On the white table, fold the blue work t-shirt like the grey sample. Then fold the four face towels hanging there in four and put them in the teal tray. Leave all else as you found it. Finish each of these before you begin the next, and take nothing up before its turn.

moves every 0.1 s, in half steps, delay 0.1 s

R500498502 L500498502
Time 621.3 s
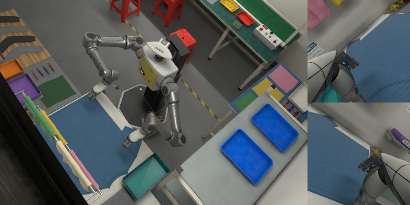C559 R486933491500600500416500445104t509490633i525612635m507613635r489613631e462882579 L551930410500600500584500555103t509510633i525388635m507387635r489387631e640937421

L506480494498494502500e512476496
L512452478492482506500e536438491
R502498504 L518434470488476508500e544412491
L518430468488474508500e530426494
L515430466490474508500e508446494
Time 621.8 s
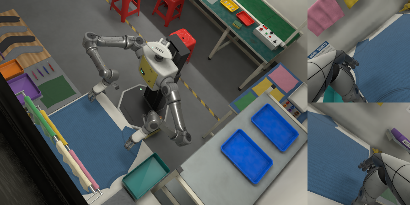C559 R487933491500600500416500445104t509490633i525612635m507613635r489613631e462882579 L554918403496600493574508567103t509510633i525388635m507387635r489387631e647922419

L515432466490474508500e514438498
L517432466488474508500e522430502
L518430468486474508500e512440502
L518430468488474508500
L516432468488474508500
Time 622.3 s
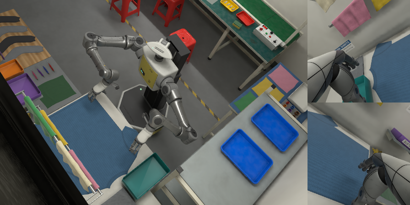C559 R487933491500600500416500445104t509490633i525612635m507613635r489613631e462882579 L558900392491598482554520582103t509510633i525388635m507387635r489387631e650905419

L516434468488474508500e502446504
L516432468488476508500e512428512
L516430468488476508500
L518430468488474508500
L512450476490480506500
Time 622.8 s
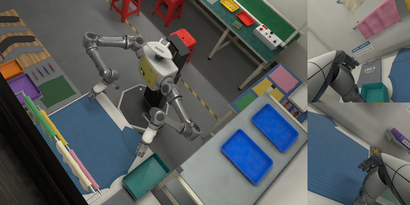C559 R487933491500600500416500445104t509490633i525612635m507613635r489613631e462882579 L562882382490595470531532590103t509510633i525388635m507387635r489387631e650891420

hold
L502496502
L502498504
hold
hold
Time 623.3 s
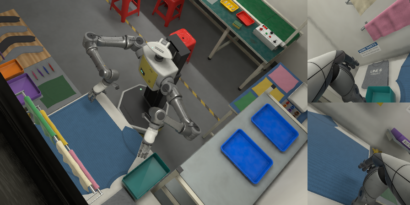C559 R487933491500600500416500445104t509490633i525612635m507613635r489613631e462882579 L563879380491594467527534590103t509510633i525388635m507387635r489387631e649890420

hold
L500496506
hold
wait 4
Re498500498 Le502498500
R500500504
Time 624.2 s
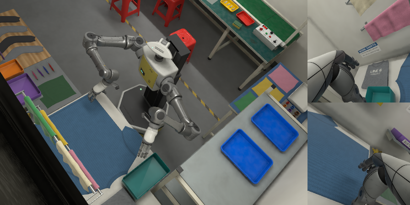C559 R486933491500600500416500445104t509490633i525612635m507613635r489613631e462882579 L562879381490594467527534590103t509510633i525388635m507387635r489387631e649889420

Re498496498 L502498504e506492500
Re498492496 Le508488502
R502498502e498490496 Le510484502
Re498492496 Le508486502
Re498490496 Le508486500
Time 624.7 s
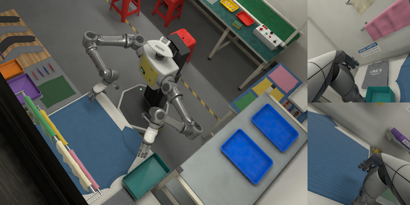C559 R487933491500600500416500445104t509490633i525612635m507613635r489613631e461879579 L563879381490594467527534590103t509510633i525388635m507387635r489387631e652885421

Re498488496 Le508484500
R500500502e498486496 Le508484500
Re498488496 Le508486500
Re498488496 L500500502e506486500
Re498488496 Le504488500
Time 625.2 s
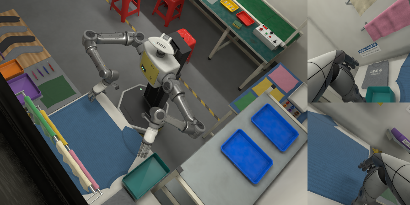C559 R486933491500600500416500445104t509490633i525612635m507613635r489613631e460875578 L563879381490594467527534590103t509510633i525388635m507387635r489387631e655881422

Re498490496 L502498504e504490498
Re498488496 Le504488500
Re498486496 Le504488500
Re500486496 Le502488498
Re500486496 Le504484500
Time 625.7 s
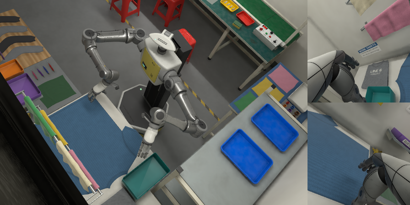C559 R486933491500600500416500445104t509490633i525612635m507613635r489613631e460871578 L562879381490594467527534590103t509510633i525388635m507387635r489387631e656877422

Re500488496 Le506486500
Re500486496 Le502484502
Re500484496 Le504482502
Re500484496 Le504482502
Re502486496 Le502482504
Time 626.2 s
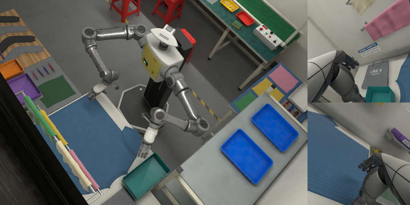C559 R486933491500600500416500445104t509490633i525612635m507613635r489613631e460866577 L562879381490594467527534590103t509510633i525388635m507387635r489387631e658873422

Re502486496 Le502484502
Re502486496 Le502486502
Re502490498 L500496504e502488502
R500496504e502492498 Le500490502
Re502492498
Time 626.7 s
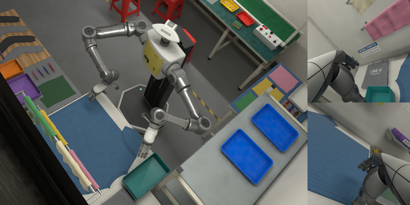C559 R486933491500600500416500445104t509490633i525612635m507613635r489613631e460863576 L562879381490594467527534590103t509510633i525388635m507387635r489387631e660869423

hold
R500496502e502496498 L502496502e500494500
Re502494498 Le502490500
hold
hold
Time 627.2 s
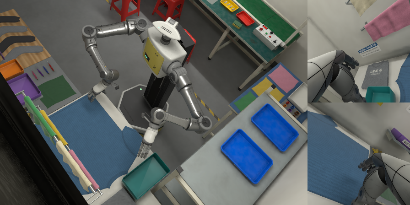C559 R486933491500600500416500445104t509490633i525612635m507613635r489613631e460862576 L563879381491594467527534590103t509510633i525388635m507387635r489387631e660867424

hold
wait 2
R502498502
R508502504498500494500
R520508504498502486500e500506502
R532512506496506476500e498504506
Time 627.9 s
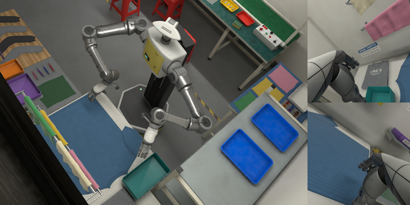C559 R488934491503600500416503445104t509490633i525612635m507613635r489613631e460862577 L563879381491594467527534590103t509510633i525388635m507387635r489387631e660867424

R544514505493508466500e498508510
R558514505491512456500e496514516
R568510505491516444500e496518520
R578502501489522434500e494520526
R582488495487530426500e494524530
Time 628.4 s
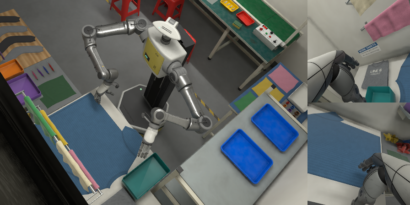C559 R504937491541591491418533454104t509490633i525612635m507613635r489613631e459865581 L563879381491594467527534590103t509510633i525388635m507387635r489387631e660867424

R580470487487540418500e495528534
R572450479489548408500e495528538
R562434475488554400500e497534542
R546420473490560394500e499544550
R526412480496566388500e503554556
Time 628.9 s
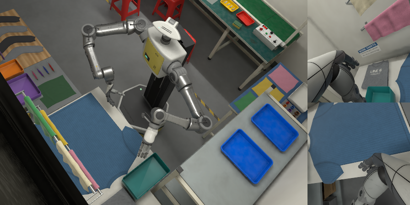C559 R526923484583533454454586477104t509490633i525612635m506613635r489613631e458873591 L563879381490594467527534590103t509510633i525388635m507387635r489387631e660867424

R500410486502570382500e507562564
R466420491508574378500e511570574
R430440493514578376500e517574576
R402466497518582376500e523576574
R380484500520584376500
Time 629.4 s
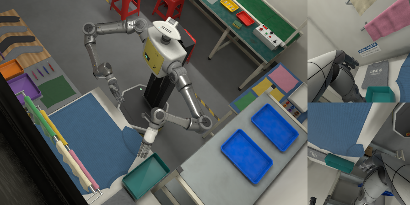C559 R515900477527469409548586485104t509490633i525612635m506613635r489613631e460886609 L563879381490594467527534590103t509510633i525388635m507387635r489387631e660867424

R368494502520582378500
R364502504518580378500e530570532
R368518510516578378500e532568518
R380542522518574382500e534564509
R407558535520568388500e534560507
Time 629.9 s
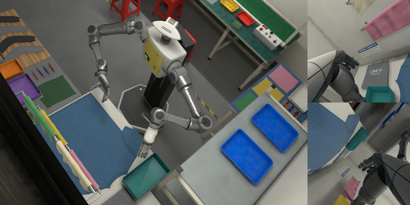C559 R476903478440513421580507441104t509490633i525612635m506613635r489613631e467902617 L563879381490594467527534590103t509510633i525388635m507387635r489387631e660867424

R435574547522562394500e532554508
R463580555524556400500e530548506
R487580558525550408500e528542506
R501576562527544418500e526536506
R509570564529540428500e522530506
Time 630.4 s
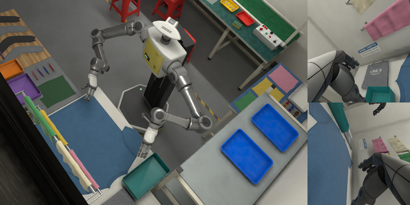C559 R464927493456582463525472407104t509490633i525612635m507613635r489613631e475914619 L562879381491594467527534590103t509510633i525388635m507387635r489387631e660867424

R511560566531536440500e518522506
R511548562529530454500e512514506
R509538554525522466500e508508504
R505528544522518474500e506506502
R502518532516512482500e502504500
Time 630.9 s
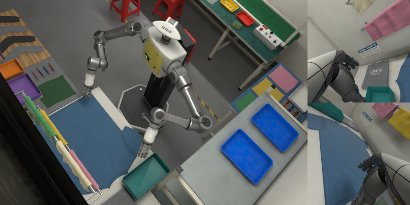C559 R468942509494600494489493401104t509490633i525612635m506613635r489613631e479918622 L563879381491594467527534590103t509510633i525388635m507387635r489387631e660867424

R502510522510506490500
hold
R502498504502502500500
hold
hold
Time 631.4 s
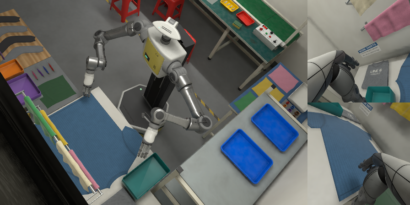C559 R469944513500600500484500401104t509490633i525612635m507613635r489613631e479918622 L562879381491594467527534590103t509510633i525388635m507387635r489387631e660867424

hold
hold
R500498504
hold
R500496504
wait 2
L500526522502508498500t500499500i500501500m500501500r500501500
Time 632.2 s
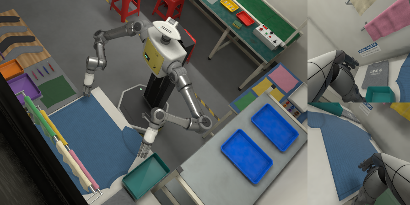C559 R468944513500600500484500401104t509490633i525612635m507613635r489613631e479918622 L562879381491594467527534590103t509510633i525388635m507387635r489387631e660867424

L499554542506516496500t501496501i500504501m500504500r500504500
L499566548508518496500t501493501i500507501m500508500r500508500
L499566548508520496500t501491500i500509500m500510500r500510500
L499566548508520494500t502490500i500510500m500511500r500511500
L499566548508518494500t502490500i500510500m500511500r500510500
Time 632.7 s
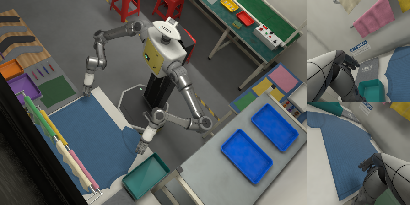C559 R469944513500600500484500401104t509490633i525612635m506613635r489613631e479918622 L562894391490596474542528586088t510501634i525397636m506397635r489396631e665876428

L497566548508518494500t502490500i500510500m500511500r500511500e514520512
L497564548508520494500t502490500i500510500m500511500r500511500e516522514
L499564548508520494500t502489500i500510500m500511500r500511500e512526514
R502500504 L499566548508520494500t502490500i500510500m500505500r500505500
L497566546508520496500t501497500i500504500m500505500r500505500
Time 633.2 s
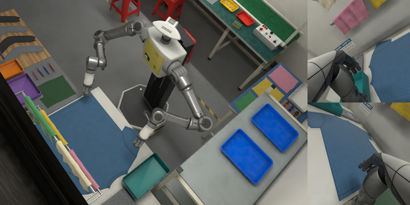C559 R468944513500600500484500401104t509490633i525612635m506613635r489613631e479918622 L561911403492598482557520580059t512487634i525411636m506412635r489412631e668881431

L497566546508518496500t500498500i500504500m500503500r500504500
R500498502 L497564548508518494500t500498500i500503500m500502500r500503500
L497564548508520494500t501486498i499510498m500504499
L499566546508520494500t500499500i500500499m500501500
L499566546508520496500t500501500i500498500
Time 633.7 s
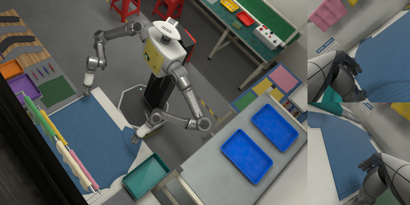C559 R469944513500600500484500401104t509490633i525612635m507613635r489613631e479918622 L560930416494599490572511569044t514479634i525420635m506418635r489417631e670890435

L497564548508520496500t499506501
L497564548508518494500
L497566548508518494500
L497562544508518496500
L498536528506512498500
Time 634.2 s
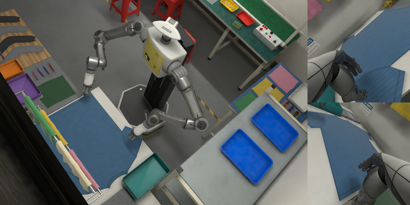C559 R468944513500600500484500401104t509490633i525612635m506613635r489613631e479918622 L559951430499600498584502554046t513481634i525418635m506418635r489417631e670900440

hold
hold
hold
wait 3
L502498500
hold
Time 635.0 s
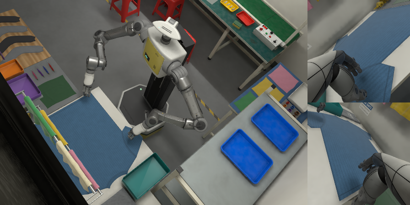C559 R469944513500600500484500401104t509490633i525612635m506613635r489613631e479918622 L559954431500600500586500551046t513481634i525418635m506418635r489417631e670900440

hold
hold
R500516504t500503501i500497501m500496500r500496500 L502506504t500499500r500503500e498500500
R500536504t501507501i500493501m500493500r500493500 L504514506t501491499i500504500m500502500
R502544504t502510500i500490500m500490500r500490500 L504518506t500498500i500501500m500501500r500501500
R502542504t502510500i500490500m500490500r500490500 L504518506t500495500i500503500m500502500r500501500
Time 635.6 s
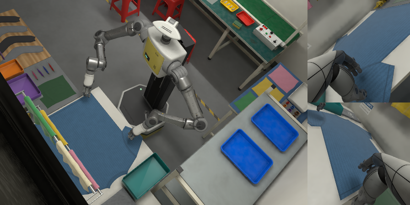C559 R468949513500600500484500401096t509495634i525607636m506608635r489608631e481920623 L560956432500600500586500551040t514476634i525420635m506419635r489420631e670901441

R500540504t502509499i500491499m500489500r500489500 L506518506t500502500i500501500m500502500r500501500
R500542506t501509500i500491500m500489500r500489500 L506518506t500501500i500501500
R500540504t502510500i500490500m500489500r500489500 L504518506
R500538504t502511500i500489500m500489500r500489500 L504518506
R500530504t502511500i500489500m500489500r500489500 L502516504
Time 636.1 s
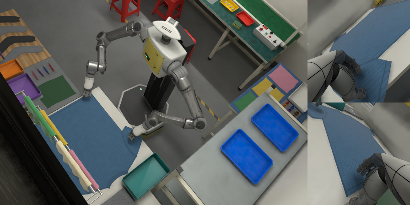C559 R468961514500600501484501401065t512510634i525591636m506591635r489591631e485924624 L561961433500600500586500551039t514477634i525422635m506421635r489420631e671904444

R500518504t502511500i500489500m500489500r500489500 L502514502
R500512502t501509501i500495500m500495500r500495500 L500512502
R502512502t500502500i500495500m500495500r500495500 L500510502
R502512502t500502500i500496500m500497500 L500510502
R500510502t500503500i500497500m500498500 L502510502
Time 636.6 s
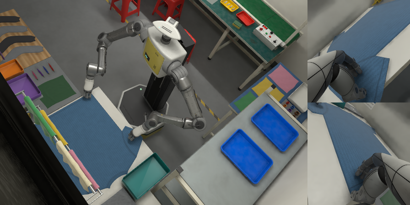C559 R468966514500600500484500401041t514523634i525580636m506579635r489580631e487926625 L561965433500600500586500551039t514477634i525422635m506421635r489420631e671906445

R500506502t501516497i499492498m500496499 L502506502
Rt500501500i500499500m500499500
Rt500498500
hold
hold
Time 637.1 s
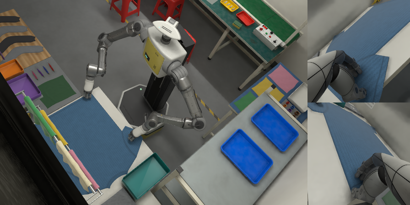C559 R468967514500600500484500401033t515526634i525575635m506576635r489577631e487926625 L561967433500600500586500551039t514477634i525422635m506421635r489420631e671907446

R500500502i500501500 L500500502
R500502502 L500502502
R502502502
hold
hold
R500500502
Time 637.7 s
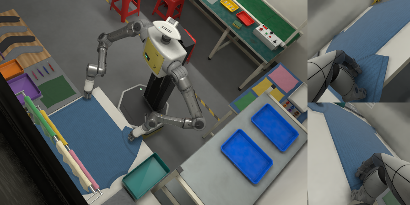C559 R468968514500600500484500401034t514525634i525576635m506576635r489577631e487926625 L561967433500600500586500551039t514477634i525422635m506421635r489420631e671908446

Rm500501500
hold
Ri501501500 L500500502
R500502502 L500504502
R500504502 L500504502
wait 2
Lm500499500
Li501499500
Rm500501501
hold
Ri500502501
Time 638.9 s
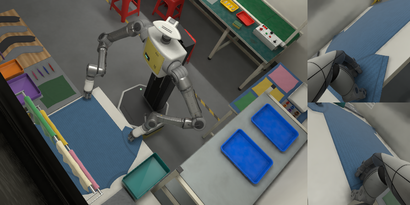C559 R468968514500600500484500401034t514525634i525576635m506576635r489577631e488926625 L561968433500600500586500551039t514477634i525421635m506421635r489420631e671908446

hold
R502502502498500500500t500503500i500497500m500497500r500496500 L500500500498500502500t500497500i500503500m500503500r500504500
R502502500496500500500t501504500i500495500m500495500r500495500 L498500500498500504500t501496500i500504500m500504500r500505500
R500502500496500500500i500495500r500495500 L498500500i500504500m500504500r500505500
R500502498t500503500i500495500m500495500r500495500 L498500498498500502500t501496500i500505500m500504500r500505500
R500502498t500503501i500494500m500495500r500495500 L496500498t501496500i500505500m500504500r500505500
R500502498i500494500m500495500r500495500 L496500498t501496500i500505500m500504500r500505500
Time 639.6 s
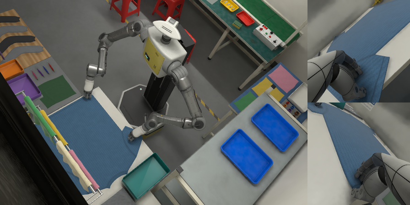C559 R468968513500600497484497401025t515529634i525570636m506570635r489570631e488927625 L560968432498600499586503551031t515474634i525427635m506426635r489427631e671909447

R500502498t501504500i500494500m500495500r500495500 L496502498t501496500i500505500m500504500r500505500
R500502498t501506500i500494500m500495500r500495500 L496502498t501495500i500505500m500504500r500505500
R500502498t501506500i500493500m500495500r500495500 L496500500i500505500m500504500r500505500
R500502498t501505500i500493500m500495500r500495500 L496502500500500500500t501495500i500505500m500504500r500505500
R500504498t501505500i500492499m500494500r500495500 L496502498t501495500i500505500m500504500r500505500
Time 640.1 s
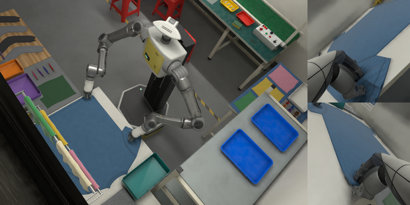C559 R468968512500600497484497401011t516536635i525562636m506563636r489563631e488927624 L559968432498600499586503551020t515470634i525434636m506432635r489435631e670910446

R500504498t501506500i500492499m500494500r500495500 L496500498t501494500i500506500m500504500r500505500
R500504498t501505500i500492499m500494500r500495500 L494502498t501494500i500506500m500505500r500505500
Rt501506500i499494499m500494500r500495500 Lt501494500i499506500m500505500r500505500
R500504502t501508499m500494499r500495500 L498502500t501494500i499506500m500504501r500505500
R500504502t502513496i498493497m500496498r500496500 Lt501494500i500507499m500505500r500506500
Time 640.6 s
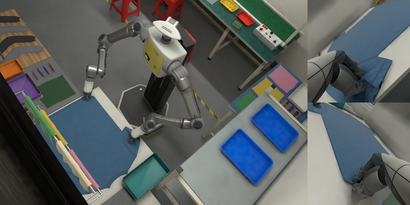C559 R468968511500600497484497401001t516539636i526555636m507557636r489555632e488927623 L558968431498600499586503551007t516464635i525441636m506439635r489443632e669910446

Rt504529488i495483493m499491495 L500502502t501493500i500507499m500505500r500505500
Rt506543478i493475488m499487493 Lt501493499m500506499
Rt506545475i491475487m499485492 Lt501492499m500506500
Rt506545475 Lt501495499m500503500
Rt506544476 Lt503479492i497511495m500504497
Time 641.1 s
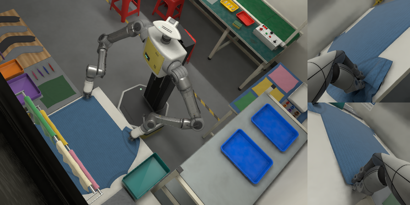C559 R468968511500600497484497401000t517541635i526553635m504555635r489552632e488927622 L557968431498600499586503551000t517460636i526446636m506446636r489448632e669910446

Rt506543476i492476487 Lt505463483i494519491m499509494
Rt506543476m504488494 Lt507454475i492525487m499512493
Rt506543476 Lt506456476
Rt506543476r500501500 Lt506457476
Rt506543476 Lt506457476
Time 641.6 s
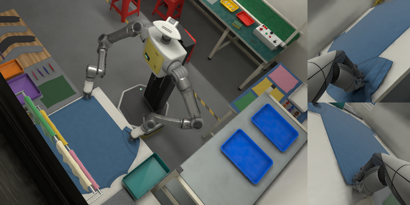C559 R468968511500600497484497401000t517542635i526553636m509555635r489551631e488927622 L557968431498600499586503551000t517457635i526447635m507446635r489448632e669910446

Rt506543476 Lt506457476
R500494500502500500500t506543476 L496486498502500498500t506457476
R496480496506500498500t506543476 L488460492504500496500t506457476
R492472494508500496500t506543476 L482444486504500494500t506457476
R488468492506500496500t506543476 L478440482504500492500t506457476
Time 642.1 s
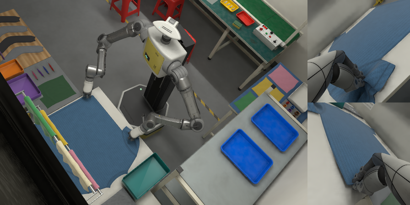C559 R467965510501600501484501401000t517542635i526553635m509555636r489551631e485925620 L555961429500600501586499551000t517457635i526447635m507446635r489448632e666905440

R486470490504500494500t506543476 L476442480506500492500t506457476
R486472490504500494500t506543476 L474446478506500494500t506457476
R484474488506500494500t506543476 L470452476506500494500t506457476
R482476486506500494500t506543476 L466454475506500494500t506457476
R482478486504500494500t506543476 L464458471504500494500t506457476
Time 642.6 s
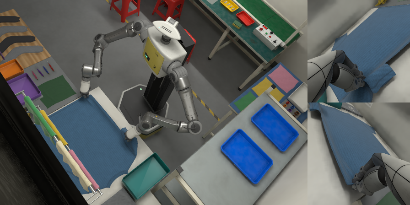C559 R463958506507600506484507402000t517542635i526553635m509555636r489551631e479919613 L547948422507600507586491551000t517457635i526447635m507446635r489448632e655896430

R480480486504500494500t506543476 L464462469504500494500t506457476
R486484490t506543476 L472472478504500496500t506457476
R494492496t506543476 L488486492502500498500t506457476
R500496502500500500500t506543476 Lt506457476
Rt506543476 Lt506457476
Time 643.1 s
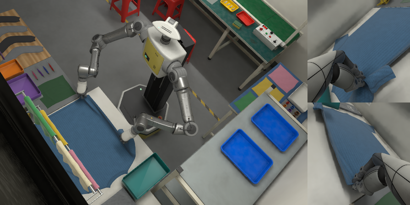C559 R460955504510599508484509402000t517542635i526553635m509555636r489551631e476916610 L542943417511599509585486550000t517457635i526447635m507446635r489448632e648893425

Rt506543476 Lt506457476
R500500502t506543476 Lt506457476
Rt506543476 Lt506457476
Rt506543476 Lt506457476
Rt506543476 Lt506457476
Rt506543476 Lt506457476
Rt506543476 Lt506457476
Rt506543476 Lt506457476
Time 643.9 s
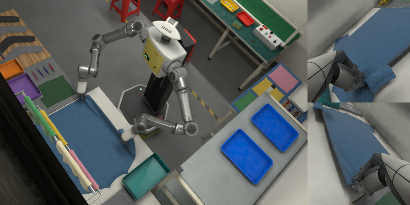C559 R460955504510599508484509402000t517542635i526553635m509555636r489551631e476916610 L542943417510599509585487550000t517457635i526447635m507446635r489448632e648893425

R494496496502500498500t506543476 L490492492500500498500t506457476
R486492488504500496500t506543476 L472484478504500496500t506457476
R480490484504500496500t506543476 L460482469506500494500t506457476
R476492482504500496500t506543476 L455486465506500492500t506457476
R476494484504500494500t506543476 L457490465504500494500t506457476
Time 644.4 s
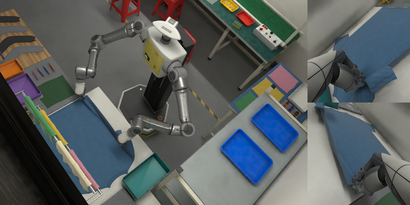C559 R456954500513599511485513402000t517542635i526553635m509555636r489551631e474913604 L534940411515598513585480550000t517457635i526447635m507446635r489448632e637892422

R478494484504500494500t506543476 L457496465504500494500t506457476
R480498482504500496500t506543476 L459502467504500494500t506457476
R478502482506500496500t506543476 L460506469504500494500t506457476
R478506484506500494500t506543476 L460514469504500494500t506457476
R480510484504500494500t506543476 L460520469504500494500t506457476
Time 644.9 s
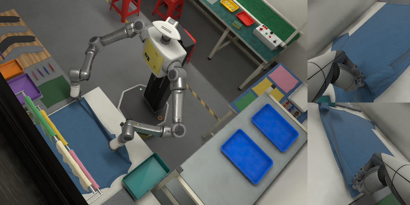C559 R450954495519597516486519403000t517542635i526553635m509555636r489551631e472908594 L523942401521596518583472548000t517457635i526447636m507446635r489448632e621893420

R480510486504500496500t506543476 L462524471504500496500t506457476
R482512486504500496500t506543476 L466528473504500496500t506457476
R484514488504500496500t506543476 L468534474504500494500t506457476
R486518488504500496500t506543476 L470538474504500494500t506457476
R486518488504500496500t506543476 L472540478502500494500t506457476
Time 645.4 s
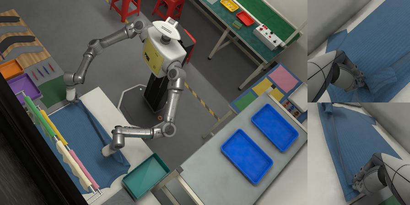C559 R445959491524595520487524404000t517542635i526553635m509555636r489551631e472905584 L513951393527593524581465546000t517457635i526447636m507446635r489448632e604895422

R486520492506500496500t506543476 L476544480502500494500t506457476
R490520492504500494500t506543476 L480546484504500494500t506457476
R490522494504502494500t506543477 L484548486504500494500t506457476
R494514498t506543477 L488534492t506457476
R500506502502500500500t506543476 Lt506457476
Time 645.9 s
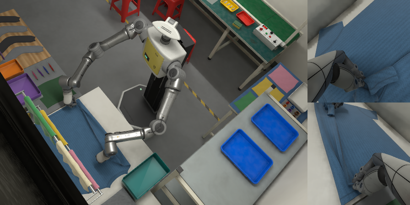C559 R442965488529593524488529405000t517542635i526553636m509555636r489551631e474902575 L508963388532590528579458544000t517457635i526447636m507446635r489448632e590897426

R502498504t506543476 L502500504498498500500t506457476
Rt506543476 Lt506457476
Rt506543476 Lt506457476
Rt506543476 Lt506457476
Rt506543476 Lt506457476
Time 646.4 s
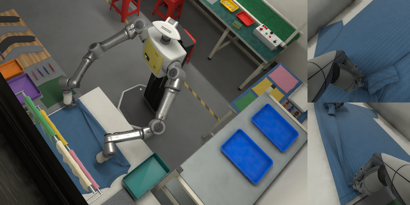C559 R442965488529593525488529405000t517542635i526553636m509555636r489551631e474902575 L508964388532591528579458545000t517457635i526447636m507446635r489448632e590897426

Rt506543476 Lt506457476
Rt506543476 Lt506457476
Rt506543476 Lt506457476
Rt506543476 L500498504t506457476
Rt506543476 Lt506457476
Rt506543476 Lt506457476
Rt506543476 L502496504t506457476
Rt506542477 Lt506458477i492524488m499511494
R500498500t503527487i496488494m497496496r500508501 L498496500t503473487i496512494m499502497r500492501
R498496496498500502500t499500497i500509500m498511499r500519501 L494494498498500502500t499501497i500491500m499487500r500483501
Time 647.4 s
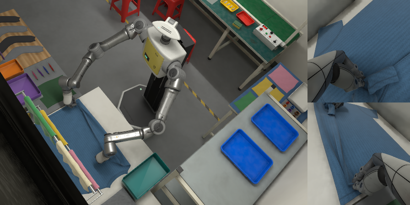C559 R442965488529593525488529405000t517542635i526553636m509555636r489551631e474902575 L508964388532591528579458545000t517457635i526447636m507446635r489448632e590897426

R498496494t497482500i500521501m499516500r500522500 L494494498t497519499i500479501m499477500r500474500
R498494496t497479500i500523499m499522500r500515500 L496494500498500502500t496524500i499475500m499479500
R498494496t497480501i499519499r500511499 L496494500t496522501i499480499m500486500r500488499
R498494496498500502500t499493500i499507499m499507500r500506500 L496494498498500502500t499508500i499492499
R500496496t500499500i499501500 L494494498t500501500
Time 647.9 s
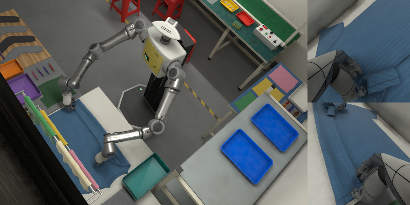C559 R441964486528593524488528405039t514523634i525579635m506578635r489576631e474901573 L506963387531591526580460546041t514478634i525420635m506422635r489421632e589897427

R500496496 L494494498498500502500i500501500
R500496496498500502500 L494494498i500501500
R498496496 L494494498498500502500
R498496496 L494494500
R498492494498500502500 L494492498496500504500
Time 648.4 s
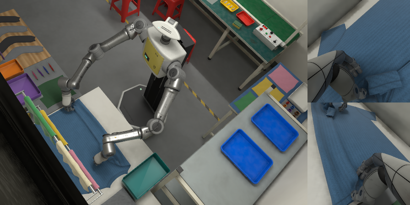C559 R440964484526594523487527405039t514523634i525578635m506578635r489578631e475900570 L504962386529592525580462546041t514478634i525421635m507421635r489421631e587896427

R492484492496506506500 L492486494494500506500
R488478492496510510500 L492480492492498508500
R486476490496512510500 L490476490490496508500
R486476490494512510500 L490476490490496508500
R486474488494510510500 L486476490492498510500
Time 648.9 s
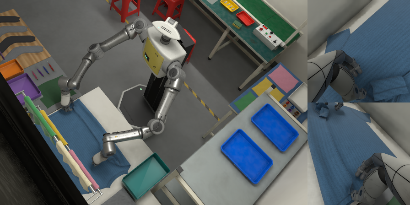C559 R436959481522596518479523405039t514523634i525578635m506578635r489578631e474899572 L501959382523595520581470550040t514478634i525421635m507421635r489421631e589896426

R486474488494512512500 L486476490492498510500
R482470486494518514500 L484470486488496512500
R478466484490524516500 L480464480486496514500e500492496
R476462482488526518500 L478462478486496516500e496490496
R476462480488526518500 L476460480484494516500
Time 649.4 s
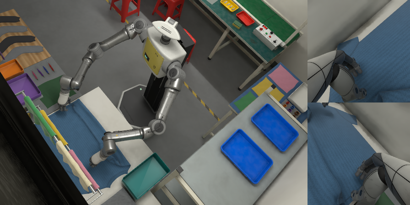C559 R431952476513599510463514408039t514523634i525578635m506578635r489578631e473900573 L496952378513598511582483554040t514478634i525421635m507421635r489421631e590895425

R476462480490526516500 L476464480484494516500
R478468482490522516500 L480468482486496514500
R488480490492512510500 L488480490492498510500
hold
hold
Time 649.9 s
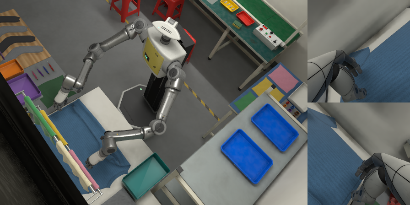C559 R425944470500600500444500417039t514523634i525578635m506578635r489578631e474901573 L490944372500600500581500558040t514478634i525421635m507421635r489421631e591894425

hold
hold
L504496506t500501500i500499500m500499500r500499500
L512494516496498504500t499504500i500496500m500496500r500495500
L522492526492496508500t499508500i500492500m500492500r500492500
L528494532492496510500t498510500i500490500m500490500r500490500
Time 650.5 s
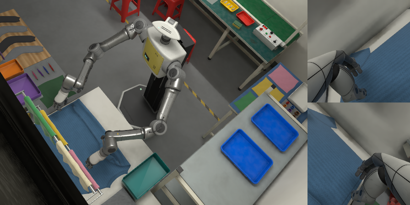C559 R424944470500600500444500417039t514523634i525578635m506578635r489578631e474901573 L491944374498600498580503559045t514480634i525419635m507418635r489418631e597897424

L531492534492496510500t498511500i500489500m500489500r500489500
L529494534492496510500t498511500i500489500m500489500r500489500
L526494532492496512500t498511500i500489500m500489500r500489500
L526494532492496512500t498511500i500489500m500489500r500489500
L529492534492496510500t498511500i500489500m500489500r500489500
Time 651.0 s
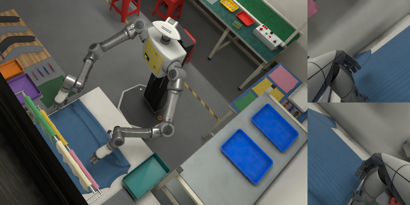C559 R425944470500600500444500417039t514523634i525578635m506578635r489578631e474901573 L498942381487599490577516562079t511496634i525401635m507401635r489401632e611904426

L529492534492494510500t498511499m500489500r500490500
L526496532492496510500t499508499i500493500m500491500r500491500
L524504528494498508500i500495500m500495500e530520512
L524512524496498504500
L522516520496500504500
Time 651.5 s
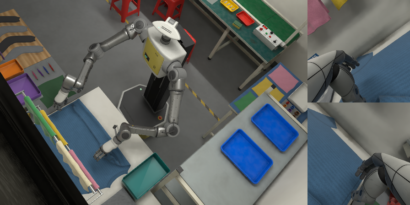C559 R425944470500600500444500417039t514523634i525578635m506578635r489578631e474901573 L505942389479596482573527563103t509510633i525388635m507387635r489387632e622911429

L520516520496500504500
L522516522496500504500
L522516522496500504500
L522516520496500504500
L520516520498500504500
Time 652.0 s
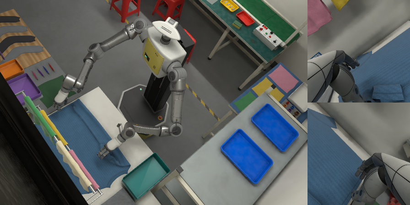C559 R425944470500600500444500417039t514523634i525578635m506578635r489578631e474901573 L510947394475595479572533562103t509510633i525390636m507387635r489386632e629916434

L514520514498500502500
L506522508
L502522504
L502522504
L502522504
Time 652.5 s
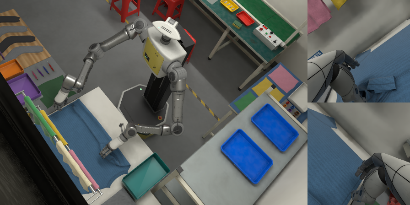C559 R425944470500600500444500417039t514523634i525578635m506578635r489578631e474901573 L513953396474594477571534561103t509510633i525390636m507387635r489386632e631920438

L502522504
L502522504
L500520502
L492512494
L480502486e474494490
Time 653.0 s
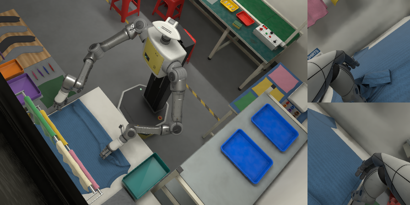C559 R425944470500600500444500417039t514523634i525578635m506578635r489578631e474901573 L513959396474594478571534561103t509510633i525390636m507387635r489386632e630923440

L474496482
L474496480
L476498480
L476496480
L474496480
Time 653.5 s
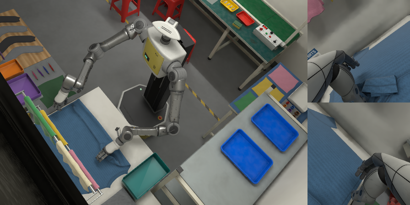C559 R425944470500600500444500417039t514523634i525578635m506578635r489578631e474901573 L506960390474594478571534561103t509510633i525390636m507387635r489386632e622921438

L474498482
L474496482
L476496480
L476496480
L478496484
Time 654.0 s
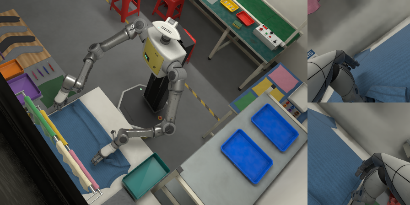C559 R425944470500600500444500417039t514523634i525578635m506578635r489578631e474901573 L499960384474594478571534561103t509510633i525390636m507387635r489386632e614920436

L486496492
L496496498
hold
hold
hold
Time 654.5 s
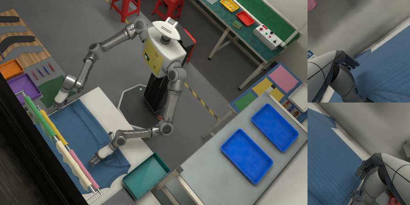C559 R425944470500600500444500417039t514523634i525578635m506578635r489578631e474901573 L496960382474594478571534561103t509510633i525390636m507387635r489386632e612919436

hold
L490498496
L480498488
L476496484
L478496484
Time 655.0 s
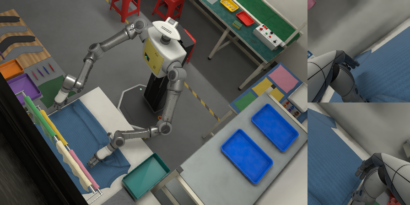C559 R425944470500600500444500417039t514523634i525578635m506578635r489578631e474901573 L492960379474594477571534561103t509510633i525390636m507387635r489386632e607918436

L478498486
L478496484
L480496484
L478496484
L478498484
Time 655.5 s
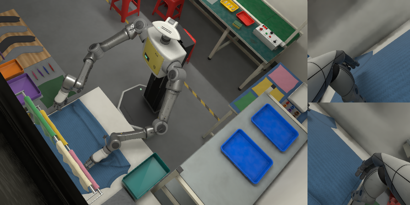C559 R425944470500600500444500417039t514523634i525578635m506578635r489578631e474901573 L486960374474594478571534561103t509510633i525390636m507387635r489386632e599916436

L480496486
L488496494
hold
hold
L502498502
hold
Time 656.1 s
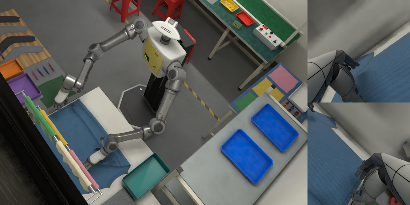C559 R425944470500600500444500417039t514523634i525578635m506578635r489578631e474901573 L483960372474594477571534561103t509510633i525390636m507387635r489386632e594915436

hold
hold
hold
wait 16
L496496492
L490494480
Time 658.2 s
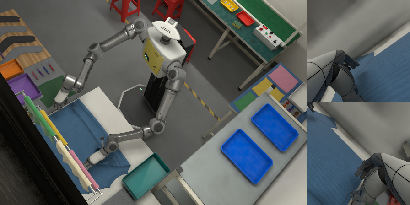C559 R425944470500600500444500417039t514523634i525578635m506578635r489578631e474901573 L483960371474594477571534561103t509510633i525390636m507387635r489386632e594914436

L486494476
L486494476
L488494476
L490492478500500500500
L490478484504500496500e466462489
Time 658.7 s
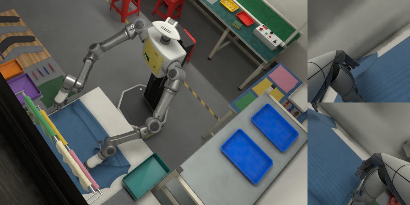C559 R425944470500600500444500417039t514523634i525578635m506578635r489578631e474901573 L479959363474594478571534561103t509510633i525390636m507387635r489386632e585910435

L494466490506500492500e474452480
L496460492508500490500e472452484
L494460496510500490500
L494460494510500490500
L496460494508500488500
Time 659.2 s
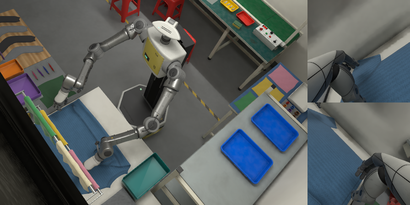C559 R425944470500600500444500417039t514523634i525578635m506578635r489578631e474901573 L477951360482597486574523564103t509510633i525390636m507387635r489386632e580898431

L494460494508500488500
L494462496508500490500
L498474500
L500488504502500498500
hold
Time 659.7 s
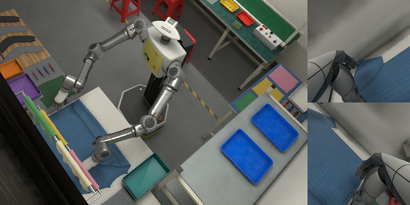C559 R425944470500600500444500417039t514523634i525578635m506578635r489578631e474901573 L476944359489599491575514565103t509510633i525390636m507387635r489386632e574890430

hold
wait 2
L504496506
hold
hold
L504496506
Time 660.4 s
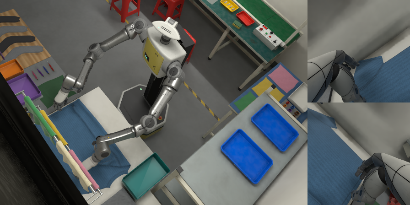C559 R425944470500600500444500417039t514523634i525578635m506578635r489578631e474901573 L476944359489599491575514565103t509510633i525390636m507387635r489386632e574890430

hold
L502496504
R510498520500498500500
R527500550502494498500
R537500571502490498500
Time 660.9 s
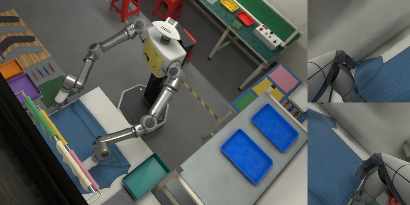C559 R425944472500600500445500417039t514523634i525578635m506578635r489578631e474902575 L476944359489599491575514565103t509510633i525390636m507387635r489386632e574890430

R541500577502486496500e487520578
R541500577502486496500e489514578
R541500575502488494500
R543500575502488494500
R543502575502486494500
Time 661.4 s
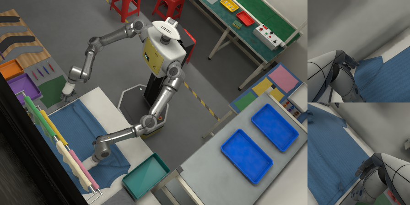C559 R437945493502600501455502411039t514523634i525578635m506578635r489578631e472909601 L476944359489599491575514565103t509510633i525390636m507387635r489386632e574890430

R541500575502486494500
R541500575504486496500
R541502575504486496500
R543502575502488494500
R543500575502488494500
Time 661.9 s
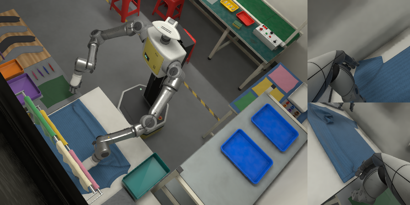C559 R448945513505600503466505406039t514523634i525578635m506578635r489578631e474911622 L476944359489599491575514565103t509510633i525390636m507387635r489386632e574890430

R541500575502486496500
R541502573502486494500
R541502573504488494500
R543500575504488496500
R543500575502486496500
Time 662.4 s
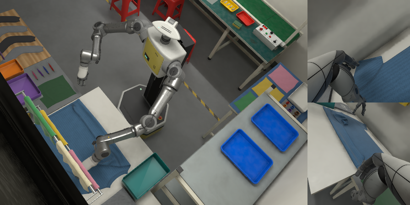C559 R459946533507600506477507403039t514523634i525578635m506578635r489578631e478908643 L476944359489599491575514565103t509510633i525390636m507387635r489386632e574890430

R543500575502486494500
R541500575502488494500
R541502575502488496500
R543502573502486496500
R535500557502490496500
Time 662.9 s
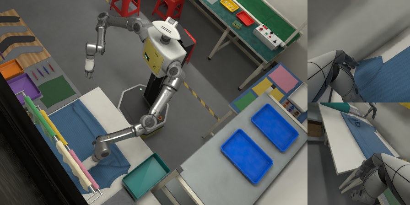C559 R471946554509599508489509401039t514523634i525578635m506578635r489578631e485900663 L476944359489599491575514565103t509510633i525390636m507387635r489386632e574890430

R516498528
R504500506502498498500
hold
hold
hold
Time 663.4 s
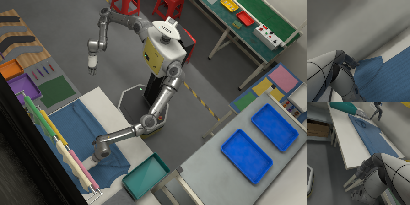C559 R473947559511599509493510401039t514523634i525578635m506578635r489578631e486897666 L476944359489599491575514565103t509510633i525390636m507387635r489386632e574890430

hold
R504498502
hold
R502498500
hold
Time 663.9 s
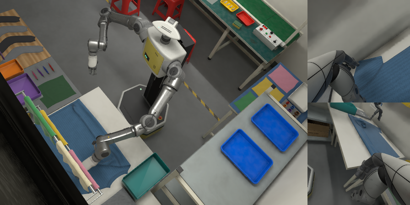C559 R474947559511599509493510401039t514523634i525578635m506578635r489578631e486897666 L476944359489599491575514565103t509510633i525390636m507387635r489386632e574890430

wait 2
L504498504
L506498504 B501500500
L508498504 B502500500
L508498506 B503500500
L508498506 B504500500
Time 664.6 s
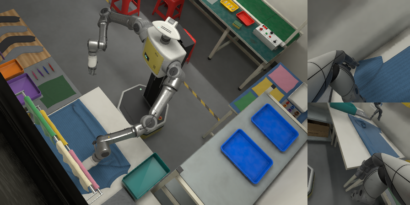C559 R473947559511599509493510401039t514523634i525578635m506578635r489578631e485897665 L476944360490599491575514565103t509510633i525390636m507387635r489386632e575891429

L510498508 B505500500
L512498508 B506500500
L514498508 B507501500
L514498510 B507501500
L514498512 B508500500
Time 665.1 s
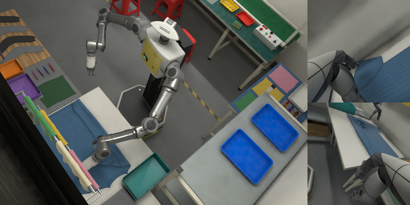C559 R470947557511599509493510401039t514523634i525578635m506578635r489578631e483897663 L476944359489599491575514565103t509510633i525390636m507387635r489386632e577893425

L518498512 B509500500
L518498514 B509500500
L518498514 B510501500
L520498514 B511501500
L522498514 B512500500
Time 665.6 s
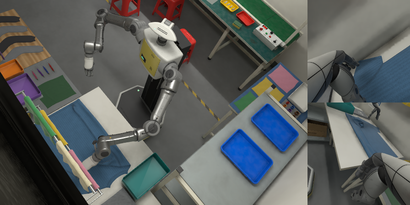C559 R466946554511599509493510401039t514523634i525578635m506578635r489578631e478897660 L476944360489599491575514565103t509510633i525390636m507387635r489386632e581895420

L522500516 B512500500
L522498518 B513501500
L524498518e526502494 B513501500
L524498516e526500494 B514500500
L526498518e526502496 B514500500
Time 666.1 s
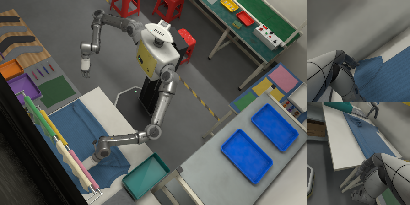C559 R460946549511599509493510401039t514523634i525578635m506578635r489578631e472897656 L477944360489599491575514565103t509510633i525390636m507387635r489386632e584897414

L526498520 B515501500
L526498520 B516501500
L526498520 B516501500
L528500520 B516501500
L530498520 B516501500
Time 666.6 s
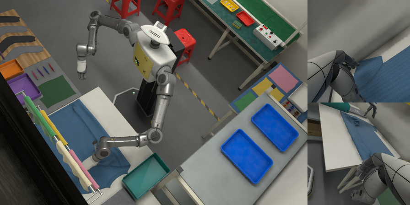C559 R454947545511599509493510401039t514523634i525578635m506578635r489578631e467897652 L477944360489599491575514565103t509510633i525390636m507387635r489386632e585898410

L528498522 B516500500
L528498522 B517500500
L530498522 B517501500
L528500522 B517501500
L530498520 B517501500
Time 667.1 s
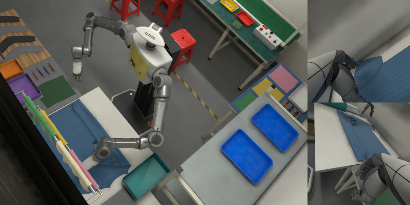C559 R446947539511599509493510401039t514523634i525578635m506578635r489578631e458897646 L477944360489599491575514565103t509510633i525390636m507387635r489386632e588899403

L530498520 B518501500
L528498522 B518501500
L528500522e528496498 B517500500
L530498522 B517500500
L530496522 B517501500
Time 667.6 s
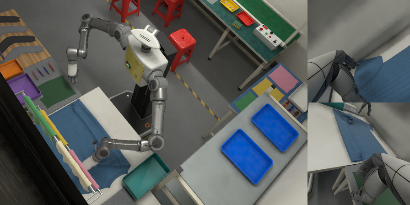C559 R439947534511599509493510401039t514523634i525578635m506578635r489578631e452897641 L477944360489599491575514565103t509510633i525390636m507387635r489386632e589899399

L528498522 B517501500
L528500520 B517501500
L528500520 B516501500
L528498520 B516501500
L528498522 B516500500
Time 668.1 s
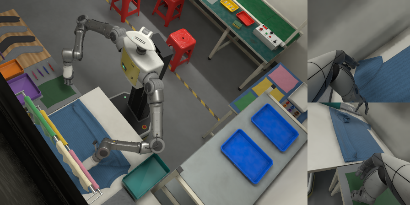C559 R431947528511599509493510401039t514523634i525578635m506578635r489578631e443897635 L477944360489599491575514565103t509510633i525390636m507387635r489386632e590899393

L526498520 B515500500
L524498518 B515501500
L524498518 B515501500
L524498516 B514500500
L524500518 B513500500
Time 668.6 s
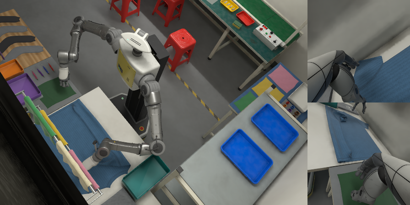C559 R424947523511599509493510401039t514523634i525578635m506578635r489578631e436897630 L477944360489599491575514565103t509510633i525390636m507387635r489386632e590898390

L522498518 B513501500
L522498516 B512501500
L520498514 B511500500
L518498514e514492502 B511500500
L516498514e512490500 B510501500
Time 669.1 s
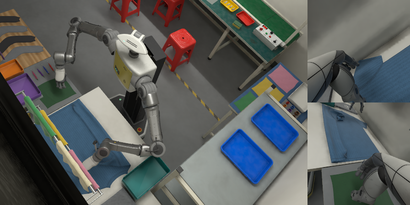C559 R419946520511599509493510401039t514523634i525578635m506578635r489578631e431897626 L477944360489599491575514565103t509510633i525390636m507387635r489386632e591897387

L516500512 B509501500
L518500512 B509500500
L516496512 B508500500
L512498510 B507500500
L512498508 B507500500
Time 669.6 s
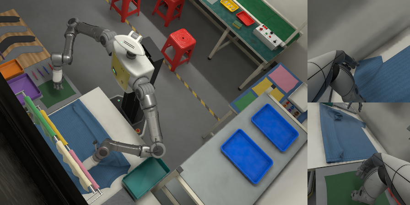C559 R415947517511599509493510401039t514523634i525578635m506578635r489578631e427897624 L477944360489599491575514565103t509510633i525390636m507387635r489386632e591895385

L510498508 B506500501
L508498508 B504501500
L508498506 B504501500
L508498504
B502500500
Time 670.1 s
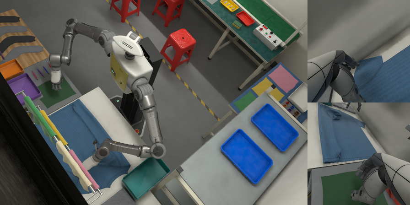C559 R413946515511599509493510401039t514523634i525578635m506578635r489578631e425897622 L477944360489599491575514565103t509510633i525390636m507387635r489386632e591895384

L502498504
hold
hold
R494502478500514502500t500501500r500499500 L498504500496512500500t500498501m500501500r500501500
R485506454500528504500 L492512496494524500500t501494501i500502500m500504500r500504500
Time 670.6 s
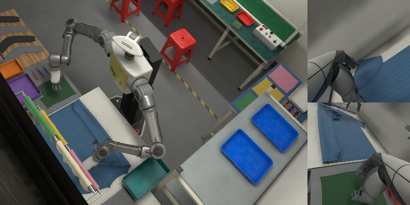C559 R412947513511599509489510401038t514523634i525578635m506578635r489578631e425899620 L477944360489599490577515562103t509510633i525390636m507387635r489387632e591895384

R481508446500532504500t501507499i500497500m500498500 L490516494492528500500t501491501i500505500m500507500r500508500
R481508446500532504500t500501500i500499500m500499500r500499500 L490516494492530500500t502490500i500508499m500510500r500510500
R483508446498532506500t500503500i500499500m500499500 L492514494492530500500t501493500i500505498m500511500r500511500
R483508446498534506500t500498501 L492514496492528502500i500503498m500511500r500511500
R483508446500534506500 L490514496492528502500t500498498i500503499m500511500r500511500
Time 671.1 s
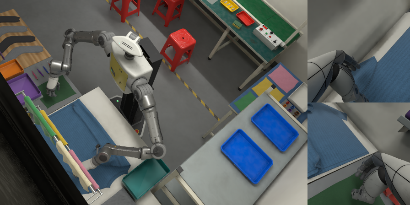C559 R407949498510599506459509409034t515527634i525577635m506577635r489577631e424913605 L474949358486598486591518537081t511498634i525400635m507402635r489401632e591891383

R481508446500532506500 L490514496492528500500t501495500i500507500m500511500r500511500
R481508446498532504500 L490514496492528500500t501491500i500510500m500511500r500511500
R483508446498534504500 L490514496494530500500t502490500i500511500m500506500r500505500
R483508446500534506500 L492514496494530500500t502489500i500511500m500505500r500505500
R483508446500532506500 L492512496492528500500t502490500i500505500m500504500r500504500
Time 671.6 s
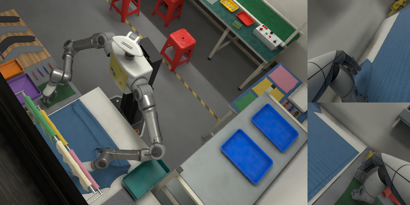C559 R402952483508600503433507426035t514525634i525577635m506577635r489577631e425924586 L470954356482597484598519509056t512487634i525413635m507415635r489414632e588885379

R481508446500532506500 L490514496492528500500t501496500i500505500
R483508446500532506500 L488512496494528500500t501497500
R483508446498532506500 L484510492494528500500t500494499i500505499m500503499
R483508450498532506500 L480506486494528500500t500500501i500501500m499500500
R485506462500526504500 L482500488496522498500t500497500i500502500m500501500
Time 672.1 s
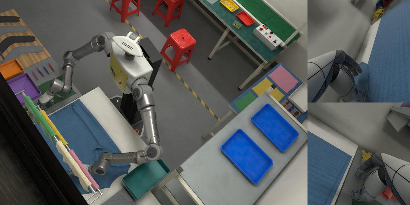C559 R397954468504600501414504449035t514525634i525577635m506577635r489577631e427929566 L466958353478596482596519481042t514479634i525420635m507420635r489418632e577874373

R492504474500518504500 L488496492498514498500t500502500i500499500m500499500
R494500480500514504500 L486502504500512500500i500499500m500499500
R494500480500512502500 L484506510500512500500
R492504478498514502500e500498478 L490500492496512498500e396410490
R487506466498522504500e505496450 L490496478492516496500e386416498
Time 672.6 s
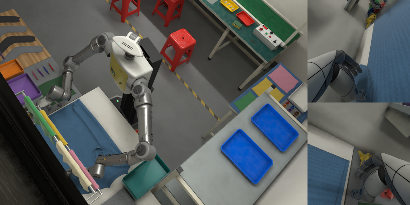C559 R394955462502600501408503461035t514525634i525577635m506577635r489577631e429929557 L462959352475596484593519470045t514480634i525418635m506418635r489418632e564861370

R483506454500528504500 L484496476492524496500e390446506
R485506446500532504500 L480504480494528496500e408482509
R485506446500532504500 L480506482494530496500e428508509
R483506446500532506500 L478506484494530496500e440524509
R483506452498530506500 L476504484494528496500e444532509
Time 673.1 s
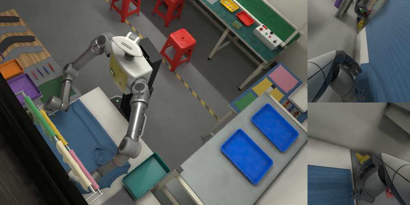C559 R389958447499600501400499490035t514525634i525577635m506577635r489577631e432927535 L456959345473595484582514445046t514480634i525418635m506418635r489418632e538850371

R492504472498518504500e509484460 L476506482494528498500e446542511
Re506494480 L476504482494528498500e450552513
L476506484494528498500e452564513
L476502484494526498500e454564517
R500498502 L488502492496516498500
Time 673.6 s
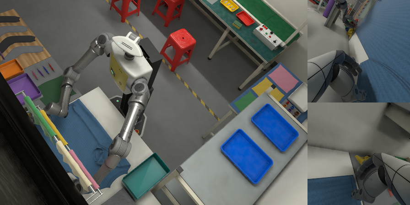C559 R388959443497600500400497498035t514525634i525577635m506577635r489577631e434925529 L449961339472595486565508424046t514480634i525418635m506418635r489418632e526862374

hold
L502496502
hold
hold
hold
R498500502 L500498502
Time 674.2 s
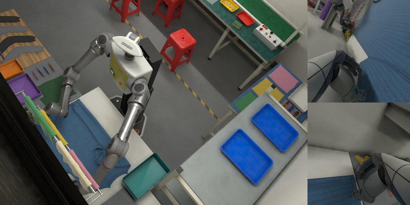C559 R388959443497600500400497498035t514525634i525577635m506577635r489577631e434925529 L448962339472595486563508423046t514480634i525418635m506418635r489418632e525864375

L498498502
R498498504 L500496502
hold
hold
hold
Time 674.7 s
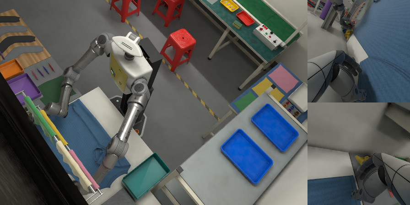C559 R387959443497600500400497498035t514525634i525577635m506577635r489577631e433925529 L448962338472595486563508423046t514480634i525418635m506418635r489418632e524864375

R498514498 L494506496
R494528494 L488516488e482570514
R492534492 L484522486e480588522
R492532494 L488520486e478590528
R496522498 L494514496
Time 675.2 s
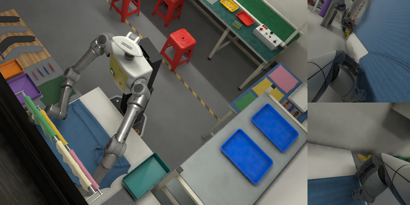C559 R385966441498600500400498498035t514525634i525577635m506577635r489577631e435925528 L445966335472595487563508423046t514480634i525418635m506418635r489418632e521878378

R500512502 L500508504
R502506504 L502504506
R502506504 L504504506
R500506502t500499500 Le498536512
L502502506t500500501
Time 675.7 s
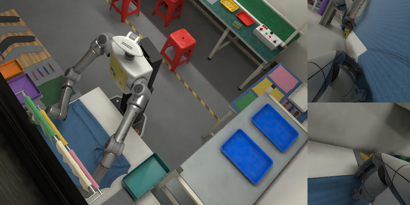C559 R385968441497600500400497498034t515526634i525577635m506577635r489577631e435925528 L444968334472595486563508423046t514480634i525418635m506418635r489418632e520885381

Rt500498500m500499500
hold
Rt500501500i500499500m500498500r500498500 Lt500499500i500501500m500501500r500503500
R502504502t501504500i500496500m500495500r500495500 Lt501496500i500504500m500505500r500506500
R504504504r500495500 Lt501495500
R506504504i500496500m500495500r500495500 L502504510i500504500m500505500r500506500
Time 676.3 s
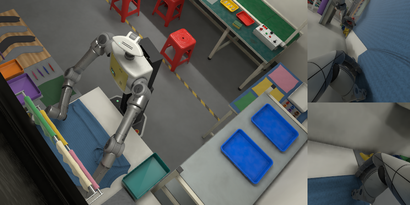C559 R386968441498600500400498498030t515527634i525574635m506573635r489574631e435926528 L444968334472595486564507423042t514479634i525420635m506421635r489422632e520885381

R504504502t501504500i500496500m500495500r500495500 Lt501495500i500504500m500505500r500506500
R504504502i500496500m500495500r500495500 Li500504500m500505500r500506500
R504504502t500503500i500496500m500495500r500495500 L502504510t501494500i500505500m500505500r500506499
R504504502t500503500i500496500m500495500r500495500 Li500505500m500505500r500506499
R504504502500502500500t500503500i500496500m500495500r500495500 L502504510t501493500i500505500m500505500r500506500
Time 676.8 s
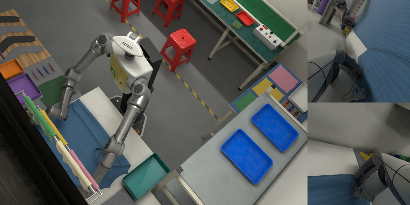C559 R387968441497600500400497498019t516532634i525568635m506566635r489566631e436926528 L444968334472595485563507423034t514478635i525426635m506429635r489431631e520885381

R506504502t500503500i500496500m500495500r500495500 Lt501492499i500505500m500505500
R506504502t500503500i500495500m500495500r500495500 L502504510t501492499i500505500m500505500r500504500
R506504502t500503500i500495500m500495500r500495500 Lt501492499i500506500m500505500r500506500
R506504502t500503500i500495500m500496500r500494500 Lt501494500i500506500m500505500
R506504502t500503500i500495500m500496500r500494500 Lt501495500i500506500m500505500r500505500
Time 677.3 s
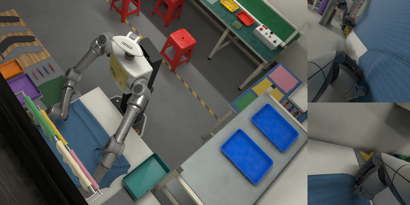C559 R388968441497600500400497499008t516536634i525562635m506559635r489558632e436926528 L444968335471595486563508423020t515470634i525431636m506436635r489439632e520885381

R506504502t500503501i500495500m500496501r500494500 L504504506t501495500i500502499m500505500r500506500
Rt500503501i500494500m500496501 Lt501495500m500505500
Rt501504500i500494499m500495500 Lt501495500m500505500r500506500
Rt501506500i500494499 Lt501495500m500505500
Rt501506500 Lt501494500i500500501m500505500
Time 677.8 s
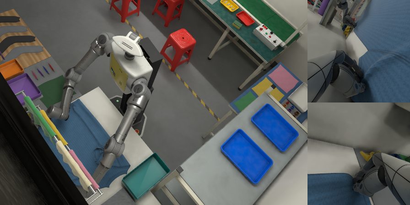C559 R389968441497600500400497499000t517541635i525554635m506552635r489552632e437927528 L444968335471595486563508423010t516465635i525433635m506444636r489447632e520885381

Rt501506500 Lt501494500i500500501m500505500
Rt501508499 Lt501493500i500501500
Rt501511497i498496499m500497499 Lt501493499i500500499
Rt503527489i496487494m500493496 Lt501492499
Rt505540479i494478489m499489494 Lt501488496i500506498m500504497r500499500
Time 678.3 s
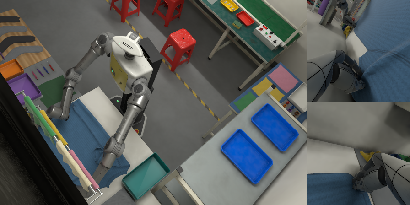C559 R389968441497600500400497499000t517544635i525553636m506551635r489551632e437927528 L444968335471595486563508423004t517460635i525433635m506447637r489449632e521885381

Rt506543475i493476487m499489493 Lt503473489i498515496m499509495
Rt506542476 Lt505460479i497522492m499514492
Rt506541476 Lt506459477i497520491m499515491
Rt505538477i492475487 Lt505461478m500515491
Rt505537478m500497498 Lt505462478
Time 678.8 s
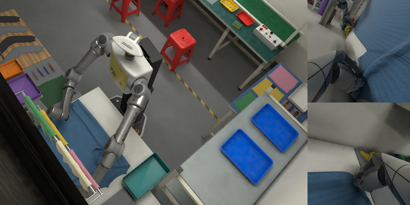C559 R389968441497600500400497499000t519551633i527555636m505542630r489551632e437927528 L444968335471595486563508423000t518454634i523439634m505447636r489448632e520885381

Rt505536478 Lt505462478
Rt505536478 Lt505462478
Rt505537478 Lt505462478
Rt505537478 Lt505462478
R500502504t505537478 L506502508t505462478
R504496506498500502500t505536478 L516490514496498502500t505462478e540466473
R506488510496500504500t505536478 L522474522490498506500t505462478e573436457
R510480512494500506500t505536478 L524460528486500508500t505462478
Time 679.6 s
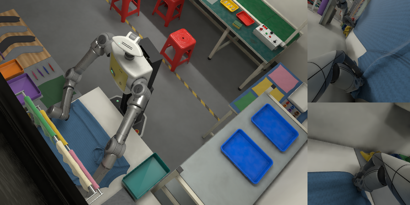C559 R389968441496600499400496499000t519551633i527556636m505542630r489551632e437928529 L446967336471594484564507424000t518454634i523439634m505447636r489448632e529876375

R512476512494500506500t505536478 L524452530486500508500t505462478
R510478512494500504500t505536478 L526452530488498508500t505462478
R508480512494500504500t505536478 L528454528488498508500t505464480i499517492m500514492
R510480512494500504500t505536478 L530454530488500508500t503472486i499513495m500512494
R512480512494500506500t505536478e496504514 L532450532490500508500t502479491i499509497m500509495
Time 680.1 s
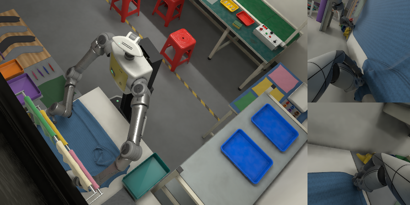C559 R392962444491599493400491499000t519551633i527556636m505542630r489551632e437930534 L452955342464589471565501424000t518453633i525439634m505447636r489448632e550861370

R514482514494500508500t505536478 L537448533492498508500t501483493i498506498m501508496
R514484516492500508500t499495501i498499499m501513505r500504500 L539446535496498506500t502479491i498509497m500509495
R516484516492500508500 L541446535498500506500t502479491
R516486516492500508500 L541450535498500506500t502479491
R510492510494500506500t502510496i498490497m500503502 L528468524t503475488i499512495m500511494
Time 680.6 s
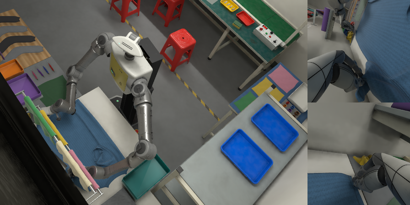C559 R395957447484598486401484500000t518549634i526558636m506548632r489555632e438933540 L462941351459584465566501425000t518454634i524439634m505447636r489448632e569850370

Rt502512495i498489496 L512488510t503471485i498514494m500512493
R500500502t501504498i499493497m500504502 L500498502500500500500t503472486
Rt500497500i499497499m500506503 Lt502480491i498509497m501509495
Rt500498500 Lt501483493i499507497m501508496
Rt500499500 Lt501483493
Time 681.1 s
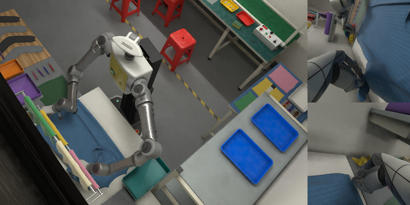C559 R396957447482597485402482500000t518549633i527558637m506549632r489555632e438934541 L464939352459584465566501425000t518454634i524439634m505447636r489448632e570849371

Lt501483493
Lt501483493
Lt501483493
R502498502 Lt501483493
Lt501483493
Lt501483493
Lt501483493
R498500500502504498500t500498500i499499499m500507503r500502500 Lt501483493
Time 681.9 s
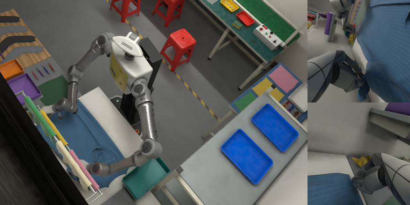C559 R396957447482597485402482500000t518549633i526558637m506550633r489555632e439934541 L465939352459584465566501425000t518453634i525438634m506447636r489448632e570849371

R496502494502512496500t498487501i502509501m500512503r500510501 Lt501483493
R496504486504518494500t496474501i502521501m500524504r500522500 Lt501483493
R496506484504518494500t495472500i501523500m500524501r500524499 Lt501483493
R494506486504518494500t497481500i499518499m500516500r500517499 Lt501483493
R494504486504520494500i497508498m500511499 Lt501483493
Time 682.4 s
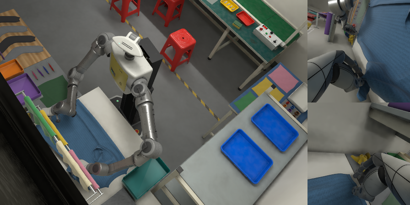C559 R395958444485598489402486511030t515527634i528575637m506571636r489575632e440932533 L465939352459584465566501425000t518453634i525438634m506447636r489448632e570849371

R494504486504520492500 Lt501483493
R494506486504520492500 Lt501483493
R494504486504520494500t500501500 Lt501483493
R494504486504518494500i500499500m501500500 Lt501483493
R494506486504520494500 Lt501483493
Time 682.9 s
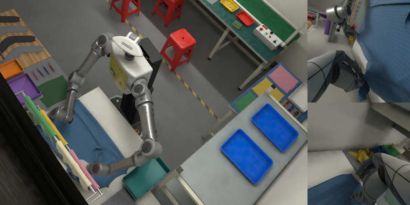C559 R393960440491600496405493531048t513519634i525583635m506582635r489582631e444926518 L465939352459584465566501425000t518453634i525438634m506447636r489448632e570849371

R494506486504520494500e499464452 Lt501483493
R494504486504518494500e489458456 Lt501483493
R494504486504518494500e489454456 Lt501483493
R496506490502516494500e491460462 Lt501483493
R498510498e494478480 Lt501483493
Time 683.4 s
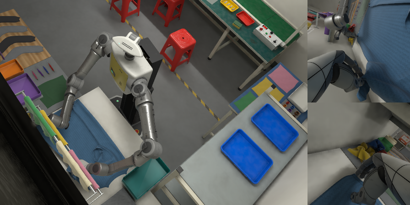C559 R392963435497600501412497547047t513519634i525582635m507582635r489582631e442916507 L465939352459584465566501425000t518453634i525438634m506447636r489448632e570849371

R500514502e494488492 Lt501483493
R500514504500500500500e496492496 Lt501483493
R500512504e496492496 Lt501483493
R502510502e494494496 Lt501483493
R500506502e496494496 Lt501483493
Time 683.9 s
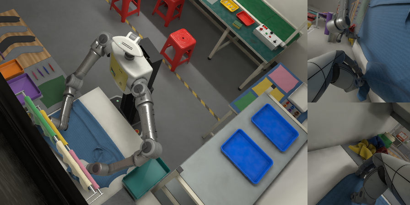C559 R391967435498600502413497549047t513519634i525582635m507582635r489582631e440915507 L465939353459584465566501425000t518453634i525438634m506447636r489448632e570849371

R500504504e500494496 Lt501483493
R502502504 Lt501483493
Lt501483493
Rt500501501 Lt501483493
Lt501483493
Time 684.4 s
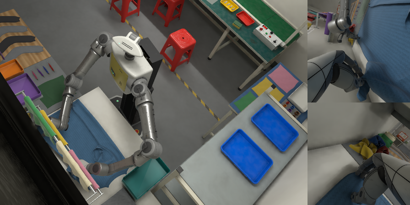C559 R391968435498600501413498549046t514520634i525582635m507582635r489582631e440915508 L465939352459584465566501425000t518453634i525438634m506447636r489448632e570849371

Lt501483493
Lt501483493
Rt501503500i500497500m500497500r500497500 Lt501483493
R502502502t501506500i500495500m500495500r500495500 Lt501483493
Ri500495500m500495500e494492496 Lt501483493
R502502502t501506500i500495500m500495500r500495500 Lt501483493
R500502504t501506500i500495500m500495500r500495500 Lt501483493
R502502502t501506500i500495500m500495500r500495500 Lt501483493
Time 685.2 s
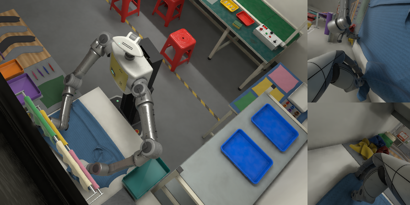C559 R392968435498600501413498549036t514524635i525576635m507576635r489576631e439914508 L465939353459584465566501425000t518453634i525438634m506447636r489448632e570849371

R502502502t501507500i500495500m500495500r500495500 Lt501483493
R502502502t501507499i500495500m500495500r500495500 Lt501483493
R502502504t501507499i500495500m500495500r500495500 Lt501483493
R502502504t501507499i500494500m500495500r500495500 Lt501483493
R502502504i500494500m500495500r500495500 Lt501483493
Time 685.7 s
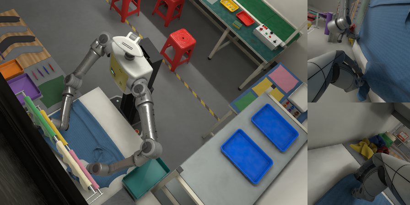C559 R393968434498600501413498549022t515530635i525568636m507568635r489568631e439914507 L465939352459584465566501425000t518453634i525438634m506447636r489448632e570849371

R502502502t501506500i500494500m500495500r500495500 Lt501483493
R502502502i500494500m500495500r500495500 Lt501483493
Rt501506500i500494500m500494500r500495500 Lt501483493
R502502504t501507500i500494500m500494500r500495500 Lt501483493
Rt501508499i500493499m500494499r500495500e498492496 Lt501483493
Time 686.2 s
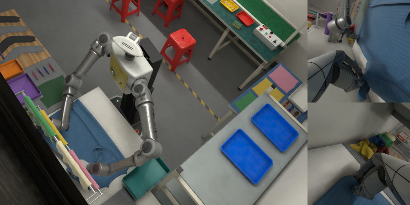C559 R393968434498600501413498549010t516534635i525559636m507561636r489560631e440914507 L465939352459584465566501425000t518453634i525438634m506447636r489448632e570849371

Rt501506499i499493498m500494499r500495500 Lt501483493
Rt501503499m500494500r500495500 Lt501483493
Rm500495500r500495500 Lt501483493
Rt501510497m500499499 Lt501483493
Rt503526491i497489496m499495496 Lt501483493
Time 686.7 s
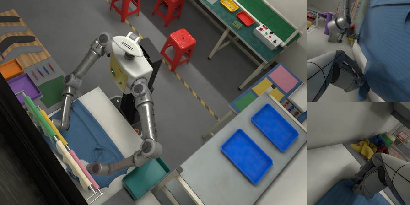C559 R393968434498600501413498549002t516535635i525553635m507553636r489553632e439914507 L465939352459584465566501425000t518453634i525438634m506447636r489448632e570849371

Rt505540482i495482491m499492494 Lt501483493
Rt506543478i494478489m499489494 Lt501483493
Rt506543478i494478488 Lt501483493
Rt506542478 Lt501483493
Rt506543477i493477488m498488493 Lt501483493
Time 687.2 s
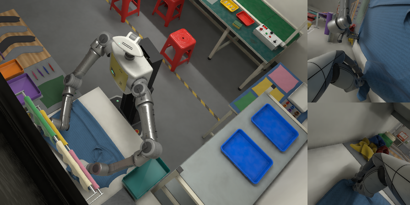C559 R393968434498600501413498549000t517540635i525554635m508555635r489552632e439914507 L465939352459584465566501425000t518453634i525438634m506447636r489448632e570849371

Rt506543477m498487493 Lt501483493
Rt506543477 Lt501483493
Rt506543477 Lt501483493
Rt506542478i493476488 Lt501483493
Rt506542478m503490495 Lt501483493
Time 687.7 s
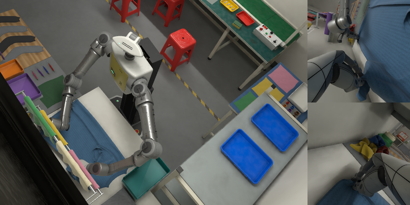C559 R393968434498600501413498549000t517540635i525554636m502552634r489550631e439914507 L465939352459584465566501425000t518453634i525438634m506447636r489448632e570849371

Rt506542478 Lt501483493
Rt506542477 Lt501483493
Rt506542477 Lt501483493
R502494506496500502500t506542477 L508494510t501483493
R506482508494500506500t506542477 L516490516498500502500t501483493
R510474512492500508500t506542477 L520486520t501483493
R514470514490500508500t506542477i493475487 L522484520498500502500t501483493
R514472518490500508500t506542477 L522486520498498504500t501483493
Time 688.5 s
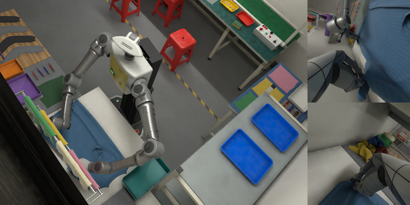C559 R395964435494600496413496549000t517541635i525554636m503551634r489549631e438917513 L468937355458583464566501425000t518453634i525438634m506447636r489448632e576847372

R518474520492500508500t506542477 L522488520t501483493
R524474524490500510500t506542477m503490494 L522488520500500502500t501483493
R530474530486500514500t506542477 L520488520500500502500t501483493
R533476534484500518500t506542477 L520488520498500502500t501483493
R535482535484502518500t506542477e503528544 L520488520498500502500t501483493
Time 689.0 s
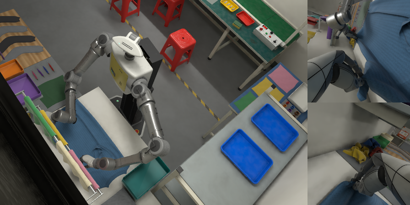C559 R400957441483597485413492549000t517541634i526554636m503551634r489549631e438925524 L474934360456582463567502426000t518453634i525438634m506447636r489448632e583846374

R524490524490502512500t506542477 L514490514t501483493
R508496510496500506500t506542477 L506496506t501483493
Rt506542477 Lt501483493
Rt506542477 Lt501483493
Rt506542477 Lt501483493
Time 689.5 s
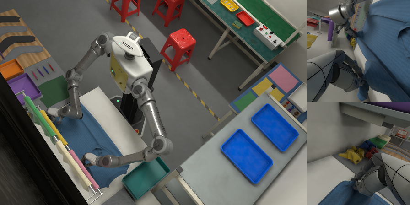C559 R404955444475594479414489550000t517541635i526554636m503551634r489549631e438928528 L476933362456581462567502426000t518453634i525438634m506447636r489448632e585845375

Rt506542477 Lt501483493
Rt506542477 L502496504t501483493
Rt506542477 Lt501483493
Rt506542477 Lt501483493
Rt506542477 Lt501483493
Rt506542477 Lt501483493
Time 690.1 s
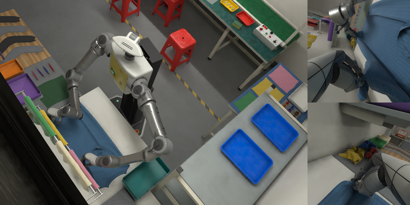C559 R404955444475595479414489550000t517541635i526554636m503551634r489549631e438928528 L476933362456581462567502426000t518453634i525438634m506447636r489448632e586845375

Rt506542477 Lt501483493
Rt506542477 Lt501483493
R504498506t506542477 L508500508498498502500t501483493
R512498514496500504500t506542477 L524504522498498506500t501483493
R518498520494500508500t506542477 L539506535498498508500t501483493
R520498520494500508500t506542477 L543510537498496506500t502481492i498508497
R516502518494500506500t506542477 L539518533496496506500t502481492
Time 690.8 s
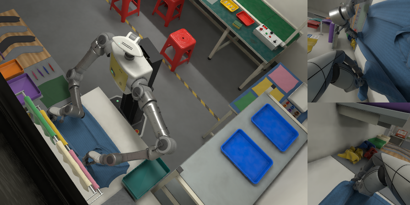C559 R407954447471593476415487550000t517541635i526554636m503551634r489549631e439930532 L482935367453579461568504427000t518453634i525438634m506447636r489448632e595850378

R512508516494500506500t506542477 L534522531496496506500t501483493i499507498
R512510514494500508500t506542477 L536526531498496506500t502479491i499510497m500509495
R514510516492500508500t506542477 L541530535498496508500t501483493i499507498m500508496
R516512516492500508500t506542477 L545536537496496510500t502480491i499509496m500509495
R516514518494500508500t506542477 L545538535496496508500t502480491
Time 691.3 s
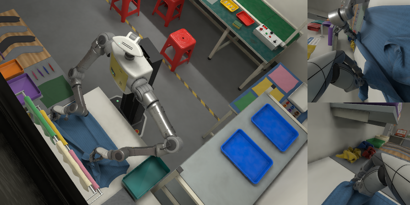C559 R410957450466589470415485551000t517541635i526554636m503551634r489549631e441933536 L491941375450575458570507429000t518454634i525439635m506447636r489448632e608861384

R514514516494500508500t506542477 L541540533498496508500t502476489i498511496m500510495
R512514516494500506500t506542477e504508516 L534540529498496508500t502480491i498509497m500509495
R512516516492500506500t506542477e502508516 L532538528496496508500t501484493i498507498m500508496
R512514514492500508500t506542477 L528534526496498506500t501483493
R512512514494500508500t506542477 L526534524498498506500t501483493
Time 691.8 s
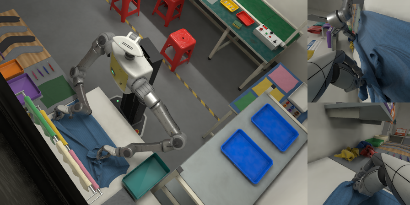C559 R414961454459584464417481552000t517541634i526554636m503551634r489549631e443937543 L502953383446570454572511431000t518453634i524438635m506447636r489448632e624883400

R512512514494500506500t506542477 L524534522498496508500t501483493
R512510512496500504500t506542477 L520530516498496506500t501483493
R506504508498500504500t506542477 L512516510t501483493
R502502504t506542477 Lt501483493
Rt506542477 Lt501483493
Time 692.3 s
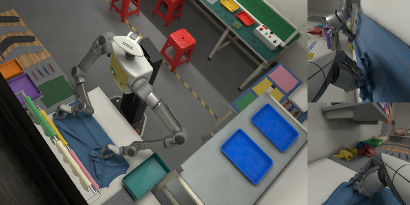C559 R416963456455581462418479553000t517541634i526554636m503551634r489549631e444939546 L506959386444567452573513433000t518453634i524438635m506447636r489448632e628891408

Rt506542477 Lt501483493
Rt506542477 L500498504t501483493
Rt506542477 Lt501483493
Rt506542477 Lt501483493
Rt506541478m503490495 Lt501483493
Rt504534483i495482491m503494496r500506501 Lt500490495i500503498m501503497r500496501
R498498504t500510495i499504500m503510501r500516503 Lt498508499i500492500m501487500r500484501
R498498506500500498500t497485500i501520501m503525502r499530502 Lt496525501i501481501m501478500r500474500
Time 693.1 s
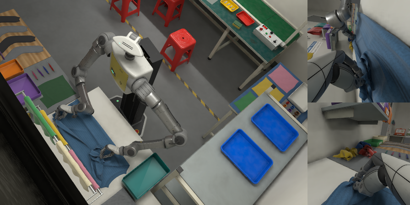C559 R416963456455581462418479553000t517542634i525557636m505554634r489555632e444939546 L506959386444567452573513433000t518453632i525437634m507445635r489443632e628891408

Rt496477500i500523500m502529501r500527500 L502498504t495530501i500479501m500475500r500473499
R500498506t495471501i499522499m501523500r500518499 L502498504502500500500t496523501r500483499
R500498506t498486500i499512498m501510499 Lt498510500i500494500m500489499r500492499
R500498504502500498500t499496500i500504499m500502500r500502499 L502498502500500498500i500499500
R500498504t500501500m500499500e508504498 L502500502500500498500m500497500
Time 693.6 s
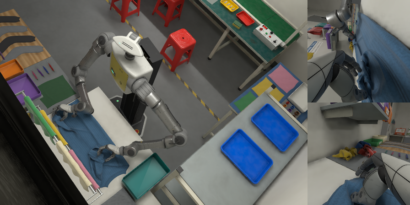C559 R416964457457582463417480553048t513518634i525582635m507583635r488582632e444939547 L506959386444568452573513433050t513483634i525416635m507417635r489416631e628890408

R498498504e514508502 Lt500499500
R498500506t500501500e516508502 L502498504
R500500506e512506500 L502498504502500498500
R500498506
R500498504500500498500 L500498504
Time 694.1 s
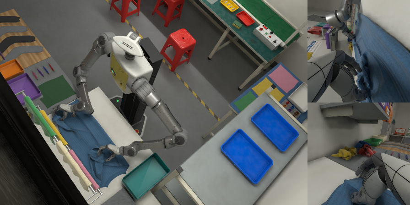C559 R416964457457582463417480553046t513519634i525582635m507582635r488582631e447941547 L507960387445569453573513433049t513482634i525416635m507416635r489416631e628889407

R500498506502500498500
R504490508504498498500 L506490504504498496500
R510482508508496496500 L512482506508498492500
R516476508510494496500 L514476508510498490500
R516474510510494494500 L516476508512498490500
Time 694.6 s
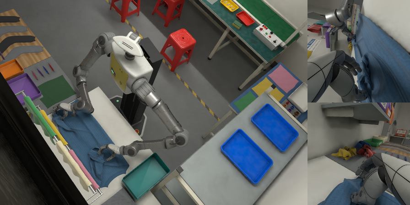C559 R417961459460585466416481550046t513520634i525582635m507582635r488582631e447941548 L508958387448573456574513434049t513482634i525416635m507416635r489416631e628885405

R516474510508494494500 L516476508512498490500
R516476510510494494500e512504494 L514476508512498490500
R514472506512490494500e528512488 L508474502512496488500
R512468500514486492500e536514483 L500472492516494486500
R510466496514484492500e540514475 L496470486518492484500
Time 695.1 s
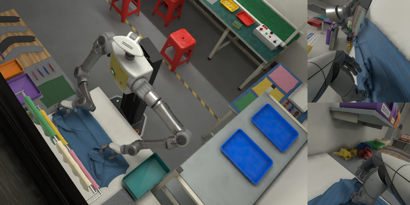C559 R422953460470591473410482539046t513520634i525582635m507582635r488582631e451942545 L512951388459584465578512439049t513482634i525416635m507416635r489416631e624865396

R508466494514484492500e542512471 L494470486518492484500
R510464496516484492500e544508467 L494470488518492486500
R512464496516484492500e545506463 L494470488518492486500
R510470498512488494500e538504467 L496476490516494488500
R506480498508492496500e526502476 L498482494510496490500
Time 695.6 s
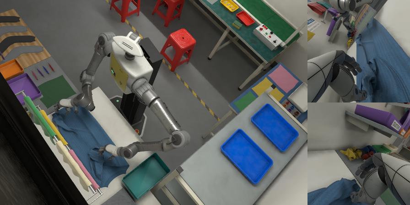C559 R425945459481597482404485523046t513520634i525582635m507582635r488582631e462945537 L510945384474594478584511447049t513482634i525416635m507416635r489416631e611845387

R504486500506494498500e520500480 L498484494508496492500
R504486500506494498500e520500482 L498486496508496494500
R504486500506494498500e520498482 L500486496506496494500
R504490500504496498500e514498486 L504490500504498496500
hold
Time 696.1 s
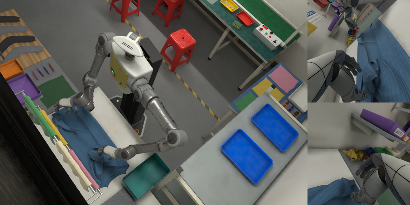C559 R426942458484598487402487517046t513520634i525582635m507582635r488582631e467944533 L510941383480597483586509450049t513482634i525416635m507416635r489416631e605837385

hold
L502498504
hold
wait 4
R496498498502490496500t500497500i500503500m500503500r500503500e484496500 L494498502504486496500t500503500i500498500m500498500r500498500
R492500492506482492500t499494500i500506500m500506500r500507500e468490500 L484500500508474492500t499506500i500494500m500494500r500494500
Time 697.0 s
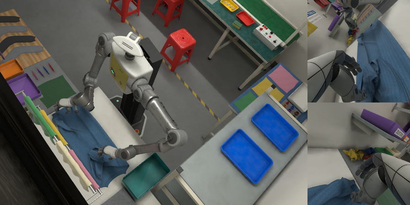C559 R426942458485598487402487516046t513520634i525582635m507582635r488582631e466944533 L510941383481597483587509451049t513482634i525416635m507416635r489416631e605837385

R488502490508480492500t499491500i500510500m500509500r500510500e468488498 L480500502508470490500t499509500i500491500m500491500r500491500
R488502488508480492500t498489500i500511500m500510500r500511500 L480498500508470490500t498510500i500489500m500489500r500489500
R490502490506480490500t498489500i500511500m500511500r500511500 L482498500508468490500t498510500i500491500m500490500r500490500
R490502490506480490500 L484500500508470490500i500494500
R490502490506480492500 L484500500508470488500
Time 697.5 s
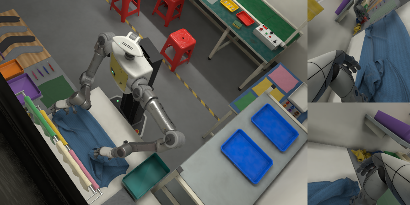C559 R423943455495600492400495497074t511506634i525596635m507596635r488597631e460942532 L505942382495599488598503479075t511495634i525403635m507403635r489402631e601840382

R490502490506480492500 L482498500508470488500
R490502490508478492500 L480500500508470490500e478512486
R490500488508478492500 L482500498508470490500
R490500488506480490500 L482498498508470490500
R490502490506480490500 L482498500508468490500
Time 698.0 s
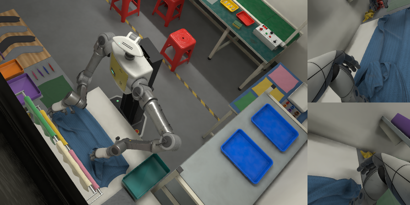C559 R421944451504600500403504477079t511503634i525598635m507599635r488599631e455939530 L501943381507600498599493508079t511497634i525401635m507401635r489401631e596843379

R490502490506480492500 L482498500508470490500
R490502490506480492500e474484494 L482500500508470490500
R490502488506480492500e462478499 L482500498508470490500
R490502488506480492500e452474503 L482500498508470490500
R492502488506480492500e448470503 L482500498508470490500
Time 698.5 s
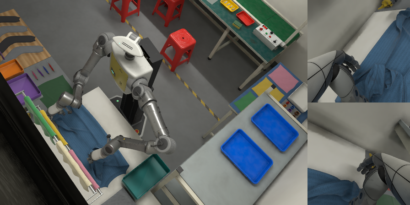C559 R418945448512599508410514459079t511503634i525598635m507599635r488599631e446934530 L496943381516598510592481535079t511497634i525401635m507401635r489401631e589848376

R492504490506482492500e450470505 L484502498506472490500
R494514496504488492500e460476509 L490512500504482492500
R500524502502496494500e470486514 L498524502502494496500
R502530504e474488518 L502530504502500498500
R502530504502500498500e474488516 L502530502
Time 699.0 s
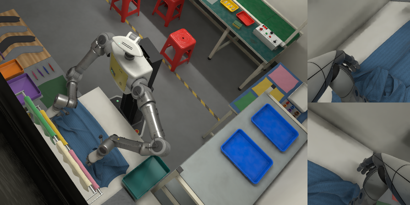C559 R417950446517597515416522450079t511503634i525598635m507599635r488599631e436929533 L494948381521596518583473549079t511497634i525401635m507401635r489401631e584852374

R502530504e474486514 L502530504502500498500
R500532504502500496500e478488512 L502530504502500496500
R500530504e488494508 L502530504
R502528504500500498500e500502506 L502528506500500498500
R510516510 L512514510
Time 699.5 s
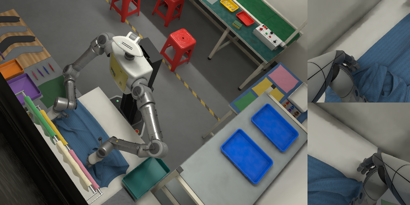C559 R417959446519597517417525451079t511503634i525598635m507599635r488599631e432927537 L494956381523595520582470548079t511497634i525401635m507401635r489401631e581858373

R516504516 L522502518
R518500520 L526498522
R518498520 L524496524
R518498518 L524498522
R520500518 L524498522502500500500
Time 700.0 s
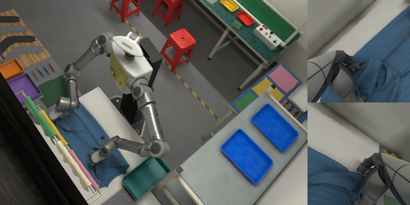C559 R421960450519597517417525451079t511503634i525598635m507599635r488599631e434930540 L500957385523595520582470548079t511497634i525401635m507401635r489401631e586857374

R520500518 L524498522
R518498518 L524496522
R518498518 L524496524
R518500516 L522498522
R512500510 L514498512
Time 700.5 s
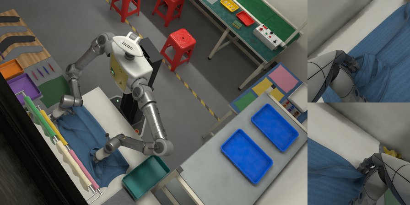C559 R426960454519597517417525451079t511503634i525598635m507599635r488599631e436933543 L506957391523595520582470548079t511497634i525401635m507401635r489401631e590855376

R504498506 L506498506
hold
hold
hold
hold
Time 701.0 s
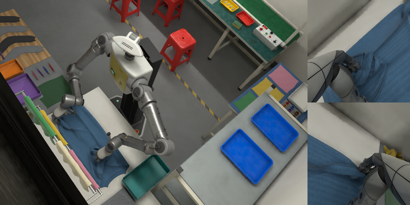C559 R427960455519597517417525451079t511503634i525598635m507599635r488599631e436933544 L507957392523595520582470548079t511497634i525401635m507401635r489401631e591855376

R510498510 L512498510498500500500
R518500520 L522500518498500502500
R522500524 L526500522498500504500
R524498522 L526500524
R524500522498500500500e504506514 L526500522498500502500
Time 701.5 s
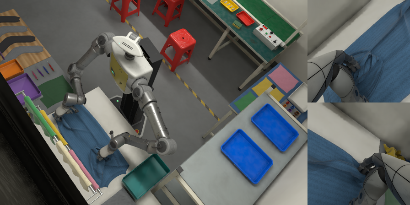C559 R432960459519597517417525451079t511503634i525598635m507599635r488599631e439935547 L512958396521596519583472548079t511497634i525401635m507401635r489401631e595854378

R522502522 L526502520496500502500
R520500522500500502500 L526502522
R522498522 L526500522498500502500
R522500522500500500500 L526500522
R522498522 L526500524498500502500
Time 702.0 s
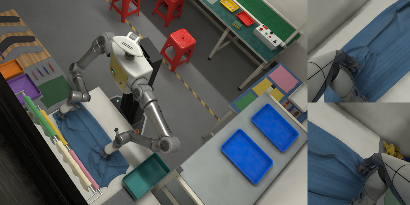C559 R438961464518597516416523451079t511503634i525598635m507599635r488599631e441938551 L519958401519597517583475549079t511497634i525401635m507401635r489401631e599852380

R522500522498500500500 L526500522498500502500
R522500522 L526502520498500502500
R522500522500500502500 L526502522498500504500
R522498522500500502500 L524498522
R516484516494498506500 L520486514496506504500
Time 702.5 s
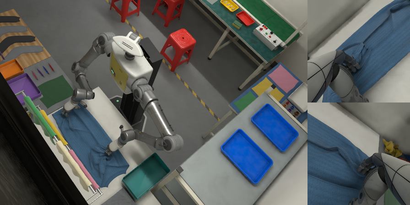C559 R444961470517597515416522450079t511503634i525598635m507599635r488599631e444940556 L526959406517597515584478550079t511497634i525401635m507401635r489401631e603851382

R510470510490496510500 L514474504494510508500
R508466506488494512500e486492508 L510466500494510510500
R508466506488494514500 L510466498494510510500
R508466506488494514500 L510466498494512510500
R506464506488494512500 L512466498494512510500
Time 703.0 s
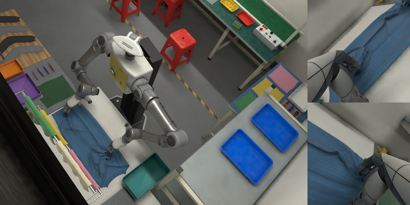C559 R446952471504600504417506445079t511503634i525598635m507599635r488599631e442939559 L529951405509599507590489542079t511497634i525401635m507401635r489401631e607839386

R508464506488494512500 L510466500494512510500
R508468506488494512500 L510470500496510508500
R504482506 L508482500498506504500
R500494504498500502500
hold
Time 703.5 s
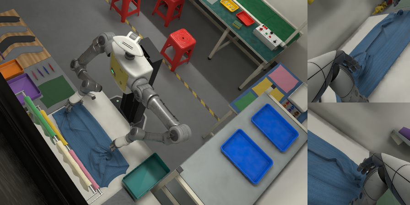C559 R446946471496600497419495442079t511503634i525598635m507599635r488599631e440939560 L530945404504600503593495535079t511497634i525401635m507401635r489401631e608830389

hold
hold
hold
R522498482500486500500t500503500i500496500m500496500r500496500 L482496478500506500500t500498500i500504500m500504500r500504500
R543498459502474500500t501506500i500492500m500493500r500492500e491492462 L463496453500514502500t501495500i500507500m500507500r500507500
R549498449502470498500t501509500i500490500m500490500r500489500e491490452 L457498443500516502500t501492500i500510500m500510500r500510500
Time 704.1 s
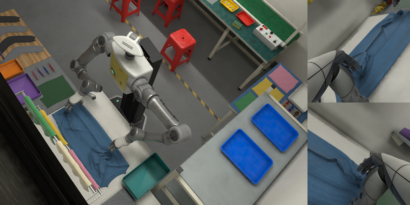C559 R450946468496600497423495436076t511505634i525596635m507597635r488597631e440938556 L528945401504600503595495532077t511496634i525403635m507403635r489403631e607831388

R549496449502470498500t502510500i500489500m500489500r500489500e495490454 L457498443500514502500t502490500i500510500m500511500r500511500
R551496453502468498500t502510500i500489500m500489500r500489500e497488456 L457494445498514502500t502490500i500511500m500511500r500511500
R551496453500468498500t502510500i500495500m500490500r500495500e497488456 L455494445498514502500t502490500i500510500m500510500r500510500
R551496453500470498500t501508500i500495500m500495500r500495500e499488454 L457496445498514502500t502491500i500505500m500505500r500505500
R549496451500470498500t500503500i500497500m500497500r500496500 L457496443498516502500t500498500i500502500m500501500r500503500
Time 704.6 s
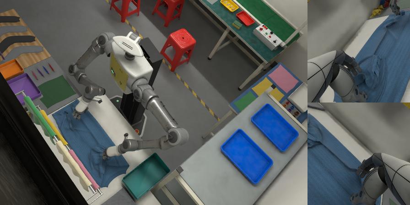C559 R463946454498600498444497417046t513519634i525582635m507580635r488583631e439935544 L516945385503600504598496518046t513482634i525420635m507419635r489419631e604837385

R549496451500468498500t500499500i499500500m499500500r500497500 L455496443498516500500t501485497i499510498m500505498
R549498451502468498500t500507499i499496500m500497500 L455496443498514500500t500499500i500501500m500501500
R551496451502470496500t500501500i500499500m500499500 L457494445498514502500t500496500i500502500m500502500
R551496451500470496500t500505500i500497500m500499500 L463496447496516502500t499505501i501496501m500499501
R557498451498470498500t500498500i501501500m500501500e503478450 L479500456494522502500
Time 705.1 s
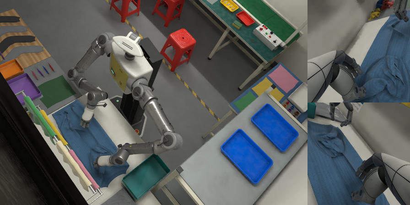C559 R477945440500600501470500405037t514524634i524578635m506578635r488579631e440931531 L504944368502600503600498504036t514475634i525423635m507422635r489420631e595840379

R563498451498468500500t500499500 L497506466492528504500i500498500
R567498449498468500500i500501500 L506508470490530504500
R569498449498470498500 L506508472490530504500
R567500449498470498500 L506508474490530506500
R565500449498468498500e507460440 L506508474490530506500
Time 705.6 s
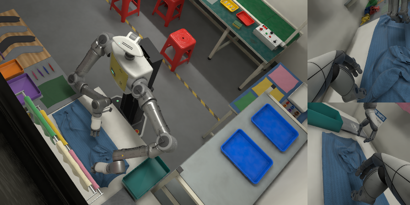C559 R494946426499600500499500400039t514523634i525579635m506579635r488579631e445925516 L503947358497600496597502478039t514477634i525421635m507422635r489420631e590841377

R567498449498468498500e491436432 L504508472490532504500
R567498449498470498500e489424426 L502508472492532504500
R565500449498470498500e495418426 L504508472492530506500
R565498449498470498500e505414426 L506510472490530506500
R567496449498470498500e517412426 L506508472490530506500
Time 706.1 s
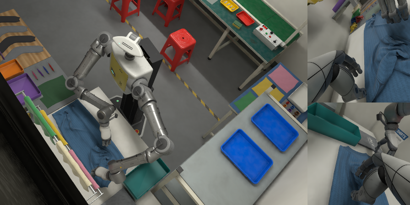C559 R512947411499600501528501404039t514523634i525579635m506579635r488579631e444904496 L503950349489599489587504450039t514477634i525421635m507422635r489420631e588848375

R563498453498470498500e527418432 L506508474492528506500
R538498471498482498500e519450460 L504504484496518504500
R512496492
hold
hold
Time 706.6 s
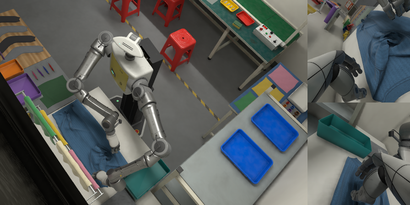C559 R523947403499600500543500410039t514523634i525579635m506579635r488579631e447893487 L504952344483598487577505436039t514477634i525421635m507422635r489420631e586852374

R500498502 L500498502
R496500500 L494498502498500498500 B499501501
R488500502 L486498504498502498500 B497502503
R480498504500502500500 L476498506500502500500 B496502506
R472496506500504500500 L466496507500504502500e472512492 B494503508
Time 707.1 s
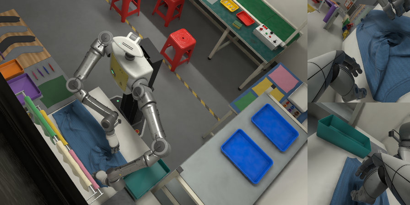C559 R522947403500600500544500410039t514523634i525579635m506579635r488579631e447893487 L504952344485598487577503436039t514477634i525421635m507422635r489420631e587853374

R464498507500504500500 L456496509e466516489 B492505510
R458498505500504500500 L448496509500504500500e458518487 B490506512
R454498505500506500500 L444498509500506500500 B489506513
R450498505500506500500 L436496509498506500500 B488507514
R444498507500506500500 L432498513498506500500 B488507516
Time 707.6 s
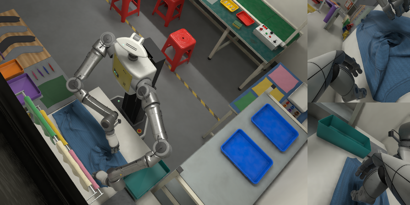C559 R522947403500600500543500410039t514523634i525579635m506579635r488579631e447893488 L503952344484598487577504436039t514477634i525421635m507422635r489420631e590856374

R442496507500506500500 L428496511500506500500 B487507517
R440498507500508500500 L428496511500506500500 B486508517
R440500507500508502500 L426496513498506502500 B486508517
R444498507500506502500 L430498513498506502500e438520491 B487507516
R446498507500506500500 L432498511498506500500e438514493 B487507516
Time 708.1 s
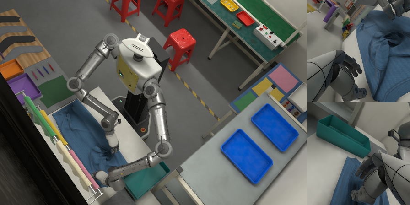C559 R523947403500600500543500410039t514523634i525579635m506579635r488579631e448893489 L504952344484598487577504436039t514477634i525421635m507422635r489420631e593862374

R446498507500506500500 L434496511500506500500e440516495 B488507515
R452498505500506500500 L440496511500506500500 B489507514
R458498505 L448498509498506500500 B490506512
R464498505500504500500 L456498507 B492505510
R470498504 L464496507498502502500 B493504509
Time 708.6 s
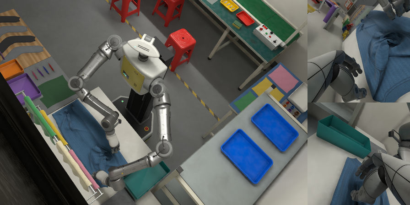C559 R523947403500600500544500410039t514523634i525579635m506579635r488579631e450892490 L504952344485598487577504436039t514477634i525421635m507422635r489420631e594865376

R478498504500502500500 L472496506500502502500 B495503507
R486498504 L484496506500502500500 B497502504
L492496504
hold
hold
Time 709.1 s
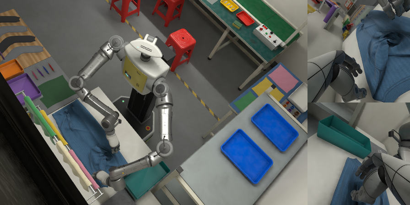C559 R523946403500600500544500410039t514523634i525579635m506579635r488579631e450892490 L504952344484598487577504436039t514477634i525421635m507422635r489420631e595866377

hold
hold
L500496504
R500496502e500502498 Le494508500
Re498504496 Le496510500
Re496506494 L500496502e498514500
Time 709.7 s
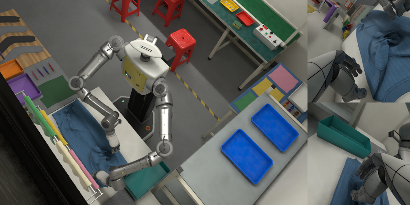C559 R523946403500600500544500410039t514523634i525579635m506579635r488579631e450892490 L504952344484598487577504436039t514477634i525421635m507422635r489420631e595866377

Re496508494 Le500516498
R500496504e496512494 Le502518498
Re496512494 Le502520498
Re496512492 Le500520500
Re496512492 Le500522500
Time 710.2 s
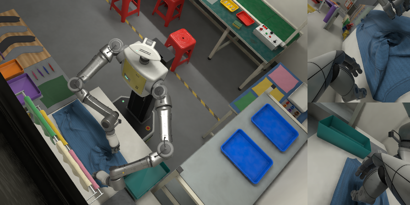C559 R523946403500600500544500410039t514523634i525579635m506579635r488579631e449895489 L504951344484598487577504436039t514477634i525421635m507422635r489420631e597869376

Re496514492 Le502522500
R500498502e496514492 Le500524500
Re498514492 Le500524500
Re498510494 Le498520500
Re500508496 L500498504e496516500
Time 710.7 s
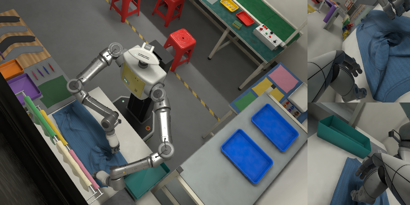C559 R523946403500600500544500410039t514523634i525579635m506579635r488579631e447899487 L504951344484598487577504436039t514477634i525421635m507422635r489420631e599875376

Re500506496 Le494514500
hold
hold
hold
hold
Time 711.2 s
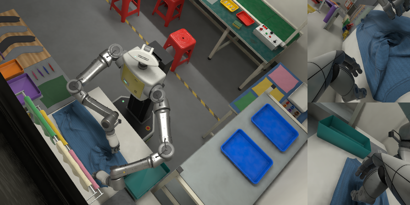C559 R523946403500600500544500410039t514523634i525579635m506579635r488579631e447900487 L504951344484598487577504436039t514477634i525421635m507422635r489420631e599876376

hold
R514510486500496500500t500498500i500502500m500502500r500502500 L502504502502502498500t500502500i500498500m500497500r500498500
R528518470500494500500 L502510500502504498500
R533520463498494500500t500498500 L502514498502504498500m500498500
R531520466498492500500 L504512500504504498500
R531520466498492498500 L502510502504504498500
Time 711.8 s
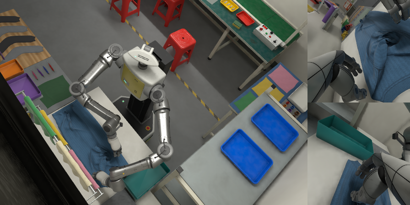C559 R528950396500600500548500412043t514522634i525581635m506581635r488581631e455901481 L504954344485598489575504434043t514479634i525419635m507419635r489419631e597878376

R531520466498494498500 L502510502502504496500
R531520466496494500500 L502512500502504496500
R531520466496492500500 L502512500504504496500
R531520464498492500500e550498473 L502512500
R531520464498492500500e550484471 L502512502502504498500
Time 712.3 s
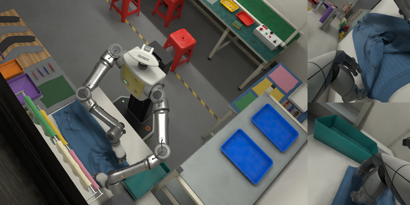C559 R537956386501600499554499416043t514521634i525581635m506581635r488581631e467902474 L505958343488599493573504432043t514479634i525419635m507419635r489418631e593881376

R531520466496494500500e548474471 L504512502502504498500
R530518468496494498500e548476473 L504512500502504496500
R518520482e536484479 L500516502
R506522496e518496492 L498520502
R498522502e512502494 L500522502500500500500
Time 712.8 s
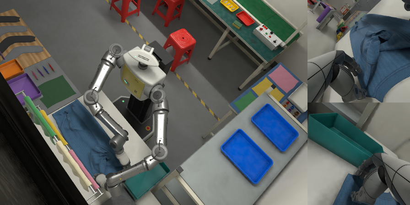C559 R544963377501600499558498419043t514521634i525581635m506581635r488581631e476897469 L506963343490599495571504430043t514479634i525419635m507419635r489418631e590885376

R498522504e510502496 L500522504
R500516504e510500496 L500516504
R500510504e508494496 L502508504
R500506504 L502504502
R500506504 L502506502
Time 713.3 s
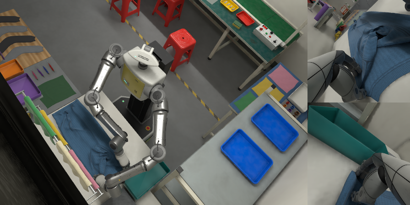C559 R544968377502600498558497419043t514521634i525581635m506581635r488581631e477896468 L506967343489599496571504430043t514479634i525419635m507419635r489418631e589887376

hold
hold
Rt500499501
Rt500498501
Rt500501501i500498500m500498500r500499500 Lt500498500i500501500m500502500r500502500
Rt501504500i500495500m500495500r500495500 L500502504t501495500i500504500m500505500r500505500
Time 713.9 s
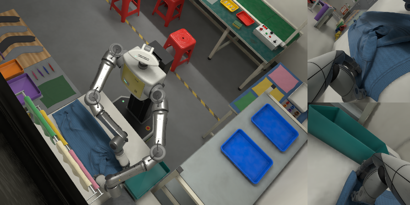C559 R544968377501600498558498419043t514522634i525580635m506580635r488581631e478896468 L506968343489599496571505430043t514479634i525419635m507419635r489419631e589888377

Rt501505500
Rt501505500i500495500m500495500r500495500 L500502502t501496500i500504500m500505500r500505500
Ri500495500m500495500r500495500 Lt501497500i500504500m500505500r500505500
Rt501505500i500495500m500495500 Lt500497500i500504500m500505500r500505500
Rt500501500i500495500m500495500r500495500 Lt500497500i500505500m500505500r500505500
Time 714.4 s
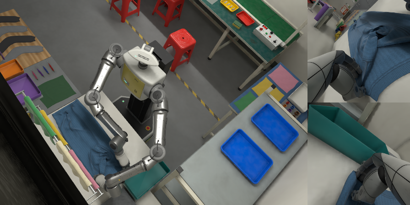C559 R543968378501600498558498419033t514523635i525572635m506572635r488573631e477895468 L505968343489599496571505430032t515473634i525422635m507427635r489427631e588888377

Ri500495500m500495500r500495500 Lt501497500m500505500r500505500
Ri500495500m500495500 Lt501497500i500505500m500505500r500505500
Ri500495500m500495500r500495500 Lt501497500i500505500m500505500r500505500
Ri500495500m500495500r500495500 Lt501497500i500506500m500505500r500505500
Ri500495500m500495500 Lt501497501i500507500m500505500r500505500
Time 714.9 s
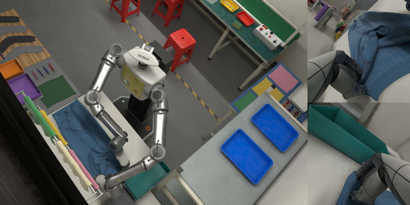C559 R544968377501600498558498419026t514523635i525565636m506565635r488566631e478896468 L505968343489599496571505430023t515469634i525425636m507433636r489435631e588888377

Ri500494500m500495500r500495500 Lt501497500i500502499m500506499r500505500
Ri500494500m500495500r500495500 Lt501496500m500506500r500505500
Ri500494500m500495500r500495500 Lt501494500m500505500r500505500
Ri500494500m500495500r500495500 Li500501500m500505500r500505500
Ri500494499m500495500r500495500 Lt501495500i500500501m500506500r500505500
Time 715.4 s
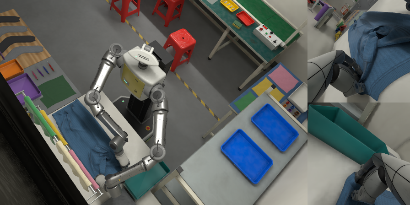C559 R544968377501600498558498419018t514523635i525557636m506557636r488559631e478896468 L505968343489599496571505430014t516464635i525425635m507440636r489442631e589888377

Ri500494499m500495500r500495500 Lt501494500i500501500m500506500r500505500
Rt501507499i500498499m500499499r500494500 Lt501494500i500500499m500507500r500505500
Rt502522495i498491496m500496497 Lt501495500m499506499
Rt504538488i495484492m499491495 Lt501494499m499503498
Rt506545481i494482489m499488494 Lt501492499i500498501
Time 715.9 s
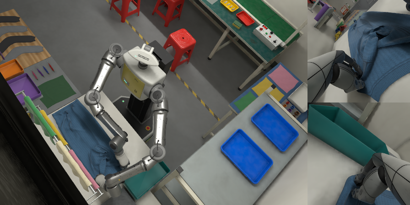C559 R543968378501600498558498419001t516532633i524546633m506551633r488552631e477896468 L505967343489599496571505430007t517459635i525426635m507444637r489449631e589887377

Rt505540482i494483490
Rt505539482m500490495 Lt501495500r500495500
Rt505539482 Lt502482493i499508498m500509496r500492500
Rt505540482m499489494 Lt504467484i499517495m499514494r500494500
Rt505540481 Lt506457474i498523492m499518491
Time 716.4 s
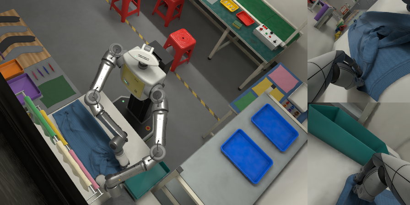C559 R543968377501600498558498419000t516535633i525549634m505550634r488551631e477896468 L505968343489599495571505430001t518454635i524432634m507442637r489442631e589887377

Rt505540481 Lt506458476m498518491
R502504502t505540481 L500504504t505462477
Rt505540481m498489494 Lt505464478
Rt505540481 Lt505464478i499515495
Rt505540481 L500504504t505465478
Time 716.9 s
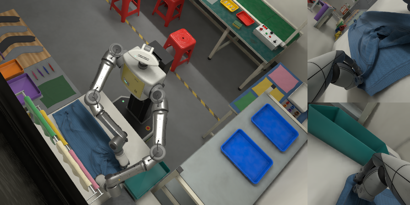C559 R543968377501600498558498419000t516535633i525550634m506550635r488551631e477896468 L505968343489599495571504430000t519449633i524433633m507443637r489442631e589887377

Rt505540481 Lt505465478
Rt505540481 Lt505465478
Rt505540481 L500504504t505465478
Rt505540481 L500504506t505465478
Rt505540481 Lt505465478
Rt505540481 L500504504t505465478
Rt505540480 L498504504t505465478
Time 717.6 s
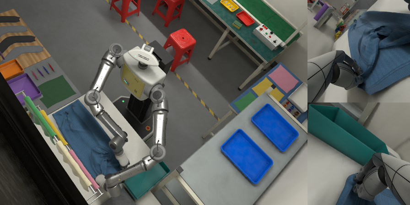C559 R543968377501600498558498419000t516535633i525550634m505550635r488551631e477896468 L505968343489599495571504430000t519448633i525433633m507443637r489442631e589887377

Rt505540480 Lt505465478
Rt505540480 Lt505465478
Rt505540480 Lt505465478
Rt505540480 Lt505465478
Rt505540480 Lt505465478
Rt505540480 Lt505465478
Rt505540480 Lt505465478
Rt505540480 Lt505465478
R502500502t505540480 L500500506t505465478
R502486504500500500500t505540480 L500486506498500502500t505465478
R502470506t505540480 L500470506494498504500t505465478
R500458506500500502500t505540480e498460492 L500458508492498506500t504465479
R498454508t505540480e498444492 L500454510492498506500t504465479
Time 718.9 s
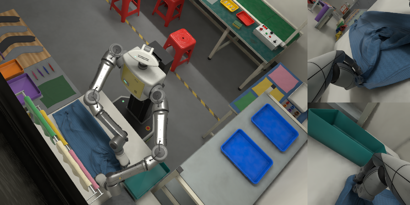C559 R543963378501600498558498419000t516535633i525550634m505550635r488551631e476891467 L504963344487599492572504430000t519448633i525433633m507442637r489442631e593884376

R500456508502502500500t505540480e500452494 L500456508492498506500t504465479
R500458506t505540480 L498458506492498506500t505465479
R498458504t505540480 L498458506494500506500t505465479
R498460506502500502500t505540480 L500460506494500506500t505465479e512478500
R500474506t505540480 L500474504t505465479
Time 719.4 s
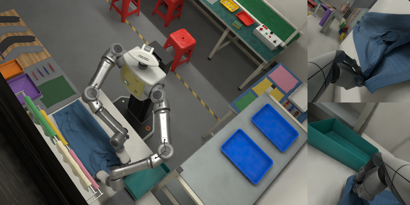C559 R543952379500600500557500418000t516535633i525550634m505550635r488551631e474881467 L504952345482597485572503431000t519448633i525433633m507442637r489442631e600876376

Rt505540480 Lt505465478
Rt505540480 Lt505465478
Rt505540480 Lt505465478
Rt505540480 Lt505465478
Rt505540480 Lt505465478
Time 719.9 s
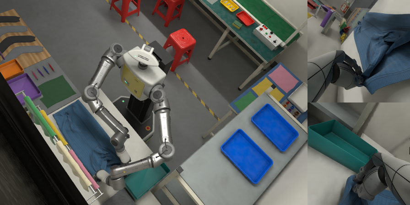C559 R543951378500600500557500418000t516535633i525550634m505550635r488551631e474880467 L504951345481597485572503431000t519448633i525433633m507442637r489442631e600876377

Rt505540480 L502496504t505465478
Rt505540480 Lt505465478
Rt505540480 L502498504t505465478
Rt505540480 Lt505465478
Rt505540480 Lt505465478
Rt505540480 Lt505465478
R496484510500502498500t505540480 L494482508496500500500t505465478
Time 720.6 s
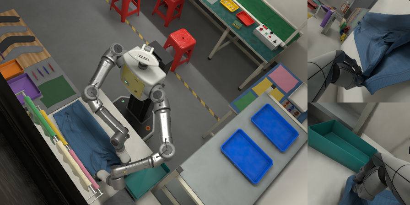C559 R543951379500600500557500418000t516535633i525550634m505550635r488551631e474880467 L504951345481597485572503431000t519448633i525433633m507442637r489442631e600875377

R486458520500502494500t505540480 L486458520492500500500t505465478
R476440530498500490500t505540480 L478440532490498500500t505465478
R475436534498500490500t505540480 L475436536488498500500t505465478
R473438534500500490500t505540480 L475438534488500502500t504465478
R473440534502500490500t505540480e454470527 L475442534490500502500t504465478e496464504
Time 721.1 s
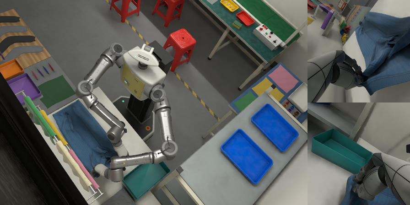C559 R538937385507600499556495417000t516535633i525550634m505550635r488551631e462874473 L498936351481595475573497432000t519448633i525433633m507442637r489442631e603867377

R471444536502500490500t505540480e454472529 L473444536490500502500t504465478
R469446540500500490500t505540480e452474533 L469446540488500502500t504465478
R465450545500500490500t505540480 L467450545490500500500t504465478
R463452547500500490500t505540480 L463452549490500500500t504465478
R461456549500500492500t505540480 L459454551490500500500t504465478
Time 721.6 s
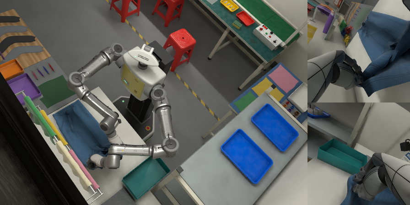C559 R529923395516599498555489417000t516536633i525550634m505550635r488551631e447867483 L490923361481592466573491432000t519448633i525433633m507442637r489442631e600858378

R459460553500500492500t505540480 L459460553492500500500t504465478
R455462557500500492500t505540480 L457462555492500500500t504465478
R453464559500500492500t505540480 L453464559492500500500t504465478
R451466561500500492500t505540480 L451466561492500498500t504465478e448480503
R449470563500498492500t505540480 L451470563492502498500t504465478e444480505
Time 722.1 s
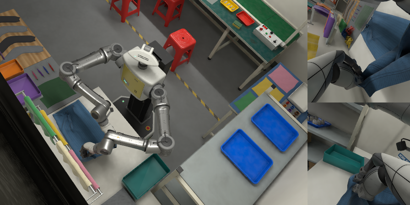C559 R517913410523597496554484417000t516536633i525550634m505550635r488551631e432864499 L477913376482589459573485433000t519448633i525433633m507442637r489442631e590852379

R447472563500498494500t505540480 L449470565490502500500t504465478e442482507
R447472565500500494500t505540480 L449472567490500500500t504465478
R447472567500500492500t505540480e459488581 L449472567492500500500t504465478
R445474567500498492500t505540480 L447474567492500500500t504465478
R457480553502498494500t505540480 L459478553492500500500t504465478
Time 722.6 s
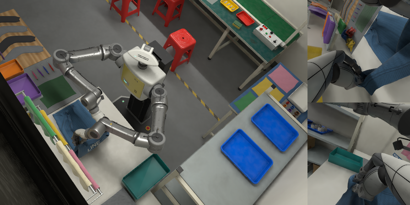C559 R502905427530595495553479418000t516536633i525550634m505550635r488551631e421862521 L463905393482586452573479435000t519448633i525433633m507442637r489442631e574847382

R480490526502500496500t505540480 L480488526t504465478
Rt505540480 Lt504465478
Rt505540480 Lt504465478
Rt505540480 Lt504465478
Rt505540480 Lt504465478
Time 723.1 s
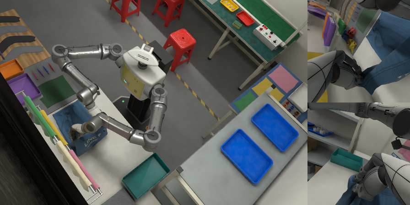C559 R500904430531595496553479418000t516536633i525550634m505550635r488551631e419861525 L460904395482585451573477435000t519448633i525433633m507442637r489442631e570847382

Rt505540480 Lt504465478
Rt505540480 Lt504465478
Rt505540480 Lt504465478
Rt505540480 Lt504465478
Rt505540480 Lt504465478
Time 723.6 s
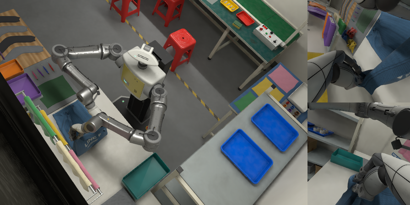C559 R500904430531595496553479418000t516536633i525550634m505550635r488551631e419861525 L460904396482585451572477435000t519448633i525433633m507442637r489442631e570847382

Rt505540480 Lt504465478
Rt505540480 Lt504465478
Rt505540480 Lt504465478
Rt505540480 Lt504465478
Rt505540480 Lt504465478
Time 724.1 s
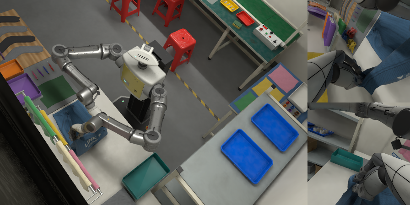C559 R500904430531595496553479418000t516536633i525550634m505550635r488551631e419861524 L460904396482585451573477435000t519448633i525433633m507442637r489442631e571847382

Rt505540480 Lt504465478
Rt505540480 Lt504465478
Rt505540480 Lt504465478
Rt505540480 Lt504465478
Rt505540480 Lt504465478
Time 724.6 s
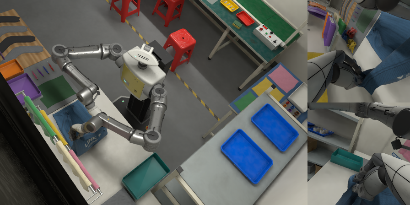C559 R500904430531595496553479418000t516536633i525550634m505550635r488551631e419861524 L460904396482585451573477435000t519448633i525433633m507442637r489442631e571847382

Rt505540480 Lt504465478
Rt505540480 Lt504465478
Rt505540480 Lt504465478
Rt505540480 Lt504465478
Rt505540480 Lt504465478
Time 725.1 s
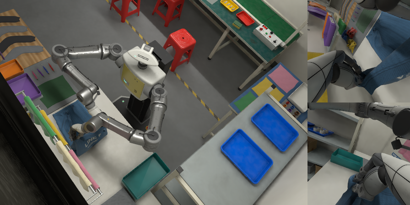C559 R500904430531595496553479418000t516536633i525550634m505550635r488551631e419861524 L460904396482585451573477435000t519448633i525433633m507442637r489442631e571847382

Rt505540480 Lt504465478
Rt505540480 Lt504465478
Rt505540480 Lt504465478
Rt505540480 Lt504465478
R498500506t505540480 L498500504500500498500t504465478
R484508526498500500500t505540480 L482508524498500498500t504465478
R465518549494500498500t505540480 L461518547494500496500t504465478
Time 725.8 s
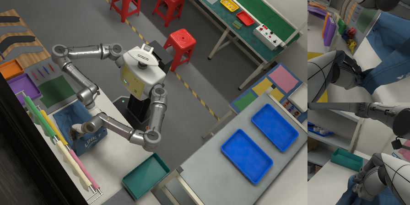C559 R499905431531595495553479418000t516536633i525550634m505550635r488551631e418862527 L459905396483585451572477435000t519448633i525433633m507442637r489442631e568847383

R453522563494502496500t505540480 L449522559490500496500t504465478
R453524565494502496500t505540480 L447522561490500496500t504465478e422504525
R457526563494500498500t505540480 L453522559492500496500t504465478e424504529
R461526559494500498500t505540480 L455524555492500496500t504465478e424510531
R461526557494502496500t505540480 L455526553492500496500t504465478e426514533
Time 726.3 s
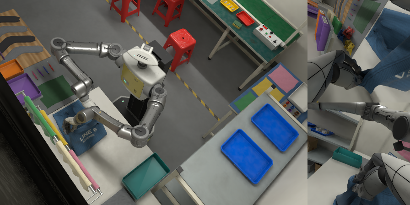C559 R487911446533594489551472419000t516536633i525550634m505550635r488551631e413869550 L446911411487582444571469437000t519448633i525433634m507442637r489442631e548848390

R461526555494502496500t505540480 L455526553492500496500t504465478e429514537
R461528555496500498500t505540480 L457528553492502498500t504465478e433516539
R463530553496500498500t505540480 L459530551492502498500t504465479
R465532549494502498500t505540480 L461532547492500496500t504465479
R467534547494502498500t505540480e509518560 L463532545492500496500t504465479
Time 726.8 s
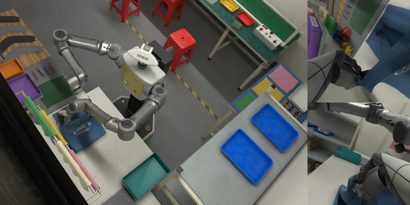C559 R475919461536592483549466420000t516536633i525550634m505550635r488551631e414873572 L433919424490578438570461440000t519448633i525433634m507442637r489442631e529852401

R469536546496500498500t505540480e511514554 L465534543494500498500t504465479
R469538542496500498500t505540480 L467536541494500498500t504465479m498519490
R471540538496502498500t505540480 L471540538494502498500t504465479
R471538538496502498500t505540480 L471538538494502498500t504465479
R475542538496502498500t505540480 L473542536494500498500t504466479
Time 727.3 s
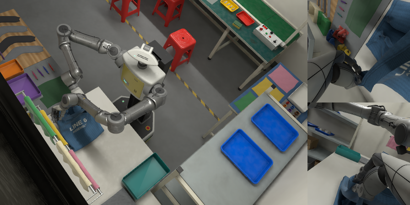C559 R466930472538590477547460421000t516536633i525550634m505550635r488551631e418878588 L423930435493574434568455442000t519447633i525433634m505442638r489442631e515859413

R475544536496502498500t505540480 L473542534494500498500t504466479i497516494
R475546534496500498500t505540480 L475544534494500498500t504466479
R476548532496500498500t505540480 L474546532494500498500t504466479
R476548530496502498500t505540481 L476548532494502496500t504466479e465534555
R476550530496502498500t505540481 L478548530494502496500t504466479
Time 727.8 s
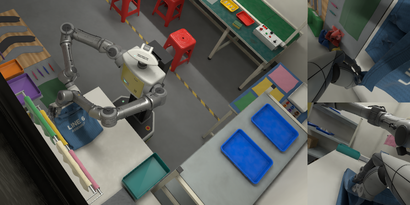C559 R458943482540587472545455423000t516536633i525550634m505550635r488551631e422887598 L415943444496571429567449445000t519447633i524432634m505443637r489442631e505868426

R478550530494502498500t505540481 L478546530494500498500t504466479
R480550530494502498500t505540480e514532520 L478548530494500498500t504466479
R478550528496502498500t505540480e514532520 L478548530496502498500t504466479
R480548526496502500500t505539480e514538516 L480546526496502498500t504466479e485564554
R488530516t505539480e510526510 L488528516496500500500t504466479e491554536
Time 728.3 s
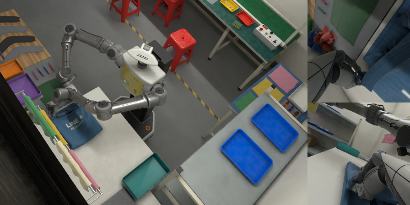C559 R452957490541585467542450424000t516536634i525551635m505551635r488551631e426896605 L408956452498567426564444448000t519447633i524432634m505443637r489442631e498881441

R498510506500500500500t505539480e502510500 L500510506t504466479
Rt505540480 Lt504466479
Rt505540480 Lt504466479
Rt505539480 Lt504466479
Rt505539480 Lt504466479
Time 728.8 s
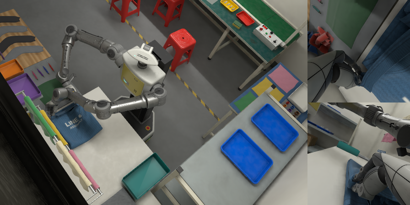C559 R451960491541585466542449425000t516536634i525551635m505551635r488551631e427897605 L407959454498566425564443449000t519447633i524432634m505443637r489442631e498883442

R502496498t505539480 L502498500t504466479
Rt505540480 L504498498t504466479
R504498498t505540480 Lt504466479
Rt505539480 L504498498t504466479
Rt505539480 Lt504466479
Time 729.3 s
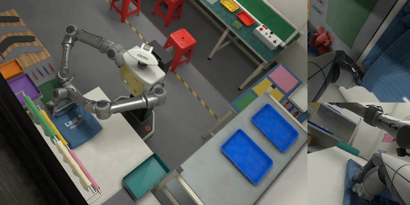C559 R451959491541585466542450424000t516536634i525551635m505551635r488551631e427897605 L407959453498566425564443448000t519447633i524432634m505443637r489442631e498883442

Rt505539480 Lt504466479
R502498500498500500500t504537483i494481490m500490494r500502500 Lt504469481i499515494m500516491r500499500
R500498502498500498500t502521492i498498498m501502497r500509501 L502498502t500488493i499508498m501504495r500494500
R500500504498500498500t499500499i501514501m501511498r500514501 L500498504498500498500t497514500i500498501m501488499r500491500
R500502504496500498500t498491501i500521501m501517501r500517500 L500498506t496525502i500494502m500483500r500486500
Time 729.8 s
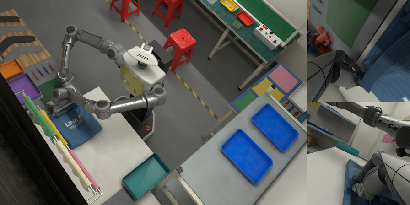C559 R450959491542584465541448425000t517540633i525555635m506555634r488559632e427897605 L407959454499566425564443449000t519448632i524432634m506439636r489437631e498884443

R500502504t498486502i500521500m500518501 L500498504t495529502i501494501m500485498
R500500504498500498500m500515501r500510499 L500498502498500500500t497518502m500492499r500493500
R500500504498500498500t499496500i500504499m500507500 L500500502t499506500m500499499
R498500504498500498500i500499500 L500500504498500498500t500499500
R498500502496500498500 L500498506
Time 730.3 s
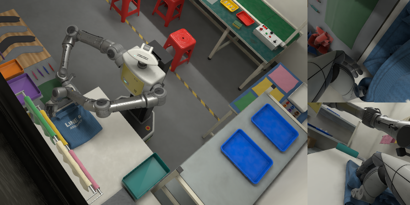C559 R449960492543582463540445426031t515527634i525575635m507574635r488574631e428900606 L406960455500565424563441450031t515473634i525426635m507426635r489426631e497884446

R500500502496500498500t500501500 L500498504
R498500508e510522506 L500498506
R490496516e512514514 L496494512502500502500
R486494522502500500500 L490490518506500506500
R484494524 L490490520506500506500
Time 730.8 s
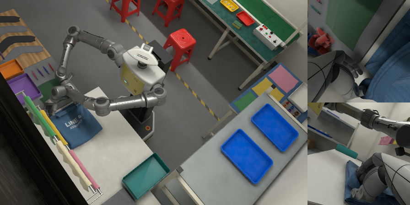C559 R447960495544581461539444427030t515528634i525574635m507574635r488574631e431901609 L404959458499566425564443449030t515472634i525426635m507426635r489426631e497885448

R484494524502500502500 L490492518506500506500
R484492522e510504514 L490492518506502506500
R484492522502498502500e510508512 L490492520506502506500
R484492524e508498514 L490490520506500506500
R490486524504504504500 L494484516508498506500e500508506
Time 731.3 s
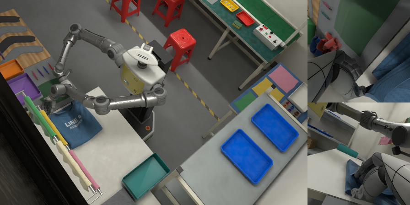C559 R442958502543582463541445427030t515528634i525574635m507574635r488574631e433900614 L400957463495570429567449445030t515472634i525426635m507426635r489426631e496885451

R502472522510508508500 L504470510514496508500
R510462520514512510500 L512458502518494510500
R514456518516514510500 L516452500518494512500e511466452
R516458520514514510500 L516454502518492510500
R514458522514514510500 L514454504520492510500
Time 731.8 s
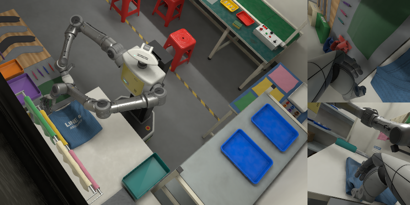C559 R443949508532589469536458417030t515528634i525574635m507574635r488574631e435879619 L402948465492579440573464443030t515472634i525426635m507426635r489426631e499879439

R512460522514514510500 L514456504520494510500
R512458520514514512500 L514456500518494508500
R514458520514514512500 L514456500518492508500
R514458520514514510500 L514456502520492510500
R510466516512512508500 L512464504516494508500
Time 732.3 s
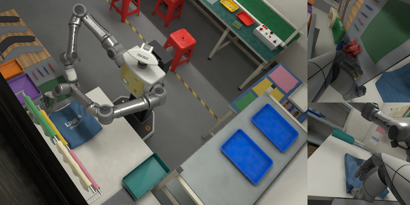C559 R445939514519596478527474407030t515528634i525574635m507574635r488574631e441854621 L405936467488588454580481443030t515472634i525426635m507426635r489426631e504876427

L508482502
hold
R502500500 L500500500
hold
L516490492504498502500e508490484
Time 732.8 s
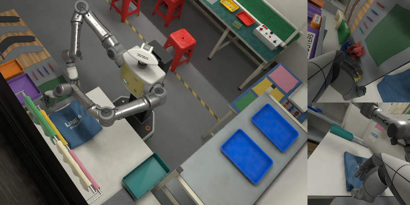C559 R445937515517597480525477406030t515528634i525574635m507574635r488574631e443850622 L405934467488589457581484443030t515472634i525426635m507426635r489426631e505876426

L542474475512490502500e527488454
L561464459518484502500
L567462455518482502500
L567462457518482502500
L565462457520482500500
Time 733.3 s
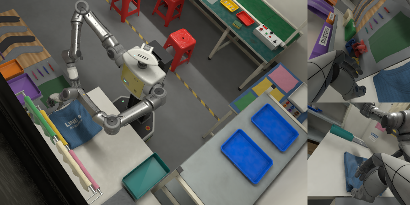C559 R446937515517597480525476406030t515528634i525574635m507574635r488574631e443850621 L419926458490594469588494452030t515472634i525426635m507426635r489426631e517874408

L565462457520482500500
L567462457518482500500e563494441
L567462457518482500500e565492445
L567462457520484500500e569490449
L567462457520484502500
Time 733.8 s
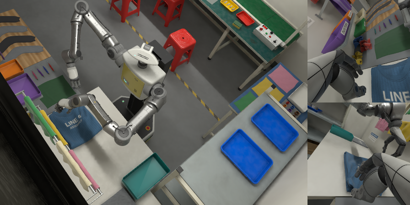C559 R446937515517597480525476406030t515528634i525574635m507574635r488574631e443850621 L437916447492598485594503467030t515472634i525426635m507426635r489426631e536872393

L567462455520482502500
L567460455520482500500
L565462457518482500500
L553470465514486500500
L530484482508494500500
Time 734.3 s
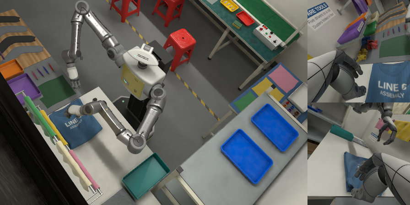C559 R446937515517597480525476406030t515528634i525574635m507574635r488574631e443850621 L453907437491600500598509483030t515472634i525426635m507426635r489426631e556871382

hold
hold
hold
L518498486498490510500
L534496471496482520500
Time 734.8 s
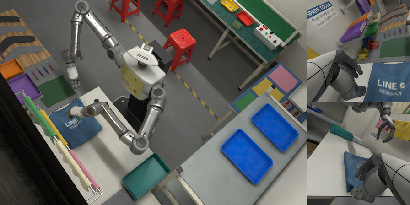C559 R445937515517597480525476406030t515528634i525574635m507574635r488574631e443850621 L455907435489599500598511486030t515472634i525426635m507426635r489426631e559872381

L542496467496480524500
L540498469494480524500
L538498469494480524500
L538500469494480524500
L538500469494480524500e554542493
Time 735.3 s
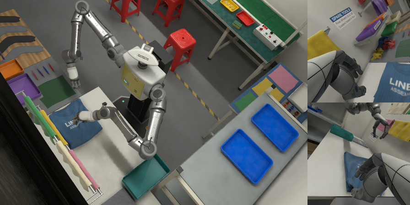C559 R446937515517597480525476406030t515528634i525574635m507574635r488574631e443850621 L464906426467594492594533503030t515472634i525426635m507426635r489426631e574883377

L538498467494480524500
L538498469496480524500
L538500469496478524500
L538500469494478524500
L536500467494480524500
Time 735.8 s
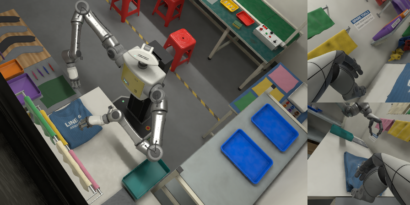C559 R446937515517597480525476406030t515528634i525574635m507574635r488574631e443850621 L473905417449584480582554519030t515472634i525426635m507426635r489426631e587896378

L536500467494480524500
L538500469494478524500e536548513
L538500469494478524500e536546515
L536502469494478524500e532548518
L534502469494480524500
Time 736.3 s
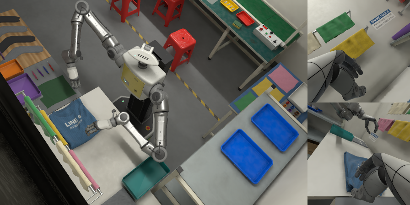C559 R446937515517597480525476406030t515528634i525574635m507574635r488574631e443850621 L482905408437570465563572530030t515472634i525426635m507426635r489426631e598909381

L532500472494480522500
L522500482496486514500
hold
hold
hold
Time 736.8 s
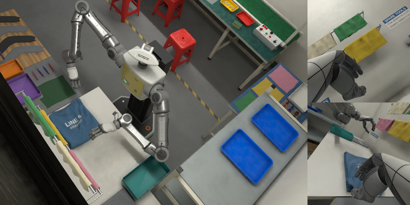C559 R446937515517597481525477406030t515528634i525574635m507574635r488574631e443850621 L486904404434562458552578534030t515472634i525426635m507426635r489426631e602915384

hold
R502494502 L504494500
R502486502e500490500 L504486500e502486500
R502476500e498480500 L502476500e502476500
R502468502e498474500 L502468502e500468500
R502462502e498466500 L502464502e500464500
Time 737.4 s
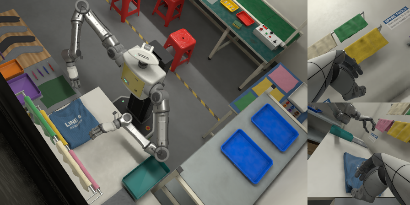C559 R446933515517597480525476406030t515528634i525574635m507574635r488574631e443846621 L486901404434562457552578534030t515472634i525426635m507426635r489426631e602910384

R502456502e500460500 L502456502e500458500
R502446500e502454500 L502448500e498452498
R502446502e502452500 L504446500e498452498
R502450502e500456500 L504450500e500454498
R502456500e498462500 L502456500e500458500
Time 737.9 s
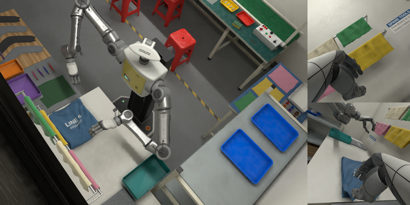C559 R446920515517597480525477406030t515528634i525574635m507574635r488574631e444833621 L486888404434562457552578534030t515472634i525426635m507426635r489426631e602898384

R502458500e498462500 L502458502e500460500
R502456500e498460500 L502456502e500458500
R502454502e500460500 L502456500e502456500
R502454502e500458500 L502454500e500456500
R502454502e500458500 L504454502e500456500
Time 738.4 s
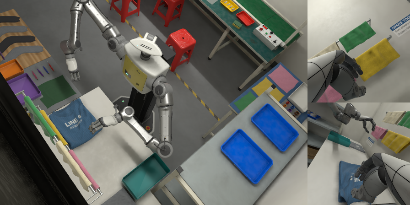C559 R446908515517597481525477406030t515528634i525574635m507574635r488574631e444821621 L486876404434562458552578534030t515472634i525426635m507426635r489426631e601886384

R502456500e498462500 L504456502e502458500
R502456502e498462500 L502456500e502458500
R502454502e498460500 L502456500e500456500
R502454502e498458500 L502454500e500456500
R504454500e498460500 L504454500e500456500
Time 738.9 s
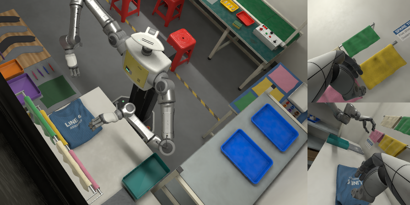C559 R445896515517597481525477406030t515528634i525574635m507574635r488574631e444809621 L486864404434562457552578534030t515472634i525426635m507426635r489426631e601874384

R504454500e498460500 L504454502e500458500
R502456502e498460500 L502456502e500458500
R502454502e498458500 L502454500e500456500
R502454502e500458500 L502454500e500454500
R502454502e500460500 L504454502e500456500
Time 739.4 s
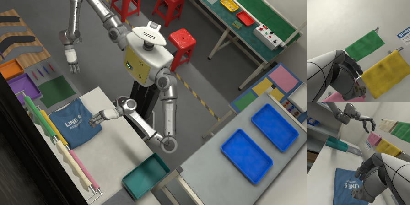C559 R446884515517597480525477406030t515528634i525574635m507574635r488574631e444797621 L486852404434562457552578534030t515472634i525426635m507426635r489426631e601862384

R502456500e498462500 L504456502e500458500
R502456500e498462500 L504458500e502458500
R502456502e498462500 L502458500e502458500
R504458502e498462500 L502458500e500458500
R504462502e496466500 L502462502e502460502
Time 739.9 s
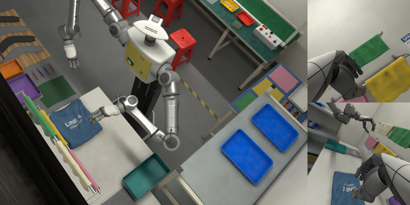C559 R445873515517597481525477406030t515528634i525574635m507574635r488574631e443785621 L486840404434562458552578534030t515472634i525426635m507426635r489426631e602850384

R502470502e494474500 L504470502e504466502
R502478502e496484500 L504478500e504476502
R502486500 L502486500e500490500
L502494500e498496500
hold
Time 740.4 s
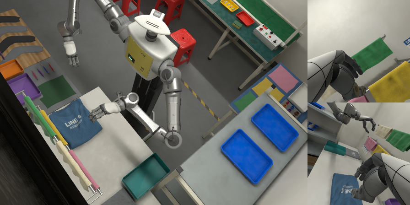C559 R445867515517597481525477406030t515528634i525574635m507574635r488574631e443780622 L486835404434562457552578534030t515472634i525426635m507426635r489426631e602845384

hold
R504498502
hold
B498499504
B490495518
B482489534
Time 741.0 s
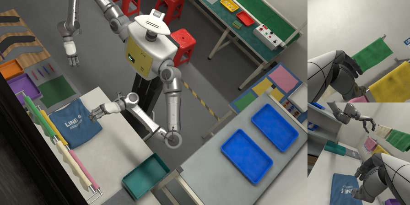C559 R446867514518597481526477406030t515528634i525574635m507574635r488574631e441780621 L487835404435562457552578534030t515472634i525426635m507426635r489426631e606845387

B478486541
B480488536
B488494521
L496502494500500500500
hold
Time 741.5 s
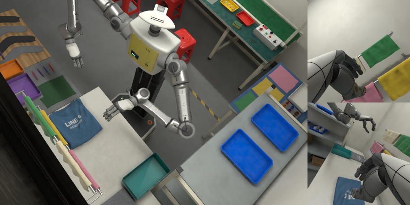C559 R452866513519597482537476410030t515528634i525574635m507574635r488574631e435781617 L506833408440561449547579539030t515472634i525426635m507426635r489426631e622845400

L498504488
hold
hold
hold
hold
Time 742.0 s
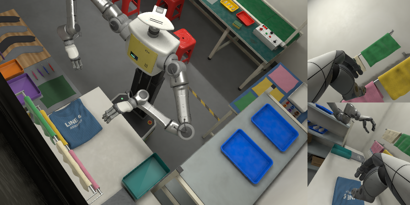C559 R451867511519597483537477410030t515528634i525574635m507574635r488574631e435780616 L505834406440562450547579540030t515472634i525426635m507426635r489426631e622845400

hold
hold
hold
hold
R502496500
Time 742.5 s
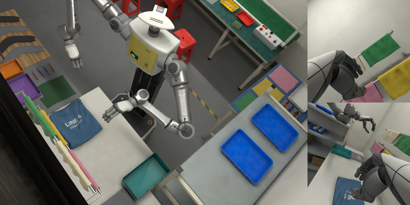C559 R451867511520597483536477410030t515528634i525574635m507574635r488574631e435780616 L504835406440562450548578540030t515472634i525426635m507426635r489426631e622845400

R494494494502502500500
R486492486502504498500
R480490476504506496500
R476488468504506498500e480532488
R471484462506508498500e476532478
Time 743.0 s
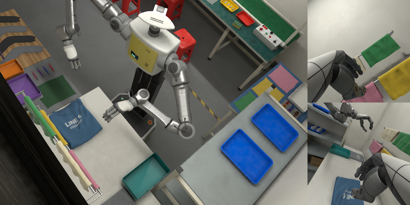C559 R447865507521597485533478408030t515528634i525574635m507574635r488574631e432786615 L504834406440562450548579540030t515472634i525426635m507426635r489426631e622845400

R469480454506510498500e474536474
R467478446508514500500e469540466
R463474439510516502500e465538455
R461468429510520504500e463534445
R459462419508524506500e463530433
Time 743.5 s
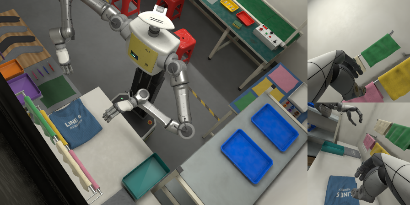C559 R437860492521597491522486403030t515528634i525574635m507574635r488574631e424796605 L504834406440562450548579540030t515472634i525426635m507426635r489426631e622845400

R461454411508526508500e463522423
R463444405506530510500e465512415
R466432398502534514500e471494408
R472422394498536516500e475486404
R478410392492538516500e481478402
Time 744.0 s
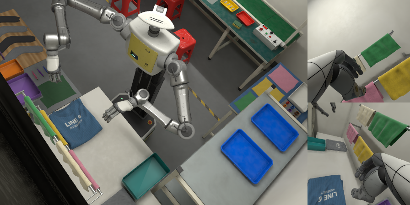C559 R425846466511599493495493400030t515528634i525574635m507574635r488574631e415797581 L504835406440562450548579540030t515472634i525426635m507426635r489426631e622845400

R484398394488538518500e488462398
R490392400484538520500e497454402
R499386406478536520500e503454410
R507382416474534518500e509452418
R513384426470532516500e515448426
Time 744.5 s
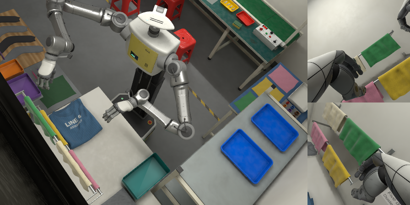C559 R421818438491597479463477410030t515528634i525574635m507574635r488574631e415784557 L504835406440562450547579540030t515472634i525426635m507426635r489426631e622845400

R517388436470526516500e519448434
R519398448472522514500e519454444
R521412462474518512500e519460454
R520426472478512510500e517468464
R516446482484508506500e514478474
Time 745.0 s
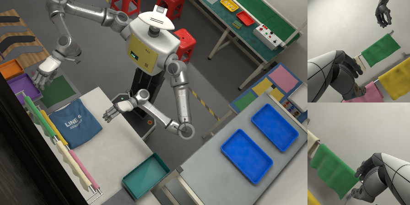C559 R425790422473588460450452428030t515528634i525574635m507574635r488574631e420771543 L505835406440562450547579540030t515472634i525426635m507426635r489426631e622845400

R510468490490506504500e508488482
R504484498494502502500
hold
hold
hold
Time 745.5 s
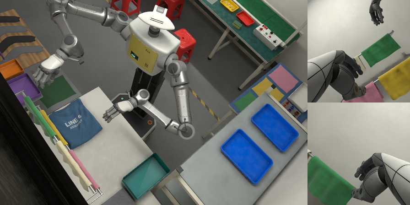C559 R426784419469584455449446433030t515528634i525574635m507574635r488574631e421769542 L505835406440562450547579540030t515472634i525426635m507426635r489426631e622845400

hold
hold
hold
R502498506
hold
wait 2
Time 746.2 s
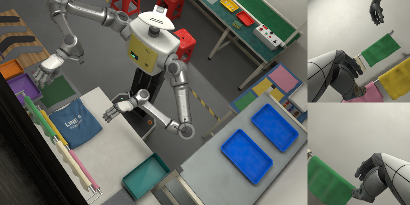C559 R426784419469584455449446433030t515528634i525574635m507574635r488574631e421769542 L505834406440562450547579540030t515472634i525426635m507426635r489426631e623845400

hold
L494498500500500498500
L482500492500502494500
L466500485500506490500e476472484
L450496477502508486500e466456477
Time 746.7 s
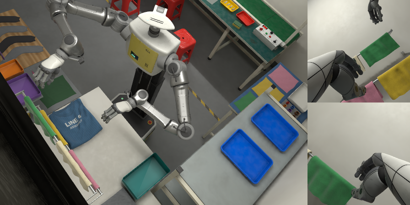C559 R426784419469584455449446433030t515528634i525574635m507574635r488574631e421769542 L501835404441564451552576539030t515472634i525426635m507426635r489426631e619842398

L437490467502508482500e452446475
L427482461504508480500e442432473
L423470457506508480500e440420473
L423452453506508482500e438408477
L425434453508508484500e438402483
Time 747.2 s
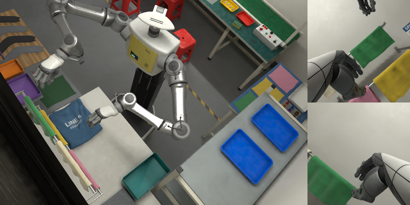C559 R426784419469584455449446433030t515528634i525574635m507574635r488574631e421769542 L481830392451576457567564537030t515472634i525426635m507426635r489426631e605823391

L429418457510508488500e444394489
L435404465510508492500e448392497
L446390473512506496500e450394505
L454384481512506500500e462402509
L464386489512506502500e464408515
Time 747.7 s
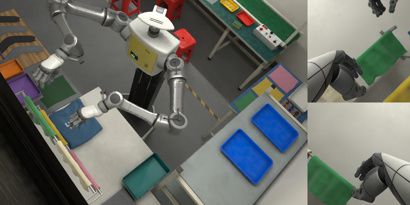C559 R426784419469584455449446433030t515528634i525574635m507574635r488574631e421769542 L465808383455583468574555539030t515472634i525426635m507426635r489426631e594799390

L472396494510504504500e470420516
L480410500508504506500e482442514
L488430502506502506500e484458512
L496456502e490476508
L500480502500500502500
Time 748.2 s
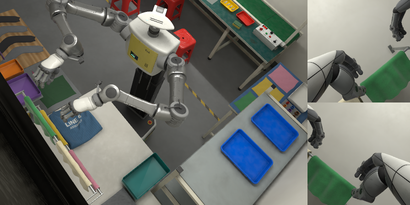C559 R426784420469584455449446433030t515528634i525574635m507574635r488574631e421769542 L458785382452584476574554541030t515472634i525426635m507426635r489426631e588778395

L502494502
hold
hold
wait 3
L504498504
hold
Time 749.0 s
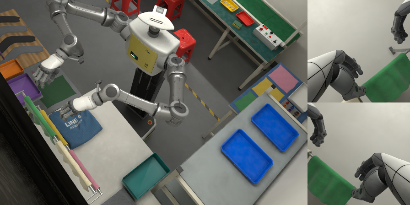C559 R426784419469584455449446433030t515528634i525574635m507574635r488574631e421769542 L458784382452584476574554541030t515472634i525426635m507426635r489426631e588778395

L502498504
hold
hold
Le492516496
Le480548490
Le468578486
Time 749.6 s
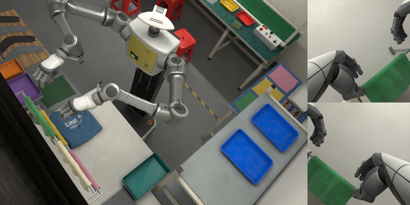C559 R426784420469584455449446433030t515528634i525574635m507574635r488574631e421769542 L458784382451584476574554541030t515472634i525426635m507426635r489426631e587782394

Le458588491
Le454588497
Le448588503
Le438586511
Le434588519
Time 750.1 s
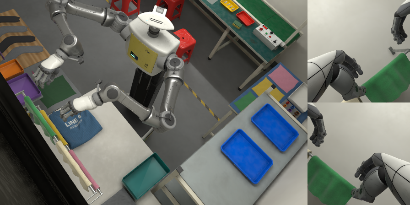C559 R426784419469584455449446433030t515528634i525574635m507574635r488574631e421769542 L458784382451584476574554541030t515472634i525426635m507426635r489426631e574805393

L502498504500500500500e430584527
Le425576535
Le421568543
Le419564551
Le425548551
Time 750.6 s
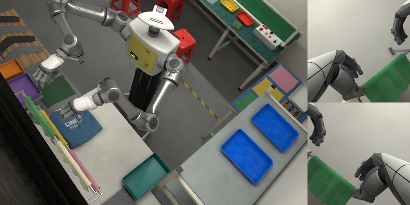C559 R426784419469584455449446433030t515528634i525574635m507574635r488574631e421769542 L458784382451584477574554541030t515472634i525426635m507426635r489426631e559822400

L500498504
hold
hold
hold
hold
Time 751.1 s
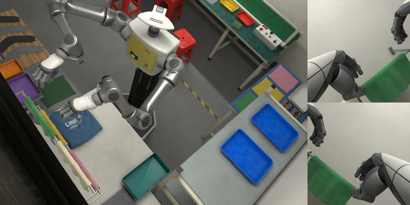C559 R426784420469584455449446433030t515528634i525574635m507574635r488574631e421769542 L458784382451584477574554541030t515472634i525426635m507426635r489426631e550828406

R492508490t499496500i500504500m500503500r500504500 L492506492t499504500i500496500m500496500r500496500
R482516482t499493500i500507500m500507500r500507500 L480516484t499508500i500493500m500493500r500492500
R478520478502500498500t499492500i500507500m500507500r500507500 L476520478i500493500m500493500
R478520476t499495500 L476520478502500498500
R480520476i500502500 L478518478
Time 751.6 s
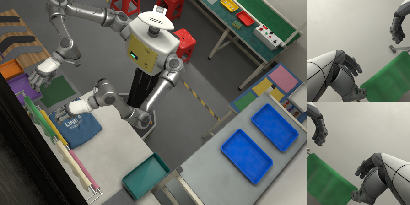C559 R422788415470585456448447433043t514521634i525580635m507581635r488581631e421771540 L453788378452585477574553541044t514479634i525419635m507419635r489419631e549829407

R480518480500500500500 L480518480
R480516480e502510480 L482516480500500500500
R480518478500500498500e502512478 L480516480
R480518478 L478518480502500500500
R480518480 L478520480
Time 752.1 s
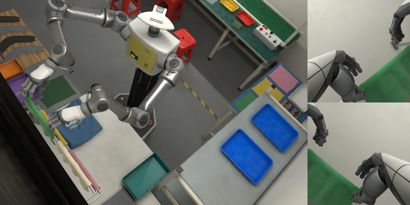C559 R414794408471586457447449432046t513520634i525582635m507582635r488582631e421775535 L446794372453586478575551542045t514480634i525418635m507418635r489418631e547828408

R486518484500500500500 L484518486
R494516490 L492516494
R498516494 L496516498
R498514494 L496516498
R498514492 L494516498
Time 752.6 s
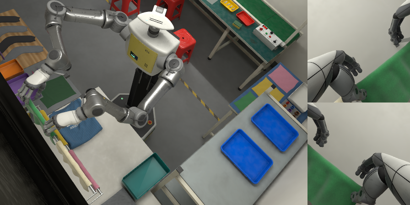C559 R411799405472586457447449432046t513520634i525582635m507582635r488582631e421778532 L442799369453586479575551542045t514480634i525418635m507418635r489418631e546829409

R498516492 L494516496
R498518492 L494516496
R498516492 L494516496
R500508496
L502502502
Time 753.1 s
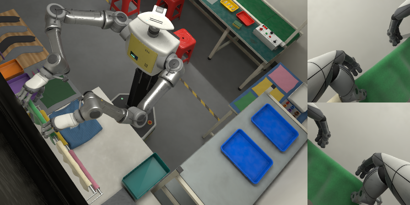C559 R410804402472586457447449432046t513520634i525582635m507582635r488582631e420782530 L440804368453586479575551542045t514480634i525418635m507418635r489418631e545831410

R504498504
hold
hold
hold
R504498498
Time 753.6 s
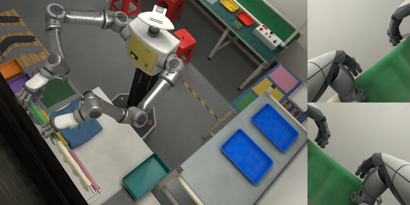C559 R410804403472586457447449432046t513520634i525582635m507582635r488582631e420782530 L440804368453586478575552542045t514480634i525418635m507418635r489418631e545831410

L504498500
hold
L504498500
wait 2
Rt501504500i500497500m500497500r500497500 Lt501496500i500503500m500504500r500504500
Rt501506500i500495500m500495500r500495500 Lt501494500i500504500m500505500r500505500
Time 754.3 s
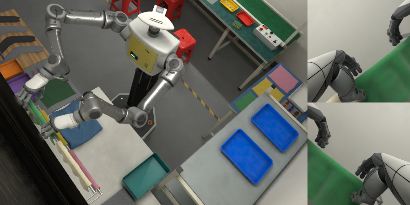C559 R410804402472586457447449432046t513520634i525582635m507582635r488582631e420782530 L440804368453586479575551542045t514480634i525418635m507418635r489418631e545831410

Ri500495500 Li500505500m500505500r500505500
Rt501505500i500495500m500495500r500496500 Lt501496500i500504500m500505500r500505500
Rt501504500i500495500m500495500r500496500 Lt500497500i500504500m500505500r500505500
Rt501504500i500495500m500495500r500496500 Lt500497500i500504500m500505500r500505500
Rt501504500i500495500m500495500r500496500 Lt500497500i500504500m500505500r500505500
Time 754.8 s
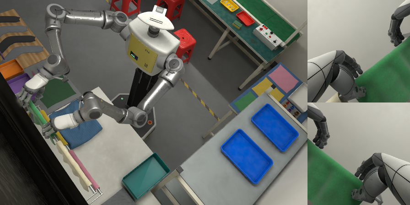C559 R410804402472586457447449432030t515528634i525574635m507574635r488575631e420782530 L440804368453586478575551542031t515473634i525425635m507427635r489427631e545831410

Rt501504500i500495500m500495500r500496500 Lt501497500i500504500m500505500r500505500
Rt501504500i500495500m500495500r500496500 Lt501496500i500504500m500505500r500505500
Rt501504500i500495500m500495500r500496500 Li500504500m500505500r500505500
Rt501504500i500494500m500495500r500496500 Lt501496500i500505500m500505500r500505500
Rt501504500i500493499m500495500r500496500 Lt501496500i500505500m500506500r500505500
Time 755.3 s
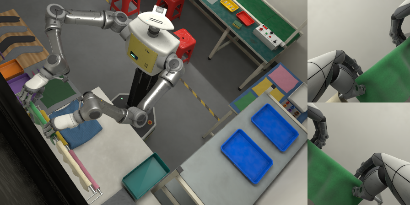C559 R410804402472586457447449432018t516533634i525568636m507566635r488569631e420782530 L440804368453586479575552542020t515468634i525430635m507434636r489434631e545831410

Rt501505500i500492499m500495500r500496500 Li499506500m500506499r500505500
Rt501506500i499496499m500494500r500496500 Lt501496500i499507499m500507499r500505500
Rt501507499i499497499m500493499r500496500 Lt501495500i499508499m500503499r500506500
Rt501504499i499494499m500497499r500495500 Lt501494500i500503499r500506500
Rt501509498i499491498m500495498r500493500 Lt501496499i499505499m499504498r500504499
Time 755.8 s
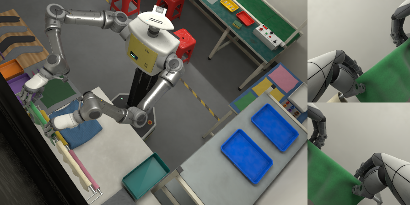C559 R410803402471586457447448432016t516534635i525567637m507564637r489563631e420782530 L439803367453586478575552542016t516467635i525433637m507436637r489440632e545831410

Rt502514496i499488497m499494497r500493500 Lt501491498i499508498m499507498r500504498
Rt502516495i498487496m499493497 Lt501486496i499511497m499508497r500505498
Rt502516495r500496498 Lt502485495m500508497
Rt502516495r500495498 Lt502485496i498511497r500504498
Rt502516495 Lt502485496r500505498
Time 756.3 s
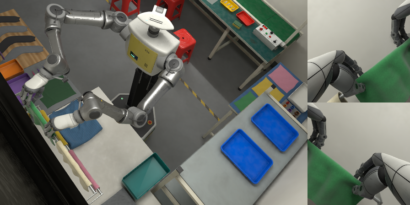C559 R410803402471586457447448432014t516534635i525566637m506563637r488560632e420782530 L439803367453586478575552542015t516467635i526434637m507437637r489441633e545831410

Rt502516495r501496498 Lt502485496
Rt502516495 Lt502485496r500504498
Rt502516496 Lt502485496
Rt502516496 Lt502485496
Rt502516496 Lt502485496
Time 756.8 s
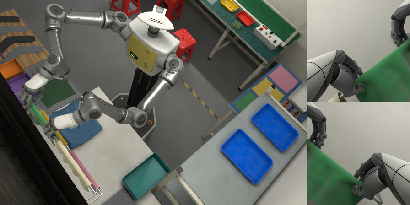C559 R410803402471586457447448432014t516534635i525566637m506563637r489561632e420782530 L439803367453586478575552542015t516467635i525434637m507437637r488440632e545831410

Rt502516495 Lt502485496
Rt502516495r500496499 Lt502485496r500503499
Rt502516495 Lt502485496
Rt502516495 Lt502485496
Rt502516495r500496498 Lt502485496r500504498
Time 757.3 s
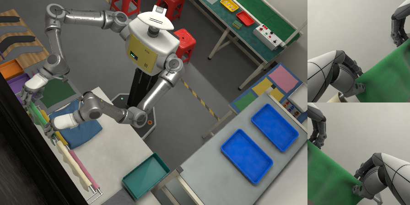C559 R410803402471586457447448432014t516534635i525566637m506563637r489561632e420782530 L439803367453585478575552542015t516466635i525434637m507437637r488440632e545831410

Rt502516495 Lt502485496
Rt502516495 Lt502485496
Rt502516496 Lt502485496r501503499
Rt502516496 Lt502485496
Rt502516496 L506500504t502485496
R506496504t502516495 L508498504t502485496
R506494504t502516495r500497499 L508494504t502485496
R508492506t502516495 L510492506t502485496
R508490508t502516495 L512490506t502485496
R510488508t502516495 L512488506t502485496
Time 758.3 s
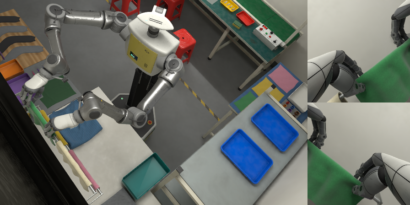C559 R410803402472586457447449432014t516534635i525566637m506563637r489561632e420781530 L440803367453586479575551542015t516466635i525433637m507437637r489440632e546831410

R510486510t502516495 L514486508t502485496
R510484510t502516495 L514486508t502485496
R512484510t502516495 L512488506t502485496
R510486508t502516496r500496498e504492494 L510492504t501487496
R504496504t501510497 L506498502t501490497m500507498r500502499
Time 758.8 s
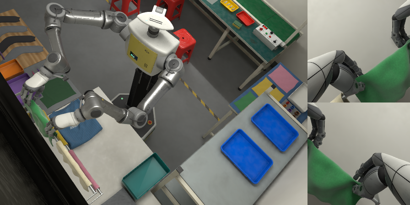C559 R411800404471586457447448432003t517542633i525561635m506561636r489559631e421780531 L441800369453585478575552542004t517460634i524439635m507439636r489443631e546830410

R500498500t500508498i499494498 L502500498t500492497
R502496500t500508498 L502498498t500492497i500505498
R504494502t500508498 L506494500t501491497i500506498
R506490506t500508497 L508492502t501491497
R508486508t500508497i499493497m500495498 L510488504t501491497
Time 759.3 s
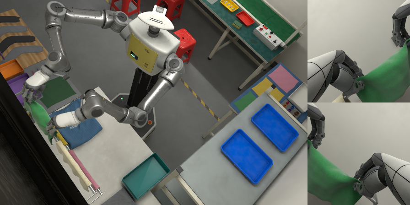C559 R411800404472586457447449432003t517542633i525561636m506561636r489557630e421779532 L442800369453586479575551542003t517460633i525440635m507441636r489444631e546829409

R510482508t500508497 L512482506t501490497m499505498
R510482510t500508498 L512480506t501490497
R508484508t500508498i499493498 L512484506t501490497
Rt500508498 Lt501490497
Rt500508497 Lt501490497
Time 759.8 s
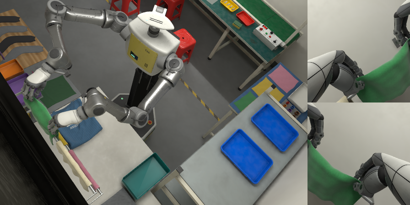C559 R412796406472586457447449432002t517542633i525561636m506561636r489557630e421777533 L444796370453586478575552542003t517460633i525441635m506442636r489444631e546828409

Rt500509497i499492497 Lt501490497
Rt501509497 L502498502t501490497
Rt501509497 Lt501490497
Rt501509497 Lt501490497
R504496504t501509497 L504496504t501490497
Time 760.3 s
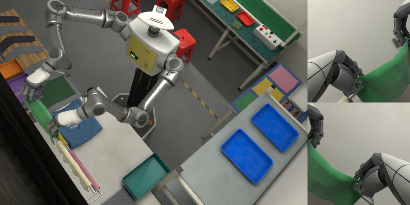C559 R412796406472586457447449432002t517542633i525560635m506561636r489557630e421777533 L444796369453586479575551542003t517460634i525440635m506442636r489444631e546828409

Rt501509497 Lt501490497
R504498504t501509497 Lt501490497
Rt501509497 L504498502t501490497
R504498502t501509497 Lt501490497
Rt501509497 Lt501490497
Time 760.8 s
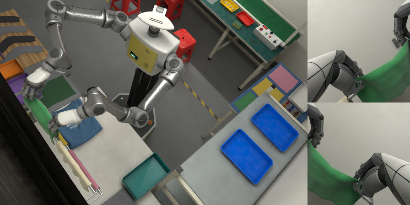C559 R412796406472586457447449432002t517542633i525560635m506561636r489557630e421777533 L444796370453586479575551542003t517460634i525440635m506441636r489444631e546828409

Rt501509497 Lt501490497
Rt501509497 Lt501490497
Rt501509497 Lt501490497
Rt501509497 Lt501490497
Rt501509497 Lt501490497
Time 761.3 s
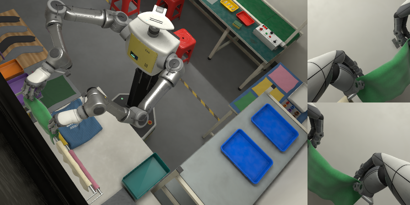C559 R412796406472586457447449432002t517542633i525560635m506561636r489557630e421777533 L444796370453586479575551542003t517460634i525440635m506441636r489444631e546828409

Rt501509497 Lt501490497
Rt501509497 Lt501490497
R504494502t501509497 L504494502t501490497
R508470506t501509497 L510470506t501490497
R514442512498500502500t501509497 L516442512498500502500t501490497
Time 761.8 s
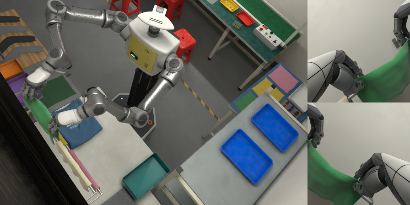C559 R413795406472586457447449432002t517542633i525560635m506561636r489557630e421776533 L444795370453586479575551542003t517460634i525440635m506441636r489444631e546826409

R522430516t501509497e512466502 L520432516t501490497i499506498
R526434520498500502500t501509497e512466502 L524432520498500502500t501490497
R528440522498500504500t501509497e510472504 L530442522498500502500t501490497
R532450524t501509497 L534452523498500502500t501490497
R540464527t501509497 L540466527t501490497
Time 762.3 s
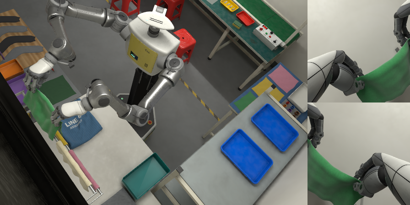C559 R418779411470584455449446433002t517542633i525560635m506561636r489557630e423767537 L450779374451584477574554541003t517460634i525440635m506441636r489444631e546819407

R549476533t501509498 L549474533t501490497
R557488539t501509498 L555488537500500500500t501490497
R559498541t501509497 L561498541t501490497
R561510539t501509497m500495498e500494510 L561510539t501490497
R559520533t501509497m500494498e502494506 L559520535t501490497
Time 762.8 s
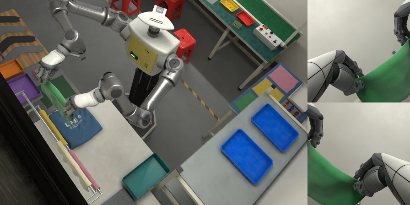C559 R431775421469584455449446433002t517542634i525561636m506561636r489557630e424764542 L463775384451584476573555540002t517460634i525440635m506441636r489444630e551823404

R554532527t501509497 L554532527t501490497
R548540521t501509497 L548542519502500496500t501490497
R544548513502500498500t501509497 L542550513t501490497
R538554507504500496500t501509497 L538554507504500496500t501490497
R534560501t501509497e496522474 L534560501t501490497
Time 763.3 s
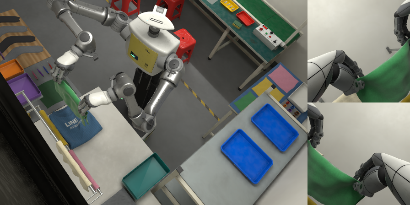C559 R444786426470584456448446433002t517542634i525560636m507560636r489557630e423766540 L476786390452584476574554541003t517460634i525440635m506441636r489444630e559836404

R532566496502500498500t501509497e496524470 L530566498t501490497m500506498
R526572492502500498500t501510497e495532466 L526572492502500496500t501490497
R524576488504500498500t501510497e495540462 L524576488t501490497
R518580486504500498500t501510497e495544462 L520580486502502498500t501489497
R518582482t501510497e497548460 L516582482504502498500t501489497i499506498e536566523
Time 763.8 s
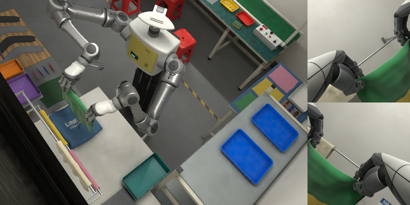C559 R451806424472586458447449432002t517542634i525560635m507560636r489557630e422775531 L483805387454586478575551542002t517460634i525441635m507442637r489444630e570853407

R516584480502500498500t501510497e499552458 L516584480504500496500t501489497
R514586478t501510497e499556460 L514586478t501489497i499507498
R514588478500500498500t501510497e501560460 L514588476t501489496m500506497
R514588476500500498500t501510497i498492498e503558462 L514588476502500498500t501489496m500507497
R514586476502500496500t501510497 L514586478t501488496
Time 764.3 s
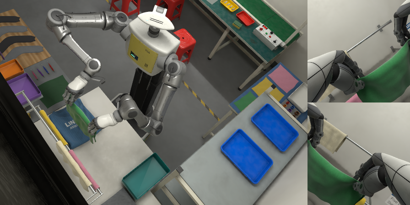C559 R454827418473587459446451431002t517542634i525560635m507560636r489557630e422786523 L486827382455587480576549543002t517460634i525441635m507442637r489444630e578866413

R514586478t501510496 L514586478502500498500t501488496
R514586478502498498500t501511496i499491497m500494497e511558466 L514586478502500498500t501488496
R514586478502498498500t501511496e514556468 L514586478502500496500t501488496
R516584480502500496500t501511496e514560468 L516586478t501488496
R516584480t501511497e518560470 L516584478502500498500t501488496
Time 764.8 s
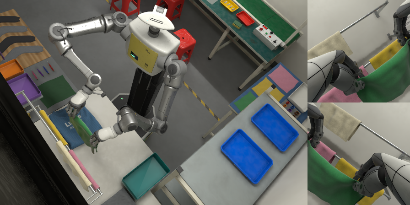C559 R458854411476589461445454430002t517541634i525559636m507559636r489557630e426805512 L490854374458589482578546544002t517460634i525441635m507442636r489444630e591879422

R516582480502500498500t501511497e520560472 L516582480502500498500t501488496
R516582480502500496500t501511496e520560476 L516582480502498498500t501488496
R516582482t501511496e524556474 L516582480502498498500t501488496m499506497
R516582482500500498500t501511496e524556478 L518580482502500496500t501488496
R516580482502500498500t501512497e528554476 L518580482502500496500t501488496
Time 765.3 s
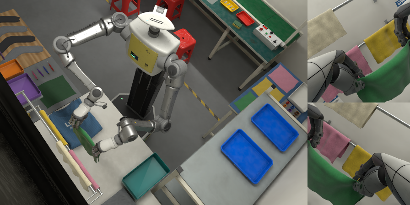C559 R463877404478590463444457429002t517541634i525559636m507559636r489557630e431820504 L494877368460590484578543545002t517461634i525441635m507442636r489444630e599886429

R518580482502498496500t501512496e530554478 L518580482502500498500t501488496
R518580482502500496500t501512496e530554482 L516580482502500498500t501488496
R518578482t501512496e534554479 L518580482502500498500t501488496
R518578484502500498500t501512496e536554481 L518580482502500498500t501488496
R518578484502498496500t501512496e538556483 L518578482502500496500t501488496
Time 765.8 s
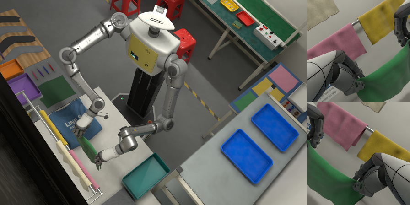C559 R468900398480592465443461428002t517541634i526559636m507559636r489557630e440835499 L499900362462592486580540546002t517461634i525441635m507442636r489444630e604889433

R518578482t501512496e540552483 L518578484t501488496
R516580484500500498500t501512496e544552483 L518578484502500498500t501488496
R516578484502500496500t501512496e548552483 L518578484502498498500t501488496
R516572484t501512496e548548485 L518572484502498498500t501488496
R512546492t501512496 L512546492500500498500t501488496
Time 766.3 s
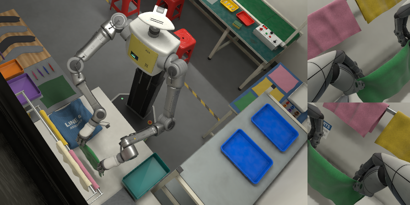C559 R472922393483593468442464427002t517541634i526559636m507559636r489557630e452848495 L504922356465593488580537547002t517461634i525442635m507442636r489444630e605889434

R504514500t501512496 L504514498t501488496
Rt501512496 Lt501488496
R498496504t501512496 Lt501488496
Rt501512496 Lt501488496
Rt501512496 Lt501488496
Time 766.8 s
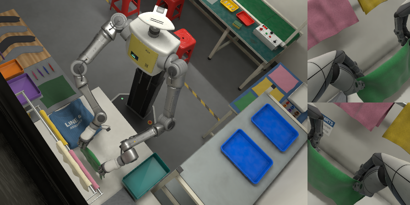C559 R473927392483593467442464427002t517541634i526559636m507559636r489557630e453850495 L505927355465593488581536547002t517461634i525442635m507442636r489444630e605889434

R500498502t501512496 L498498502t501488496
R498498502t501512496 L496498502t501488496
Rt501512496 Lt501488496
Rt501512496 Lt501488496
Rt501512496 Lt501488496
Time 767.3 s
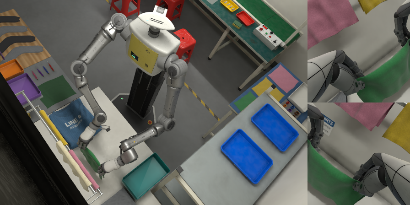C559 R473927392483593467442464427002t517541634i526559636m507559636r489557630e453850495 L504927355465593488581536547002t517461634i525442635m507442636r489444630e605889434

Rt501512496 Lt501488496
Rt501512496 Lt501488496
Rt501512496 Lt501488496
Rt501512496 Lt501488496
Rt501512496 Lt501488496
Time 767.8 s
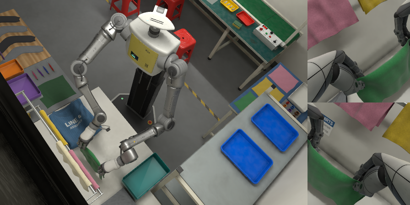C559 R473927392483593467442464427002t517541634i526559636m507559636r489557630e453850495 L504927355465593488581536547002t517461634i525442635m507442636r489444630e605889434

Rt501512496 Lt501488496
Rt501512496 Lt501488496
Rt501512496 Lt501488496
R500506504t501512496 L500506504t501488496
R500524504t501512496 L502522504t501488496
R502536504498500502500t501512496 L502536506498500502500t501488496
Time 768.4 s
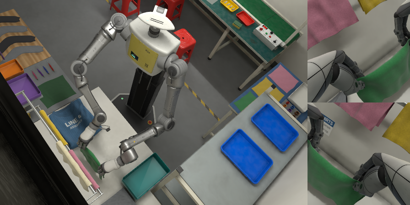C559 R473928392483593467442464427002t517541634i526559636m507559636r489557630e454852495 L504928355465593488581536547002t517461634i525442635m507442636r489444630e605890434

R502540506t501512496 L502540506t501488496
R504540508496500502500t501512496e526526500 L506540508498500502500t501488496
R508540510496500502500t501512496 L508538510498500502500t501488496
R508536512496500504500t501512496 L510536512496500504500t501488496
R512534516496500506500t501512496 L512532514494500506500t501488496
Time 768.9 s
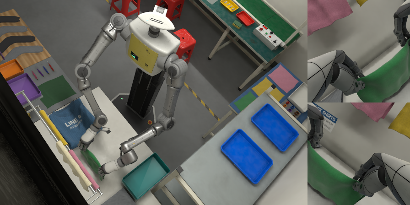C559 R474939393481592465443461428002t517541634i526559636m507559636r489557630e461860496 L506940356463592487580539546002t517461634i525442635m507442636r489444630e605891437

R516532518494500506500t501512496 L516530516494500506500t501488496
R520530520494500506500t501512496 L518532520494500506500t501488496
R522528522494500508500t501512496 L520530522494500506500t501488496
R522528524494500508500t501512496e528526504 L524528524494500508500t501488496
R526526526492500506500t501511496e528524504 L526524526494500508500t501488496
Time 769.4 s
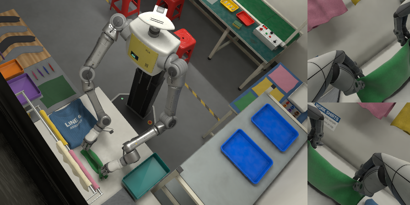C559 R479948397475589461446454430002t517541634i526559636m507559636r489557630e468868498 L511949360458589482577546544002t517461634i525441635m507442636r489444630e612893441

R528526528494500506500t501511496 L530526530494500506500t501488496
R532526530494500508500t501511496 L530524530494500508500t501488496
R533526534492500508500t501512497 L532524532492500508500t501488496
R535524533492500508500t501512497 L533522534492500510500t501488496
R537524533492500510500t501512497 L535522535492500510500t501488496
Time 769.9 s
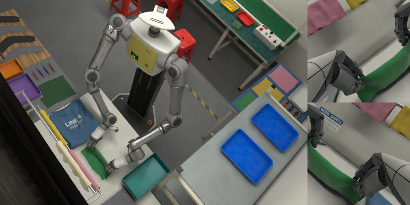C559 R487956404470584455449446433002t517541634i526559636m507560636r489557630e475876501 L519956367451584476573554541002t517460634i525441635m507442636r489444630e623892442

R537522533492500510500t501511496e540528509 L537522533492500508500t501488496
R536520531492500510500t501511496e540528511 L537520535494502508500t501488496
R534518531492500508500t501511496e540532521 L535518533494502508500t501488496e528472470
R532516532494500506500t501511496e536534529 L532514532494500508500t501488496e520482486
R528512532496500504500t501511497e532534530 L530510532496500506500t501488496
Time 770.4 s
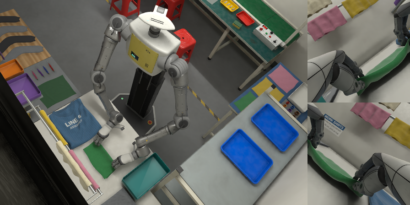C559 R497962412462578449454437437002t517542634i526560636m507560636r489557630e485884507 L528962375444578470569563537002t517460634i525441636m507442636r489444630e633886438

R528510530496500504500t501511497e532528528 L528510530496502504500t501488496
R528508528494500504500t501511497e534526525 L526508528496502504500t501488496
R528508526494500504500t501511496e534526525 L526508526496500504500t501488497
R522506522496500504500t501511496e526520520 L522506522498500504500t501488497
R510502512t501511496 Lt501488496
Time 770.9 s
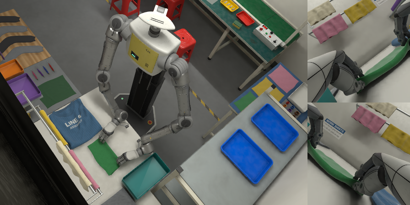C559 R505964419459574447456433440002t517542634i526560636m507560636r489557630e493891514 L536965382441574468566567534002t517460634i525441636m507442637r489444630e638885440

Rt501511497 L500498504t501488496
Rt501511497 Lt501489496i498507497
Rt501511497 Lt501488497
Rt501511496 Lt501488497
Rt501511496r500501500 L500496504498500500500t501489497
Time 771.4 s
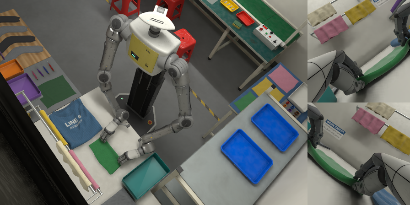C559 R505965419459574446457432440002t517542634i526560636m507560636r489557630e493891514 L537965383441574468565567534002t517459634i525440636m507441637r489444630e638885440

R500496504t500507497i498495498m499497498r500503501 L500494502t500493497i500504498m500504497r500497501
R500494504t499498499i499503499m499504499r500509501e502504506 L500494502t499502499i500497499m500496498r500491501
R500494504t498491500i499509499m500509499r500511501e504506510 L502494504t499508500i500491500m500490499r500490500
R502494504t498490500i500509499m500509499r500510500e504506508 L504492506t498510500i500491500m499490499r500490500
R504494506t498491501i500508500m500507500e504506508 L504494506m500492500r500493500
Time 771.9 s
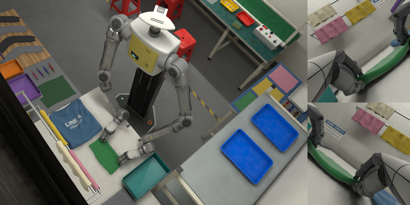C559 R505964420459574446457433440012t516537634i525565635m507566635r489567631e493892516 L537964383441574467566568534012t516463634i525435635m507435635r489436631e639885441

R506496508t499496500i500503500m500502500e504506508 L506496508t499503500m500497500
R512496514t500499500e506508512 L512494514
R518496520e506510516 L518494520
R522492524 L524492524
R524490526 L526490524
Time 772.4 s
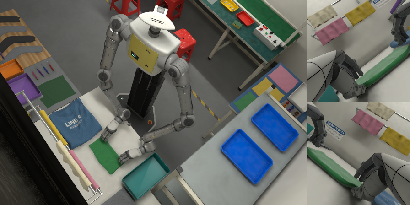C559 R509963423459574446457433440022t515531634i525570635m507570635r489570631e494894520 L540963386441574467566568534022t515469634i525430635m507430635r489430631e644884443

R518494518 L516492516
hold
hold
L498498502
R498494504t500498500i500502500m500502500r500502500 L500496504t500502500i500499500m500499500r500498500
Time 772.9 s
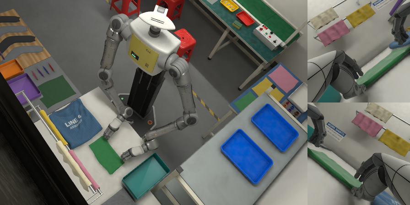C559 R512962425459574446457432440022t515531634i525570635m507570635r489570631e494895521 L543962388441574467566568534022t515469634i525430635m507430635r489430631e646884445

R496476512t499495500i500505500m500506500r500506500 L502486506500510494500t499505500i500495500m500495500r500495500
R490456520502500500500t499491500i500509500m500509500r500509500 L502476506498522486500t499508500i500492500m500492500r500491500
R486448524502500498500t498490500i500510500m500510500r500510500 L502474504496528484500t498510500i500489500m500490500r500490500
R484448524t499493500 L500474504498530484500t498511500i500489500m500489500r500489500
R486452524500500498500e456492513 L496474504498530482500t498511500i500489500m500489500r500489500
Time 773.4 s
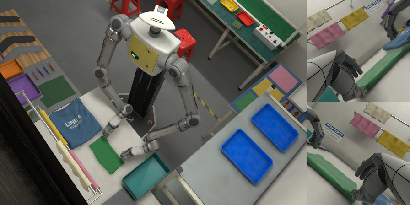C559 R510953429460575447456434439042t514522634i525580635m507580635r489581631e483894526 L544958389443578475576562521041t514477634i525420635m507421636r489420631e649875435

R486452524e458490511 L494474506498528482500
R488456524 L490476506498528484500
R488458524502500500500 L482478506498530484500
R490462522502502498500 L476480506498530482500
R488468522 L470480506498528482500
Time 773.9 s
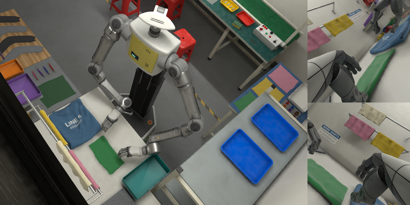C559 R507942435461576448455435438046t514520634i525582635m507582635r489582631e473892530 L541953391452586487587549497059t512487634i525412635m507411636r489411631e645860418

R490472522500500498500 L464482507498528482500
R492474522 L460486507498530484500
R492478522502500500500e480492508 L456488505498530484500
R494482522502500498500e482494506 L454492505498528482500
R494486522e486496510 L456494505498528482500
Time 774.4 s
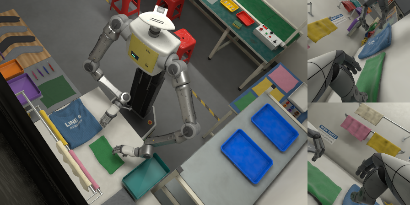C559 R505935441462578449454437437046t514520634i525582635m507582635r489582631e467891534 L531950392463593496590534472059t512487634i525412635m507411636r489411631e625847402

R494488522e488498512 L458496507498528482500
R494490522502500498500e490498510 L462500505498526482500
R494494522 L464504505498524484500
R496496520 L468506504498524486500
R498498520502500498500 L470508504498522486500
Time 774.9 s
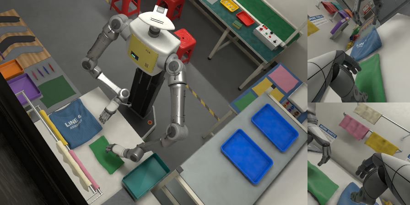C559 R503933446464579450453439437046t514520634i525582635m507582635r489582631e464891537 L521952393477597501584520450059t512487634i525412635m507411636r489411631e599837395

R496500522 L474510504498522486500
R496500522 L476514504498522486500
R496502520500500498500 L478516504498522486500e422510515
R496504520502500498500 L480516504498522486500e434520521
R496504520502500498500 L482516504498522486500e440528525
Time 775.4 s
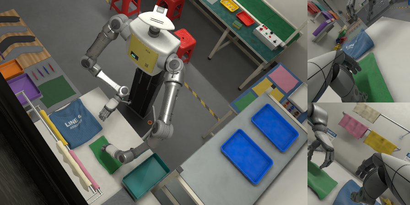C559 R502933451465580451452440436046t514520634i525582635m507582635r489582631e462891542 L515956393490599502574509433059t512487634i525412635m507411636r489411631e579838397

R498504520502502498500 L484518504498522486500e444532529
R498502514 L492512504498514490500e464526521
hold
R502498502
hold
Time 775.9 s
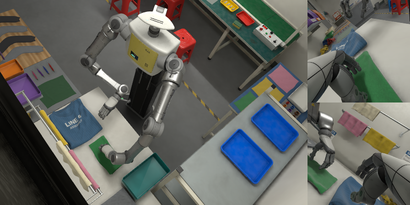C559 R502934454466581453451442435046t514520634i525582635m507582635r489582631e462891543 L513959394499600502565502424059t512487634i525412635m507411636r489411631e572842401

hold
hold
L496512502
L492526500e494550524
L492530500e496558528
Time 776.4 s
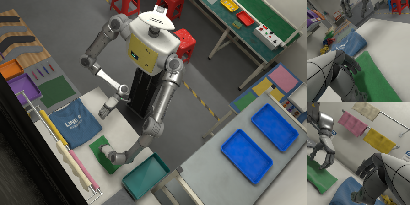C559 R502934454466581453451442435046t514520634i525582635m507582635r489582631e462891543 L512961394499600502565502424059t512487634i525412635m507411636r489411631e572846403

L498526498e494550526
L500518502e496540522
L502512504e500532518
L500508504
hold
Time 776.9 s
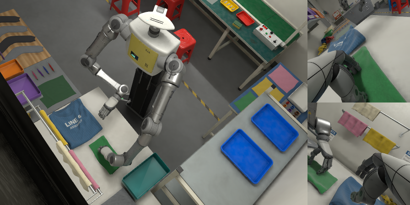C559 R502934454466581453451442435046t514520634i525582635m507582635r489582631e462891543 L511967393499600502565502424059t512487634i525412635m507411635r489411631e572855407

L502504504
hold
hold
hold
Lt501496500i500503500m500503500r500503500
L502502502t501494500i500505500m500505500r500505500e502518510
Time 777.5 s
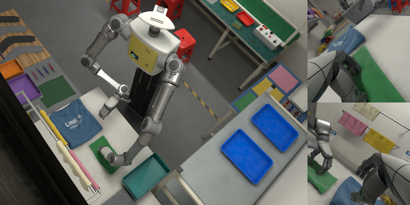C559 R502934454466581453451442435046t514520634i525582635m507582635r489582631e462891543 L511967393499600501565502424059t512487634i525412635m507412635r489411631e572855407

hold
Li500505500m500505500r500505500
L502502504t501495500i500505500m500505500r500505500
Li500505500m500505500r500505500
Li500505500m500505500r500505500
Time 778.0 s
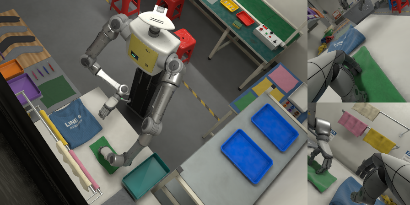C559 R502934454466581453451442435046t514520634i525582635m507582635r489582631e462891543 L511967393499600502565502424050t513484634i525418635m507418635r489419631e572856407

Lt501495500i500505500m500505500r500505500
Li500505500m500505500r500505500
Lt501495500i500505500m500505500r500505500
Lt501494500i500505500m500505500r500505500
Li500506500m500505500r500505500
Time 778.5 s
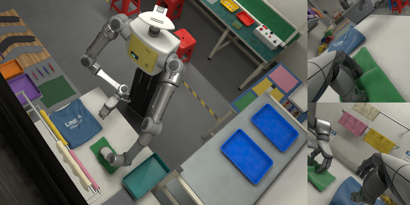C559 R502934454466581453451442435046t514520634i525582635m507582635r489582631e462891543 L511967393499600502565502424043t513483634i525423636m507424635r489426631e572856407

Lt501494500i500506500m500505500r500505500
Lt501494500i500506500m500505500r500505500
Lt501493500i500506500m500505500r500505500
Lt501493500i500507500m500505500r499505500
Lt501492500i499507500m499505500r499505500
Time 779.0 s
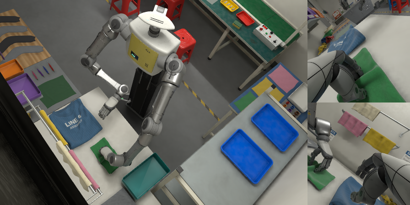C559 R502934454466581453451442435046t514520634i525582635m507582635r489582631e462891543 L511967393499600501565502424030t514478635i525432636m507431635r489434631e572856407

Lt501492500i499507500m499505500r500505500
Lt501491499i500508499m500505500r500505500
Lt502491499i500508499m500505500r500505500
Lt501491499i500508499m500505500r500506500
Lt501497500i500507500m500506500r500506500
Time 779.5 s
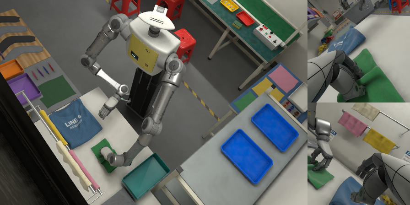C559 R502934454466581453451442435046t514520634i525582635m507582635r489582631e462891543 L511967393499600502565502424016t515471635i525441636m507438636r488442632e572856407

Li500507499m500506500r500506500
Li500507498m500506499r500505499
Lm500507499
Lm500507499
Lm500506499
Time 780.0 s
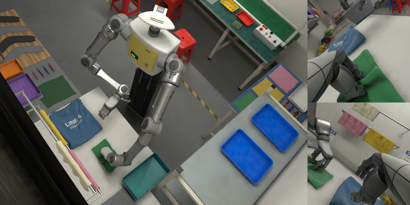C559 R502934454466581453451442435046t514520634i525582635m507582635r489582631e462891543 L511967393499600502565502424010t515472635i526447635m507444636r488448631e572856407

Lt502483496i498505498m499504497
L504502502t503472492i496511496m499507496
L504500502t504465488i495515494m499509495
L502498504t504467488e504512506
L502496506t504467488i495516493m499511495e506512504
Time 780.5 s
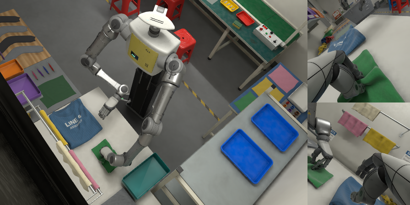C559 R502934454466581453451442435046t514520634i525582635m507582635r489582631e462891543 L511967393499600501565502424006t515469635i525449635m507444636r488448631e573856407

L504494504t504466488
L502492504t504466488m498511495
L502488504t504465487m498512494
L502484504t504466487
L500480502t504466487
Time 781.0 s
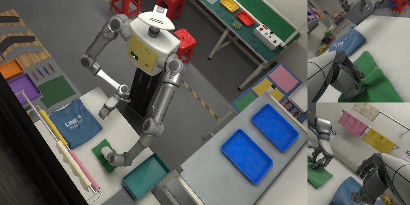C559 R502934454466581453451442435046t514520634i525582635m507582635r489582631e462891543 L511965393499600502565502424005t515468635i527449635m508445636r488448631e575853405

L500474502t504466487
L502468504t504466487
L502464504t504466487
L500458502t504466487
L500456504t504466487
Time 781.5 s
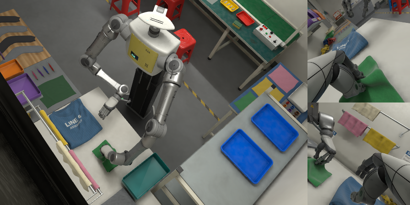C559 R502934454466581453451442435046t514520634i525582635m507582635r489582631e462891543 L511956393499600501565502424005t515468635i527449635m509445636r488448631e578844400

L500470502t504466487
Lt504466487
Lt504466487
L500498504t504466487
Lt504466487
L500492502t504466487
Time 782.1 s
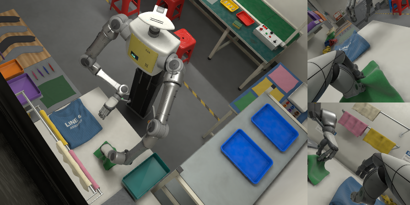C559 R502934454466581453451442435046t514520634i525582635m507582635r489582631e462891543 L511953393499600502566502424005t515468635i527449635m509445636r488448631e578841399

L500470502t504466487
L500448502t504466487
L502440502t504466487
L502440502t504466487
L502442500t504466487
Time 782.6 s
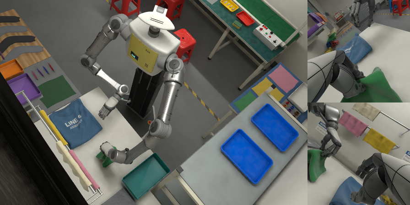C559 R502934454466581453451442435046t514520634i525582635m507582635r489582631e462891543 L511943393498600501565502424005t515468635i527449635m509445636r488448631e582830394

L504444500t504466487
L506450500502488504500t504466487
L506454500502474510500t504466487
L510458498500470512500t504466487
L512462498500470512500t504466487
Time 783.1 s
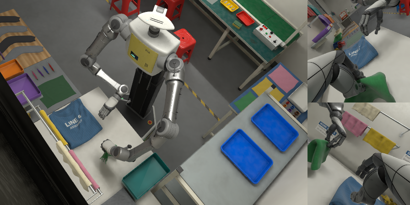C559 R502934454466581453451442435046t514520634i525582635m507582635r489582631e462891543 L512929392494600501574505433005t515468635i527449635m509444637r488448631e593820391

L512468498500468514500t504466487
L510470496500468514500t504466487
L512474496500468512500t504466487
L512478498500468512500t504466487
L512482500500468514500t504466487i493515493
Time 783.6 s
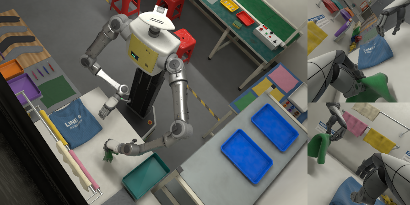C559 R502934454466581453451442435046t514520634i525582635m507582635r489582631e462891543 L515921390483598498590515458004t516467635i527449635m509444637r489448631e613822392

L512484498500468514500t504466487
L512486498500468514500t504466487m497513494
L512490498500468512500t504466488
L512494498500468512500t504466487
L510494500500468514500t504466487m496514493
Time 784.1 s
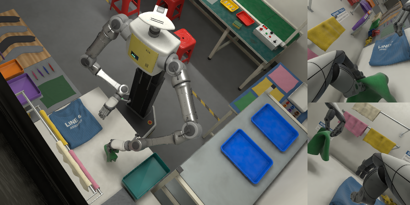C559 R502934454466581453451442435046t514520634i525582635m507582635r489582631e462891543 L518917388473596492596525486004t516467635i526448635m509444637r489448631e631835399

L510496500498468514500t504466487
L512498500498468514500t504466487
L512502500498468514500t504466487
L510502500498468512500t504466486
L510504500500466512500t504467486
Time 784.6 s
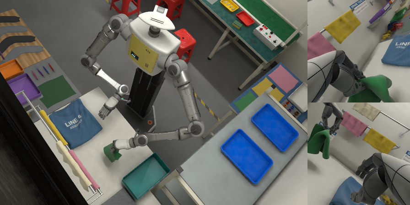C559 R502934454466581453451442435046t514520634i525582635m507582635r489582631e462891543 L521917387466592483592537515003t516466635i526448635m504445637r489448631e644855414

L510504500500466514500t504467486
L510506500498468514500t504467487
L510508500498468512500t504467487
L510508502498466512500t504467487
L508506502498468512500t504467487
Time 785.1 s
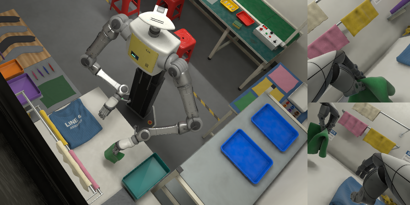C559 R502934454466581453451442435046t514520634i525582635m507582635r489582631e462891543 L524918385462589473579546541002t516465635i527448635m504445637r489448631e646876434

L504504502498480508500t504467487
Lt504467487
Lt504467487
Lt504467487
Lt504467487
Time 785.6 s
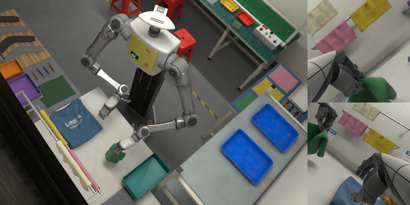C559 R502934454466581453451442435046t514520634i525582635m507582635r489582631e462891543 L525919385462587467571550549002t516465635i527448635m504446637r489448631e645882441

Lt504467487
L498498506t504467487
Lt504467487
Lt504467487
Lt504467487
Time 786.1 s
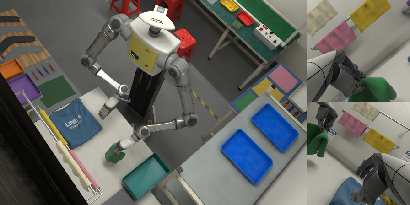C559 R502934454466581453451442435046t514520634i525582635m507582635r489582631e462891543 L525919385462586467571550549002t516465635i527448635m504446637r489448631e645882441

Lt504467487
Lt504467487
Lt504467487
Lt504467487
Lt504467487
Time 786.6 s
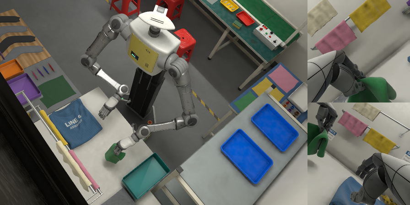C559 R502934454466581453451442435046t514520634i525582635m507582635r489582631e462891543 L525919385462587467571550549002t516465635i527448635m504446637r489448631e645882441

Lt504467487
Lt504467487
Lt504467487
Lt504467487e492512512
Lt504467487e485530534
L500496504500498500500t504467487e479540550
Lt504467487e475542554
L500498504t504467487e469542554
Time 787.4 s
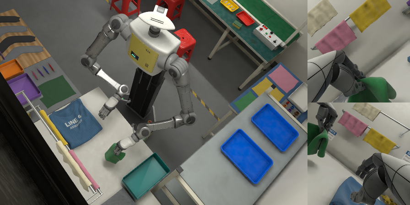C559 R502934454466581453451442435046t514520634i525582635m507582635r489582631e462891543 L525919385462587468571550550002t516465635i527448635m504446637r489448631e641889450

Lt504467487e465540555
Lt504467487e467532549
Lt504467487e478518528
Lt504467487
Lt504467487
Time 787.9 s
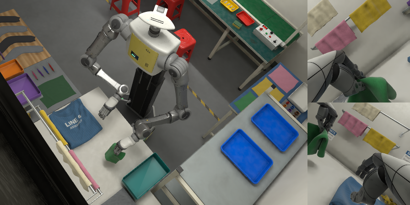C559 R502934454466581453451442435046t514520634i525582635m507582635r489582631e462891543 L525919385462587467571550550002t516465635i527448635m504446637r489448631e636896459

Lt504467487
Lt504467487
Lt504467487
Lt504467487
L512492500500498500500t504467487
L538480493500496500500t504467487
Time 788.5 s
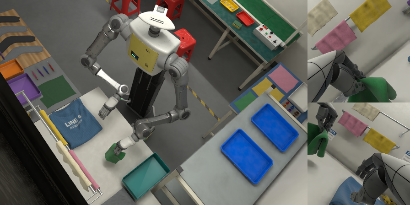C559 R502934454466581453451442435046t514520634i525582635m507582635r489582631e462891543 L526919385462587467571550550002t516465635i527448635m504446637r489448631e637895460

L558472489500494500500t504467487
L564468487498492500500t504467487
L564470487498492498500t504467487
L566472487498492498500t504467487
L568476485500492500500t504467487
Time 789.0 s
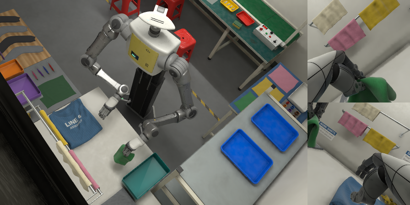C559 R502934454466581453451442435046t514520634i525582635m507582635r489582631e462891543 L543911381465586464568550554002t516465635i527448635m504446637r489448631e650890461

L570476483500492500500t504467487
L574478481498494498500t504467487
L576480481498496498500t504467487
L578484479498496496500t504467487
L580488479t504467487
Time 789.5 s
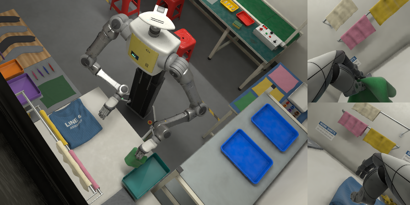C559 R502934454466581453451442435046t514520634i525582635m507582635r489582631e462891543 L563906375468587462566549557002t516465635i527448635m504446637r489448631e665879462

L580492481498498496500t504467487
L580494481498496496500t504467487
L576500481500496496500t504467487
L572504485498498496500t504467487
L566510489498498496500t504467487
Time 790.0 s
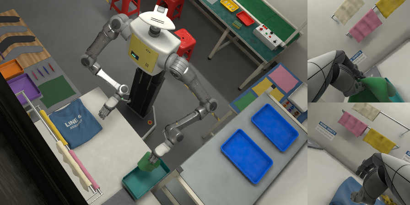C559 R502934454466581453451442435046t514520634i525582635m507582635r489582631e462891543 L585906369471587460567548557002t516466635i527448635m504446637r489448631e678866465

L560516493498496496500t504467487
L550520497500498496500t504467487
L542528503502498496500t504467487
L534534507502498496500t504467487
L528538512502500496500t504467487
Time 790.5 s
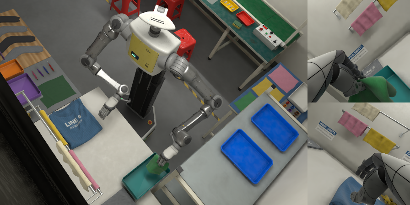C559 R502934454466581453451442435046t514520634i525582635m507582635r489582631e461891543 L598913368475588460567546558002t516466635i527448635m504446637r489448631e682862469

L522540516502500496500t504467487
L516542518504498496500t504467487
L512534516t504467487
L506516510500500498500t504467487
L502504506500500498500t504467487
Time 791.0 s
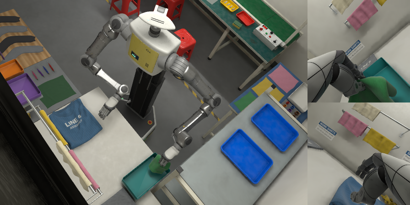C559 R502934454466581453451442435046t514520634i525582635m507582635r489582631e461891543 L603923371477590462568543559002t516466635i526448635m504446637r489448631e682864472

Lt504467487
L500496502t504467487
Lt504467487
Lt504467487
Lt504467487
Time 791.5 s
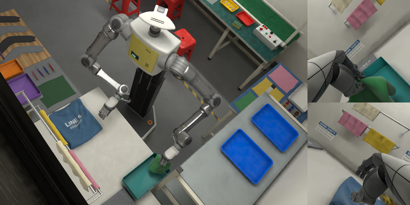C559 R502934454466581453451442435046t514520634i525582635m507582635r489582631e461891543 L603923371477590462569542559002t516466635i526448635m504446637r489448631e682864472

Lt504467487
Lt504467487
Lt504467487
Lt504467487
Lt504467487
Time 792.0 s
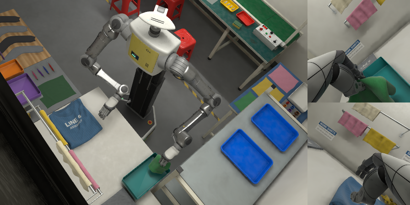C559 R502934454466581453451442435046t514520634i525582635m507582635r489582631e461891543 L603923371477590462569542559002t516466635i526448635m504446637r489448631e682864472

Lt504467487
Lt504467487
Lt504467487
L504506508t504467487
L516522518502500496500t504467487
L522534522504500494500t504467487
L518536520504500496500t504467487
L510536512506500496500t504467487
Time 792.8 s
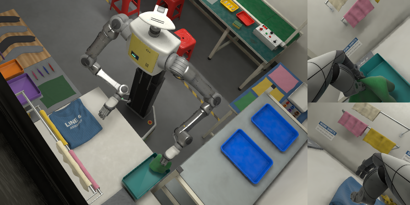C559 R502934454466581453451442435046t514520634i525582635m507582635r489582631e461891543 L607930375480591464570539560002t516466635i526448635m504446637r489448631e682864474

L502538506506500494500t504467487
L496538498506500492500t504467487
L488536492506498492500t504466487
L482532488508498490500t504466487
L480534486512500486500t504466487
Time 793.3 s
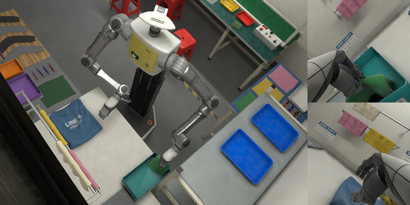C559 R502934454466581453451442435046t514520634i525582635m507582635r489582631e461891543 L605941374486594470572530562002t516466635i526448635m504446637r489448631e678867468

L478532482512500486500t504466487
L476530480512500486500t504466487
L474530480514500484500t504466487
L472528480514500484500t504466487
L478518484510500488500t504466487
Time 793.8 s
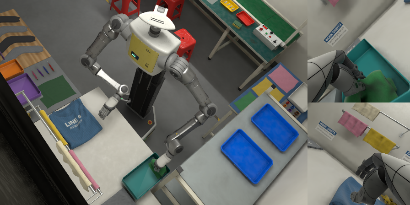C559 R502934454466581453451442435046t514520634i525582635m507582635r489582631e462891543 L599950368500598482575512565002t516466635i526448635m504446637r489448631e671867452

L490506494t504466486
Lt504466486
Lt504466486
Lt504466486
Lt504466486
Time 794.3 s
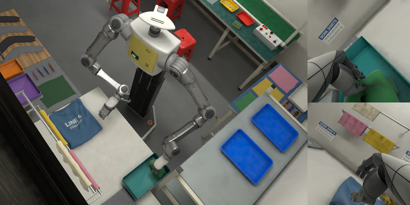C559 R502934454466581453451442435046t514520634i525582635m507582635r489582631e462891543 L598951367502599484576509565002t516466635i526448635m504446637r489448631e670867449

Lt504466486
L500498500t504466486
Lt504466486
Lt504466486
Lt504466486
Lt504466486
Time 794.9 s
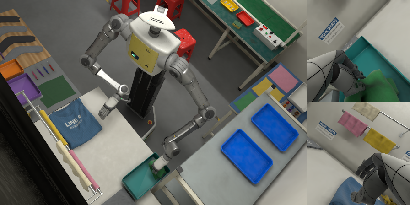C559 R502934454466581453451442435046t514520634i525582635m507582635r489582631e462891543 L598952367502599484576509565002t516466635i526448635m504446637r489448631e670867449

L498494502t504466486
L496480500502500498500t504466486
L494466496502500496500t504466486
L492460494504500496500t504466486
L488460494504500496500t504466486
L486466490t504466486
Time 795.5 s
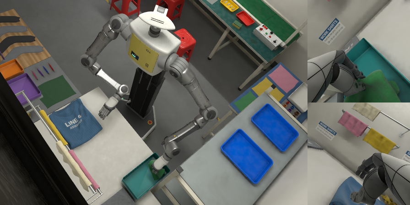C559 R502934454466581453451442435046t514520634i525582635m507582635r489582631e462891543 L596945366504599486576506565002t516466635i526448635m504446637r489448631e671861444

L482470488502500496500t504466486
L480474484506500494500t504466486
L476480482506500494500t504466486
L474488478506500492500t504466486
L472494480506500492500t504466486
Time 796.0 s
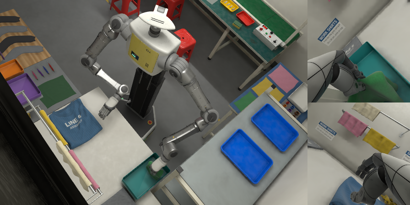C559 R502934454466581453451442435046t514520634i525582635m507582635r489582631e462891543 L591939361509599490576500565002t516466635i526448635m504447636r489448631e667857435

L472498480506500492500t504466486
L474504482506500494500t504466486
L476510482506500494500t504466486
L478514484506500492500t504466486
L480516486506500492500t504466486
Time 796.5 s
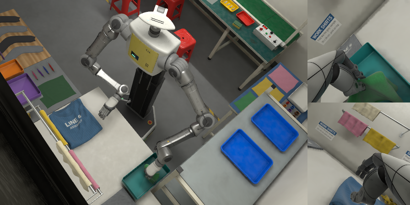C559 R502934454466581453451442435046t514520634i525582635m507582635r489582631e462891543 L584941355515599496576491565002t516466635i526448635m504447636r489448631e658858426

L482516488504500494500t504466486
L488508494502500496500t504466486
Lt504466486
Lt504466486
Lt504466486
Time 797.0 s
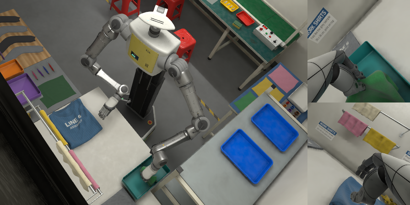C559 R502934454466581453451442435046t514520634i525582635m507582635r489582631e462891543 L581944353519598498575486564002t516466635i526448635m504447636r489448631e653859423

Lt504466486
L500498502t504466486
Lt504466486
L502498502t504466486
Lt504466486
Lt504466486
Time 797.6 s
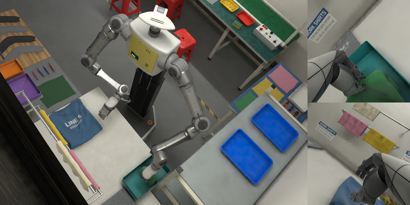C559 R502934454466581453451442435046t514520634i525582635m507582635r489582631e462891543 L582944353519598498575486564002t516466635i526448635m504447636r489448631e653859423

Lt504466486
Lt504466486
L492504500502500498500t504466486
L480516496504500496500t504466486
L472526492506498496500t504466486
L470530490506498496500t504466486
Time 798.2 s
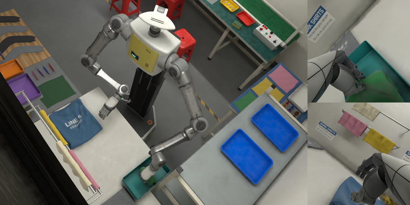C559 R502934454466581453451442435046t514520634i525582635m507582635r489582631e462891543 L578948352521598501575483564002t516466635i526448635m504447636r489448631e648862421

L474530488506500496500t504466486
L478530488506500498500t504466486
L482530490506500498500t504466486
L484530492506498496500t504466486
L488528494506498498500t504466486
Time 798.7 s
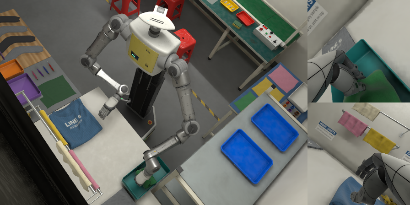C559 R502934454466581453451442435046t514520634i525582635m507582635r489582631e462891543 L573957348524597508574477564002t516466635i526448635m504447636r489448631e635866417

L492524496506500498500t504466486
L494520498504500498500t504466486
L496518500504500498500t504466486
L498512500t504466486
L500504500500500498500t504466486
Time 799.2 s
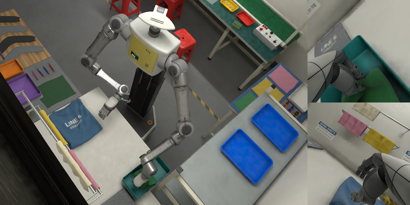C559 R502934454466581453451442435046t514520634i525582635m507582635r489582631e462891543 L571963347525596513573473562002t516466635i526448635m504447636r489448631e628868416

L500500504t504466486
Lt504466486
Lt504466486
Lt504466486
Lt504469488i495513494m501508495r500498501
L500498502498500502500t502483494i498500499m502497498r500490501
L500498502496500506500t500500498i500485501m502488499r500481501
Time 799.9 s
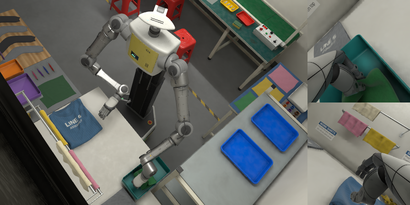C559 R502934454466581453451442435046t514520634i525582635m507582635r489582631e462891543 L571964347525596512573473563003t516466635i525447635m505446636r488446632e628868416

L502496504494500508500t499506499i500484500m502484500r500478501
L500494504490500510500t499509500i499479500m501483500r500487499
L500494502488500512500t499509500i499486499m501487500
L498494500486498516500t499504500i499495500m500495500
L498494500486500516500t500501500
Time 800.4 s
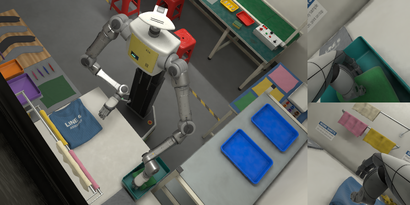C559 R502934454466581453451442435046t514520634i525582635m507582635r489582631e462891543 L571963347514599503575487565033t515474634i525423635m507424635r488426631e634871420

L498492498484500518500t500499500i500503500m500502500
L496492492482500520500
L496492490482500520500t500499500
L496490488482500520500
L496488488480500522500
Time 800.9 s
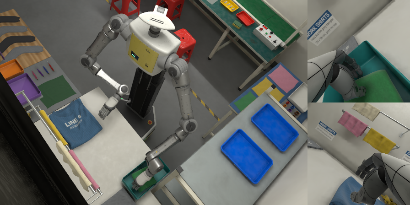C559 R502934454466581453451442435046t514520634i525582635m507582635r489582631e462891543 L569961343497599488575510565030t515473634i525426635m507426635r488426631e638875427

L496488486480500522500
L494482486482500520500
L494476486482500518500
L496464492486500514500
L498448498
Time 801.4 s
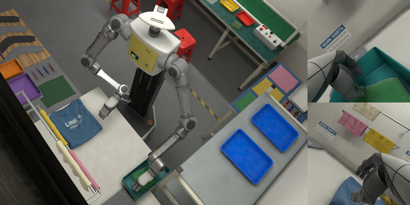C559 R502934454466581453451442435046t514520634i525582635m507582635r489582631e462891543 L567955338479594473572533561030t515473634i525426635m507426635r488426631e640879432

L502434508500498500500
L508430522504500496500
L521432534508500492500
L527436542514500486500
L523452536514500486500
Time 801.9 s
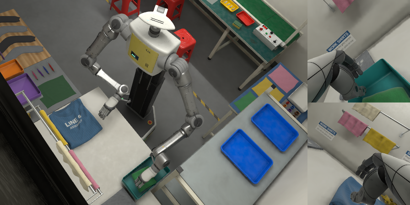C559 R502934454466581453451442435046t514520634i525582635m507582635r489582631e462891543 L571938344485596478573526563030t515473634i525426635m507426635r488426631e653872435

L510478520508500492500
hold
hold
L500496502
R496484494 L488482508498500504500t499504500i500496500m500496500r500496500
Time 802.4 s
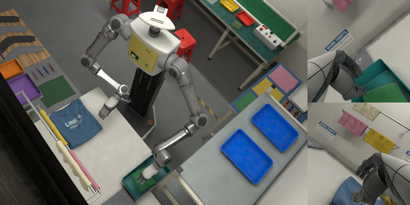C559 R502934454466581453451442435046t514520634i525582635m507582635r489582631e462891543 L572936347489598481574521564030t515473634i525426635m507426635r488426631e655869434

R490456476e484484476 L466460517492498512500t499507500i500493500m500493500r500492500
R483436464e477476466 L452446521488494516500t499507500i500493500m500493500
R479430460e477476466 L448440521486494518500r500495500
R479430458500500498500e479478466 L448440521486494518500
R483430458e481476464 L448438521486494518500
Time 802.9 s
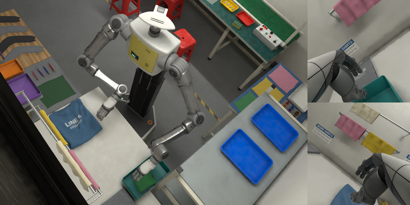C559 R498919444467582453450442435046t514520634i525582635m507582635r489582631e457885536 L560922351476593471567537564045t514480634i525419635m507419635r488418631e652879442

R483428460e485474464 L452436519488492518500
R483426460e485474462 L454434519488494520500
R485426460e487472460 L454434519486494520500
R487424460e489470458 L454432517486494518500
R487422460500500500500e489470458 L456428515486494518500
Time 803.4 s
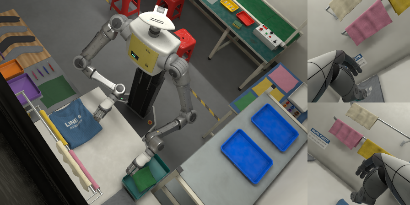C559 R494899432467582453450443435046t514520634i525582635m507582635r489582631e453878526 L547904354463583459555555563045t514480634i525419635m507419635r488418631e641890451

R487420462e491468456 L460426513486494518500
R487418462500500500500e491464454 L464422511486494520500
R489414460e493462454 L466418509486494520500
R491412460e497460450 L470414506490496514500
R493410462e499458450 L472410504496500504500
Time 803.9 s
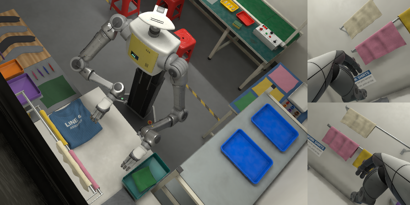C559 R490877421467582454450443434046t514520634i525582635m507582635r489582631e451868513 L537882356452571449542570558045t514480634i525419635m507419635r488418631e629896454

R495408462e499456450 L476404498498504500500
R497406462e501452448 L478400496500506498500
R497404462e503448450 L480400496500506498500
R495402462e505444450 L482398496500508498500
R497402464e505442452 L484396494500508498500
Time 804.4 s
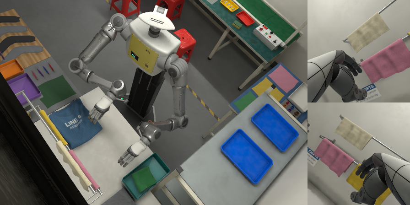C559 R489851409467582454450443434046t514520634i525582635m507582635r489582631e452855499 L531856354451572451546569556045t514480634i525419635m507418635r488418631e628885434

R497404464e507442454 L486396490502506496500
R495406462e509440456 L486396488502506498500
R495406462e511438458 L486396486500506498500
R495406462e511438462 L486398484500506498500
R495410462e511438466 L486402484500506498500
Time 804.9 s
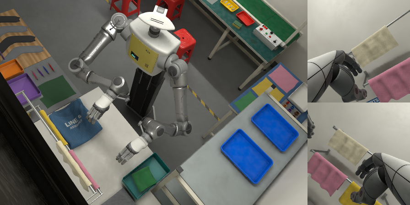C559 R488828398467582454450443434046t514520634i525582635m507582635r489582631e455841489 L527831350450574454550568554045t514480634i525419635m507418635r488418631e627870417

R493414462e508430470 L486404482500506498500
R491416462e498412476 L484408480500506498500
R487420462e500416480 L480414480500506498500
R485426460e510436482 L478420480500506498500
R483432460e516446482 L476426478500506498500
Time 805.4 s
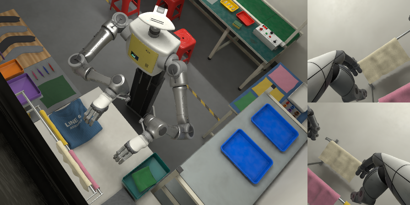C559 R486805385467583454450444434046t514520634i525582635m507582635r489582631e457817480 L522805343450575458555566551045t514480634i525419635m507418635r488418631e620846400

R481438460 L472434476500506498500
R479444458 L468440474500508498500
R475452456500500498500 L464448473502510496500
R469460456 L460458471504512494500
R467468458500500498500 L456466471506514492500
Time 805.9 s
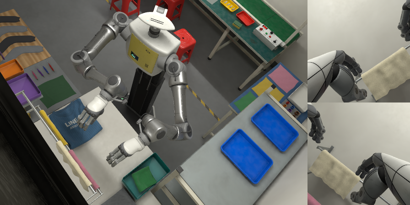C559 R480791372468583455449445434046t514520634i525582635m507582635r489582631e462805476 L513791335450579465562562548045t514480634i525419635m507418635r488418631e610829393

R465478461500498498500 L454474471506514492500
R463484461498498498500 L454484471504514494500
R459494463498500498500e514480494 L456494469504514494500
R457502465500500498500 L457502465504512494500
R456512469500500498500 L459512465504508494500
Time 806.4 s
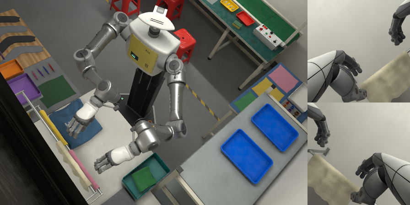C559 R470788360470585457448448432046t514520634i525582635m507582635r489582631e467798474 L501788325452584476573554542045t514480634i525419635m507418635r488418631e596815390

R456522473500500498500 L459522465502504496500
R456530475 L463530465
R456534477 L465536465500500498500
R464530485500500500500 L476530472
L488514490
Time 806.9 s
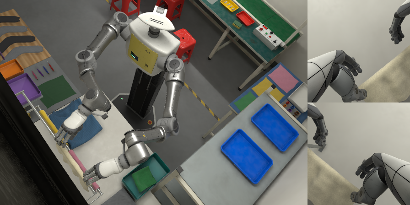C559 R459795352472586458448449432046t514520634i525582635m507582635r489582631e469799473 L492795315453586479575551541045t514480634i525419635m507418635r488418631e584810391

R496502506 L498504504498498500500
L502500508
hold
hold
hold
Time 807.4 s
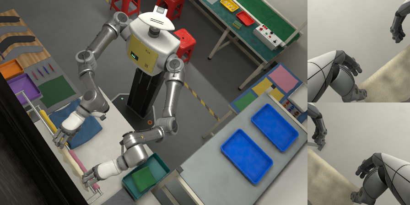C559 R459795353471586457448449432046t514520634i525582635m507582635r489582631e469800473 L492795315453586478575551542045t514480634i525419635m507418635r488418631e584811391

R494502506 L496500504
L496500506
hold
hold
L502496506
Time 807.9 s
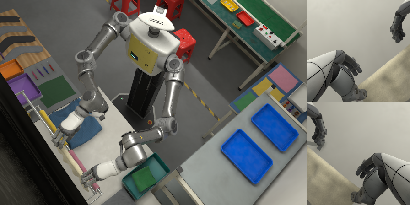C559 R458796353471586457448449432046t514520634i525582635m507582635r489582631e468800473 L491796315453586478575551542045t514480634i525419635m507418635r488418631e584811391

R500500506
R496508500 L496506502
R492518496 L488518500
R492524494 L486524498
R492524492 L486522498
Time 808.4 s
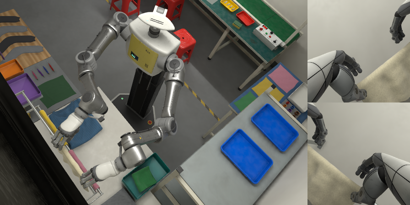C559 R457799351471586458448449432046t514520634i525582635m507582635r489582631e469802472 L489799314453586478575551542045t514480634i525419635m507418635r488418631e582813392

R492522492 L486522500
R494520496 L488520502
R496512500 L494512502
L498502504
hold
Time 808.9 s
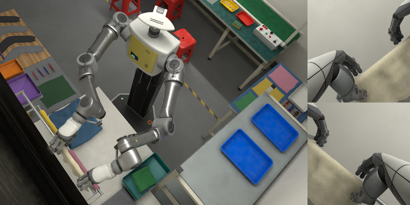C559 R456804348471586458448449432046t514520634i525582635m507582635r489582631e470804472 L487804312453586478575551542045t514480634i525419635m507418635r488418631e581814392

hold
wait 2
R502498506 L500496506
L502494508
R502496508
hold
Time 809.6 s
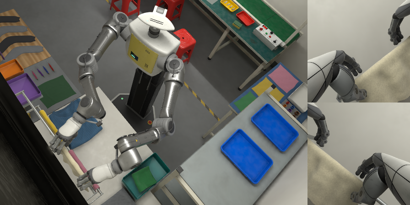C559 R456804349471586457448449432046t514520634i525582635m507582635r489582631e470804472 L487804313454586478575551542045t514480634i525419635m507418635r488418631e581814392

hold
hold
Rt501504500i500498500m500497500r500497500 Lt501496500i500503500m500504500r500503500
Rt501506500i500496500m500495500r500495500 Lt501494500i500505500m500505500r500504500
Lt501494500m500505500r500505500
Rt501504500i500496500m500495500r500495500 Lt501496500i500505500m500505500r500504500
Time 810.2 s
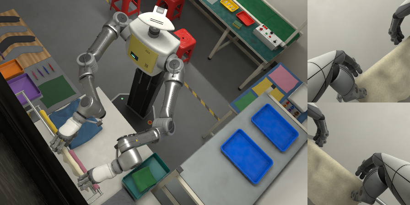C559 R456804349471586457448449432037t514525634i525579635m507577635r489578631e470804472 L487804313453586478575551542035t514475634i525423635m507423635r488421631e581814392

Rt501504500i500496500m500496500r500495500 Lt501496500i500505500m500505500r500504500
Ri500496500m500495500r500495500 Li500505500m500505500r500504500
Rt501503500i500496500m500495500r500495500 Lt501496500i500505500m500505500r500504500
Rt501504500i500496500m500496500r500495500 Lt501496500i500505500m500505500r500504500
Ri500496500m500495500r500495500 Lt501496500i500505500m500505500r500504500
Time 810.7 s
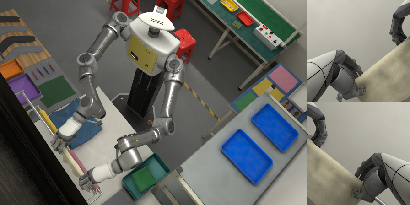C559 R456804349471586457448449432026t515529634i525573635m507570635r489571631e470804472 L487804313453586478575551542023t515470634i525430635m507431636r488428631e581814392

Rt501504500i500496500m500495500r500495500 Lt501496500i500505500m500506500r500504500
Rt501504500i500496500m500495500r500495500 Lt501496500i500506500m500506500r500504500
Ri500496500m500495500r500495500 Lt501496500i500506500m500506500r500504500
Rt501504500i500496500m500495500r500495500 Lt501495500i500508499m500506499r500504500
Rt501505500i500495500m500495500r500495500 Lt501494500i500503499m500507499r500504500
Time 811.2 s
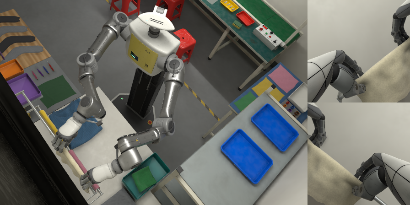C559 R456804349471586457448449432017t516533634i525568636m507564636r489563631e470804472 L487803313453586478575551542017t515468635i525433637m507436637r489434631e581814392

Rt501506500i500494500m500494500r500495500 Lt500498500m499508499r500504500
Rt500502499i500493499m500493499r500495500 Lt501493498i499507498m499504498r500506500
Rt501505499i500496499m500497498 Lt501488497i499511498m499506497r500508500
Rt501510498i499493498m499495498r500495499 Lt502484496i498513497m500507496r500508500
Rt502515496i498492497m499494497 Lt502483496
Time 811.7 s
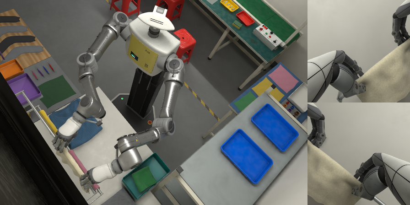C559 R456803349471586457448449432017t515532635i526567636m507563637r489560632e470803472 L487803313453586478575551542016t515468635i526434637m506437637r488440632e581814392

Rt502517495i498490497r500496498 Lt502483495r500503499
Rt502517495m500493497r500495498 Lt502483495i498512496r500504498
Rt502517496 Lt502483495
Rt502517496r500496498 Lt502483495
Rt502517496 Lt502483495
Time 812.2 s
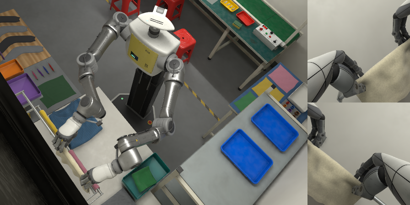C559 R456803349471586457448449432015t516533635i525566636m507563637r488560632e470804472 L487803313453586478575551542015t515468635i525434637m507438637r488441632e581814392

Rt502517495 Lt502483495
Rt502516495 Lt502483496
Rt502516495r500496499 Lt502483496
Rt502516496 Lt502483496
Rt502516496 Lt502483495
Rt502516496 L502500506t502483495
R502498508t502517495 L504498506t502483495
R504494508t502517495 L504496508t502483495
R504492510t502516496 L506492508t502483495
R504490512t502517495 L506490508t502483495
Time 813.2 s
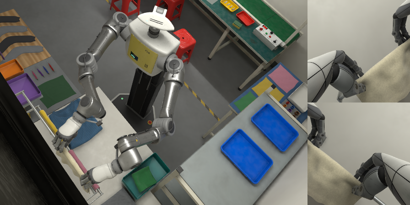C559 R456803349471586458448449432015t516533635i525566636m507563637r488560633e470803472 L487803313453586479575551542015t515468635i525434637m507438637r488441632e581814392

R506488512t502517495 L508488510t502483495
R506486514t502517495 L510486510t502483495
R506486514t502517496r501495498 L508486512t502483496
R504490512t502515496 L506492510t502485496
R502498506t501511497 L502498506t501490497
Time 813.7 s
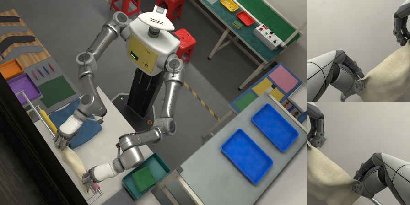C559 R457800351471586457448448432004t517541634i524561635m507561636r489557631e469803472 L489800314453586478575552542002t517459633i524441635m507440636r488445631e582814392

R498500502t500509497 L498500500t500492497
R498498502t500509497 L498498502t500492497
R500496506t501509497 L502494506t500492497
R502494508t500509497 L504492506t500492497
R502490510t500509497 L504490508t500492498
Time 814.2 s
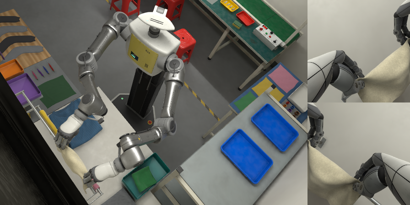C559 R457800351471586458448449432003t517541633i524561635m507560636r489555631e469802472 L489800314454586478575551542002t517459633i524441635m507441635r488445631e582813392

R504486512t500509497 L506484510t500492498
R504484514t500509497 L508482510t500492498
R506482514t500509497 L508480510t500492497i499506498m499504498
R504486512t500509497e502486500 L508484508t500492497
R502492510t500509497e504488498 Lt500492497
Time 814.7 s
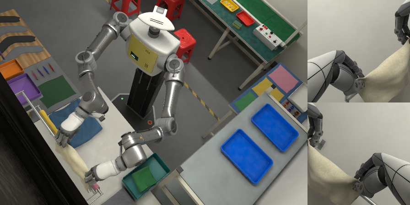C559 R459796352471586457448449432003t517541633i524561635m507560636r489555631e468800473 L491796315453586478575551542002t517459633i524441635m506441635r488445631e584812391

Rt500509497 Lt500492498
Rt500509497 Lt500492498
Rt500509497 L498498506t500492498
Rt500509497 Lt500492498
R500498506t500509497 Lt500492498
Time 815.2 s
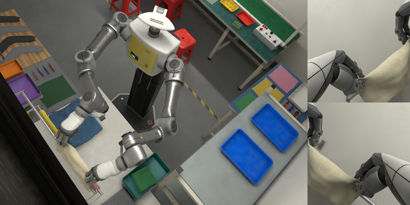C559 R458796353471586457448449432003t517541633i524561635m507560636r489555631e468800473 L491796314453586478575551542001t517459633i524441635m506441635r488445631e584812391

Rt500509497 Lt500492497
Rt500509497 Lt500492497i499507498m500504499
Rt500509497 Lt500492497
Rt500509497 Lt500491498
Rt500509497 Lt501491497m500504498
Rt500509497 Lt501490497
Rt500509497 Lt501490497i499507498m500505498
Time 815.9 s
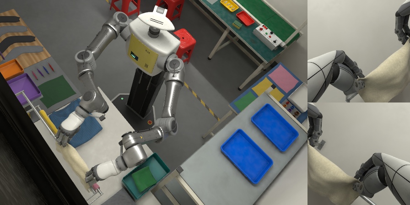C559 R459796353471586457448449432003t517541633i524561635m507560636r489555631e468800473 L491796315453586478575551542001t517460634i525442636m506442636r488445631e584812391

Rt500509497 Lt501490497
Rt500509497 Lt501490497
R502484508t500509497 L504484508t501489497i499507497
R508456510498500500500t500509497 L508456514498500502500t501489497
R516434516496500502500t500509497 L512434520t501489497
R522430520t500509497 L516428524498500502500t501489497
R524438524498500502500t500509497 L520434528498500502500t501490497
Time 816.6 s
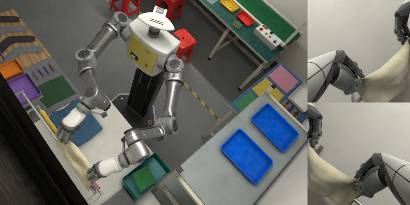C559 R461785354471585456448447433003t517541633i524561635m507560636r489555631e469794473 L493785317452585477574553541001t517459634i525441636m506442636r488445631e584806391

R528446528498500502500t500509497 L524446530498500502500t501490497
R533456534498500502500t500509497 L531458534498500502500t501490496i499508497
R537470539t500509497 L537470539t501489496
R541484545t500509497e490498504 L543482547t501490497m500506498e546510495
R545494551t500509497e486504506 L545494553t501489497
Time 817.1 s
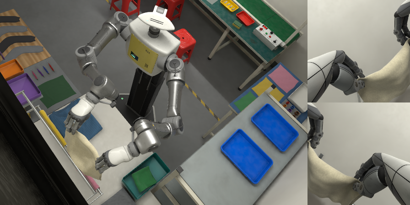C559 R471775363470584455449445433003t517541633i524561635m507560636r489555631e467791474 L502775326451584476573554541001t517459634i526442635m506442636r488445631e594806390

R547504555t500509497 L547504555t501489497
R545516557t500509497 L545514555t501489496
R537528553t500509497 L539526553t501489496
R529536548t500509497 L531536548t501489496
R523546542t500509497 L523546544t501489496
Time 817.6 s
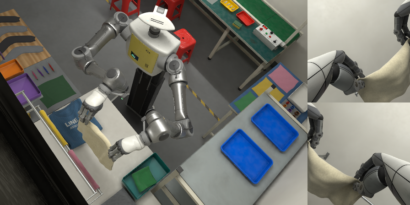C559 R482780376470583454449445434003t517541633i524561635m507560636r489555631e462798476 L514780339451584475573555541001t517459634i526442635m507442636r488445631e609816391

R517552540504502498500t500509497 L517552540504502498500t501489496
R511558536t500509497e484540508 L511558534t501489496e514522502
R504564532t500509497 L504564530t501488497e524546512
R498572528t500509497 L498570528t501488497e518554514
R492576524504500498500t500509497 L492574526502500498500t501488497
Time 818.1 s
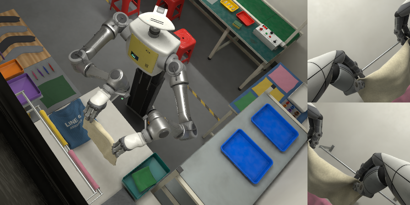C559 R485797385470584455448446433003t517541633i524561635m507560636r489555631e457811479 L516797348451584477574554541001t517459634i526442635m507442636r488445631e618828394

R488578520t500509497 L490578522t501489496
R486582518t500509497 L488582518t501488496i498508498
R486586516t500509497e482560524 L486584516t501488496
R486586514502500498500t500509497e482554526 L482584514502502498500t501488496
R484586512t500509497e486556526 L482586512t501488496m500506497
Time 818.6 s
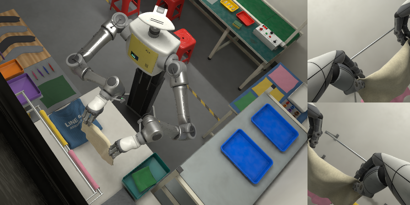C559 R481820388471585457448448432003t517541633i524561635m507560636r489555631e452827485 L513820351453585478575552542001t517460634i525443636m507443636r488445631e620843399

R482588510502500498500t500509497e486554528 L482586512500500498500t501487496
R482588510t500509497e488552528 L482588512500500498500t501487496
R484586510502500498500t500509497e492552528 L484586510502500498500t501487496m499506497
R486586508504500496500t500509497e496550526 L486586508502500496500t501487496i498508497
R488584508502500496500t500509497e498546526 L488584508502500496500t501487496
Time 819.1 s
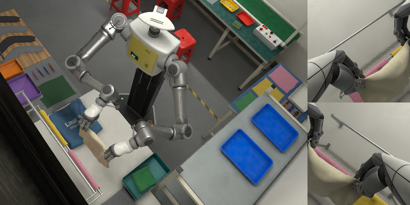C559 R477844390473587459447450431003t517541633i524561635m507560636r489555631e449841493 L508844353455587479576550542001t517460635i525443636m507443636r488445631e620857406

R488584508502500496500t500509497e498544526 L490584506504500496500t501487496
R488584508502500496500t500509497e500542524 L490584508t501487496
R490584506504500496500t500509497e504540522 L490584508502500496500t501487496
R492582506504500496500t501509497e506536522 L492582506502498496500t501487496
R494582506502500496500t501509497e506536522 L494582506502498496500t501487496
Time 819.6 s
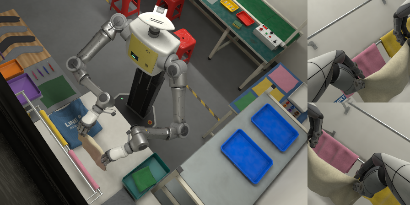C559 R474868391476589461445454430003t517541633i524561635m507560635r489555631e450853500 L506868354458589482577546544001t517460635i525443636m506443636r488445631e619868413

R494582506502500496500t501509497e508536520 L494582506502500496500t501487496
R496582506502500496500t501509497e510534518 L494580506502500498500t501487496
R496580506502500496500t501509497e512530516 L496578504502500498500t501487496
R496580506502500496500t501509497e514530514 L496580506504500496500t501487496
R496580506502500496500t501509497e516530512 L498578504t501487496
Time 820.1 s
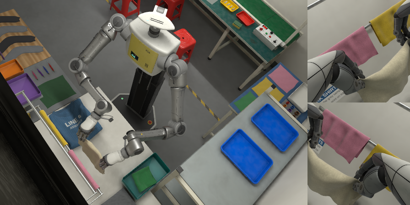C559 R473891392479591464443458429003t517541633i524561635m507560635r489555631e453862505 L505891355460590485579542545001t517460635i525443636m506443636r488445631e617875419

R498578504502498496500t501509497e518528510 L498580504502500496500t501487496
R500578504502498496500t501509497e518526508 L498580504502500496500t501487496
R500580504504500496500t501509497e522526506 L498578504502500496500t501487496
R498578504t501509497e524526504 L500578504502500496500t501487496
R498578504502500496500t501509497e524522504 L500576504504498496500t501487496
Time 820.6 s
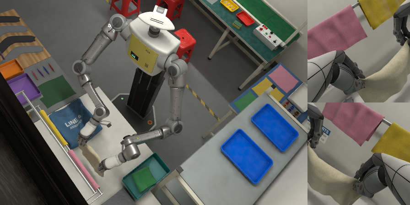C559 R473914392481592466442462428003t517541634i524561635m507560635r489555631e458870507 L504913355463592487580538546001t517460635i525443636m506443636r488445631e615881424

R500578506502500496500t501509497e526522502 L500578504t501487496
R498562506t501509497 L500562504502500498500t501487496
R500530504500500498500t501509497 L500530504t501487496
Rt501509497 Lt501487496
R500496504t501509497 Lt501487496
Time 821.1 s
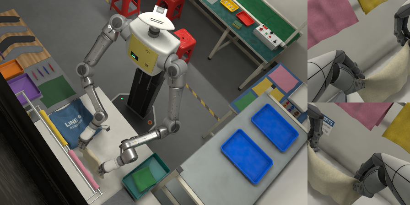C559 R473927392484593467442464427003t517541634i524561635m507560635r489555631e462873508 L504927355465593489581536547001t517461635i525443636m506443636r488445631e612883426

Rt501509497 Lt501487496
Rt501509497 Lt501487496
Rt501509497 Lt501487496
R498498500t501509497 L500498500t501487496
Rt501509497 Lt501487496
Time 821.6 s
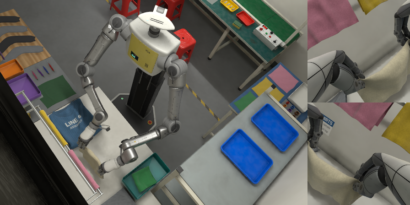C559 R473927392484593467441464427003t517541634i524561635m507560635r489555631e462873508 L504927355465593489581536547001t517461635i525443636m506443636r488445631e612883426

Rt501509497 Lt501487496
Rt501509497 Lt501487496
Rt501509497 Lt501487496
Rt501509497 Lt501487496
Rt501509497 Lt501487496
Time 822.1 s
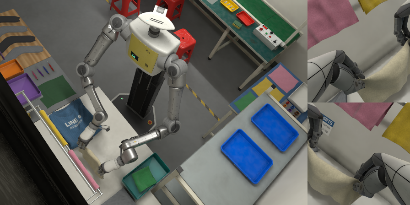C559 R473927392484593467441464427003t517541634i524561635m507560635r489555631e462873508 L504927355465593489581536547001t517461635i525443636m506443636r488445631e612883426

Rt501509497 Lt501487496
Rt501509497 Lt501487496
Rt501509497 Lt501487496
Rt501509497 Lt501487496
Rt501509497 Lt501487496
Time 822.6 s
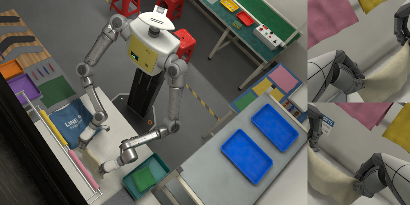C559 R473927392484593467441464427003t517541634i524561635m507560635r489555631e462873508 L504927355465593489581536547001t517461635i525443636m506443636r488445631e612883426

Rt501509497 Lt501487496
Rt501509497 Lt501487496
Rt501509497 Lt501487496
R500498502t501509497 L500500504t501487496
R500514504500500502500t501509497 L500514504498500500500t501487496
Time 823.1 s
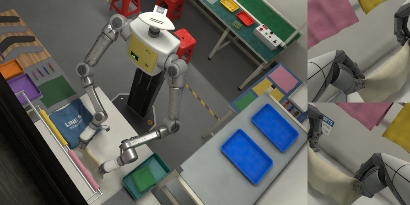C559 R473927392484593467441464427003t517541634i524561635m507560635r489555631e462873508 L504927355465593489581536547001t517461635i525443636m506443636r488445631e612883426

R502532506498500502500t501509497 L502532504498500502500t501487496
R502540508498500502500t501509497 L504540504498500502500t501487496
R502540508498500502500t501509497 L506540506498500502500t501487496
R504538510496500502500t501509497e518510498 L506538508498500502500t501487496
R508538512496500502500t501509497 L508536510496500502500t501487496
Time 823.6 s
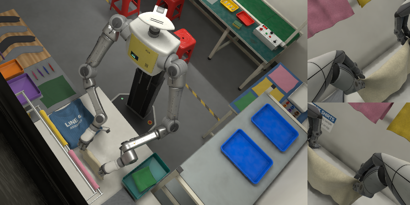C559 R473937393481592466442462428003t517541634i524561635m507560635r489555631e467877509 L506937355463592487580538546001t517460635i525443636m506443636r488445631e611885428

R512536514496500504500t501509497 L512534512496500504500t501487496
R514534516496500506500t501509497 L514532514494498506500t501487496
R516530518494500506500t501509497 L518530518494498508500t501487496
R520530520494500506500t501509497 L520530522494500508500t501487496
R524528524494498506500t501509497 L522528524494500506500t501487496
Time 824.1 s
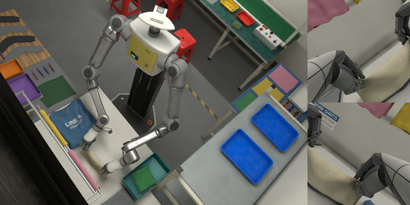C559 R477947396477590462444456430003t517541633i524561635m507560635r489555631e473882511 L510947359458589483578545544001t517460635i525443636m506443636r488445631e614888433

R524526526494500508500t501509497 L524528526494500506500t501487496
R526526528492500508500t501509497i500495498 L526526528494500508500t501487496
R530526528492500506500t500509497 L530526530494500508500t501487496
R532526530494500506500t500509497e524514506 L532524532492500508500t501487496
R534524531494500508500t500509497e526512504 L534524531492500508500t501487496
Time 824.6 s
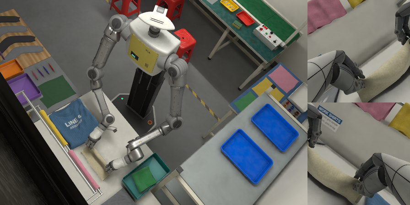C559 R485954403471585456448448433003t517542633i525561635m507560636r489555631e479887514 L517954365452585477574553542001t517460635i525443636m506443636r488445631e621891439

R537524533492500510500t500509497e530516508 L535524533492500508500t501487496
R537524533492500510500t500508497e534518509 L537522533492500510500t501487496
R535522533492500508500t500508497e534516509 L537520533492500510500t501487496
R537518533492500508500t500508497e534514507 L535520533492500508500t501487496
R532516532494500508500t500508497 L532518532494500508500t501487496
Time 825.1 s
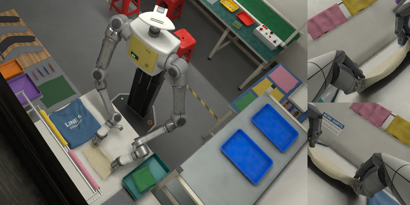C559 R495961411464579450453438437003t517542633i525561635m507560636r489555631e487891517 L527961374446579471569561538001t517460635i525443636m506443636r488445631e629892445

R530514530496500506500t500508497 L530514532494502506500t501487496
R530512528496500504500t500508497 L530510530496502504500t501487496
R528512530496500504500t500508497 L528510528496500504500t501487496
R528508528496500504500t500508498 L528508526496500506500t501487496
R526506526496500504500t500509498 L526506526496500504500t501487496
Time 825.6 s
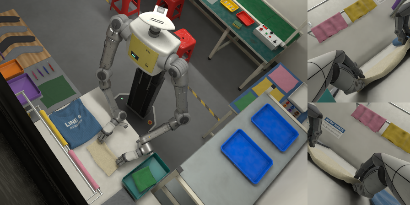C559 R503964418460575447456434439003t517541633i525561635m507560636r489555631e494894520 L535964381442575468566567535001t517460635i525443636m506443636r488445631e635892449

R516502516t500509498 L516504518498500502500t501487496
Rt500508497 Lt501487496
Rt500508497m500495498 Lt501487496
Rt500508497 Lt501487496
Rt500508498 Lt501487496
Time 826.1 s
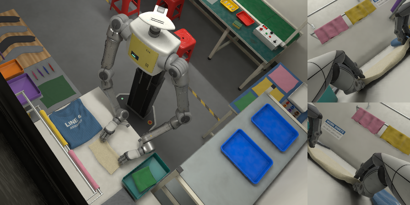C559 R505965420459574447457433440003t517542633i525562635m507560636r489555631e495895521 L537965383441574468566567534001t517460635i525443636m506443636r488445631e637892450

Rt500508498 Lt501487496
Rt500508498 Lt501487496
Rt500504498i499497499m499498498r500503500 L500494502t501492497i499504498m500502498r500497501
R500496502t499496500i500503500m499504499r499510501 Lt500501499i499495499m500495499r500490501
R502494504t498490500i500507500m500509499r500509500 L500494504t499508500i500489500m500489499r500491500
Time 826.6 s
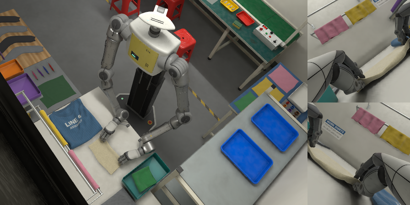C559 R505964420459574447457433440004t517541633i525562635m506561635r489559631e495895521 L537964383441574468566567534002t517460634i525441636m507441636r488442631e637892451

R502492506t498490501i500508500m500509500r500510500 L502492506t498509500i500489499m500489499r500491500
R504494508r500507500 L504492506t499508501i500491500m500491500r500492500
R506496508i500502501 L506494508i500496500m500497500
R512496512 L512496512t500501500i500499500
R518494518 L520496518
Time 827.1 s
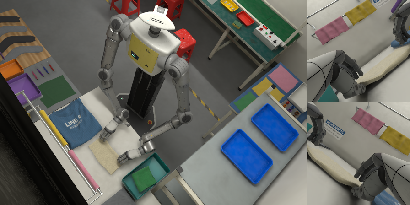C559 R506964422459574447457433440023t515531634i525570636m506570635r489570631e495896522 L539963384441574468566567534023t515469635i525430635m507430635r488430631e639891452

R524492524 L524492524
R526490526 L524490526
R518494518 L516492520
L506496508
hold
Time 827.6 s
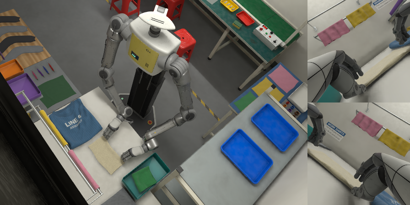C559 R511962426459574446457433440022t515531634i525570636m506570635r489570631e495897525 L544962389441574468566567534022t515469634i525430635m507430635r488430631e645891456

hold
R500496502
hold
R498488508t500498500i500503500m500503500r500503500 L500492504498506498500t500503500i500497500m500497500r500497500
R492468516t499494500i500506500m500506500r500507500e466496509 L502482504498516490500t499507500i500493500m500493500r500493500
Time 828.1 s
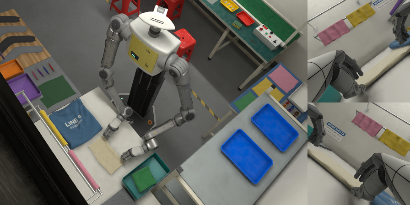C559 R511961426459574447457433440023t515531634i525570636m506570635r489570631e494897526 L544962388441574468567567533023t515469634i525430635m507430635r488429631e645890455

R488452520500500498500t499491500i500509500m500509500r500510500 L502476506498526484500t498509500i500490500m500490500r500490500
R486448522t498490500i500509500m500509500r500510500 L500474506498528484500t498511500i500489500m500489500r500489500
R488450524502500498500r500506500 L498474506498528484500t498511500i500489500m500489500r500489500
R488450524 L496474508498530482500t498510500i500491500m500491500r500491500
R488454524t500499500 L492476506498530482500
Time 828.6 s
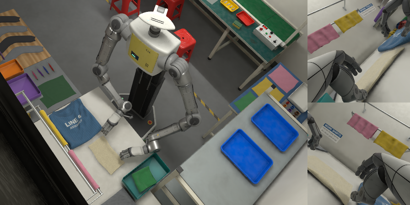C559 R508948432460575448456434439045t514520634i525581636m506581635r489582631e482896532 L544956390446582480582556512054t513484634i525414635m507414635r488413631e650876438

R488458524500500498500e468494514 L484478506498530484500
R488462522e470494512 L478480506498528484500
R490466522e476496512 L472480506498528482500
R492468522502502500500 L468482506498530482500
R492472522502502498500 L464484507498530482500
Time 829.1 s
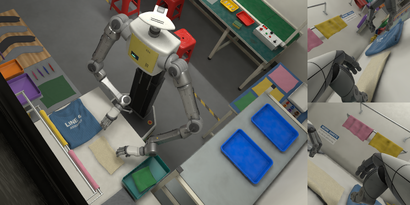C559 R506938437461577449455436438046t513520634i525581636m506581635r489582631e474895537 L537952391456589491590543488059t512487634i525411635m507411635r488411631e643861417

R492478522500500498500 L460488507498528482500
R492482522500500498500 L456490507500528484500
R494484522502500498500 L454492507500530484500
R494486522 L456494505498530482500
R494490522 L458498503498528482500
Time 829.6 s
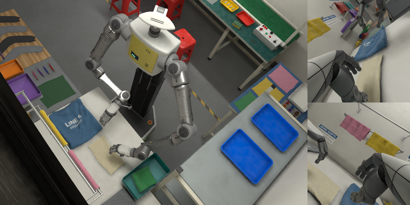C559 R504934443463578450453438437046t513520634i525581636m506581635r489582631e470895541 L527950393469595499588528463060t512487634i525411635m507411635r488411631e621847401

R494492522502500498500 L462502505498524484500
R496494522 L466504505498524484500e400468478
R496496520 L468508504498524484500e398472486
R496498520500500498500 L470510502498522486500e404482493
R496500522502500498500e488496508 L474512502498522486500e410492501
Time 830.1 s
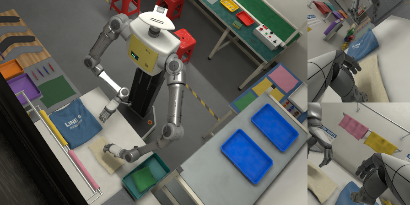C559 R503933448464579451453439436046t513520634i525581636m506581635r489582631e467895546 L518953393482598502581516443060t512487634i525411635m507411635r488411631e596840396

R496502522502500498500 L476514502498522486500
R496502520502500498500 L478516502498522486500
R496504520 L480516502496522486500e428518519
R496504520502500498500 L480516502496522486500e436528525
R498502516 L484514502498518488500e448530527
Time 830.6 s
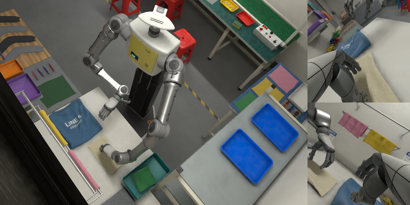C559 R502934453465581452452441435046t513520634i525581636m506581635r489582631e466894548 L513958393494600502570506429060t512487634i525411635m507411635r488411631e580841398

R500500510 Le472520516
L500500504500502498500
L502498502
hold
hold
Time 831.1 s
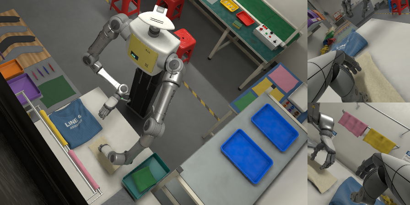C559 R502934454466581453451442435046t513520634i525581636m506581635r489582631e465894550 L512959393499600502565503424060t512487634i525411635m507411635r488411631e574844401

hold
L496510502
L494524500e492548524
L494530500e494558532
L496526500498500500500e492552530
L498518504e494540524
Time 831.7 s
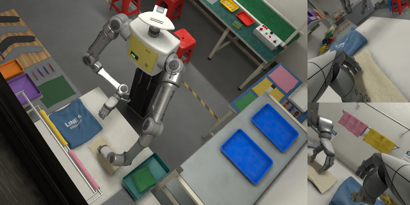C559 R502934454466581453451442435046t513520634i525581636m506581635r489582631e465894550 L511965392499600502565503424060t512487634i525411635m507411635r488411631e572854406

L502514504
L500508504
L502504504
Lt500499499
hold
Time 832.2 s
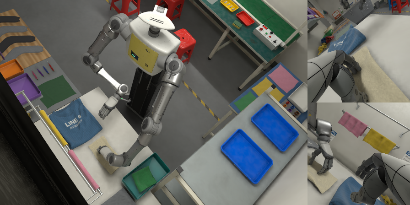C559 R502934454466581452451442435046t513520634i525581636m506581635r489582631e465894550 L510967392499600501565502424060t512488634i525412635m507412635r488411631e572857408

hold
Lt501495500i500504500m500503500r500504500
L502500502i500505500m500505500r500505500
hold
Lt501495500i500505500m500505500r500505500
Li500505500m500505500r500505500
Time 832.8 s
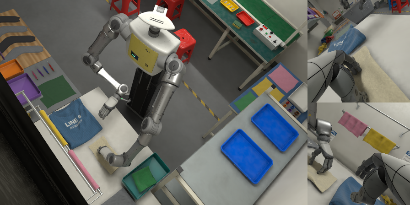C559 R502934454466581453451442435046t513520634i525581636m506581635r489582631e465894550 L510967392499600501565502424054t513485634i525415635m507415635r488416631e572857409

L502500504m500505500r500505500
Lt501496500i500505500m500505500r500505500
Lt501495500i500505500m500505500r500505500
Lm500505500r500505500
Lt501495500i500505500m500505500r500505500
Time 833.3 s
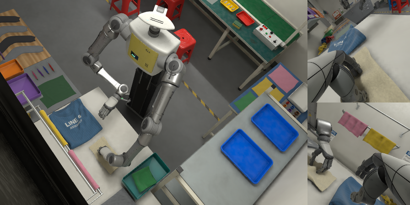C559 R502934454466581453451442435046t513520634i525581636m506581635r489582631e465894550 L510967392498600501565502424044t513482634i525422635m507422635r488424631e572857408

Li500505500m500505500r500505500
Lt501495500m500505500r500505500
Li499505500m500505500r500505500
Lt501495500i499505500m500505500r500505500
Lt501495500i500505500m500505500r500505500
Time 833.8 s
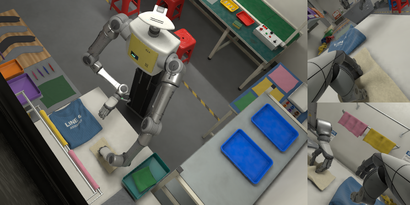C559 R502934454466581453451442435046t513520634i525581636m506581635r489582631e465894550 L510967392498600501565502424035t514479634i525427636m507428635r488432631e572857408

Lt501495500i500506500m500505500r500505500
Lt501495500i500506500m500505500r500506500
Lt501494500i500506500m500505500r500506500
Lt501494500i500507500m500505500r500506500
Lt501494500i500507500m500505500r500506500
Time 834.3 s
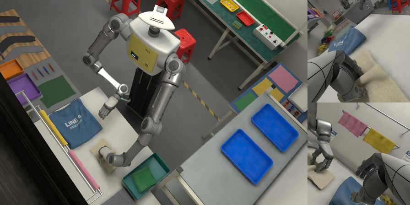C559 R502934454466581453451442435046t513520634i525581636m506581635r489582631e465894550 L510967392498600501565502424023t514474634i525435636m507435636r488440632e572857408

Lt501494500i500507499m500506500r500506500
Lt501493500i500508499m500506500r500506500
Lt501492500i500508499m500506500r500505499
Lt501497499m500507499
Li499507499m499507499
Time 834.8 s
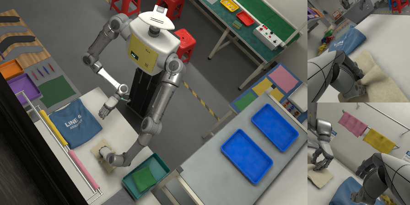C559 R502934454466581453451442435046t513520634i525581636m506581635r489582631e465894550 L510967392498600501565502424013t515472635i526443636m507441637r488447631e572857408

L504502504t501492499i499503499m499503499
L504498504t502481496i498507497m499504497
Lt503470492i497512495m500507496
L504496502t504466488i496516493m500509495
L502494504t504469488
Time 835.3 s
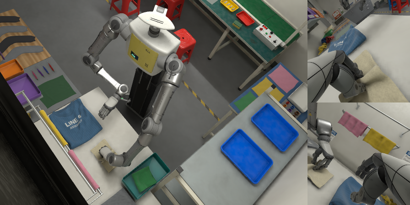C559 R502934454466581453451442435046t513520634i525581636m506581635r489582631e465894550 L510966392499600501565502424006t516466635i526446636m507443636r488448631e573856408

L502492504t504469488i495516493m499510495
L502488504t504469488i495517493m498511495
L502482504t504469488
L500476502t504468488m499512495
L500472502t504467488
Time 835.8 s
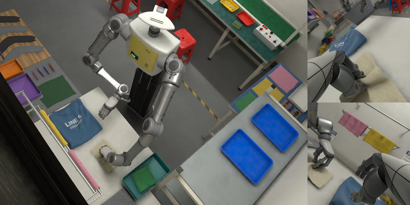C559 R502934454466581453451442435046t513520634i525581636m506581635r489582631e465894550 L510963392499600501565502424004t516466635i529448635m506443636r488448631e574852405

L500468504t504467487
L502462502t504467487m498512494
L502458502t504467487m498513494
L500458502t504467487
L500474504t504466487
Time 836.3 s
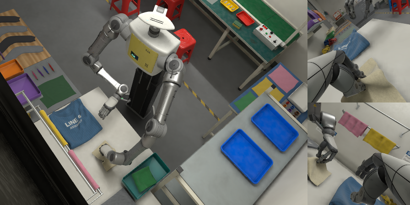C559 R502934454466581453451442435046t513520634i525581636m506581635r489582631e465894550 L510954392498600501565502424003t516466635i529448635m506444637r488448631e577842399

L500490504t504466487
Lt504466487
Lt504466487
Lt504466487
Lt504466487
L502498504t504466487
Lt504466487m499513494
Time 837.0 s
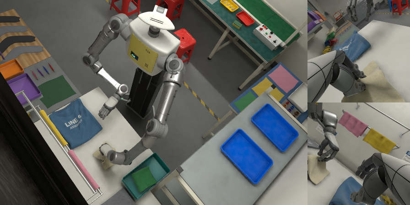C559 R502934454466581453451442435046t513520634i525581636m506581635r489582631e465894550 L510953392499600501565502424003t516466635i529448635m506444637r488448631e577841399

L502498502t504466487
L502498502t504466487
Lt504466486
Lt504466486
L500482502t504466486
L500456502t504466486
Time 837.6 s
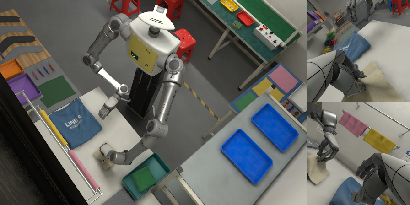C559 R502934454466581453451442435046t513520634i525581636m506581635r489582631e465894550 L511952392499600502565502424003t516466635i529448635m506444637r488448631e578840398

L500440502t504466486
L502438502t504466486
L502440502t504466486
L504444500t504466486
L506448498502492502500t504466486
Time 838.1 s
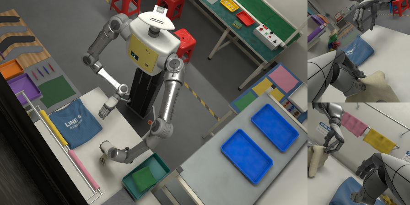C559 R502934454466581453451442435046t513520634i525581636m506581635r489582631e465894550 L511936392498600501565502424003t516466635i529448635m506444637r488448631e582825393

L506452498502480508500t504466486
L508456498502470510500t504466486
L512458498500468512500t504466486
L512462498500468512500t504466486
L512468498500468512500t504466487
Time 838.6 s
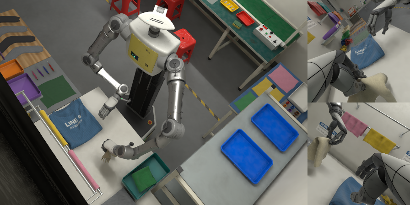C559 R502934454466581453451442435046t513520634i525581636m506581635r489582631e465894550 L513926391490600500580508441003t516465635i529448635m506444637r488448631e595819391

L512472496500468512500t504466487
L514474498500468512500t504466487
L516476498500470512500t504466487m500514493
L516480498500470512500t504466486
L516484498500468512500t504466486
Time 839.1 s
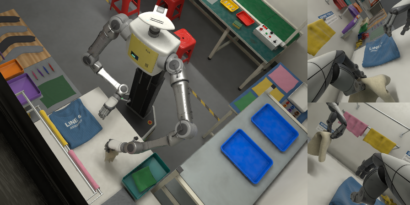C559 R502934454466581453451442435046t513520634i525581636m506581635r489582631e465894550 L516918389480598496594518470002t516464635i529448635m506443638r488448631e618823393

L516486500500468512500t504466486
L516490502500468512500t504466486
L516492502500468512500t504466486
L518494500498468512500t504467486
L518496502498468512500t504467486
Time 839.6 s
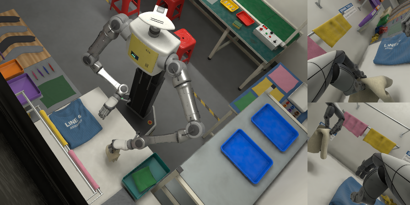C559 R502934454466581453451442435046t513520634i525581636m506581635r489582631e465894550 L521916388472595489596528499002t516464635i529448635m507443638r488448631e637837402

L518498502500466514500t504467486
L518498502498466514500t504467486
L516500504498468512500t504467486
L516502504498468512500t504467486i491516493
L516504502500468512500t504467486
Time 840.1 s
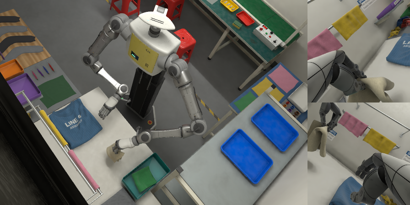C559 R502934454466581453451442435046t513520634i525581636m506581635r489582631e465894550 L526915387466592480588538527002t516464635i529447635m507443638r488448631e648857418

L518506502500466512500t504467486
L518504504498466512500t504467486
L516504506498468512500t504467486i493518492
L512504504498476508500t504467486e497548550
Lt504467486
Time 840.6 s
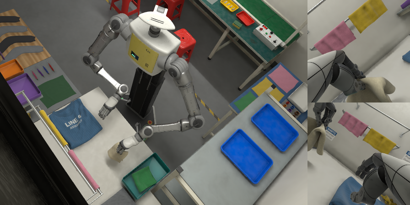C559 R502934454466581453451442435046t513520634i525581636m506581635r489582631e465894550 L531916386464589470573546550003t516464635i525446636m507443638r488448631e651874435

Lt504467486
L498500504500498500500t504467486
L498498504t504467486
Lt504467486
Lt504467486
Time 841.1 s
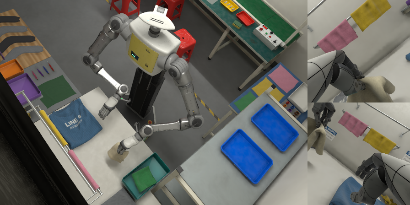C559 R502934454466581453451442435046t513520634i525581636m506581635r489582631e465894550 L531917386465589470573546551003t516464635i525445636m507443638r488448631e651874436

Lt504467486
Lt504467486
L498498502t504467486
Lt504467486
Lt504467486
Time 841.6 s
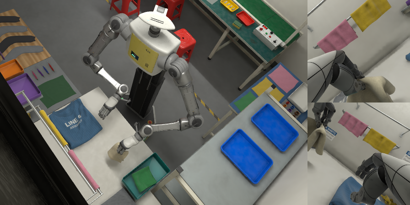C559 R502934454466581453451442435046t513520634i525581636m506581635r489582631e465894550 L530917386465588470573546551003t516464635i525445636m507444638r488448631e651875436

Lt504467486
Lt504467486
Lt504467486
Lt504467486
Lt504467486e496508508
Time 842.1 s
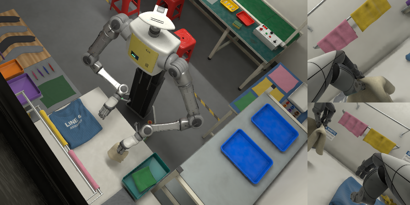C559 R502934454466581453451442435046t513520634i525581636m506581635r489582631e465894550 L530917386465588470573546551003t516464635i525445636m507444638r488448631e651875436

Lt504467486e492530530
Lt504467486e487548550
Lt504467486e481552558
Lt504467486e475550560
Lt504467486e469550562
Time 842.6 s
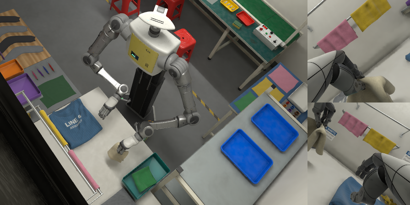C559 R502934454466581453451442435046t513520634i525581636m506581635r489582631e465894550 L530917386464589470573546551003t516464635i525445636m507444638r488448631e647885448

Lt504467486e463550563
Lt504467486e461546559
Lt504467486
Lt504467486e486512514
Lt504467486
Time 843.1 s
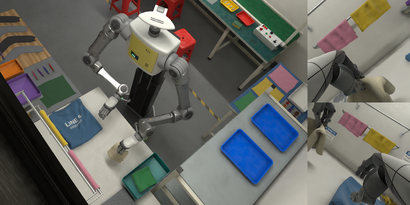C559 R502934454466581453451442435046t513520634i525581636m506581635r489582631e465894550 L530917386465588470573546551003t516464635i525445636m507444638r488448631e641894459

Lt504467486
Lt504467486
Lt504467486
Lt504467486
L508494502t504467486
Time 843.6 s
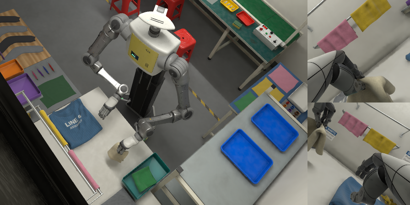C559 R502934454466581453451442435046t513520634i525581636m506581635r489582631e465894550 L530917386465588470573546551003t516464635i525445636m507444638r488448631e640894460

L530486494500496500500t504467486
L554478487500492498500t504467486
L564474485500492498500t504467486
L564474485500492498500t504467486
L564478483500492498500t504467486
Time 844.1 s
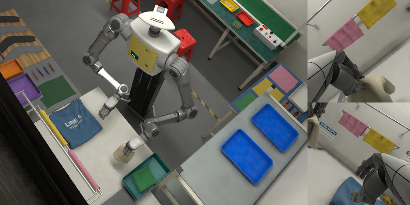C559 R502934454466581453451442435046t513520634i525581636m506581635r489582631e465894550 L544912383467589468570546555003t516464635i525446636m507444638r488448631e650889460

L564478483500492496500t504467486
L564478483500492496500t504467486
L568480483500494496500t504467486
L570482483500496496500t504467486
L570484481500496494500t504467486
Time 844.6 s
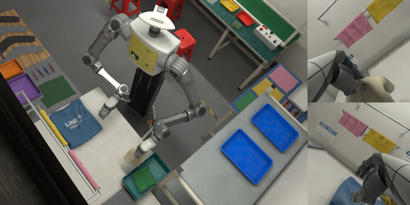C559 R502934454466581453451442435046t513520634i525581636m506581635r489582631e465894550 L562907377472590466569543559003t516464635i525446636m507444638r488448631e664879461

L570486481502498494500t504467486
L568490483502498494500t504467486
L566494483500498492500t504467486
L564498485500498492500t504466486
L560502487500498494500t504466486
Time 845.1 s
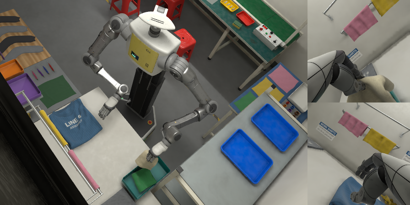C559 R502934454466581453451442435046t513520634i525581636m506581635r489582631e465894550 L581905372478592467570538560003t516464635i525446636m507444638r488448631e677866460

L556508489502496492500t504466486
L550512491502496492500t504466486
L542518495500498494500t504466486
L532526500502500494500t504466486
L526530502504500492500t504466486
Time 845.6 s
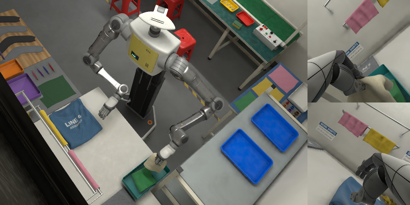C559 R502934454466581453451442435046t513520634i525581636m506581635r489582631e465894550 L594910369484593468572533561003t516464635i525446636m506444638r488448631e682859461

L520534504506498492500t504466486
L514540506506498494500t504466486
L508542510504500494500t504466486
L506538510504500494500t504466486
L502520506t504466486
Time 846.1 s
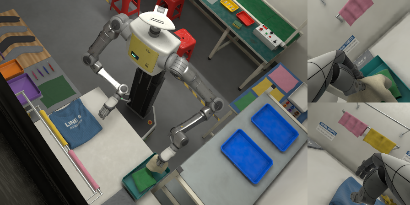C559 R502934454466581453451442435046t513520634i525581636m506581635r489582631e465894550 L598920370489595472573527563003t516465635i524446636m506444638r488448631e682859461

Lt504466486
L500498504t504466486
Lt504466486
Lt504466486
Lt504466486
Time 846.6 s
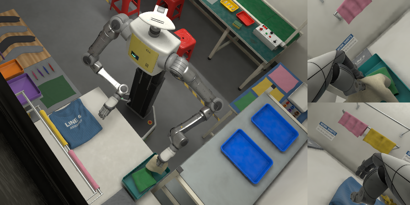C559 R502934454466581453451442435046t513520634i525581636m506581635r489582631e465894550 L598922371490596473573526563003t516465635i524446636m506444638r488448631e681860461

Lt504466486
Lt504466486
Lt504466486
Lt504466486
Lt504466486
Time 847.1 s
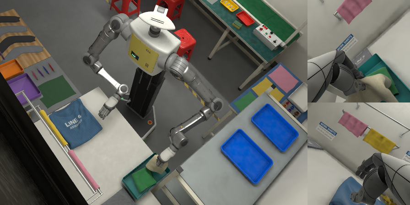C559 R502934454466581453451442435046t513520634i525581636m506581635r489582631e465894550 L598922371490596473573526563003t516465635i524446636m506444638r488448631e681860461

Lt504466486
Lt504466486
Lt504466486
Lt504466486
Lt504466486
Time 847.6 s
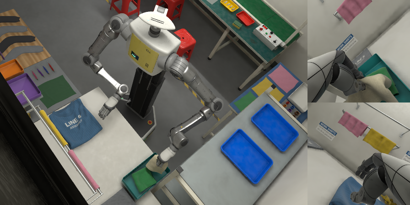C559 R502934454466581453451442435046t513520634i525581636m506581635r489582631e465894550 L598922371490596473573526563003t516465635i524446636m506444638r488448631e681860461

Lt504466486
Lt504466486
Lt504466486
Lt504466486
Lt504466486
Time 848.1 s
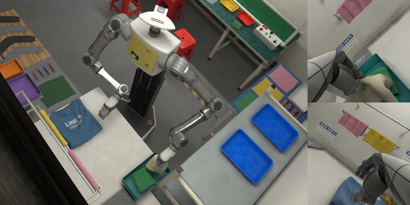C559 R502934454466581453451442435046t513520634i525581636m506581635r489582631e465894550 L598922371490596473573526563003t516465635i524446636m506444638r488448631e681860461

Lt504466486
Lt504466486
L502506504t504466486
L506520508t504466486
L506528508502500498500t504466486
L504530508t504466486
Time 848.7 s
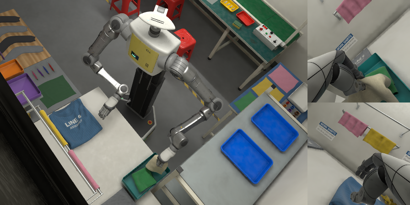C559 R502934454466581453451442435046t513520634i525581636m506581635r489582631e465894550 L599925371490596473573525563003t516465635i524446636m506444638r488448631e680862462

L500526504502500496500t504466486
L498526500504500496500t504466486
L494524498504500494500t504466486
L490520494504500494500t504466486
L484514490506500494500t504466486
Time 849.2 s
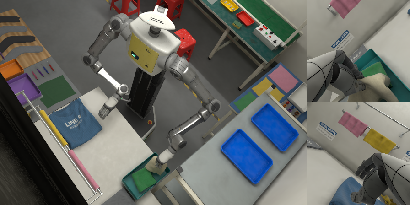C559 R502934454466581453451442435046t513520634i525581636m506581635r489582631e465894550 L599933371494597476574520564003t516465635i524446636m506444638r488448631e677864459

L478508484506500492500t504466486
L476506480508498490500t504466486
L472504478508498490500t504466486
L470502478508500490500t504466486
L470500476508500490500t504466486
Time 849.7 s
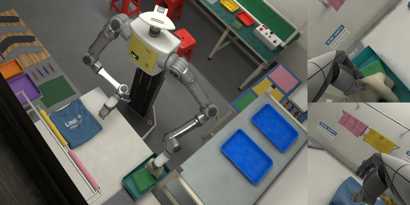C559 R502934454466581453451442435046t513520634i525581636m506581635r489582631e465894550 L592937366501599483575510565003t516465635i524446636m506445637r488448631e671865447

L470500474508500490500t504466486
L468502474508500490500t504466486
L468508476510500488500t504466486
L466512477510500488500t504466486
L466514477510500488500t504465486
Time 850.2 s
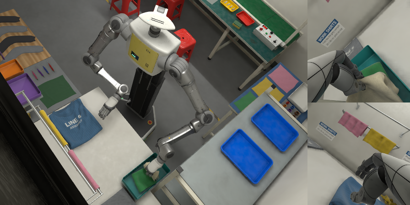C559 R502934454466581453451442435046t513520634i525581636m506581635r489582631e465894550 L584939358511599491576497565003t516465635i524447635m506445637r488448631e660865434

L468516476510500488500t504465486
L478510484508500492500t504465486
Lt504465486
L498496502t504465486
Lt504465486i496518492
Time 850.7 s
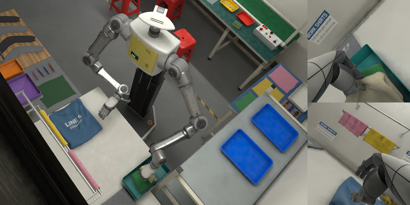C559 R502934454466581453451442435046t513520634i525581636m506581635r489582631e465894550 L579942354518598498575488565003t516465636i524447635m506445637r488448631e652865427

L500496502t504465486
Lt504465486
Lt504465486
Lt504465486
L500496502t504465486
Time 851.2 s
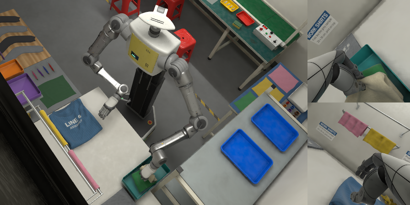C559 R502934454466581453451442435046t513520634i525581636m506581635r489582631e465894550 L579942354518598498575488565003t516465636i525447635m506445637r488448631e652865427

Lt504465486
Lt504465486
Lt504465486
L496502500500502498500t504465486
L486512490504500496500t504465486
L476522480506500494500t504465486
L470526478508500494500t504465486
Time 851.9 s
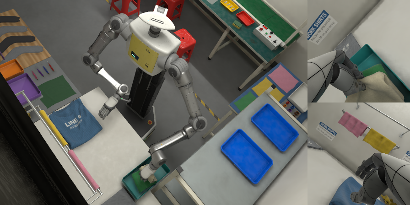C559 R502934454466581453451442435046t513520634i525581636m506581635r489582631e465894550 L577944352519598500575485565003t516465636i525447635m506445637r488448631e647867424

L474526480508500496500t504465486
L478526484506500498500t504465486
L482524486504500498500t504465486
L484524490504498498500t504465486
L488522492504498500500t504465486
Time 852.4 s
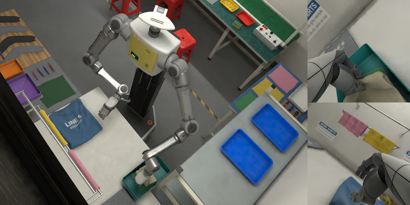C559 R502934454466581453451442435046t513520634i525581636m506581635r489582631e465894550 L571952347523597506574479564003t516465636i525447635m506445637r488448631e634869419

L492522496504500500500t504465486
L494520496502500500500t504465486
L496518500500500502500t504465486
L498514502500500502500t504465486
L500506502t504465486
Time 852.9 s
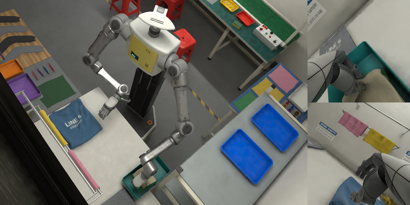C559 R502934454466581453451442435046t513520634i525581636m506581635r489582631e465894550 L569959345522597509574477563003t516465636i525447635m506445637r488448631e629871419

L500500502t504465486
Lt504465486
Lt504465486
Lt504465486
Lt504465486
L500498504t504465486
Lt504465486
Lt504465486
Lt504465486
Lt504465486
Lt504465486
L500498504498500502500t504470489i496513495m500508495r500497501
L502498504496500506500t501487495i499498500m500496498r500490501
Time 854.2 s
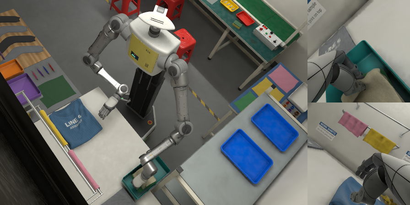C559 R502934454466581453451442435046t513520634i525581636m506581635r489582631e465894550 L569960345521597509574478564003t516465636i525447635m507445637r488448631e629871419

L502496504494500508500t500502498i500484500m500486500r500486500
L502496506492500510500t499506499i501482500m499484499r500483500
L502496504490500512500t499508499i500482497m499485498
L502496504488500512500t499507500m500492498r500492500e518506516
L500494502486500514500t499505500i500497500m500498500
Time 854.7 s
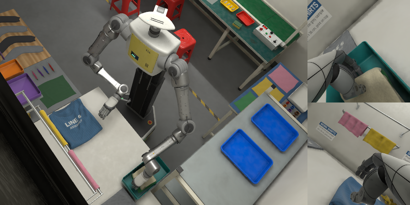C559 R502934454466581453451442435046t513520634i525581636m506581635r489582631e465894550 L569959345512599501576490565029t515471634i525426634m506426635r488428632e634873423

L500494502484500516500i500498501m500499500
L498492498484500518500t501492499i500500501m500501500r500501500
L500492494484500518500t502482496i499505499m500503499
L500492492484500518500t500499500i500501500m500502500r501500500
L498490488484500518500t499501500i500501500m500501500r500501500
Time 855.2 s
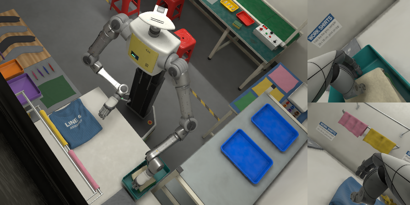C559 R502934454466581453451442435046t513520634i525581636m506581635r489582631e465894550 L568957343495599487575512565018t517462632i524428635m506428635r488428631e639877429

L496490486484500516500t498509502i501500501m500500501r500499500
L494486486484500516500
L494482488486500516500
L496474490488498516500
L498458494490498512500
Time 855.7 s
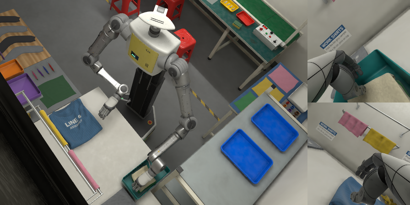C559 R502934454466581453451442435046t513520634i525581636m506581635r489582631e465894550 L566954338482595475573530562027t515471634i525428636m506428636r488427631e639879432

L500444500
L506434516
L514430532
L527434546502502498500
L535442555504502494500
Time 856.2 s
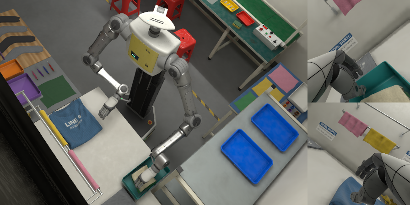C559 R502934454466581453451442435046t513520634i525581636m506581635r489582631e465894550 L570937343479594473571534561027t515471634i525428636m506428636r488427631e651876439

L527464546504500496500
L512484522
hold
R498500500 L498500500
L498498502
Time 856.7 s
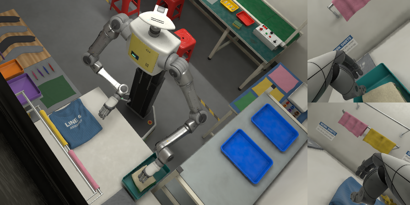C559 R502934454466581453451442435046t513520634i525581636m506581635r489582631e465894550 L573932349481595474572531562027t515471634i525428636m506428636r488427631e657874442

R488480498 L480484512500500502500t499504500i500496500m500496500r500496500
R472456490 L454466523498502506500t499507500i500493500m500493500r500493500
R462444485e464478489 L436456529494502508500t499509500i500491500m500491500r500491500
R460442483500500498500e464476487 L430454529494500508500t499506500r500494500
R460440483e466476489 L432454529496500508500
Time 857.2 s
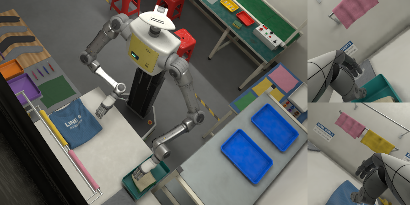C559 R494924450467582453451442435046t513520634i525581636m506581635r489582631e458890549 L561924354476593472571537561044t514479634i525419636m506419636r488418631e652880445

R462440485e468476488 L434452529496502510500
R462438487e468474488 L436450531494502510500
R464438487e468474488 L436448531494502510500
R462438487e468472488 L436448533494502510500
R462438489e470472488 L436448533496502510500
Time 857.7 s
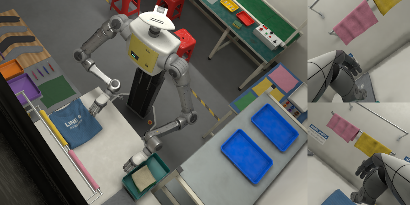C559 R485909446467582453451442435046t513520634i525581636m506581635r489582631e451884547 L545912360468590469568544558046t514480634i525418636m506418636r488418631e645886447

R460436489500500500500e468470490 L436444533496502508500
R462436491e470468490 L441442535494502508500
R462436493e470466490 L443436537494500510500
R464434495500502500500e470466490 L443434539496500510500
R464432497e470464490 L443432539496502506500
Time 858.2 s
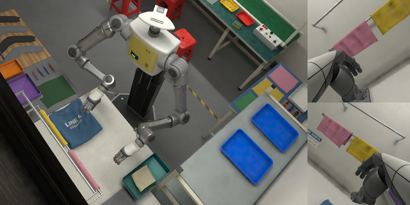C559 R473890443467582454450443435046t513520634i525581636m506581635r489582631e440874544 L526895370460585465564553556046t514480634i525418636m506418636r488418631e630893449

R466430497500500500500e470462492 L445430539498504504500
R464432497e470462494 L447428541500506502500
R464430497e470460494 L447424541500506500500
R464430499500500500500e470460494 L447422539500506500500
R464432499e472458494 L447422539500506500500
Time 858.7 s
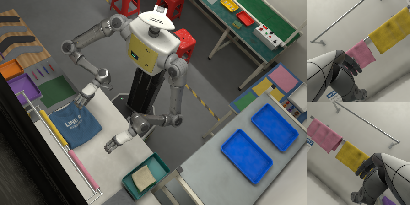C559 R464872441468583454450444434046t513520634i525581636m506581635r489582631e432863542 L511875380457584466565555552046t514480634i525418636m506418636r488417631e617893441

R464434497e472456496 L447424537500506502500
R462434495500500500500e474454498 L444426533500506502500
R460436493e476454498 L442428529
R458440489e476454500 L440432525500504500500
R456446485e478456500 L438438519500506500500
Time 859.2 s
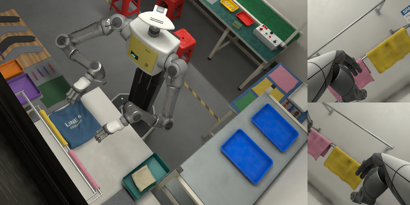C559 R452855438468583454450444434046t513520634i525581636m506581635r489582631e425851542 L495855388455583468567555549046t514480634i525418636m506418636r488417631e598887430

R454448481500500500500e480456500 L436442513500506500500
R452452477500500498500e482458498 L432448507502506502500
R450456473500500498500e486462496 L428454501502508500500
R448464469500500498500e488464496 L428462493502510500500
R447472465502500498500 L428470487502510500500
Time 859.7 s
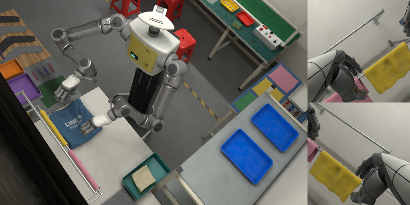C559 R438843431469584455449446433046t513520634i525581636m506581635r489582631e420840542 L475843389454584473571554545046t514480634i525418636m506418636r488417631e578876421

R449482463 L434484481502510500500
R451490463500500498500 L440494477502510500500
R455504463 L446504473502508500500
R461516465500500498500 L454514471
R463526467e506506484 L462526471500500500500
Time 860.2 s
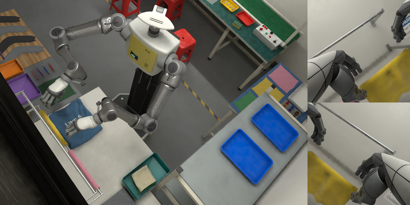C559 R425842420472586457448448432046t513520634i525581636m506581635r489582631e420837539 L458842382453586478575552541046t514480634i525418636m506418636r488417631e567867418

R468532468500500500500e508508482 L468532468
R480526478 L480524476
L494510490500500502500
L504502500
hold
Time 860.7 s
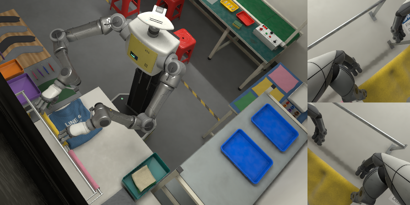C559 R420847415472586457448449432046t513520634i525581636m506581635r489582631e420838537 L452847377453586478575551542046t514480634i525418636m506418636r488417631e565867419

hold
R502500500
hold
R504502498 L504500498
hold
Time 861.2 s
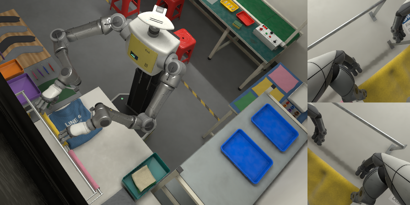C559 R420848415472586457448448432046t513520634i525581636m506581635r489582631e421838537 L452848377453586478575552542046t514480634i525418636m506418636r488417631e565867419

hold
hold
R500508496 L498508498
R496518490 L492520494
R494524488 L490524494
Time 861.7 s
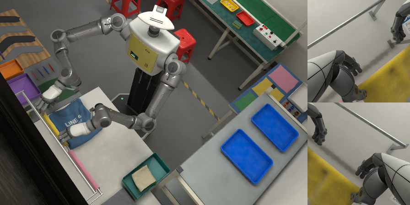C559 R419850414472586457448448432046t513520634i525581636m506581635r489582631e421840536 L452850376453586478575551542046t514480634i525418636m506418636r488417631e565867419

R494524488 L490522494
R496522488 L490522494
R496518490 L492520496500500500500
R500510494500500500500 L496512498
hold
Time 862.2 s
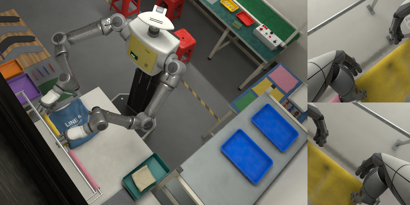C559 R417856411472586457448449432046t513520634i525581636m506581635r489582631e423843535 L449856374454586478575551542046t514480634i525418636m506418636r488417631e564868421

hold
hold
R502498502
hold
R502496504 L504498502
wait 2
L502496502
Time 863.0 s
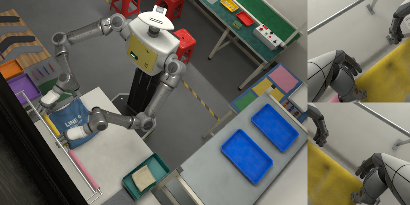C559 R417856411472586457448449432046t513520634i525581636m506581635r489582631e423843535 L449856375453586478575551542046t514480634i525418636m506418636r488417631e564868421

hold
Rt500502500i500497500m500498500r500498500 Lt500498500i500502500m500502500r500502500
Rt501505500i500493500m500495500r500495500 Lt501494500i500506500m500506500r500505500
Rt501505500m500495500 Lr500505500
Rt501505500i500493500m500495500r500495500 Li500506500m500506500r500505500
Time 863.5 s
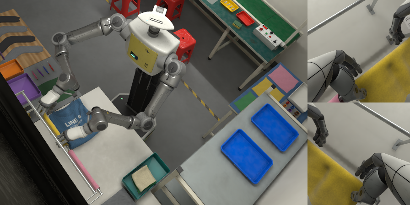C559 R417856411472586457448449432037t514523634i525576636m506577635r489578631e423843535 L449856375454586478575551542036t514476634i525423636m506423636r488422631e564868421

Rt501504500i500493500m500495500r500495500 Lt501496500i500506500m500506500r500505500
Rt501504500i500493500m500495500r500495500 Li500506500m500506500r500505500
Rt501504500i500493499m500495500r500495500 Lt501497500i500506500m500506500r500505500
Rt501504500i500493499m500495500r500495500 Lt501496500i500506500m500506500r500505500
Rt501504500i500493499m500495500r500495500 Li500506500m500506500r500505500
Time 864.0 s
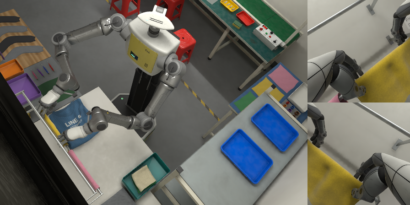C559 R417856411472586457448449432023t515529634i525568636m506570635r489571631e423843535 L449856375453586478575551542023t515471634i525431636m506432636r488429631e564868421

Rt501504500m500495500r500495500 Lt501496500i500506499m500506499r500505500
Rt501504500i499498499m500495500r500495500 Lt501496500i499507499m500506499r500505500
Rt501505500m500495500r500495500 Lt501496500i499508499m500506500r500505500
Rt501506500m500495500r500495500 Lt501495500i499503499r500505500
Rt501506500m500494500r500495500 Lt501494500m500506499r500506500
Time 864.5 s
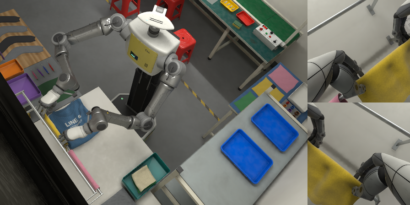C559 R417856411472586457448449432017t515532635i525568636m506564636r489563631e423843535 L449855375453586478575551542017t515469635i525434637m506437637r488437632e564868421

Rt501507499i500498499m500493499r500495500 Lt501495500r500506500
Rt501506498i500497499m500497498 Lt501493498i499507499m500505498r500506500
Rt501511497i500494499m500495497r500496499 Lt501489497i499510498m500506497r500506499
Rt502515496i499492498m500494497 Lt502485495i499512497m500508496
Rt502517496i499492498 Lt502485496m500507497
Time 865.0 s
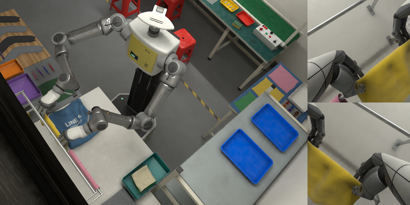C559 R417855411472586457448449432016t516533635i525567636m507564636r489561632e423842535 L449855375453586478575552542015t515468635i525435636m507438637r488442632e564868421

Rt502516496 Lt502485496
Rt502516496 Lt502485496
Rt502516495 Lt502485496
Rt502516495 Lt502485496
Rt502516495 Lt502485496
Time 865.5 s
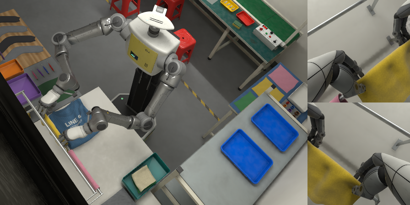C559 R417855411472586457448449432016t516533635i525567636m507564637r489561632e423843535 L449855375453586478575552542015t515468635i525435636m507438637r488442632e564868421

Rt502516496 Lt502485496
Rt502516496 Lt502485496
Rt502516496 Lt502485496
Rt502516495 Lt502485496
R504496502t502516495 L506500504t502485496
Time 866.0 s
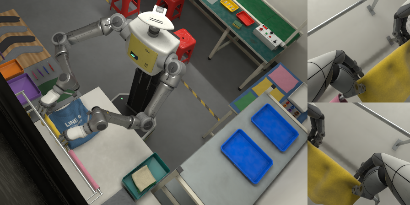C559 R417855411472586457448449432016t516533635i525567636m507564637r489561632e423843535 L449855375453586478575552542015t515468635i525435636m507438637r488442632e564868421

R506494504t502516495 L506498504t502485496
R506492504t502516496 L508496504t501485496
R506490506t502516496m499493497 L508494504t501486496
R508488506t502516496 L508496504t501487496
R506488506t502515496 L508498504t501489497
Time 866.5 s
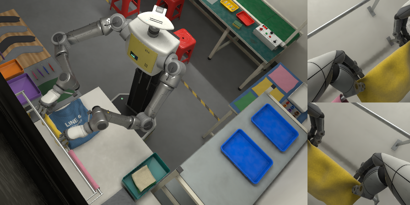C559 R418854412472586457448449432010t516538634i525564635m506564637r489560632e422842535 L450853375453586478575552542005t517461633i525439635m507440636r488444632e564868420

R502494502t501511496 L504500502t500492498
R502496502t500508497 L504500500t500493498
R504494502t500508497 L506498500t500493498i499506498m499505498r500502499
R504494504t500508498i499496499e498492496 L506496502t500493498i499506498m499505498
R504492504t500508498 L506494502t500493498
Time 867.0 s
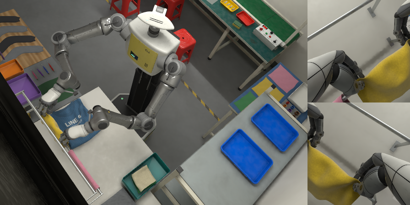C559 R418853412472586457448449432005t517541633i525562635m506562636r489558631e422841536 L450852375453586478575551542002t517460633i525441635m506441636r488446631e564868420

R504492504t500508498 L506494502t500493498m500505498
R504492504t500508497r500499500 L506492502t500493498
R504492504t500508497m500496498 L506492504t500493498
R506488506t500508497 L508488504t500493498i499506498
R508484508t500508498m500496499r500499500 L512484506t500493498
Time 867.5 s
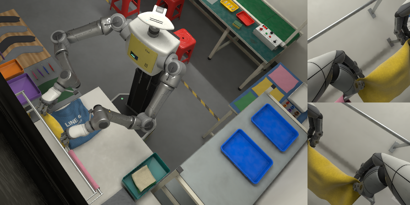C559 R419851413472586457448449432004t517541633i524562635m506560635r489557631e421840536 L451851376453586478575551542002t517460633i525441635m507442635r488446631e565868419

R508482510t500508498 L512482506t500492498
R508484510t500508498 L510484506t500492498
R506490506t501509497i500495498m500495498r500499500 L508490504t500492498
Rt501509497 L504496500t500492497m500505498
Rt501509497 Lt500492497
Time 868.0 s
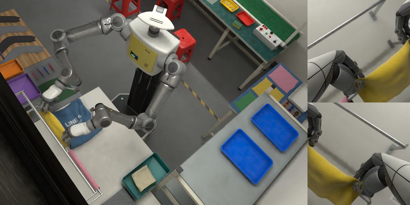C559 R420848415472586457448449432003t517542634i525562635m506560636r489556631e421839537 L453848377453586478575551542001t517459633i525441635m507442636r488447630e565867419

Rt501509497r500499500 Lt500492498
Rt501509497 Lt500492498
Rt501509497 Lt500492498i499506498
Rt501509497 Lt500492497i499507498
Rt501509497 Lt500492497
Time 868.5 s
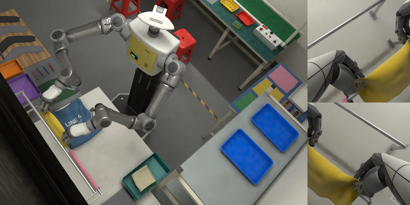C559 R420848415472586457448449432003t517542634i525562635m507560636r489555631e421839537 L453848377454586478575551542001t517459633i525442635m507442636r488447630e565867419

Rt501509497 Lt500491497
Rt501509497 Lt501491498m499505498
Rt501509497 Lt501491497
Rt501509497 Lt501491497
Rt501509497 Lt501491497m500506498
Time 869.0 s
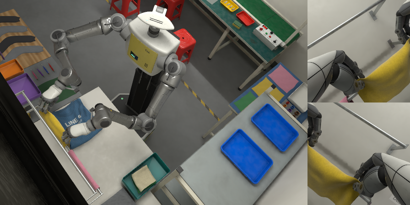C559 R420848415472586457448449432003t517542634i525562635m507560636r489555631e421839537 L453848376454586478575551542001t517460634i525442635m506442636r488447630e565867419

Rt501509497 Lt501490497
Rt501509497 Lt501490497
Rt501509497 Lt501490497
Rt501509497 Lt501490497i499507498
Rt501509497 Lt501490497
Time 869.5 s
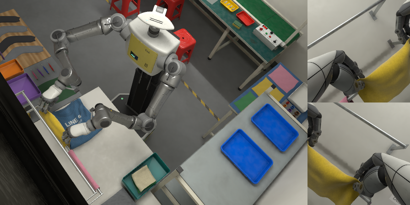C559 R420848415472586457448449432003t517542634i525562635m507560636r489555631e421839537 L453848376454586478575551542001t517460634i525443635m507443636r488447630e565867419

Rt501509497 Lt501490497
Rt501509497 Lt501489497
Rt501509497 Lt501489497
R504488502t501509497 L504488504t501489497
R510460506t501509497 L508462510t501489496m500506497
R516436510498500502500t501509497 L512438516498500502500t501489496i498507497
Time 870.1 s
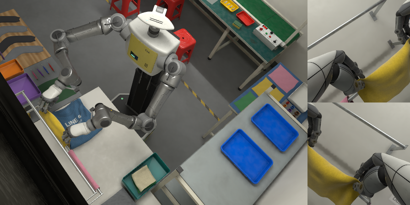C559 R420845415472586457448449432003t517542634i525562635m507560636r489555631e420837536 L453845377453586478575551542001t517460634i525443636m507443637r488447630e565866418

R522430514498500504500t501509497e492464490 L516430520498500504500t501489496
R524436518498502504500t500509497e492464492 L522434522498500502500t501489497
R528444522t500509497 L528446524498500502500t501489497
R536456525498500502500t500509497 L532456528498500502500t501489497
R546468529t500509497 L542468531t501489496
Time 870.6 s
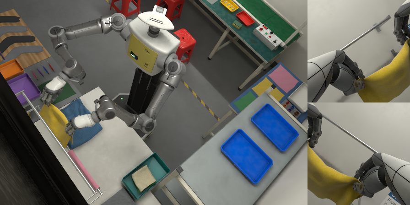C559 R426830419469584455448446433003t517542633i525563635m507560636r489555631e419830535 L458830382451584476573554541001t517460634i525443635m507443636r488447630e564862415

R553482533t500509497 L551480537t501489496
R559494537t500509497e502498494 L557494539t501489497
R563504537t500509497 L561506537t501489497
R563516533t500509497 L563516533t501489497
R560526527t500509497 L562524525t501489497
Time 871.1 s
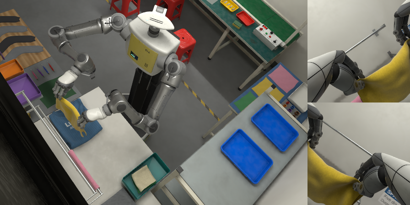C559 R442828429469583454449445434003t517542633i525563635m507560636r489555631e419831535 L474828393451584476573555541001t517460634i525443635m507443636r488447630e573868416

R558532517504500498500t500509497 L558532515t501489497e554528505
R554538507t500509497 L552538507502502496500t501489497e556526507
R550544497504500498500t500509497 L548546499504502496500t501489496e554528511
R546550489504500496500t500509497 L546548491504500496500t501489496
R540554481t500509497 L542552481t501489496
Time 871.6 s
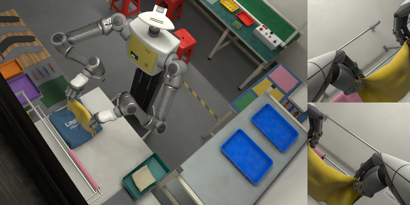C559 R456840430471585457448448433003t517542633i525563635m507560636r489555631e424840528 L488840394453585478575552541001t517460634i525443635m507443637r488447630e588876419

R536556475502500498500t500509497e524530474 L536556475502500498500t501489497
R534558471502500498500t500509497e524530476 L532562472502500496500t501489497
R530562468502500496500t500509497e526532478 L530562468502500496500t501489496
R525566464502500496500t500509497e526534480 L525564464502500498500t501489496
R523566462502498498500t501509497e528532480 L521566462502500498500t501489496
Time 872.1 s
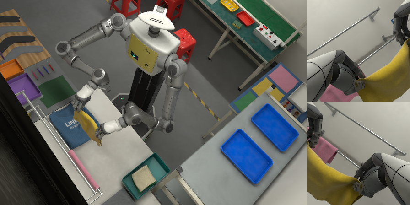C559 R464857421473587459446451432003t517542634i525562635m507560636r489555631e431849521 L496857385455587480576549542001t517460634i525443635m507443636r488447630e602882424

R519566462502498498500t501509497e528530480 L519568460502500498500t501489496
R517568462502500498500t501509497e528530482 L517568460502500498500t501489497
R515568462502500498500t501509497e528528482 L515568460502498498500t501489497
R513568462500500496500t501509497e528526484 L513566462502498498500t501489497
R511568464500500496500t501509497e528526486 L511568466502500498500t501489496
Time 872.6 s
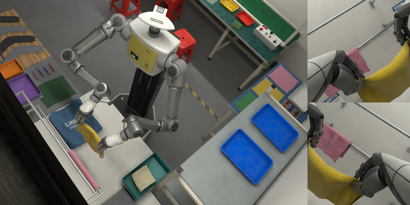C559 R469876410475588461445454430003t517542634i525562635m507560636r489555631e439856515 L501876373457588482577547544001t517460634i525443635m507443636r488447630e611885428

R508566468502500496500t501509497e526524488 L510566470502500496500t501489496
R508564472502498496500t501509497e526522488 L510566472502500496500t501489496
R508564474502498496500t501509497e526520490 L508564474502500498500t501489497
R506562476502500496500t501509497e526520490 L506562476502500498500t501489497
R504562478502500496500t501509497e526520490 L506560478502500496500t501489497
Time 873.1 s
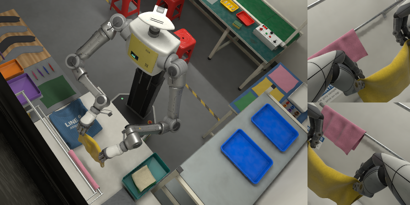C559 R472895401478590463444457429003t517542634i525562635m507560636r489555631e447862512 L503895365459590484578543544001t517460634i525443635m507443636r488447630e613886430

R504562480502500496500t501509497e524518490 L506560480502498496500t501489496
R502562482502500496500t501509497e526518490 L504560480502498496500t501489496
R502560484502500496500t501509497e526518492 L502562484502500496500t501489496
R500560486502500496500t501509497e526516490 L502560486502500496500t501489497
R502558486t501509497e526514490 L502558486502500498500t501489497
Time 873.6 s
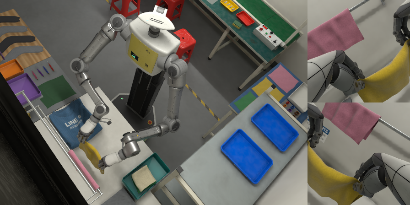C559 R473913395481592466443461428003t517542634i525562635m507560636r489555631e454868509 L504913359463592486580539546001t517460634i525443635m507443636r488447630e612886430

R502558486502500496500t501509497e528514488 L502558486502500498500t501489497
R502560488502500496500t501509497e532514488 L502560486502500496500t501489497
R500552490502500496500t501509497 L502552488502500496500t501489496
R500526496t501509497 L502526494t501489496
R500504502t501509497 Lt501489496
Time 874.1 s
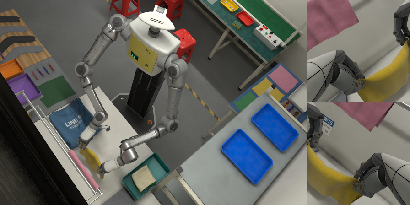C559 R473927391483593468442465427003t517542634i525562635m507560636r489555631e461871506 L505927355465593489581536546001t517460634i525443635m507443636r488447630e609886429

Rt501509497 Lt501489497
Rt501509497 Lt501488497
Rt501509497 Lt501488497
Rt501509497 Lt501489496
R498498502t501509497 L498498504t501489496
Rt501509497 Lt501489496
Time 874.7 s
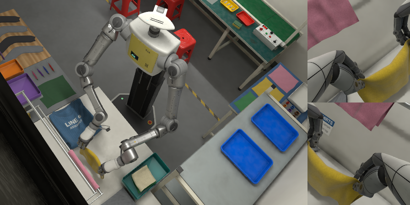C559 R473927392483593468442464427003t517542634i525562635m507560636r489555631e461871507 L505927355465593488581536547001t517460634i525443635m507443636r488447630e609886429

Rt501509497 L498496504t501488496
Rt501509497 Lt501488496
Rt501509497 Lt501488496
Rt501509497 Lt501488496
Rt501509497 Lt501488496
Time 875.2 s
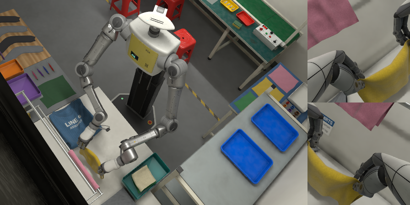C559 R473927392483593468442464427003t517542634i525562635m507560636r489555631e461871507 L504927355465593488581536547001t517460634i525443635m507443636r488447630e609886429

Rt501509497 L500498504t501488496
R500512504498500500500t501509497 L502512504t501488496
R500530506498500502500t501509497 L502530504498500502500t501488496
R500540508498500502500t501509497 L504540504t501488496
R502542510498500502500t501509497 L506542504498500502500t501488496
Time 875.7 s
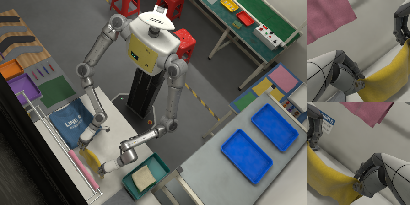C559 R473932392482593467442463428003t517542634i525562635m507560636r489555631e463873507 L505933355464593488581537546001t517460634i525443635m507443636r488447630e609887430

R504540510496500502500t501509497 L508538506498500502500t501488496
R506538512496500502500t501509497e518512500 L508536508498500502500t501488496
R510536516496500504500t501509497 L512536512496500504500t501488496
R512532516494500506500t501509497 L514534516494498506500t501488496
R516530518494500506500t501509497 L518532518494498506500t501488496
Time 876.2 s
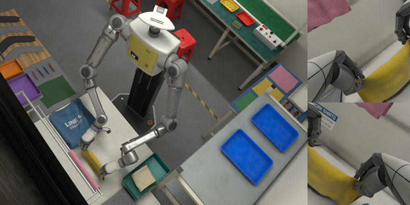C559 R475943395479591464443458429003t517542634i525562635m507560636r489555631e469878509 L508943357461591485579541546001t517460634i525443635m507443636r488447630e610889434

R520530522494500506500t501509497 L520528520494500508500t501489496
R522528522494500508500t501509497 L524528522494500508500t501489496
R526528524494500508500t501509497 L524526526492500506500t501489496
R528526528494500506500t501509497 L526526528494500506500t501488497
R530526530494500506500t501509497 L528524530494500508500t501488497
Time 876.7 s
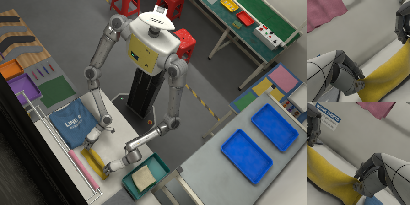C559 R481951400473587459446451431003t517542633i525562635m507560636r489555631e475883512 L514951362455587480576549543001t517460634i525443635m507443636r488447630e616891438

R532526530492498508500t501509497e524514506 L532526532492500508500t501488497
R534526531492498508500t500509497e526514506 L535524533492500508500t501489496
R535524533492500508500t500509497e530518508 L535524533492502508500t501489496m499507497
R537522533492500508500t500509497 L535524533492502510500t501489496
R537522533492500510500t500509497 L537522533492500510500t501489497
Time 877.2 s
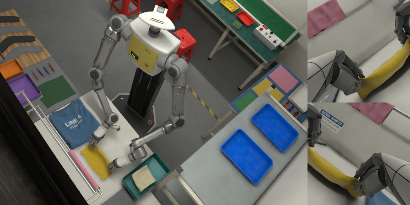C559 R490958408467582453451442435003t517542633i525563635m507560636r489555631e482888515 L523958370448581474572558539001t517460634i525443636m507443637r488447630e627890441

R534520531492500510500t500509497 L537518533492500510500t501489497
R534516531494500508500t500508497 L533516534494500508500t501489497
R530514532496500506500t500508498 L530514532496500506500t501489497
R530512530496500504500t500508498 L528510530496500504500t501489497
R530510528496500504500t500508498 L528508528496502504500t501489496
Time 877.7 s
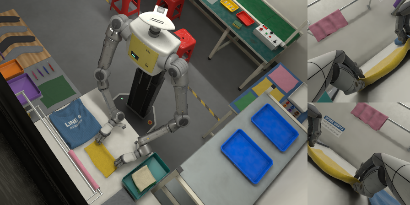C559 R499963416461576448455435438003t517542634i525563635m507560636r489555631e490893518 L532963378443576469567565536001t517460634i525442636m507443637r488447630e634890444

R528508526496500504500t500508497 L528508528496502504500t501489496i499508497e518492498
R526506524496500504500t500508497r500499500 L526508526496500504500t501489496
R518504518t500508497i499494498 L516504518498500504500t501489497
Rt500508497 L506500508t501489497
Rt500508498 Lt501489497
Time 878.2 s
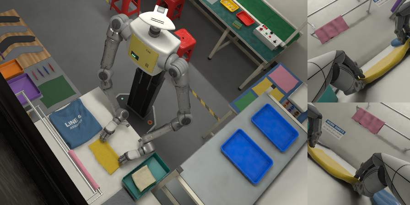C559 R505965420459574446457433440003t517542633i525563635m507560636r489554631e494895520 L537965382440574468565568534001t517460634i526443636m507443637r488447630e638889445

Rt500509498 Lt501489496
Rt500509498 Lt501489496
Rt500508497 Lt501489496
Rt500508497i499493498 Lt501489497
Rt500505498i499495499m500497498r500503500 L500496504t501492497i498504498m500504497r500497501
R500496504t499497500i500501500m500503499r500509500 L500494504t499500499i499496500m500495498r500490501
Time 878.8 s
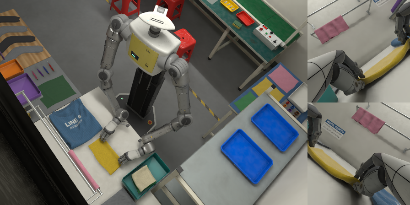C559 R505965420459574447457433440003t517543633i525563635m507560636r489554631e494895520 L537965382441574468565568534001t517460634i526443635m507443637r488447630e638888445

R500494504t498491500i500506500m500508499r500515501 L500492504t499507500i499489500m500488499r500489500
R502492504t498489501i500507500m500509500r500512500 L502492504t498509501i500489500m499488499r500491499
R504492506m500507500r500508500 L504494506t498509501i500491500r500491500
R506496508m500503500 L506496508t499504500i500496500m500497500
R512496512t500499500 L512496512t500501500i500499500
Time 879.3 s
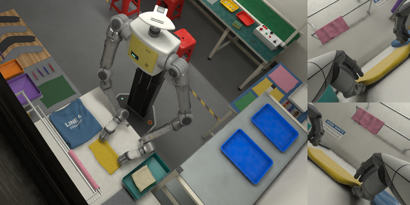C559 R505964421459574447457433440022t515531634i525570635m507570635r489570631e493895521 L538964383441574468565568534022t515468634i525431635m506430635r488432631e639888446

R520496518 L518494518
R524494524e504504506 L524492524
R526490526e502504506 L526490526
R518492518e504504504 L518492518
Re504502500 L506496508
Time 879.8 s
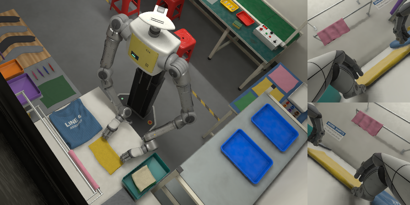C559 R511962426459574446457433440022t515531634i525570635m507570635r489570631e494896524 L544962388441574468566567534022t515469634i525430635m507430635r488430631e646887450

hold
R498498502 L498498502
hold
hold
hold
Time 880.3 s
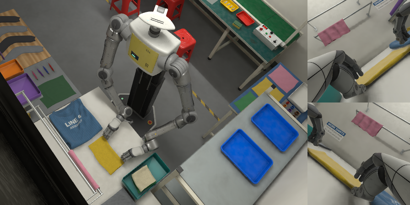C559 R511962426459574447457433440022t515531634i525570635m507570635r489570631e494896524 L544962388441574468565568534022t515469634i525430635m507430635r488430631e646887450

R494476512t500497500i500503500m500503500r500503500 L500488504498512492500t500502500i500498500m500498500r500497500
R490454520t499494500i500506500m500506500r500506500 L500476506496524486500t499506500i500494500m500494500r500494500
R488448522500500498500t499491500i500509500m500509500r500509500 L500472506496528484500t499509500i500491500m500491500r500491500
R486448522t499491500i500509500m500509500r500509500 L498472506498528484500t498511500i500489500m500489500r500490500
R488448522502500498500e456494515 L496474506498528482500t498511500i500489500m500489500r500489500
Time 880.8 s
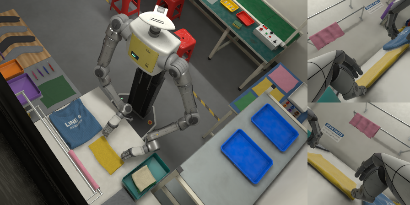C559 R509953430460575447456434439037t514524634i525577635m507577635r489578631e483896529 L544958389444579475576561521036t514475634i525423635m507423635r488422631e650878439

R488450522e462492511 L492474506498530482500t498510500i500490500m500490500r500490500
R490456522e468494512 L486476508498530484500
R490460522500502500500e472496514 L480478506498528484500
R490464522e476496514 L474480508498528482500
R490466522500500498500e476494514 L468480508500530482500
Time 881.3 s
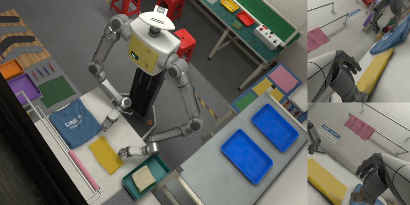C559 R507941435461576448455435439045t514520634i525582635m507582635r489582631e474894533 L541953391452587487588548497059t512487634i525412635m507411635r488411631e646863421

R492472522502500498500 L464482507500530484500
R492476522 L460486505498528484500
R492480522500500498500 L456490507498528482500
R494482522500500498500 L456490507498530482500
R494486522502500498500 L456492507498530482500
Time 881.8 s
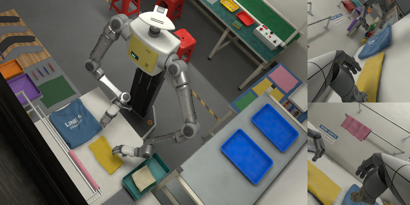C559 R505935441463578449454437438045t514520634i525582635m507582635r489582631e469893537 L531951392464593496590534472059t512487634i525412635m507411635r488411631e626849403

R494488522 L456498505498528482500
R494492520 L460502501498526484500
R494494520502500498500 L464502501498524484500
R496496522 L468506500498522484500
R496496522e490496508 L470508498498522486500
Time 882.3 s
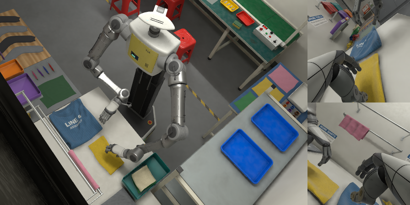C559 R503933446464579451453439436045t514520634i525582635m507582635r489582631e466893542 L521952393478598501584520450059t512487634i525412635m507411635r488411631e600839395

R496500522502500498500e490496506 L474510498498522486500
R496500520 L476514498498522486500
R496502520502500498500 L478516496498522486500e422516517
R496504522 L478516496498524486500e430526523
R498504522502500498500 L480518496498522486500e436536529
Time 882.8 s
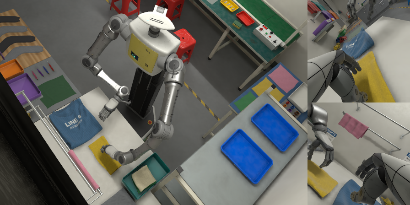C559 R502933451465580452452441435045t514520634i525582635m507582635r489582631e464892545 L515956391491600502574509433059t512487634i525412635m507411635r488411631e580840398

R498504520 L484518498498520486500e444540533
R498502512 L492510500498512492500
L496500502498504498500
hold
hold
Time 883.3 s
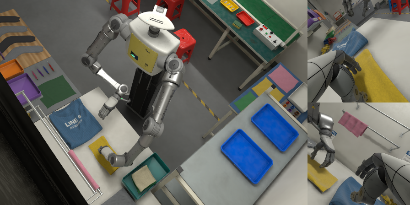C559 R502934454466581452452442435045t514520634i525582635m507582635r489582631e463892547 L512959390498600502565502424059t512487634i525412635m507411635r488411631e573845402

hold
hold
L500512504
L500526504e496550524
L500530502e496560532
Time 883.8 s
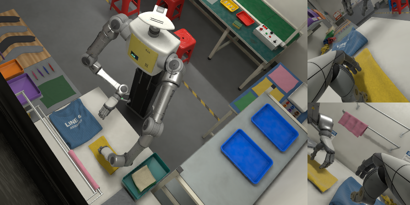C559 R502934454466581452452441435045t514520634i525582635m507582635r489582631e463892547 L512962390498600502565502424059t512487634i525412635m507411635r488411631e572849404

L500524500e496552530
L500518504e494542526
L500512506e494534520
L500506504
L502504504
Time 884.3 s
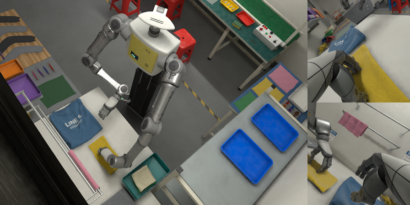C559 R502934454466581452452441435045t514520634i525582635m507582635r489582631e463892547 L511967390498600502565502424059t512487634i525412635m507411635r488411631e572858409

L502504502t500500499
hold
hold
hold
L502502504t500498501i500502500m500502500r500502500
L502500504t501495501i500505500m500505500r500505500e502514508
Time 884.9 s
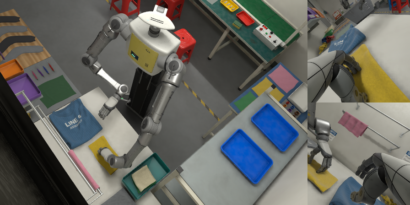C559 R502934454466581452452441435045t514520634i525582635m507582635r489582631e463892547 L512967390498600502565502424060t512487633i525411635m507411635r488411631e572859410

hold
Li500505500m500505500r500505500
Lt501495500i500505500m500505500r500505500
Li500505500m500505500r500505500
Li500505500m500505500r500505500
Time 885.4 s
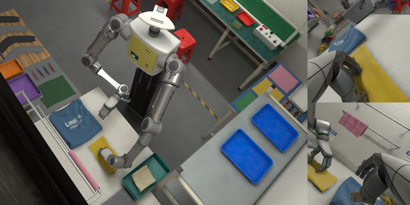C559 R502934454466581452452441435045t514520634i525582635m507582635r489582631e463892547 L511967390498600501565502424052t513485634i525417635m507417635r488418631e573859410

Lt501495500i500505500m500505500r500505500
Lt501495500i500505500m500505500r500505500
Lt501495500i500506500m500505500r500505500
Lt501494500i500506500m500505500r500505500
Lt501494500i500506500m500505500r500505500
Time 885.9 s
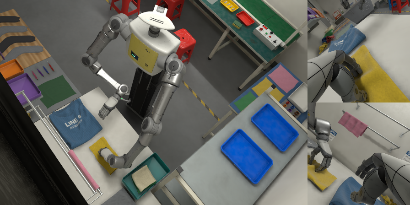C559 R502934454466581452452441435045t514520634i525582635m507582635r489582631e463892547 L511967390498600501565502424043t513483634i525423636m507423635r488426631e573859410

Lt501494500i499506500m500505500r500505500
Lt501493500i499507500m500505500r500505500
Lt501493500i500507500m500505500r500505500
Lt501493500i500507500m500505500r500505500
Lt501492500i500508499m500505500r500505500
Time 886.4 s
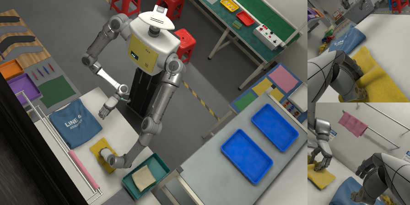C559 R502934454466581452452441435045t514520634i525582635m507582635r489582631e463892547 L511967390498600502565502424030t514477635i525431636m507430635r488434631e573859410

Lt501492500i500508499m500505500r500505500
Lt501492499i500508499m500506500r500505500
Lt501491500i500507500m500505500r500505500
Lt502491499i499507499m499506499r500505500
Lt501497499i499508499m499506499r500506500
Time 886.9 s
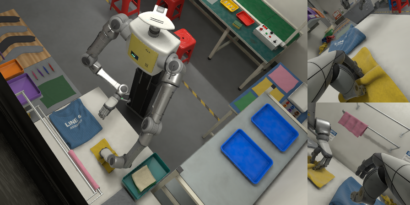C559 R502934454466581452452441435045t514520634i525582635m507582635r489582631e463892547 L511967390498600502565502424017t515472635i526439637m507437636r488441632e573859409

Li499504499m500506500r500506500
Lm500506500r500505500
Lm500506499
Lt501490498i499506498m500503498
L504500502t502479495i498512496m499505497
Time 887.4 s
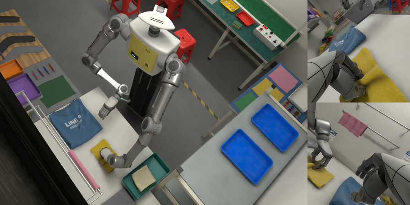C559 R502934454466581452452441435045t514520634i525582635m507582635r489582631e463892547 L511967390498600502565502424014t515473635i525443636m507441636r488447632e573859410

L504498502t504469490i497517493m499508495
L504496504t504468489i496517492m499509495e502508504
L504494504t503471489i496516493m500509496e504506502
L504490504t503472490i494514494e504502498
L502486504t503472489i494515493e502494494
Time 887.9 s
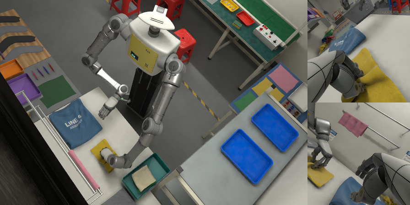C559 R502934454466581452452441435045t514520634i525582635m507582635r489582631e463892547 L512966390498600501565502424005t516466634i522445636m507444635r488448632e575858408

L500484504t503471489i498519492m499509496
L500480504t503471489
L502474504t503471489i493516493
L502466502t503470489i494518492m500510496
L502462502t503469489
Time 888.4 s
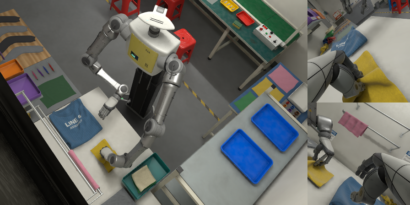C559 R502934454466581452452441435045t514520634i525582635m507582635r489582631e463892547 L512961390498600501565502424004t516466634i526447635m506444635r488448632e577851404

L500458504t504469489m499511496
L500458504t504468488
L500470502t504468488i493516493
Lt504468487m500511494
Lt504468487
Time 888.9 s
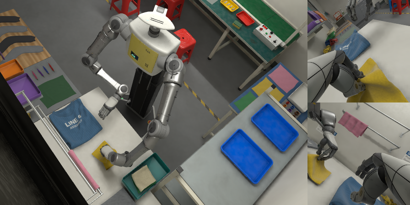C559 R502934454466581452452441435045t514520634i525582635m507582635r489582631e463892547 L512953390498600501565502424003t516466635i526447635m505445636r488448632e580844399

Lt504468487i494517492
Lt504468487
L500494504t504468487
L500472504t504468487
L500448502t504468488
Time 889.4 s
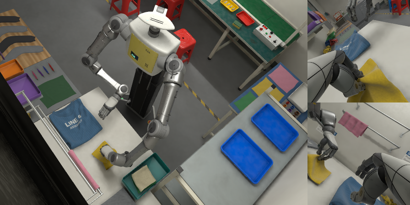C559 R502934454466581452452441435045t514520634i525582635m507582635r489582631e463892547 L512951390498600501565502424003t516465635i526446636m506445636r488448632e580842398

L502438502t504468488
L502438502t504468488
L502442502t504469487
L502446502502498500500t504469487
L504450500502486504500t504469487
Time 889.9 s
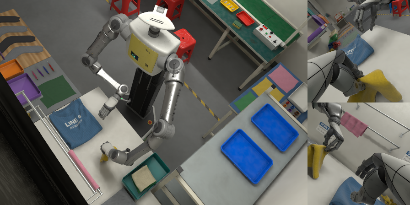C559 R502934454466581452452441435045t514520634i525582635m507582635r489582631e463892547 L512935390498600501566502425003t516464635i526445636m506444636r488448632e585828393

L506452500500474508500t504469487
L510456500500470512500t504469487m499512494
L510460500502468514500t504469487
L510466500502468512500t504469487
L510470500500468512500t504469487
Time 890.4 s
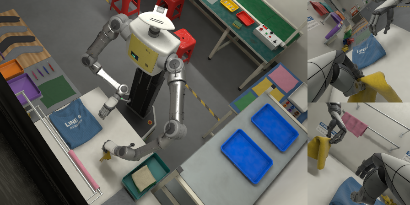C559 R502934454466581452452441435045t514520634i525582635m507582635r489582631e463892547 L514924389488599500583510445003t516464635i526445636m506444637r488448632e602821391

L510472500500468514500t504469487
L512474502500468514500t504469487
L512478502500468512500t504469487
L512482502500468512500t504469488
L512486502500468514500t504469488
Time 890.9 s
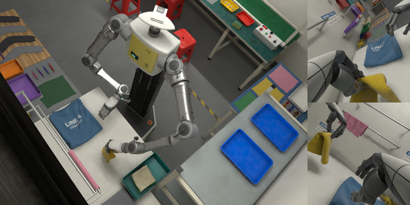C559 R502934454466581452452441435045t514520634i525582635m507582635r489582631e463892547 L516918388478597495594520472003t516464635i526445636m506444637r488448632e621825394

L512488502500468514500t504469488
L514490500500468512500t504469487
L514492502498468512500t504469487
L514494504498468514500t504469487
L514496504498468514500t504469487
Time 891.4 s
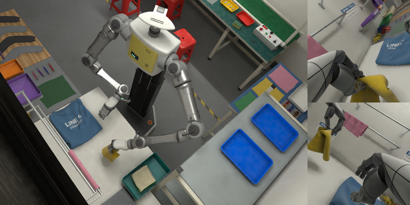C559 R502934454466581452452442435045t514520634i525582635m507582635r489582631e463892547 L520915388469594488595531501002t516464635i526445636m506444637r488448632e638841404

L514500502498468514500t504469487
L512502502500468514500t504469487
L512502504500468512500t504469487
L512502504498468512500t504469487
L512504504498466514500t504469487
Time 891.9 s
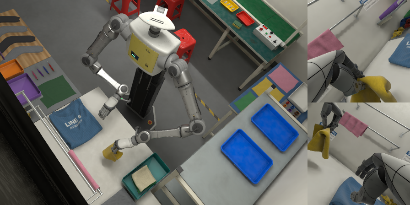C559 R502934454466581452452442435045t514520634i525582635m507582635r489582631e463892547 L523915387464591478587541528002t516464635i526445636m506444637r488448632e647860419

L512504506498466514500t504469487
L512504506498468512500t504469487
L512506504500470512500t504470487
L508504504500480508500t504470487
Lt504470487
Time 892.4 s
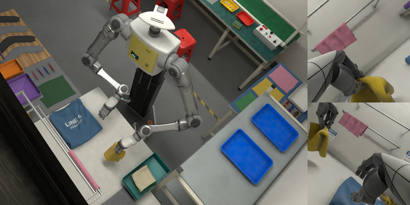C559 R502934454466581452452441435045t514520634i525582635m507582635r489582631e463892547 L527916386462587468571549550002t516463634i526445636m506445637r488448632e649877437

Lt504470488
Lt504470488
Lt504470488
Lt504470488
R500498504 Lt504470488
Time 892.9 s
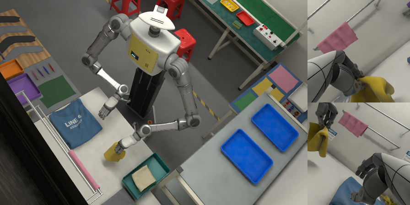C559 R502934454466581452452441435045t514520634i525582635m507582635r489582631e463892547 L527917387462587468571550550002t516463635i526445636m506445637r488448632e648878437

L498498506t504470487
Lt504470487
Lt504470488
Lt504470488
Lt504470488
Lt504470488
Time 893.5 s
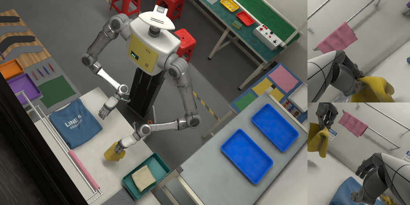C559 R502934454466581452452441435045t514520634i525582635m507582635r489582631e463892547 L527917387462587468571550550002t516463635i526445636m506445637r488448632e648878438

Lt504470487
Lt504470487e494514514
Lt504470488e489536538
Lt504470488e481548554
Lt504470488e475550560
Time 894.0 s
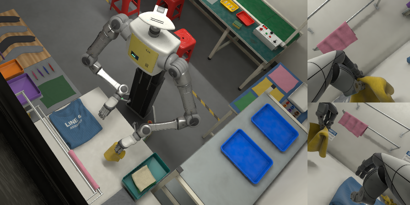C559 R502934454466581452452442435045t514520634i525582635m507582635r489582631e463892547 L527917387462587468571550550002t516463634i526445636m506445637r488448632e647881441

L500496502498498500500t504470488e469548562
L500498502t504470487e465546563
Lt504470487e459546563
Lt504470488e455542563
Lt504470488e465528545
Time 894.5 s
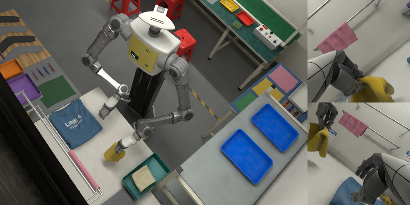C559 R502934454466581452452442435045t514520634i525582635m507582635r489582631e463892547 L527917387462587468571550550002t516463634i526445636m506445637r488448632e637896461

Lt504470488
Lt504470488
Lt504470487
Lt504470487
Lt504470488
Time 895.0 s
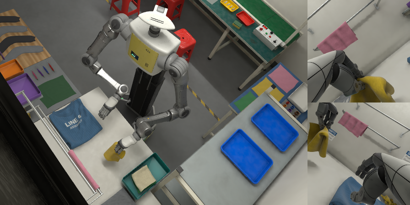C559 R502934454466581452452441435045t514520634i525582635m507582635r489582631e463892547 L527917387462587467571550550002t516463635i526445636m506445637r488448632e636897463

Lt504470488
L504496502t504470488
L526486496502496498500t504470487
L550474487502494496500t504470487
L562470485502492496500t504470488
L562470485502492496500t504470488
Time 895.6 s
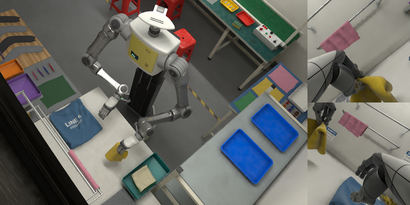C559 R502934454466581452452441435045t514520634i525582635m507582635r489582631e463892547 L534913385465588467570548552002t516463635i526445636m506445637r488448632e643894462

L562472483502492496500t504470487
L564474483502492496500t504470487
L568478483502492494500t504470487
L570478483500494494500t504470487
L572480481500496494500t504470487
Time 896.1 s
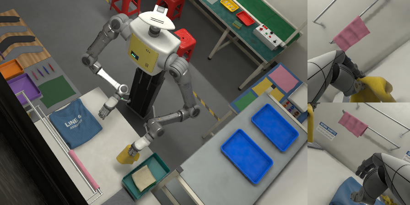C559 R502934454466581452452441435045t514520634i525582635m507582635r489582631e463892547 L552907379470589467569544558002t516463635i526445636m506445637r488448632e656885461

L572484481502496494500t504470487
L574488481502496494500t504469487
L574490481500498494500t504469487
L574494483500498494500t504469487
L572498483502498492500t504469487
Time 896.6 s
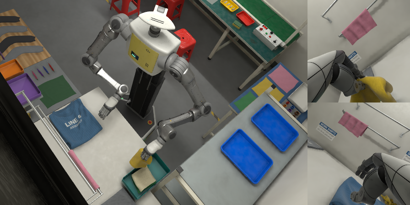C559 R502934454466581452452441435045t514520634i525582635m507582635r489582631e463892547 L573904374476591467569540560002t516463635i526446636m506445637r488448632e672872461

L568502485502498492500t504469487
L562504487500498492500t504469487
L554508491500498492500t504469487
L548512493500498494500t504469487
L540518497502498494500t504469487
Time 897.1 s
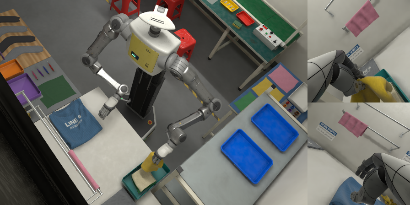C559 R502934454466581452452441435045t514520634i525582635m507582635r489582631e463892547 L590906369482593467571535561002t516464635i526446636m506445637r488448632e681861461

L532520502504498494500t504469487
L522524504506498494500t504469487
L516526506506500492500t504469487
L512528508504500492500t504469487
L508526510504500494500t504469487
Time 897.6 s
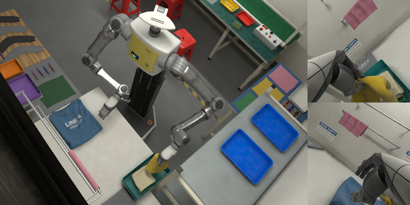C559 R502934454466581452452441435045t514520634i525582635m507582635r489582631e463892547 L597913369488595471573528562002t516464635i526446636m506445636r488448632e682858461

L504516508t504469487
Lt504469487
Lt504469487
Lt504469487
Lt504469487
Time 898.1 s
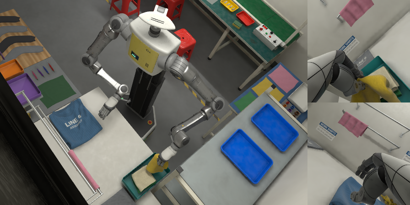C559 R502934454466581452452441435045t514520634i525582635m507582635r489582631e463892547 L598916370490596473573526563002t516464635i526446636m506445636r488448632e682858461

Lt504469487
Lt504469487
Lt504469487
Lt504469487
Lt504469487
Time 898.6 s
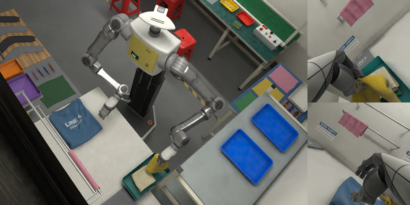C559 R502934454466581452452441435045t514520634i525582635m507582635r489582631e463892547 L598916370490596473573526563002t516464635i526446636m506445636r488448632e682858461

Lt504469487
Lt504469487
Lt504469487
Lt504469487
Lt504469487
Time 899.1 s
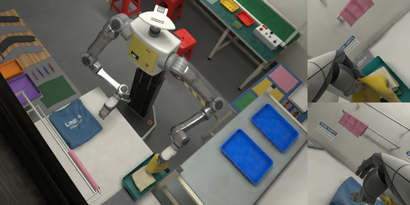C559 R502934454466581452452441435045t514520634i525582635m507582635r489582631e463892547 L598916370490596473573526563002t516464635i526446636m506445636r488448632e682858461

Lt504469487
Lt504469487
Lt504469487
Lt504469487
Lt504469487
L502506504t504469487
L502516506502500498500t504469487
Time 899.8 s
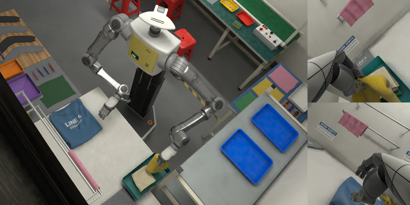C559 R502934454466581452452441435045t514520634i525582635m507582635r489582631e463892547 L598916370490596472573526563002t516464635i526446636m506445636r488448632e682858462

L502524506t504469487
L502524504502500498500t504469487
L500524502502500498500t504469487
L496524500504498496500t504469487
L492522496504498494500t504469487
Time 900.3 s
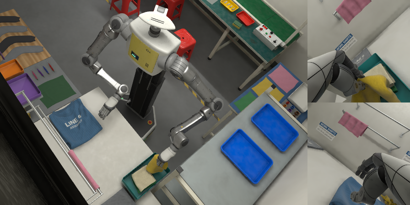C559 R502934454466581452452441435045t514520634i525582635m507582635r489582631e463892547 L599924371491596475574523563002t516464635i526446636m506445636r488448632e680861461

L490518494504500494500t504469487
L484514490506500494500t504469487
L478510484506500492500t504469487
L474506480506500490500t504469487
L470502476508500490500t504469487
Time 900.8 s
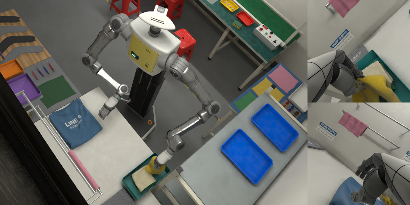C559 R502934454466581452452441435045t514520634i525582635m507582635r489582631e463892547 L595929367498598480575515564002t516464635i526446636m506446636r488448632e675863452

L468500474508500490500t504469487
L468500474508500490500t504469487
L466502477510500490500t504469487
L466502475510500490500t504469487
L466506475508500490500t504469487
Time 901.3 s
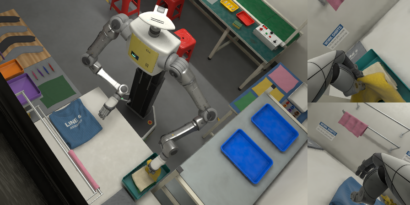C559 R502934454466581452452441435045t514520634i525582635m507582635r489582631e463892547 L586930360507599488576503565002t516464635i526446636m506446636r488448632e665862438

L468510474508500488500t504469487
L468514474510500488500t504469487
L466516475510500488500t504469487
L476512482508500490500t504469487
Lt504469488
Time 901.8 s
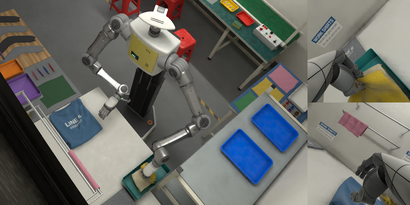C559 R502934454466581452452441435045t514520634i525582635m507582635r489582631e463892547 L578935353517598497575489565002t516464635i525446636m506446636r488448632e652864426

Lt504469488
Lt504468487
Lt504468487
Lt504468487
Lt504468487
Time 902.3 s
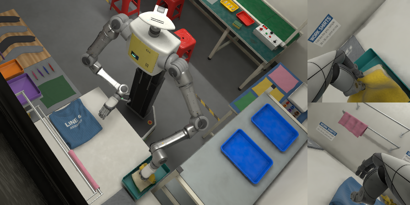C559 R502934454466581452452441435045t514520634i525582635m507582635r489582631e463892547 L577935352518598498575488565002t516464635i525446636m506446636r488448632e652864426

L498498500t504468487
Lt504468487
Lt504468487
Lt504468487
Lt504468487
L496502500t504468487
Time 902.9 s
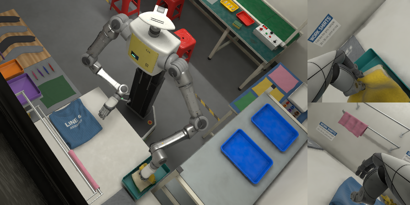C559 R502934454466581452452441435045t514520634i525582635m507582635r489582631e463892547 L577935352518598498575487565002t516464635i525446636m506446636r488448632e652864426

L482514490504500498500t504468487
L470524480506500496500t504468487
L466528477506500494500t504468487
L468530478506500494500t504468487
L474530482506498498500t504468487
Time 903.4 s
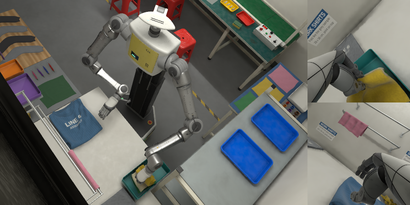C559 R502934454466581452452442435045t514520634i525582635m507582635r489582631e463892547 L570942347522598503575481564002t516464635i525446636m506446636r488448632e640867420

L480528486506498502500t504468487
L484528490506498502500t504468487
L488526492504498502500t504468487
L492522494502500504500t504468487
L494518498500500506500t504468487
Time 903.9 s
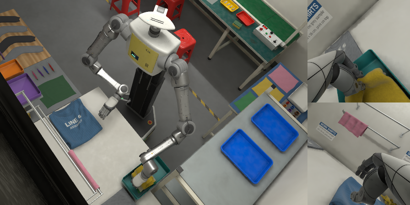C559 R502934454466581452452441435045t514520634i525582635m507582635r489582631e463892547 L566950343520598509574479564002t516464635i525446636m506446636r488448632e631869418

L496516500500498508500t504468487
L498512500t504468487
L500506502500500502500t504468487
Lt504468487
Lt504468487
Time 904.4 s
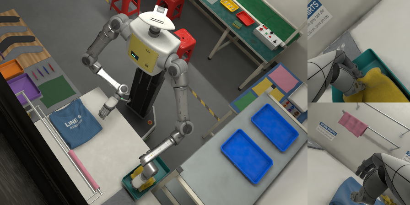C559 R502934454466581452452441435045t514520634i525582635m507582635r489582631e463892547 L565953343516598509575482564002t516464635i525446636m506446636r488448632e629871418

L500496502498500500500t504468487
Lt504468487
Lt504468487
Lt504468487
Lt504468487
L500498504498500502500t503473490i496514494m500506496r500498500
L502498504496500506500t501488495i499500498m501495498r500491500
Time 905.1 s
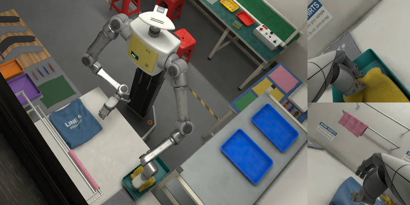C559 R502934454466581452452441435045t514520634i525582635m507582635r489582631e463892547 L565953343515598508575483564002t516464635i525446636m506446636r488448632e630871419

L502498504492500510500t500502499i500488501m501488499r500487500
L502496504490500512500t499506500i500484501m500486500r500484500
L502494504488500514500t499508500i498485499m500486500r500488500
L502494504484500516500t499507500i499491498
L502496504482500518500i499498499m500497500
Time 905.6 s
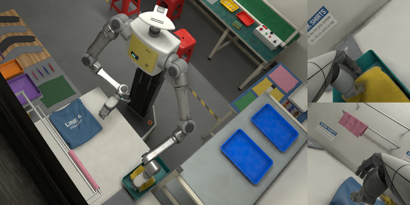C559 R502934454466581452452441435045t514520634i525582635m507582635r489582631e463892547 L565953343505600500576496565024t515469634i525429636m506429635r488430632e636874424

L502494502482500520500m500501500
L504494498482500522500i500502500
L502492494482500522500
L502490490482500520500m500501500
L500488486480500520500t500499500
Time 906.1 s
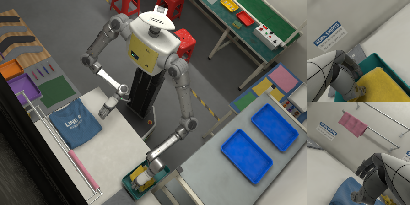C559 R502934454466581452452441435045t514520634i525582635m507582635r489582631e463892547 L565951341486598484574521564027t515472634i524429635m506429635r488429632e640877431

L498486486482500520500t500499501
L494484484484500520500t500498500
L492482484486500516500
L492482482488500512500
L492470486
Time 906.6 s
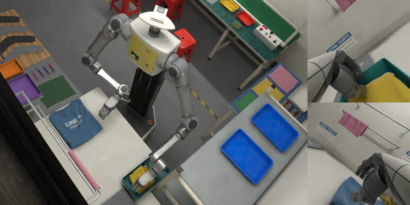C559 R502934454466581452452441435045t514520634i525582635m507582635r489582631e463892547 L563947335470590470569542559024t515470634i524429635m506429635r488429632e641877431

L494454496
L502440518504500496500
L515432538506500494500
L527434554506500492500
L537440563510500488500
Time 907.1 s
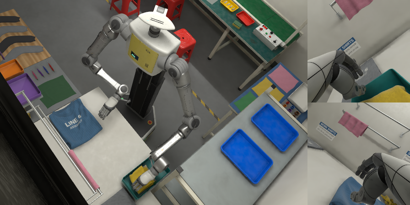C559 R502934454466581452452441435045t514520634i525582635m507582635r489582631e463892547 L565934338471591471569541559024t515470634i525429635m506429635r488429632e649877437

L529460550508500490500
L510484522504500496500
hold
L498500502
hold
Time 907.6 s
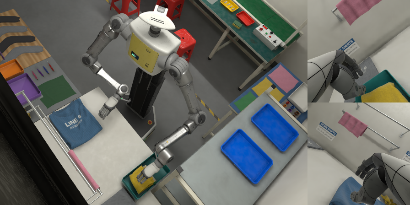C559 R502934454466581452452441435045t514520634i525582635m507582635r489582631e463892547 L569927346476594475571534561024t515470634i525429635m506429635r488429632e655875440

L508516502502502502500
L516542500504502504500
L518560494504502504500
L518566490
L516560490
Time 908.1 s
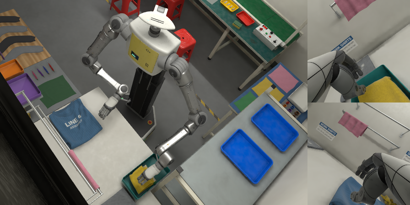C559 R502934454466581452452441435045t514520634i525582635m507582635r489582631e463892547 L572936346474594478571534561024t515470634i525429635m506429635r488429632e655873438

L512552494
L508538498
L506526502
L504514504
L504506508
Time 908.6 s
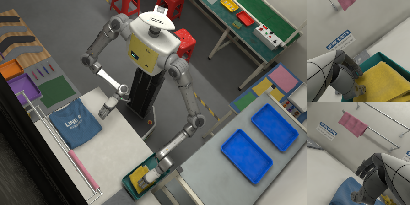C559 R502934454466581452452441435045t514520634i525582635m507582635r489582631e463892547 L575950343474594478571534561024t515470634i525429635m506429635r488429632e651872434

L506500510
L508498512
L510496512
L512498512
L510498512
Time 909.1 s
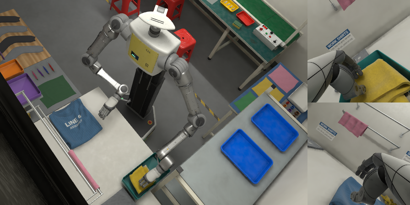C559 R502934454466581452452441435045t514520634i525582635m507582635r489582631e463892547 L578950345474594478571534561024t515470634i525429635m506429635r488429632e654872436

L508496512
L508496512
L510498510
L506498508
hold
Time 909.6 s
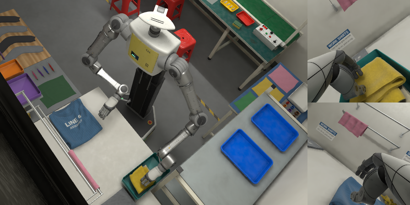C559 R502934454466581452452441435045t514520634i525582635m507582635r489582631e463892547 L580950348474594478571534561024t515470634i525429635m506429635r488429632e656872438

hold
L494502504512502496500
L490506506522502490500
L492506502522502486500
L494510500518502484500
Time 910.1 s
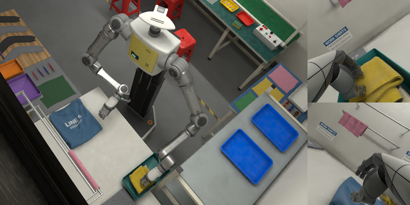C559 R502934454466581452452441435045t514520634i525582635m507582635r489582631e463892547 L579952349479597488573524563024t515470634i525429635m506429635r488429632e654868431

L496508500514500484500
L496508502510500488500t500499500i500499500r500501500
L498508504t500493499i500503500m500502500r500505500
L500506502502500498500t501487497i500506499m500503499
L498502502t501485496i499508498m500504499
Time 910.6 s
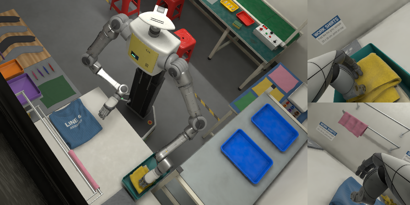C559 R502934454466581452452441435045t514520634i525582635m507582635r489582631e463892547 L579955348488599497575511565020t516467633i525430635m506430635r488431632e651866427

L494500498t500491497r500503499
L490500496t499499500i500501500m500502500
L488498494t498505502i501499501r500502500
L490496494t498506502i501497501m500499501
L490498494m500499501r500502500
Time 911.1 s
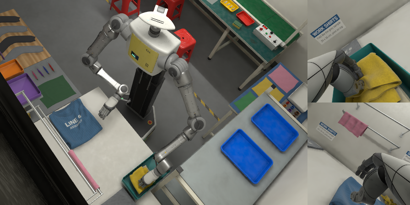C559 R502934454466581452452441435045t514520634i525582635m507582635r489582631e463892547 L577955347489599498575510565007t517458632i524436634m506434634r488435631e649867426

Lt499504501i500498501
hold
Lt499503501
L500498502
hold
L504498506
L508498510
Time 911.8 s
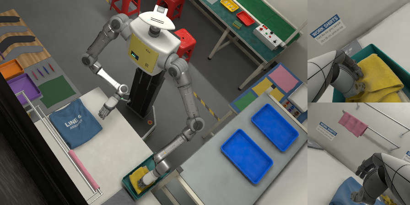C559 R502934454466581452452441435045t514520634i525582635m507582635r489582631e463892547 L576955346489599498575510565013t516463633i524434635m506434634r488437631e648867425

L512498514
L514500516
L514500516t499503501i500499500
L514498514
L512500512
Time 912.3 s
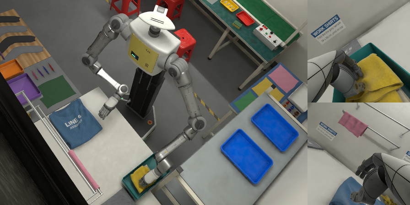C559 R502934454466581452452441435045t514520634i525582635m507582635r489582631e463892547 L579955349489599497575510565014t516464633i525433635m506434635r488437631e651866428

L510502512
L504504508502500498500r500501500
L500510504504500494500
L498512504
L500514504
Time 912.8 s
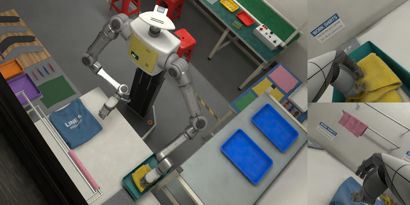C559 R502934454466581452452441435045t514520634i525582635m507582635r489582631e463892547 L581957350491600499576508565014t516464634i524433635m506434635r488438631e651866427

L500514504
L500514506
hold
L502508504
hold
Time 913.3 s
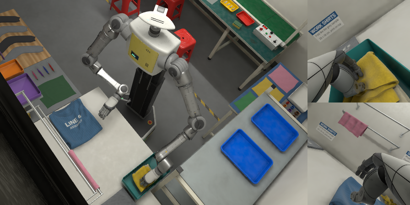C559 R502934454466581452452441435045t514520634i525582635m507582635r489582631e463892547 L581958350491600499576508565013t516463634i524433635m506434634r488438631e650867427

hold
hold
L498504504
L494502500
L490502496
L486504492
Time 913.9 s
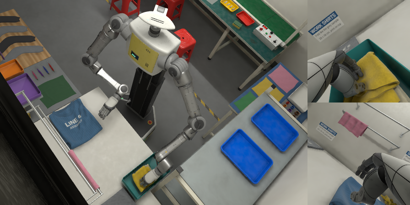C559 R502934454466581452452441435045t514520634i525582635m507582635r489582631e463892547 L580958349491600499576507565014t516465634i524434634m506435634r488439631e649867427

L484504490t500501500
L482504488
L482504488
L482504490
L482504490
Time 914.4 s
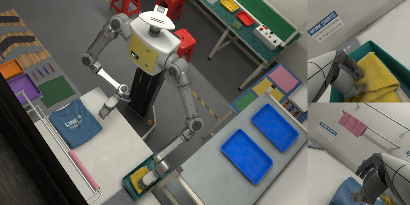C559 R502934454466581452452441435045t514520634i525582635m507582635r489582631e463892547 L576958346491600499576507565014t516465634i524434634m506435634r488439631e644867424

L484504492
L490504496
hold
hold
hold
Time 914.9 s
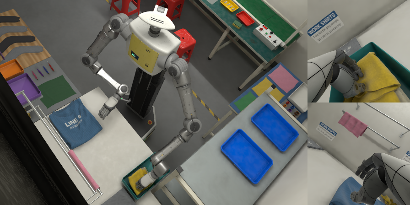C559 R502934454466581452452441435045t514520634i525582635m507582635r489582631e463892547 L574958344491600499576507565014t516465634i524434634m506435634r488439631e642868422

L494504498
L488504494
L484504492
L484506492
L486504492
L486502492
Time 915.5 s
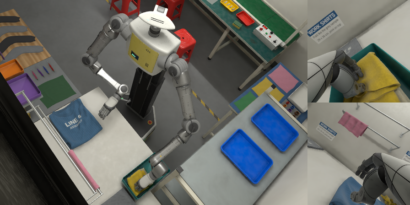C559 R502934454466581452452441435045t514520634i525582635m507582635r489582631e463892547 L571958341491600499576507565014t516465634i524434634m506435634r488439631e638868420

L492496496500500502500
L496488500498500504500
L498484504496500504500
L500482504496500504500
L502484506496500504500
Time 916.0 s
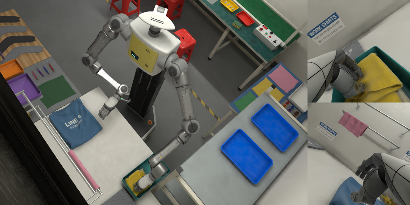C559 R502934454466581452452441435045t514520634i525582635m507582635r489582631e463892547 L569955340489599498575510565015t516465634i524434635m506435634r488439631e640867421

L502486506496500504500
L506488508496500504500
L510494514
L512496516498500504500
L514496514496500504500
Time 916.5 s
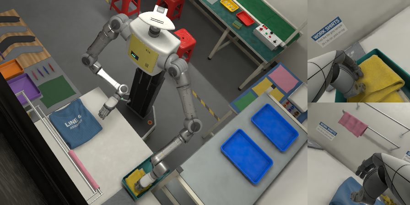C559 R502934454466581452452441435045t514520634i525582635m507582635r489582631e463892547 L571953342486599495575514565016t516465634i525432635m506433635r488438631e644867423

L512492512494500506500
L508484510494500506500
L506474510494500508500
L504460508490500510500t499503500i500498500m500497500r500492500
L508444512488500512500t499504500i500497500m500496500r500490500
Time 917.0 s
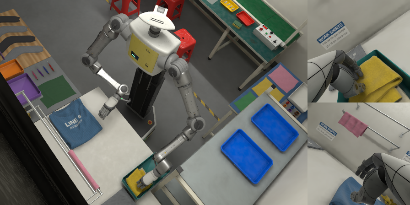C559 R502934454466581452452441435045t514520634i525582635m507582635r489582631e463892547 L574949344480597490574522564016t516466634i525432635m506433635r488438631e651867428

L510432516488500512500
L508430524488500508500
L508434530486498502500
L504458522
L500484508496498500500
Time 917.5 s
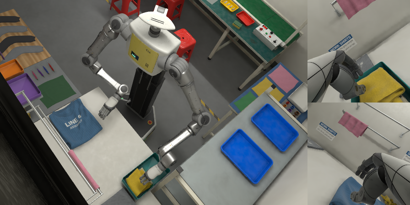C559 R502934454466581452452441435045t514520634i525582635m507582635r489582631e463892547 L576933347474594479572533561023t515469634i525429635m506429635r488428631e660869438

hold
hold
R494474482 L480480504496498504500t500503500i500497500m500497500r500498500
R489448462 L460460505494496508500t499506500i500494500m500494500r500494500
R487440454500500498500e489484458 L452454505492494510500t498509500i500491500m500491500r500491500
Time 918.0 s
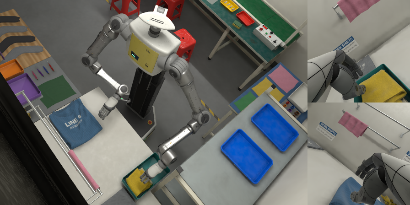C559 R501930451466581452452441435045t514520634i525582635m507582635r489582631e462891544 L573929348473593476570536562026t515471634i525428635m506428635r488427631e658873442

R487442452e489482456 L450454503492494510500t499508500i500492500m500491500r500491500
R487440452e491482456 L452454503492494510500t499506500
R487438454e493482458 L454452505492494510500r500498500
R487438454500500500500e493480458 L456450505492494510500
R489438454e495478456 L456450505490494508500
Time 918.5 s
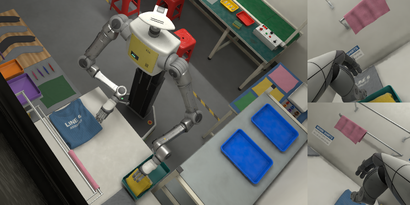C559 R497915437467582453451442435045t514520634i525582635m507582635r489582631e459886533 L560917348466589468563547563045t514480634i525419635m506418635r488418631e648884447

R491438456e495478454 L456448505490494508500
R489438456e495478454 L458446505492494510500
R489436456e497476454 L462444505492494510500
R493434458500500498500e499474454 L464440505492494510500
R493432458e499472454 L466438507492494508500
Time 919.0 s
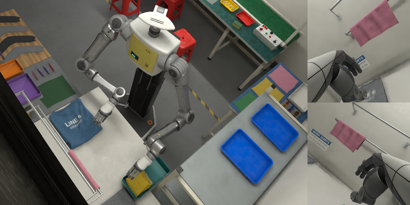C559 R495900425467582453451443434045t514520634i525582635m507582635r489582631e458881523 L549903348461583460555556562046t514480634i525419635m506418635r488418631e639890449

R493432460e499470454 L468434506492496508500
R495432460e501468454 L472430506494500506500
R495432460e503468454 L474430504498504500500
R495432460e503466454 L476426502500508498500
R495430460500500500500e505464454 L476424502500510498500
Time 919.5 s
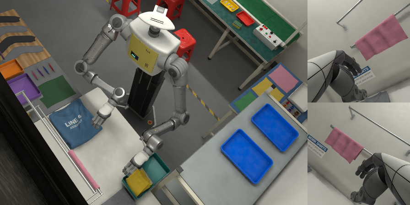C559 R493880412467582453450443434045t514520634i525582635m507582635r489582631e459871509 L540884348457579456552561560046t514480634i525419635m506418635r488418631e632889443

R495428460e505462454 L478422502500510498500
R495430462e505460456 L478422502500508500500
R493432462e505458458 L476424498502508500500
R489434458500500500500e505456458 L476424494502508498500e487458442
R487440456e505458460 L474428490500508498500
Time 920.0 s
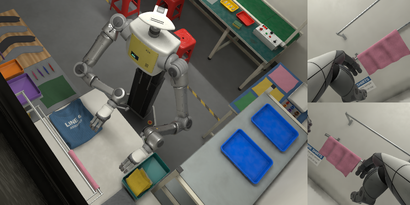C559 R492862400468583454450444434045t514520634i525582635m507582635r489582631e460860497 L534863347455580460557560556046t514480634i525419635m506418635r488418631e632879428

R485442454500500498500e505458464 L470434486500508498500
R483444452e505456466 L466438483500510498500
R479448450e504454468 L464442479500510500500
R473454448e504456470 L460448473502512498500
R469458444500500498500e508458472 L453454467504514496500
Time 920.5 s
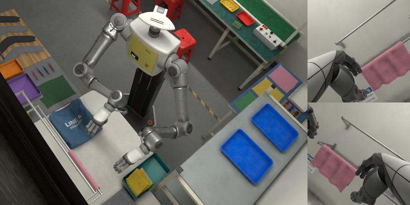C559 R487847385468584455449445434045t514520634i525582635m507582635r489582631e461848488 L525847342453581465563558551046t514480634i525419635m506418635r488418631e625866413

R465466445e508460474 L449462463504516496500
R463474445500500498500e506460478 L449474461504516496500
R461484449 L449484461504516496500
R461494453500500498500 L451494463502516496500
R459508461 L453506467502510498500
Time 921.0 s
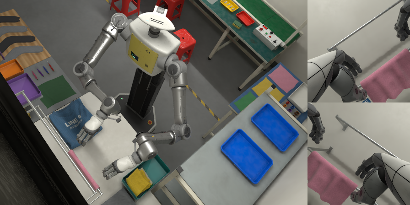C559 R478841369470585457448447433045t514520634i525582635m507582635r489582631e464839481 L511841330453585476573553543046t514480634i525419635m506418635r488418631e614850401

R459518465498498498500 L456516469
R460528471500498498500 L460526471500500500500
R462532477500500498500 L464532477500498498500
R478520488 L478522488
R492508500
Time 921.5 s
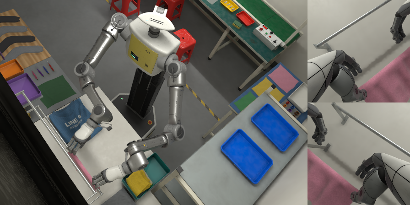C559 R468847360472586458447449432045t514520634i525582635m507582635r489582631e465838480 L500847322453586479575551542046t514480634i525419635m506418635r488418631e603848399

R500500506
hold
hold
hold
hold
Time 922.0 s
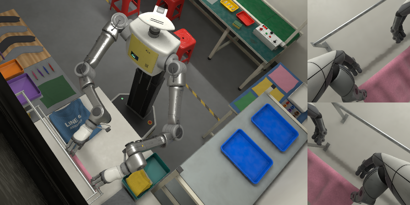C559 R468847360471586457448449432045t514520634i525582635m507582635r489582631e465838481 L500847322453586478575551542046t514480634i525419635m506418635r488418631e603848399

R498500504 L498498504
hold
hold
hold
hold
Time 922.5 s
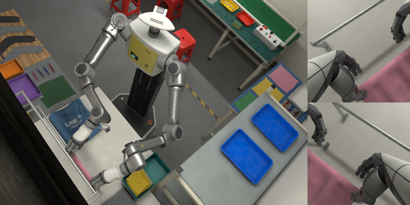C559 R467848360471586457448449432045t514520634i525582635m507582635r489582631e465838481 L500847322453586478575551542046t514480634i525419635m506418635r488418631e603848399

R496508500 L494510502
R492518494e508498496 L488520498
R490524492e508498496 L486522496
R490522492 L486522496
R492522494 L486522498
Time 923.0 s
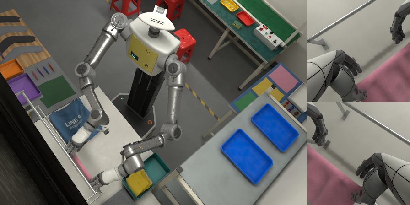C559 R465853357471586457447449432045t514520634i525582635m507582635r489582631e466839480 L497853320453586478575551542046t514480634i525419635m506418635r488418631e600849399

R494520496 L488520500
R496512498 L494510502
hold
hold
hold
hold
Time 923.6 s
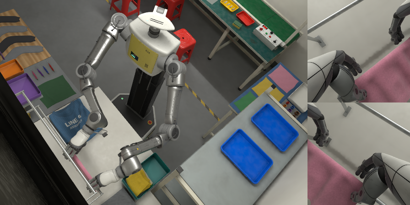C559 R464856356471586457448449432045t514520634i525582635m507582635r489582631e467840480 L496856319453586478575551542046t514480634i525419635m506418635r488418631e598850400

hold
hold
R502496506 L500494506
hold
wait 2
Rt500503500i500498500m500498500r500498500 Lt500498500i500501500m500501500r500501500
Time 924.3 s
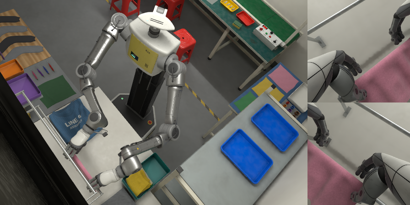C559 R464856356471586457447449432045t514520634i525582635m507582635r489582631e467840480 L496856320453586478575551542046t514480634i525419635m506418635r488418631e598850400

Rt501506500i500495500m500495500r500495500 L500498504t501495500i500504500m500504500r500504500
Rr500495500
Rt501505500i500495500m500495500r500495500 Lt501496500i500504500m500504500r500504500
Rt501504500i500495500m500495500r500495500 Lt501497500i500504500m500504500r500504500
Rt501504500i500495500m500495500r500495500 Lt500497500m500504500r500504500
Rt501504500i500495500m500495500r500495500 Lt500497500i500504500m500504500r500504500
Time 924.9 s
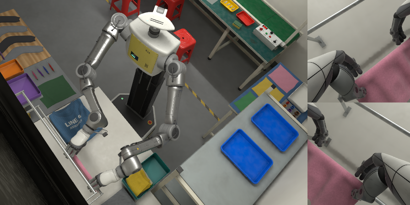C559 R464856356471586457448449432030t515528634i525574635m507574635r489574631e467840480 L496856320453586478575551542034t514474634i525425635m506424635r488424631e598850400

Rt501504500i500495500m500495500r500495500 Lt500497500i500504500m500504500r500504500
Rt501504500i500495500m500495500r500495500 Lt500497500m500504500r500504500
Rt501504500i500495500m500495500r500495500 Lt501497500i500504500m500504500r500504500
Rt501504500i500495500m500495500r500495500 Lt501497500i500504500m500504500r500504500
Rt501505500i500494500m500495500r500494500 Lt501497500m500504500r500504500
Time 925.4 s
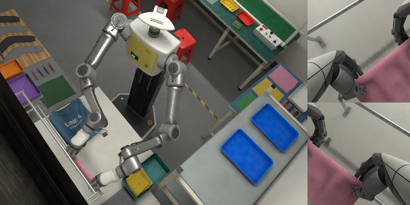C559 R464856356471586457447449432019t515532635i525567636m507566635r489567632e467840480 L496856320453586478575551542024t515470634i525430635m506430635r488430631e598850400

Rt501506500i500493500m500495500r500494500 Lt501496500i500504500m500504500r500504500
Rt501507499i500492499m500494499r500494500 Li500504500m500504500r500504500
Rt501503499i499496499m500493499r500494500 Lt501496500i500504500m500504500r500504500
Rm500493499r500494499 Lt501495500i500506500m500504500r500504500
Rt501508498i499492498m499497498 Lm500504500r500504500
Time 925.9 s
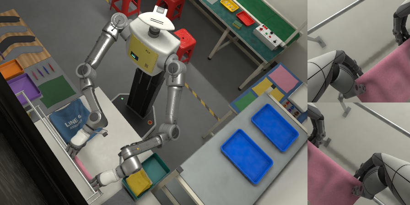C559 R464855356471586457447449432017t515532635i526566637m507563637r489560632e467839480 L496856320453586478575551542017t515468634i525433636m506435635r488436631e598850400

Rt502513497i499490497m499497497 L500498504t500499500i500508499m500505500r500504500
Rt502518496i498488497m499495497 Li500503499m500505500r500504500
Rt502518495i498488496 Lm500506499r500505500
Rt502517495 Lm500507499r500505500
Rt502517496 Lt501494499i499505499m500503499
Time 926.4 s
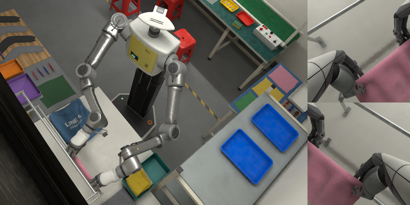C559 R464855356471586457448449432015t515532635i525565637m506563636r489559633e467839480 L496855319453586478575551542017t515470635i526434636m507438637r488441632e598850400

Rt502517496 Lt501489498i499508498m500504498
Rt502517496 Lt502484496i498510497m500505497
Rt502517495 Lt502483496i498511497m500506497
Rt502517495 Lt502484496r500504498
Rt502517495 Lt502484496
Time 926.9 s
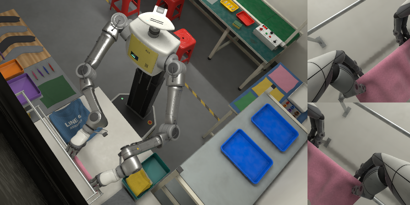C559 R464855356471586457447449432015t515533635i526565637m506563636r489559633e467839480 L496855319453586478575552542015t515469635i525435637m507438637r488442632e598850400

Rt502517495 Lt502484495m499507497
Rt502517495 Lt502484495r501503499
Rt502517495 Lt502484496
Rt502517495 Lt502484496
Rt502517495 Lt502484496
Rt502517495 Lt502484496
Rt502517495 Lt502484496
R502498506t502517495 L502498506t502484496
R502496508t502517496 L504496506t502484496
R504492508t502517496 L504494506t502484496
R504490510t502517495 L506492508t502484496
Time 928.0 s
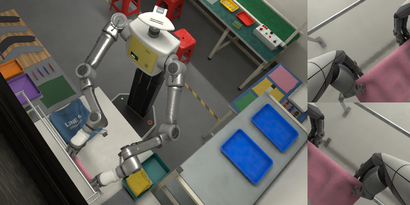C559 R464855356471586457447449432015t515532635i526565637m506563636r489559633e467839480 L496855319453586478575551542015t515468635i525435637m507438637r489442632e599850400

R504488510t502517495 L506490508t502484496
R506488512t502518495 L508488508t502484496i499511496
R506488512t502517495 L506490508t502484496
R502492508t502516495 L502494506t501486496
R496500502t501510497r500498499 L498498502t501490497r500501499
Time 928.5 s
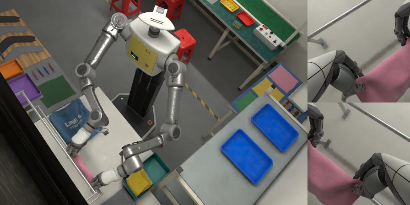C559 R466853358471586457448448432004t517539634i525559635m506561635r489556631e466839480 L498853321453586478575552542004t517461634i525441635m506441636r489445631e600849400

R498498502t501510497 L498498502t501491497
R500494506t501510497 L502494504t501491497
R502494508t501510497 L504494506t501491497
R502492508t501510497 L504492506t501491497
R502490508t501510497 L504490508t501491497
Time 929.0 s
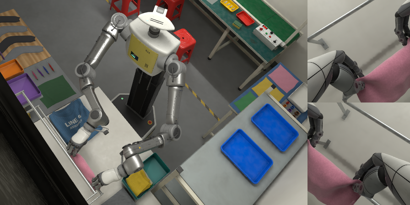C559 R466852358472586457448449432004t517540634i525559635m506561635r489555631e466839481 L498852320453586478575551542003t517461633i525442635m506441635r489445630e601849399

R504486510t501510497 L506486508t501491497r500499500
R506484512t501510497 L508484508t500491497
R504484512t501510497 L508482508t500491497
R504484510t501510497 L508484508t500491497
R502488508t501510497 L504488506t500491497
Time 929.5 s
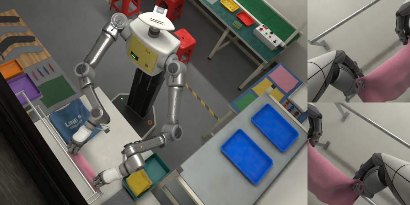C559 R467849359472586457447449432004t517540634i525559635m506561635r489555631e465839481 L500849321453586478575551542003t517461633i525442635m506441635r489445630e603848399

Rt501510497 Lt500491497
Rt501510497 Lt500491497
Rt501510497 Lt500491497
Rt501510497 Lt500491497
Rt501510497 Lt501491497
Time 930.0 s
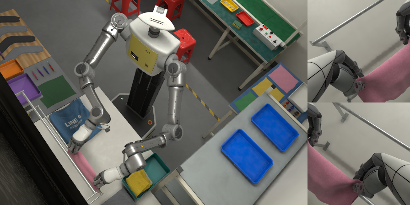C559 R467848360472586457447449432004t517540634i525559635m506561635r489555631e465838481 L500848321453586478575551542003t517461633i525442635m506441635r489444630e603848399

Rt501510497 Lt501491497
Rt501510497 Lt501491497
Rt501510497 Lt500491497
Rt501510497 Lt500491497
Rt501510497 Lt500491497
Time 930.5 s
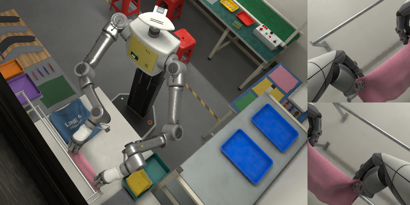C559 R467848360471586457447449432004t517540634i525559635m506561635r489555631e465838481 L500848321453586478575551542003t517461633i525442635m506441635r489444630e603848399

Rt501510497 Lt501491497
Rt501510497 Lt501491497
R500496504t501510497 L500496506t501491497
R506474508t501510497 L504472510t501491497
R512444512498500502500t501510497e498472490 L510444514498500502500t501491497
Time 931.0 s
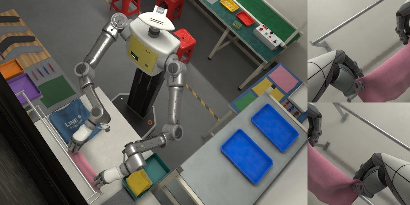C559 R467848360472586457447449432004t517540634i525559635m506561635r489555631e465838481 L500848322453586478575551542003t517461633i525442635m506441635r489444630e603848399

R518430516496500504500t501510497e496466490 L514430520496500504500t501491497
R522432520496500504500t501510497 L516430524496502504500t500491497
R524442524498500504500t501510497 L520440530496502504500t500491497
R526452530498500504500t501510497 L525450534t500491497
R533462538t501510497 L531464542498500502500t500491497
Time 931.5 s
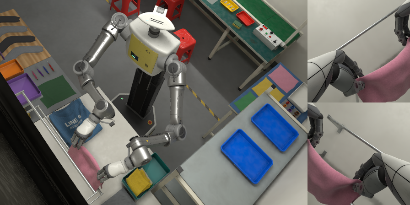C559 R473831364469584455449445433004t517540634i525559635m506561635r489555631e463832479 L504831327450583476573555540003t517461633i525442635m506441635r489444630e609844398

R539474547498500502500t501510497m500496499 L537476547498500504500t500491497
R543488553498500502500t501510497e496512506 L541488555t500491497
R543500557498502502500t501510497i499493498e496516508 L543498559498500502500t500491497
R541514559498502502500t501510497 L541512559t500491497
R537524557498500502500t501511497 L537524557500502502500t500491497
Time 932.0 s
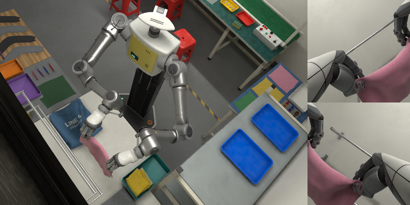C559 R483827377467582453450442435004t517540634i525559635m506560636r489555631e462837482 L515827340449581473571558539003t517461633i525442635m506441635r489444630e623850403

R529532552t501511496m500496498 L531532550t500491497
R521540546504500498500t501511496 L521538544502500498500t500491497
R513548538t501511496i498493497e498530516 L513546538504500496500t500491497
R504554530504500498500t501511497e496530518 L504554532t500491497
R498558526504502496500t501511497e494534522 L498558524502502496500t500491497
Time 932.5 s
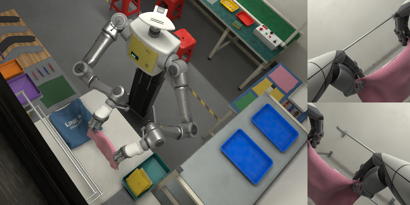C559 R490838388467582453451443435003t517540634i525558635m506560635r489555631e461846487 L522838351449582474572557540003t517461633i525442635m506441635r489444630e631859410

R494562520t501511497 L494562520504500496500t500491497
R488566514504500498500t501511497 L488564516504500496500t500491497
R484570512504500496500t501511497 L484570512t500491497
R480574510t501511497e492534530 L482572508502500496500t500491497
R480576506502500498500t501511496e490530530 L480576506t500491497
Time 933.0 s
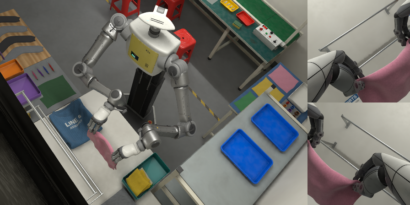C559 R487856392470584456448446433003t517540634i525559635m506560635r489555631e459857495 L519856355451584477574554541003t517461633i525442635m506441635r489444630e630868416

R478576504502500496500t501511496e494530528 L478576504502500498500t500491497
R478578502504500496500t501511496e496530526 L478578504502500498500t500491497
R478578502504500496500t501511497i499492498e498528526 L478578502502500496500t500491497
R480578502504500496500t501511497e500526524 L478578502504500494500t500491497
R482576502504500494500t501511497e500522522 L480576502504500494500t501491497
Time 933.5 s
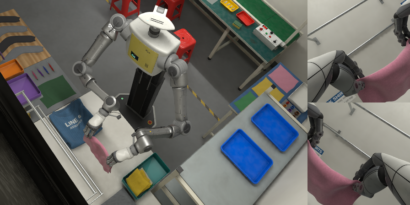C559 R481878392472587459447450432003t517540634i525559636m506560635r489555631e458865502 L513878355454586479576550542003t517461633i525442635m506441635r489444630e624876422

R482576502504498494500t501512496e502522520 L482576504504500494500t501491498
R482578504504498494500t501513496i498492497m500495498e504522518 L484576502504500494500t501491498
R484576504504500494500t501513496e508520516 L484576502506500494500t501491497
R484576502504500494500t501513496e510518512 L484574502506498494500t501491497i499506498m500504498
R486576502504500494500t501513496i499492497e510518510 L486574504504498494500t501490497
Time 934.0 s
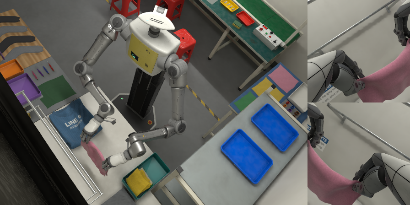C559 R477900392477590462444456429003t517539635i524558636m507559635r489555631e460871507 L508900355459590484578544544003t517461634i525442635m506441635r489444630e618881425

R486576504504500494500t501513496e512518508 L488576504504500494500t501490497
R486574504504500494500t501513496e516516506 L488576502504500494500t501490497
R488574502504500494500t501513496e518514504 L486574502504500494500t501490497
R488574504504500494500t501513496e518514502 L486572504504500494500t501490497m500504499
R490548504504500496500t501513496 L492546502t501490497
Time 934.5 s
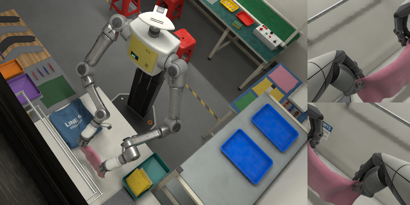C559 R474922392482592467442462428003t517539635i525558636m507559635r489555631e464875509 L505922355464593488581537546003t517461634i525442635m507442635r489444630e611884427

Rt501513496 L498516504t501490497
R500498504t501513496 Lt501490497m499504498
Rt501513496 L502496504t501490497
Rt501513496 Lt501490497
Rt501513496 Lt501490497
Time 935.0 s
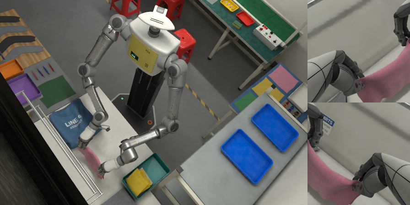C559 R473927392483593468442464427003t517539635i525558636m507559635r489555631e464876509 L504926355465593488581536547003t517461634i525442635m506442635r489444630e611884428

R500498500t501513496 L498498500t501490497
Rt501513496 Lt501490497
Rt501513496 Lt501490497
Rt501513496 Lt501490497
Rt501513496 Lt501490497
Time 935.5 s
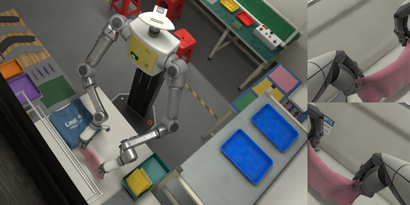C559 R473927392483593468442464427003t517539635i525558636m507559635r489555631e464876509 L504927355465593488581536547003t517461634i525442635m506442635r489444630e610884427

Rt501513496 Lt501490497
Rt501513496 Lt501490497
Rt501513496 Lt501490497
Rt501513496 Lt501490497
Rt501513496 Lt501490497
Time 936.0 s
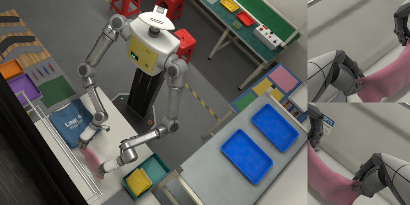C559 R473927392483593468442464427003t517539635i525558636m507559635r489555631e464876509 L504927355465593488581536547003t517461634i525442635m506442635r489444630e610884427

Rt501513496 Lt501490497
Rt501513496 Lt501490497
Rt501513496 Lt501490497
Rt501513496 Lt501490497
Rt501513496 Lt501490497
Rt501513496 Lt501490497
Rt501513496 Lt501490497
Rt501513496 Lt501490497
R500504504t501513496 L500504502t501490497
R500522504498500500500t501513496 L502522502t501490497
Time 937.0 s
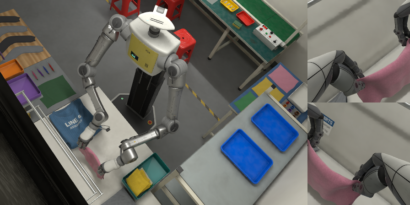C559 R473927392483593468442464427003t517539635i525558636m507559635r489555631e465876509 L504927355465593488581536547003t517461634i525442635m506442635r489444630e610884427

R500536506498500502500t501513496 L504536504498500502500t501490497
R500542510498500502500t501513496 L506540504t501490497
R502540510496500502500t501513496 L506540506498500504500t501490497
R506538510t501513496 L506536508t501490497
R508536514498500504500t501513496 L510534510496500502500t501490497
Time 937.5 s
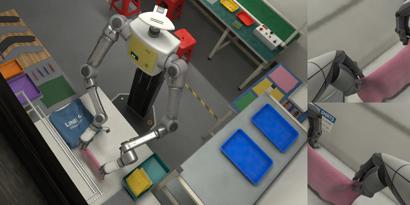C559 R473936393482592466442462428003t517539635i525558636m507559635r489555631e468879510 L505936355464592488580538546003t517461634i525442635m506442635r489444630e610886429

R510534516496498506500t501513496e516510502 L512534512494500504500t501490497
R514532518494498506500t501513496e516510502 L516534516494500506500t501490497
R518532520492500506500t501513496e520512504 L520530520494498508500t501490497
R522530522492500506500t501513496 L522528522494498508500t501490497
R524526524494500506500t501513496 L524528524494500506500t501490497
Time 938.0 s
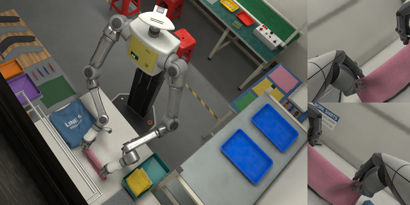C559 R477947396477589461445455430003t517539635i525558636m507559635r489555631e474884512 L510947358459589483578545545003t517461634i525442635m506442635r489444630e613889435

R526526526494500506500t501513496 L526526526492500506500t501490497
R528528528494500506500t501513496 L528526530494500508500t501490497
R530526528494500508500t501513496 L528524532494500508500t501490497
R532526532494500508500t501513496 L532524532492500508500t501490497
R536524531492500508500t501513496 L535526533492502508500t501490497
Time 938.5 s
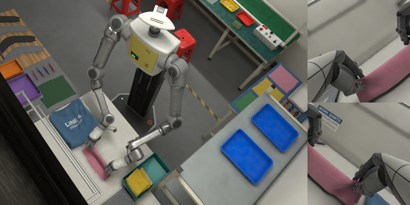C559 R483954402471586457447449432003t517539635i525558636m507559635r489555631e480888515 L516953364453586478575551542003t517461634i525442635m506442635r489444630e620891439

R537524533492500510500t501513496 L535522533492500510500t501490497
R535522533492500510500t501513496 L537522533492500510500t501490497
R537520533492500508500t501513496 L535520535492500510500t501490497
R535518533492500508500t501513496 L535518533492500508500t501490497m500505498
R532516532494500506500t501513496 L532516532494500506500t501490497
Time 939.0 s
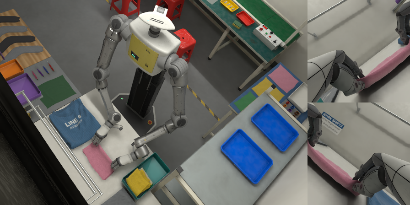C559 R494961411464579450453439437003t517540634i525558636m507560635r489555631e489893519 L527960373446579471569562537002t517461634i525442635m506442636r489444630e630891444

R530512528496500504500t501513496 L530514530496502506500t501490497e522492500
R528512528496500506500t501513496 L528510528496502504500t501490497e522492498
R528510528496500506500t501513496 L530508526496500504500t501490497e520494506
R528506528496500504500t501513496 L528508528496500506500t501490497
R522504524t501512496 L522506524t501490497
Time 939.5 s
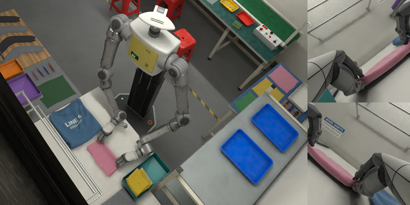C559 R502964418460575447456434439003t517540634i525558636m507560636r489555631e496896522 L535964380442575468566567534002t517460634i525442635m506442636r489444630e636890446

R510502512498500502500t501512496 L510502514t501490497
Rt501512496 Lt501490497
R500500502t501512496 Lt501490497
Rt501512496 Lt501490497
Rt501513496 Lt501490497
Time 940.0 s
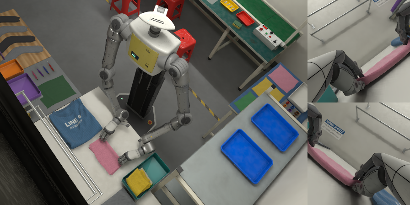C559 R504965420459574446457432440003t517540634i525558636m507560636r489555631e497896523 L537965382441574468566567534002t517460634i525442635m506441636r489444630e637890447

Rt501513496 Lt501490497
Rt501512496 L502496504t501490497
R500498504t501512496 Lt501490497
Rt501512496 Lt501490497
Rt501513496 Lt501490497
Rt501513496 Lt501490497
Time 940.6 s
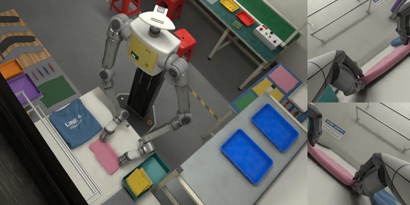C559 R505965420459574446457432440003t517540634i525558636m507560636r489555631e497896523 L537965382441574468566567534002t517460634i525442635m506441636r489444630e638890447

Rt501512496 Lt501490497m500505498r500499500
R500496502t501509497i499495498m500498499r500503500 L500496502t500493498i499503499m500502498r500497501
R500494502t500500499i499503499m500504499r500509501 L500494502t499501499i500496500m500496499r500491501
R500492504t499493500i500510500m500509500r500509500 L502492504t499507500i500490500m500490499r500487501
R502492506t499492500i500511500m500509500r500510500 Lt499508501i500490500m500490500r500490500
R504494506t499492500i500509500r500508500e494498496 L504494506t499508501i500492500r500493500
R506496508t499496500i500504500 L506494508t499503500
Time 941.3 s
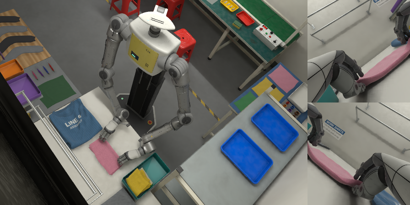C559 R505964421459574446457432440020t516533634i525569636m507569635r489567631e496896523 L538964383441574468566567534020t516468634i525431635m506431635r489431631e639890448

R512496512t500499500i500501500 L512496512t500501500i500499500
R516496518 L518494518
R522494522i500499500 L524492524
R526490526 L526492528
R520492520 L518492518
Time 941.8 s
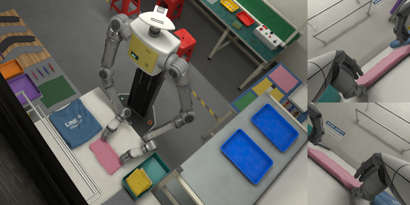C559 R510962425459574446457432440022t515531634i525570636m507570636r489570631e496898526 L543962387441574468566567534022t515469634i525430635m506430635r489429631e645889452

L506496508
hold
hold
hold
hold
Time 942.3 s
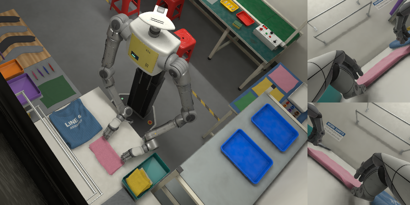C559 R511962426459574446457432440022t515531634i525569636m507570636r489570631e496898527 L544962388441574468566567534022t515469634i525430635m506430635r489429631e646889453

R496474512t500497500i500503500m500503500r500503500 L502486506498512494500t500503500i500497500m500497500r500497500
R490454520502500498500t499494500i500506500m500506500r500507500 L500474506496524486500t499506500i500494500m500493500r500494500
R486448522t499491500i500509500m500509500r500510500 L498470506496528484500t498509500i500491500m500490500r500491500
R486448522t499491500i500510500m500509500r500510500 L498474506498528484500t498511500i500489500m500489500r500489500
R486450522500500498500e458494519 L496474506498530482500t498511500i500489500m500489500r500489500
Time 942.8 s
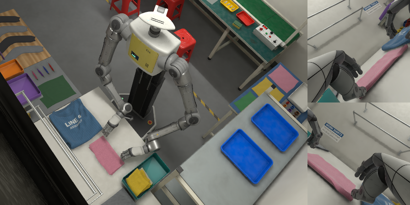C559 R509952430460575447456434439039t514523634i525578636m507579636r489579631e487898533 L544957389444579476578560519040t514477634i525421635m506420635r489420631e650879441

R488452524e460494517 L492474508498530482500t498510500i500490500m500491500r500490500
R488456524500500500500 L486476508498528484500
R488460522502500500500 L480478508498528484500
R490464522 L474480506498530482500
R490468522500502498500 L470480506500530482500
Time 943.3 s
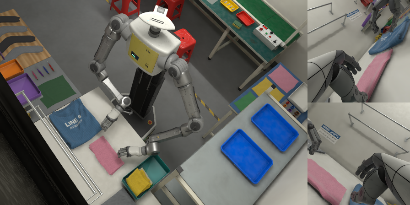C559 R507941436461576448455435438045t514520634i525582636m507581636r489583631e477897538 L540953391453587488588547495059t512487634i525411635m506412635r489410631e646864422

R490472522500502498500 L464484507500530482500
R492474522 L460486507498530482500
R494478522502500498500 L456488507498528484500
R494482522e484494510 L456490507498528484500
R494486522 L456494507498530482500
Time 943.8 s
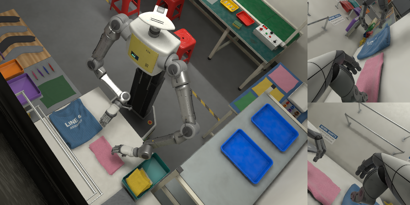C559 R505934441463578450454437437045t514520634i525582636m507581636r489583631e473896543 L530950393465594497590533470059t512487634i525411635m506411635r489410631e627850404

R494490522500500498500 L456498505498528482500
R494492520502500498500 L460500503498526482500
R494494520502500498500 L464502501498524484500
R496496522 L468506500498524486500
R496498522502500498500 L470510502498522486500
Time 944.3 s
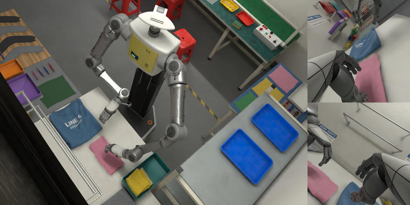C559 R503933447464579451453439437045t514520634i525582636m507581636r489583631e470896547 L520952393479598501583519448059t512487634i525411635m506411635r489410631e602840396

R496498520 L472512500498522486500
R496500520 L474512500498522486500
R496502522500500498500 L476514498498522486500
R496502522502500498500 L478516498498522486500e424518521
R496504522502500498500 L480518500496522486500e434530525
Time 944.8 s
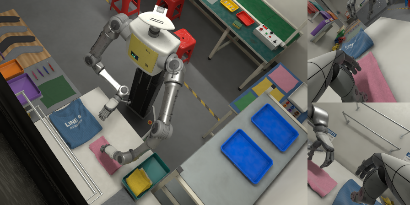C559 R502933452465580452452441436045t514520634i525582636m507581636r489583631e469896552 L514956392492600503572508431059t512487634i525411635m506411635r489410631e580840398

R496504520 L482516500496522486500e442536529
L490510500498514490500
R500500504
hold
hold
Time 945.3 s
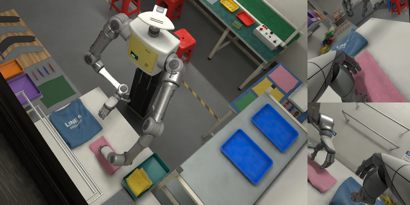C559 R502934454466581452451441435045t514520634i525582636m507581636r489583631e468896554 L512959391499600502565502424059t512487634i525411635m506411635r489410631e572845402

hold
hold
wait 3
L500510504
L500524504e498546522
R500500502 L500530504e500556528
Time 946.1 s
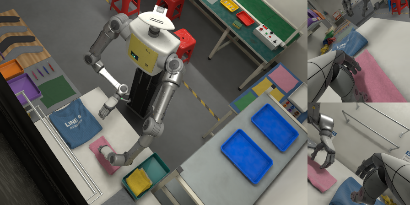C559 R502934454466581452451441435045t514520634i525582636m507581636r489583631e468896554 L511961392499600502565502424059t512487634i525411635m506411635r489410631e572849404

L502526504e498548528
L500518504e494538524
L500512504e496530520
L500508504e498524516
hold
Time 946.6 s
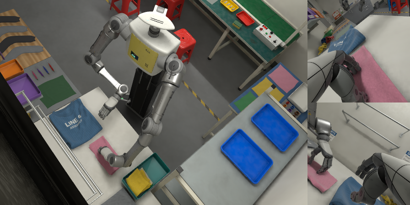C559 R502934454466581452451441435045t514520634i525582636m507581636r489583631e468896554 L511967392499600502565502424060t512488634i525411635m506412635r489410631e573857408

L502502504
hold
hold
Lt501496500i500502501m500501500r500502500
L502500502t501493500i500505500m500505500r500505500
Lt501494500
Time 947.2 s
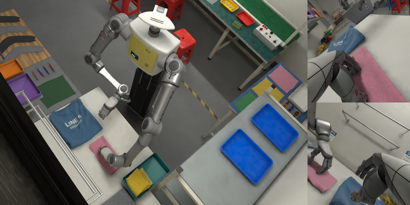C559 R502934454466581452451441435045t514520634i525582636m507581636r489583631e468896554 L511967391499600501565502424058t512486634i525412636m506412635r489412631e573857408

Li500505500m500505500r500505500
Lt501496500i500505500m500505500r500505500
Li500505500m500505500r500505500
Lt501495500i500505500m500505500r500505500
Li500505500m500505500r500505500
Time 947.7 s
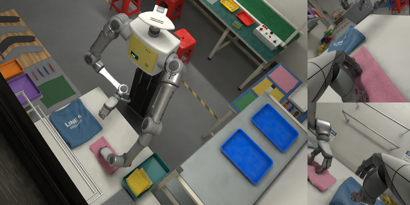C559 R502934454466581452451441435045t514520634i525582636m507581636r489583631e468896554 L511967391499600501565502424049t513484634i525418635m506419635r489419631e573857408

Lt501495500i500505500m500505500r500505500
Lt501494500i500505500m500505500r500505500
Li500505500m500505500r500505500
Lt501494500i500505500m500505500r500505500
Lt501494500i500506500m500505500r500505500
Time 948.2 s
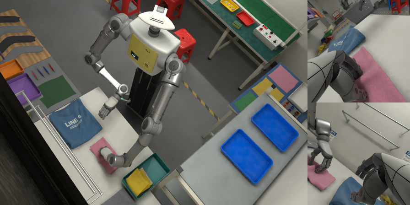C559 R502934454466581452451441435045t514520634i525582636m507581636r489583631e468896554 L511967391499600501565502424039t513481635i525425636m506426635r489428631e573857408

Lt501493500i500506500m500505500r500505500
Lt501492500i500506500m500505500r500505500
Lt501492500i500507500m500505500r499505500
Lt501492500i500507500m500506500r499505500
Lt502491499i500508499m500506499r500506500
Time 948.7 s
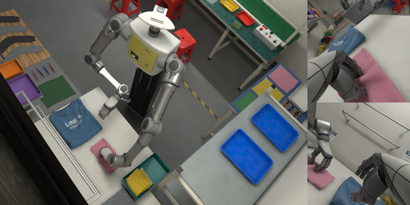C559 R502934454466581452451441435045t514520634i525582636m507581636r489583631e468896554 L511967391499600501565502424025t514475635i525433636m506433636r488435632e573857408

Lt502491499i500508499m500506500r500506500
Lt502491499i500507499m500505500r500506500
Li500506500m500505500r500506500
Lt501496500i499506500m500506500r500506500
Lt500498499i499507499r500506499
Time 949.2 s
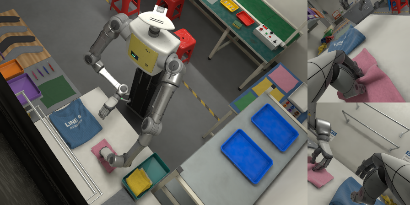C559 R502934454466581452451441435045t514520634i525582636m507581636r489583631e468896554 L511967391499600501565502424012t515469635i525441636m507440636r489444632e573857408

Li499508498m500506499r500505499
Lm500507499
L504500502
L504498502t501491499i499503499m500502499
L504498502t502479495i498509497m499504497
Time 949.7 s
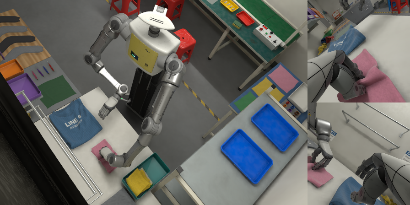C559 R502934454466581452451441435045t514520634i525582636m507581636r489583631e468896554 L511967392499600501565502424010t515471635i525446636m507445636r488448631e573857408

L504496502t504469490i496515494m499507495
L504492504t504466488i495517492m499510495
L502490504t504468488i496517493
L502488504t504468488m499510496
L502484502t504467488m499511495
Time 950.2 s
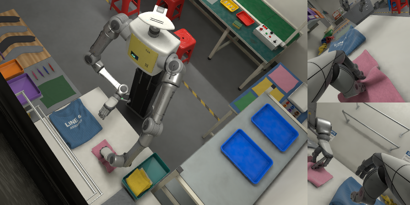C559 R502934454466581452451441435045t514520634i525582636m507581636r489583631e468896554 L511965392499600502565502424004t516466635i524447635m506445636r488448632e574854406

L500478502t504468488i496518492
L500474504t504468488
L500468504t504468487m500511494
L502464502t504467487m499512494
L500458502t504467487
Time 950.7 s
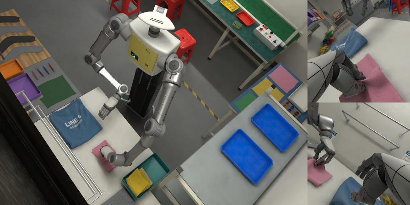C559 R502934454466581452451441435045t514520634i525582636m507581636r489583631e468896554 L511958392499600501565502424003t516466635i526448635m507445636r488448632e576846401

L500458504t504467487
L502470502t504467487
Lt504467488
Lt504467487
Lt504467487
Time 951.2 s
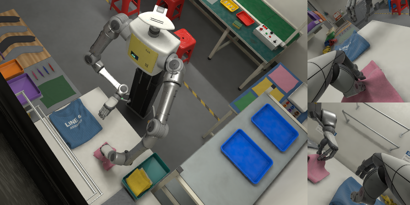C559 R502934454466581452451441435045t514520634i525582636m507581636r489583631e468896554 L512953391499600501565502424002t516466635i526448635m504446636r488448631e578841399

L500498504t504467487
Lt504467487
L500484504t504467487
L500458502t504467487
L500442502t504467487
L500438502t504467487
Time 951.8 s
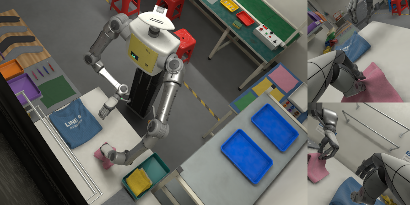C559 R502934454466581452451441435045t514520634i525582636m507581636r489583631e468896554 L511947392499600501565502424002t516466635i526448635m504446636r488448631e580834396

L502440502t504467487
L502444502t504467487
L504448500502492502500t504467487
L504450500502480508500t504467487
L508456502502472512500t504467487
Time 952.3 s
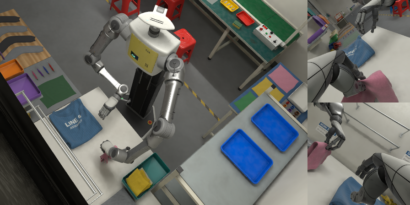C559 R502934454466581452451441435045t514520634i525582636m507581636r489583631e468896554 L512932391497600501568503427002t516466635i526448635m504446636r488448631e587822392

L510458502500468512500t504467487
L512462500500468512500t504467487
L512468500500468514500t504467487
L510472502500468514500t504468487
L512474502502468512500t504468487
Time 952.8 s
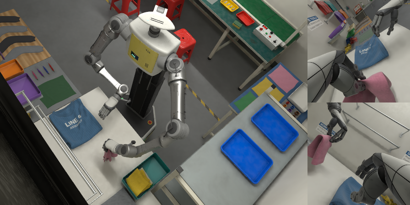C559 R502934454466581452451441435045t514520634i525582636m507581636r489583631e468896554 L514923391486599499586512450002t516465635i526448635m504446636r488448631e607819391

L514476502502468512500t504468487
L514480502500468514500t504468487i494515493
L514484502498468514500t504468487
L514486502498468512500t504468488
L516488502500468512500t504469487i495517492
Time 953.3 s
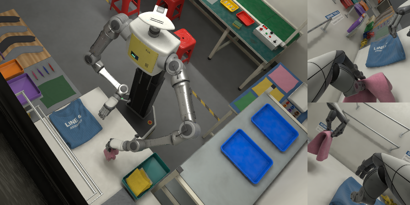C559 R502934454466581452451441435045t514520634i525582636m507581636r489583631e468896554 L517917390476597494595522478001t516464635i525447635m504447636r489448631e627829396

L514492502500468514500t504469487
L516494502498468514500t504469488m502511495
L516496502498468514500t504469488i496518492
L516498502500468514500t504469488
L514500504500468514500t504469487
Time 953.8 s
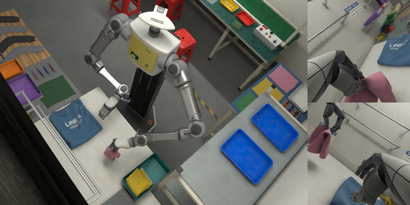C559 R502934454466581452451441435045t514520634i525582636m507581636r489583631e468896554 L521915389468594486594533507001t516464635i525447635m507446637r489448631e643848410

L514502504498468512500t504468487
L516502504498468512500t504468487
L516502502498468514500t504468487
L514504504498468514500t504468487
L514506504498466512500t504468487e503574574
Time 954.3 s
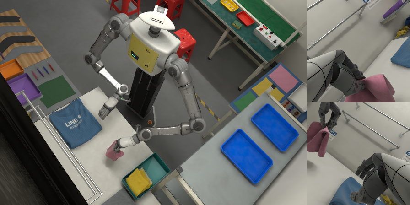C559 R502934454466581452451441435045t514520634i525582636m507581636r489583631e468896554 L526915388463590476583544534001t516463635i526447635m508445637r489448631e650869429

L514506504498466512500t504468487
L510504504500474510500t504469487
L504504504t504469487
Lt504469487
L498500502498500500500t504469487
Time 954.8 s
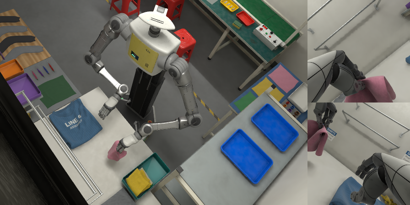C559 R502934454466581452451441435045t514520634i525582636m507581636r489583631e468896554 L529916388462587468571549550001t516463635i526448635m508445637r489448631e650879440

Lt504469487
Lt504469487
Lt504469487
Lt504469487
L498498506t504469487
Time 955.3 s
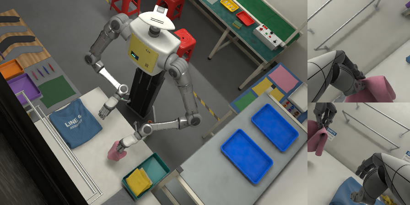C559 R502934454466581452451441435045t514520634i525582636m507581636r489583631e468896554 L529917388462587468571550549001t516463635i526448635m508445637r489449631e650879440

Lt504469487
Lt504469487
Lt504469487
Lt504469487
Lt504469487
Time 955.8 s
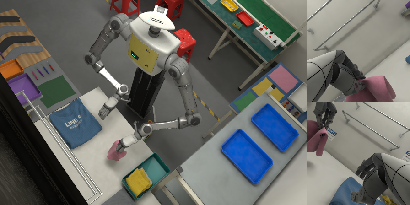C559 R502934454466581452451441435045t514520634i525582636m507581636r489583631e468896554 L529917389462587468571550549001t516463635i526448635m508445637r489448631e650879440

Lt504469487
L500498502500498500500t504469487
Lt504469487e490524528
Lt504469487e483542552
Lt504469487e477548558
L500496504t504469487e473546558
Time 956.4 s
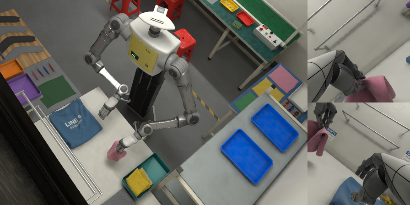C559 R502934454466581452451441435045t514520634i525582636m507581636r489583631e468896554 L529917388462587468571550550001t516463635i526448635m508445637r489448631e647886449

Lt504469487e469544560
Lt504469487e463542561
Lt504469487e465536551
Lt504469487
Lt504469487
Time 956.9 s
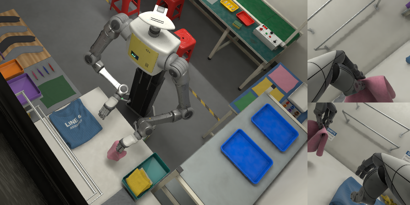C559 R502934454466581452451441435045t514520634i525582636m507581636r489583631e468896554 L528916389462587468571550550001t516463635i526448635m508445637r489448631e640895462

Lt504469487
Lt504469487
Lt504469487
Lt504469487
Lt504469487
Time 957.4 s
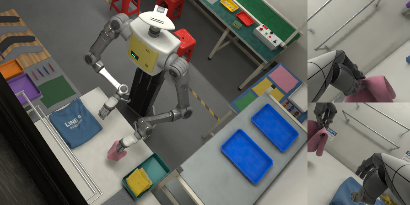C559 R502934454466581452451441435045t514520634i525582636m507581636r489583631e468896554 L529917388462587467571550550001t516463635i526448635m508445637r489448631e640895462

L516494506t504469487
L546490511502496496500t504469487
L568486513504494494500t504469487
L574486515504494494500t504469487
L574486515504494494500t504468487
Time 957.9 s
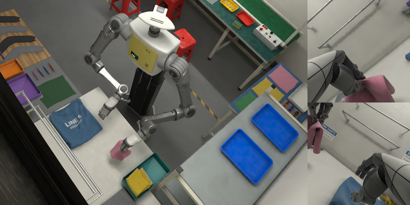C559 R502934454466581452451441435045t514520634i525582636m507581636r489583631e468896554 L537915390465588468571547552001t516463635i526448635m508445638r489448631e647892464

L572486513504494494500t504468487
L572486511504494494500t504468487
L574488511504494492500t504468487
L574488511504494492500t504468487
L572488511504494494500t504468487
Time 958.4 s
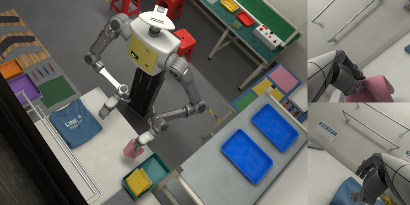C559 R502934454466581452451441435045t514520634i525582636m507581636r489583631e468896554 L560912393473591470571540558001t516463635i526448635m508445637r489449631e667880470

L572488511504494494500t504468487
L574488509502496490500t504468487
L572488507502498490500t504468487
L572490505504498490500t504468487
L572492505504498490500t504468487
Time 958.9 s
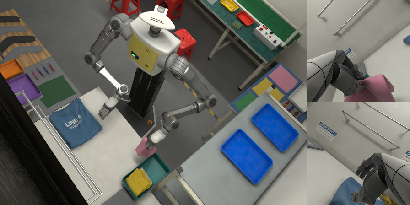C559 R502934454466581452451441435045t514520634i525582636m507581636r489583631e468896554 L581909395480594472571533562001t516464635i526448635m508445637r489449631e681865475

L570492505504498490500t504468487
L570494503504498490500t504468487
L568498501502500490500t504468487
L566502501502498490500t504468487
L564502499504498490500t504468487
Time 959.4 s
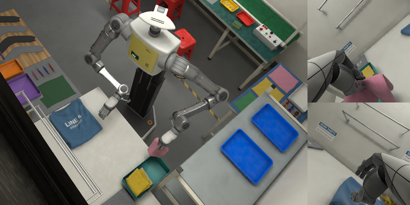C559 R502934454466581452451441435045t514520634i525582636m507581636r489583631e468896554 L600908395489596475574525563001t516464635i526448635m508445637r489449631e692848478

L560506499504498492500t504468487
L556510497502500494500t504468486
L552514495t504468486
L548516495502500496500t504468486
L540522495502498496500t504468487
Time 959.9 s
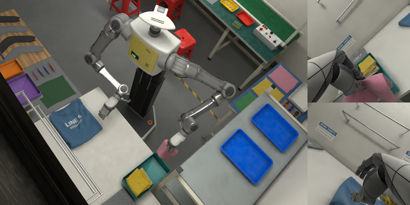C559 R502934454466581452451441435045t514520634i525582636m507581636r489583631e468896554 L615911394494597477574520564001t516464635i526448635m508446637r489449631e696839479

L530526494502498496500t504468487
L520530494t504468487
L510534494t504468486
L502538494t504468486
L496542494t504468487
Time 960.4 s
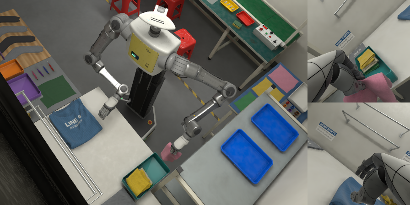C559 R502934454466581452451441435045t514520634i525582636m507581636r489583631e468896554 L622920391496598478574517564001t516464635i526448635m508446637r489449631e695841478

L494532496t504468487
L496514500t504468487
Lt504468487
Lt504468487
Lt504468487
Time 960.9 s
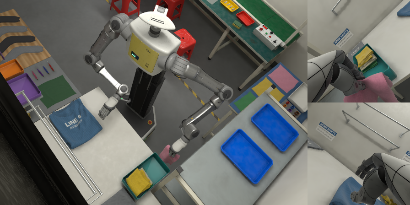C559 R502934454466581452451441435045t514520634i525582636m507581636r489583631e468896554 L622926390496598478574517565001t516464635i526448635m508446637r489449631e693845478

Lt504468487
Lt504468487
L500498500t504468487
Lt504468487
Lt504468487
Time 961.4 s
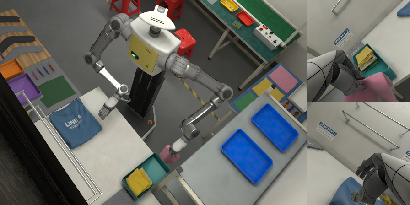C559 R502934454466581452451441435045t514520634i525582636m507581636r489583631e468896554 L622926390496598478574517564001t516464635i526448635m508446637r489449631e693845477

Lt504468487
Lt504468487
Lt504468487
Lt504468487
Lt504468487
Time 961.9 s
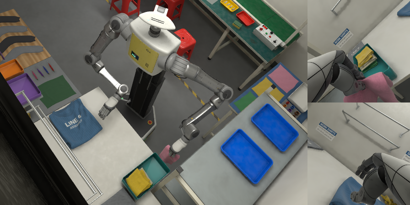C559 R502934454466581452451441435045t514520634i525582636m507581636r489583631e468896554 L622926390496598478574517564001t516464635i526448635m508446637r489449631e693845477

Lt504468487
Lt504468487
L498498500t504468487
L486502490t504468487
L474506480502500498500t504468487
L468508474t504468487
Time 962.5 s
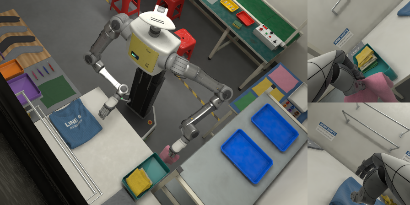C559 R502934454466581452451441435045t514520634i525582636m507581636r489583631e468896554 L620927388496598479575517564001t516464635i526448635m508446637r489449631e692847474

L466508473502500498500t504468487
L466508475502500496500t504468487
L466508475502500496500t504468487
L466512473504500494500t504468487
L466514473504500494500t504468487
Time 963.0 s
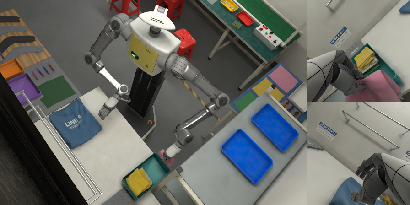C559 R502934454466581452451441435045t514520634i525582636m507581636r489583631e468896554 L611930380499598481575513565001t516464635i526449635m508446637r489449631e686852462

L464518473504500494500t504468487
L462522473506500494500t504468487
L464524473506500494500t504468487
L466526473506500492500t504468487
L468528476506500494500t504468487
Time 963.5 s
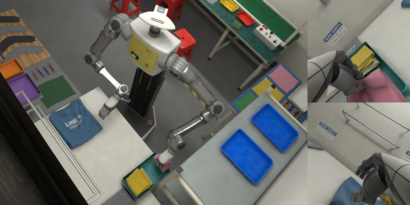C559 R502934454466581452451441435045t514520634i525582636m507581636r489583631e468896554 L601937372505599486576505565000t516464635i525449635m508446637r489449631e677858449

L470528478506500494500t504467487
L474528480508500494500t504467487
L476524482508500496500t504467487
L484512490504500498500t504467487
Lt504467487
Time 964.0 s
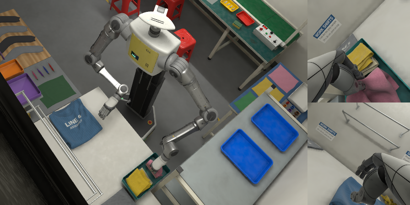C559 R502934454466581452451441435045t514520634i525582636m507581636r489583631e468896554 L594945366510599493576497565000t516464635i525449635m508446637r489449631e668862440

Lt504467487
Lt504467486
Lt504467486
Lt504467486
Lt504467486
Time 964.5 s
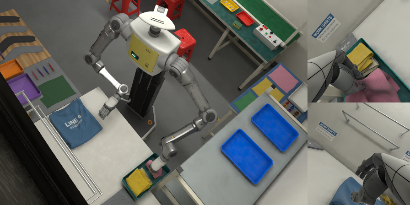C559 R502934454466581452451441435045t514520634i525582636m507581636r489583631e468896554 L594945366510599493576497565000t516464635i525449635m508446637r489449631e668862440

L500498502t504467486
Lt504467486
Lt504467486
Lt504467487
Lt504467487
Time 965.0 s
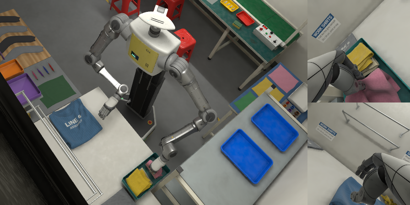C559 R502934454466581452451441435045t514520634i525582636m507581636r489583631e468896554 L594945366510599493576497565000t516464635i526449635m508446637r489449631e668862440

L498500502t504467486
L490508494504500498500t504467486
L482518486508500496500t504467486
L478522482510500496500t504467487
L480524486508500496500t504467487
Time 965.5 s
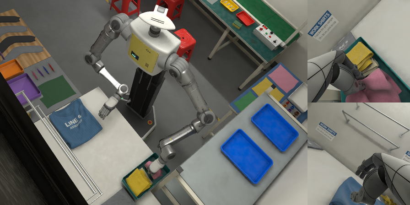C559 R502934454466581452451441435045t514520634i525582636m507581636r489583631e468896554 L591949363512599498576492565000t516464635i525449635m508446637r489449631e663863435

L488524492506498498500t504467486
L496524498504498502500t504467486
L502522502504500502500t504467486
L504522506504500502500t504467486
L506520506t504467486
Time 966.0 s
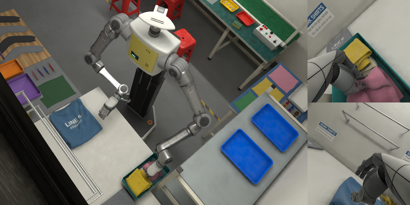C559 R502934454466581452451441435045t514520634i525582636m507581636r489583631e468896554 L589956362512599503575489565000t516464635i526449635m508446637r489449631e658865433

L506516508504500500500t504467486
L508514510504500498500t504467486
L508510510504500498500t504467486
L506506510t504467486
L504502504t504467486
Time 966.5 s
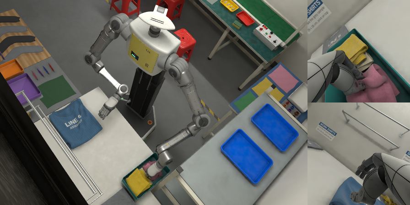C559 R502934454466581452451441435045t514520634i525582636m507581636r489583631e468896554 L591960364512599506575487564000t516464635i526449635m508446637r489449631e658865432

Lt504467486
Lt504467486
L500496504500500498500t504467486
L498478504498500494500t504467486
L498460502496500492500t504467486
L498452502496500492500t504467486
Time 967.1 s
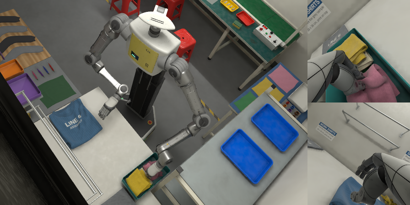C559 R502934454466581452451441435045t514520634i525582636m507581636r489583631e468896554 L591957364515599505575485564000t516464635i525449635m508446637r489449631e659864432

L496452500498502490500t504467486
L494454498498502488500t504467486
L492458498500502488500t504467486
L490464496502502490500t504467486
L488472494502502490500t504467486
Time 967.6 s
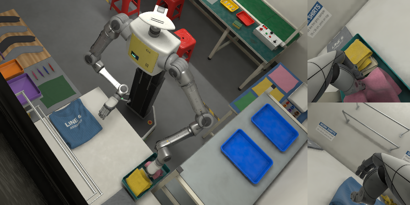C559 R502934454466581452451441435045t514520634i525582636m507581636r489583631e468896554 L590946363525597503574479564000t516464635i525449635m508446637r489449631e660859429

L484482492504500488500t504467486
L484494490506500488500t504467486
L482502486506500490500t504467486
L480506486506500490500t504467486
L482512488506500492500t504467486
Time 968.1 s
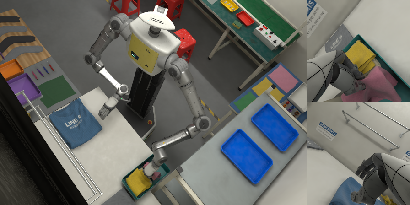C559 R502934454466581452451441435045t514520634i525582636m507581636r489583631e468896554 L587944359534594507572469562000t516464635i525449635m508447637r489449631e652859422

L484512490506500494500t504467486
L486514492504500496500t504467486
L488512492504500498500t504467486
L494506496t504467486
L498500502500500498500t504467486
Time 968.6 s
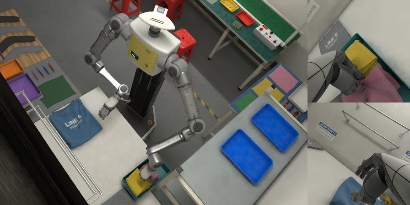C559 R502934454466581452451441435045t514520634i525582636m507581636r489583631e468896554 L583948356538592512570463561000t516464635i525449635m508447637r489449631e645862419

Lt504467486
L498498504500500500500t504467486
L500498502t504467486
Lt504467486
L500496502498500502500t504467486
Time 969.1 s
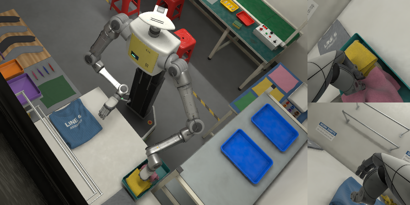C559 R502934454466581452451441435045t514520634i525582636m507581636r489583631e468896554 L583948356538592512570463560000t516464635i525449635m508447636r489449631e644862419

L504488506492500508500t504467486
L510480508484500516500t504467486
L512476510482500522500t504467486
L514472512482500522500t504467486
L512468514480500522500t504467486
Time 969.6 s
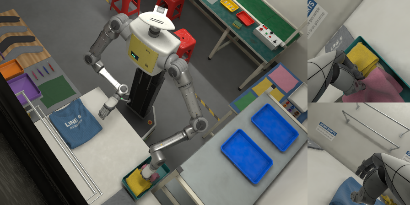C559 R502934454466581452451441435045t514520634i525582636m507581636r489583631e468896554 L584945357526597502574479564000t516464635i525449635m508447637r489449631e655861426

L512464514480500522500t504467486
L514456516480500522500t504467487
L516448520482500522500t504467487
L518440524482500520500t504468487
L518432526484500518500t504468486
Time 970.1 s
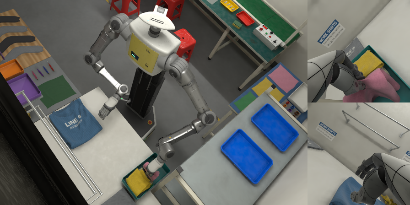C559 R502934454466581452451441435045t514520634i525582636m507581636r489583631e468896554 L587933360506599485576505565000t516463635i526448635m508446637r489449631e669860440

L520426530486500516500t504468486
L523426534486500516500t504468486
L529430540486500516500t504468487
L537438543486500514500t504468487
L543450547492500510500t504468487
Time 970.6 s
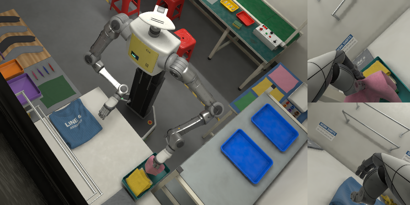C559 R502934454466581452451441435045t514520634i525582636m507581636r489583631e468896554 L593914368491596472574525563000t516463635i526448635m508446637r489449631e682855457

L549462549500500504500t504468487
L553476549t504468487
L555486551502500498500t504468487
L557496549504500498500t504468487
L557504545504500498500t504468487
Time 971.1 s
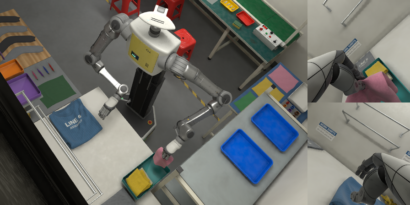C559 R502934454466581452451441435045t514520634i525582636m507581636r489583631e468896554 L607907381489595471573527563000t516463635i526448635m508446637r489449631e693842471

L553510539504500496500t504468487
L547516533504500496500t504468487
L538522525504500496500t504468487
L532528520504500494500t504468487
L524534514504500494500t504468487
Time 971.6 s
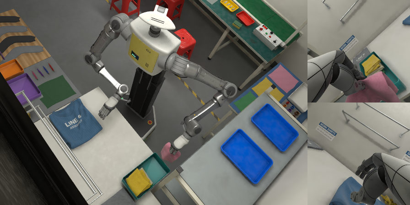C559 R502934454466581452451441435045t514520634i525582636m507581636r489583631e468896554 L620912390492597475574523564000t516463635i526448635m508446637r489449631e697836479

L518538510504500496500t504468487
L508544506502500496500t504468487
L502550502502500496500t504468487
L494552498t504468487
L488552494t504468487
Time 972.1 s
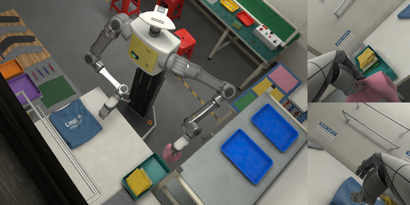C559 R502934454466581452451441435045t514520634i525582636m507581636r489583631e468896554 L623924391496597478575518564000t516463635i526448635m508446637r489449631e694843478

L480542486502500498500t504468487
L474526480t504468487
L470520476502500498500t504468487
L468520476502500498500t504468487
L466520473502500496500t504468487
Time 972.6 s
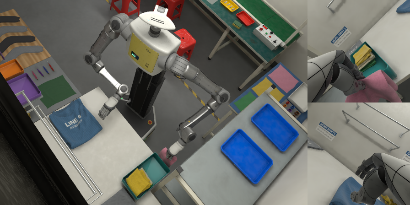C559 R502934454466581452451441435045t514520634i525582636m507581636r489583631e468896554 L617935386497598479575516564000t516463635i526448635m508446637r489449631e688853471

L462518471504500494500t504468487
L460518469506500494500t504468487
L460518469506500494500t504468487
L460518469506500492500t504468487
L462518471508500490500t504468487
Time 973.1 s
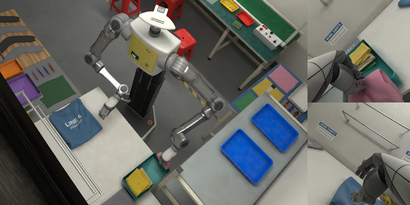C559 R502934454466581452451441435045t514520634i525582636m507581636r489583631e468896554 L607941377503599484576508565000t516463635i526448635m508446637r489449631e680859456

L464518473508500492500t504468487
L466516475506500492500t504468487e465508447
L468516476506500492500t504468487
L472516478508500492500t504468487
L474514480508500492500t504468487
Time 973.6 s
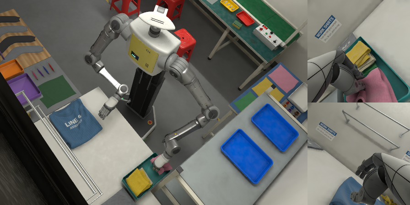C559 R502934454466581452451441435045t514520634i525582636m507581636r489583631e468896554 L598947369511599491576498565000t516464635i525448635m508447637r489449631e670861442

L478512484506500492500t504468487
L486506492t504468487
L494498500500500498500t504468487
Lt504467487
Lt504467487
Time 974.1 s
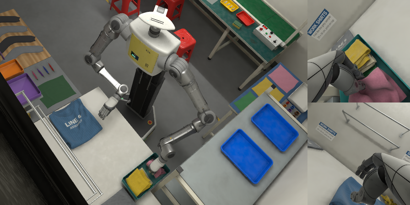C559 R502934454466581452451441435045t514520634i525582636m507581636r489583631e468896554 L594949366515599495576491565000t516464635i525449635m508447637r489449631e666862438

Lt504467487
L500498502t504468487
Lt504468487
Lt504468487
Lt504468487
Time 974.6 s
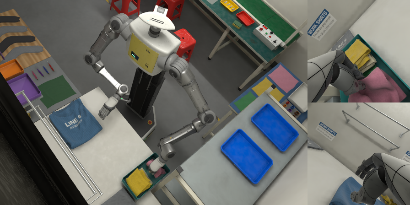C559 R502934454466581452451441435045t514520634i525582636m507581636r489583631e468896554 L594949366515599495576492565000t516464635i525448635m508447637r489449631e666862438

Lt504468487
Lt504468487
Lt504468487
L498498500502500500500t504468487
L490504492504500498500t504468487
L480508486506500494500t504468487
L476510484508500494500t504467487
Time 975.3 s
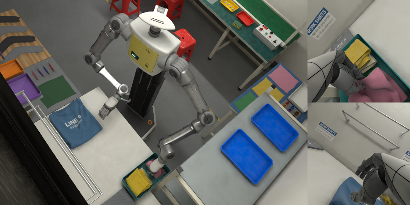C559 R502934454466581452451441435045t514520634i525582636m507581636r489583631e468896554 L592951364517598498575488565000t516464635i525448635m508447637r489449631e663862434

L478508484508500496500t504467487
L482506486506500498500t504467486
L484506488504500500500t504468486
L488506492504498500500t504468486
L490504494504498500500t504468486
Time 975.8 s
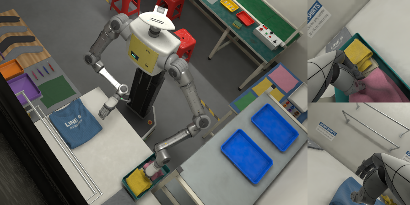C559 R502934454466581452451441435045t514520634i525582636m507581636r489583631e468896554 L587954360519598504575483564000t516464635i525449635m508447637r489449631e656863429

L494500496t504467487
Lt504467487
Lt504467487
Lt504467486
Lt504468487i495515493m498510494
L500498502496500504500t502478491i497506497m498503496r500494501
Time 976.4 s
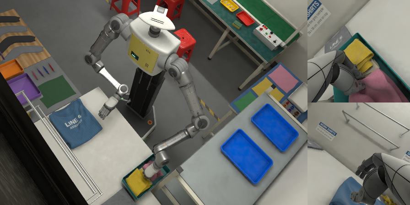C559 R502934454466581452451441435045t514520634i525582636m507581636r489583631e468896554 L587954360519598505574482564000t516464635i525448635m508447637r489449631e655864428

L500498504494500508500t500494497i500490502m499489500r500485501
L502496506492500510500t499506499i500485501m499486500r500482500
L502494504488500512500t499508500i499486499m500485499
L504496504484500514500t498511501i499486498m500490499r500493499
L504496504482500516500t499504500i500493499m500496499r500497500
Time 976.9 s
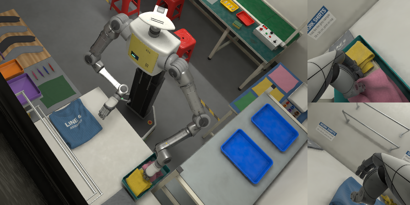C559 R502934454466581452451441435045t514520634i525582636m507581636r489583631e468896554 L587954360509600496576496565022t515469634i524431635m507430635r488430631e659867434

L504496502480500516500i500498500
L504496500478500516500t500499500
L508496496474500516500
L508496490474498516500
L508496484474498516500
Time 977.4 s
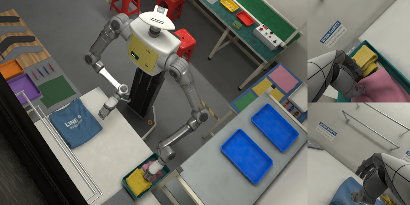C559 R502934454466581452451441435045t514520634i525582636m507581636r489583631e468896554 L588953357494597476574521564025t515470634i524429635m507429635r488429631e660876448

L506494480474498514500
L502494478478496512500
L498492476482496510500
L494490474486498508500
L492490476490498506500
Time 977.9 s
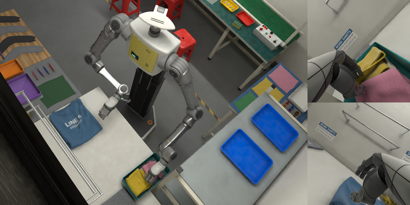C559 R502934454466581452451441435045t514520634i525582636m507581636r489583631e468896554 L587951350484590459569540560025t515470634i524429635m507429635r488429631e654885455

L490484480
L486476488
L486460498
L490442510504502498500
L498428532510504496500
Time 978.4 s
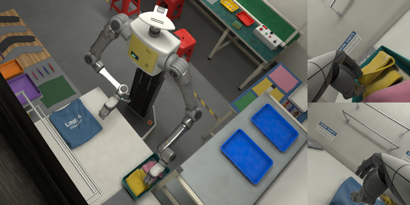C559 R502934454466581452451441435045t514520634i525582636m507581636r489583631e468896554 L584942347484589458569541560024t515470634i524429635m507429635r488429631e655883453

L505422554514504496500
L515428568516504496500
L521440566516504496500
L513466542
hold
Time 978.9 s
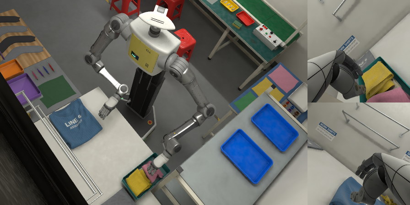C559 R502934454466581452451441435045t514520634i525582636m507581636r489583631e468896554 L588926362486594469572531562024t515470634i524429635m507429635r488429631e672868454

hold
L500498502
L504504504502500498500t500498500i500501500m500501500r500502500
L516530508508500490500t501495500i500504500m500504500r500505500
L528554512512500484500m500504500r500505500
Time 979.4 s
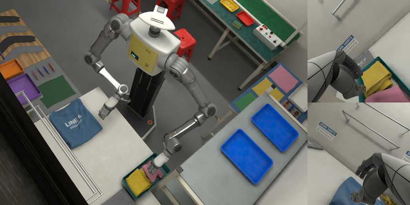C559 R502934454466581452451441435045t514520634i525582636m507581636r489583631e468896554 L589930362489595472573527563021t515468634i524430635m506430635r488430631e672867453

L534564509514498480500t501496500i500504500m500504500
L534564507514500480500t500497499i500501500m500501500
L530558504516500482500t501488496i500506498m500503499
L528556502516500482500t500501500i500499500m500499500
L524552500514500482500t500494498i500504499m500502499
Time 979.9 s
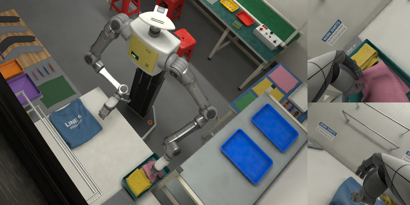C559 R502934454466581452451441435045t514520634i525582636m507581636r489583631e468896554 L599947363506599485576505565006t517458632i524436634m506435635r488434631e670864445

L518550500514500482500t500489496i499506498m500504499
L510550500512500486500t502481493i499511497m500506498
L502548502510500488500t501486495r500504500
L500538504508500490500t498511504i501495502m500497502r500501500
L498526504506500492500t497514505
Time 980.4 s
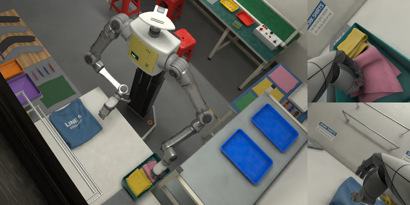C559 R502934454466581452451441435045t514520634i525582636m507581636r489583631e468896554 L602960363518598495576489565000t519450630i524440634m506439633r488436631e664865439

L502512506504500494500m500495502r500498500
L506504508504500496500m500497501
L508502510504500496500m500497501
L508504510506500494500t500501500i500499501
L508508510506500494500m500498501
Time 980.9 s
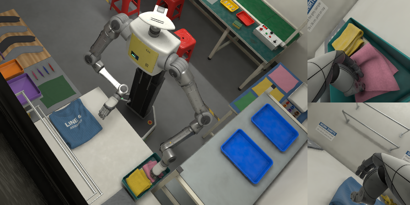C559 R502934454466581452451441435045t514520634i525582636m507581636r489583631e468896554 L603963365524597500575482564013t516464635i525435635m506435635r488434631e662865436

L506510508504500496500
L506510508504500496500
L508510508504500496500
hold
hold
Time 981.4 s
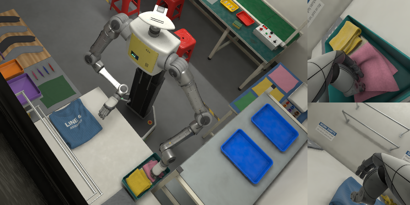C559 R502934454466581452451441435045t514520634i525582636m507581636r489583631e468896554 L604964365526597502574479563013t516464634i525435636m506435635r488434631e661865435

L504508506502498498500i500499500m501498502
L506506508504498494500
L508502508506500492500
L510502510508500492500m500497502
L510502512508500492500m500497502
L510502514508500492500
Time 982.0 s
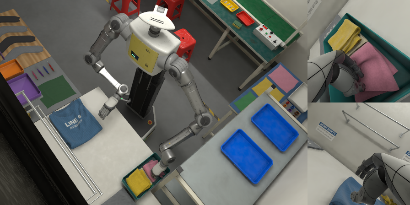C559 R502934454466581452451441435045t514520634i525582636m507581636r489583631e468896554 L605963366530595505573473563013t516464634i525435635m507435635r488434631e661863433

L510504514508500492500
L508504512506500494500
L506502508504500496500
L504496506504500496500
L502488504502500498500m500497502
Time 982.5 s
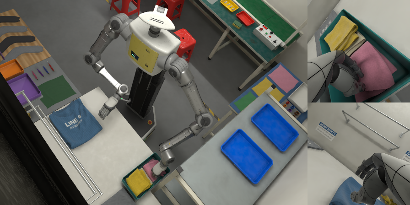C559 R502934454466581452451441435045t514520634i525582636m507581636r489583631e468896554 L607963368535593509572467561013t516464634i525435635m507435636r488434631e661862431

L498472500498500504500
L494454500492500508500
L488438504488500514500m500498500
L484430508484500520500m500501499
L480428514480500522500i500501500m500502498
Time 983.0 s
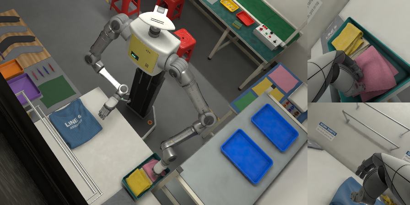C559 R502934454466581452451441435045t514520634i525582636m507581636r489583631e468896554 L605952368528596503574476563014t516464634i525434636m507432637r488434631e668856435

L482430518478500524500
L484434520480500524500
L486440522480500524500
L490446520480500522500
L496454520484500518500
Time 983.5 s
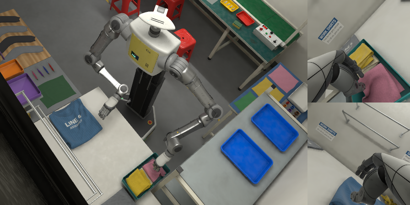C559 R502934454466581452451441435045t514520634i525582636m507581636r489583631e468896554 L600935371507599485576505565013t516464634i525435636m507434635r488434631e679856450

L498472514490500512500
hold
hold
hold
L502518498508500494500
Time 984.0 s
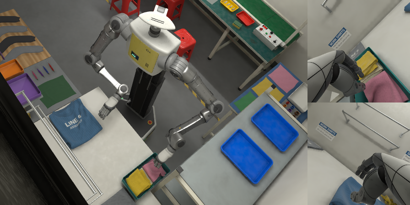C559 R502934454466581452451441435045t514520634i525582636m507581636r489583631e468896554 L599930373499598479575514564013t516464634i525435636m507434635r488434631e680857455

L506536492514500486500
L508542488516500484500
L508542490518500484500
L508542492518500484500
L508538494516500486500
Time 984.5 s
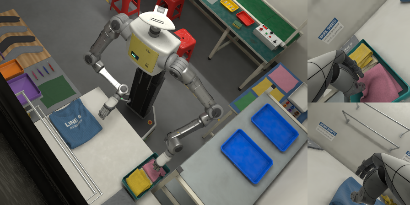C559 R502934454466581452451441435045t514520634i525582636m507581636r489583631e468896554 L601941371512599493576496565013t516464634i525435636m507434635r488434631e675854441

L508536498514500488500
L508534498514498490500
L508532498512498490500
L506532498512500490500
L506532500512500490500e472502470
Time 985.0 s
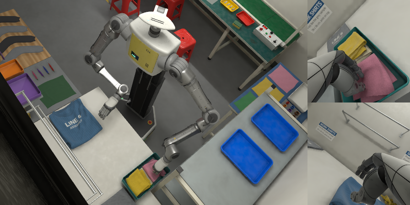C559 R502934454466581452451441435045t514520634i525582636m507581636r489583631e468896554 L604952370523597506574479564013t516464634i525435636m507434635r488434631e668855433

L506530502512500490500
L504528502508500492500
L500528504506500494500
L500524504
L500518504500500498500
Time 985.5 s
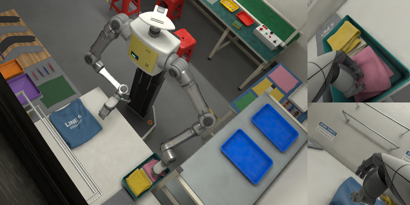C559 R502934454466581452451441435045t514520634i525582636m507581636r489583631e468896554 L605961370530594515572468561013t516464634i525435636m507434635r488434631e662858429

L498508508
L494502512
L494500512i500499500
L492500512
L492498512
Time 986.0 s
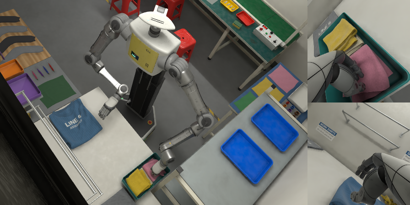C559 R502934454466581452451441435045t514520634i525582636m507581636r489583631e468896554 L604962371530594514572468562013t516464634i525435635m506435635r488435631e661859430

L494498512
L494500514
L492500514r500499500
L492498512
L492498512i501499500r501498500
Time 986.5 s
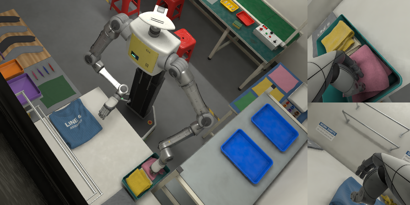C559 R502934454466581452451441435045t514520634i525582636m507581636r489583631e468896554 L602963374530594514572468562013t516464634i525435635m506435635r488435631e662860431

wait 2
Lr500498501
hold
Lm500500501
L500490502
L500480502r499499501
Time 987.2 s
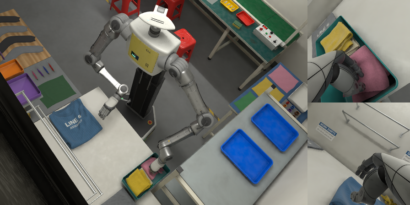C559 R502934454466581452451441435045t514520634i525582636m507581636r489583631e468896554 L602962375530594514572468562013t516464634i525435635m507435636r489434631e662860432

L498460500492500508500i499500500
L496440498482500514500m500500499
L496432500478502518500r500501499
L496434502478502518500
L498438502480500518500
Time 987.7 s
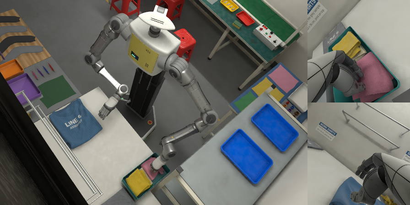C559 R502934454466581452451441435045t514520634i525582636m507581636r489583631e468896554 L601949374520598502575483564013t516464634i524434635m507435635r488433632e672855438

L498444502482500518500
L498448502484500516500
L498450504484500516500
L498452504484500516500
L500456504484500516500
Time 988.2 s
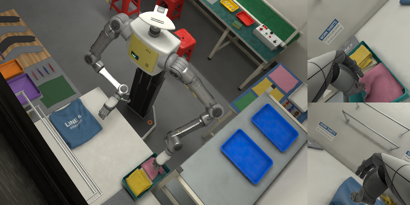C559 R502934454466581452451441435045t514520634i525582636m507581636r489583631e468896554 L599935373505599487576505565013t516464634i524434635m507435635r488434631e679853449

L500472504490500510500
L500490504496500504500
hold
hold
R500488512502500498500t500499500m500501500e492496502 L490482512498500504500t500502500i500499500m500498500r500498500
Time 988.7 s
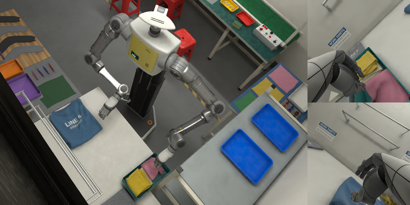C559 R502934454466581452451441435045t514520634i525582636m507581636r489583631e468896554 L599930373498598481575514565013t516464634i524434635m507435635r488434631e681854453

R500478522t499495500i500504500m500505500r500504500e488496508 L482468524496500506500t499505500i500495500m500495500r500495500
R498474528502500498500t499492500i500507500m500508500r500508500e490496514 L480462528494500508500t499508500i500492500m500491500r500492500
R498476528502500496500t498490500i500510500m500510500r500510500e492496516 L480464528494500508500t498510500i500489500m500490500r500490500
R498476526t498489500i500511500m500511500r500511500e492496514 L478466528496500508500t498511499i500489500m500489500r500489500
R498478524502502498500t498489500i500511500m500511500r500511500 L478470528496500508500t498512499i500489500m500489500r500489500
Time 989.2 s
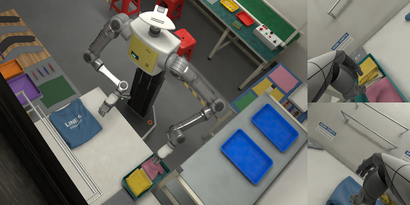C559 R502929459468583454450444434063t512511634i525590636m507591636r488591631e465895558 L594922379493597477574521564032t515473634i524425635m507425635r488424631e683856460

R500478524504500498500t498489500i500511500m500511500r500511500 L476470528496502510500t498512500i500489500m500489500r500489500
R500476526502500498500t498489500i500511500m499511500r500511500 L474472530496502510500t498511500i500489500m500489500r500489500
R498476526502500498500t498489500i500511500m499511500r500510500 L472472532498500508500t498511500i500489500m500489500r500489500
R498476526502500498500t499491499i500509499m500510500r500509500 L473474534498502506500t498511500i500489500m500489500r500489500
R500476524502500498500r500506500 L471478536500502508500t498511500i500489500m500489500r500489500
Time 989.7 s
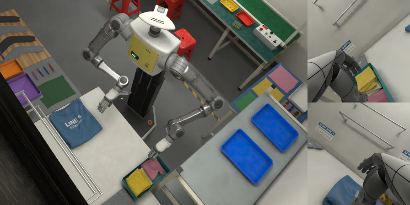C559 R502923466470585456449447433098t509494634i525609636m506608636r488609631e463894563 L587915386485595474572528563067t512491634i524407635m507407635r488407631e683860466

R500476524502500498500e492496510 L471480538500502508500t498511500i500489500m500489500r500489500
R498476526502502498500e492496510 L469480538500502508500t498511500i500489500m500489500r500489500
R498476526502502498500e494496512 L467480541500502508500t498511499m500489500r500491500
R500476526502500496500 L467480541500502508500i500495500r500492500
R500476526502500496500 L465482543500502508500i500496499
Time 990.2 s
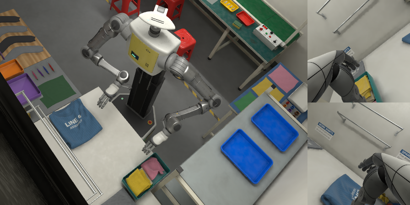C559 R502916472472586458447449432104t509490633i525612635m507613636r488613631e461893566 L578910396477594475571534561102t509509633i525391635m507390635r488390631e681865472

R498478526502500498500 L465484543500502508500
R498478522502500498500 L467486541502502508500i500499500
R500486514 L480490526
hold
hold
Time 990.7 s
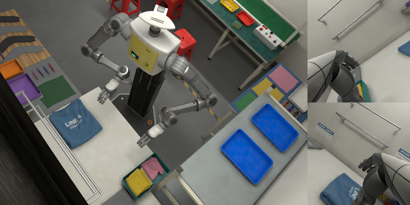C559 R502912477474588459446452431104t509490633i525612635m507613636r488613631e461892569 L571906405472593476570537561103t509510633i525389635m507388635r488386631e678870476

hold
L500498502
hold
hold
hold
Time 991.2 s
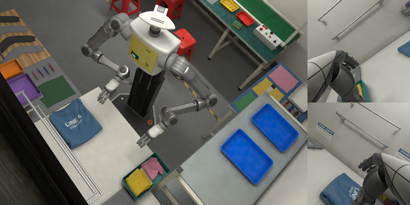C559 R502912477474587459446452431104t509490633i525612635m507613636r488613631e461892569 L571906404472593476570537561103t509510633i525388635m507388635r488386631e678869476

hold
hold
hold
hold
hold
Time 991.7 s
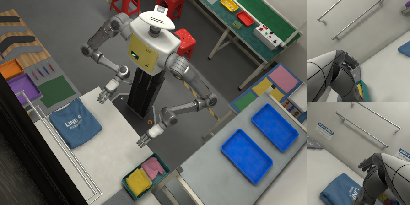C559 R502912477474587459446452431104t509490633i525612635m507613636r488613631e461892569 L571907404472593476570537561103t509510633i525388635m507388635r488386631e678869476

hold
hold
hold
hold
hold
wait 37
done
